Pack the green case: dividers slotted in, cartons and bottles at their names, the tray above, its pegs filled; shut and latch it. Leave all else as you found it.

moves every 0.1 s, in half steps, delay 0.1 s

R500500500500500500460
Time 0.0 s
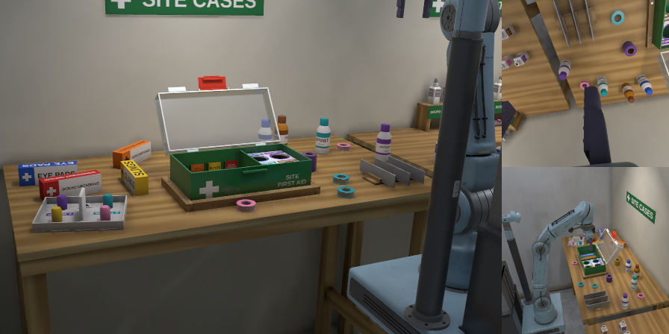C517 R597517631501600500409500459072e617512567

R506506494500500500460
R512514486500500500460
R525530475500500500466
R535548467
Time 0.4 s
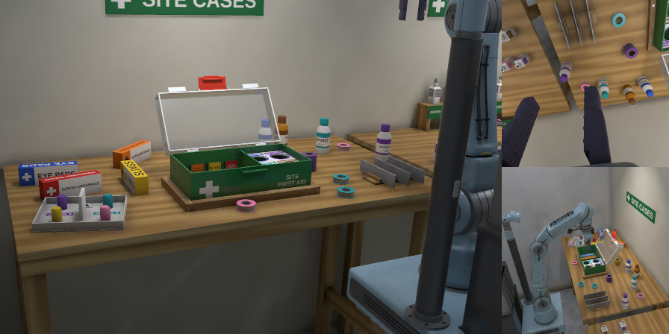C517 R599520629501600500409500459040e618512564

R537570465
R531590473
R522602483
R516604488
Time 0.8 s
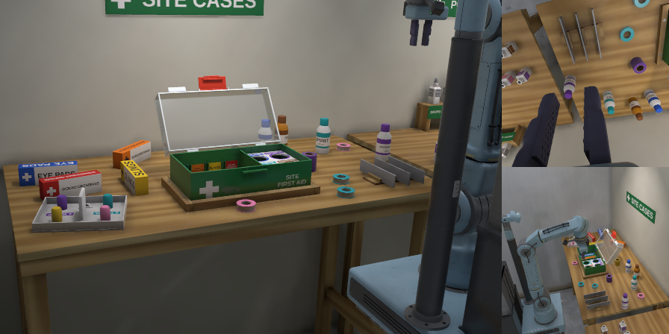C517 R606537622500600499409500459026e627511550

R512606492
R510608494
R510606496502498500500
R508608498
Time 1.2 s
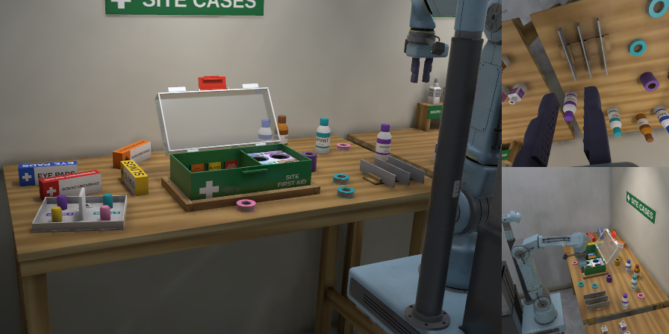C517 R608560621500600499409500459026e631511543

R508608498
R508608498
R508606496
R508608498
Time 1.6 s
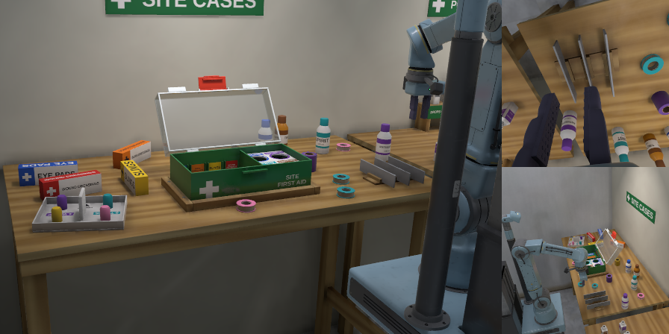C517 R610584620500600500409500458026e630511543

R510598502
R512588506500498500500
R512568510
R512544514
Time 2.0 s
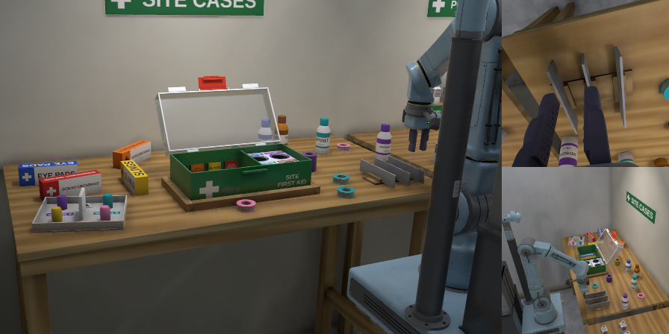C517 R612604620500600499409499458026e627511551

R510524510
hold
hold
hold
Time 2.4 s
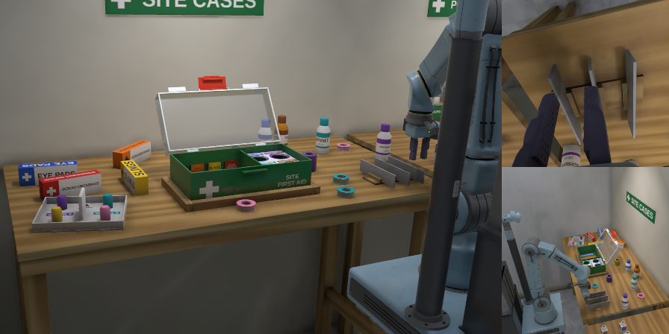C517 R613609622500600500409500458026e624511556

hold
R506506512500500500495
R513516524
R521528539
R525536545
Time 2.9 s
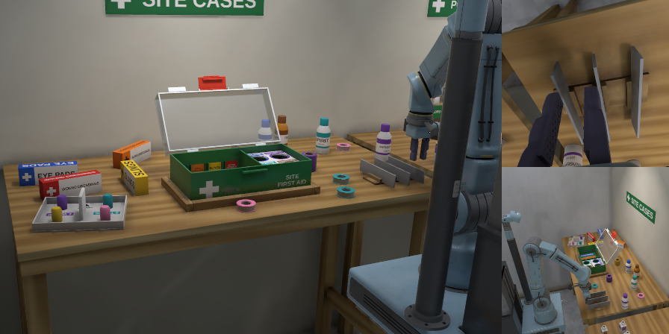C517 R615611625500600500410500457021e623511559

R523542539
R516542520502500498500
R510534508
R506526504
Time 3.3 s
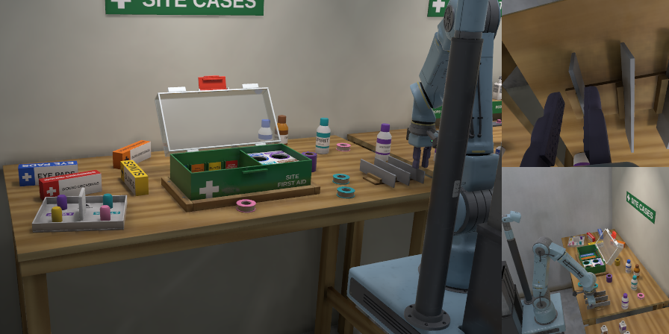C517 R619619632500600500409500457021e619513571

R504514502
hold
hold
R500500500500500500479
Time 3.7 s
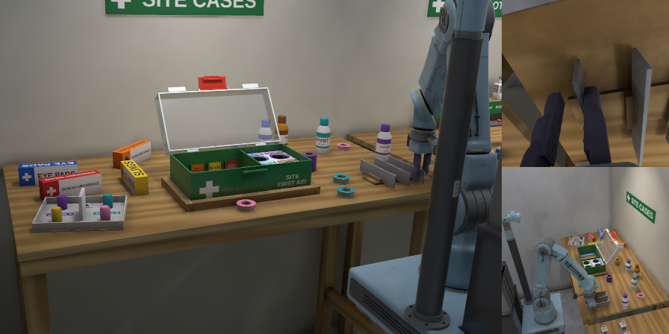C517 R620623632500600500410501457021e618514574

hold
hold
hold
hold
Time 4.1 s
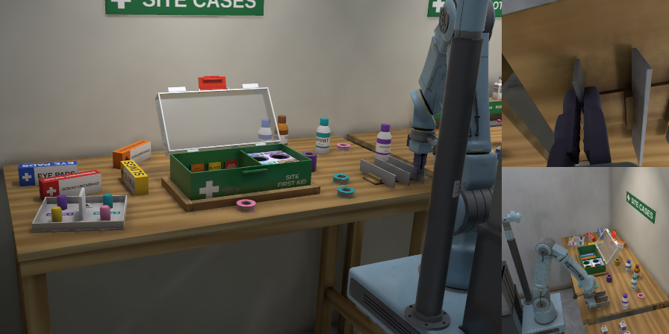C517 R620623632500600500410501457004e618514574

hold
hold
hold
R500484500
R500468500
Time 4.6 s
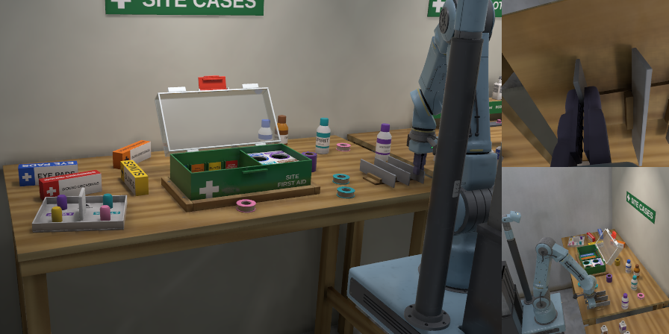C517 R620622632500600500410500457003e618514574

R494454498
R482446494
R454448485
R427460476500498500500
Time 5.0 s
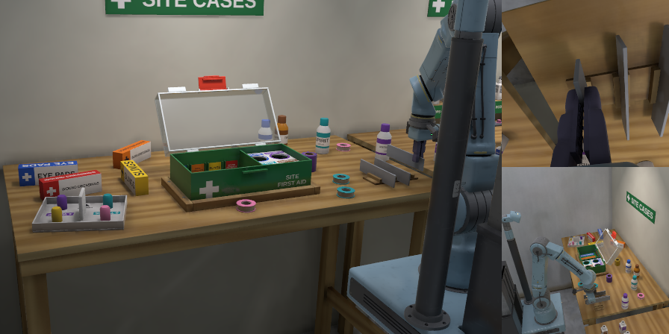C517 R618612632500600501409501458003e620512567

R407472472500496500500
R403480470500496502500
R401484468498496502500
R399486466498496500500
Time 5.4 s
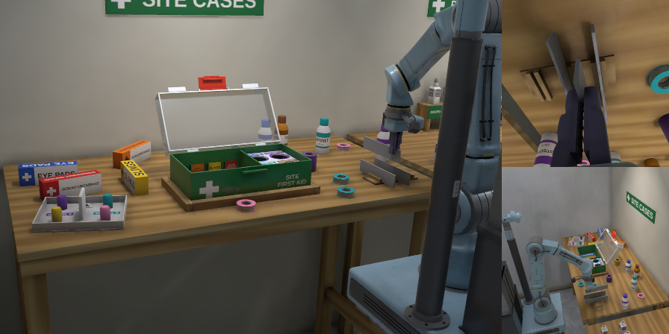C517 R598606625500600501411501455003e621511560

R399486468500496500500
R399484468500496502500
R399484468500496502500
R397482468500496500500
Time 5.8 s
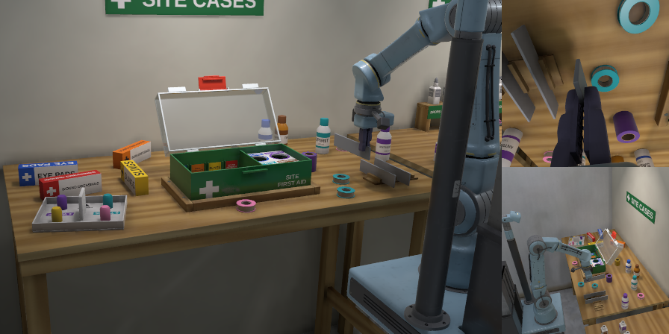C517 R576603618500600500412500453003e617511560

R399482468500496500500
R401484468498496502500
R399484468500496502500
R397484468500496500500
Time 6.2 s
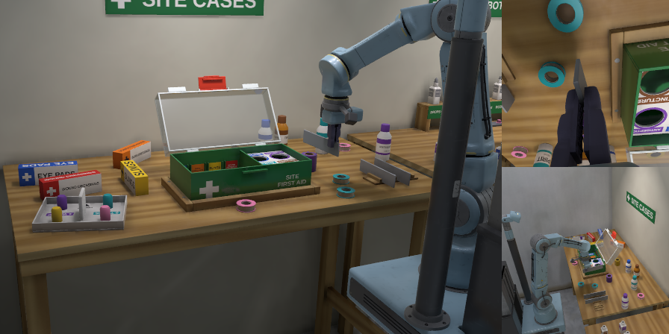C517 R554599611500600500413500450003e611512562

R399484468500496500500
R401484470500496502500
R401484468500496502500
R399484468500496500500
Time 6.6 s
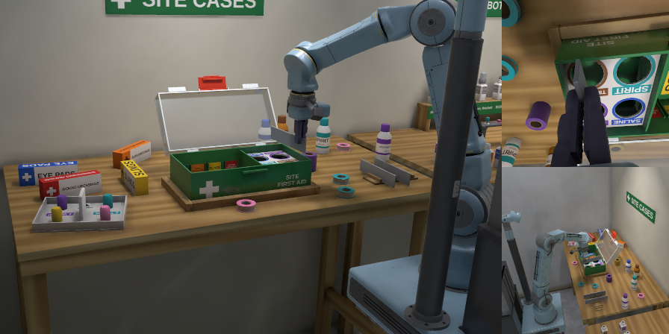C517 R532595604500600501415500448003e600515567

R397484468500496500500
R401486468500496502500e432526506
R411494470498496502500
R425504474
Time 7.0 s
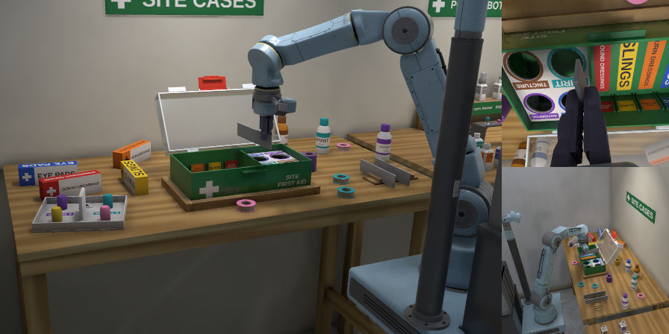C517 R510592597500600500416500445003e586520569

R450516487
R476522493
R494516500
hold
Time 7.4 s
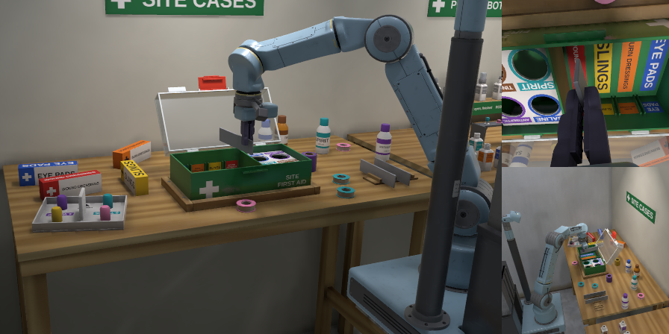C517 R501596595500600500417500445003e577525571

hold
hold
R502504500
R502510500500500498500
R502520500
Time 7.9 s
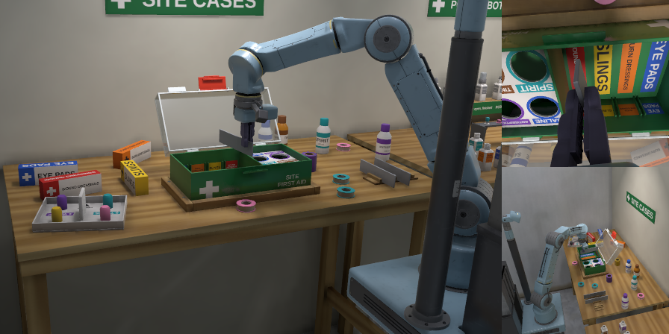C517 R501596595500600500417500445003e576525571

R500530500
R498534498502506500500
R494536496502512500500
R492536494500520500500
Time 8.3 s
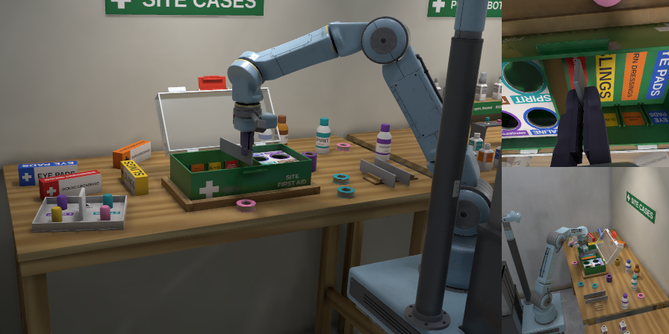C517 R501603594501600501415501447003e575526571

R490534494500522500500
R494530496500514500500
R498530498
R500538500
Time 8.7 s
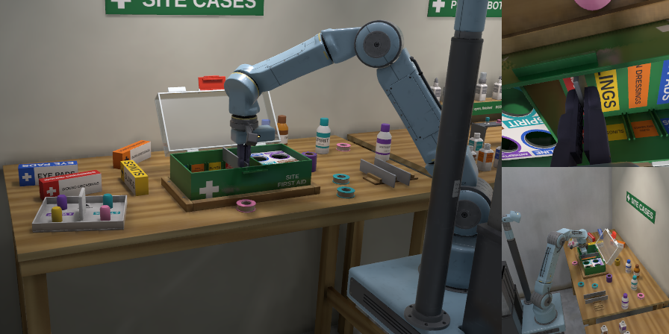C517 R499610593501600501409501458003e572528571

R500546500
R500546500
R500540500
R500530500500502500500
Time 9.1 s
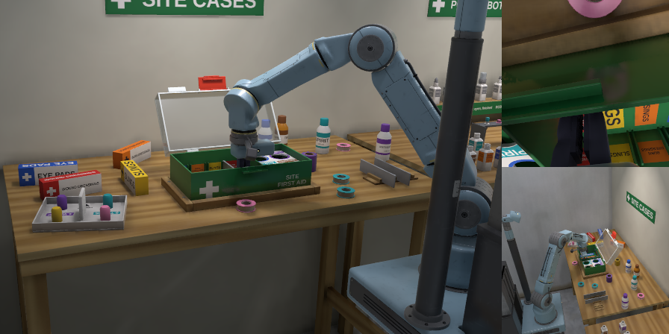C517 R499619593501600500409501458003e569530572

R500520500
hold
R500502500
hold
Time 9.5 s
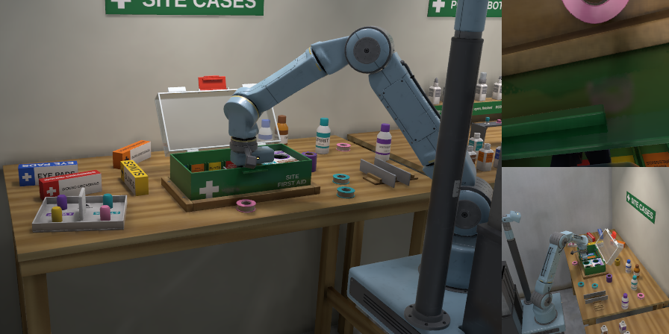C517 R499623593501600500409501458003e567531573

hold
R500500500500500500510
hold
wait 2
R500492500
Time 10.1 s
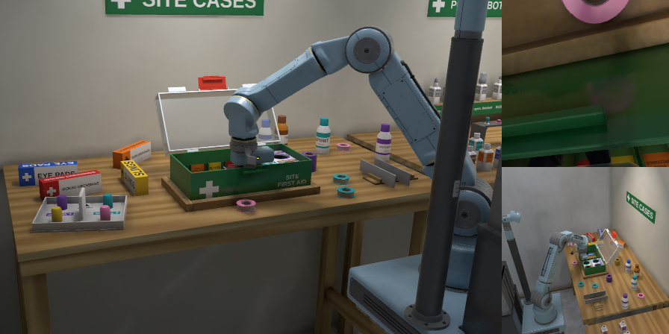C517 R499623593501600500409501458016e567531573

R498480500
R500458498
R502436498
R510428500
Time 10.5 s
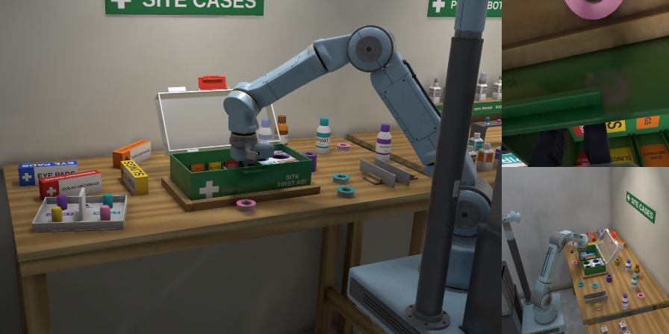C517 R499619593501600500409501458016e568530572

R520438504
R544454509500500500509
R572466516
R594476520
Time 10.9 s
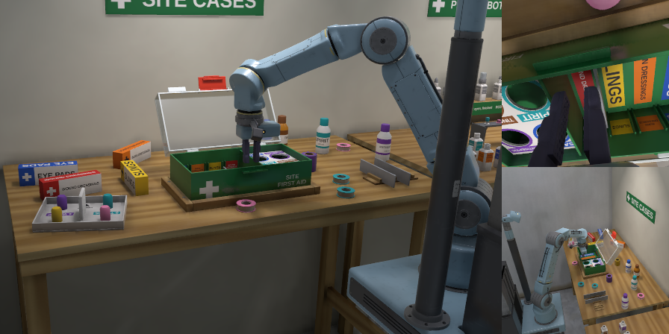C517 R504605594501600501409501458016e576525570

R602486520
R606492522
R604494522
R604496520500498500500
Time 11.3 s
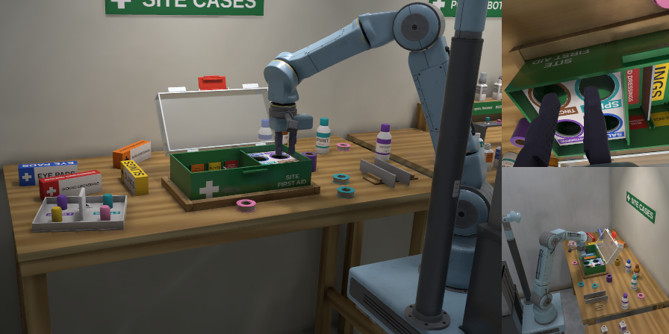C517 R525602599500600500409501458025e593517567

R604498520
R604498522
R604498522
R604500522
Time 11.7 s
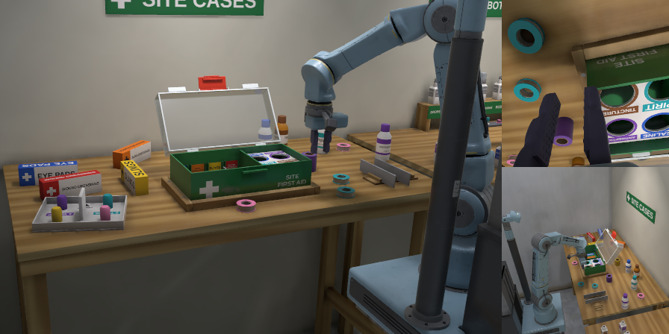C517 R548601603500600500409500458025e608513562

R604502522
R606504522
R604504520
R602508522
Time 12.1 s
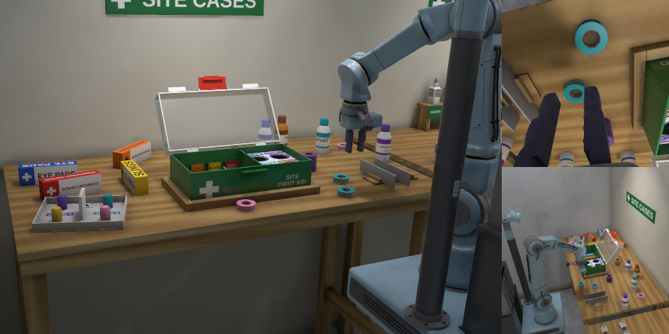C517 R570601608500600500409500458025e619511555

R604510522
R598514522
R583520524
R561522525
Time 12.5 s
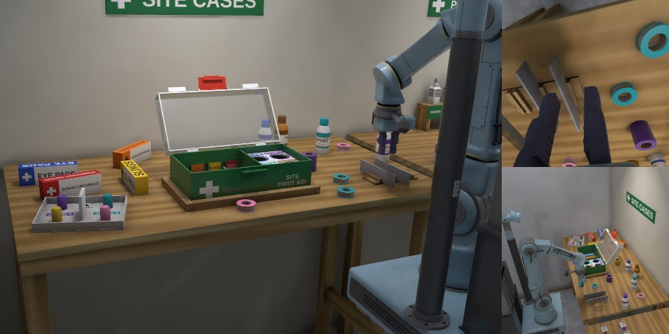C517 R592603612500600500409500457025e626511550

R540522521
R520516512
R506508506
hold
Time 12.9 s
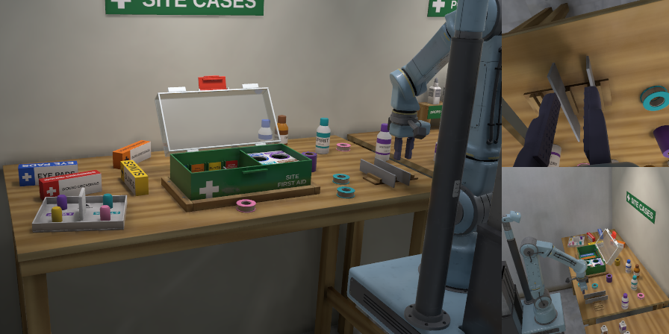C517 R602608616500600500410500457025e625511553

hold
R506508510500500500496
R513518524
R523530541
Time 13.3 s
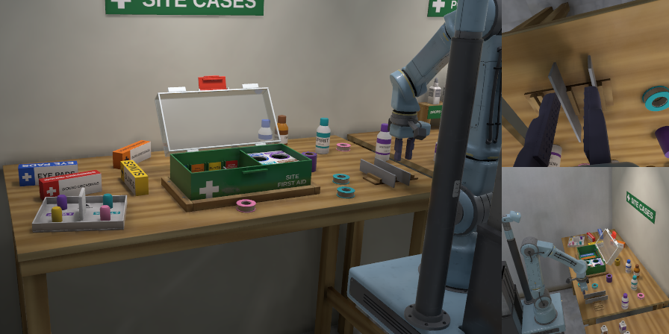C517 R602609617500600500410500457024e624511554

R527538547
R523544537
R516544520
R512536508
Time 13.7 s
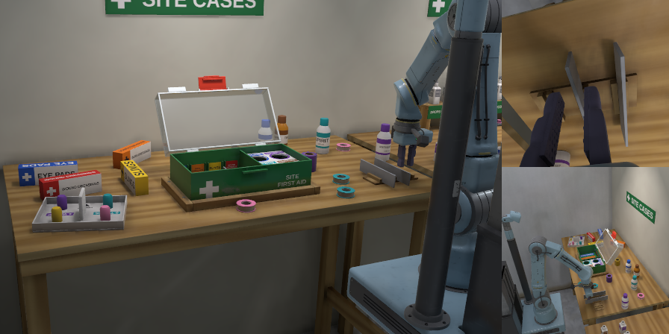C517 R607616626500600500410500457021e619512565

R508528506
R504514502
hold
hold
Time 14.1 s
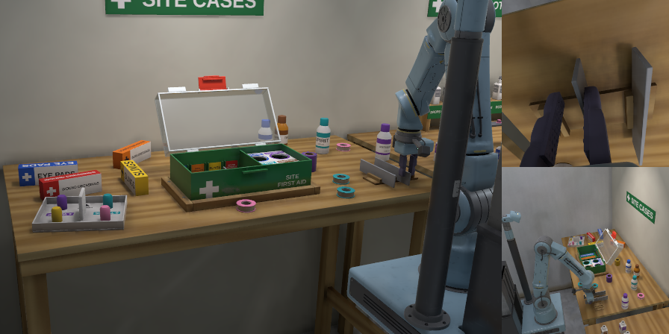C517 R609622627500600500410500457021e616513570

R500500500500500500479
hold
hold
hold
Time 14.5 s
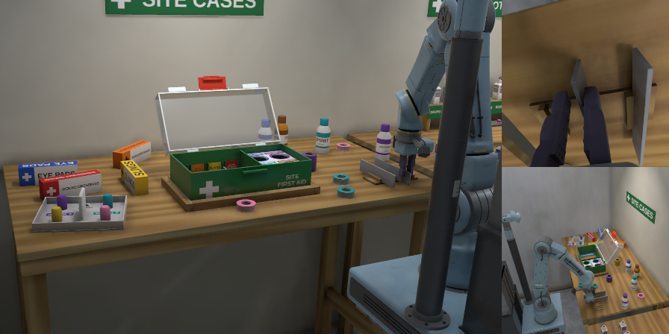C517 R609622627500600500409500457009e616513570

hold
hold
hold
hold
R500486500
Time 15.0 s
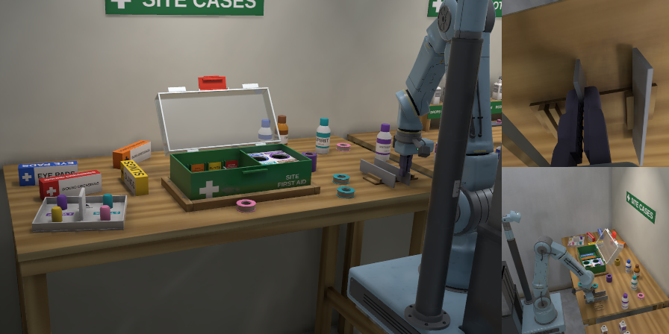C517 R609622627500600500409500457003e616513570

R498468500
R492448496
R482438494
R456438485500498500500
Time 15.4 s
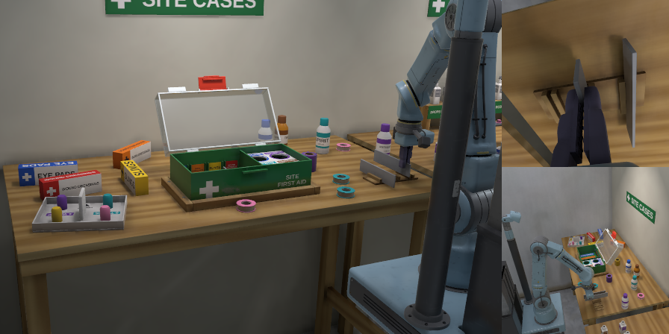C517 R608614627500600500409500458003e619512565

R428444478
R413454472500496500500
R407460470500496500500
R403462468500496500500
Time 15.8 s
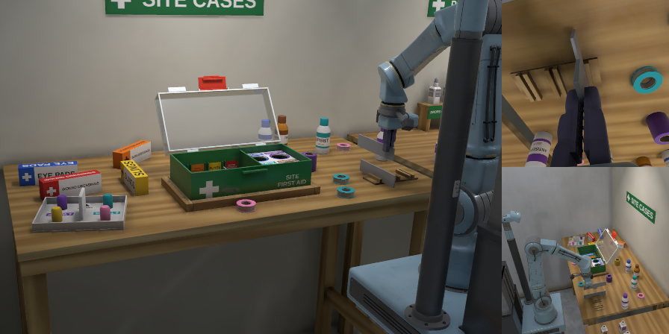C517 R593603622500600500410501456003e621511557

R401466468500496502500
R401472468498496502500
R401476468498496500500
R399482468500496500500
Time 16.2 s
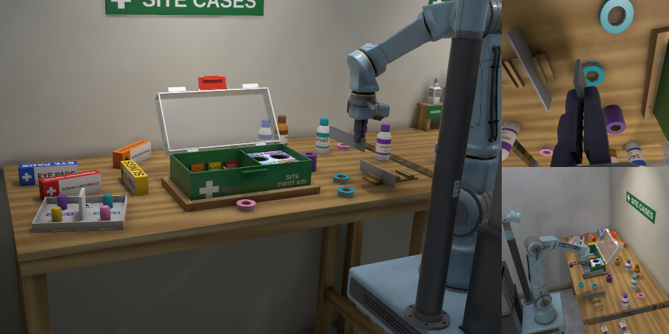C517 R571596615501600500412500453003e619511557

R399488468500496500500
R397494468
R397496468500496502500
R399498468500496502500
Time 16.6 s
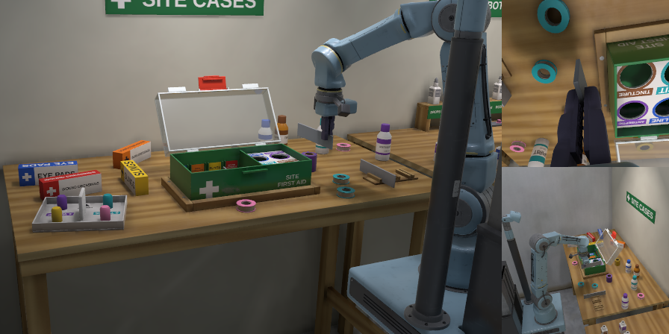C517 R549594608501600500413501451003e610512561

R397500468500496500500
R397502468500496500500e434520514
R399500468500496502500e430522510
R397500468500496502500
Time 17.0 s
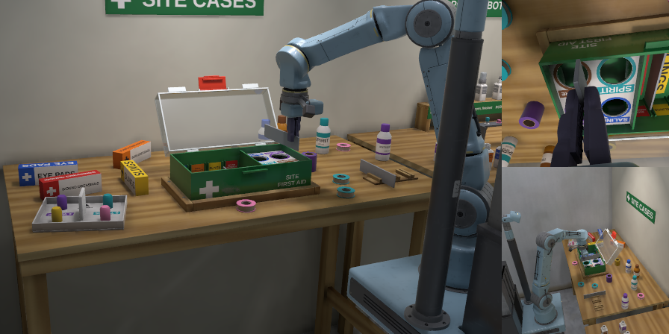C517 R527594601501600500414501448003e597516565

R399500468500496500500
R399500468
R401502468500496500500
R409510472
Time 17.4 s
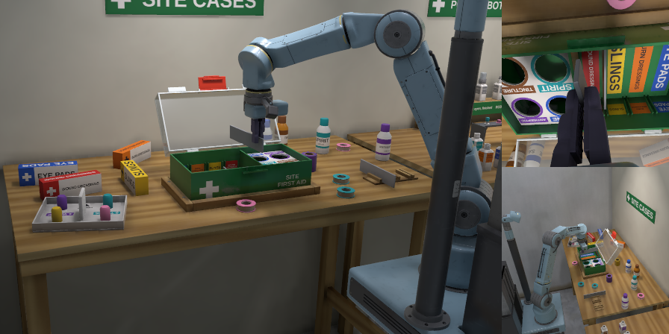C517 R504593594501600501416501446003e581522568

R421518474500496502500
R450524483
R476526493
R494516500
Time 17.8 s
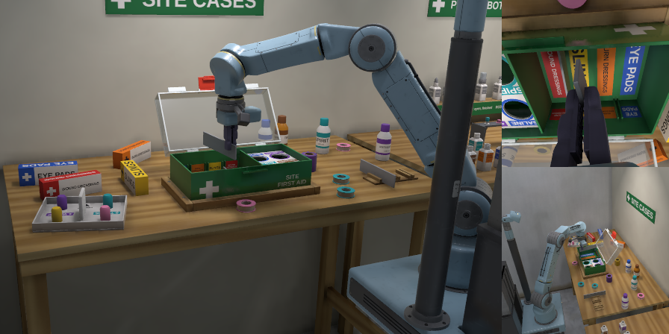C517 R490598589501600501417501444003e568530569

hold
hold
hold
R500510500
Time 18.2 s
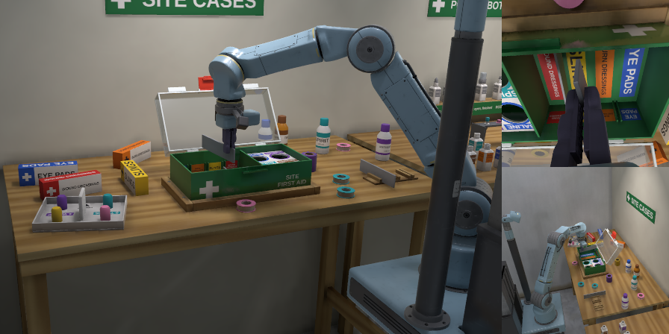C517 R490599589500600501417501444003e567530569

R498520500500502500500
R494530498500510500500
R492534496500520500500
R492534494500522500500
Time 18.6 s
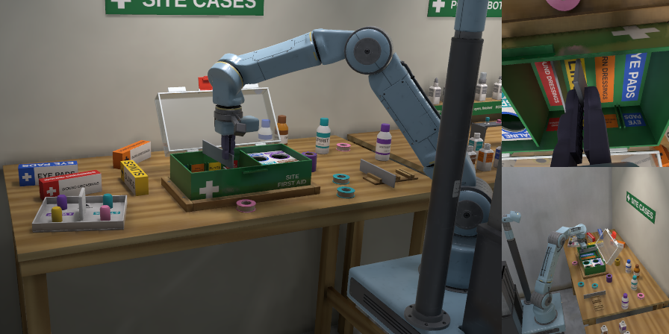C517 R489604589501600500414501449003e566531569

R494530496500516500500
R496528498500510500500
R498528500
R500538500
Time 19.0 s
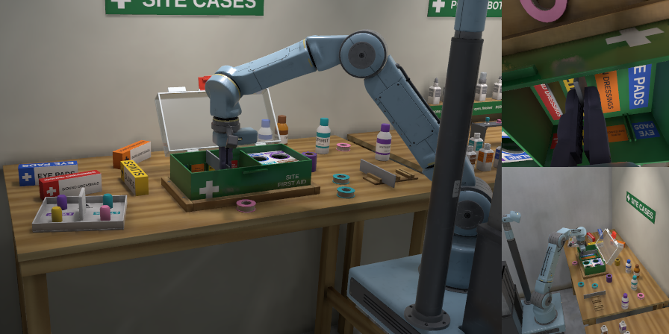C517 R488611588501600500409501459003e563533569

R500546500
R500544500
R500536500
R500526500
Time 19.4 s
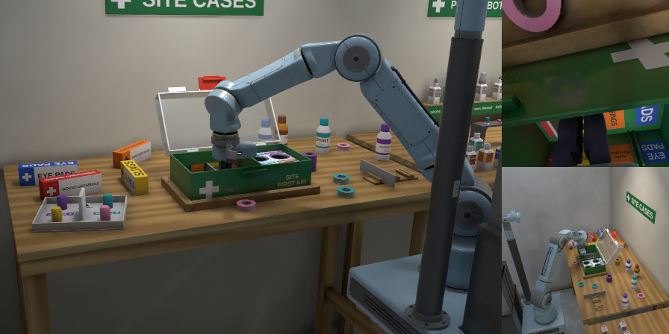C517 R488620588501600500409501458003e561535570

R500520500
hold
hold
R500500500
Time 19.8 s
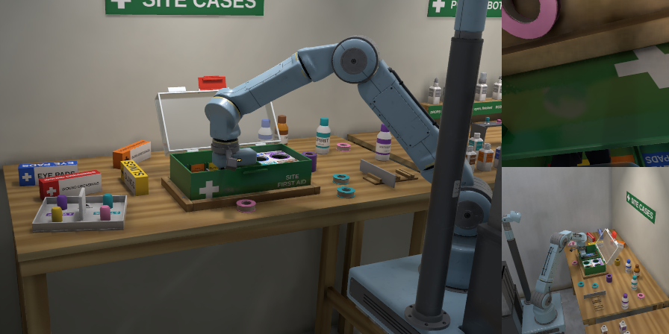C517 R488623588501600500409501458003e559537570

hold
R500500500500500500510
hold
hold
hold
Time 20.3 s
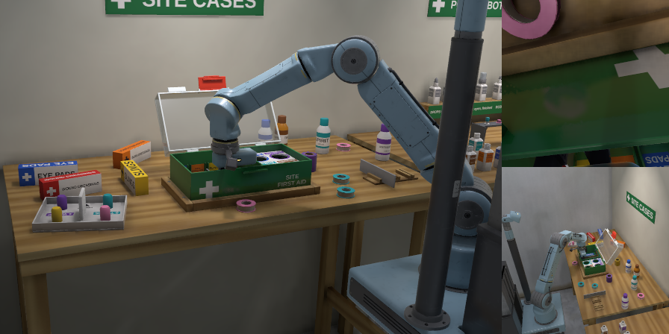C517 R488623588501600500409501458016e559537570

R500498500
R500486500
R498470500
R500446500
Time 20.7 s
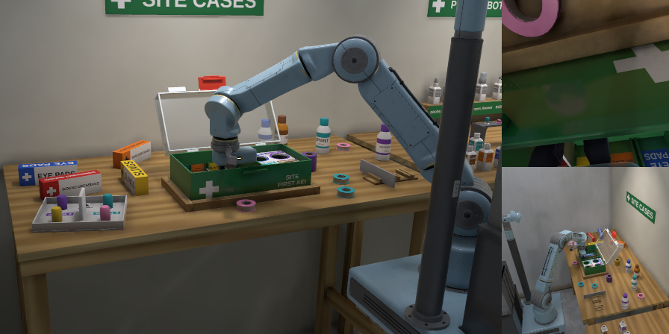C517 R488621588501600500409501458016e560536570

R504430500
R516432500
R530446505500500500509
R558462511
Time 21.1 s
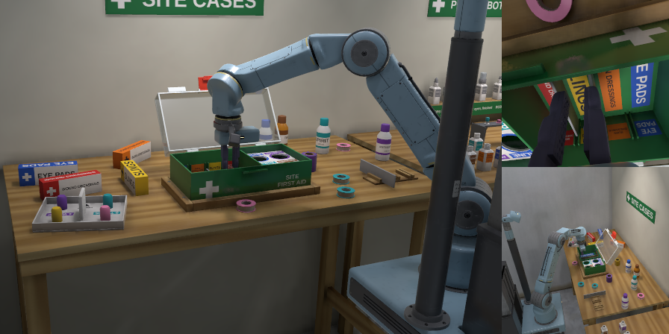C517 R490607588501600500409501458016e564532569

R584472518
R598480520
R602488520
R606492522
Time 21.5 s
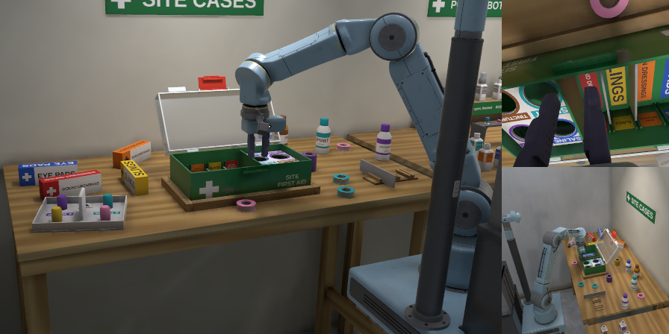C517 R508602592500600500409500458025e578523567

R604496522
R602498522
R604498522
R602498520
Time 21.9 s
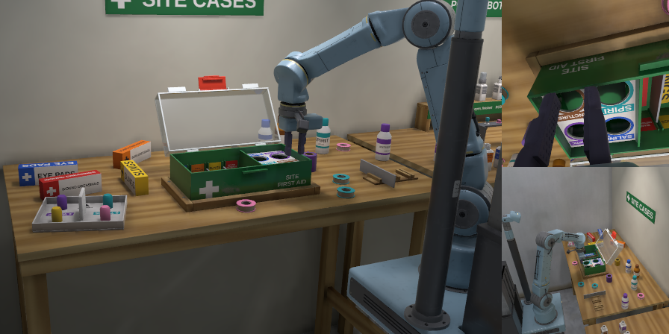C517 R531601597500600500409500458025e595516564

R604500520
R606500522500498500500
R604502522
R604504520
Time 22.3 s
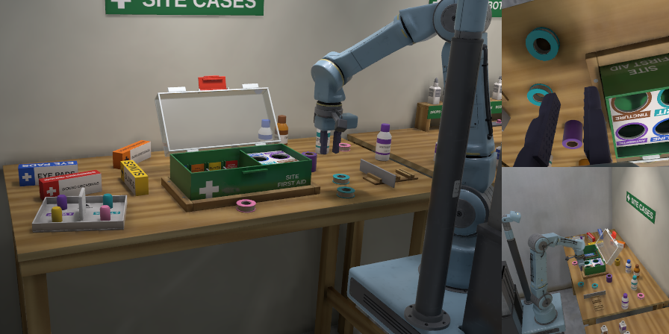C517 R553601601500600500409500458025e610512559

R604506520
R604510522
R600512522
R589516524
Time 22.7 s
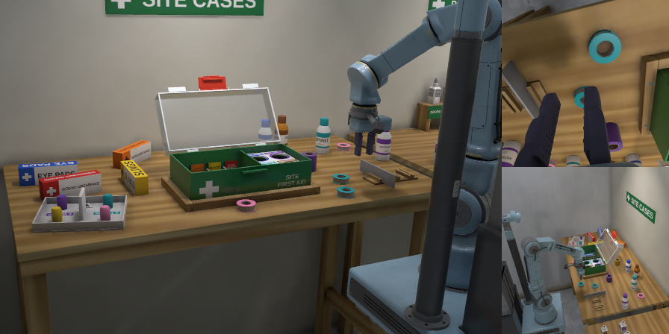C517 R576603606500600500409500458025e622511553

R571520524
R550522521
R530520517
R512512510
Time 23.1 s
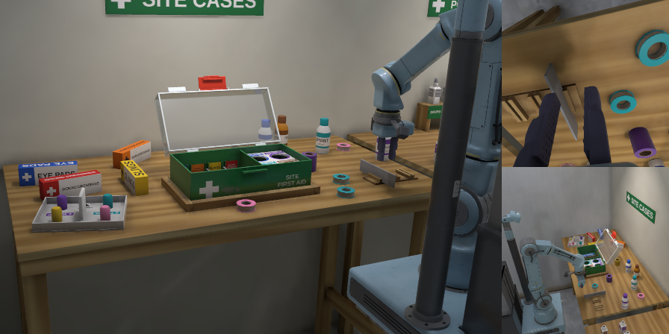C517 R590607610500600500409500458025e625511552

R502504504
hold
hold
R506508510500500500496
R513518524
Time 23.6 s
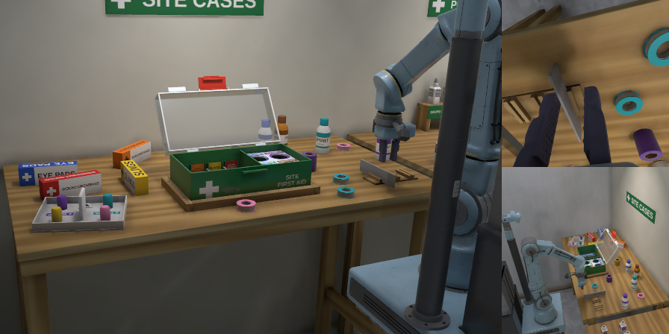C517 R591608611500600500409500458025e624511553

R521530541
R527538547
R523544539
R516544520
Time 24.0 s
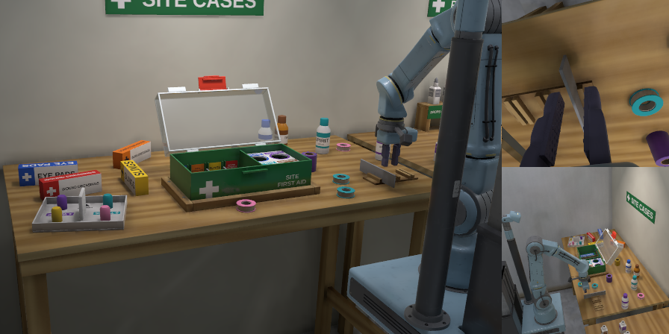C517 R595614619500600500409500457021e619511560

R510536508
R508528504
R504514502
hold
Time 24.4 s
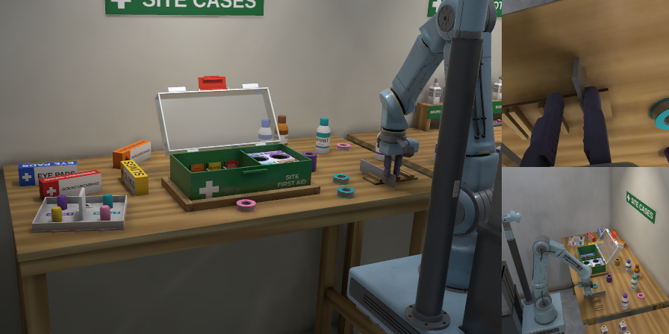C517 R598622622500600500409500458021e615513567

hold
R500500500500500500479
hold
hold
hold
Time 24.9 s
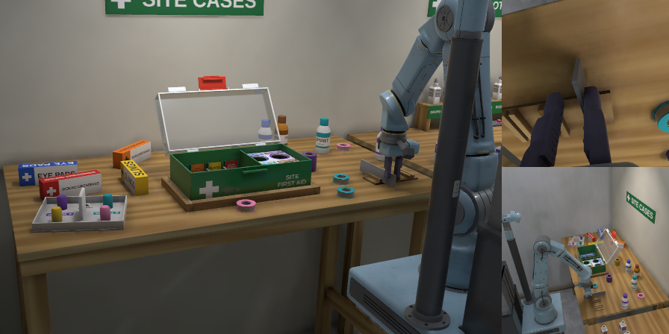C517 R598622622500600500409500458021e614513567

hold
hold
hold
hold
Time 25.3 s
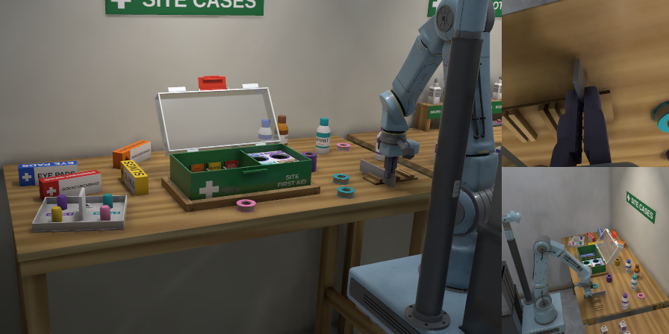C517 R598622622500600500409500458003e614513567

hold
hold
R500486500
R498470500
R494450498
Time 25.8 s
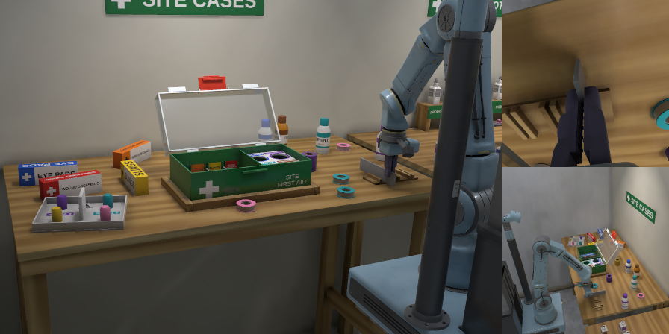C517 R598620622500600500409500458003e615512567

R482438494
R456436485500498500500
R429444476
R413454472500496500500
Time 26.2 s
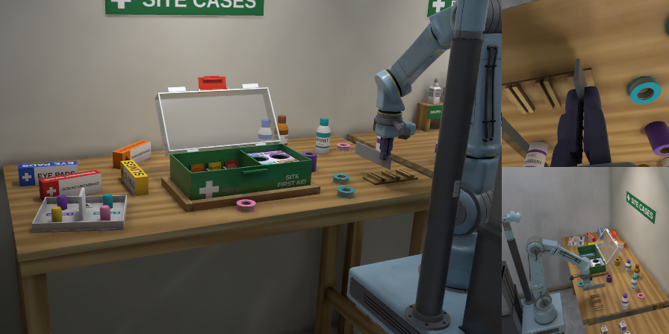C517 R591608620500600500410500457003e620511559

R407458470500496500500
R403464468500496500500
R403468470500496500500
R401472470500496502500
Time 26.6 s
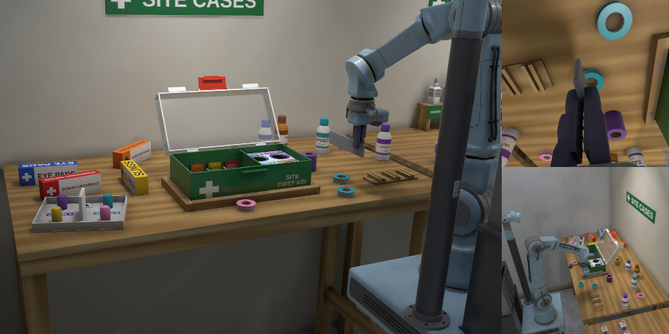C517 R571599613501600501411501455003e618511557

R401476468498496502500
R401482468498496500500
R399488468500496500500
R399494468500496500500
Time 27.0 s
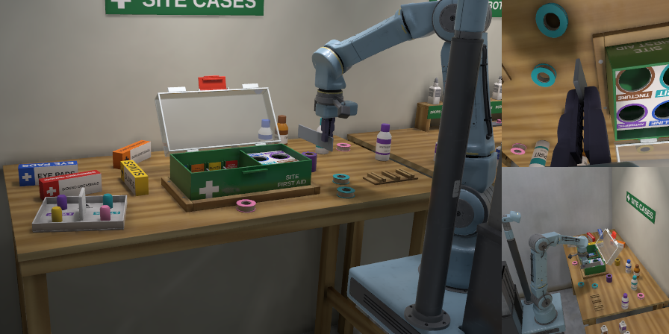C517 R549594607501600500412501452003e610512560

R399496468500496502500
R399498468500496502500e434518510
R399500468500496500500
R397500466500496500500
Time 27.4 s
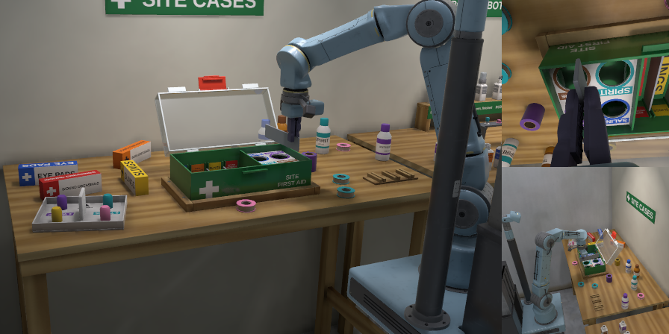C517 R527593599501600500414501449003e597515564

R399500468
R399500468500496502500
R397500468
R399500470500496500500
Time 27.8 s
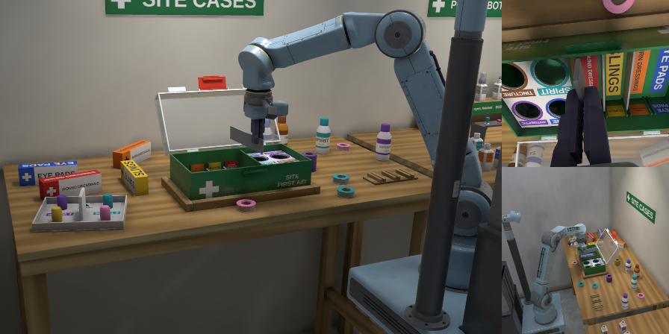C517 R504593592501600500415501447003e581522566

R401502470500496500500
R409510472500496502500
R423518474500496502500
R450524485
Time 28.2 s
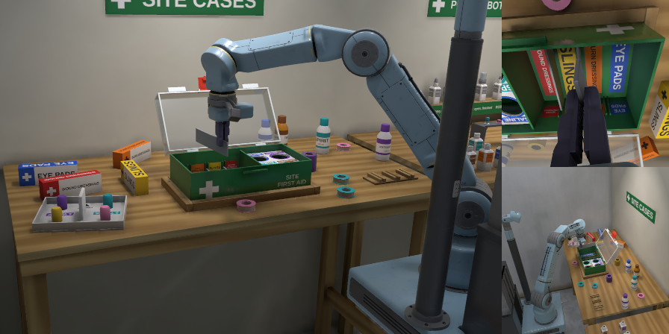C517 R484595586501600500417501445003e564532567

R476526491
R492516498
hold
hold
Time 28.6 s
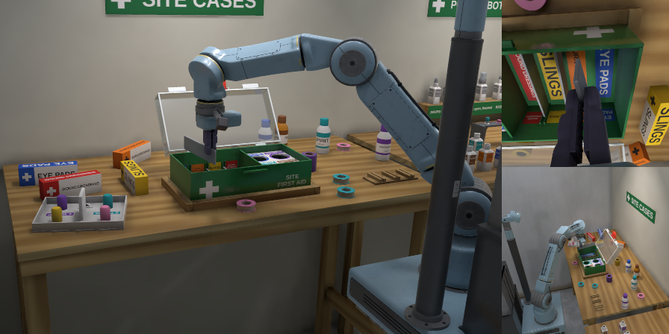C517 R478599584501600500417501444003e558537567

hold
R500510500
R500520500500502500500
R496530498500510500500
R492534496500518500500
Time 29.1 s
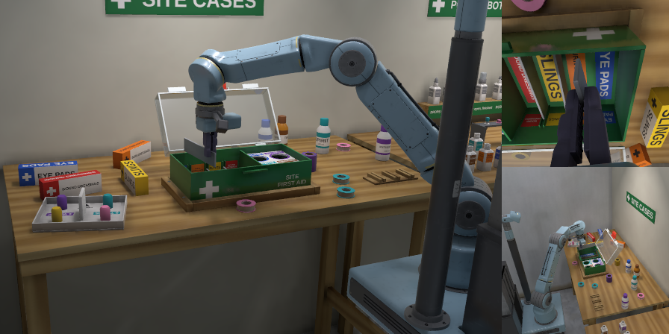C517 R478601584501600500417501444003e557538567

R490536494500522500500
R494532494500518500500
R496528496500510500500
R498528500500504500500
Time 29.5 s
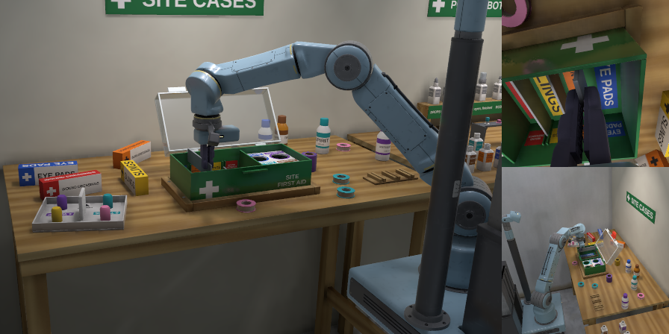C517 R477608583501600500410501457003e555540566

R500536500
R500546500
R500544500
R500538500
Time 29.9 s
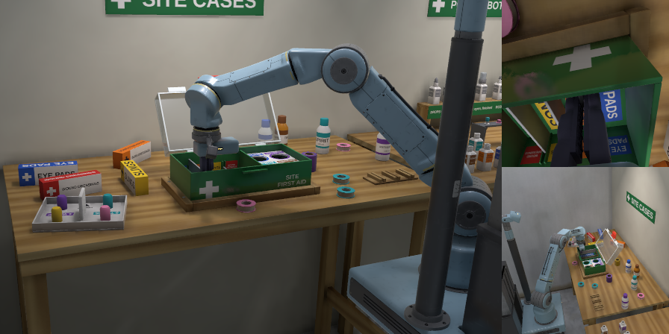C517 R477616583501600500409501458003e553542567

R500528500
R500520500
hold
hold
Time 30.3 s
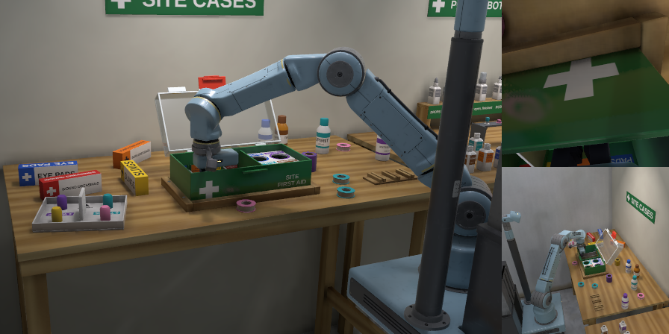C517 R477623583501600500409501458003e552543567

hold
R500500500500500500510
hold
hold
hold
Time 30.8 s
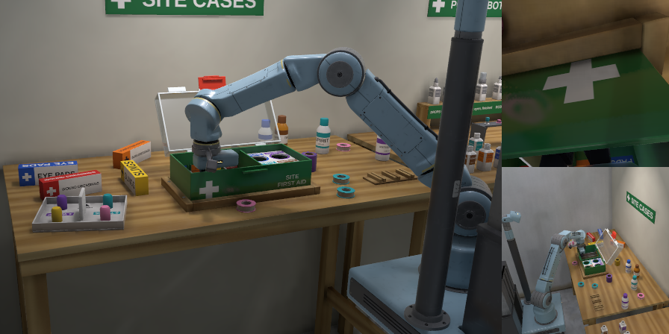C517 R477623583501600500409501458015e552543567

R500492500
R498478500
R498466506500500500540
R502462516
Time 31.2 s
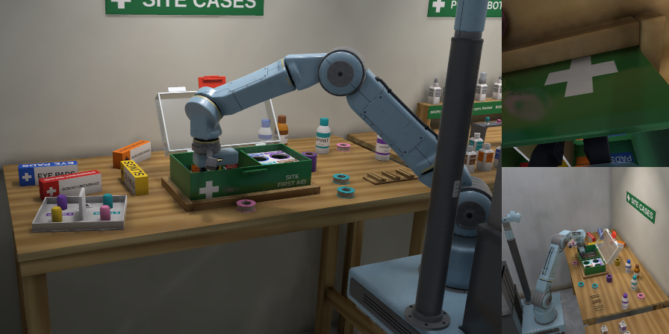C517 R477621583501600500409501458016e552543567

R505468526500510500500
R505478532500524500500
R507488544500540500500
R513492564500556500500
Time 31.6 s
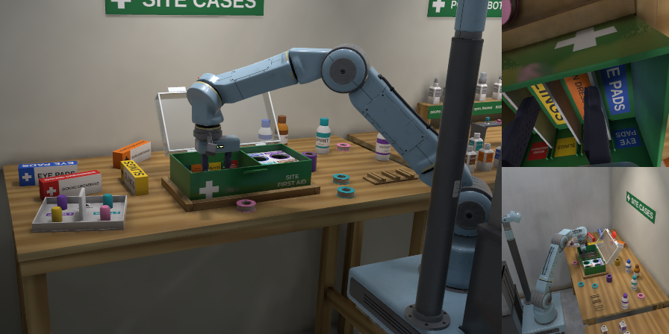C517 R477614588501600500406501466053e553542568

R518494578500560500500
R518494582498560500500
R516494570500552500500
R511496548500536500500
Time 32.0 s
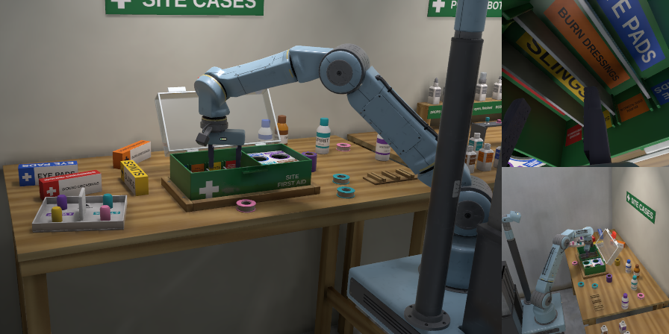C517 R481612603501600500400501508056e554543573

R505498526500518500500
hold
R500500502500502500500
hold
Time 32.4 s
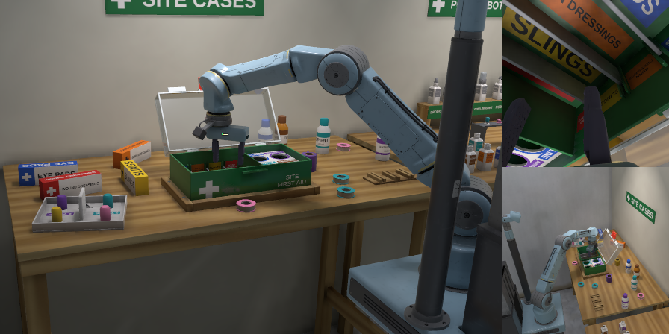C517 R482612611501600500403501525056e554544576

hold
R500496498
R500484500e500482498
R500468500e500464498
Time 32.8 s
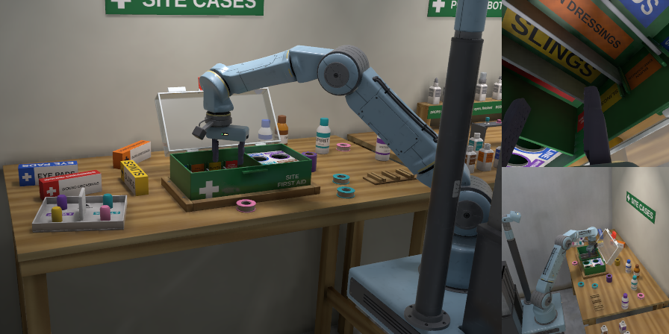C517 R482612610501600500403501526056e554544575

R500454500e500454500
R500448500e502454500
R500446500e502454500
R500452500e502454498
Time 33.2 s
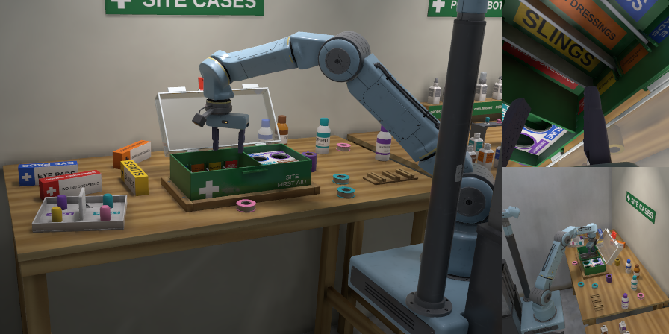C517 R482602610501600500403501526056e554535575

R500458500e500456500
R500464500e500458500
R500476500e498466500
hold
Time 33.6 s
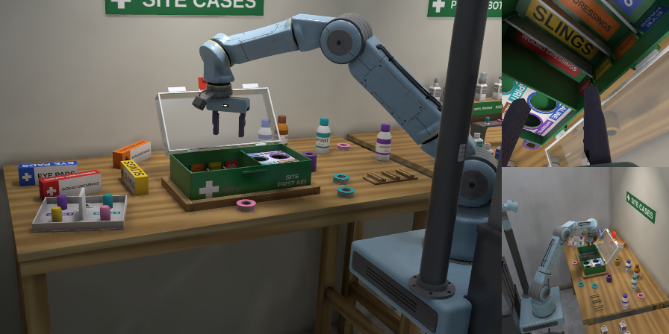C517 R482592610500600500403501526056e554525575

hold
hold
hold
hold
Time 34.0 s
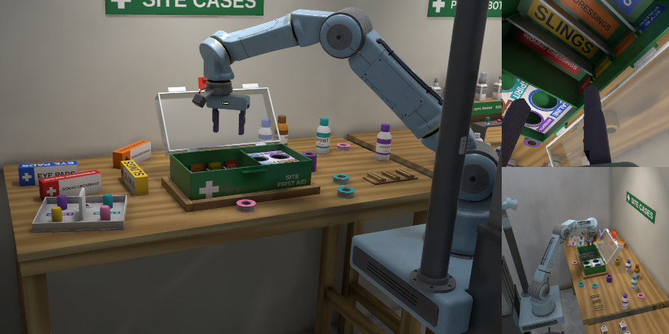C517 R482592610501600500403501526056e554523575

B500502500
B500507500
R500500500 B500516500
B500525500
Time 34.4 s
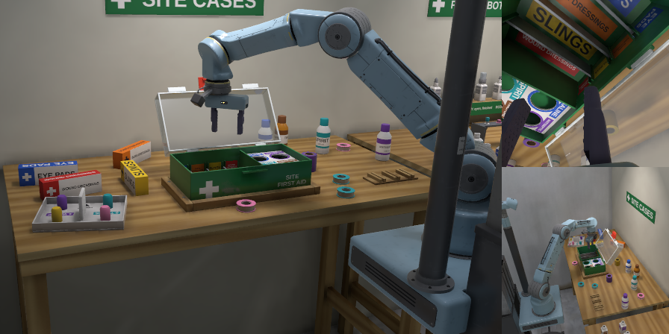C517 R480591610500600500403501526056e553523575

B499534500
B499541500
B500548499
B499553499
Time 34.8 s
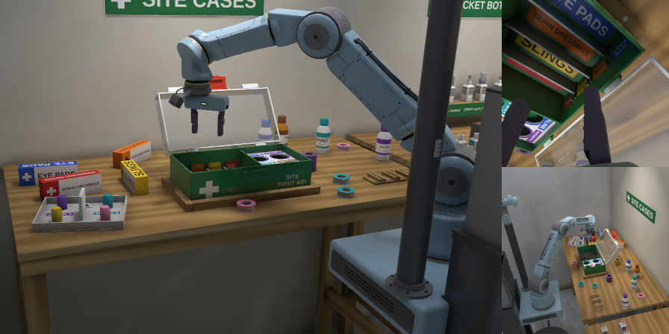C517 R466591603500600500403500526056e540523569

B499558499
B499563500
B499566500
B499568500
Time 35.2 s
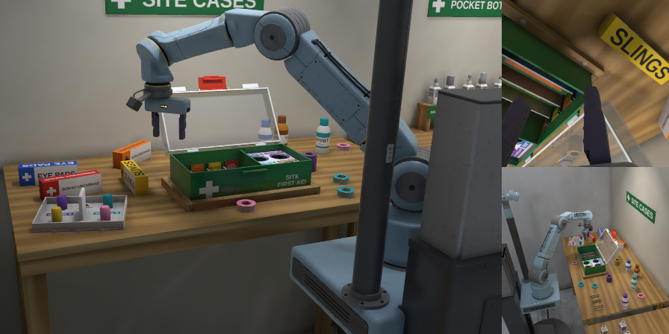C517 R443592592501600500403501526056e518523559

B499568499
B499568499
B499565499
B499562500
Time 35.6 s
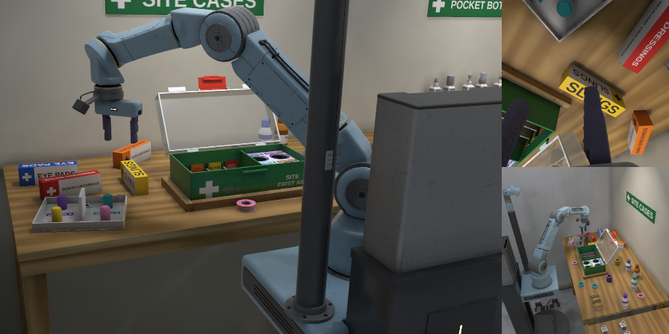C517 R416592580501600500403501526056e491523546

B499558500
B499553500
B499546499
B499540499
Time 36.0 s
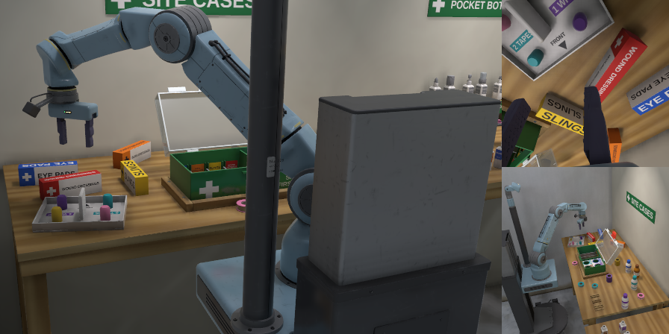C517 R394592570501600500403501526056e468523536

B499532500
B500524500
B500515500
hold
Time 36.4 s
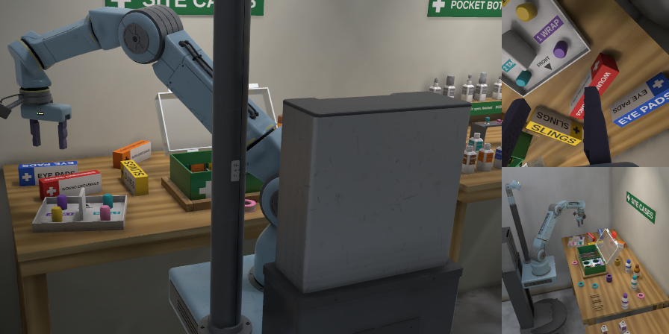C517 R382592565501600500404501526056e454523530

hold
hold
hold
hold
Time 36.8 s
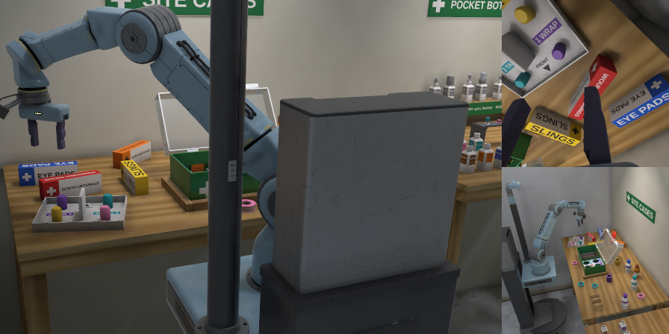C517 R382591565501600500404501526056e453523529

hold
R502504510500508500500
R505508524500516500500
R513514546500530500500
R516520564500544500500
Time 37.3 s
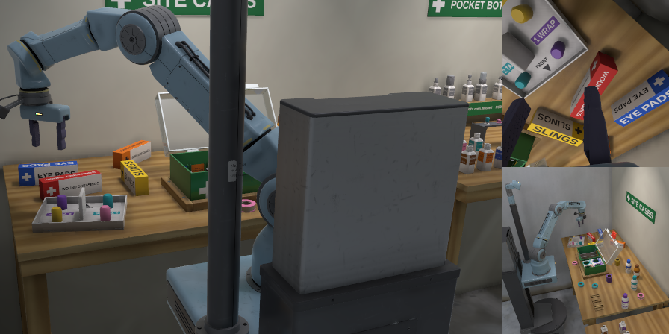C517 R382592567501600500405501532056e453524530

R518526578500554500500
R520528580500558500500
R518526566500552502500
R515524554502546502500
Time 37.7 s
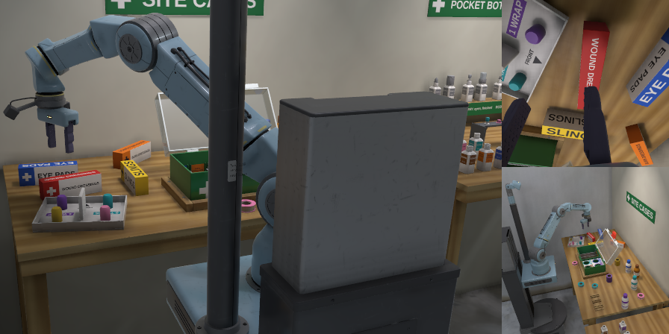C517 R386597582501600499423501564056e451528537

R509522536500530500500
R507522524500514500500
R508524516500506500500
R504524508
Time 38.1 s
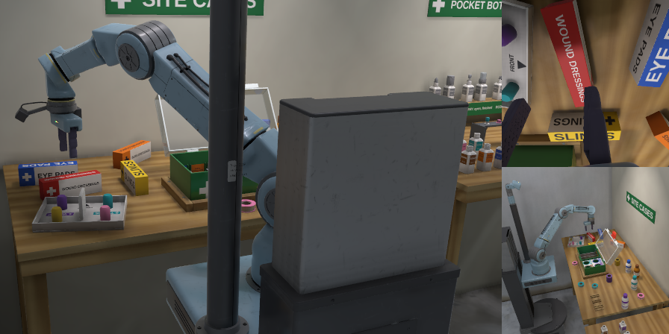C517 R389603591500600500441500581056e450532541

R502518502
hold
hold
hold
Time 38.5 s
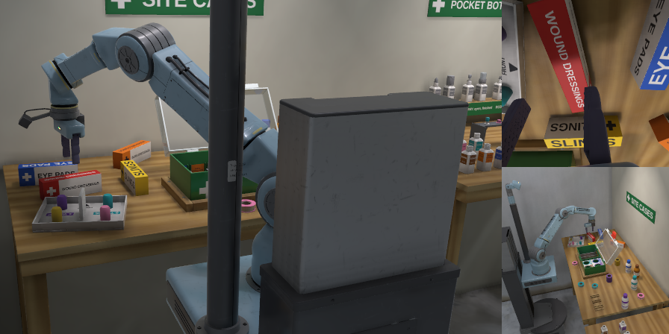C517 R390606592500600500442500581056e450533542

R498514500500500500489
R498532500
R498548500
R498552498
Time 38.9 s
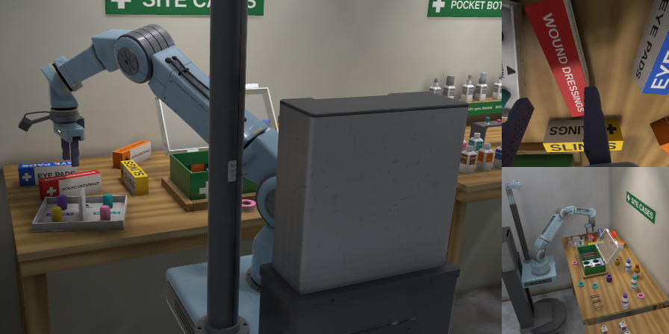C517 R389609592500600500442500581048e449534542

R500546496
R502534496
R502516498
hold
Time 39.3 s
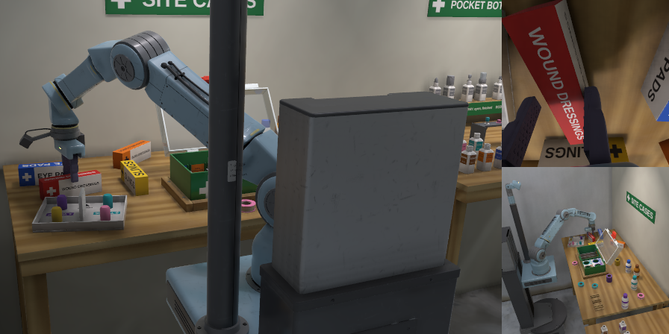C517 R390619592500600500442500581045e447537542

hold
R500500500500500500486
hold
hold
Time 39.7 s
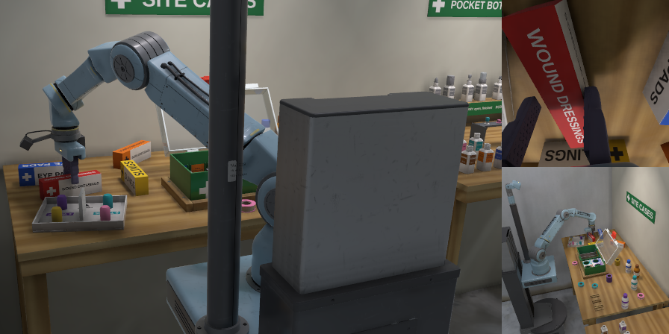C517 R390620592500600500442500581043e447538542

hold
hold
R500500500500500500497
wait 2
R502486498
R508468498500498500500
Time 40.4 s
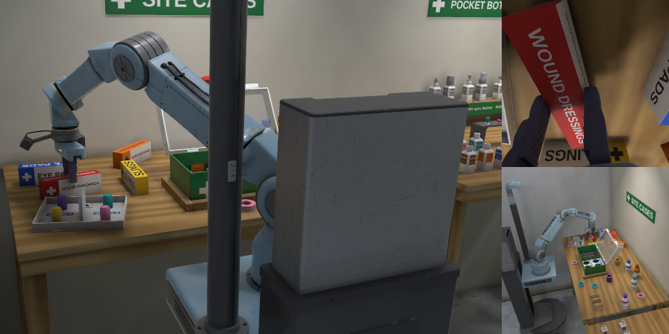C517 R390619592500600500442500581033e447538542

R530450495500488500500
R556444491498478498500
R578442488496470496500
R592446486496462496500
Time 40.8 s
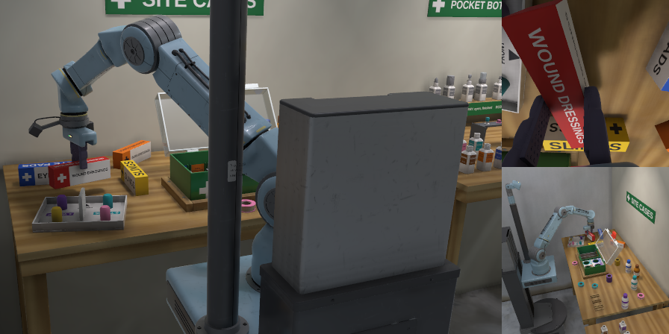C517 R398609590501600499433501574033e453529541

R598452486496458494500
R600454488496458494500
R602458492496460494500
R604462496498462494500
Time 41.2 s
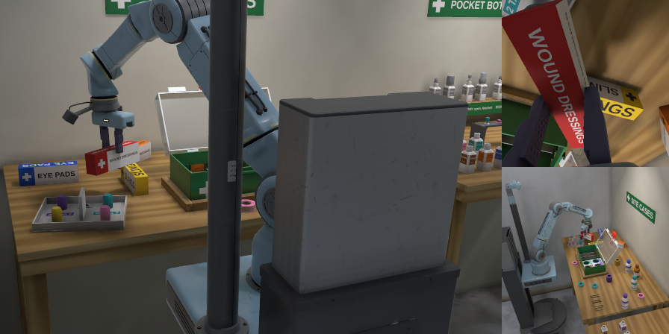C517 R419598587505600497414506551033e468514538

R606470502498464494500
R608476513498464494500
R608482521498464494500
R605488526498464494500
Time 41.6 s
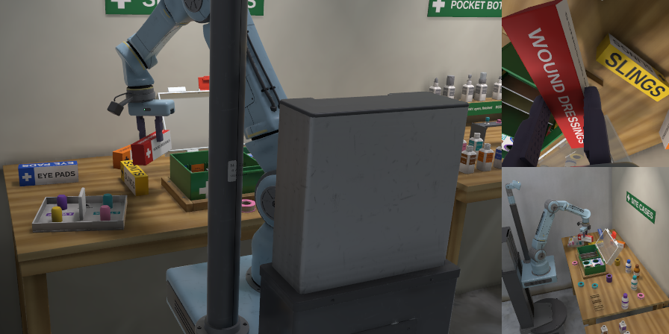C517 R442592589509600498404509525033e483504535

R607492533500460494500
R605494534500458492500
R603494536500458492500
R603496538500460494500
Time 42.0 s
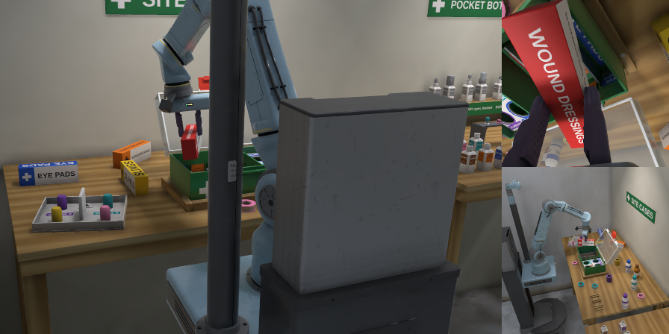C517 R465591595514599501401514495033e494500535

R601496538502460494500
R599498536502462494500
R585506532502466494500
R565514526502474496500
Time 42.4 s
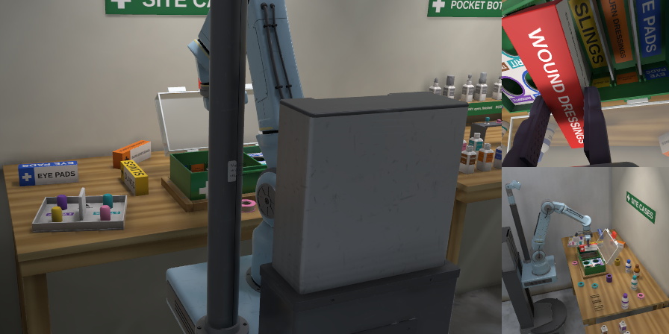C517 R487590603517598506407518467033e503498535

R536522515502486498500
R518524506
R506516502
R502506500500500498500
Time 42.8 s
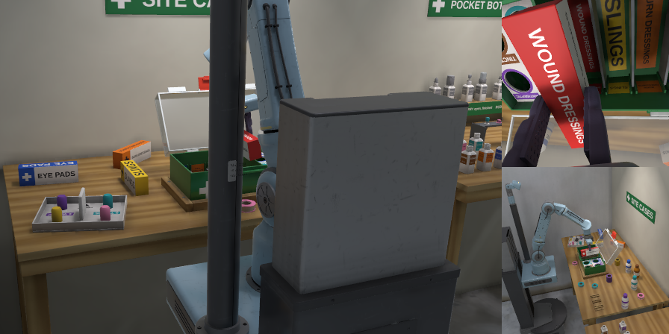C517 R494595606517598508411519459033e505498537

hold
hold
R498502502
R498510502498500500500
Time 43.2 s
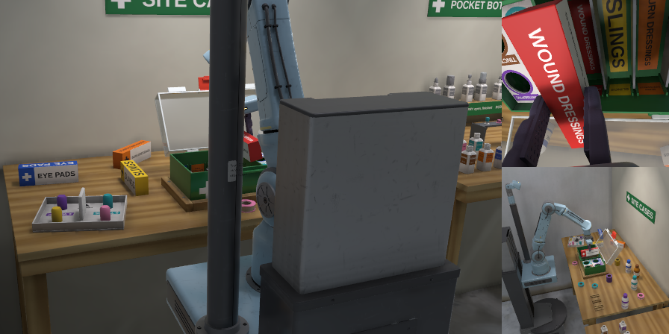C517 R494595606518598508411520458033e505498538

R498526502
R498540500
R498552500
R500556500
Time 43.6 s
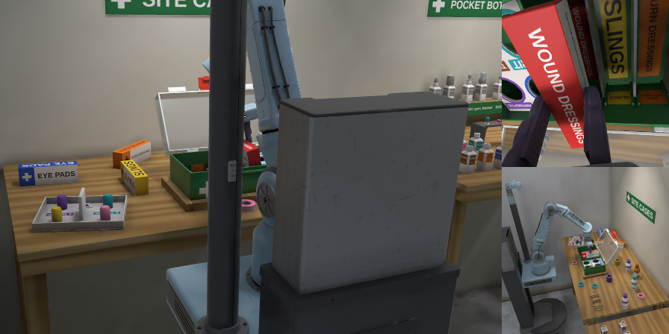C517 R493602606518598507411519458033e503500541

R502554500498500504500
R500548500496500508500
R502542500496502508500
R502532500496502508500
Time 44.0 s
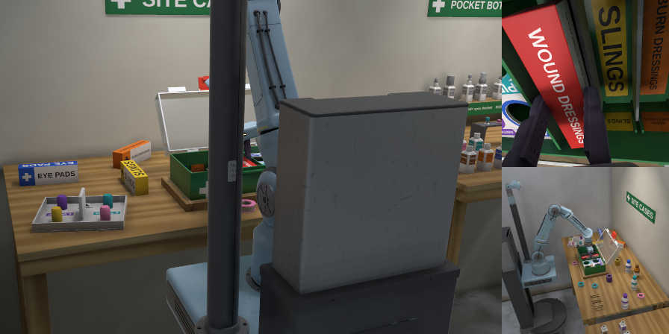C517 R493613606514599505411515458033e501503548

R500524500
R500518502
R500510500
hold
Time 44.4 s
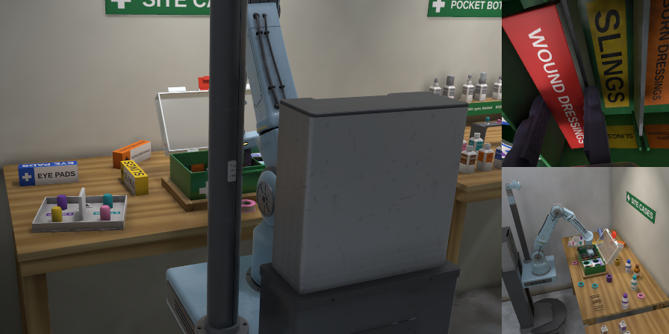C517 R494618607512599503410512458033e501506552

hold
R498500500500500500503
hold
hold
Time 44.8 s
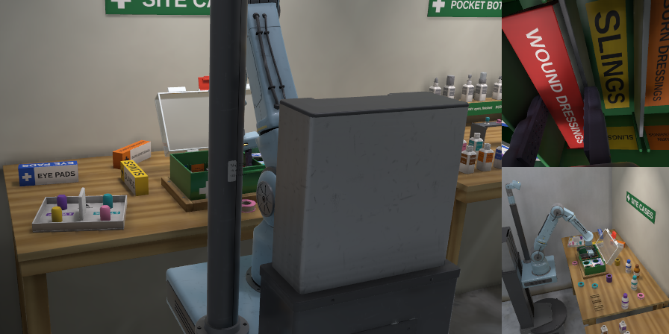C517 R493618606512599503410512458036e501506553

R500498500
R498486500
R496470498
R494446496
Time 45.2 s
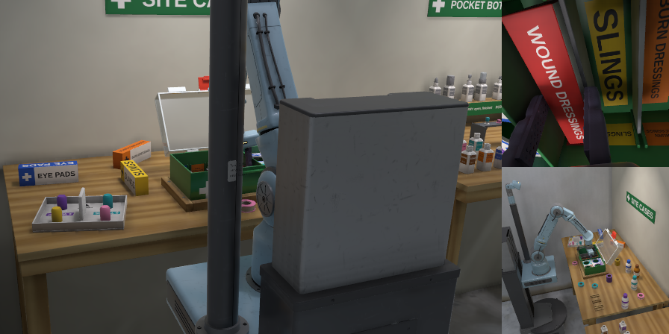C517 R493616606512599504410512458036e501505552

R488426498500498500500
R470424497502492500500
R450432497502486502500
R428440498500474504500
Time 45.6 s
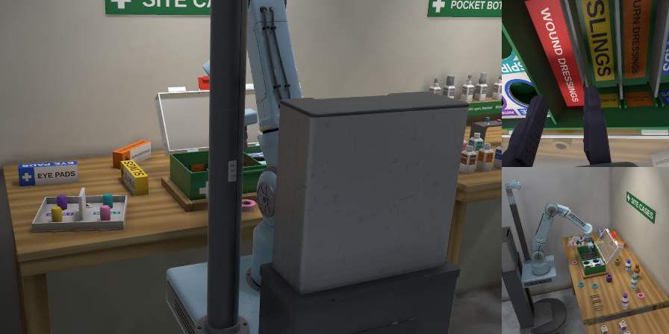C517 R488601606511599505412512455036e504501543

R410444500502464506500
R402452500502460506500
R400456500502460506520
R396460500502460506500
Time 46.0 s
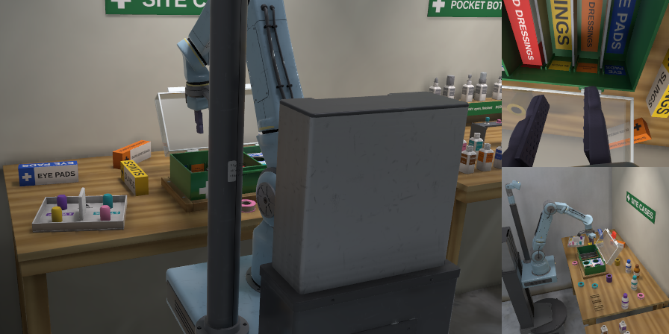C517 R469590606506599508426510433036e502499539

R396466500500462506500
R394474500500462506500
R390482499500462506500
R390490497500462506500
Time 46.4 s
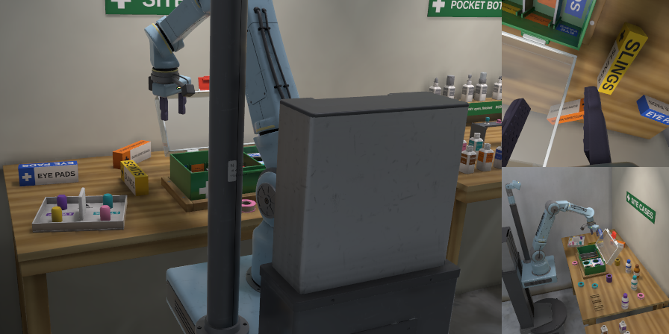C517 R446583606499600509448507415056e496502541

R390496497500462506500
R390506497500462508500
R392512499498462508500
R394520500498462506500
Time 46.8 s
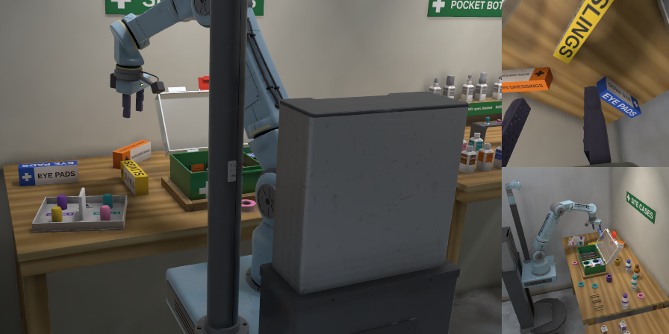C517 R422583605492599507474505404056e486508548

R392530499498460506500
R398536498498462506500
R402542498498462506500
R400546498496462506500
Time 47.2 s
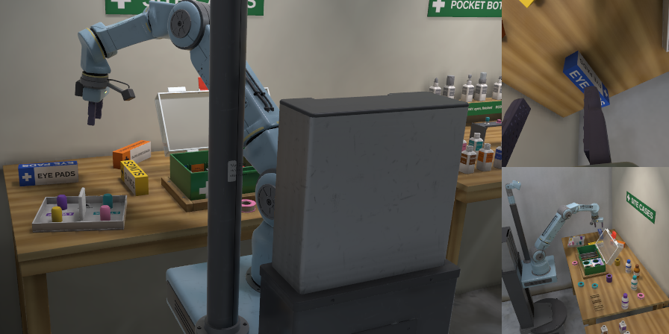C517 R400589605487599502503503400056e473521556

R402550498496462506500
R416552498496468504500
R434552500498474504500
R456544501498484502500
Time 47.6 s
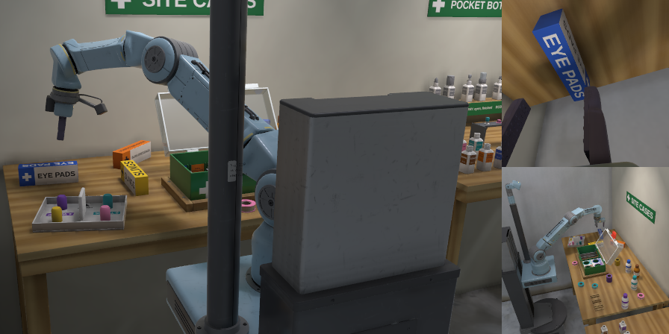C517 R380600604484599495529500404056e459541563

R478532501
R492516500
R498506502
hold
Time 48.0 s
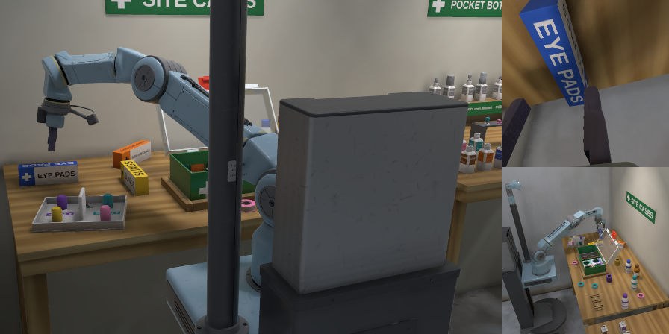C517 R375606604484599494534499406056e453551564

hold
R500508500500500502489
R498518500
R494534502
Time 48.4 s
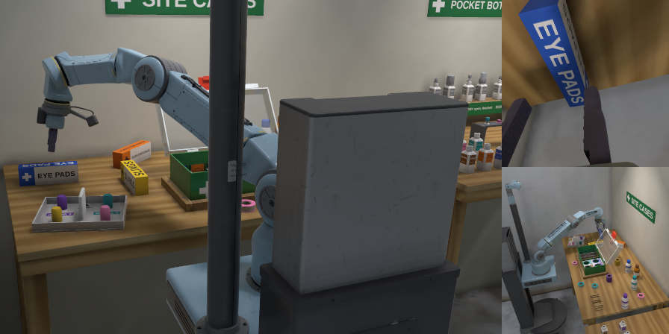C517 R375607605483598494534500406051e453551564

R490546502
R490546502
R492538502502502500500
R494528502
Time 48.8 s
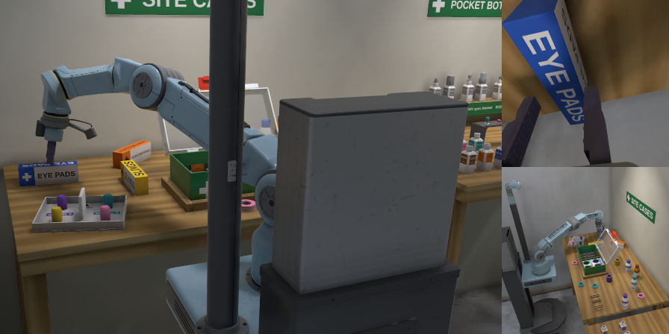C517 R373616605483598494534500406045e451556565

R496520504
hold
hold
R500500500500500500486
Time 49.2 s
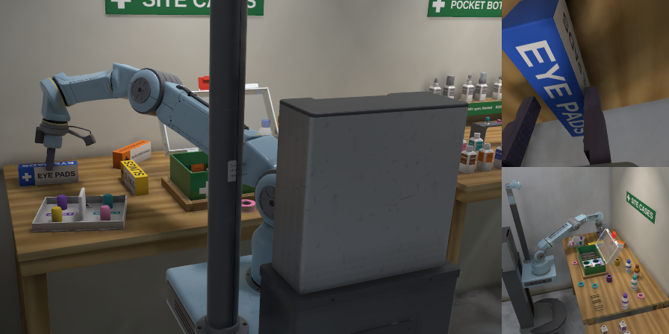C517 R373619605483598495533500406045e450558566

hold
hold
hold
R500500500500500500496
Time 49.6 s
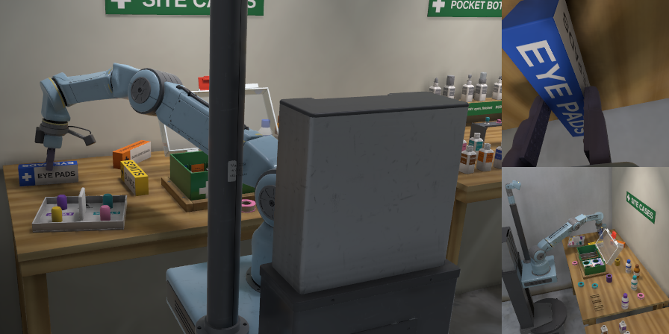C517 R373620605483598494533500406033e450558566

hold
hold
R504486500
R510470500
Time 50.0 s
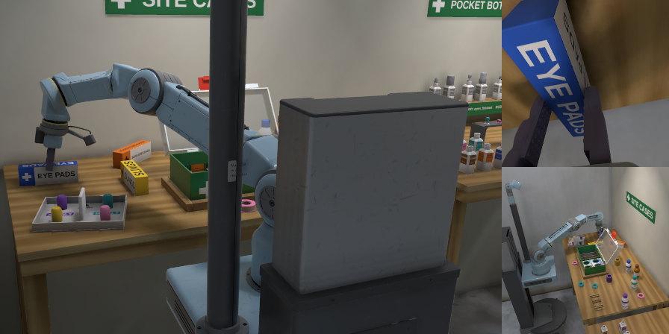C517 R373619605483598494533500406033e450558566

R524448499498508500500
R540432497496520498500
R556420493496532498500
R566420490496540498500
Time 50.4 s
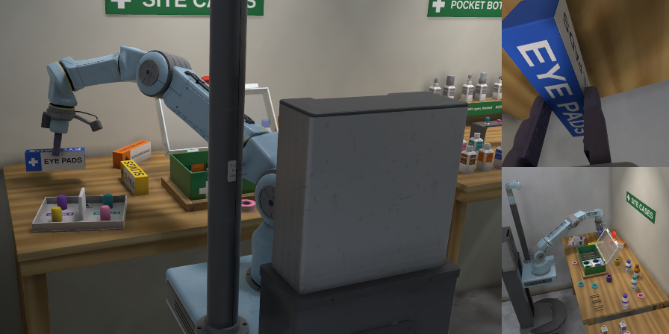C517 R379607605483598495523499403033e455548565

R572422490494544500500
R574424488494544500500
R578432488494546500500
R582436486492548500500
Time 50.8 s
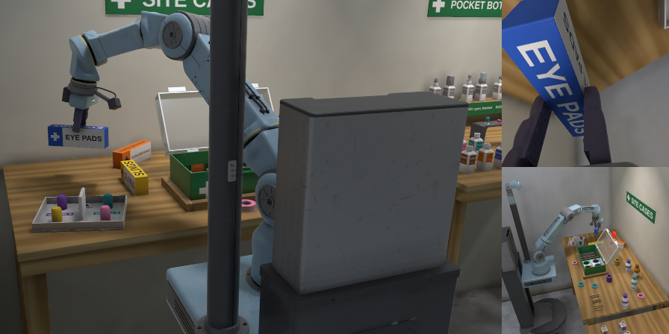C517 R395591603482598497490495401033e469527559

R590448488492544500500
R594462486494542500500
R600478484496542502500
R602492484496540502500
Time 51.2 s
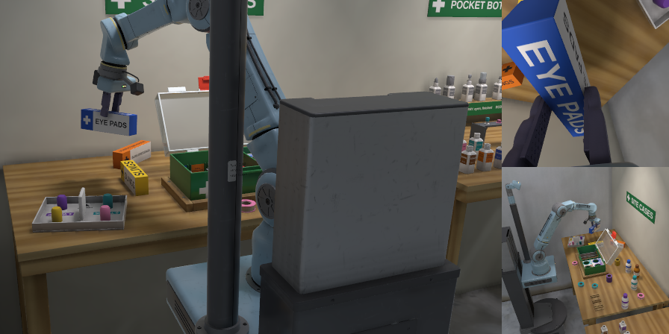C517 R415581600480598499457490410033e484511550

R602502486494540502500
R602508486494542502500
R604514486496544502500
R602518486496542504500
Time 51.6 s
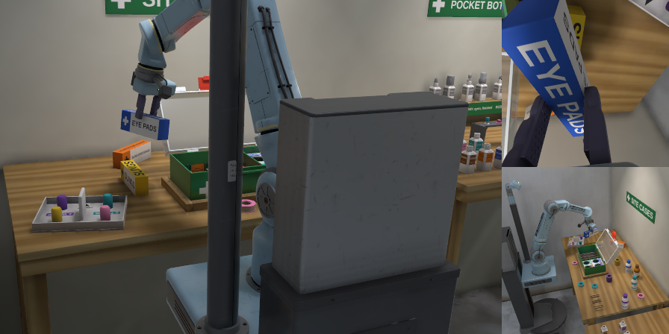C517 R438581596478597502432486428033e497501540

R598524486496542504500
R592528488496542504500
R570528490498530502500
R548528493498520500500
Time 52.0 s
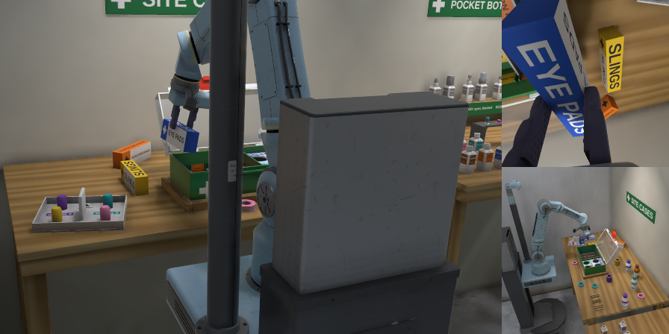C517 R458587593476597507414482453033e507495531

R528528497
R514528498500502500500
R506518500
hold
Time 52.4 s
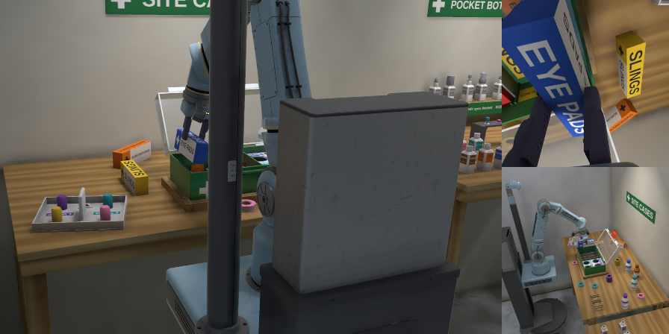C517 R464593593476597507411481459033e509495531

hold
hold
R500508500500502500500
R500520500
R500540500
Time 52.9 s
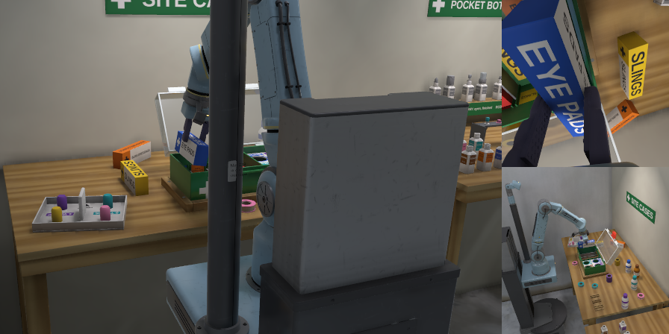C517 R464594593476597508411481459033e509495531

R500556500
R500560500
R500552500
R500546500504500496500
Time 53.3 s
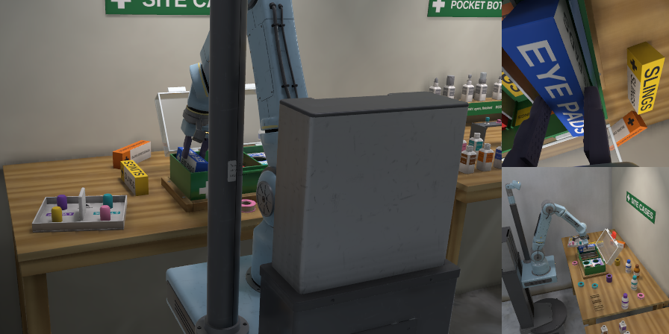C517 R464605593476597508411481459033e506498538

R498542500506500490500
R500538498504502490500
R500530500502502494500
R502524502
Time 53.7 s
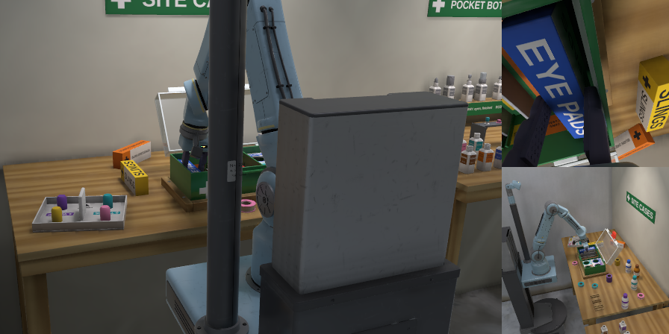C517 R463614592481598511410487458033e501501542

R502518502500502498500
R502512500
hold
hold
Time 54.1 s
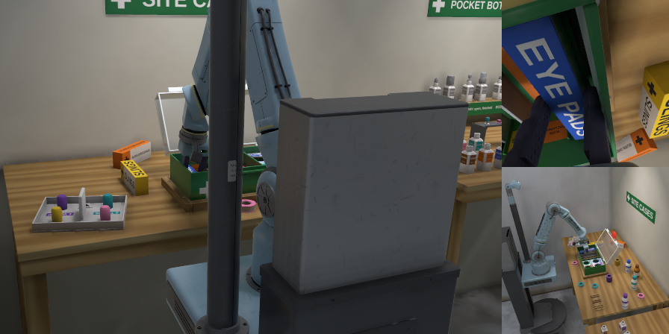C517 R463616592482598511410488458033e499502544

hold
R500500500500500500500
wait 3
R500500500500500500510
R500500500500500500503
hold
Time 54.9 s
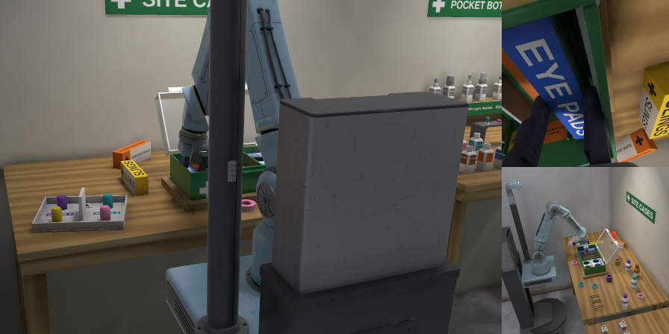C517 R463616592482598511410488458033e499502544

R504492500498502500500
R508480498
R512454496
R516432492502502498520
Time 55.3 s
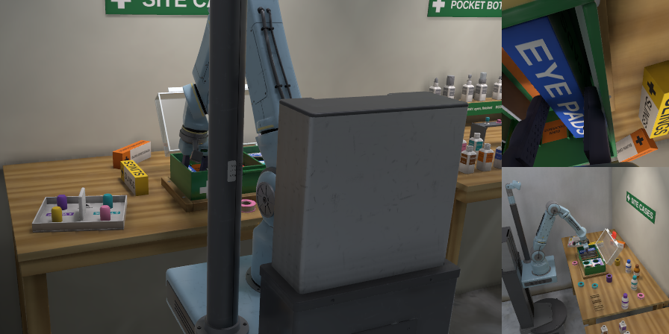C517 R463615592482598510410488458036e500501543

R504434496500502498500
R482448502
R450468515496498494500
R423484522494498490500
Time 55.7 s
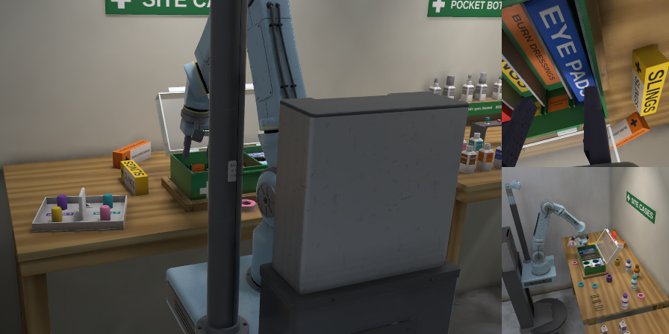C517 R464602592483598511410489459055e504497534

R405498528492498488500
R403500530492496488500
R399502530492496488500
R399504530494498490500
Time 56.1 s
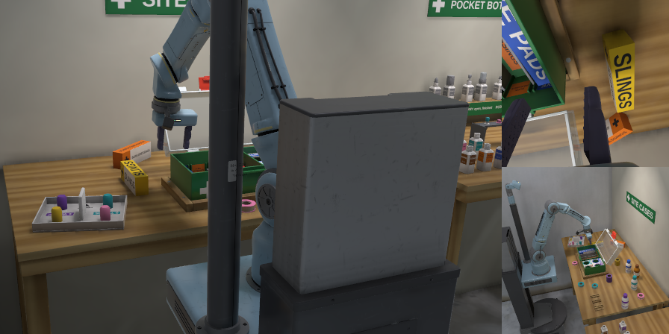C517 R445600597491599506410494457056e492503541

R411510528494498490500
R425518524494498492500
R450524519496498494500
R476526509
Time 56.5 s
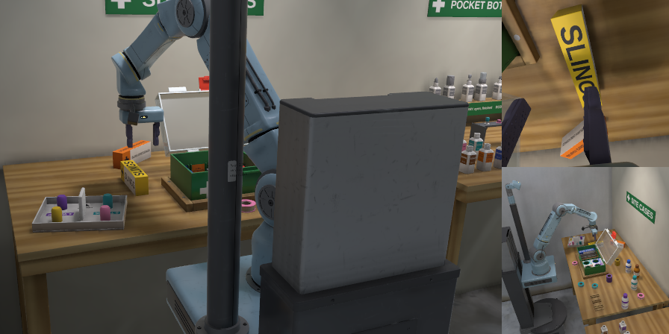C517 R426602603499600501410499456056e477514549

R494518504
hold
hold
hold
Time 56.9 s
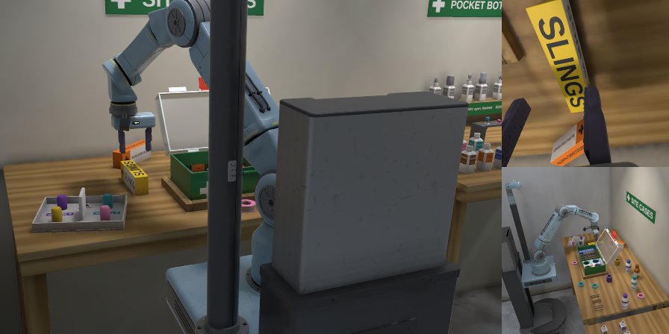C517 R423606605500600500410500455056e473518552

R500516500500500500489
R502532500
R502548502
R504554502
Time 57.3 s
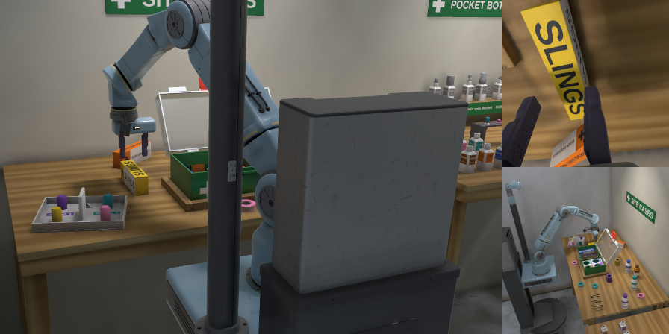C517 R423610605500600500410500455045e472519553

R504548502
R504532502
R504516502
hold
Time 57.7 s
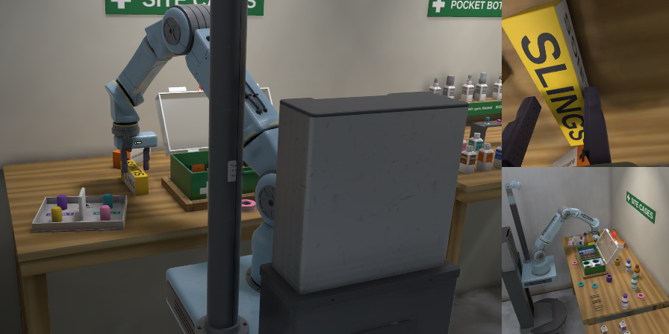C517 R424619605500600500410500455045e470523555

R500500500
R500500500500500500486
hold
R500500500
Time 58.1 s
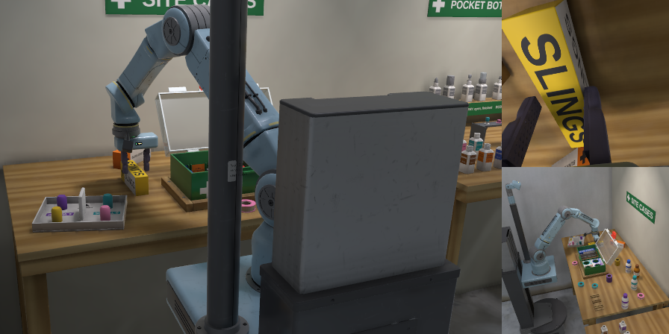C517 R424619605500600500410500456041e470523556

hold
hold
hold
R500486500500500500497
R504468498
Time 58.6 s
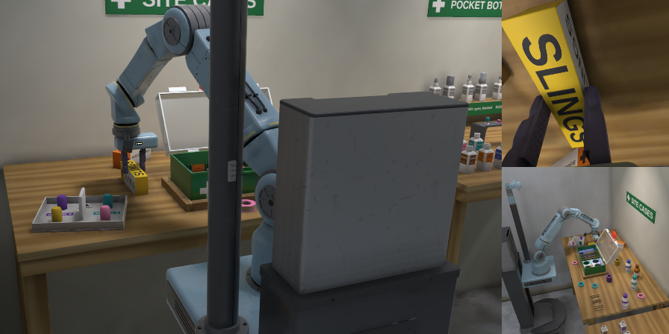C517 R424619605500600500410500456033e470523556

R516442488
R531422479
R545414469500502500500
R557416463
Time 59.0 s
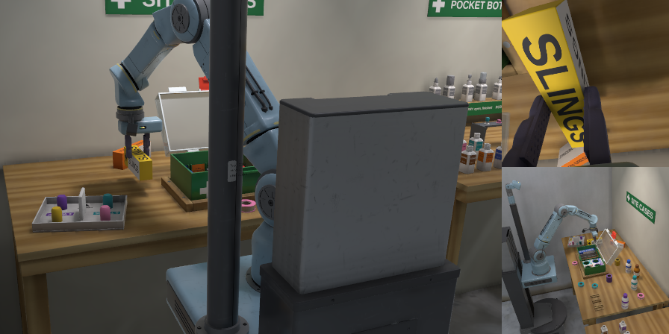C517 R428606602500600500410500456033e475516551

R567420460
R571426460
R581436468500502500500
R592448480
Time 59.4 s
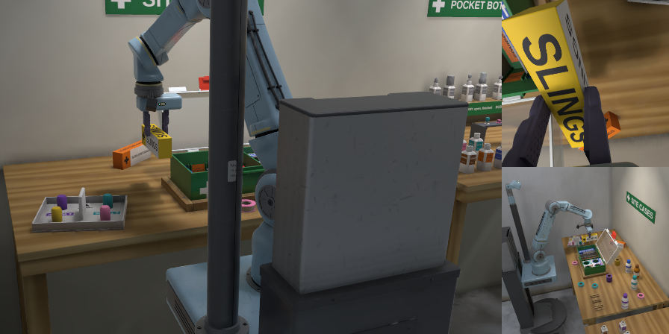C517 R443589594500600500410500456033e489503539

R602472500
R606494516
R605510530498502498500
R599520536
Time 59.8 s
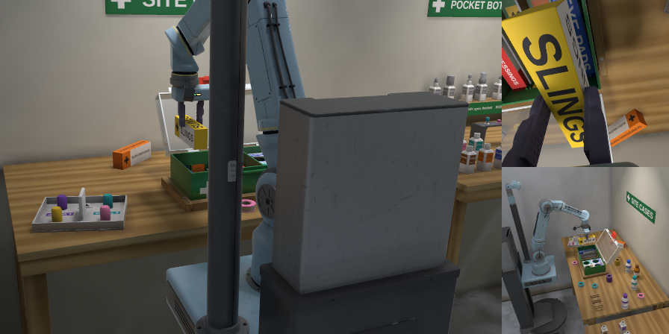C517 R465584595500600500410500457033e502497532

R589532534
R575536530
R546536519
R522532509
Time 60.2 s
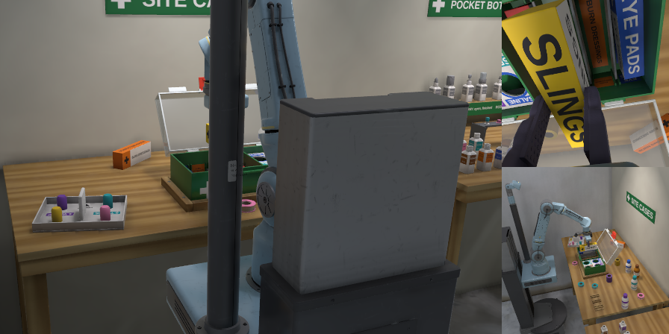C517 R483591601500600499409500458033e507497535

R506518502
hold
hold
R502504500
R502510500
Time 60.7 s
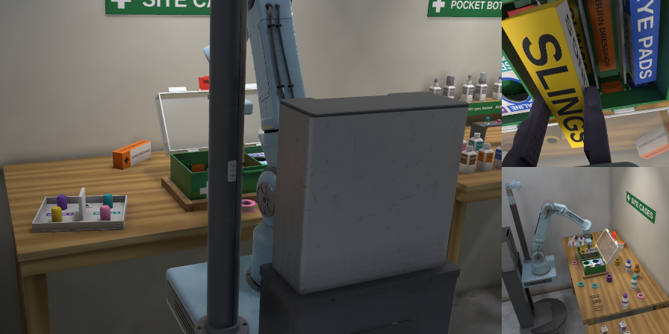C517 R484595602500600500409500458033e506498538

R502526500
R500542498
R498552500
R498558500
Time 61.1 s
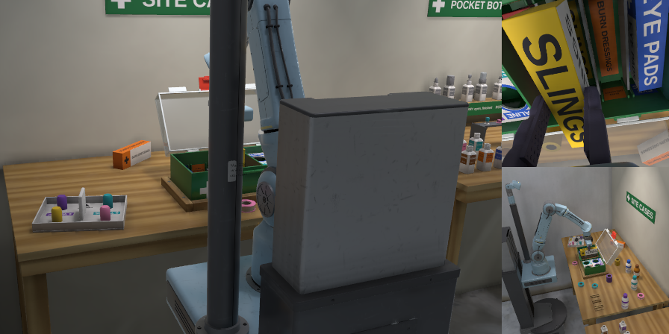C517 R485600602500600499409500458033e505499540

R496556498
R494550498
R496540498
R500534500
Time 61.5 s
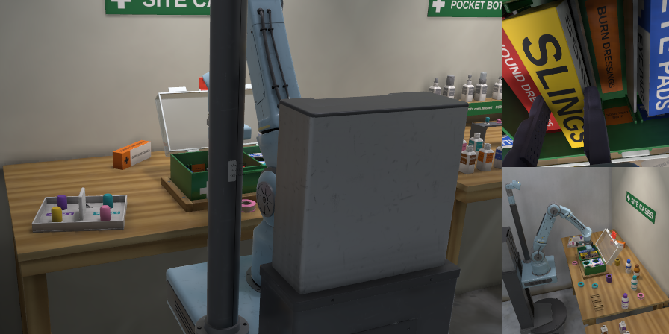C517 R484612601500600499409500458033e502503547

R502526500
R500518500
R500508500
R500502500
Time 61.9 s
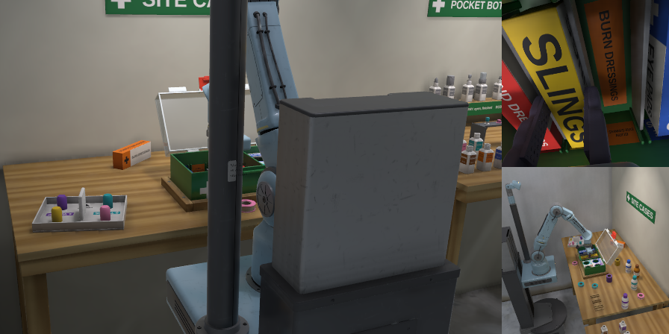C517 R484618601500600499409500458033e500505551

hold
hold
R500502500500500500503
hold
R500494500
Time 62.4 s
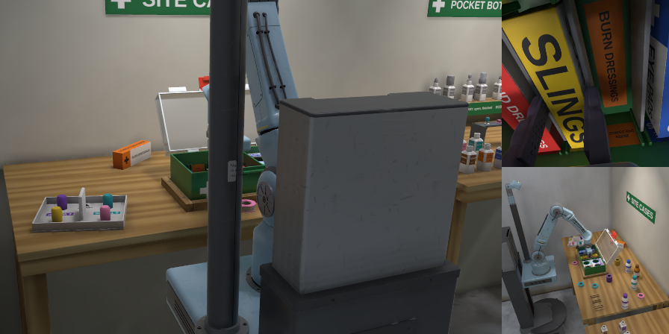C517 R484618601500600500409500458036e500505551

R500478500
R498456500
R498432500
R496422502
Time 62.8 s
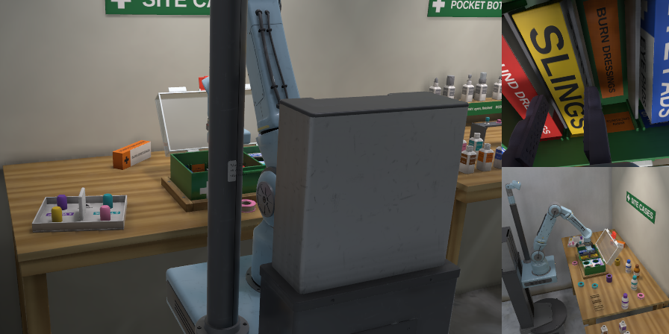C517 R483612601500600500409500458036e501503548

R490428506500496500500
R480432512498484498500
R470430515494466496500
R461426521494452496500
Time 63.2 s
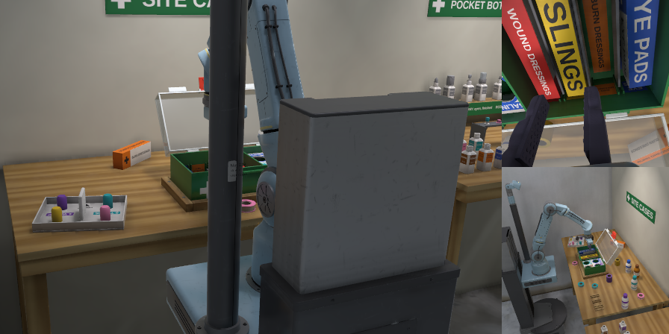C517 R480595603501600499413501450036e504499540

R453420525494446496500
R447416529494444494500
R441420533494442492500
R437428537494440492520
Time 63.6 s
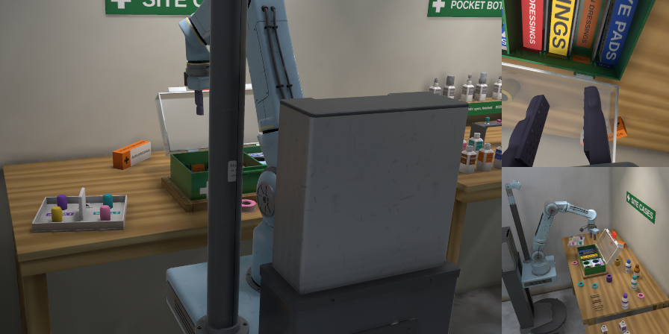C517 R470578609507600496440501420036e503500542

R431436540494438492500
R427452544496438492500
R421464548498436492500
R417480550500436492500
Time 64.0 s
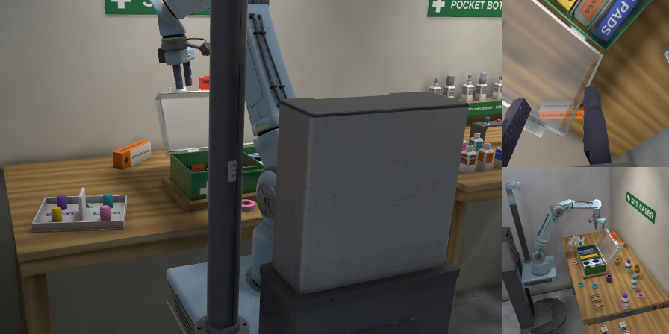C517 R455565618515599498482500402056e495506550

R421498550500438490500
R423516550500436490500
R427536550502436492500
R435554548504436492500
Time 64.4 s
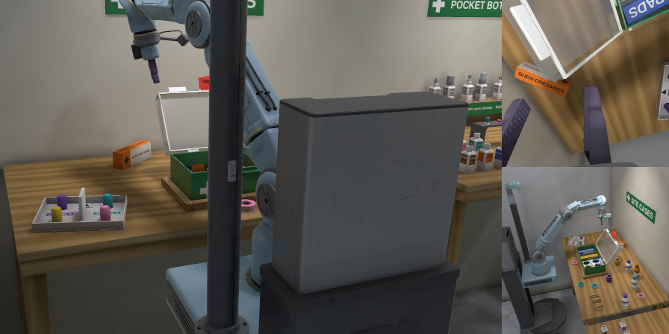C517 R438565629521598506529500404056e481520562

R445568545506438492500
R451582543506440492500
R457594539506440494500
R461598535508444494500
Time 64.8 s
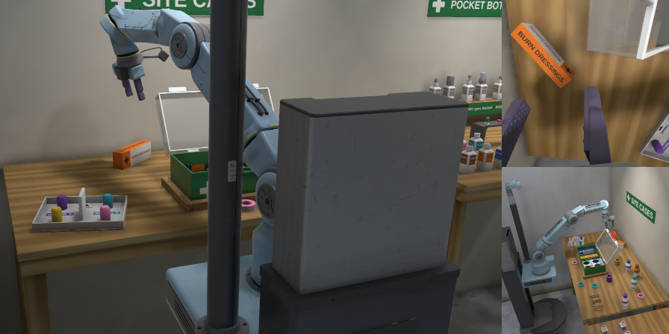C517 R426580638521596519569499427056e472533568

R465594533508446496500
R471582529506454498500
R479568526504470498500
R488552518504484500500
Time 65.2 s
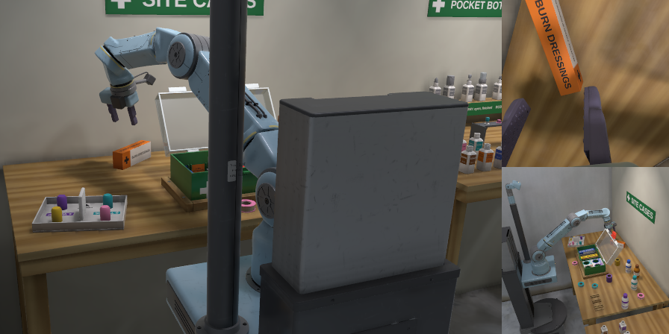C517 R420598645515594530590499456056e471539572

R492540514
R498528510
hold
hold
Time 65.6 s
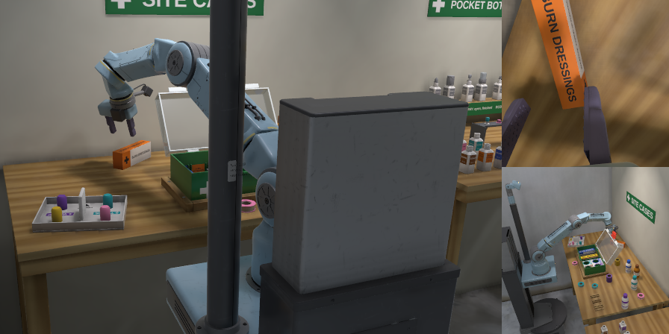C517 R418606647514594531592500460056e469544575

hold
hold
R502510504500500500489
R502520508
R500534514
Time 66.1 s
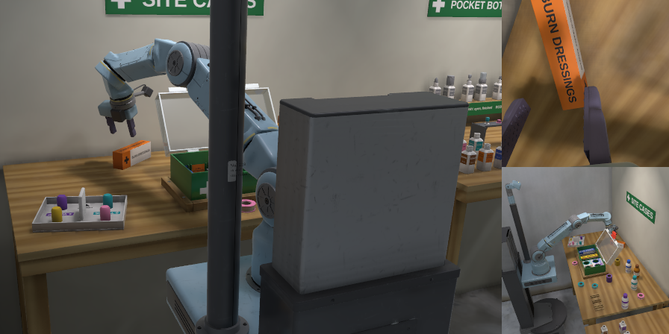C517 R418606647513594532592500460056e469544575

R500542518
R502542518
R502538516
R500526512
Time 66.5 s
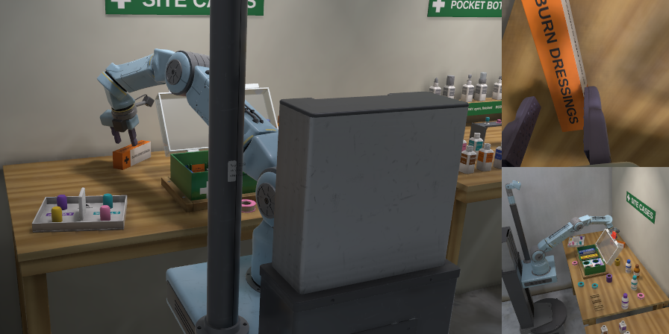C517 R419615651514594531592500460045e468550578

R498518508
R498510504
hold
hold
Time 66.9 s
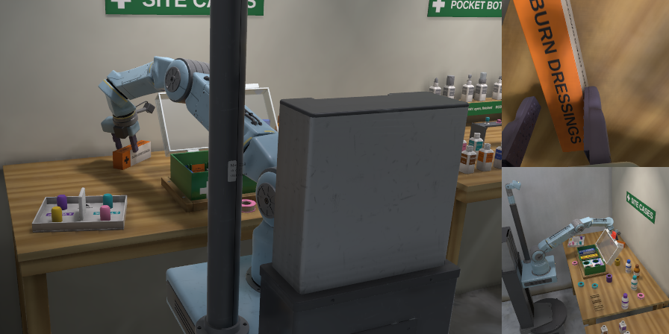C517 R418619653513594531592500460045e468554579

R500498500500500500486
hold
hold
hold
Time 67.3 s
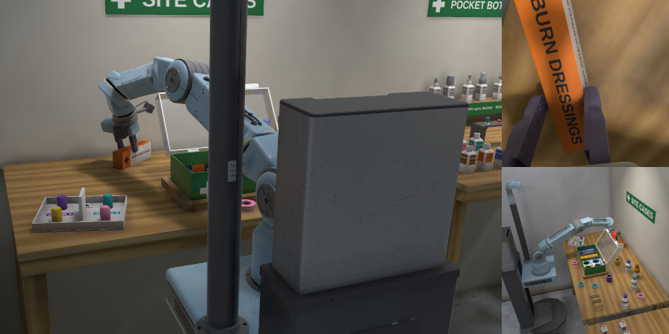C517 R418619653513594531592500460034e468554579

R500500500500500500496
hold
hold
R498488494
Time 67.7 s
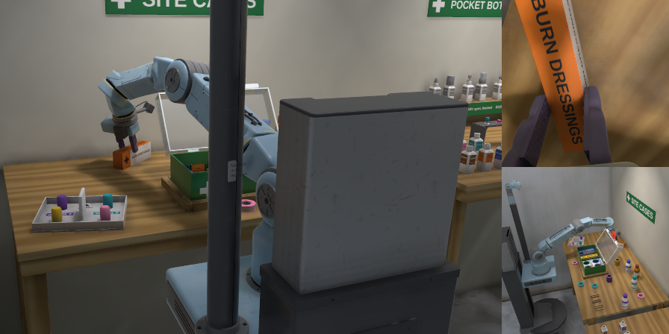C517 R418619653513594531592500460033e467554579

R496472488
R491452476500508500500
R487438462500518500500
R483426448500532500500
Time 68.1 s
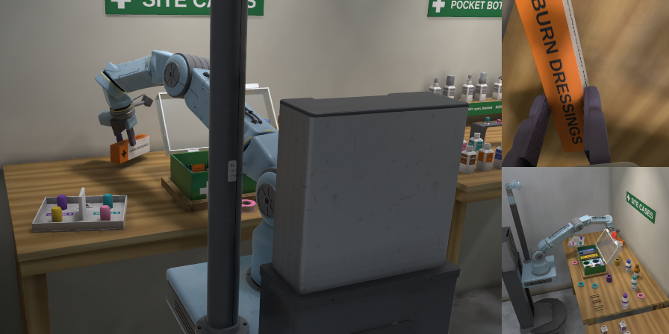C517 R417612649515594531590500456033e467551577

R481418438500544500500
R480418434500548500500
R482420432500550498500
R486420428498554500500
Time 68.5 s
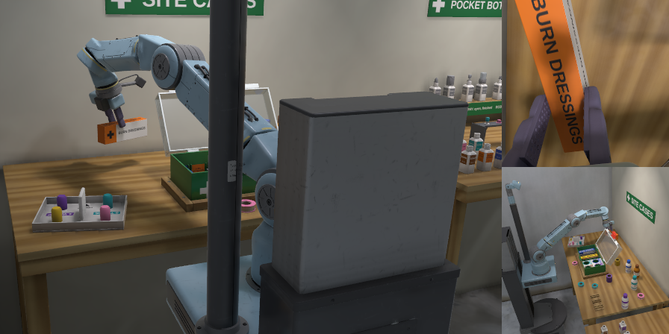C517 R413595636523594525572501431033e462544569

R492424426498556500500
R510430426500560500500
R526444429500562498500
R546460433498564498500
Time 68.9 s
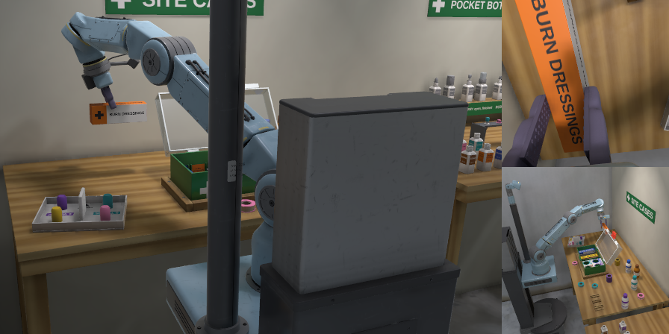C517 R413579620531594513537501407033e458540561

R559474437498564500500
R575490448500562500500
R587502454500562498500
R591512462498562498500
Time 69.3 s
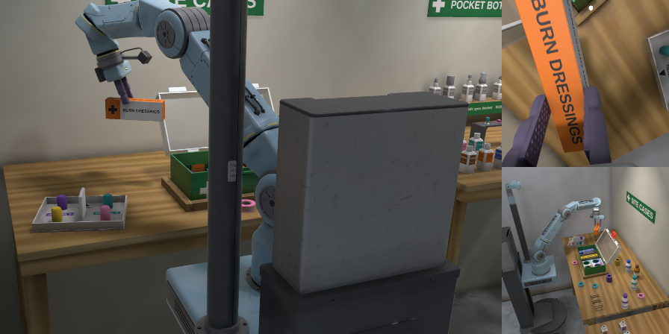C517 R427575608534594497490501400033e467524554

R591516470498562500500
R591522478500562500500
R594526486500562498500
R594532494500562498500
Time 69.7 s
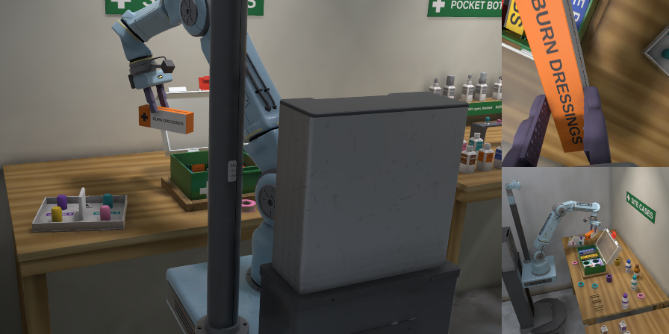C517 R446579602529594482447500415033e480512549

R592536500500560500500
R580534500500558500500
R566534500498552500500
R546530501498534500500
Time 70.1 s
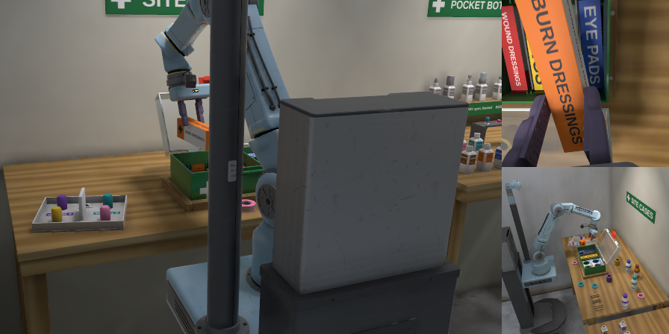C517 R465586601518594471415500447033e489507548

R532528501500518498500
R518526500
R510526500500502500500
R506518502
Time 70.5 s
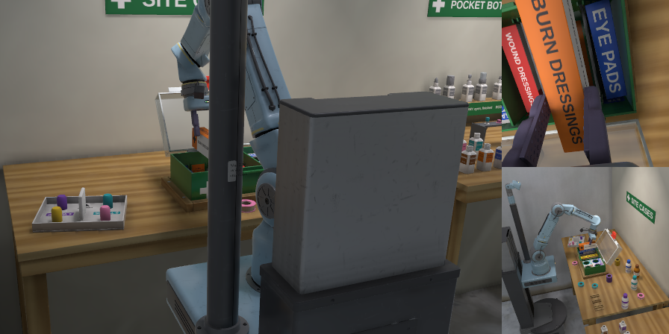C517 R471593601515594469409500458033e492507550

hold
hold
hold
R500502498504500500500
R500508496506500500500
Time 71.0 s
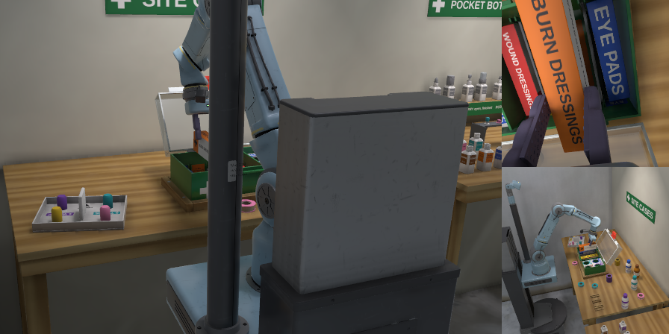C517 R472594601514594469409500458033e492508551

R500520496
R500536500
R500550502
R498558500
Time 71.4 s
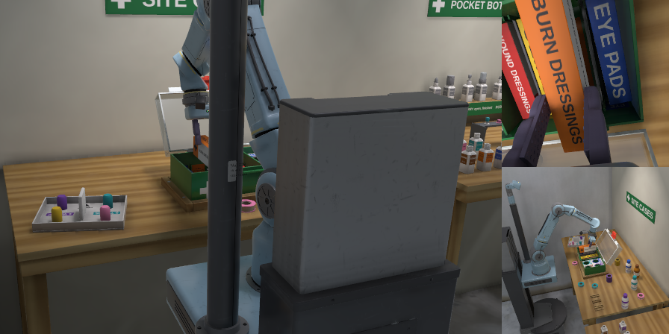C517 R472599601514595471409501458033e491508551

R498558498
R498554498
R498546500
R498538500
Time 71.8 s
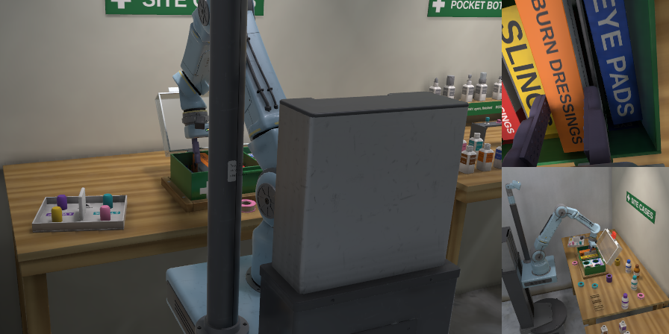C517 R471611600514595471409501458033e488512555

R500526500
R500518500
R500510500
hold
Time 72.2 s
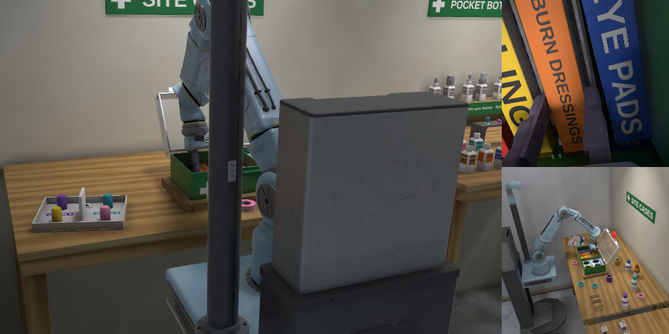C517 R471617601514595471409501458033e486515558

hold
R500500500
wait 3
R500500500500500500510
R500500500500500500503
R500496502
R498484506
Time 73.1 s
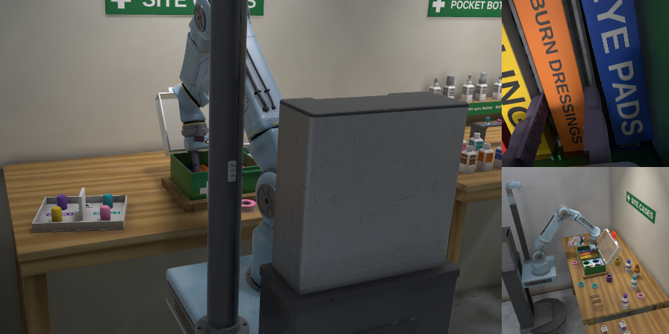C517 R471618601514595471409501458040e486515558

R496466510
R492444516
R489428524502498502512
R487420532504494502500
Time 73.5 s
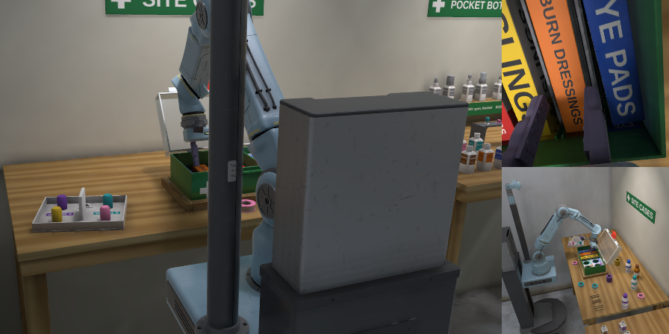C517 R470610603514595471409501458036e487513557

R485418540508488504500
R481416550516480510500
R481412554520474512500
R481410558522470515500
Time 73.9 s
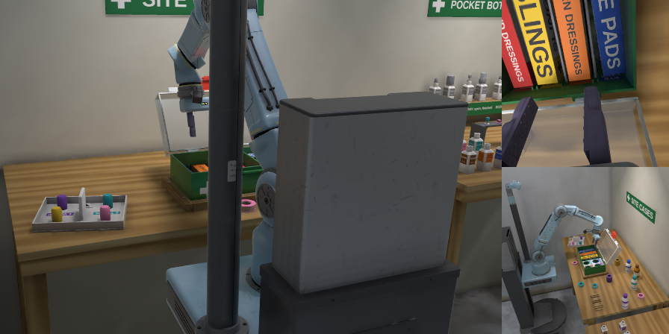C517 R467593611513597479413500450048e491510554

R479412558520470514500
R479414556518472516500
R483428548516478514500
R487452532512484510500
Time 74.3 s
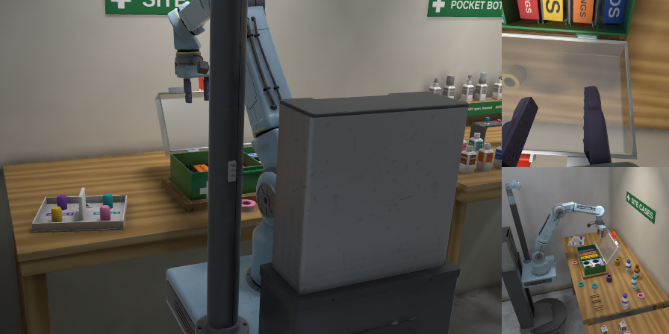C517 R462573624505600495426500433048e494508553

R494472518506490506500
R496488508
hold
hold
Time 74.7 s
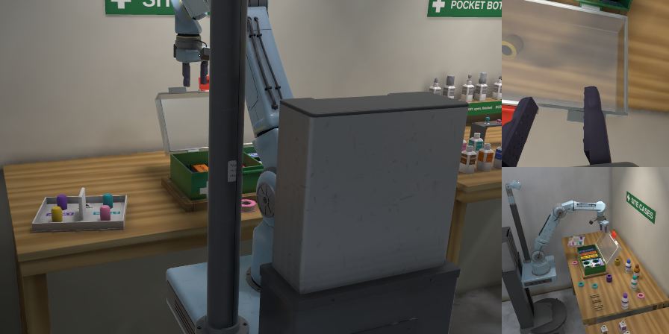C517 R461566629500600501432500427048e495508554

hold
B500498500
B500491500
B501480500
B501468500
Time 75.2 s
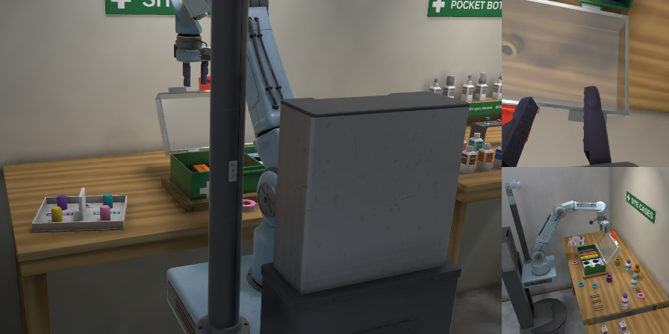C517 R461566629500600501432500427048e496509555

B500458500
B501450500
B502443500
B501439499
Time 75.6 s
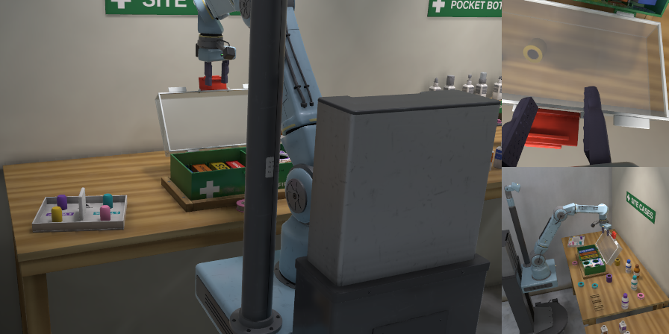C517 R477566636500600501432500427048e512509562

B501437499
B501437500
B501441500
B502446500
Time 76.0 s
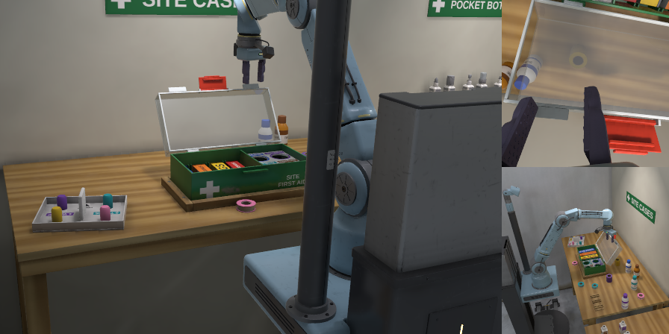C517 R503566648500600501432500427048e537509573

B501452500
B500460500
B501470500
B501482500
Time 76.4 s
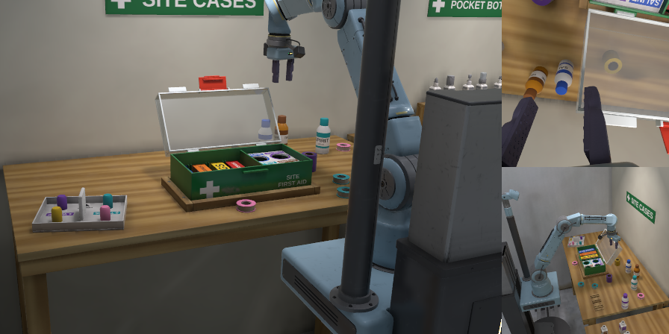C517 R522566657499600501432500427048e556509582

hold
hold
hold
hold
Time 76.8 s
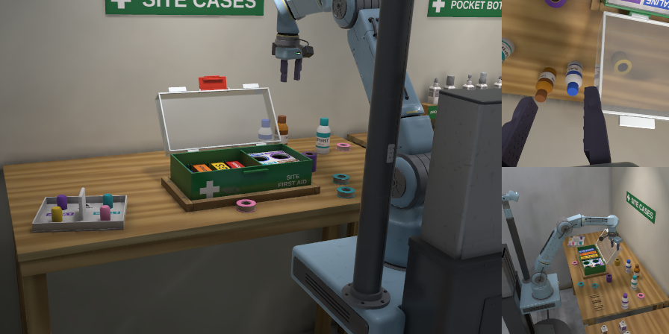C517 R525566659499600501432500427048e560509584

hold
hold
R496512510504494504500
R491526524508488508500
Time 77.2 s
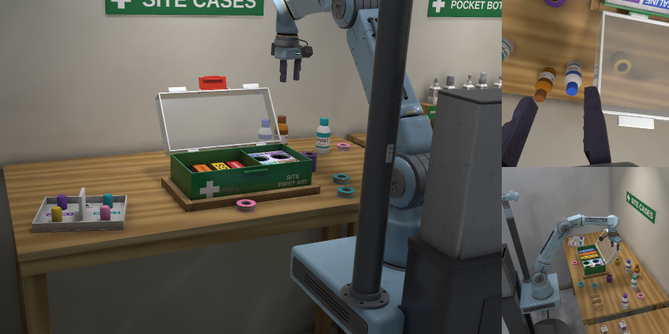C517 R525566659499600501432500427048e560509584

R487548546512480514500
R481566562516470520500
R476576571517464526500
R474576569517464528500
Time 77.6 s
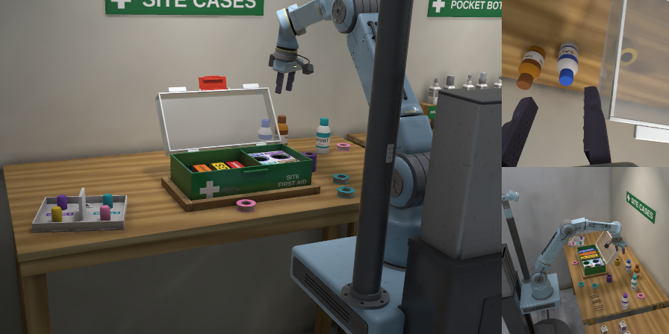C517 R522578669486599509447500415048e561512590

R479568558513470524500
R483554544508480518500
R485544530504490510500
R490536518
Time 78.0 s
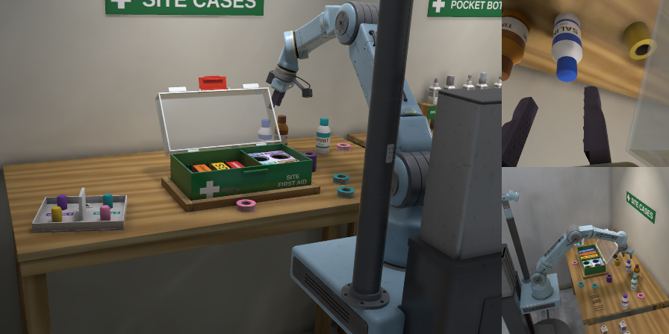C517 R518591681469594512464500407048e565520602

R494518506
hold
hold
R500500500
R498502502500500500489
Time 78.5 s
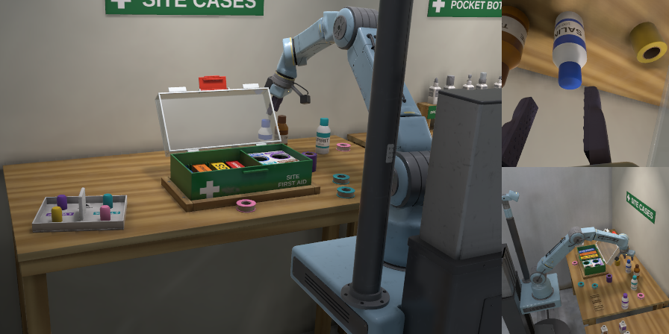C517 R517595682468594512464500407048e565523604

R494514504
R490526506
R488536508500500502500
R488540510
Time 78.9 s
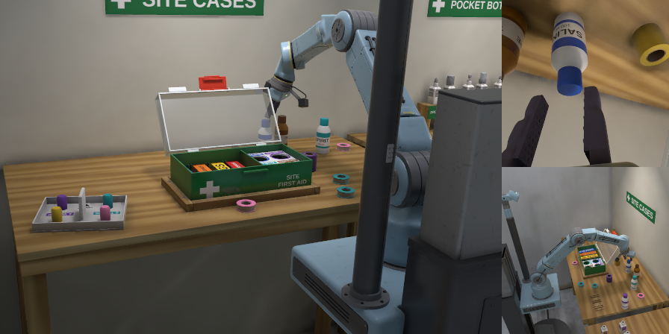C517 R515599683468594512464500407037e564525606

R490536510
R492526508
R496512504
hold
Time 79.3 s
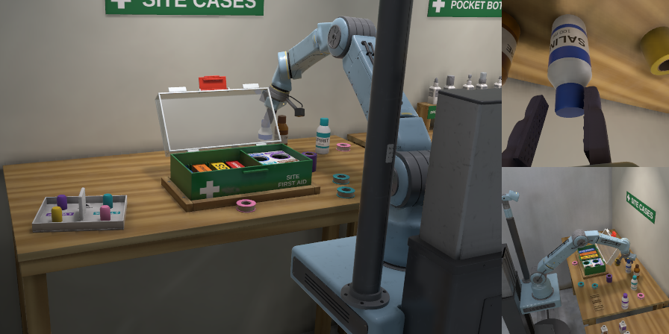C517 R513605685468594512464500407037e563529609

R500500500
R500500500500500500482
R500500500
hold
hold
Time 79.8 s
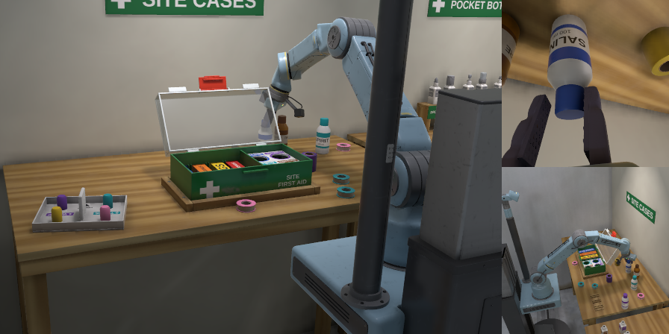C517 R513606685468594512464500407030e563529609

hold
hold
hold
R500498500500500500490
hold
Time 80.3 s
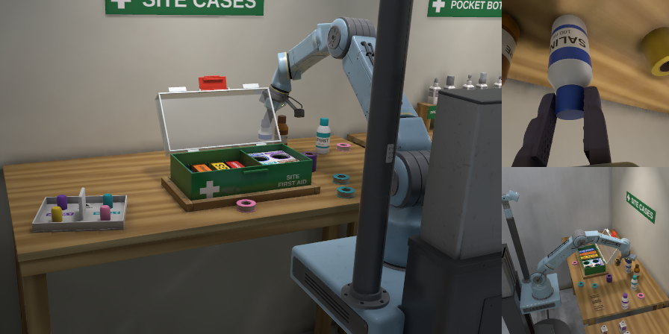C517 R513606685468594512464500407026e563529609

hold
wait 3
R506486498
R512470494
R522446485500506500500
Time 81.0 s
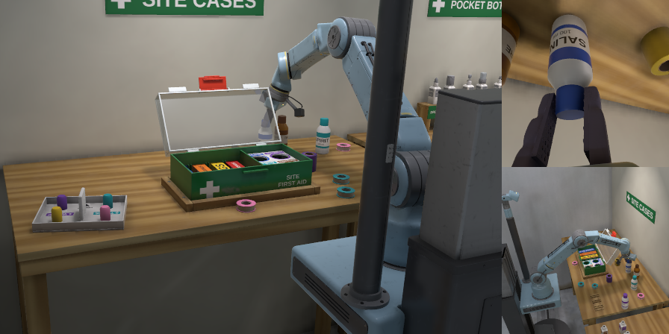C517 R513605685468594512464500407026e563529609

R533430475500514498500
R543416465500522498500
R547412457500528500500
R547414453500532500500
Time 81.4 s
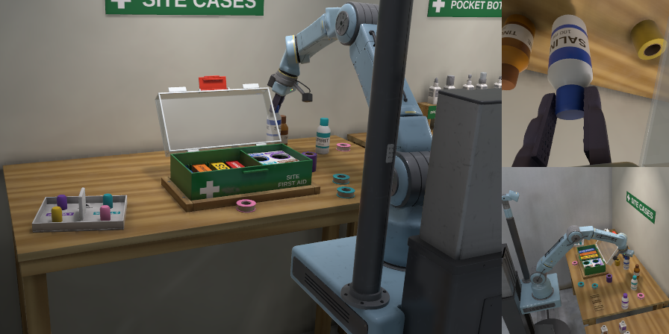C517 R520590680470594515455500411026e566518600

R543414449500532500500
R537418443500526498500
R531428437498516498500
R512448426498510500500
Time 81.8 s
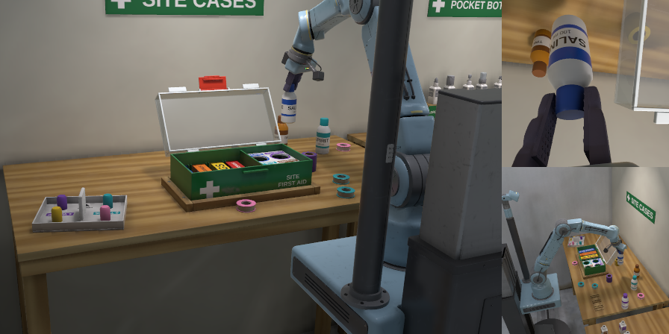C517 R529572669474594522437501423026e571505583

R490472418500508500500
R468498411500508500500
R454516409500508500500
R446528413498510500500
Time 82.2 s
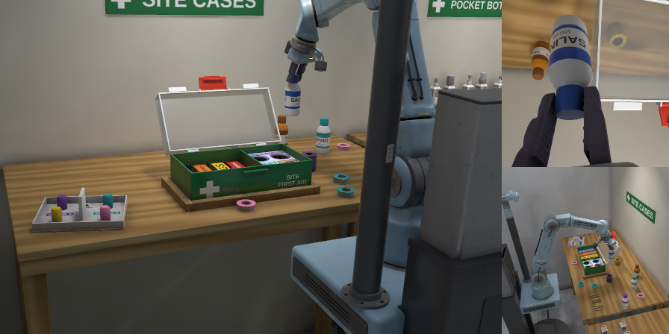C517 R528565652475594524431500427026e573497567

R442534415498510498500
R440538419500508498500
R442538421500508500500
R450542427500508500500
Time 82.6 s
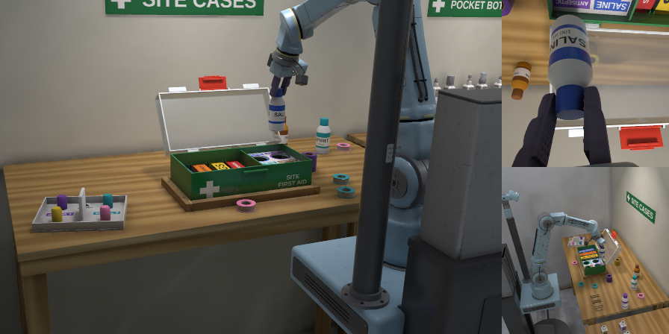C517 R516572633478594525426501432026e571495558

R459544441500506500500
R475538465
R486532484
R496520496
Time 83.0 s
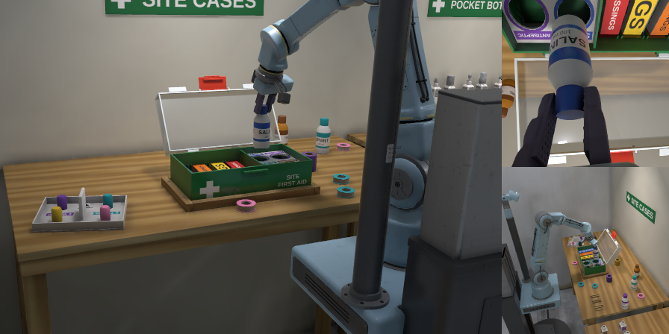C517 R507581621479594526424501436026e568495555

hold
hold
R500498500
hold
hold
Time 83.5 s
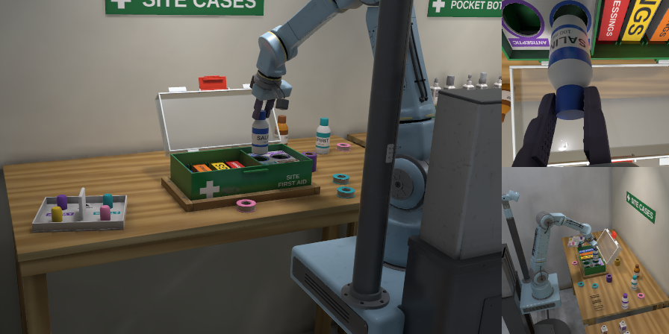C517 R506584620479594526424501435026e567495556

R500510500
R500522498500502502500
R498530498
R500532500
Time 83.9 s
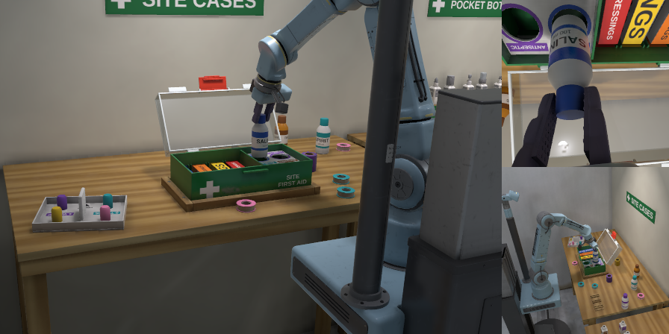C517 R506587620478594526423500436026e566495556

R500544500
R500554500
R500556500
R500548500
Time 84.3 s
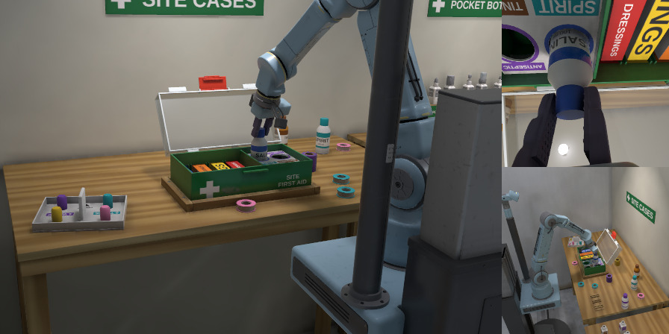C517 R506597620478594526423500436026e562497560

R502536500
R500522500
R500510500
R500504500
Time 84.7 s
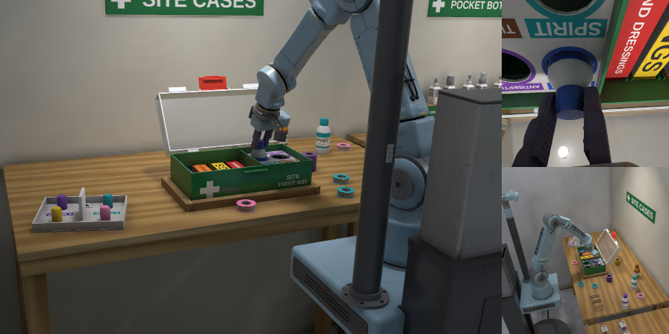C517 R506604620478594526423500436026e559499564

hold
hold
R500500500
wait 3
R500500500500500500510
hold
hold
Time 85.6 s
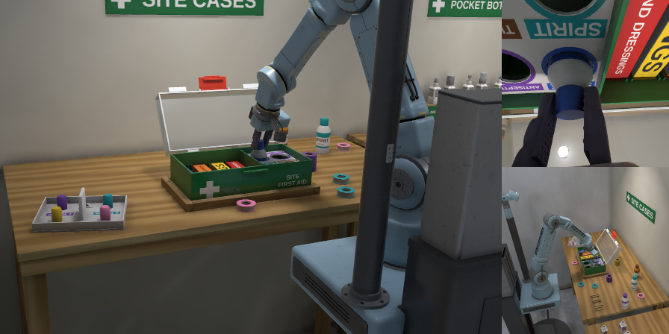C517 R506604620478594526423500436027e559500564

hold
R500496498
R502484494
R508468492
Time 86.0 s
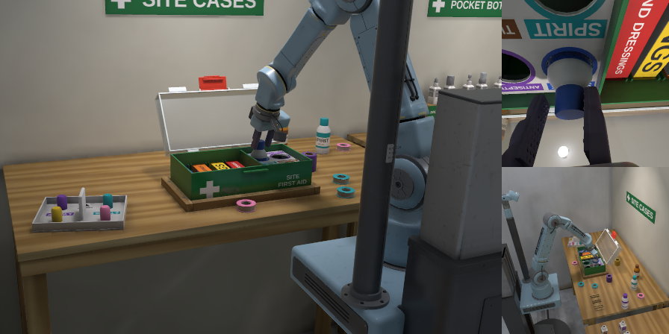C517 R506604620478594526423500436036e559499564

R514450496
R518436514
R523434545
R526440573
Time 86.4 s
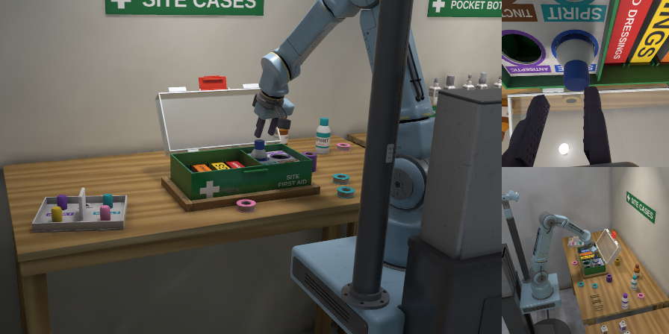C517 R509594620478594527423500436036e565496559

R528446587
R528452593500502500513
R528456597
R530460601
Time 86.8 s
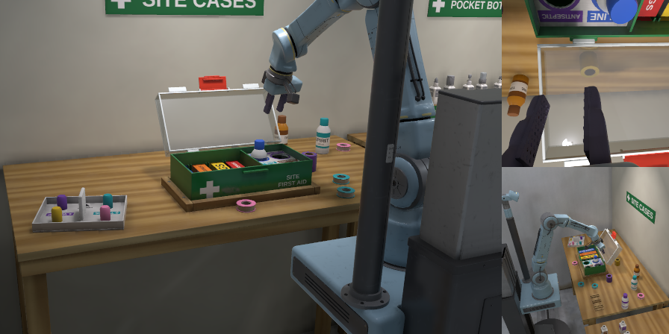C517 R515582637478594526423500437038e568497564

R532466601
R532474603
R530484603
R528496605
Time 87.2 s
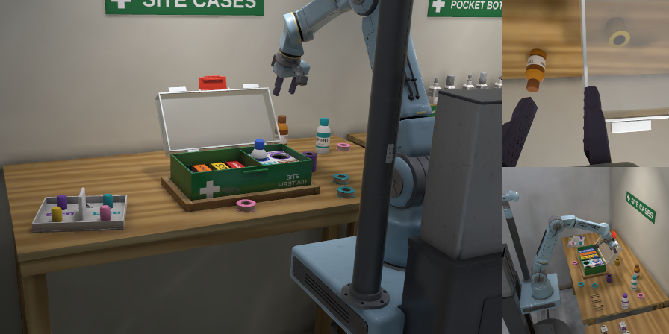C517 R521574659478594526423500437049e568502576

R522514603
R516534598
R510554590
R504566578
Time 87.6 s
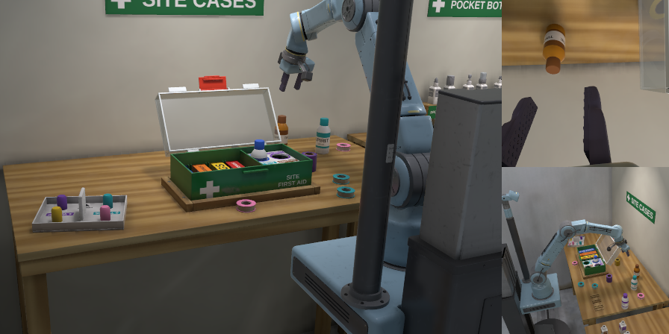C517 R526577682478594526423500437049e567513593

R499568564
R497560548
R497546532
R498530516
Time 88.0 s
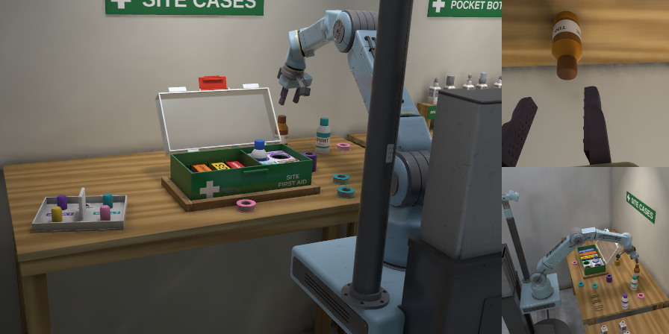C517 R527591696478594526423500437049e565526607

R498514506
hold
hold
R498512504500502500489
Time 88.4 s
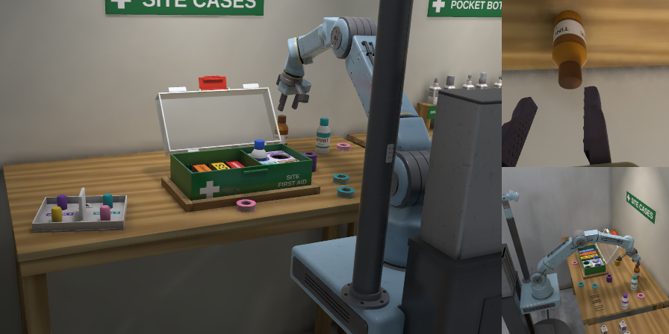C517 R526595698478594527423500437049e564529609

R496526510
R492538514
R492540514
R494536512
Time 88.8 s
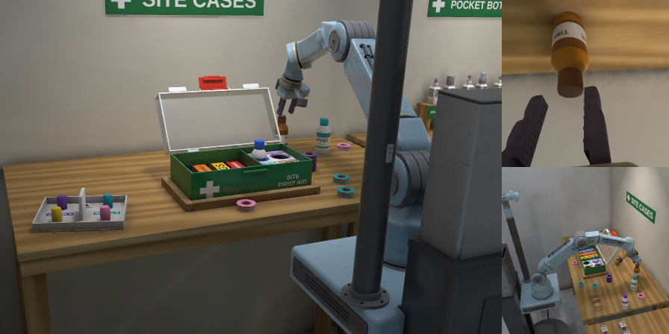C517 R526600700479594527422500437038e563532612

R498526510
R500512506
R500504502
hold
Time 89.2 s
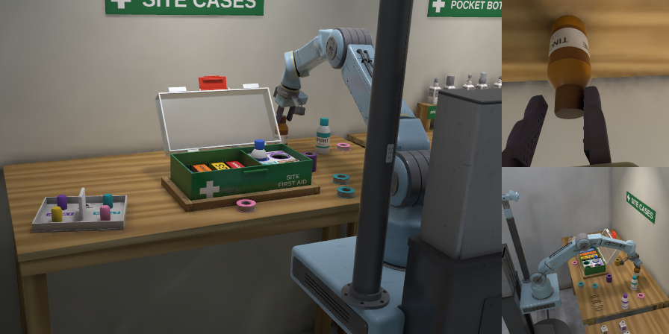C517 R525606702479594527422500437038e563536614

R500500500500500500482
R500500500
hold
hold
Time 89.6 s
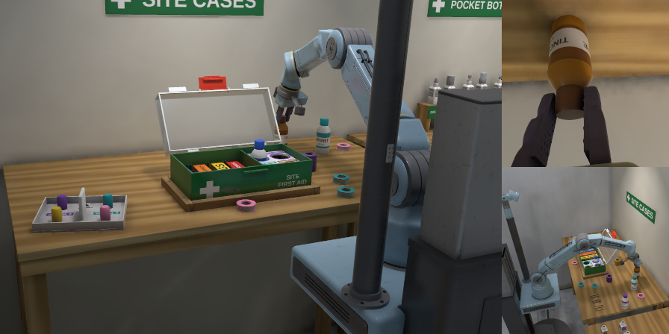C517 R525606702478594527422500437026e563536614

hold
hold
R500500500500500500490
hold
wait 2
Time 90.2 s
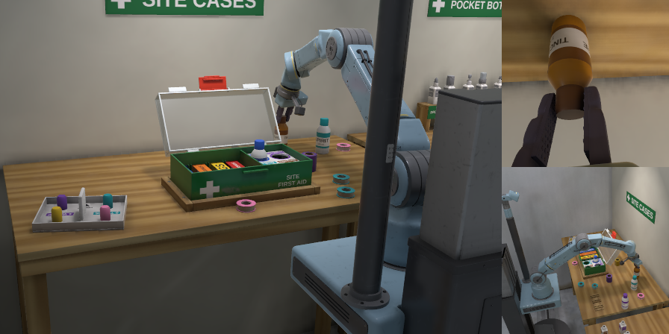C517 R525606702478594527422500437026e563536614

hold
R502486494
R506470486
R513450464500502500500
R515440442500504500500
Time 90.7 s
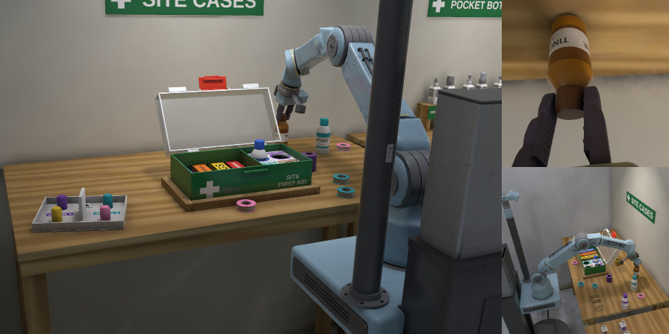C517 R525603701478594527422500437026e563533613

R516436422500506500500
R516438410500508498500
R516442406500510498500
R514442404498510500500
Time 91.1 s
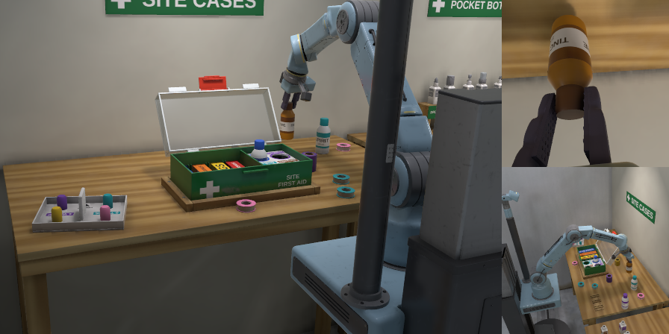C517 R529590685480594528419500441026e566517598

R514444406498510500500
R514444406500510500500
R514446402500510500500
R512452400498510500500
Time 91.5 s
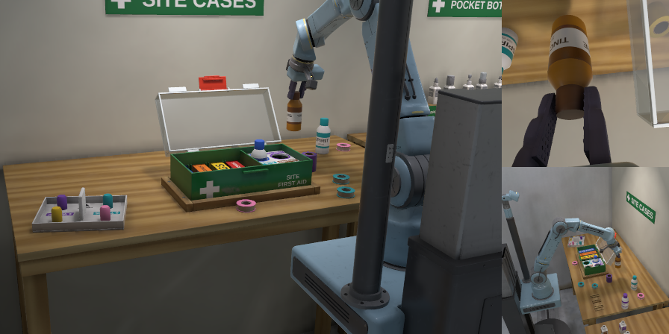C517 R532577665482594530415500448026e570502578

R508462398498510498500
R504474396498510498500
R498494394500508500500
R490514394500506500500
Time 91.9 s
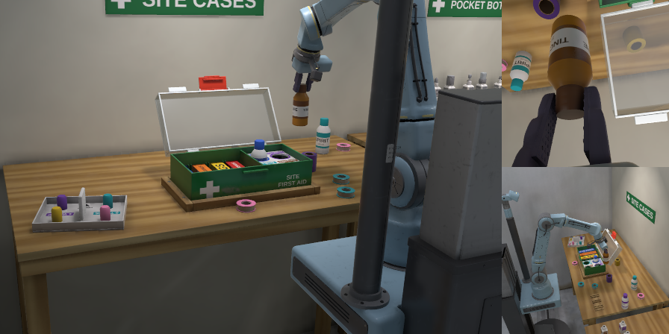C517 R534569643485594530411500454026e575494558

R484528396
R480536400498502500500
R482542414
R484546430500502500500
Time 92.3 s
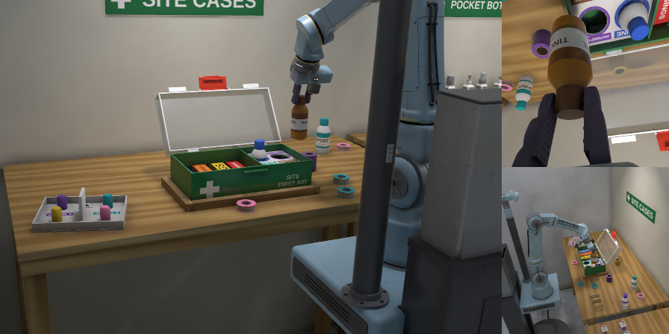C517 R531574620485594531410500457026e581491544

R491542456
R495534478
R498518494
R500506498
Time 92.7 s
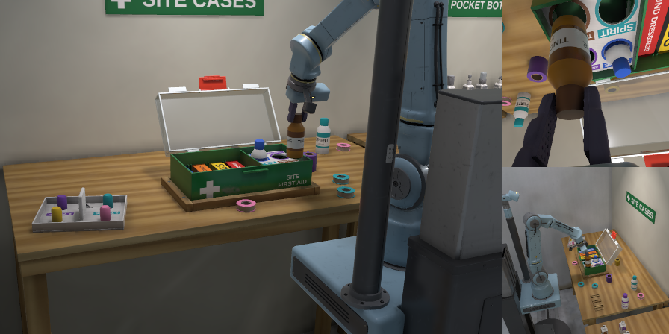C517 R529583610485594531409500458026e581491542

hold
hold
R500504502
R500510502
R500518502
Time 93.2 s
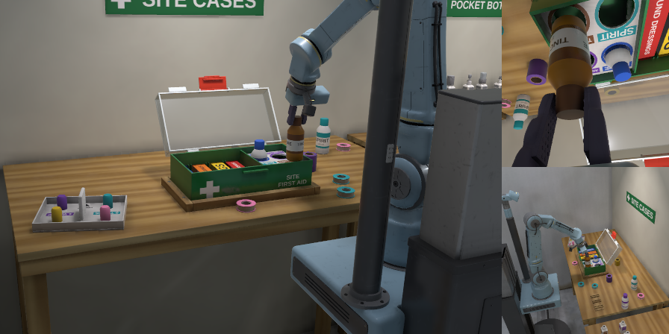C517 R529584609485594531409500458026e581491542

R500524500
R500530500
R500536500
R500546500
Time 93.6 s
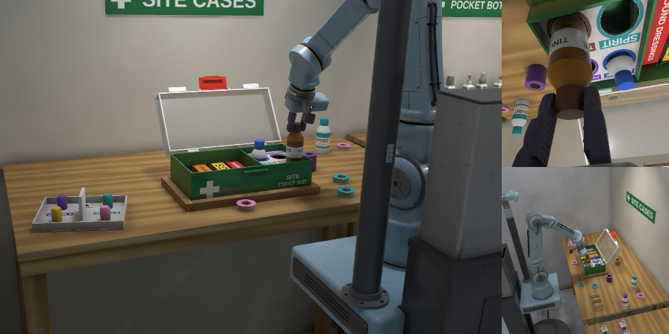C517 R529590610486594531409500458026e579491545

R500552500
R500548500
R500538498
R500526498
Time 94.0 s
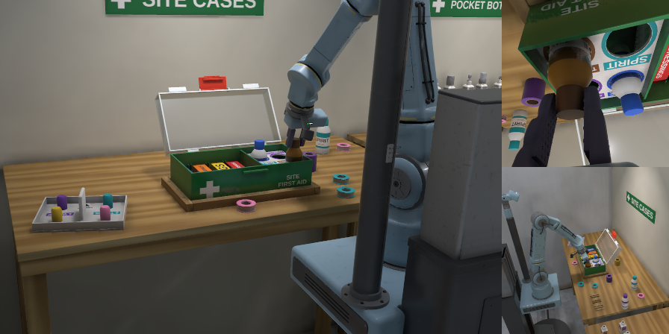C517 R529600610486594531409500458026e573493551

R500518500
R500508500
hold
hold
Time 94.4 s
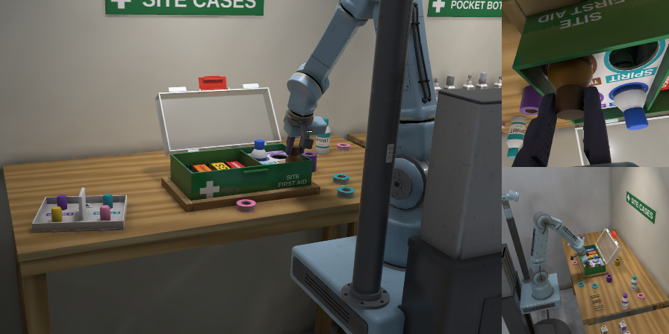C517 R529604610485594531409500458026e571494553

R500500500500500500500
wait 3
R500500500500500500510
hold
hold
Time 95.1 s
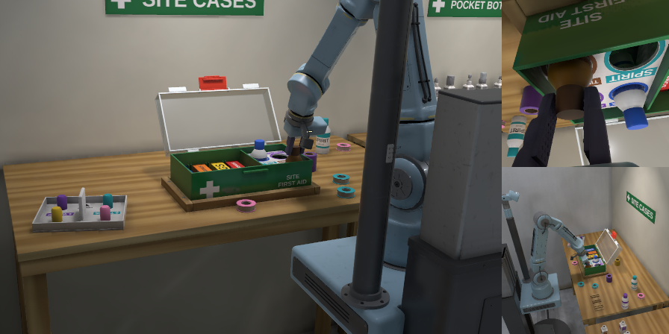C517 R529604610485594531409500458027e571494553

hold
hold
R502490496
R504476492
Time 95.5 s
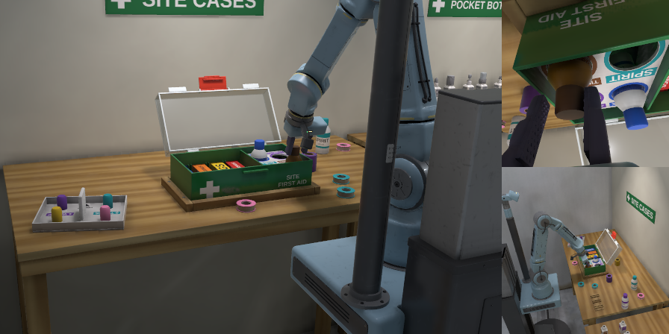C517 R529604609485594531409500458036e571494553

R510462492
R516452496498500498513
R536458521496500498500
R557474549492500496500
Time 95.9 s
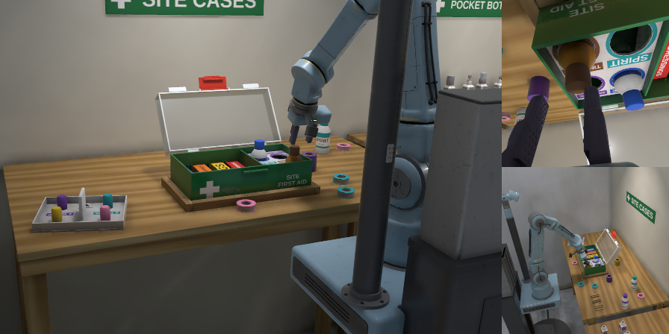C517 R532595609486594531409500458041e577492547

R570488574490500496500
R574494580490500496500
R574496580490500496500
R574496582490500496500
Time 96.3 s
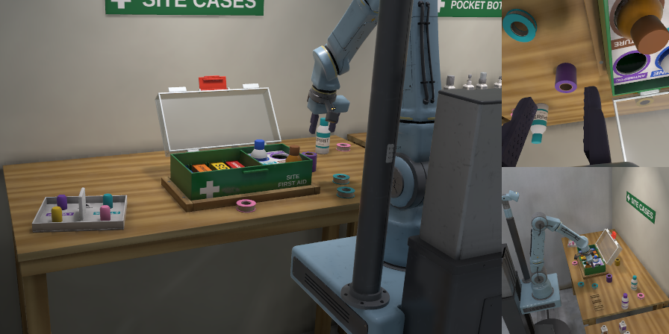C517 R547592624489596524409500458049e579492552

R574496582492500496500
R576496582492500494500
R574494582492500494500
R574496582490502496500
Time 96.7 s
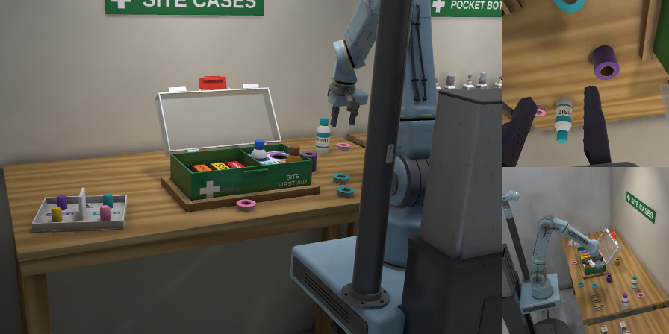C517 R563591641492598517409500458049e580495564

R574496580490502496500
R576496582492500496500
R576496582492500496500
R574496582492500496500
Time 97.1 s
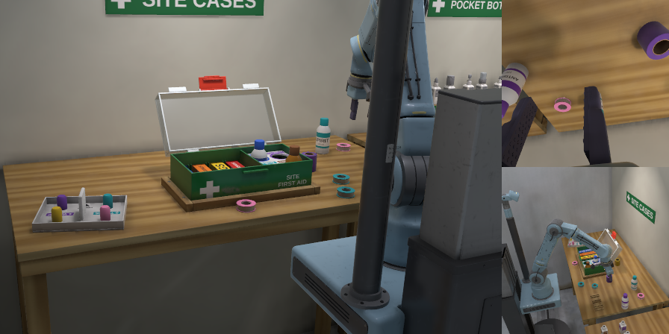C517 R579591659495599510409500459049e583501579

R574496582490500496500
R574496580490502496500
R568504574492502496500
R560512567494500496500
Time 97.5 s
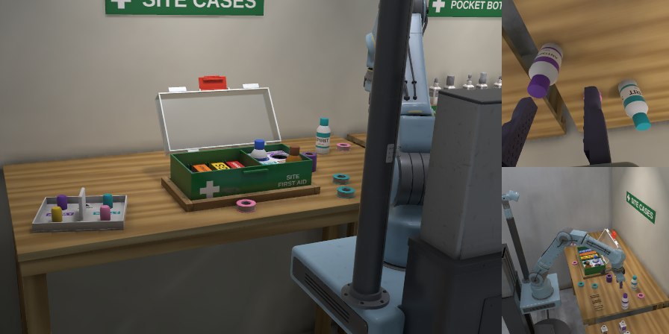C517 R595590677498600503409500459049e588512596

R543520545496500498500
R525524523
R510518508
hold
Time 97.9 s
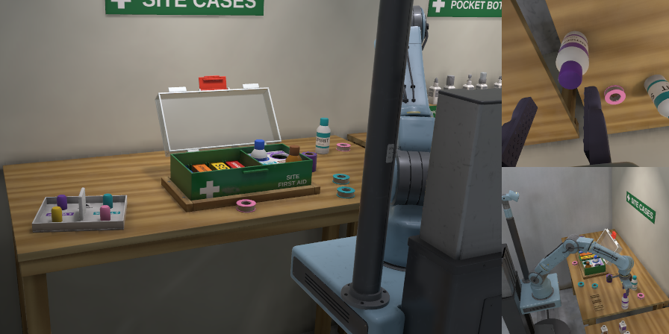C517 R604594685500600500409500459049e592521606

hold
hold
R498514500500500498489
R498528502
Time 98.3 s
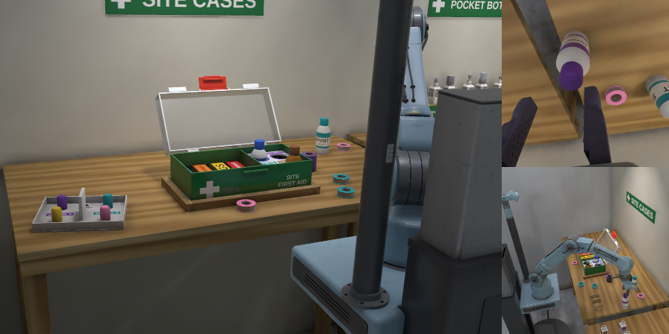C517 R604595685500600500409500459049e593522607

R500538502
R502540502
R504536502
R504528502
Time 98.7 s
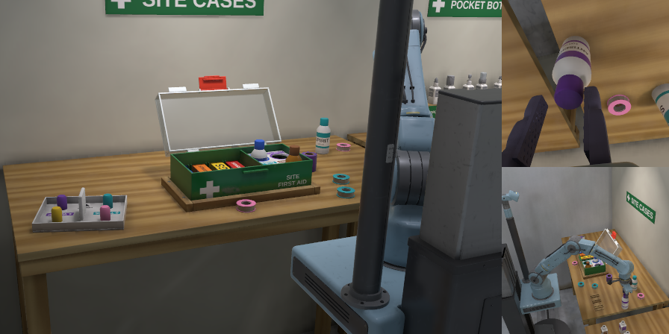C517 R604603685501600500409500459038e592524609

R502514500
hold
hold
R500500500500500500482
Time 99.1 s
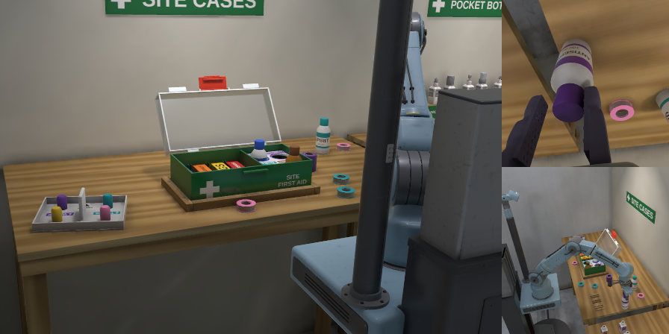C517 R604606685500600500409501459038e593525610

hold
hold
hold
hold
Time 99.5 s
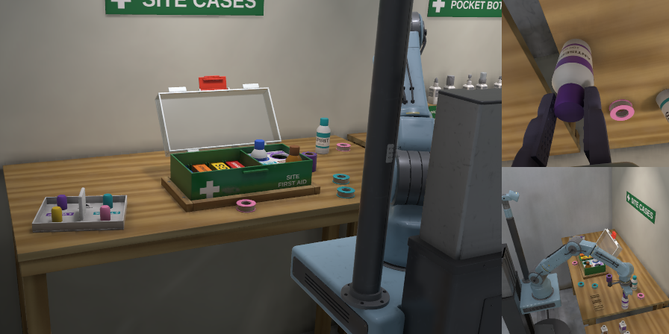C517 R604606686501600500409501459026e593525610

hold
R498484498500500500490
R494468496
R476448483
R455438469
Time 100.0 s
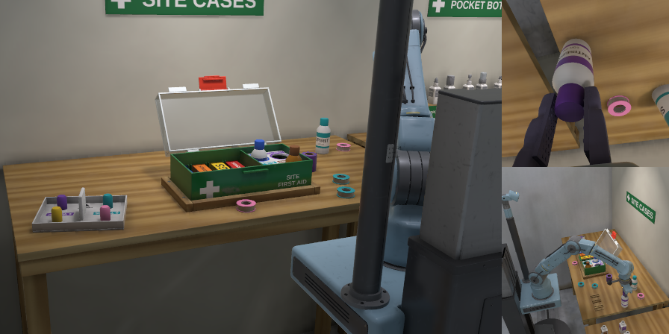C517 R603601685501600500409501459025e592524609

R435436454
R427442448
R421448444
R417456442498498500500
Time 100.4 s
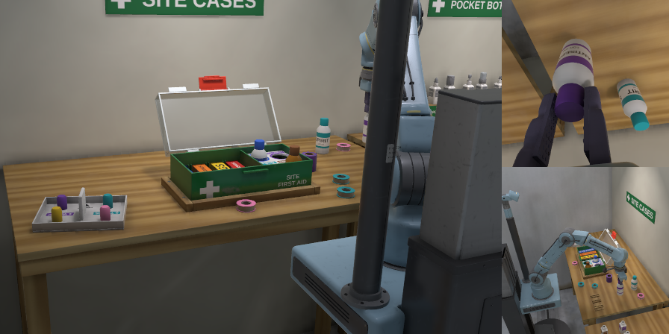C517 R589588675501600500409501460025e586514598

R413464440
R411472438
R413478438
R409484438
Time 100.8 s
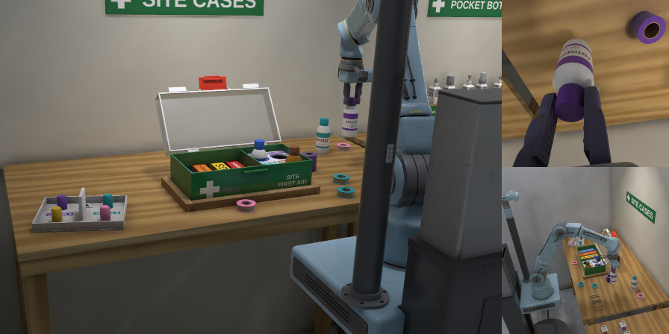C517 R570581662501600500409501459025e579505586

R411490438
R411496438
R411498438
R409498438
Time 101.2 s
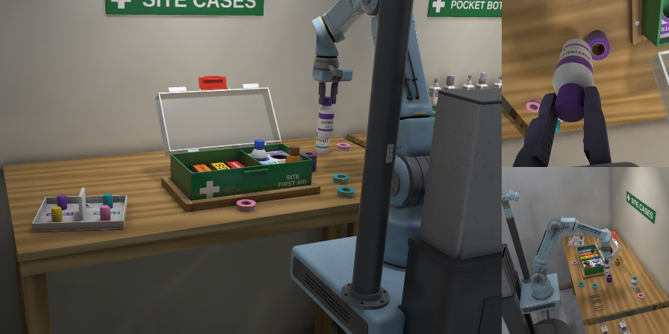C517 R551579648501600500409501459025e574501576

R409498438
R413500438500498500500
R417500442
R425500446
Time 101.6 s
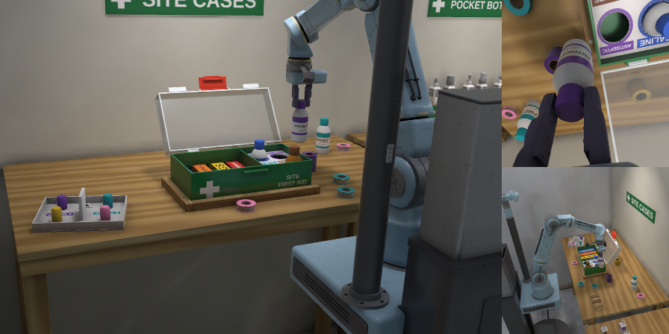C517 R531579635501600500409501458025e569499569

R447506463
R467514477
R484522490
R494528496
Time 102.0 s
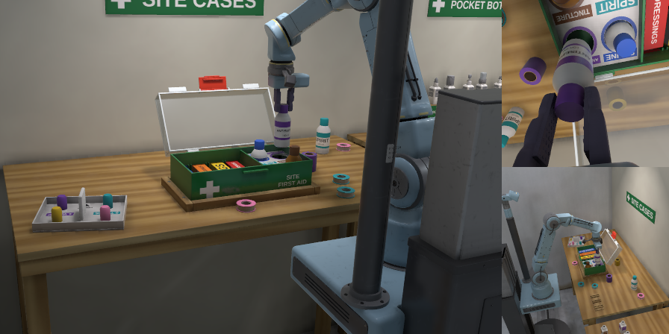C517 R521581627501600500409501458025e565498566

R500520500
hold
hold
hold
R500508500
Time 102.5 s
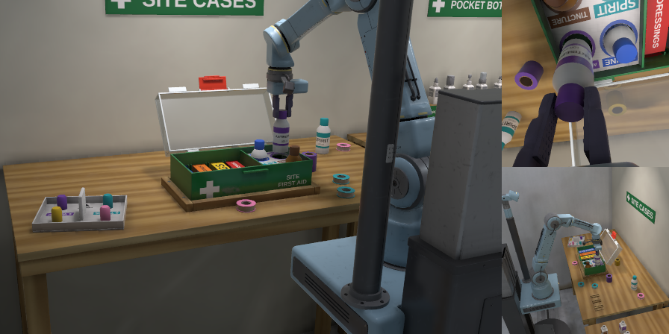C517 R521585627501600500409501458025e564499567

R500520500
R500530500
R500534500
R500544500
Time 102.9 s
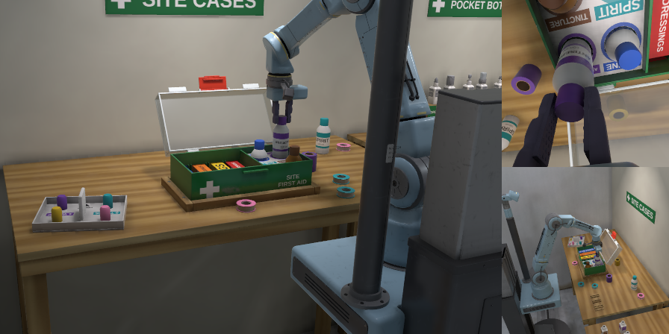C517 R521589627501600500409501458025e563500568

R500554500
R500552500
R500546498
R500534500
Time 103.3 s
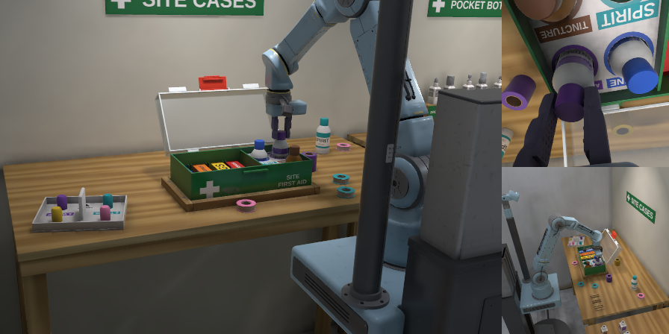C517 R521600627501600500409501458025e560502572

R500522500
hold
hold
hold
R500502500498500500510
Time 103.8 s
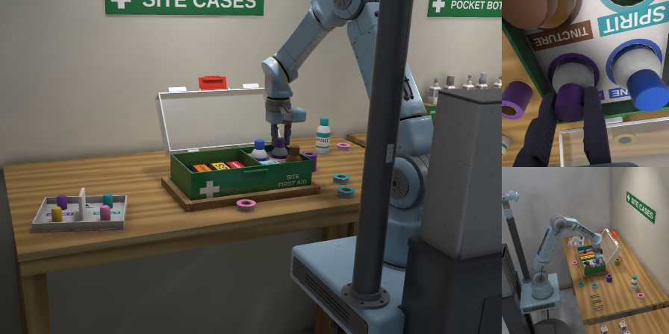C517 R521604627501600500409501458025e559504574

hold
hold
hold
R500492500
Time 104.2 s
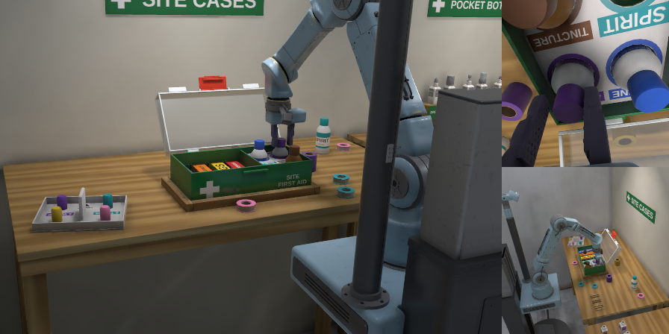C517 R521604627501600499409500458035e559504575

R500480500
R502466504
R504454510
R515454530502500502513
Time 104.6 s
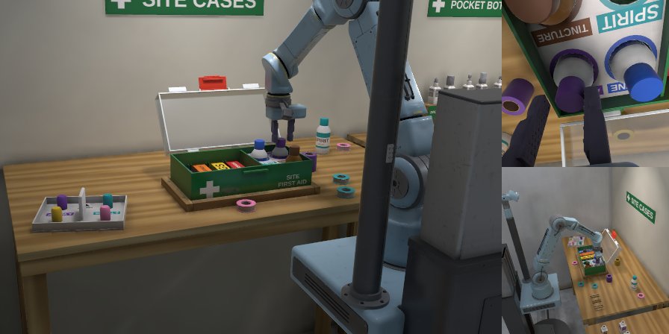C517 R521600627501600499409500458035e560503573

R531466559506500502500
R544482581506500502500
R548490589506500504500
R550492591506502504500
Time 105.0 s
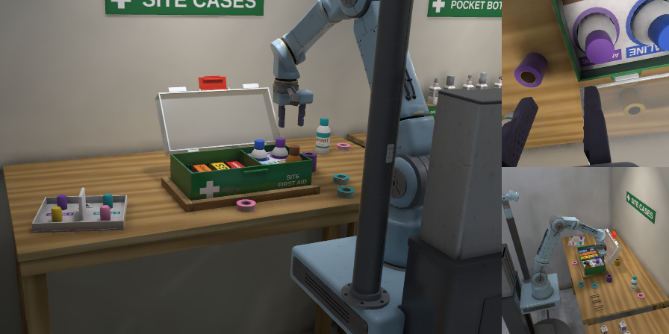C517 R526593639499600502409500458048e563503575

R550494591506502502500
R550494593508500502500
R550494591508500504500
R550494589506500504500
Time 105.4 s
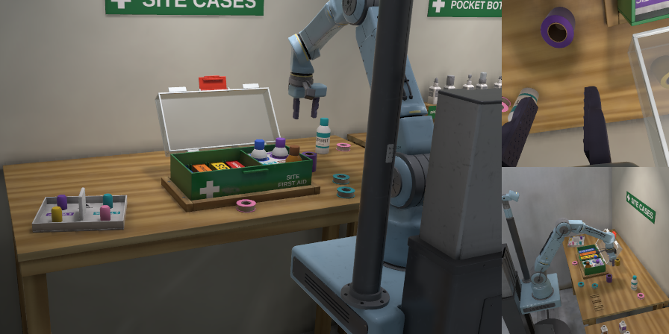C517 R537591659497600507409500458048e567507586

R550496591506502502500
R550496591508502502500
R550494591508500502500
R548500587506500504500
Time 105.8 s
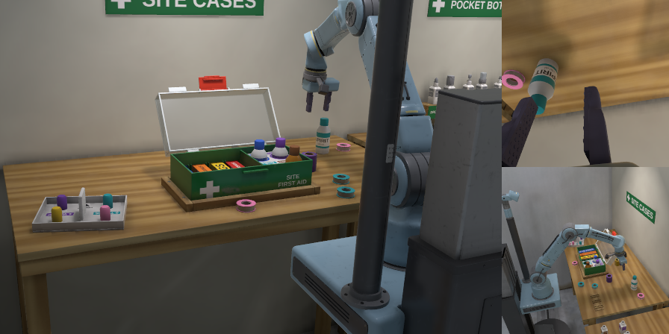C517 R548590678495599511409500459048e571515597

R540510577506502504500
R529518557
R515522532
R506520516502500500500
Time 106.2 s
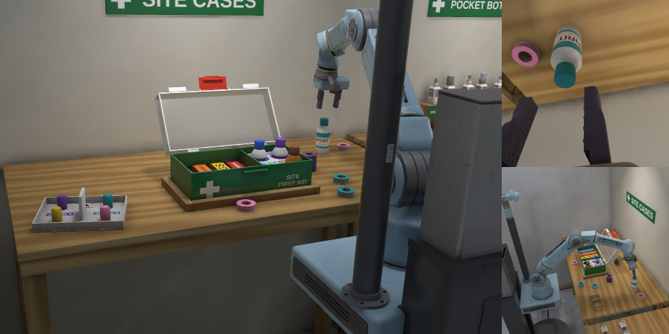C517 R557592695493599515409500459048e575524608

hold
R502502500
hold
hold
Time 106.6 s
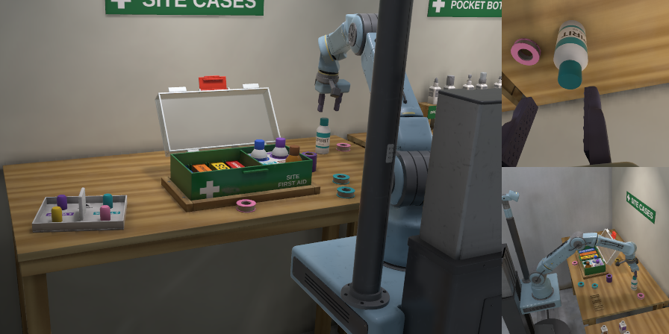C517 R558595697493598516409500459048e575526610

R498514502500500500489
R498528506
R498540508
R500542508
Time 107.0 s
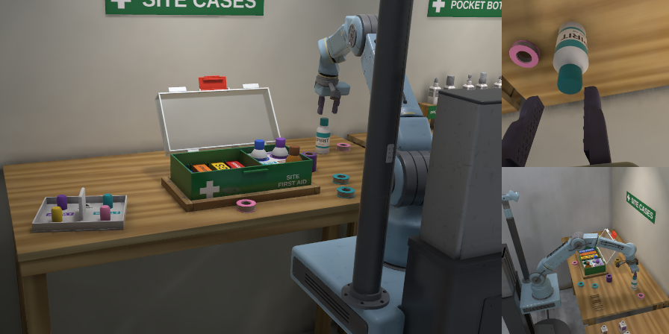C517 R558598697493598516409500459038e575528611

R502536506
R502526506
R502512504
hold
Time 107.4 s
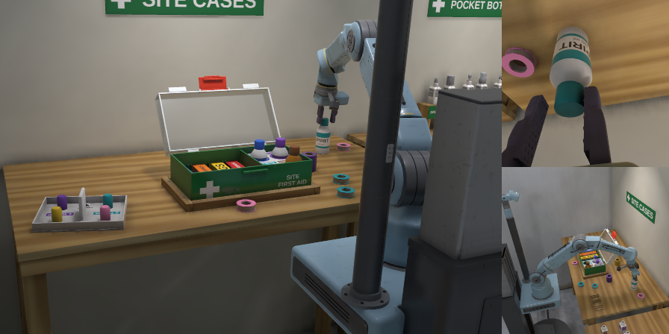C517 R558605699493598516409500459037e575531614

R500500500
R500500498500500500482
hold
R500500500
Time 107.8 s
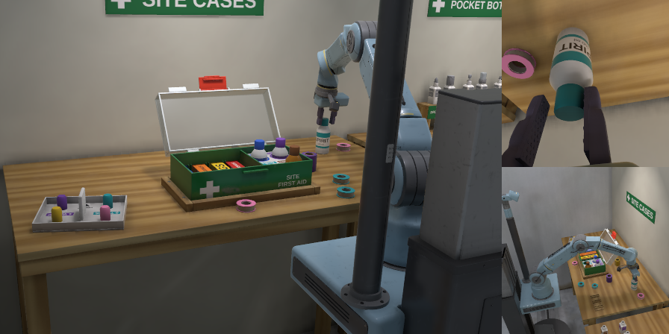C517 R558606699493598516409500459032e575531614

hold
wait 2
R500500500500500500490
hold
hold
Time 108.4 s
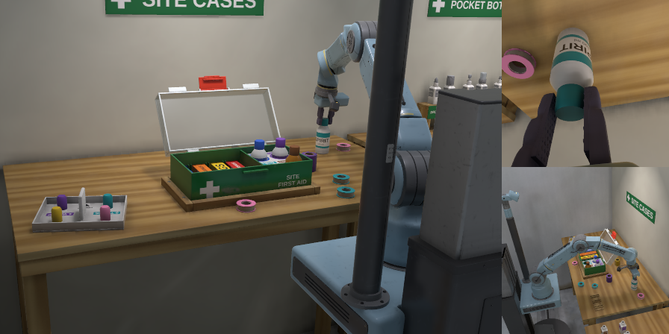C517 R558606699493598516409500459026e575531614

hold
hold
R500486496
R498470488
R493450466
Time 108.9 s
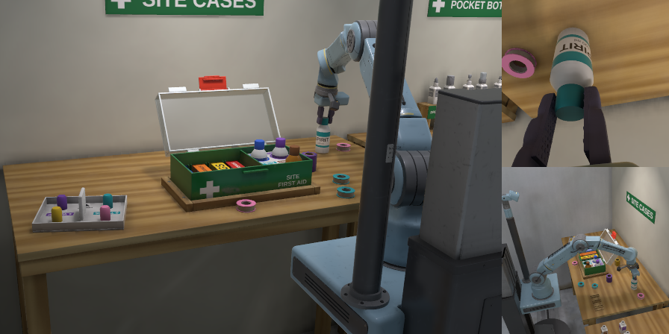C517 R558604698493599516409500459026e575531613

R483442442
R474442421
R468446409500498498500
R466450405
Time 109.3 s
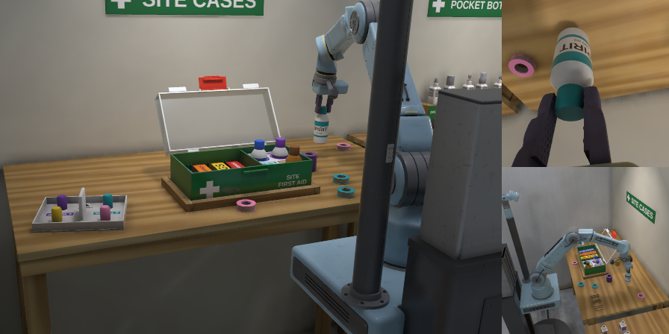C517 R554592685493598516409500459026e574519603

R464452405
R462456405
R458458405498498500500
R454458405
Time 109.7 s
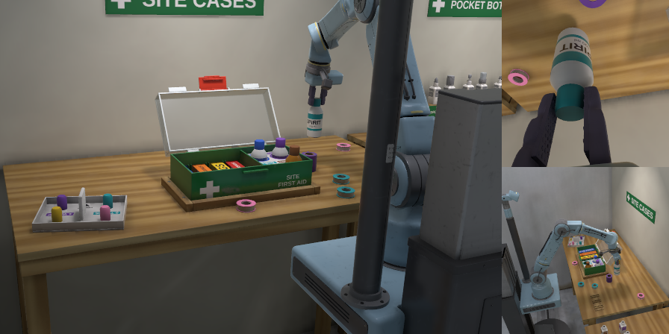C517 R546582664493598516409501459026e572506585

R452460407
R450466411
R446468409
R444470409
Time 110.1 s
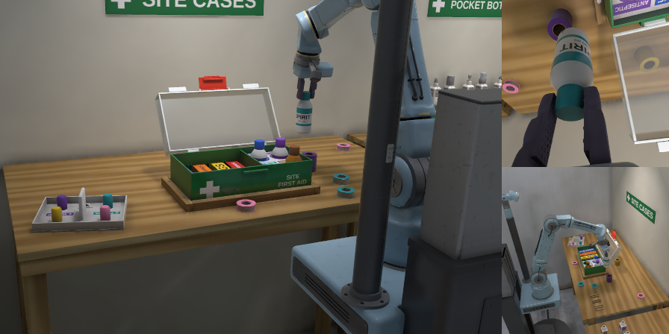C517 R535574644493599516409500458026e572498568

R444474409
R446484409
R446492405
R452510407
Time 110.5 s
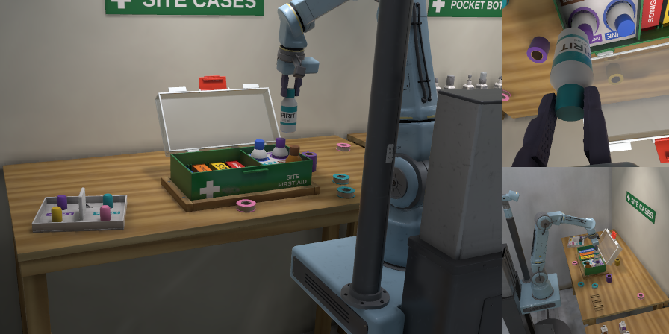C517 R523570624493599516409500458026e573494555

R460530409
R472548421
R479556440
R489550466
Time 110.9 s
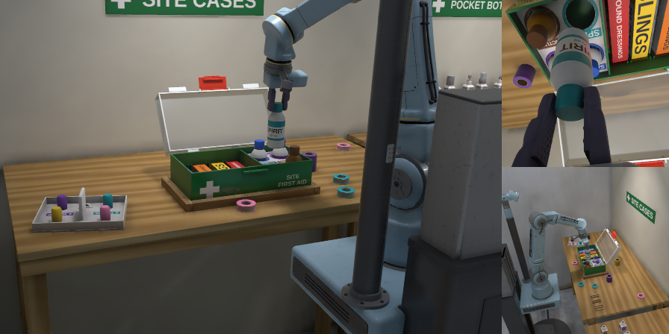C517 R516577606493599516409500458026e574492548

R494538484
R500520494
hold
hold
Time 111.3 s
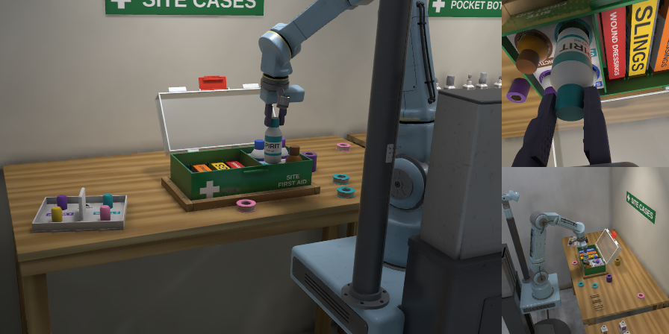C517 R514584602493599515409500458026e572493549

hold
R500510502
R500520502
R500528502
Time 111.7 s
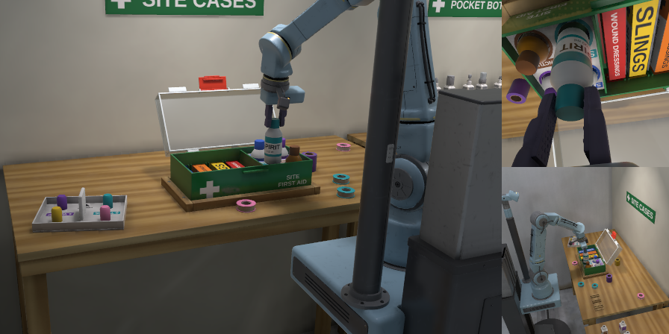C517 R515585602493599515409500458026e572493549

R500534500
R500546500
R500554500
R500554500
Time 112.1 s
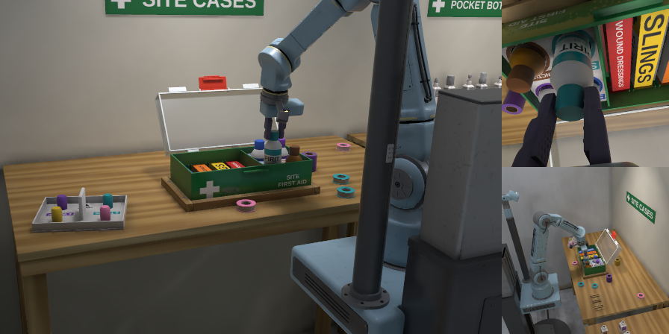C517 R515594603493599515409500458026e569494552

R500548498
R500536498
R500522500
hold
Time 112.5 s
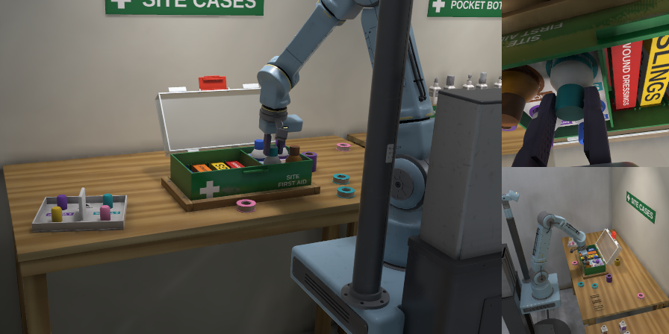C517 R514604602493599515409500458026e564496557

hold
R500502500500500500510
hold
hold
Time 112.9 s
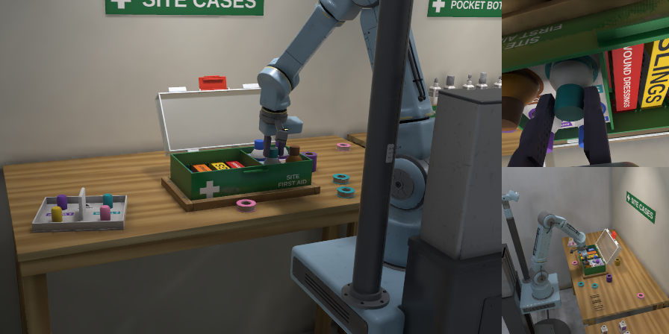C517 R515604602493599516409500458034e564496558

hold
R500498500
R500486498
R500470494
R492458488
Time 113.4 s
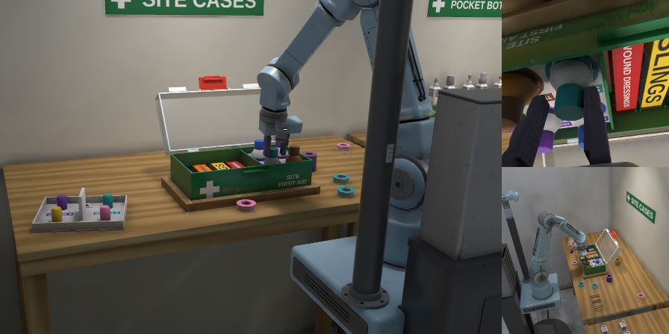C517 R514603602493599516409500458036e564496557

R482456482500496500494
R472468479498482498500
R467484477496466498500
R451496473494452496500
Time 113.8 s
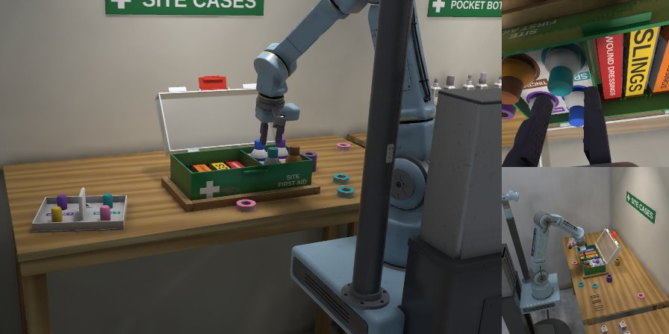C517 R511595599492599515412500453030e567494553

R435500464494442496500
R425506460494438494500
R423506458494436494500
R423506458496436494500
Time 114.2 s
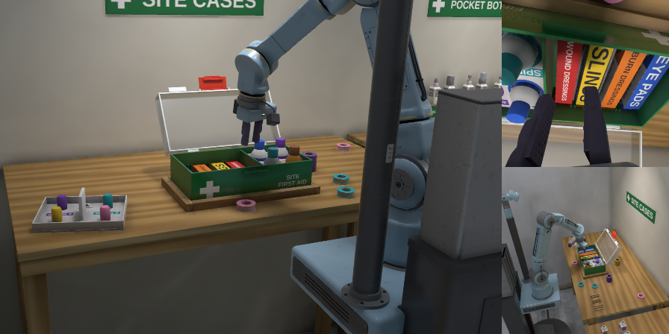C517 R498595592492599507438500422030e562497557

R425506460496438492500
R423506460498436492500
R423506460498436492500
R423506460500436492500
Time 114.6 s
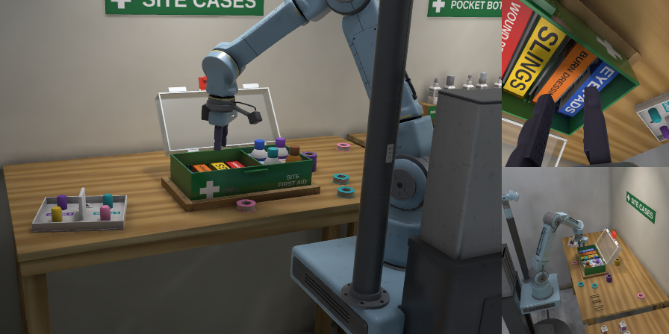C517 R482596583496600501481500402030e551502562

R423508460500438492500
R425506460500438492500
R425506462502438492500
R423506462504438494500
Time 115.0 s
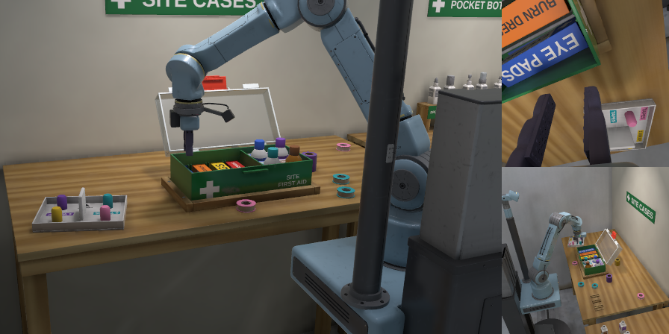C517 R465597575502600500528500404030e537510566

R425506462504438494500
R423506462506436494500
R423506464506438494500
R423506464506438496500
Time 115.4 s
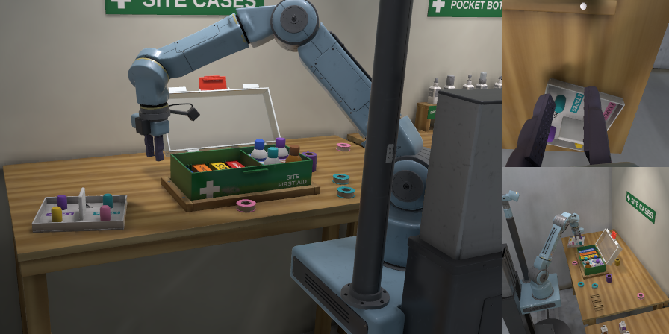C517 R448599566506600506569500428030e523521564

R423506464506438496500
R423506464508436496500
R423506464508438498500
R429508468508438500500
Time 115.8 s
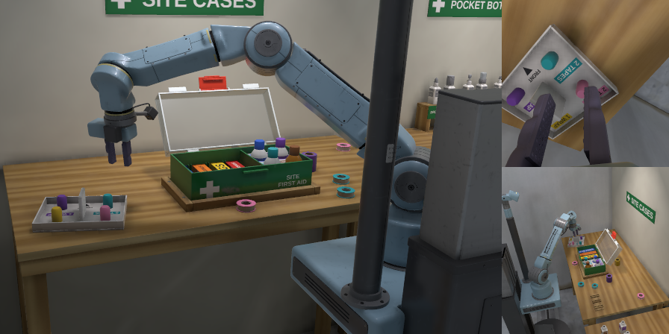C517 R431600558505599514595499468030e509533557

R435510470508440500500
R446514479506454500500
R458518485504470502500
R472522493502484502500
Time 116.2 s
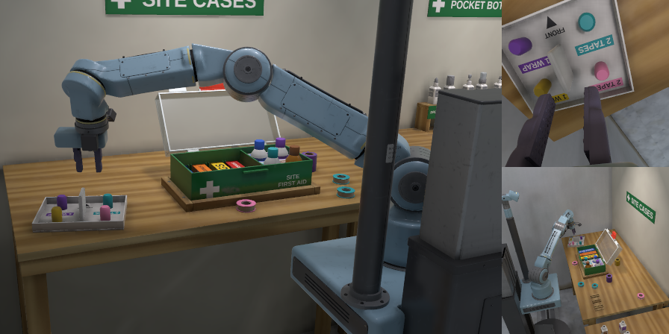C517 R417602552499598520600499509030e499546549

R482524498
R490518502
hold
hold
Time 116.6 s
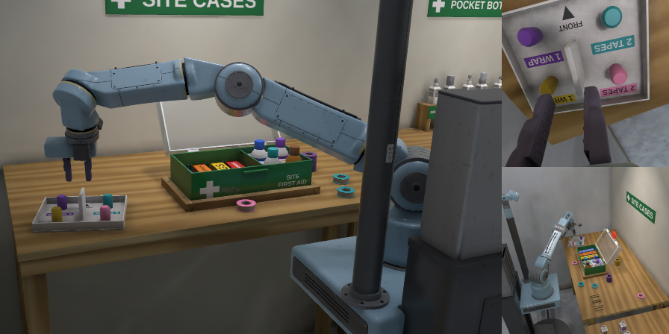C517 R412607551497598520599500516030e496552547

hold
R498510500502500500489
R494522502
R492536506
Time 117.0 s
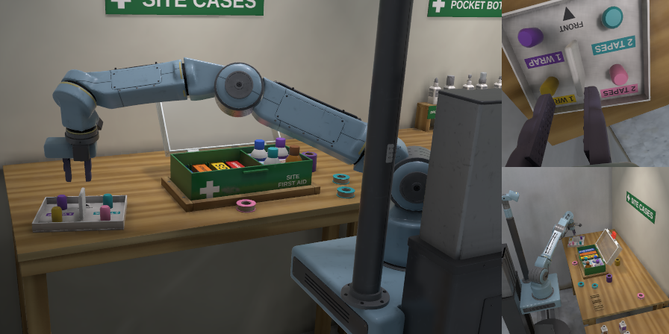C517 R412607551497598521599500516030e496552547

R492542508
R494540508
R496536506
R498528506
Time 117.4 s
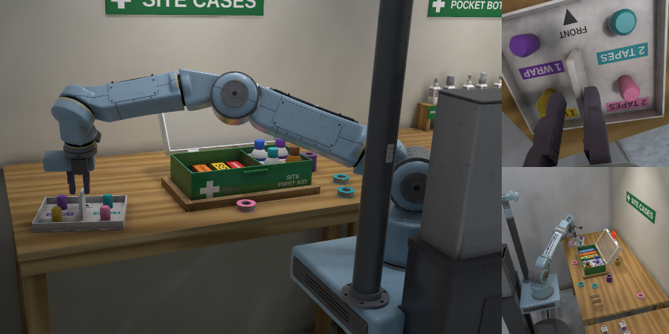C517 R411615553497598521599500516019e494557548

R496522504
R498512502
hold
R500498500
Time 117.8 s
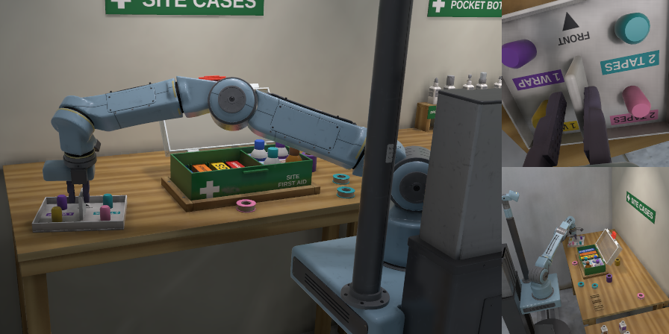C517 R410620554497598521599500516019e493560548

R498500502500500498481
hold
R500500500
hold
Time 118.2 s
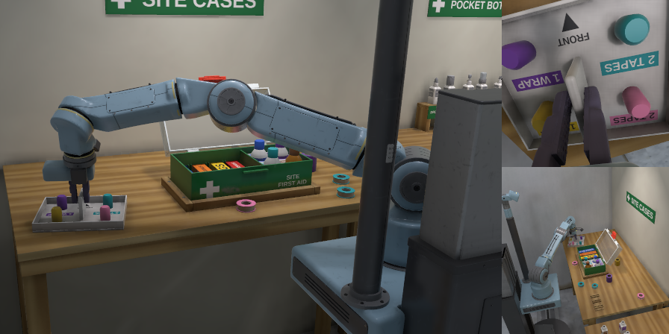C517 R410620554498598521599499516008e493561548

hold
hold
hold
hold
R502484496
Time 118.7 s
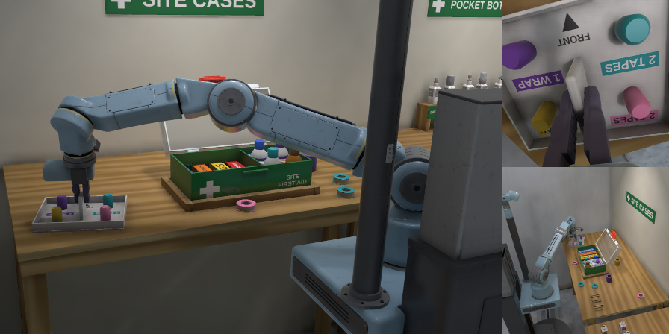C517 R410620554498598521599499516007e493560548

R504468496
R510458500500502502500
R516456504500510502500
R522454511500528500500
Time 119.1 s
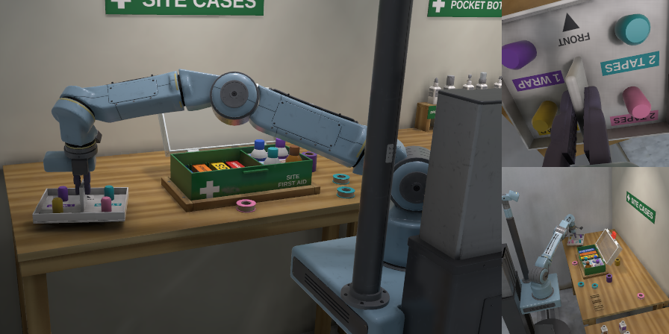C517 R412614554497598521599500514007e494557548

R526454515500544500500
R534448521502556500500
R541442527502562500500
R545438531502566500500
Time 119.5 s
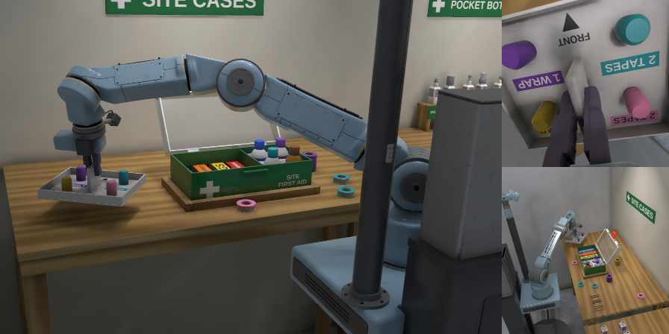C517 R418603557504598522598500480007e497550548

R547438531502566498500
R547442529502566498500
R545448529502564498500
R543454529502562498500e523474523
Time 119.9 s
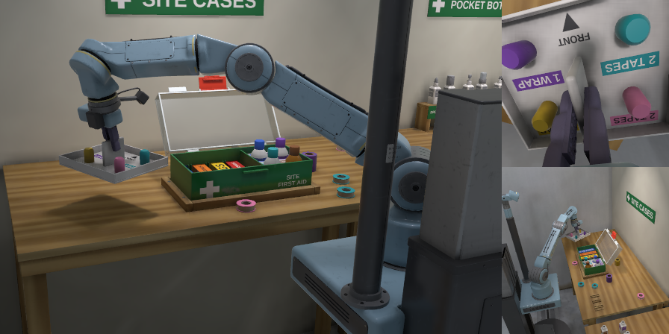C517 R428590564515597518576501435007e502541550

R543462527502558498500e521472525
R543468529502552498500e528470521
R545472531502550498500
R555478535500554498500
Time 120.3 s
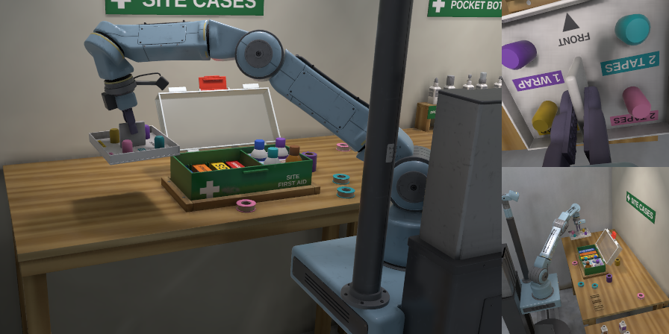C517 R437583570522597512543501410007e507535555

R563482541500560498500
R567488546502564498500
R565498546502564498500
R565504544500564498500
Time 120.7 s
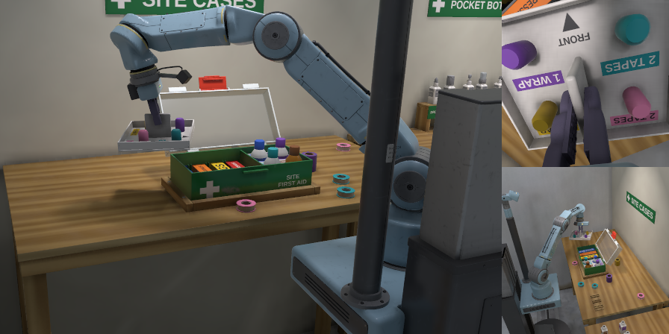C517 R451580579526596502498502400007e516526561

R565506544500566496500
R565508546500566496500
R565512546500564498500
R563516543500564498500
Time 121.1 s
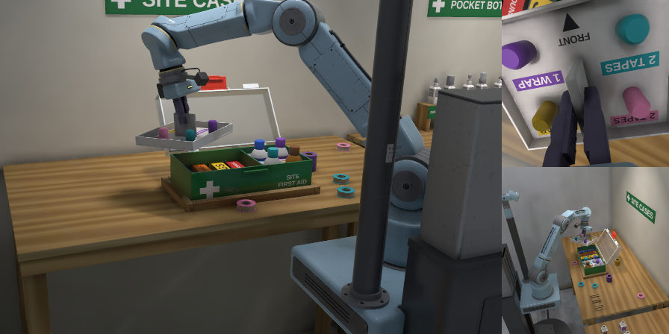C517 R465582589526596489451503413007e527518567

R559518539498564498500
R551518535498560498500
R543518531498554496500
R529518523500538498500
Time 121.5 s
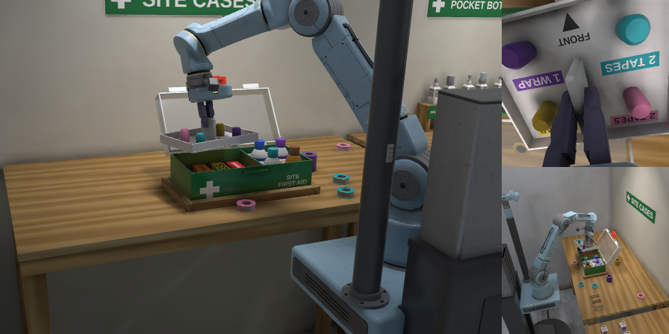C517 R477586597519596477417503444007e536513570

R522520519500522498500
R516524510500510500500
R510528508
R506518504
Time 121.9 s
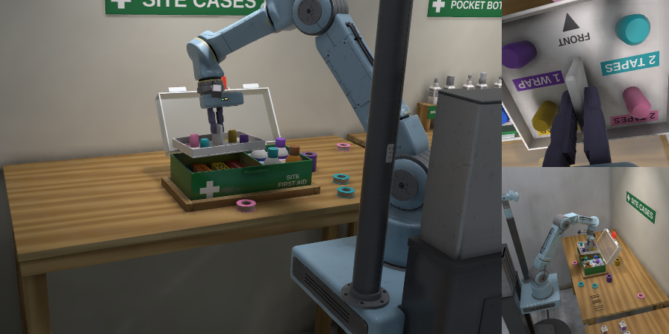C517 R482591600515595474409503458007e538512572

hold
hold
hold
R500506500
R500514500
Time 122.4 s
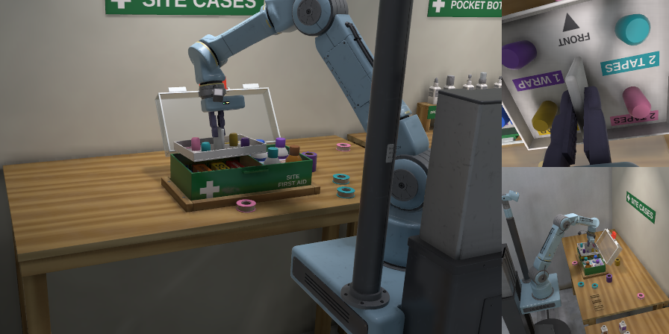C517 R482592601515595474409503458007e538513573

R500518498
R498516498
R496514500500500498500
R494514502
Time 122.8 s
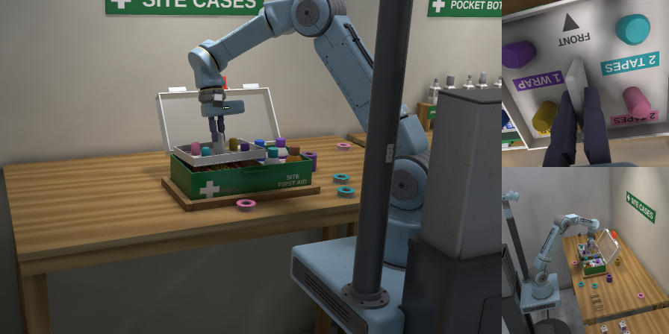C517 R482596600515595475410503458007e537513573

R494516502
R498518500500500502500
R504520498506500508500
R506520496512500514500
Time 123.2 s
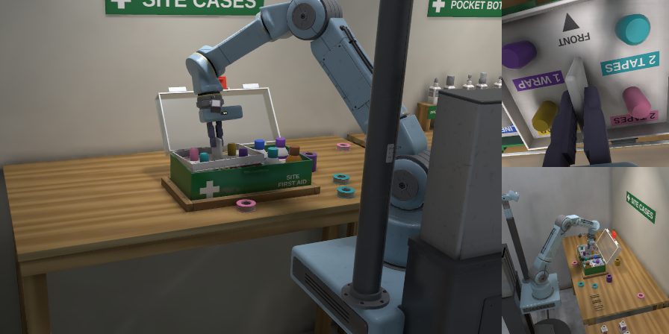C517 R481600601516595474410504458007e536515574

R504518496510500510500
R502518498
R500516500
R500512502
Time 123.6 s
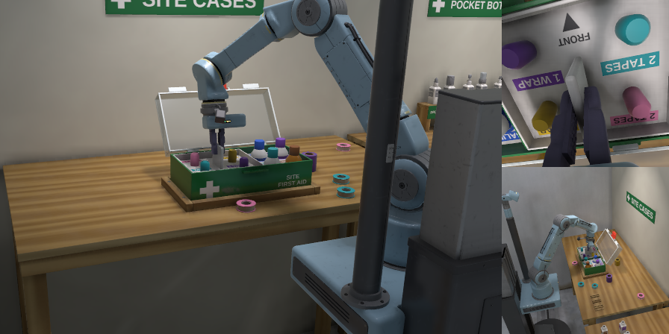C517 R482604600509598480409500458007e538513572

hold
hold
hold
R500500498500500500515
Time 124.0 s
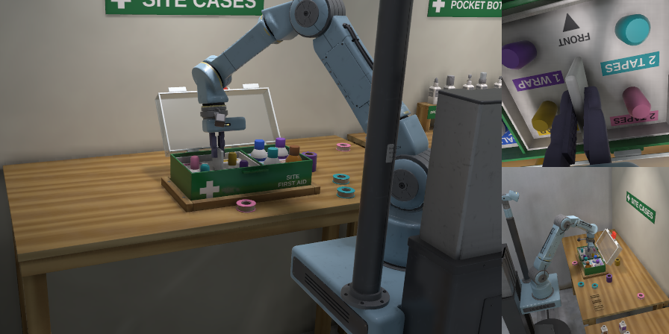C517 R482606600509598481409500458007e537513573

hold
hold
hold
R500492502
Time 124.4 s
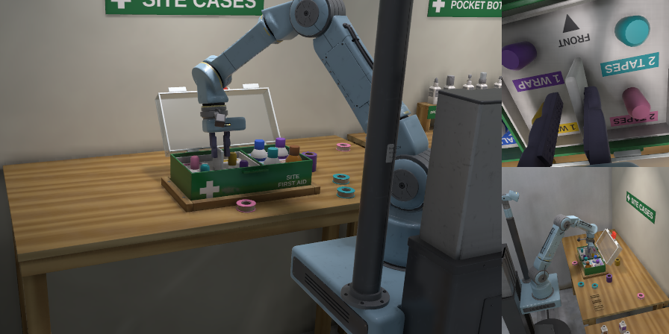C517 R482606600509598481409500458023e537513573

R498478504
R498462510
R502448518
R519450534502500500500
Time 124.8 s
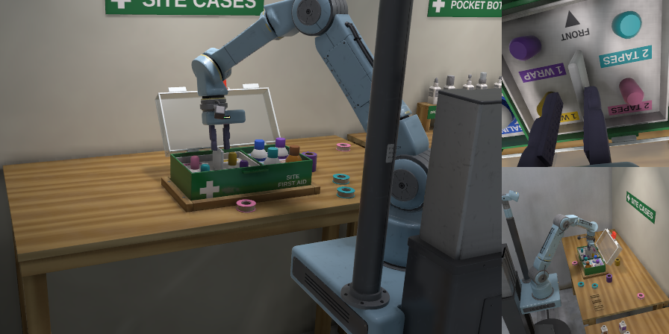C517 R482600601509598481409500458023e538512572

R545464555504500502500
R564480570506500504500
R576490578508500504500
R580494580510500504500
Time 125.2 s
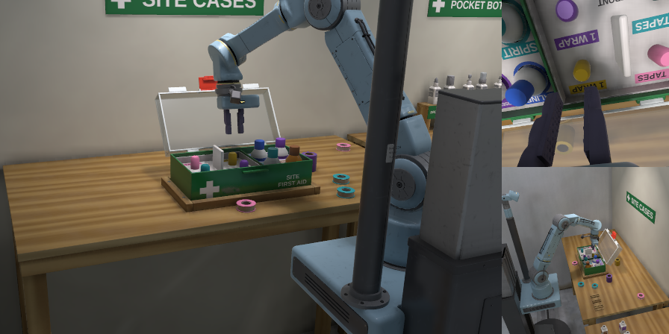C517 R492593614507598484409500458023e545509574

R580498580508500504500
R580496580508500502500
R580496580508502502500
R580496580510502504500
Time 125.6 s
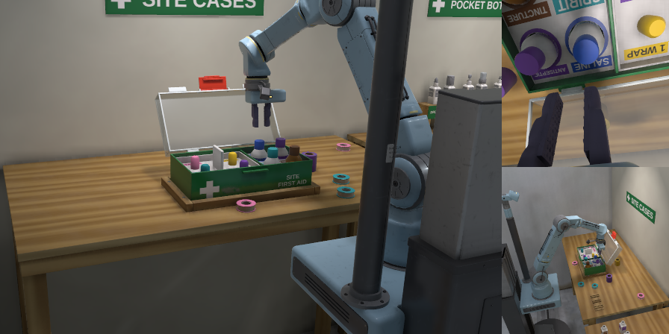C517 R510592631505599490409500458023e553507578

R580498580510500504500
R580500580510500504540
R580502582508500504540
R580502582508502504540
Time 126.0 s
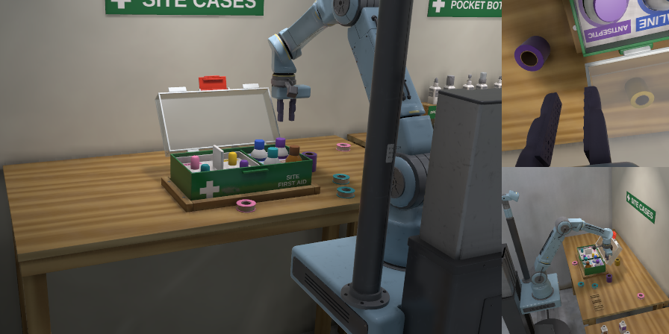C517 R527592648502600497409500458028e561507583

R576504580508502502536
R574510580508500502500
R574516584508500502500
R570522582508500504500
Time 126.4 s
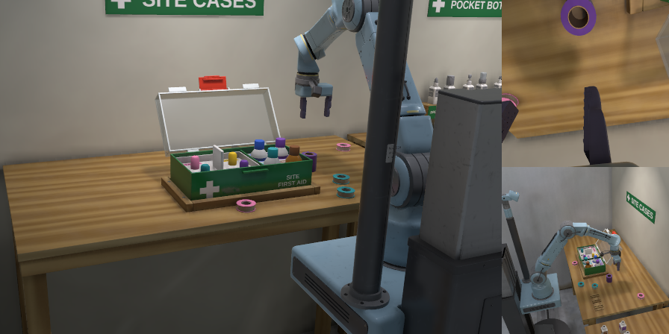C517 R544593666499600502409500459070e567511591

R568528584508500504500
R568534586508502504500
R562538583510502504500
R562544583510500504500
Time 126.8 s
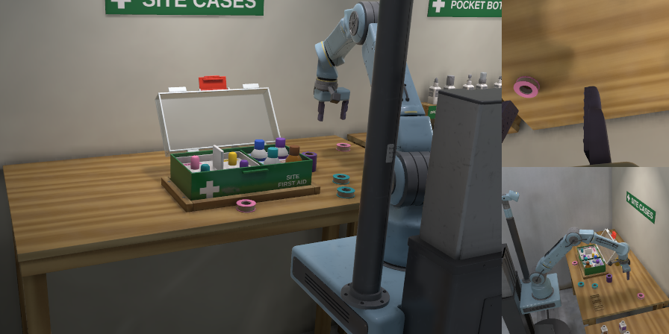C517 R559600684496600508409500459070e574519603

R558546583510500504500
R554548579508500502500
R548548569508502502500
R535546551506502502500
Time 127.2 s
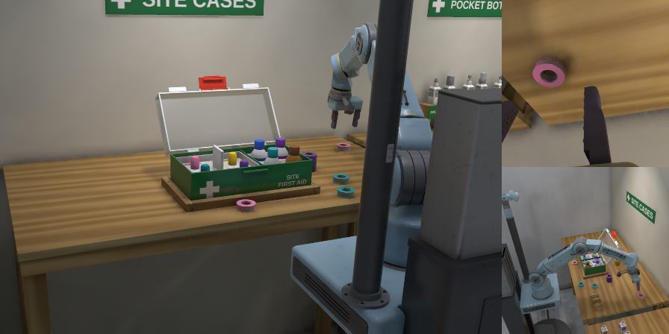C517 R571610701494599514409500459070e581532615

R519538530
R506526514
R502512506
hold
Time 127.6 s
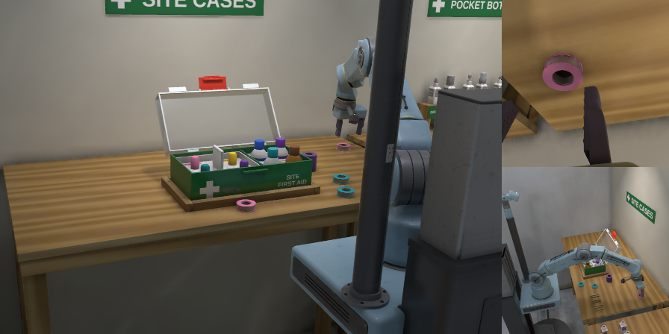C517 R575617707493599515409500459070e584541621

hold
hold
R498514502500500500489
R496530506
R496544510
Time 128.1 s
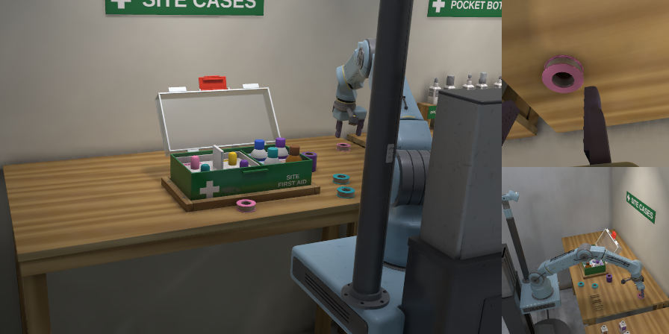C517 R575619708493599516409500459064e584542622

R498548512
R500542510
R502528506
R502514504
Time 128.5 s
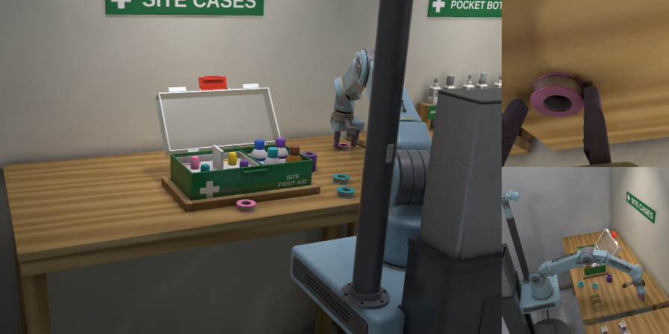C517 R575628710493599515409500459059e584549625

hold
hold
R500500498500500500484
hold
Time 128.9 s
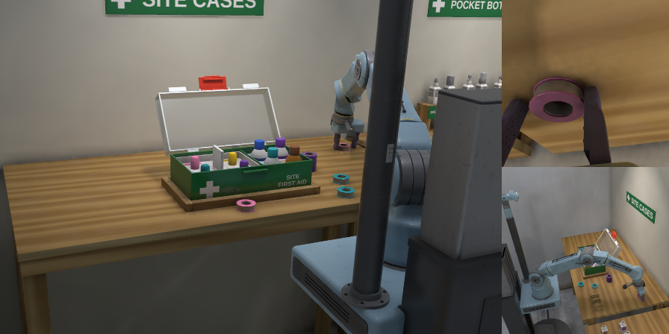C517 R575629710493599516409500459059e584550626

hold
hold
hold
hold
R500486498500500500496
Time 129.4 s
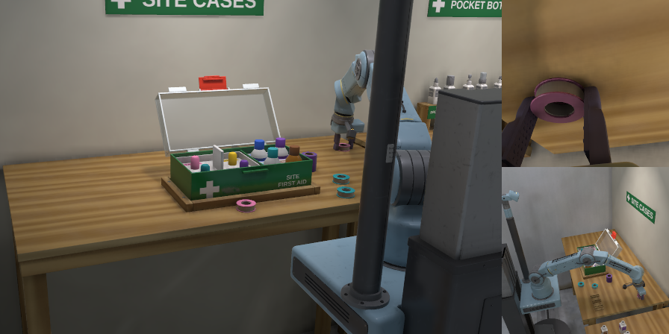C517 R575629710493599516409500459045e584550626

R498470492
R487450478
R473436461
R457430447
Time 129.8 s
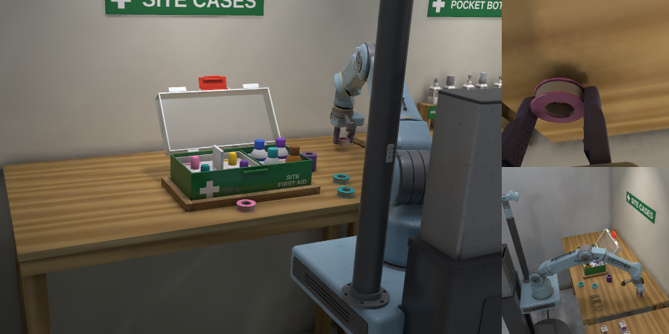C517 R573622707493599516409500460045e583545623

R447432439500498500500
R445436439
R443438439
R443436437
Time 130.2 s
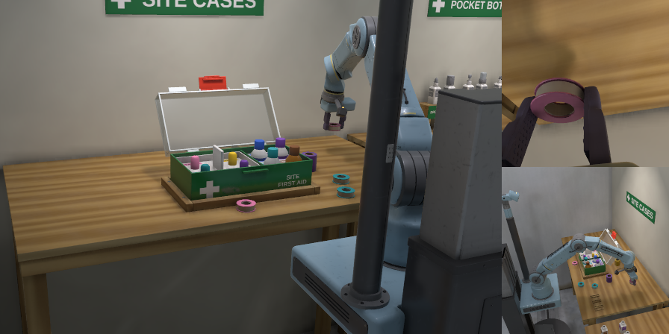C517 R562607694493598516409500459045e578528612

R443436437
R445438437
R442438435
R440442435
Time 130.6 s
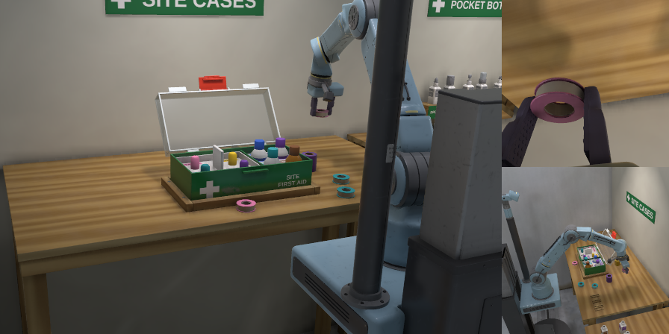C517 R549593680493598516409500459045e572516599

R436446432498498500500
R434456430
R432464430
R428472428
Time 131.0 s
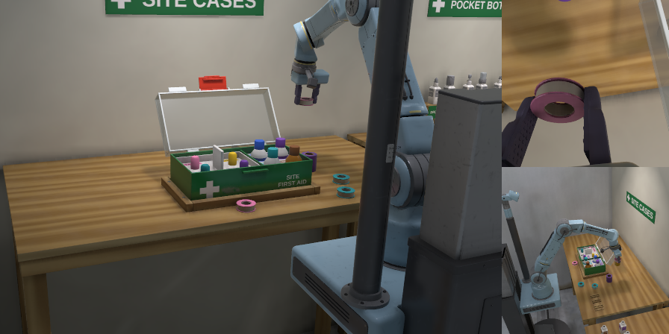C517 R535582665493599516409500458045e568507586

R426482426
R422492426
R422500430
R422508430
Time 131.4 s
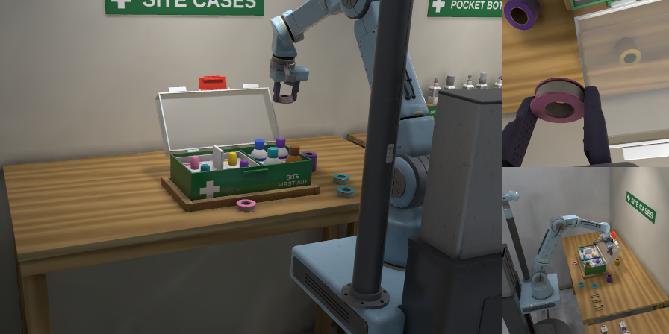C517 R519579650493599516409500458045e563503576

R422514430
R422518430
R422518432
R422518430
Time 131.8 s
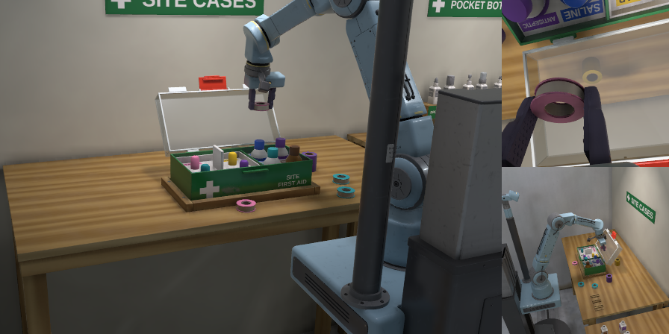C517 R502582634493599516409500458045e557502570

R422518432
R420520430
R422520430
R424522432
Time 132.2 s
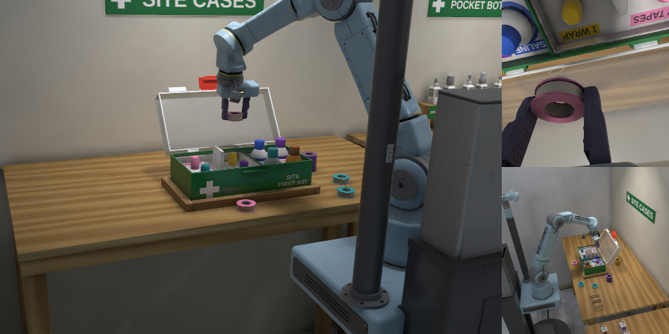C517 R484586619493599516409500458045e549504566

R424522432
R430526434
R435530440498498500500
R453540455
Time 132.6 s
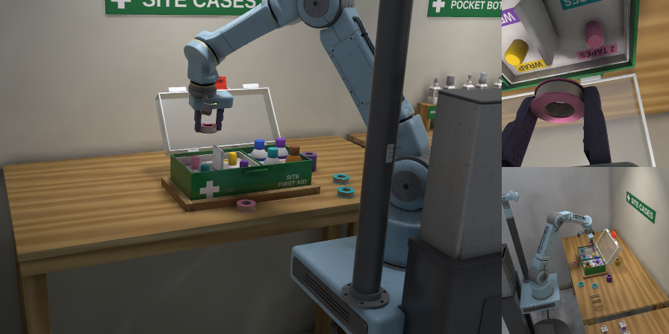C517 R469591605493599516409500458045e540507562

R471546471
R486542484
R494536494
R498520500
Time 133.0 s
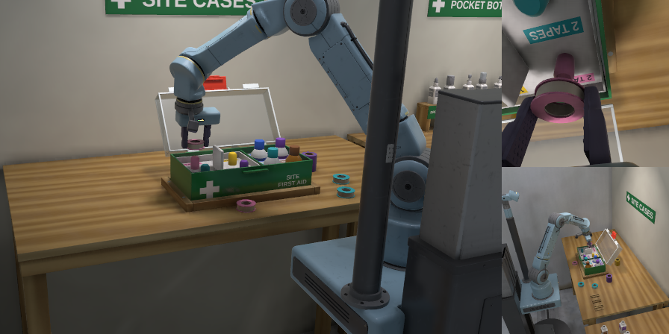C517 R463600599493599515409500457045e533512561

hold
hold
R502502502
R502506502
R500516502
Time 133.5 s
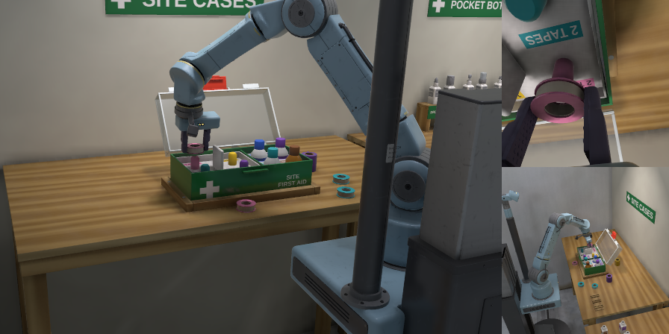C517 R463602600493599515410500457045e532512562

R500522500
R500526500
R500528500
R500530500
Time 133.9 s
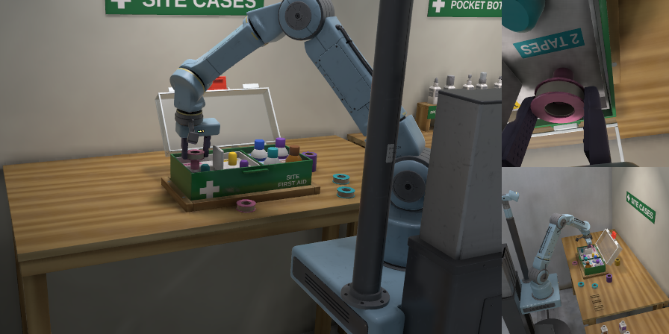C517 R463607600493599515409500458045e530514563

R500528500
R500522500
R500516500
R500508500
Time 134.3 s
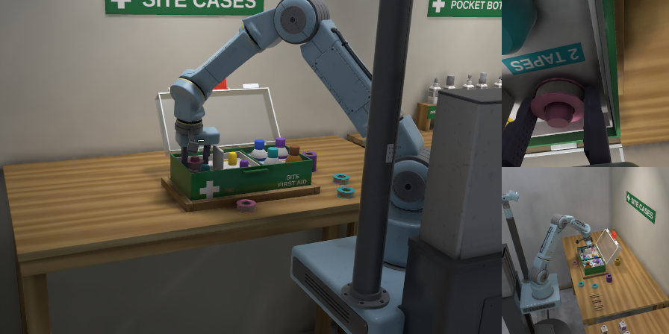C517 R463613600493599515409500457045e528516564

hold
hold
R500500500500500500510
R500500500500500500507
hold
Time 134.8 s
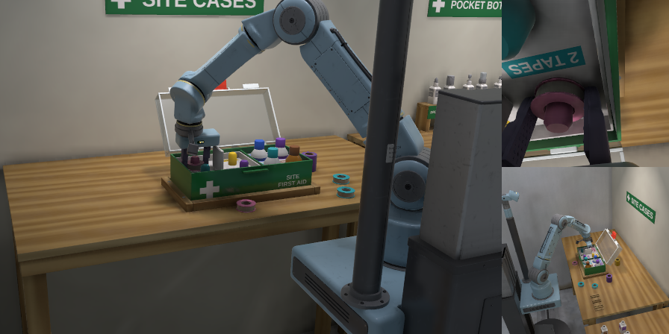C517 R463614600493599515410500457045e527516564

hold
R500494498
R500482496
R502460490502502500500
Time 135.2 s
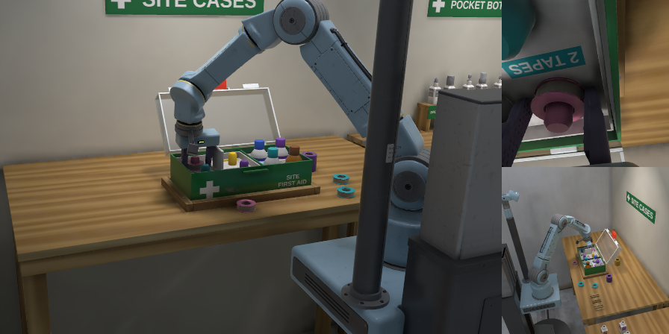C517 R463613600493599515409500457052e528516564

R504440480
R511430464502504500500
R519432450506510502500
R537454439508512504517
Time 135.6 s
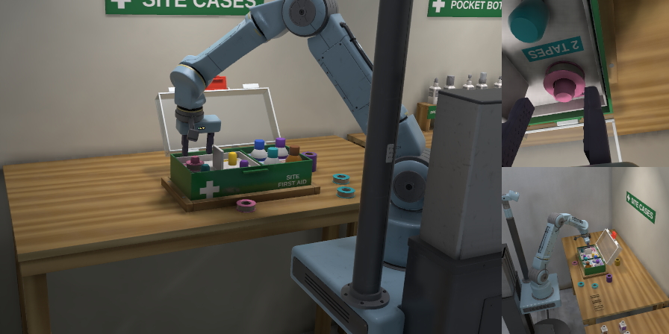C517 R464602595493598516409501459052e533511558

R556482433508512502500
R568508436506512502500
R573528440506512502500
R573544444508514502500
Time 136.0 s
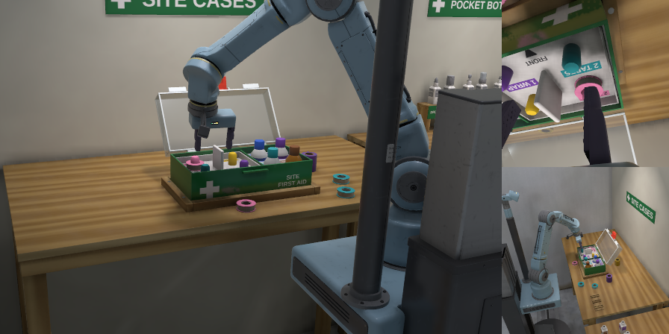C517 R475597582493597523405500467069e543502547

R567554448510516502500
R561560455510518502500
R553560469510518502500
R536556483508512500500
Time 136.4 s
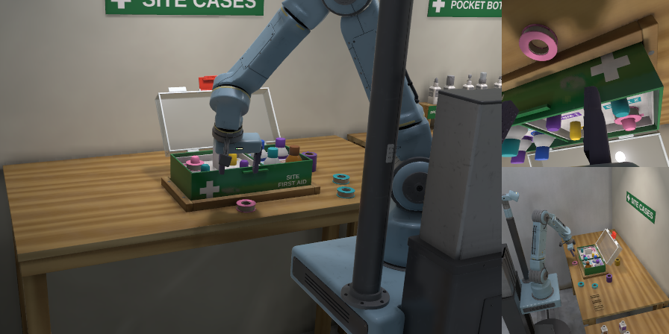C517 R490607570493595530402500479069e547499538

R520542494504506500500
R508526502
R502512504
hold
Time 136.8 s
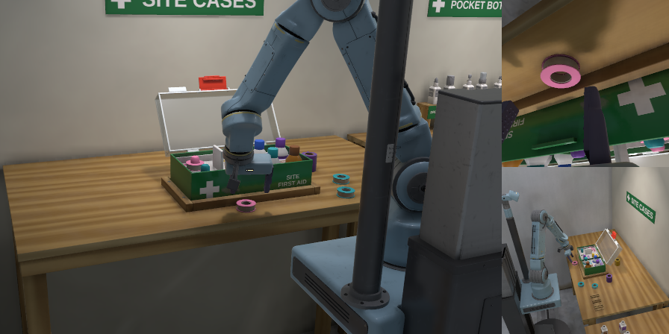C517 R495617568495594534401500484069e542502534

hold
hold
R500512506500500500489
R502526512
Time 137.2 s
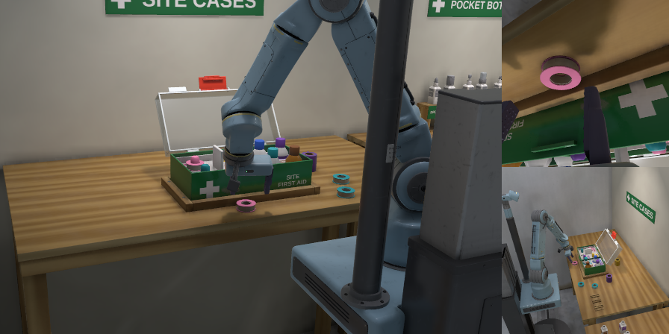C517 R495617569495594534401500484069e541502534

R504540516
R504542518
R504538516
R504526510
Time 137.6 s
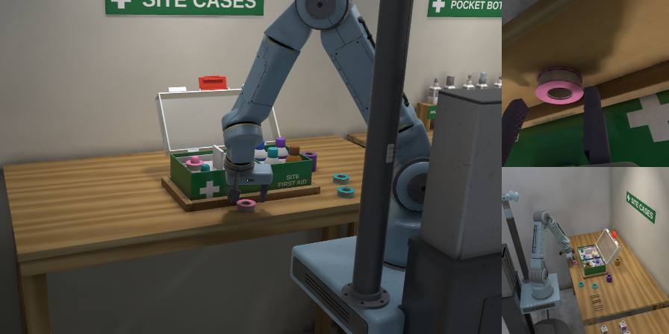C517 R496624572495594534401500484058e534506535

R502514504
hold
hold
R500498500500500500484
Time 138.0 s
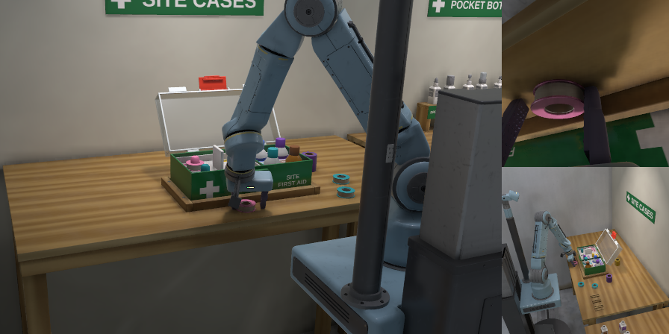C517 R496628573495594534401500484058e531508535

hold
R500500500
hold
hold
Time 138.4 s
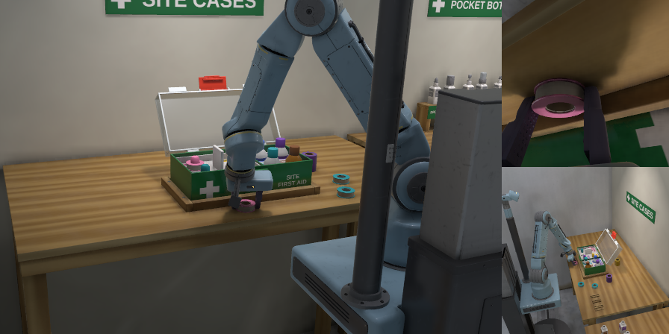C517 R496628573495594534401500484045e531508535

hold
R500488496500500500496
R500470492
R494444492500496500500
R486424494500490500500
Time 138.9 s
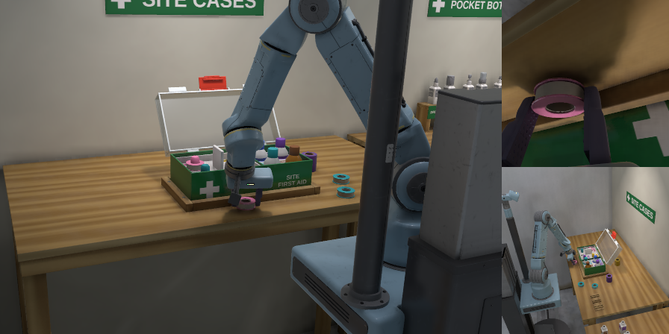C517 R496625572495594534401500484045e534506535

R478408499500486500500
R468404507500482500500
R455410521500480500500
R447424535500482500500
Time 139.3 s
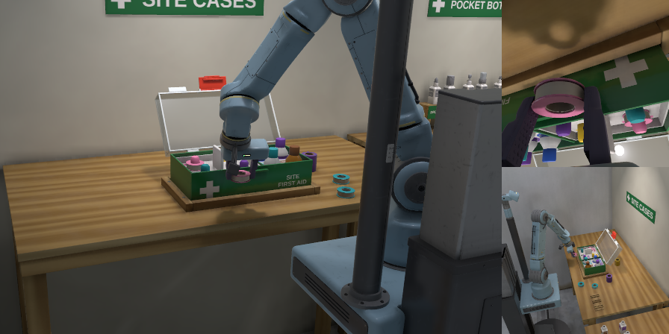C517 R491606572491594533403500474045e549498538

R435446554500488500500
R428470568500492500500
R426490576500492500500
R428500578500492500500
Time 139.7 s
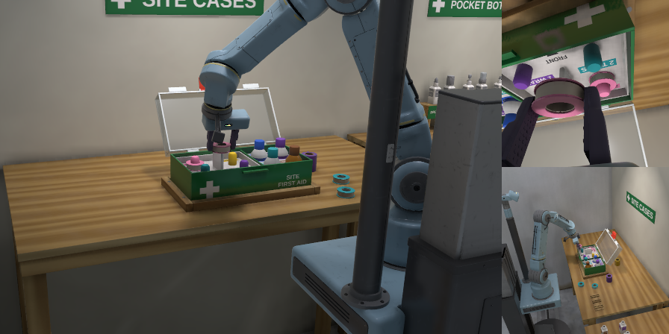C517 R478594583489594532406500465045e547499544

R436518569500492500500
R449532557500490500500
R469534533
R488530514
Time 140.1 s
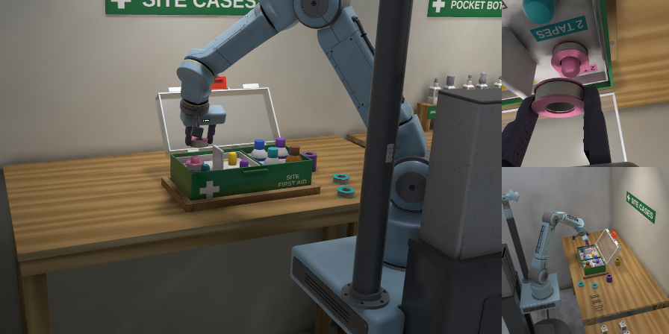C517 R464597598487594531409501459045e535507553

R498518502
hold
hold
R500500500
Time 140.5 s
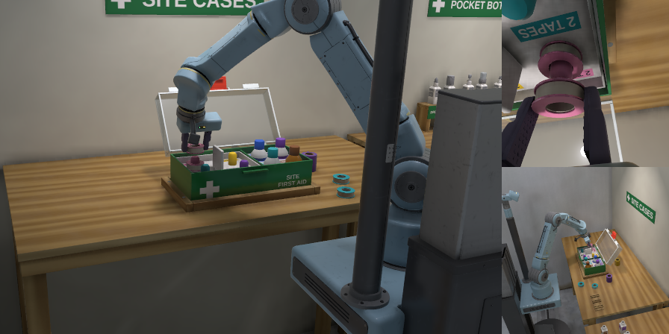C517 R463601600486594531409501458045e532510555

R500502500
R500508500
R500514500
R500516500
R500518500
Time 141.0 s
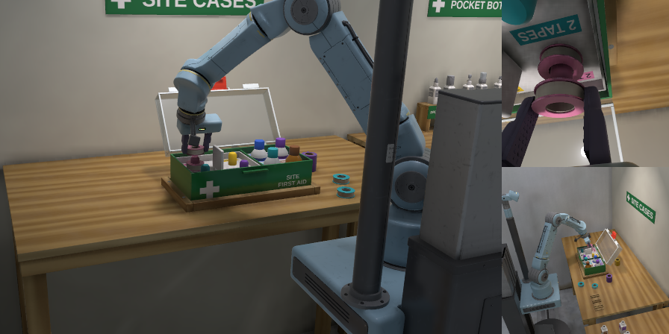C517 R463603600486594531409501458045e532510555

R500518500
R500518500
R500516498
R500514498
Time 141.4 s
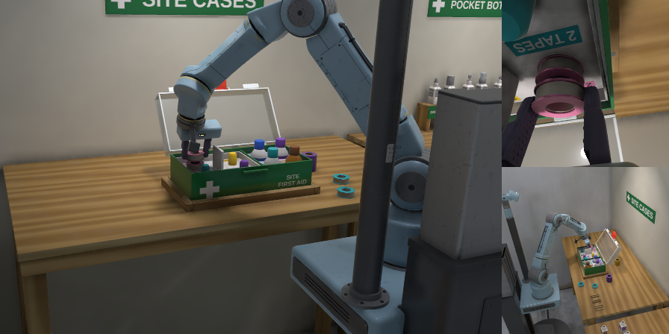C517 R463607600487594531409501458045e530511556

R500508500
hold
hold
R500502500500500500510
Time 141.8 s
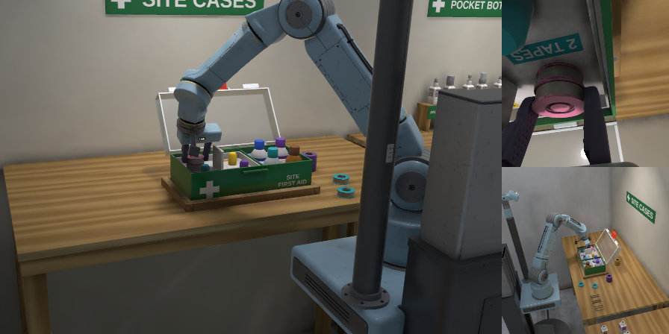C517 R463609600486594531409501458045e529512556

R500502500500500500507
hold
hold
R500492496
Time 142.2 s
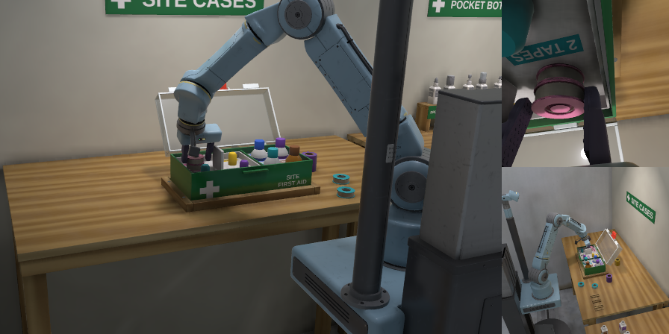C517 R463609600486594531409501458052e529512556

R502478492
R506460486
R513440478498498500500
R523440477496500500500
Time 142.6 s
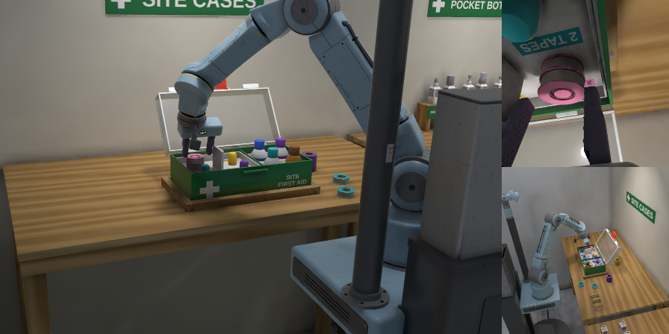C517 R464603598486594530409501458052e532510554

R534454485496500498500
R556472493494500496517
R584484502488500494500
R604492506484500494500
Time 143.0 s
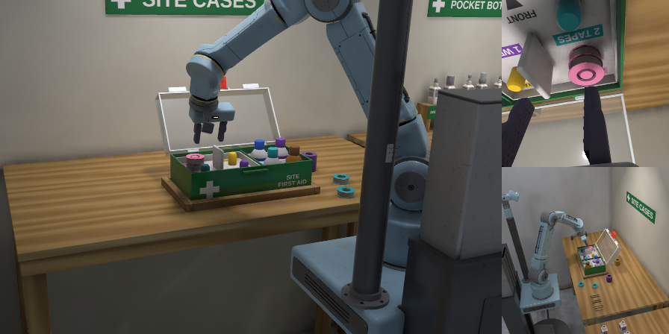C517 R473594594488596526409500458052e542503552

R608498509482500494500
R610502511482500492500
R610504513484500492500
R612506513484502492500
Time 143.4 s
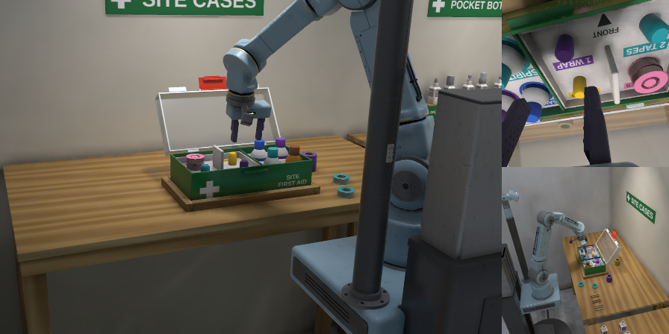C517 R497593597493599514409500458061e556497553

R610510513484502492500
R610514513484500492500
R608520511484500492500
R608526511484500492500
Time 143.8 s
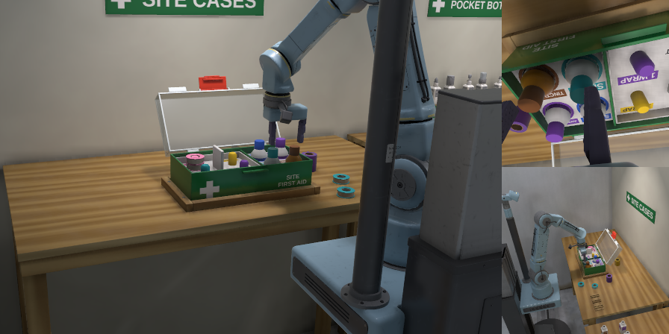C517 R521596599499600502409500458069e567494553

R604532510486500492500
R602540510486502494500
R598548508486500494500
R590554506486500494500
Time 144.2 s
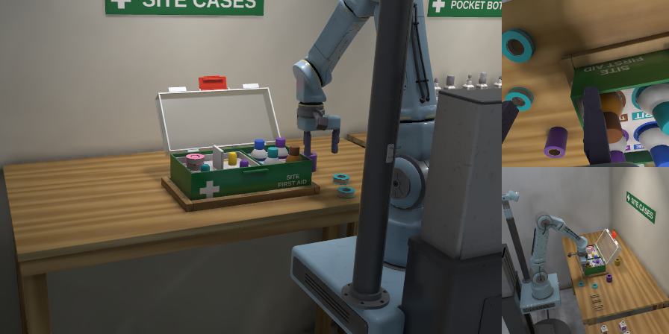C517 R543603601503600491409499459069e572494556

R576556504488500494500
R556550501492500494500
R532540501
R514526498
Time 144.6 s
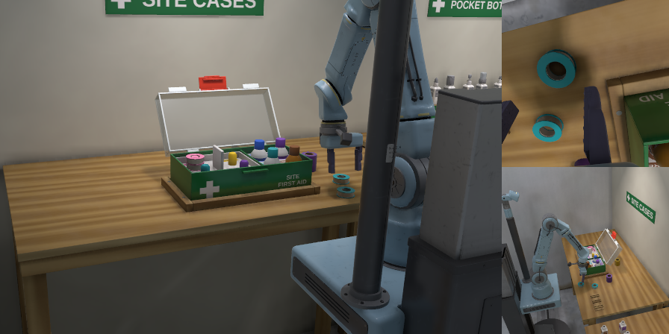C517 R558615601507598484409500459069e571497565

hold
hold
R500500500
hold
R502508500500502500489
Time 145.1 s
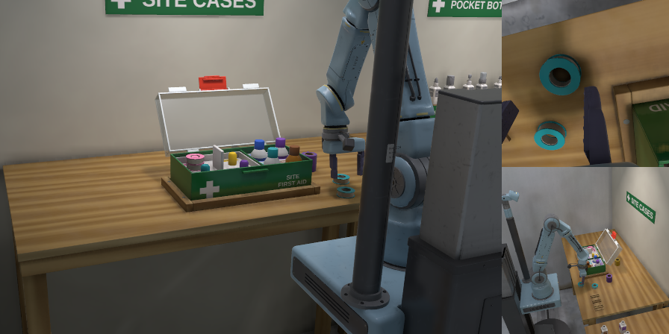C517 R559617601507598484409500459069e570498568

R504520498
R504534498
R506544496
R506542496
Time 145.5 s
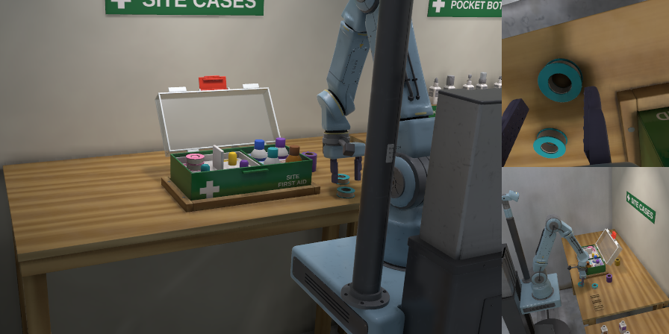C517 R560621601507598484409500460058e569499571

R506534496
R506520498
hold
R500502500
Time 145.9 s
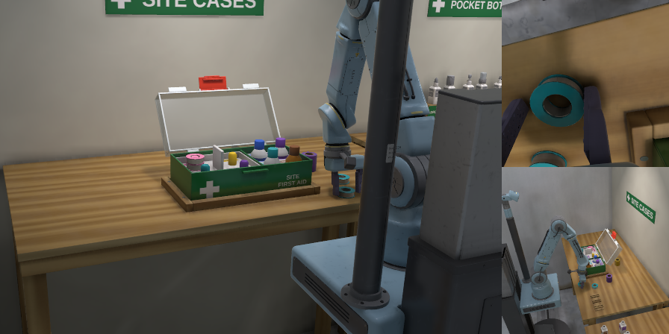C517 R561628600507598484409500460058e567503578

R500500500500500500484
R500500500
hold
hold
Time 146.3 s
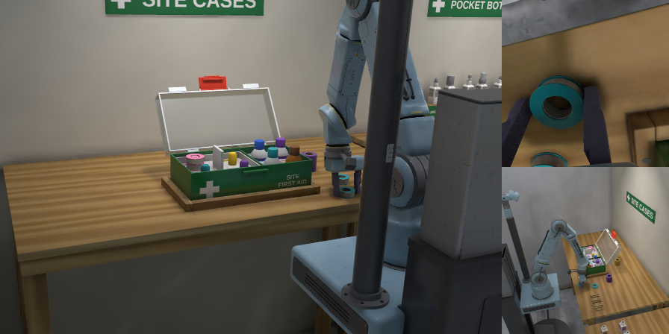C517 R561629600507598484409500460047e567503578

hold
R500500500500500500495
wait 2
R498484502
R494466504
R480442502
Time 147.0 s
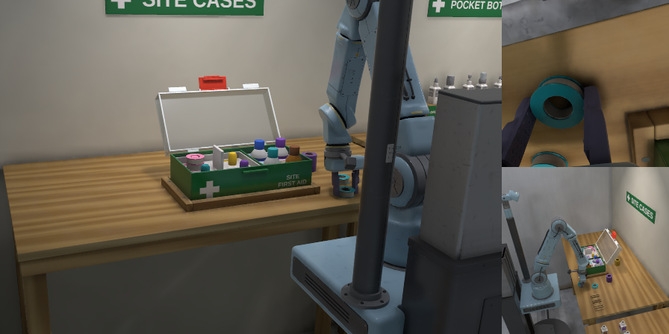C517 R561627600507598484409500460046e567502577

R464424497500498500500
R448412491
R438410487
R426422482
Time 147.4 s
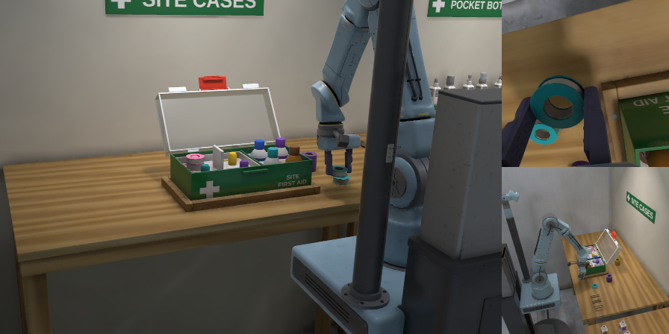C517 R554612600507599485409500459046e571496563

R414436478
R403452476
R397464476
R393474473
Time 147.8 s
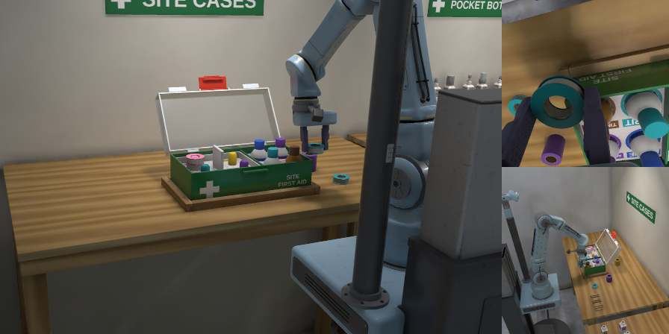C517 R536597596508598484409501459046e571494555

R395482474
R393488473
R389490473
R393494473
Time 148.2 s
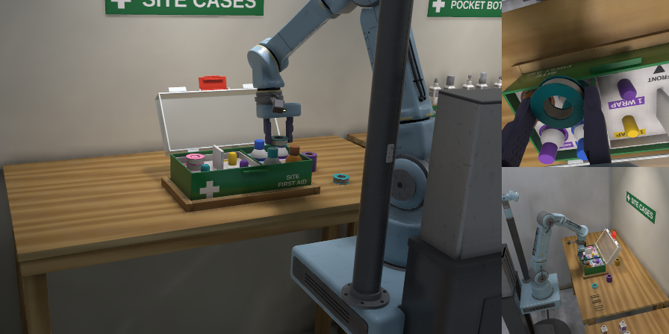C517 R512593590508598484409501459046e562496556

R395498476
R392504477500498502500
R392512479
R404526484
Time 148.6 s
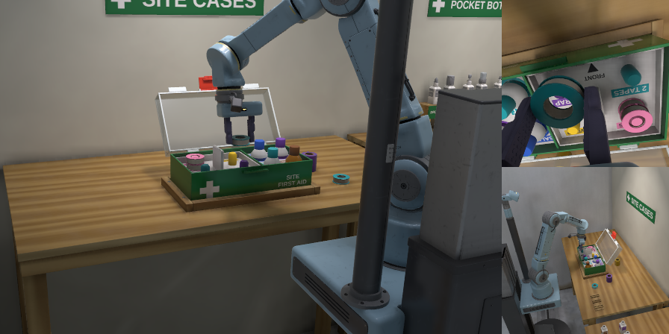C517 R489592585508598484409500458046e548502559

R418538490
R452540497500500500500
R478536499
R494520500
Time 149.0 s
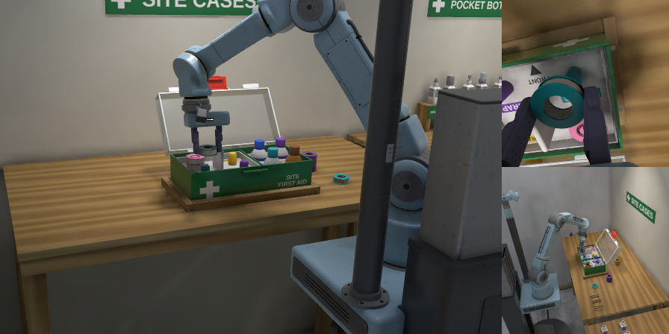C517 R472599582508598484409501458046e535511563

R500506500
hold
hold
R500510502
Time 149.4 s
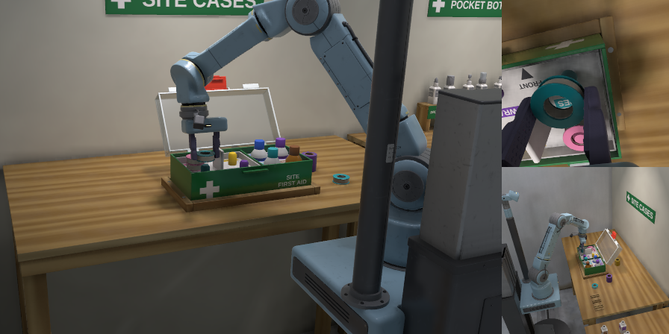C517 R471602582508598484409500458046e533512563

R500520500
R500526500
R500530500
R500534500
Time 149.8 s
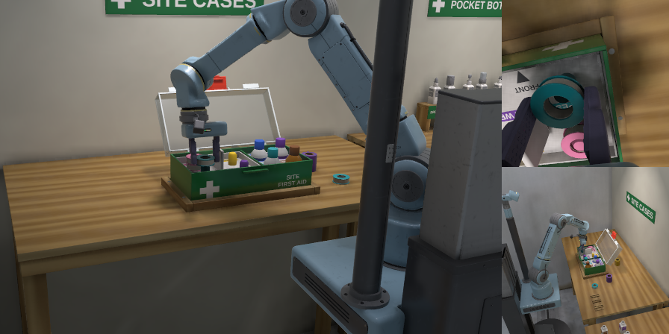C517 R471605582508598484409500458046e532513564

R500534500
R500526500
R500520500
R500510500
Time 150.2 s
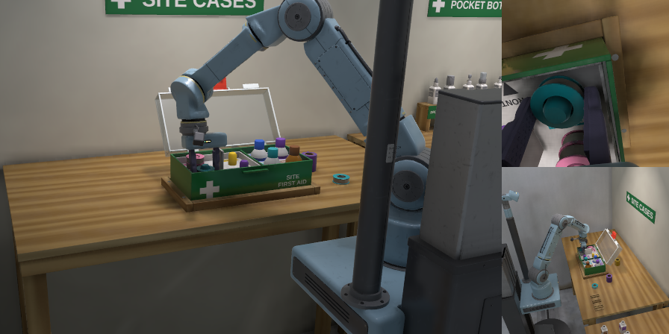C517 R471612582508598484409500458046e530515565

hold
hold
R500500500500500500510
R500500500500500500506
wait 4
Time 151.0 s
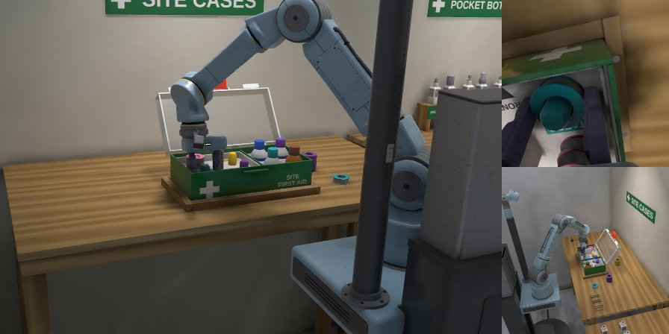C517 R471613582508598484409500458046e529516566

hold
hold
R500492502
R498478504
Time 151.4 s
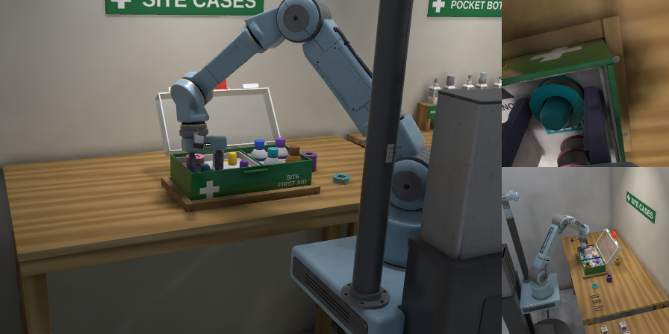C517 R471613582508598484409500458052e529516566

R496458504
R494438502504500502500
R500436502506500502500
R514450504506500502500
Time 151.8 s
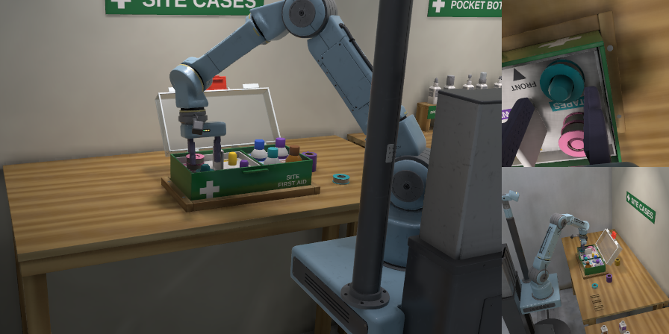C517 R470603583507599486409500458052e532513564

R538466513506500502517
R567474526506500502500
R589478534
R597482540
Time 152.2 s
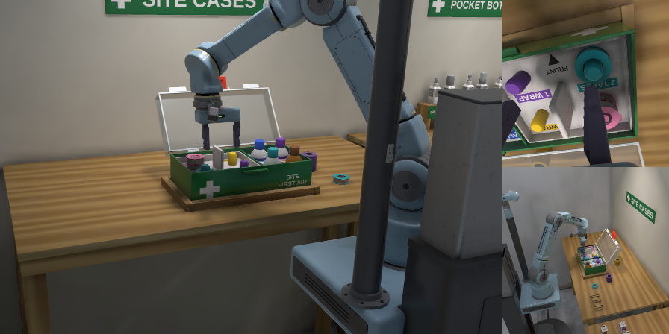C517 R481596587505599490409501458069e541506561

R601484542500500500500
R599486542
R601488542
R601490542
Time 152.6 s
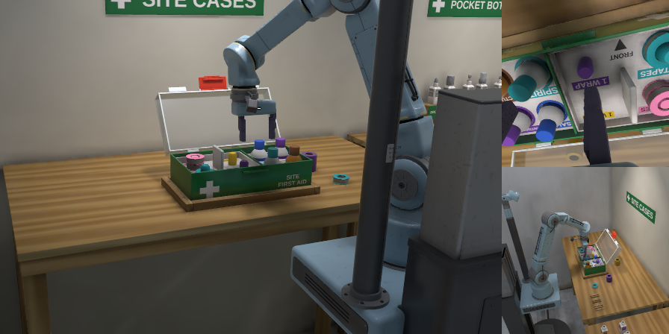C517 R502592596505599490409500458069e555500560

R601494544
R599500546
R597508546502500500500
R597516548504500502500
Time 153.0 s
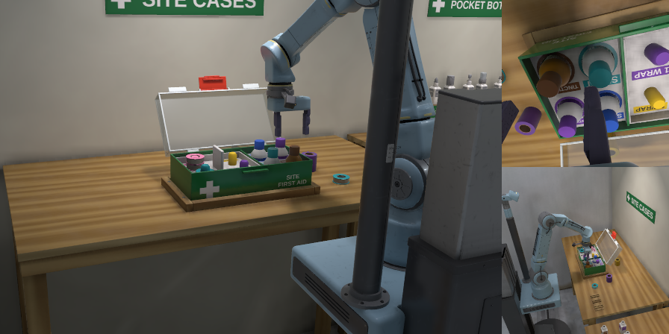C517 R524592606505599490409500458069e566496559

R593528548506502502500
R587540550506502502500
R583550550508502502500
R579560550508500502500
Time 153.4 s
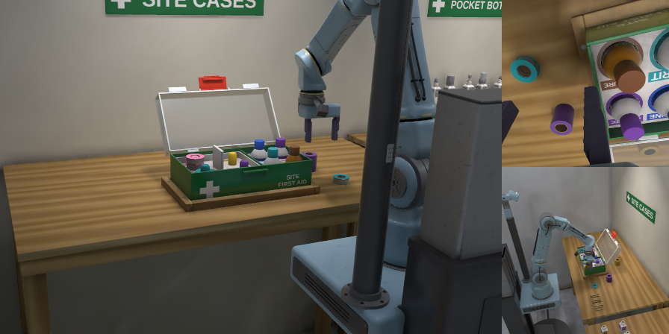C517 R544599616502600494409500459069e571496562

R569564546508500502500
R557564539508502502500
R541554527506502502500
R524542515
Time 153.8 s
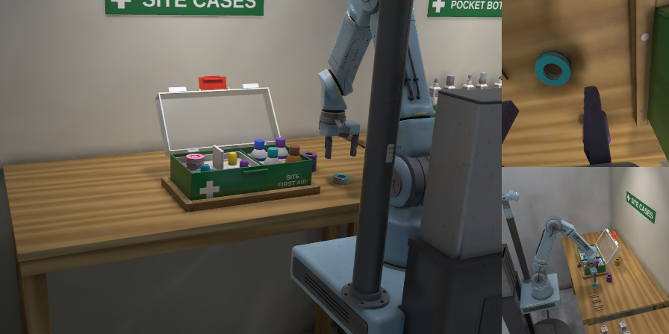C517 R558612625500600499409500459069e572499572

R512528506
R504512502
hold
hold
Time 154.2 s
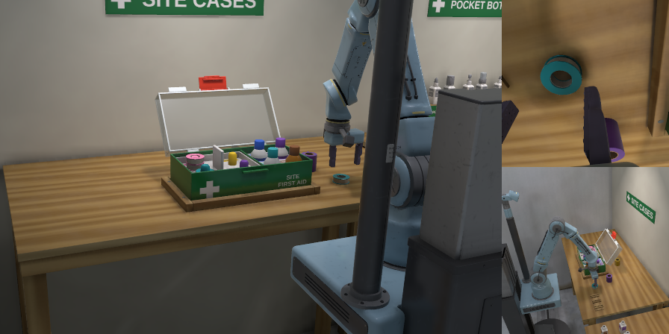C517 R561617626500600500409500459069e573502577

R500514502500500500489
R500528502
R502542502
R504546502
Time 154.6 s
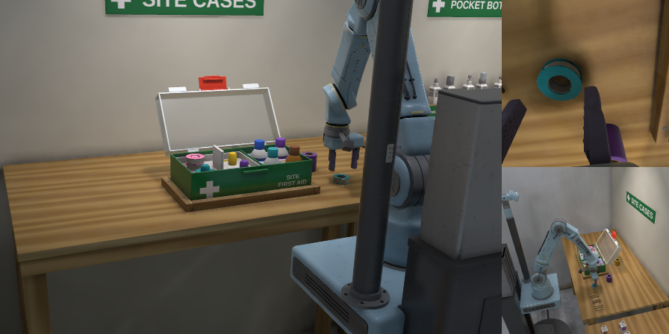C517 R561621627500600500409500459058e572503580

R504540504
R504530502
R502514502
R500504500
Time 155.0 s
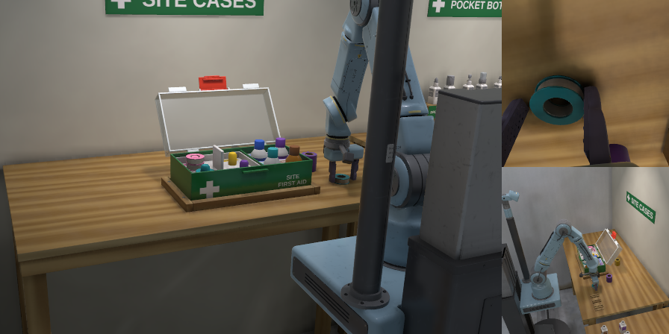C517 R562629627500600500409500459058e571507587

R500500500
R500500500500500500484
hold
hold
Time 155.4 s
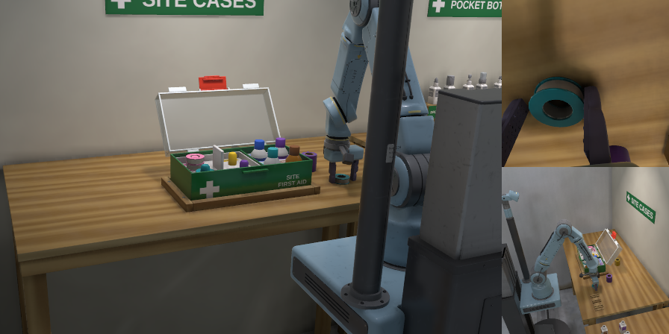C517 R561629627500600500409500459055e571507587

hold
hold
hold
R500484500500500500495
R496466498
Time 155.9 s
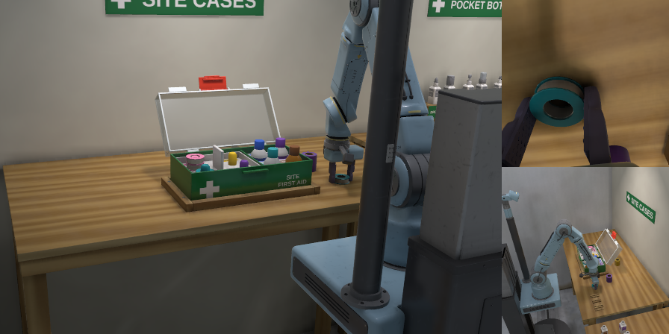C517 R561629627500600500409500459046e571507587

R482444490
R466426481
R453414473
R443414469500498500500
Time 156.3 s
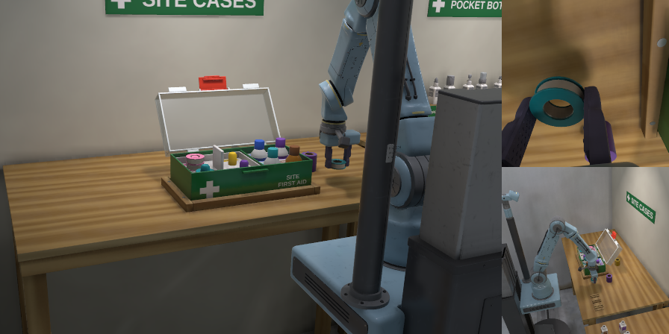C517 R556615624500600500409500460046e571502577

R435420464
R429426460
R421440458
R413452456
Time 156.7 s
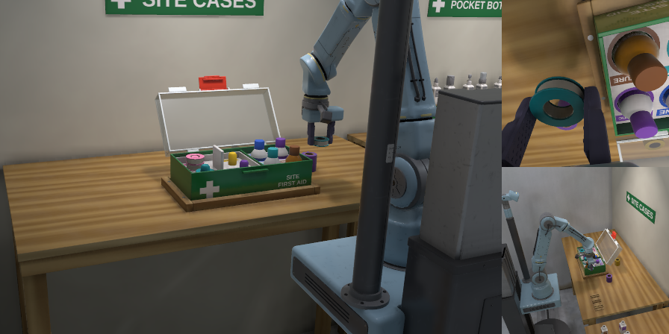C517 R542598617500600500409500459046e572496562

R409464450
R407474448
R403484450500498500500
R401490448
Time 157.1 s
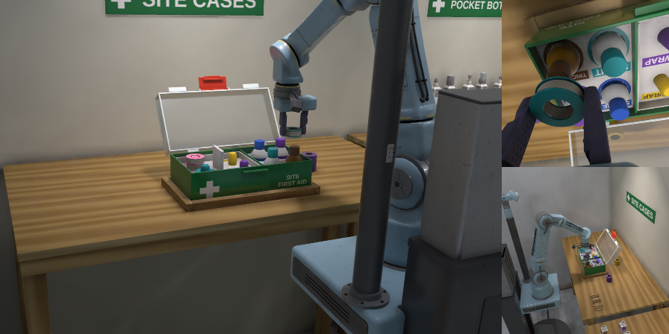C517 R522591606500600500409500459046e569495556

R399496448
R401500448
R399504450
R401506452e440520499
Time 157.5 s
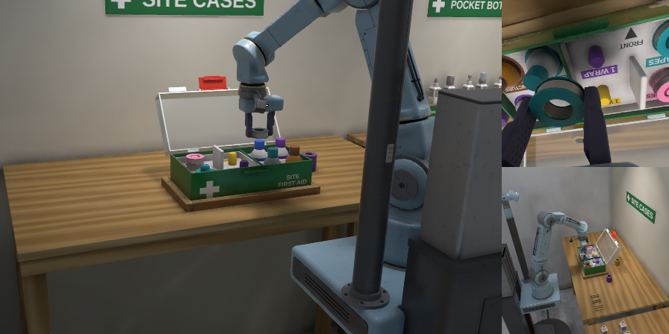C517 R501590595501600501409501458046e560497555

R401514456
R401522458
R413534468
R429542474
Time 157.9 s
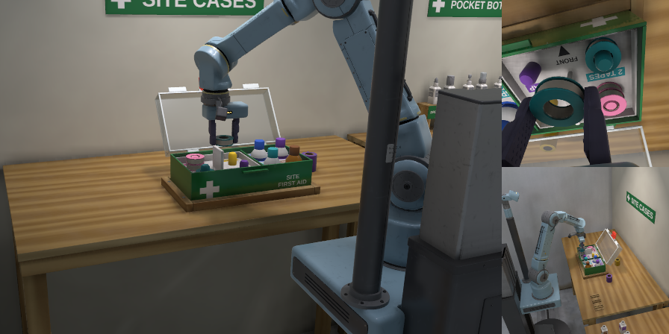C517 R479594586501600501409501458046e546502556

R454542485
R478534493
R496518498
R500506500
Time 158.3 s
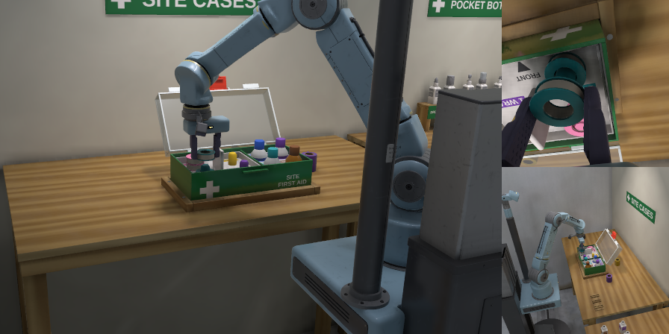C517 R471602583500600501409501458046e536508557

hold
hold
R500508500
R500514500
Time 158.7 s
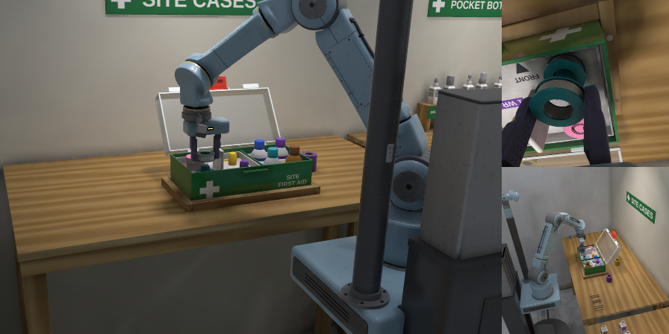C517 R471602583500600501409500458046e536508558

R500518500498498500500
R500518500
R500518500
R500518500
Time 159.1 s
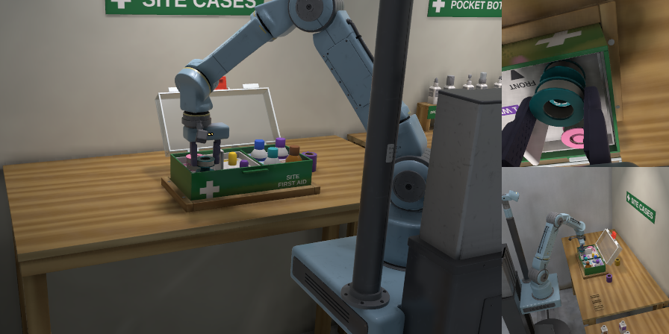C517 R471606583500600500410500457046e534509559

R500516500
R500514500
R500508500
hold
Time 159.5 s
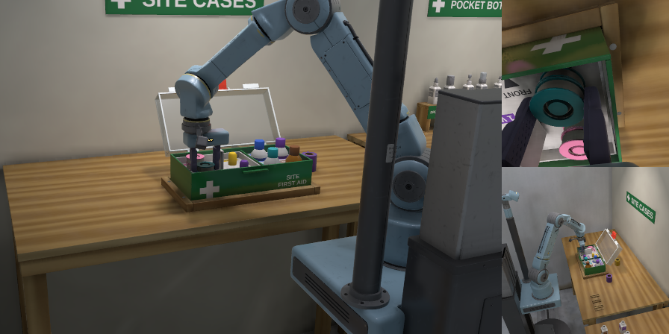C517 R471610583500600500410500457046e533510559

hold
R500502500500500500510
R500502500500500500506
hold
hold
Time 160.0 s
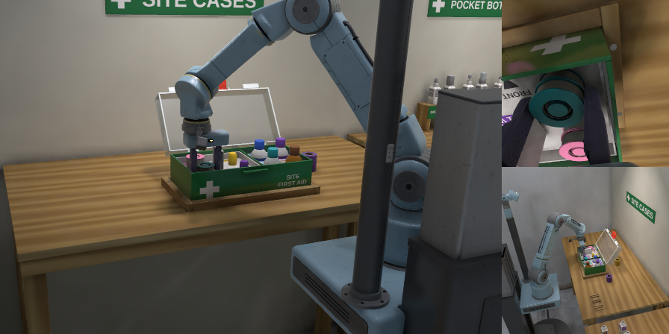C517 R471610583500600500410500457052e533511559

R500492500
R498478500
R502456504
R506434512
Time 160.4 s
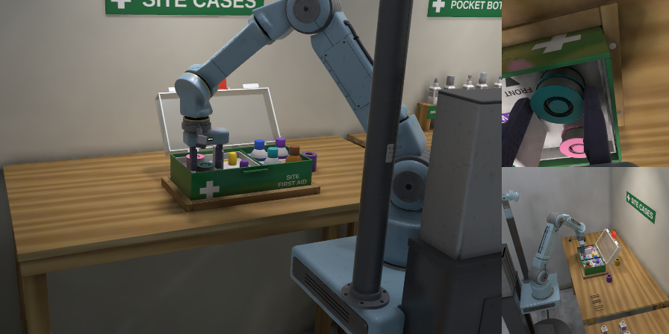C517 R471608583500600500410500457052e533510559

R517424524
R531432539500502500500
R547450553500502500516
R562468565
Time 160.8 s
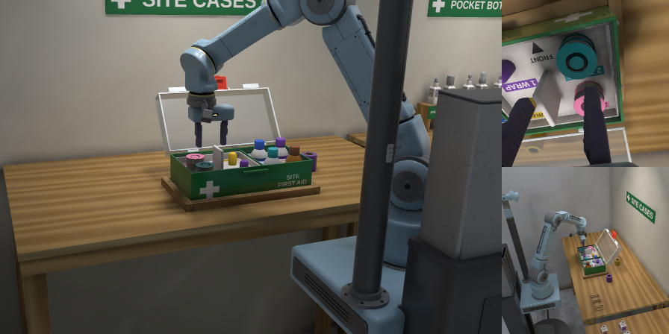C517 R474593588500600500409500458052e541505558

R574482574
R578492574
R578498576
R576504574
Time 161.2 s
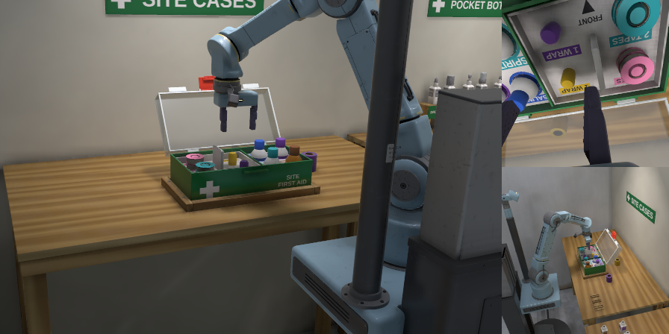C517 R489588603500600500409500458068e550502561

R578508574
R576510572
R576514574
R576518574
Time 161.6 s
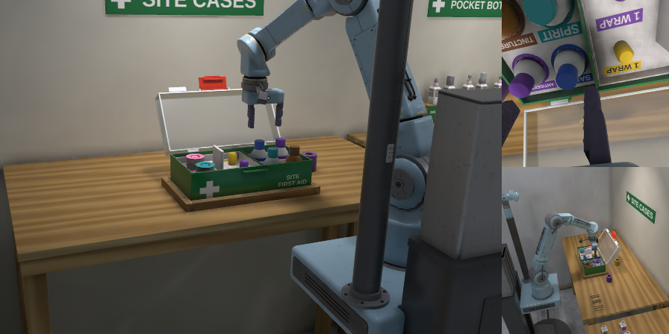C517 R506590619500600500409500458068e557501567

R574524572502502500500
R574530572
R572536572
R570540570
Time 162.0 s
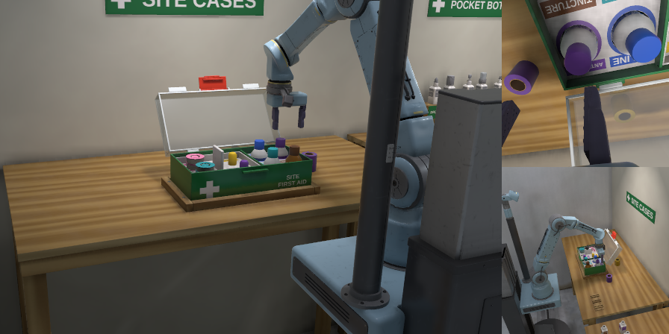C517 R523595635500600500409500459068e561503575

R565546564
R555550555
R539544537
R524538521
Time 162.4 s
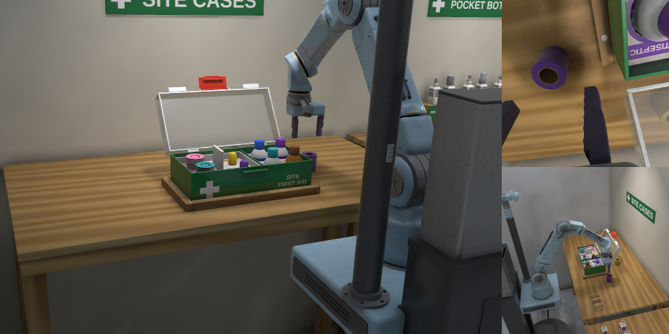C517 R537605648500600500409500459068e564508585

R510524508
R502510502
hold
hold
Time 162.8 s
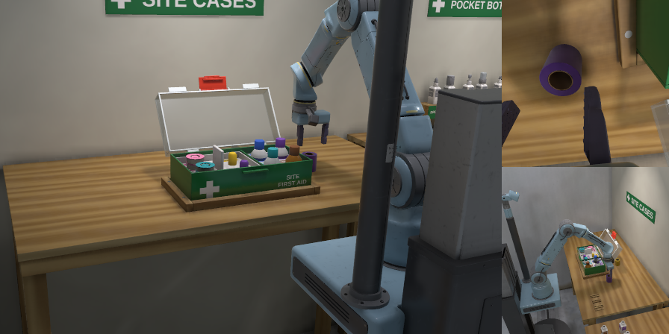C517 R540610651500600500409500459068e564511589

hold
R500510500500500500489
R502520502
R502532502
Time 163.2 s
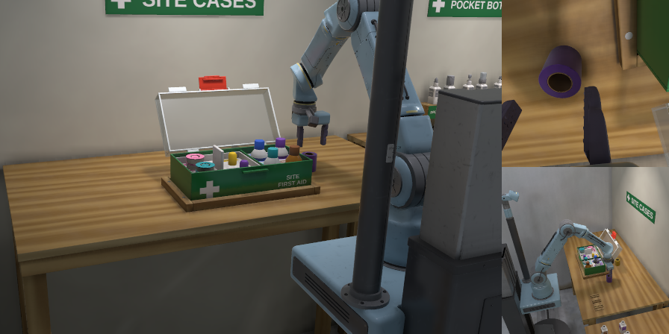C517 R540612651500600500409500459061e564511590

R502536502
R502538502
R504534502
R504526500
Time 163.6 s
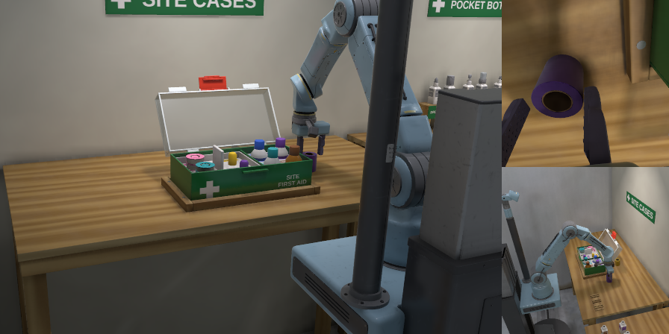C517 R540619651500600500409500459057e563514593

R502520500
hold
hold
hold
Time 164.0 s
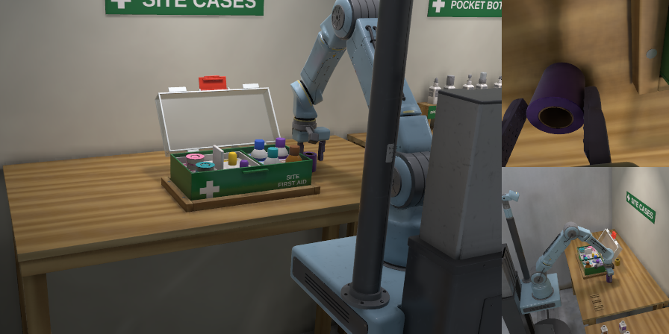C517 R541623651500600500409500459057e562516595

R500500500500502500485
hold
hold
hold
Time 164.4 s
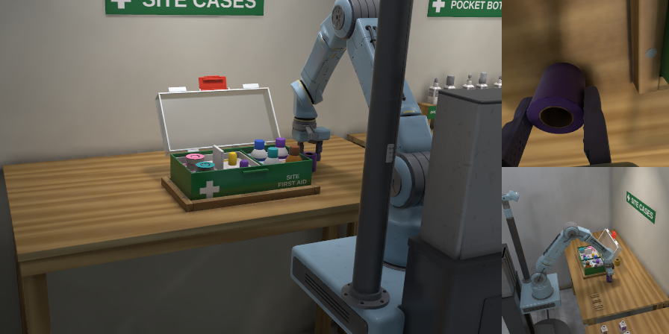C517 R541623651500600500409500460045e562516595

hold
hold
R500486500500500500497
R498468496
R490442484
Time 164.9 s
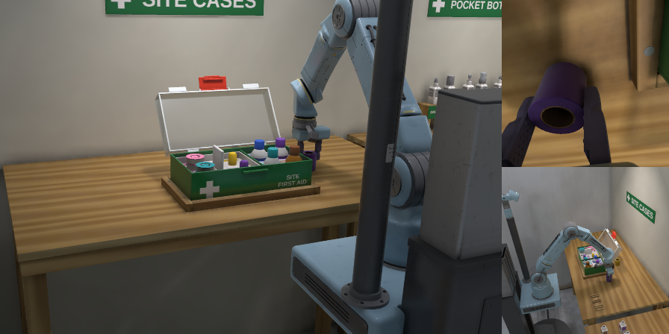C517 R541621651500600500409500460044e562515595

R479424471
R469414459
R463412449500498498500
R459416443
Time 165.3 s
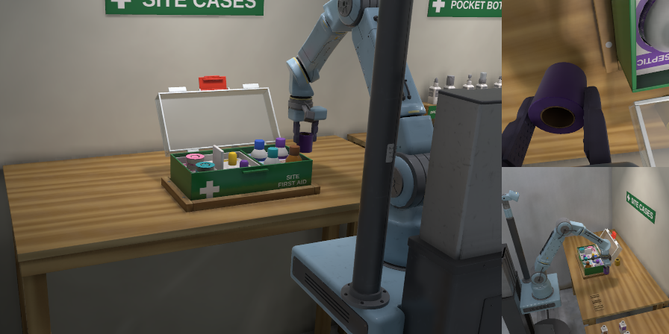C517 R536604644500600500409500460044e563508585

R455418441
R451428437
R446438431
R438458423498498500500
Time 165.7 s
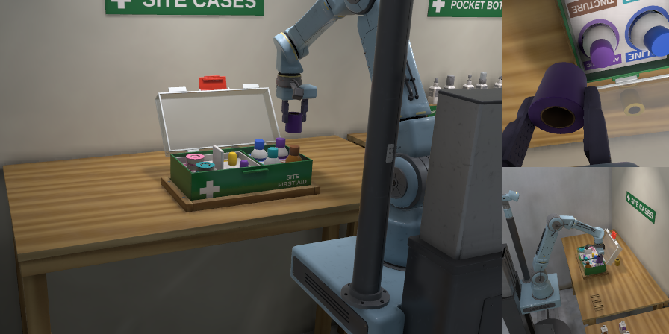C517 R526587631501600501409501459044e565500570

R432480418
R430498418
R430510418
R432520418
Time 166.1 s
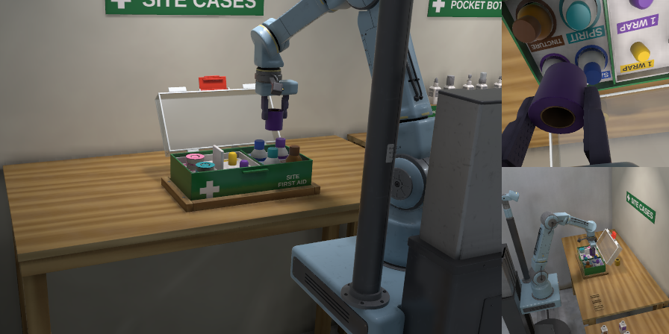C517 R511584614501600500409501458044e563497561

R434528420
R442536429
R451540441
R471538465
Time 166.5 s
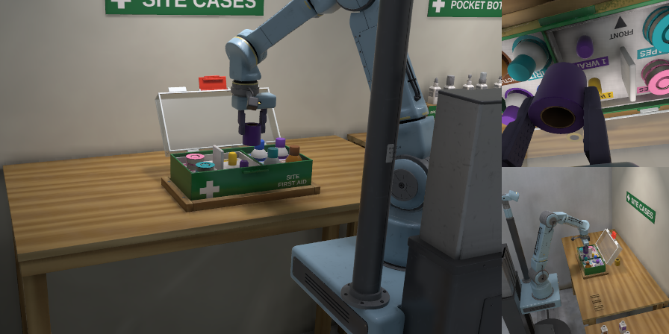C517 R497590597501600500409501458044e557498558

R486532482
R494518494
R498506498
hold
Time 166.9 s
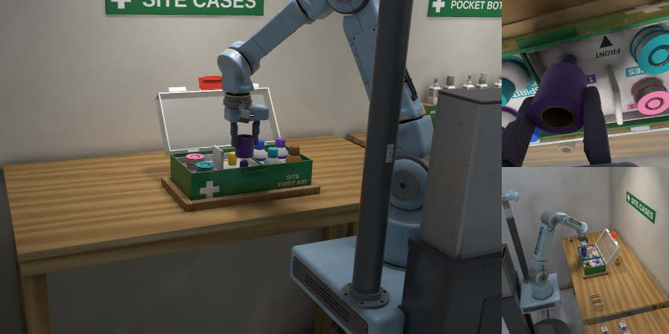C517 R494596594501600500409501458044e553500558

hold
R500508502
R500518502
R500526502
R500530500
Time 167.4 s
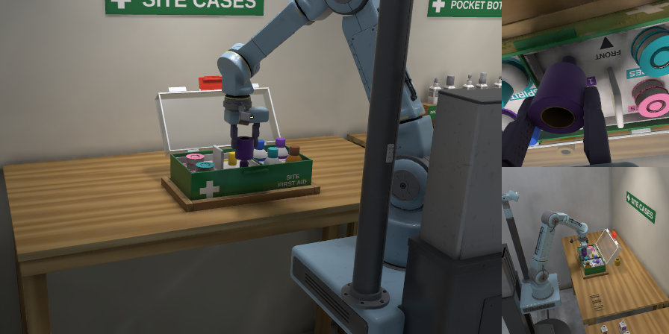C517 R494598594500600500409500458044e552500559

R500532500
R500532500
R500528500
R500520500
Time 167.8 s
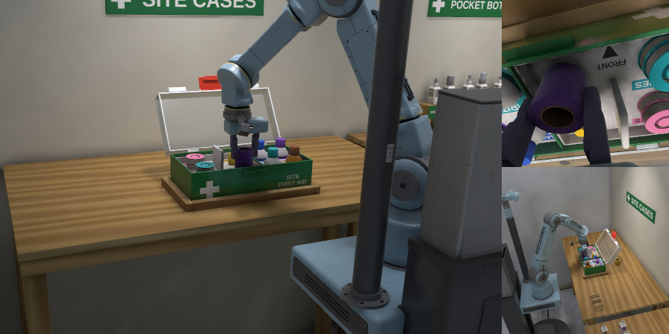C517 R494605594501600500409500458044e549502561

R500510500502498500500
R500502500
R500500500500500500500
hold
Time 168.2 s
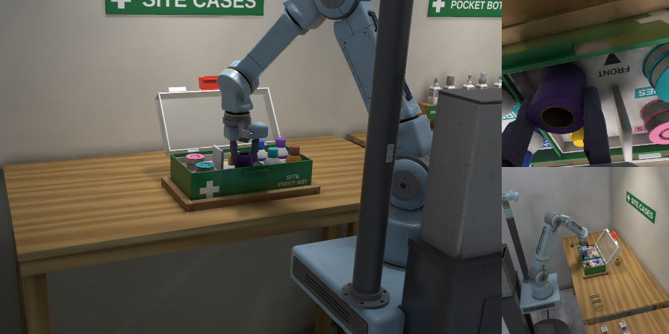C517 R494607594501600501410501457044e548503562

R500500500500500500508
hold
hold
hold
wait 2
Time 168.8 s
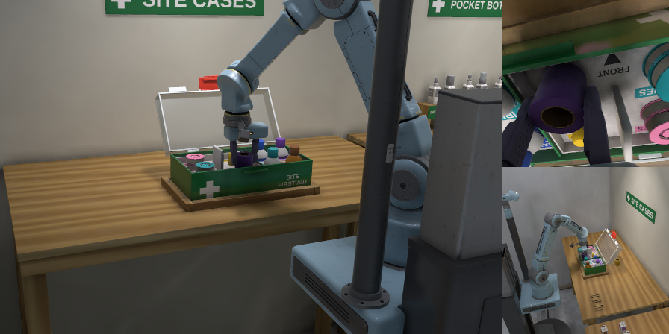C517 R495607594501600501409501458044e548503562

hold
hold
R500498500
R500486500
R500470502
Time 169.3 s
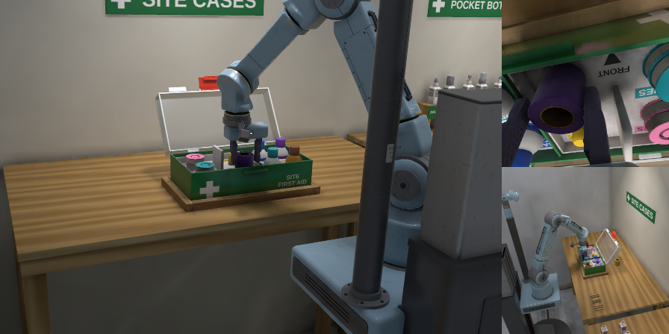C517 R495607594501600500409501458052e548503562

R502452508
R508442518498502500500
R521442543492514498500
R534450567484526494500
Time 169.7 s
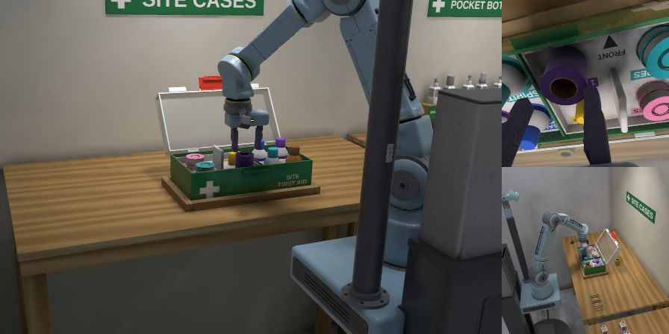C517 R495598596501600500409501458052e552500560

R542458585480530494500
R544462589482530496500
R544464587482528496500
R544466587482528498500
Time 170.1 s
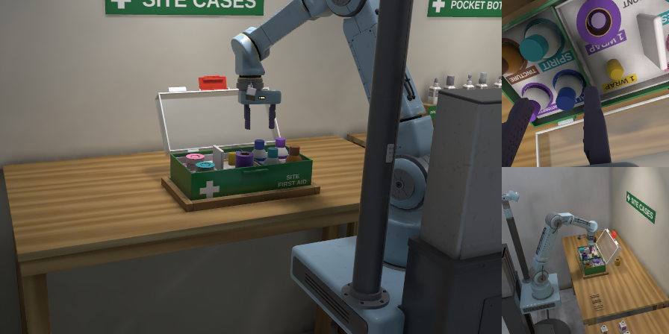C517 R503588612503599487402500478052e555502567

R544468589482528498500
R544468591480530500500
R542472589480532502500
R546478591480534502516
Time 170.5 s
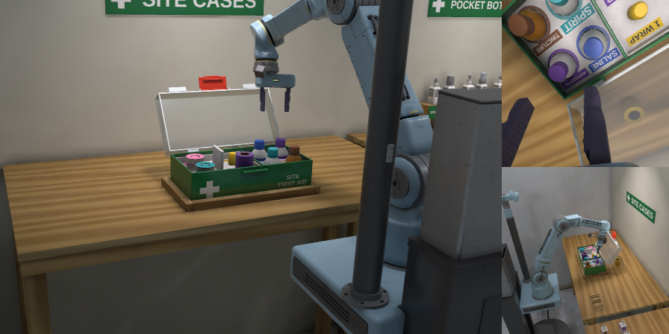C517 R513580631500596473400500499052e556507580

R546486593480530502500
R546496595482526504500
R546510593486524504500
R544524589488522504500
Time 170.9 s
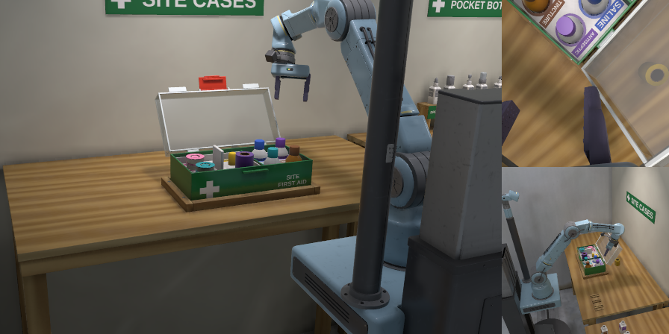C517 R523577652491591460402500522068e559518597

R538542589486522504500
R522554583486524506500
R488562568484530510500
R457568553480536512500
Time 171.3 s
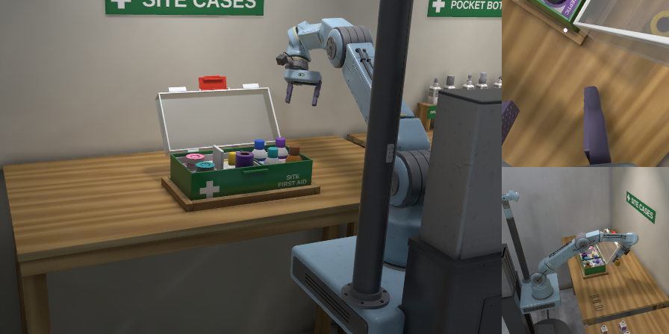C517 R531584670481587454408501539068e563538616

R429564532480536514500
R410560518482536514500
R400554508484534514500
R400552504484532514500
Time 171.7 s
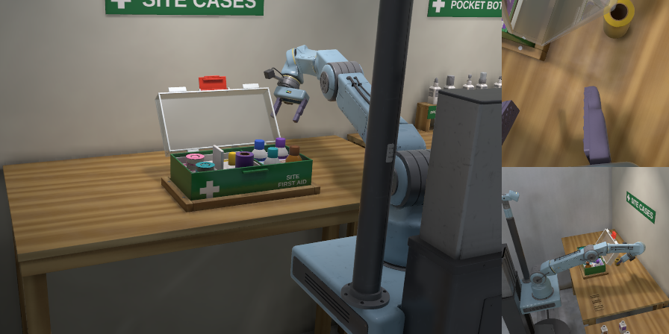C517 R517598678461577449421500561068e561560626

R410548498488528514500
R424542490492522512500
R448532487496514506500
R468524487
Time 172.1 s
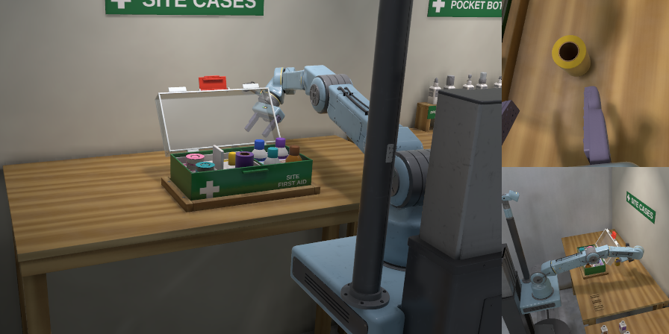C517 R499609678444568452435500576068e555566626

R484512492
hold
hold
hold
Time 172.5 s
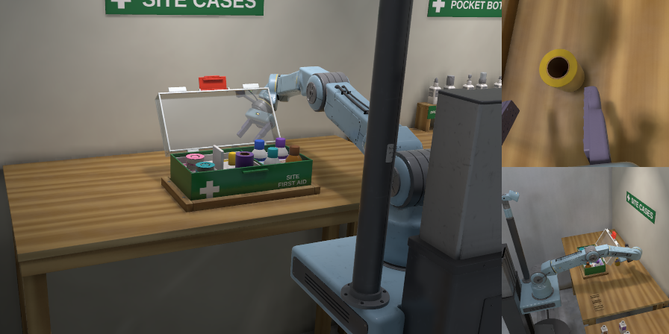C517 R495612676442567453437500578068e553565625

R494508492500500502489
R488514484
R481520478
R477524475
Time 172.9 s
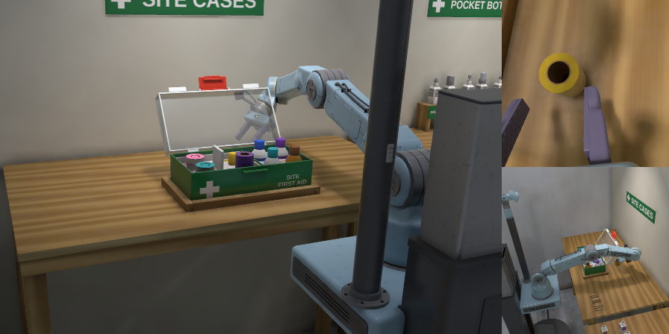C517 R493614674442566453437500578057e553563624

R479526477
R482524482
R486518486
R488514488
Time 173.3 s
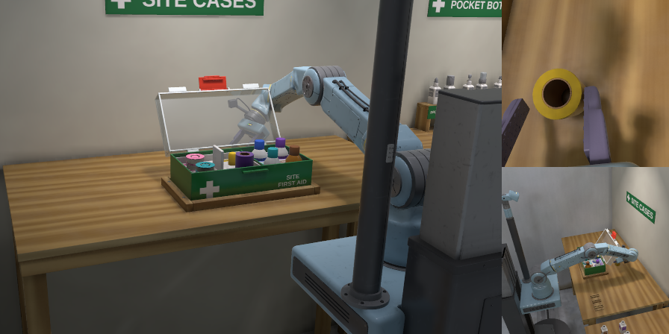C517 R488620669442566453437500578057e550561622

R494508492
hold
hold
R500500500500500498485
hold
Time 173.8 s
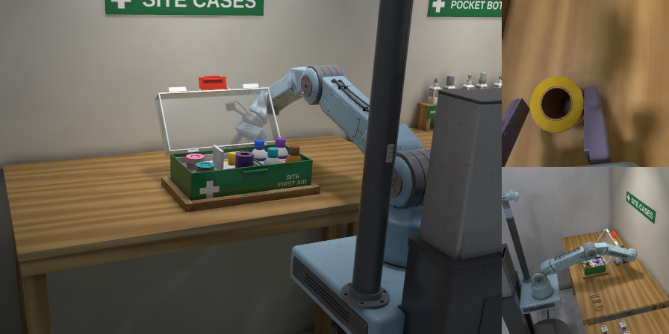C517 R487621668442567453437500578057e549560622

R500500500500500500500
hold
hold
hold
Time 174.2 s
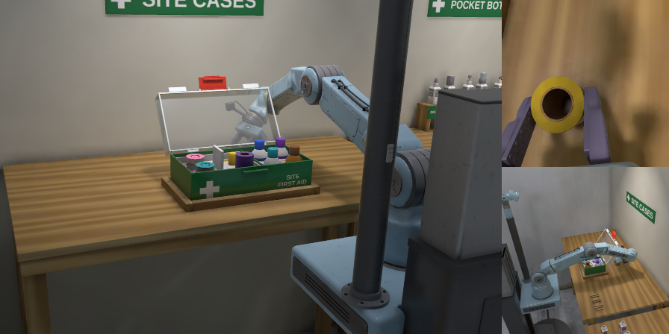C517 R487621668442567453437500578045e549560622

R508492508500500500496
R518482518
R531478539
R539480553
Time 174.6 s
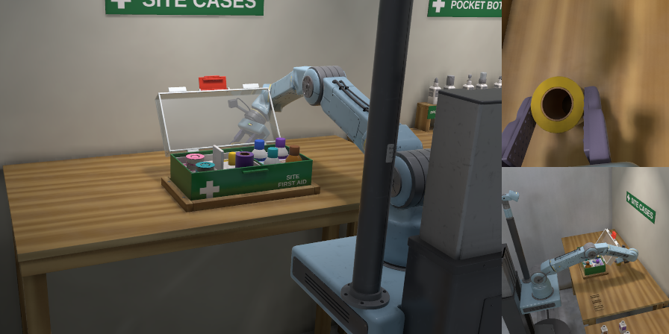C517 R490618671442567453437500578045e550561622

R539486551
R531488537
R529488529
R534482517
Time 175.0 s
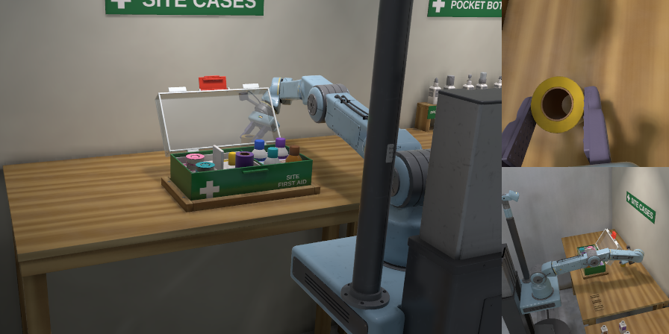C517 R498615681442567453437500578045e555573628

R542470503
R548458495
R554452489
R562442479
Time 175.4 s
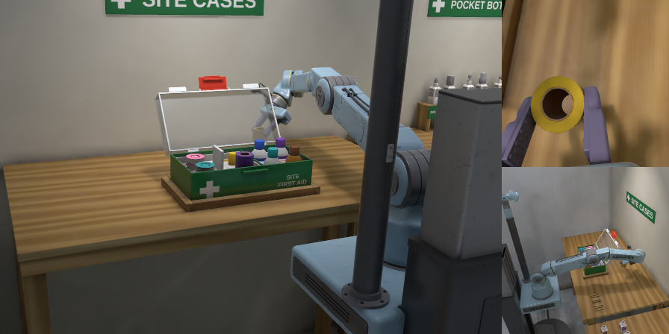C517 R507608681442567453437500578045e560568628

R571432470
R573428464
R569430462500498498500
R565430458
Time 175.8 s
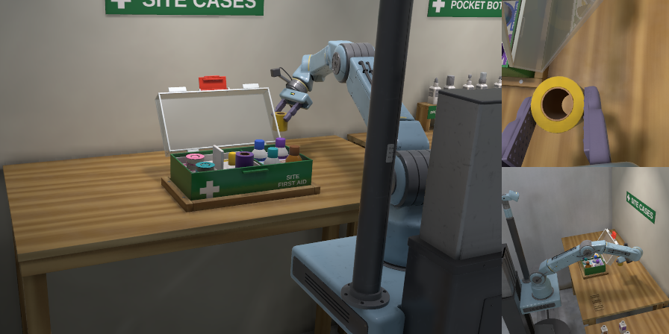C517 R522594675442567454437500578045e568545621

R555434449
R542436435
R512450424
R480470418498498500500
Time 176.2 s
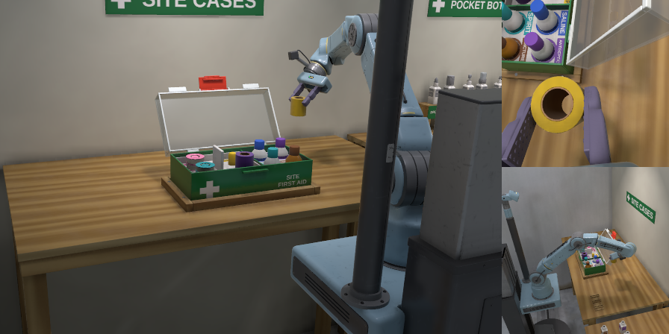C517 R532580662442567454437499578045e575526610

R452490417e469448437
R434504420
R426514430
R424520434
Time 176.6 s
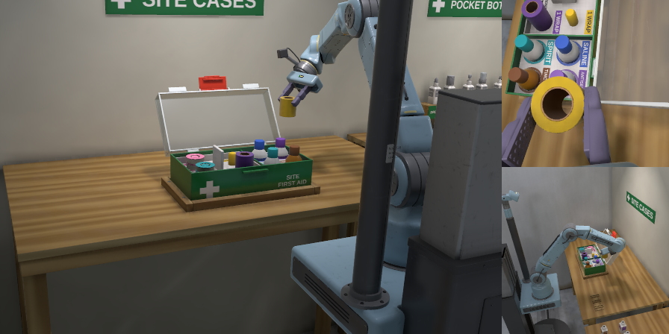C517 R521578645443567453436500577045e570515597

R421522436
R420524434500498500500
R420522434
R421522436
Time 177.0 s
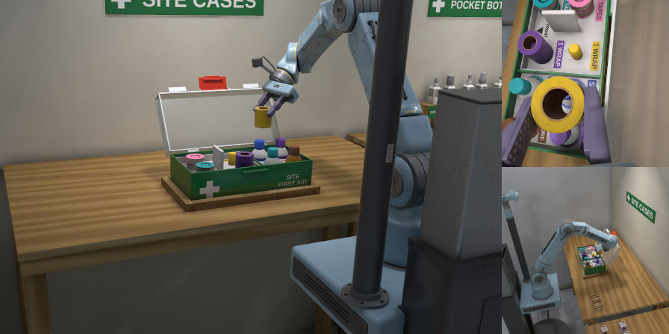C517 R504583631443567452436500577045e562511589

R427526440
R437534449
R455536461
R476532479
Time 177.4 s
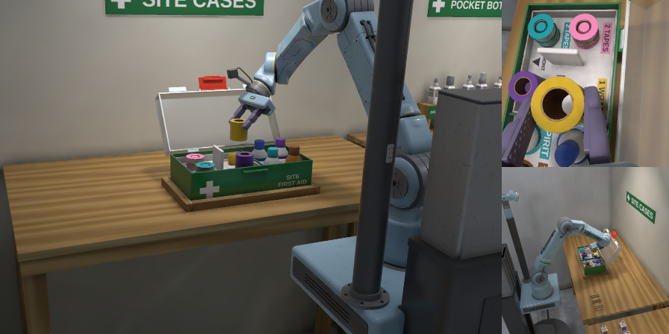C517 R489590618443567452436500576045e554511584

R492522494
R498510500
hold
R500500500
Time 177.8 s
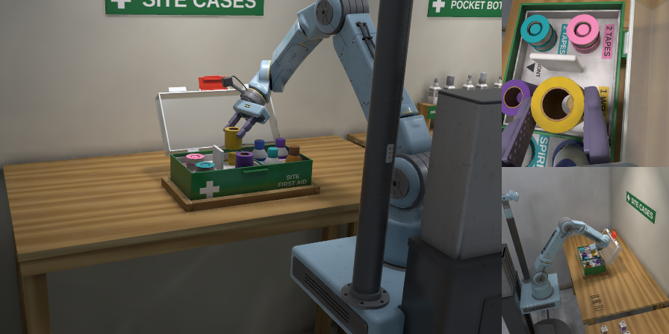C517 R487594617443567452436500577045e552512585

hold
R500500498
R500504496
R498508496502500498500
R498516498
R500522498
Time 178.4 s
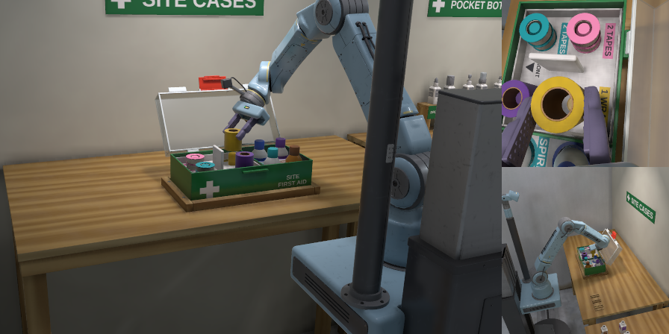C517 R487595616444568453436500576045e551512584

R500526500
R500528500
R500532500
R500530500
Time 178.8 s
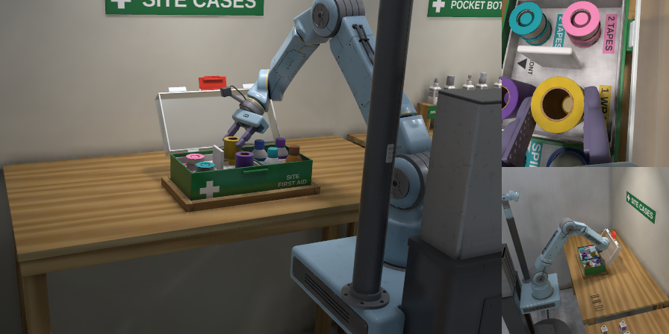C517 R487601616444568453436500576045e550514586

R500524500
R500512500
hold
hold
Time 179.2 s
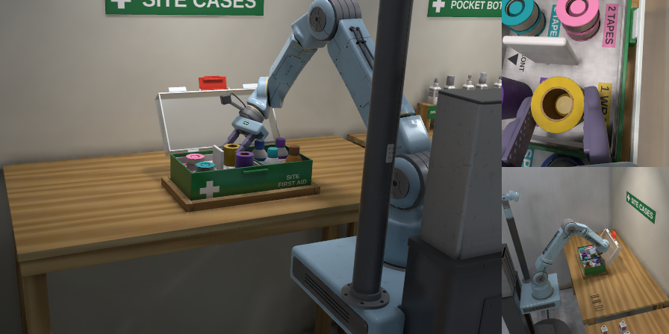C517 R487605616444568453436500577045e548516588

R500500500
hold
R500500500500500500510
R500500500500500500507
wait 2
R504496504
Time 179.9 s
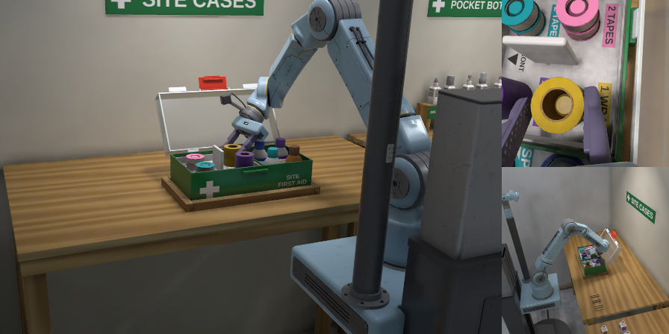C517 R487605616444568453436500577052e548516588

R512486510
R523470523
R531454535
R529452537500496498514
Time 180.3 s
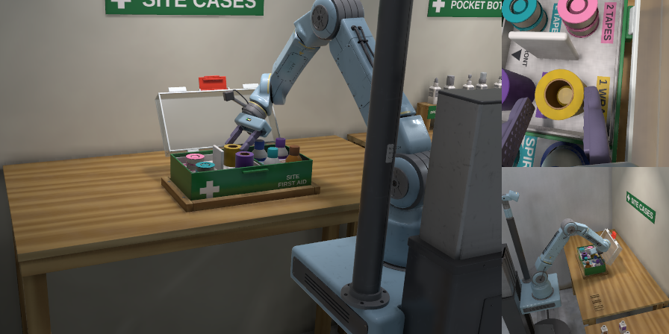C517 R489602618444568453436500577052e550515588

R519460530504490496500
R509466528510478490500
R507462532518464484500
R507456538524452481500
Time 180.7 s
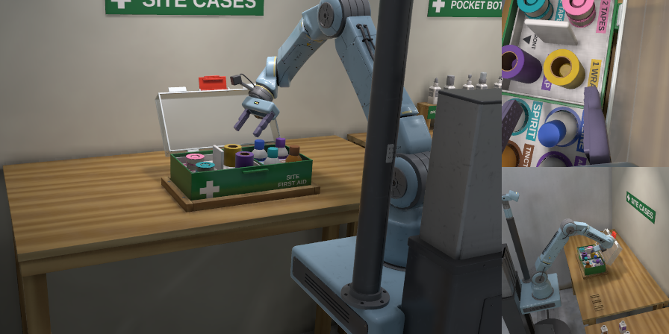C517 R494593626450571451429500571066e553514589

R505450544526448481500
R503446550528448485500
R503444552532448487500
R501444552534446491500
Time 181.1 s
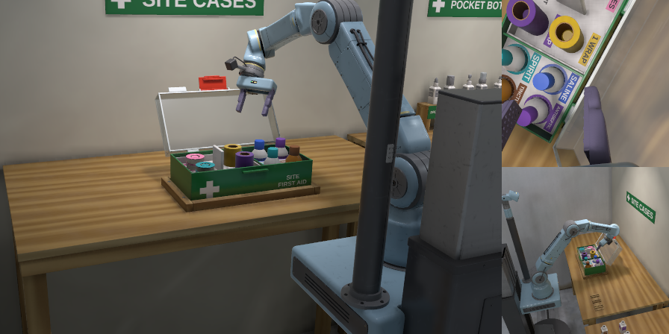C517 R495582635479586453408500540066e549519593

R499444552534446495500
R499444554534446497500
R499442554534448499500
R497448552534448503500
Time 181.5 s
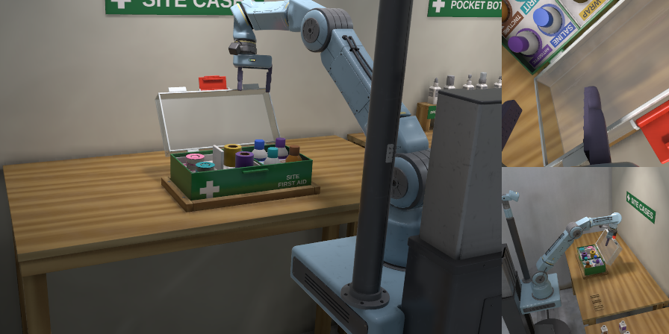C517 R496569647499596472400500501066e545524596

R497458546532448507500
R497468538528456509500
R495480530518470506500
R497496522510484504500
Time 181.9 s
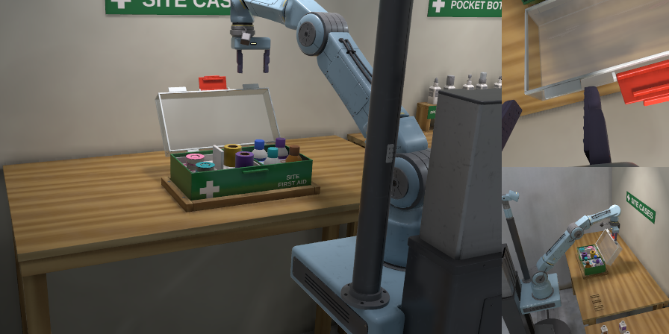C517 R495560657502600495407500464066e543526596

R498510514
R500512506
hold
hold
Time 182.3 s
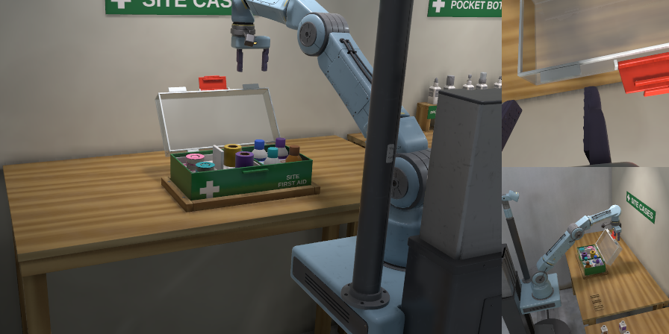C517 R495560660500600500409500458066e544527597

hold
hold
R500514500500500500495
R502528502
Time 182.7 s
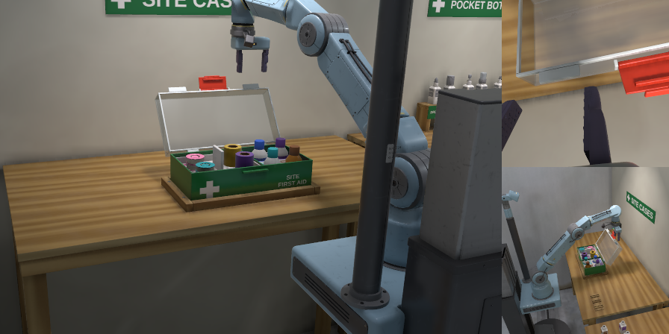C517 R495561660500600500409500458066e544527597

R502538502
R504542502
R504536502
R504524504
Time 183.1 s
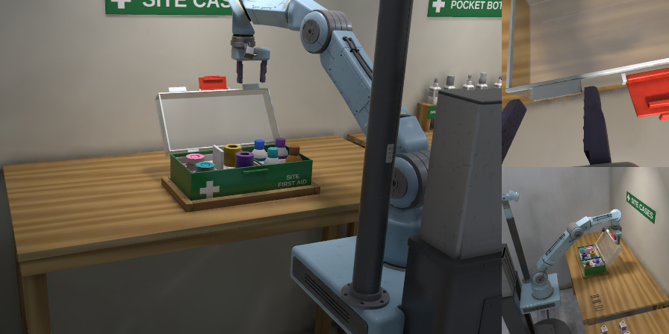C517 R495569661500600500409500458061e545525597

R502512502
R502504500
hold
R500500500500500500486
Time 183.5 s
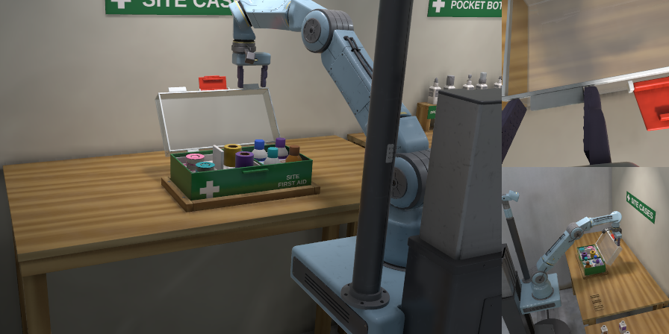C517 R496571661500600500409500458061e546524597

R500500500
hold
hold
hold
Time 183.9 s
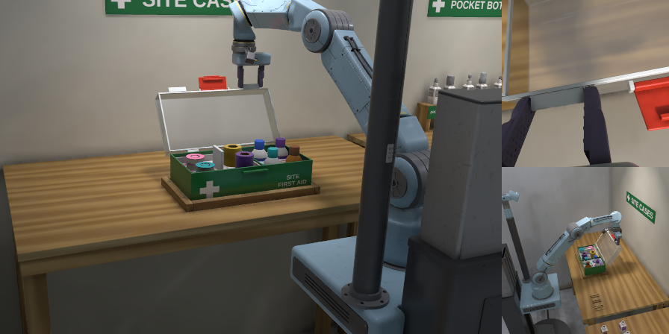C517 R496571661500600500409500458050e546524597

hold
R506492490500500500495
R513482476
R521470454
R527466441
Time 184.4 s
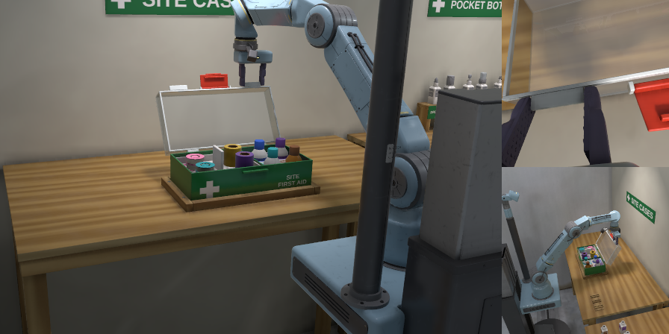C517 R497569658500600500410500457050e548521594

R534468429
R536474427
R536482425
R536490425
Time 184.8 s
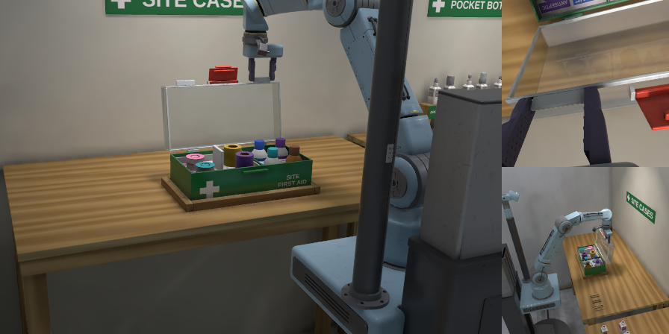C517 R504563643500600500410500457050e556508581

R536500425
R536506423
R536514425
R534522429
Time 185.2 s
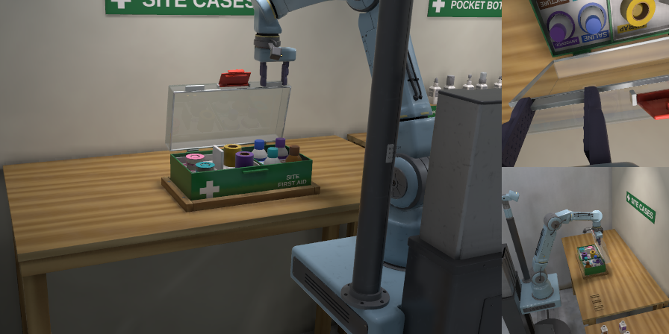C517 R512564626500600500409500458050e565499567

R534530431
R532538433
R529544437
R527552441
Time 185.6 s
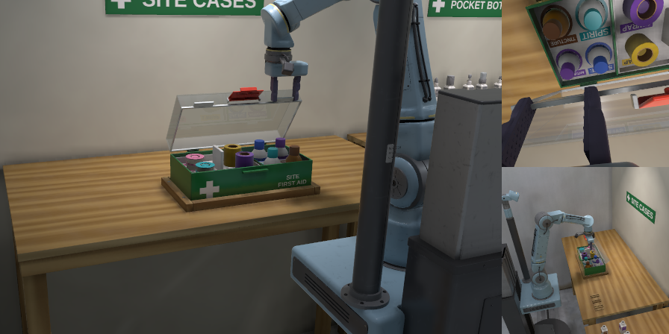C517 R519572612500600501409500458050e571494556

R525558447
R523564455
R519570460
R515570468
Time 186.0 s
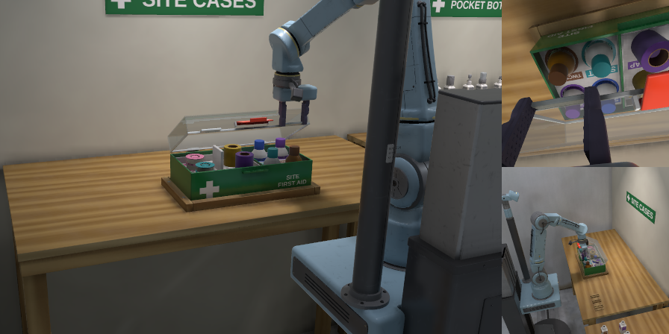C517 R524586601500600501409500458050e574493551

R513568476498500500507
R508558484498500500505
R506544492
R502528496
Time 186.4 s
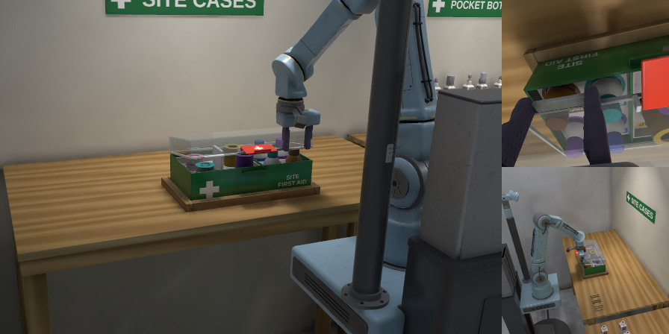C517 R526599596500600500409500458050e572494553

R502522498
R502518500
R502510500
R500504502
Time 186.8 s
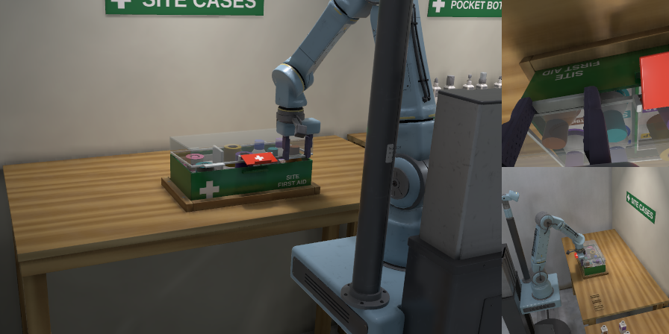C517 R527604595500600500409500458050e570495556

R500504502
hold
R500502502500500500500
R500502502
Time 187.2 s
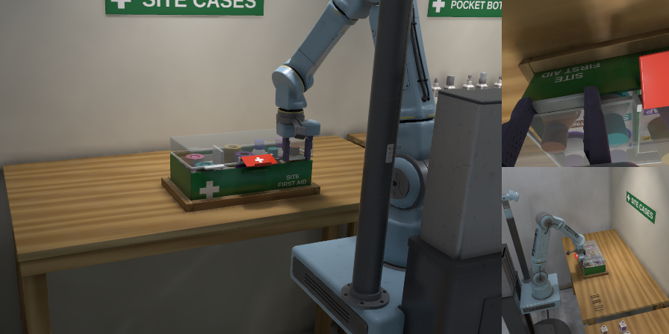C517 R527605595500600500409500458050e569495557

R500504502
R500504502
hold
R500502502
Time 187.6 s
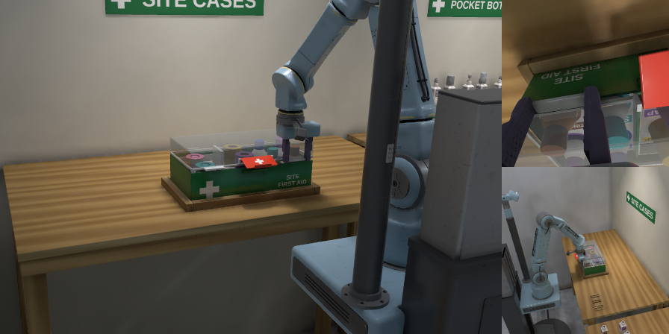C517 R527605595500600500409500458050e569495557

R500504502
hold
R500502504
R500502504
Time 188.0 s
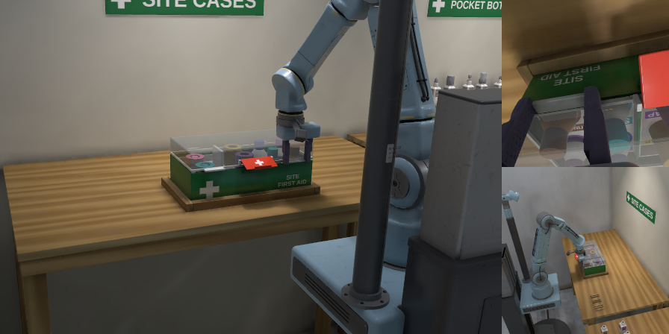C517 R527606595500600500409500458050e568495557

R500502504
R500502502
R500502502
R500502502
hold
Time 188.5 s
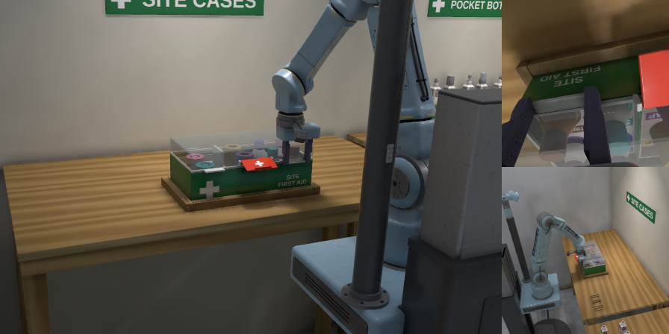C517 R527607595500600500409500458050e568495558

hold
R500498500
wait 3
R500498500
hold
hold
R500498500
R500500500500500500510
hold
hold
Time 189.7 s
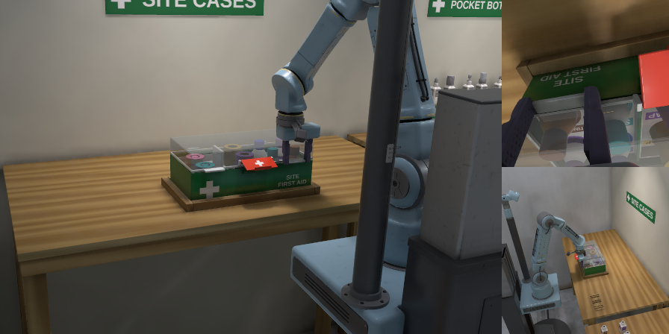C517 R527607595500600500409500458052e568495558

hold
R500498500
R500488500
R496476500502500500460
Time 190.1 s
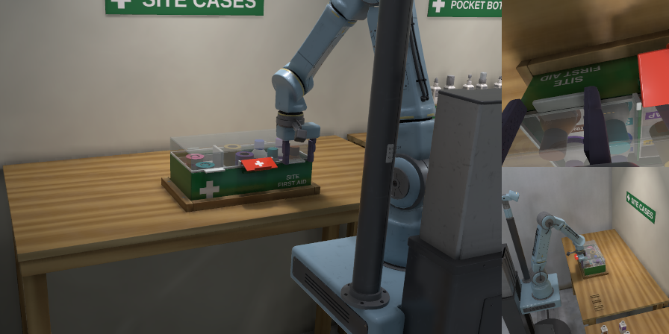C517 R527606595500600500409500458060e568495558

R486470490504500502460
R473472475508500504460
R451484455518500508464
R435496440524500511500
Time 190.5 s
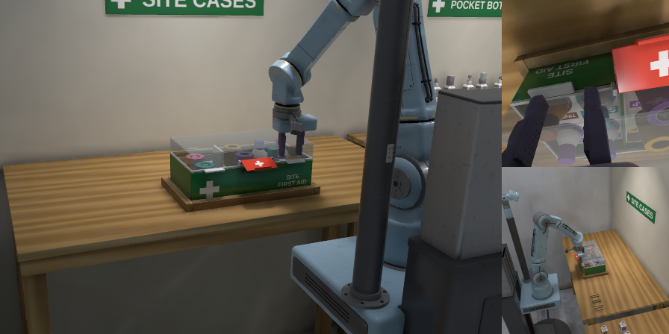C517 R523600592498600505409500458030e570494553

R435504442524500511500
R449508455522500511500
R467516471
R484526484
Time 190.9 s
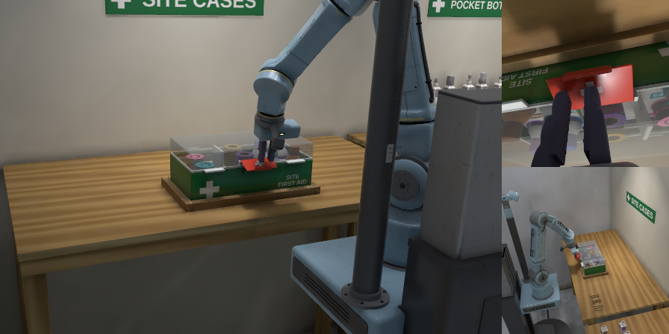C517 R510601581490597522410500457014e568493546

R494534498
R496534504
R494530508
R494526514
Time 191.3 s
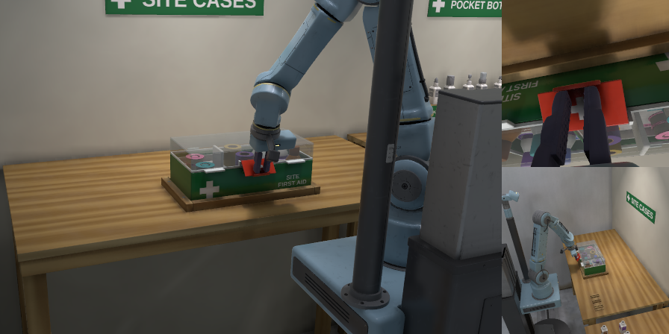C517 R508608580490597522409500458014e562495549

R494516516
R496508514
R496504512
R496504510
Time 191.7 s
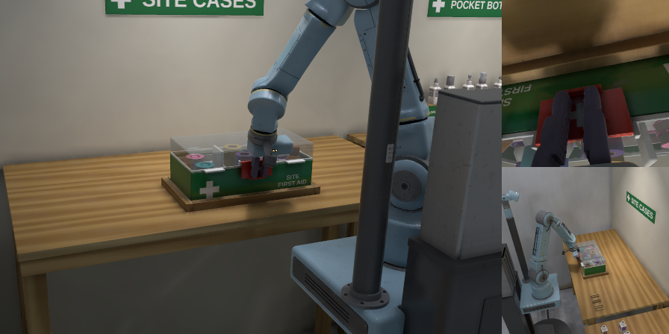C517 R507611583490597522409500458014e558497552

hold
hold
hold
R502494496
R506484488500500500540
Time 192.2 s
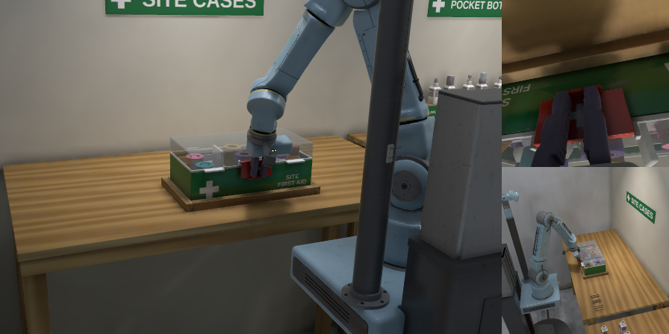C517 R507612584490597521409500458014e557497553

R508468482498500498540
R508452484492500496540
R506430488484500494540
R504416488480500492532
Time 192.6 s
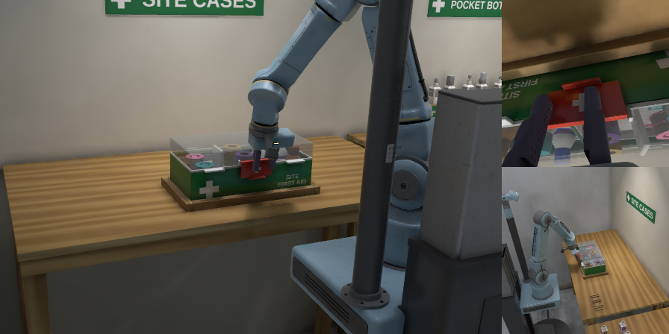C517 R508605581492598519409500458040e563495549

R504414490478500489500
R504420490480500492500
R502438492484500494500
R500460494490498496500
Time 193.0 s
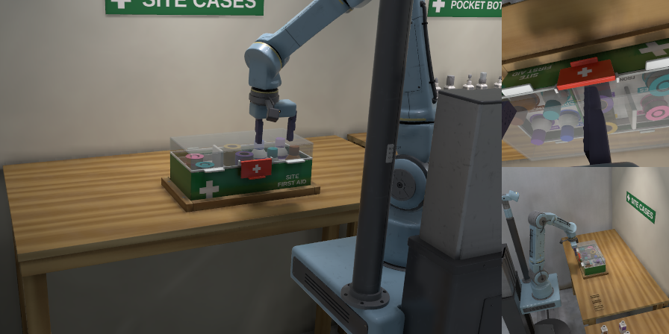C517 R509587579498600505409500458072e572492545

R500484500
R500496500498500498500
R500500500
hold
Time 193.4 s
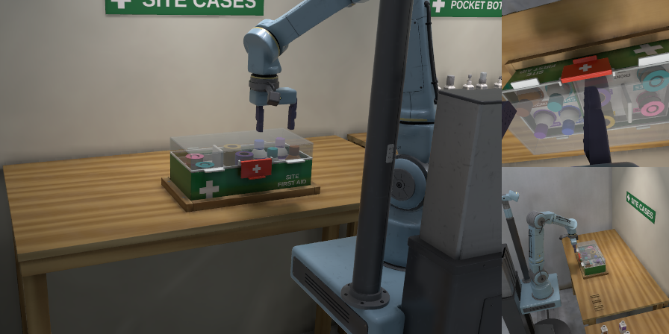C517 R509582578500600500409500458072e573492544

hold
hold
hold
hold
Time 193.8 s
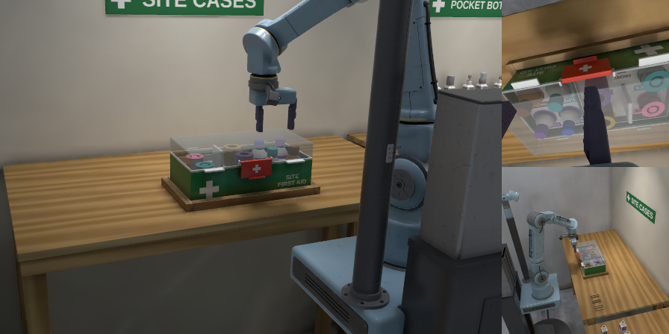C517 R509582578500600500409500458072e573492545

hold
hold
hold
hold
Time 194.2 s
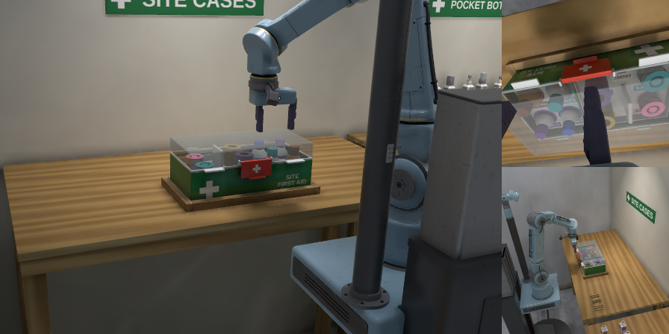C517 R509582578500600500409500458072e573492545

done
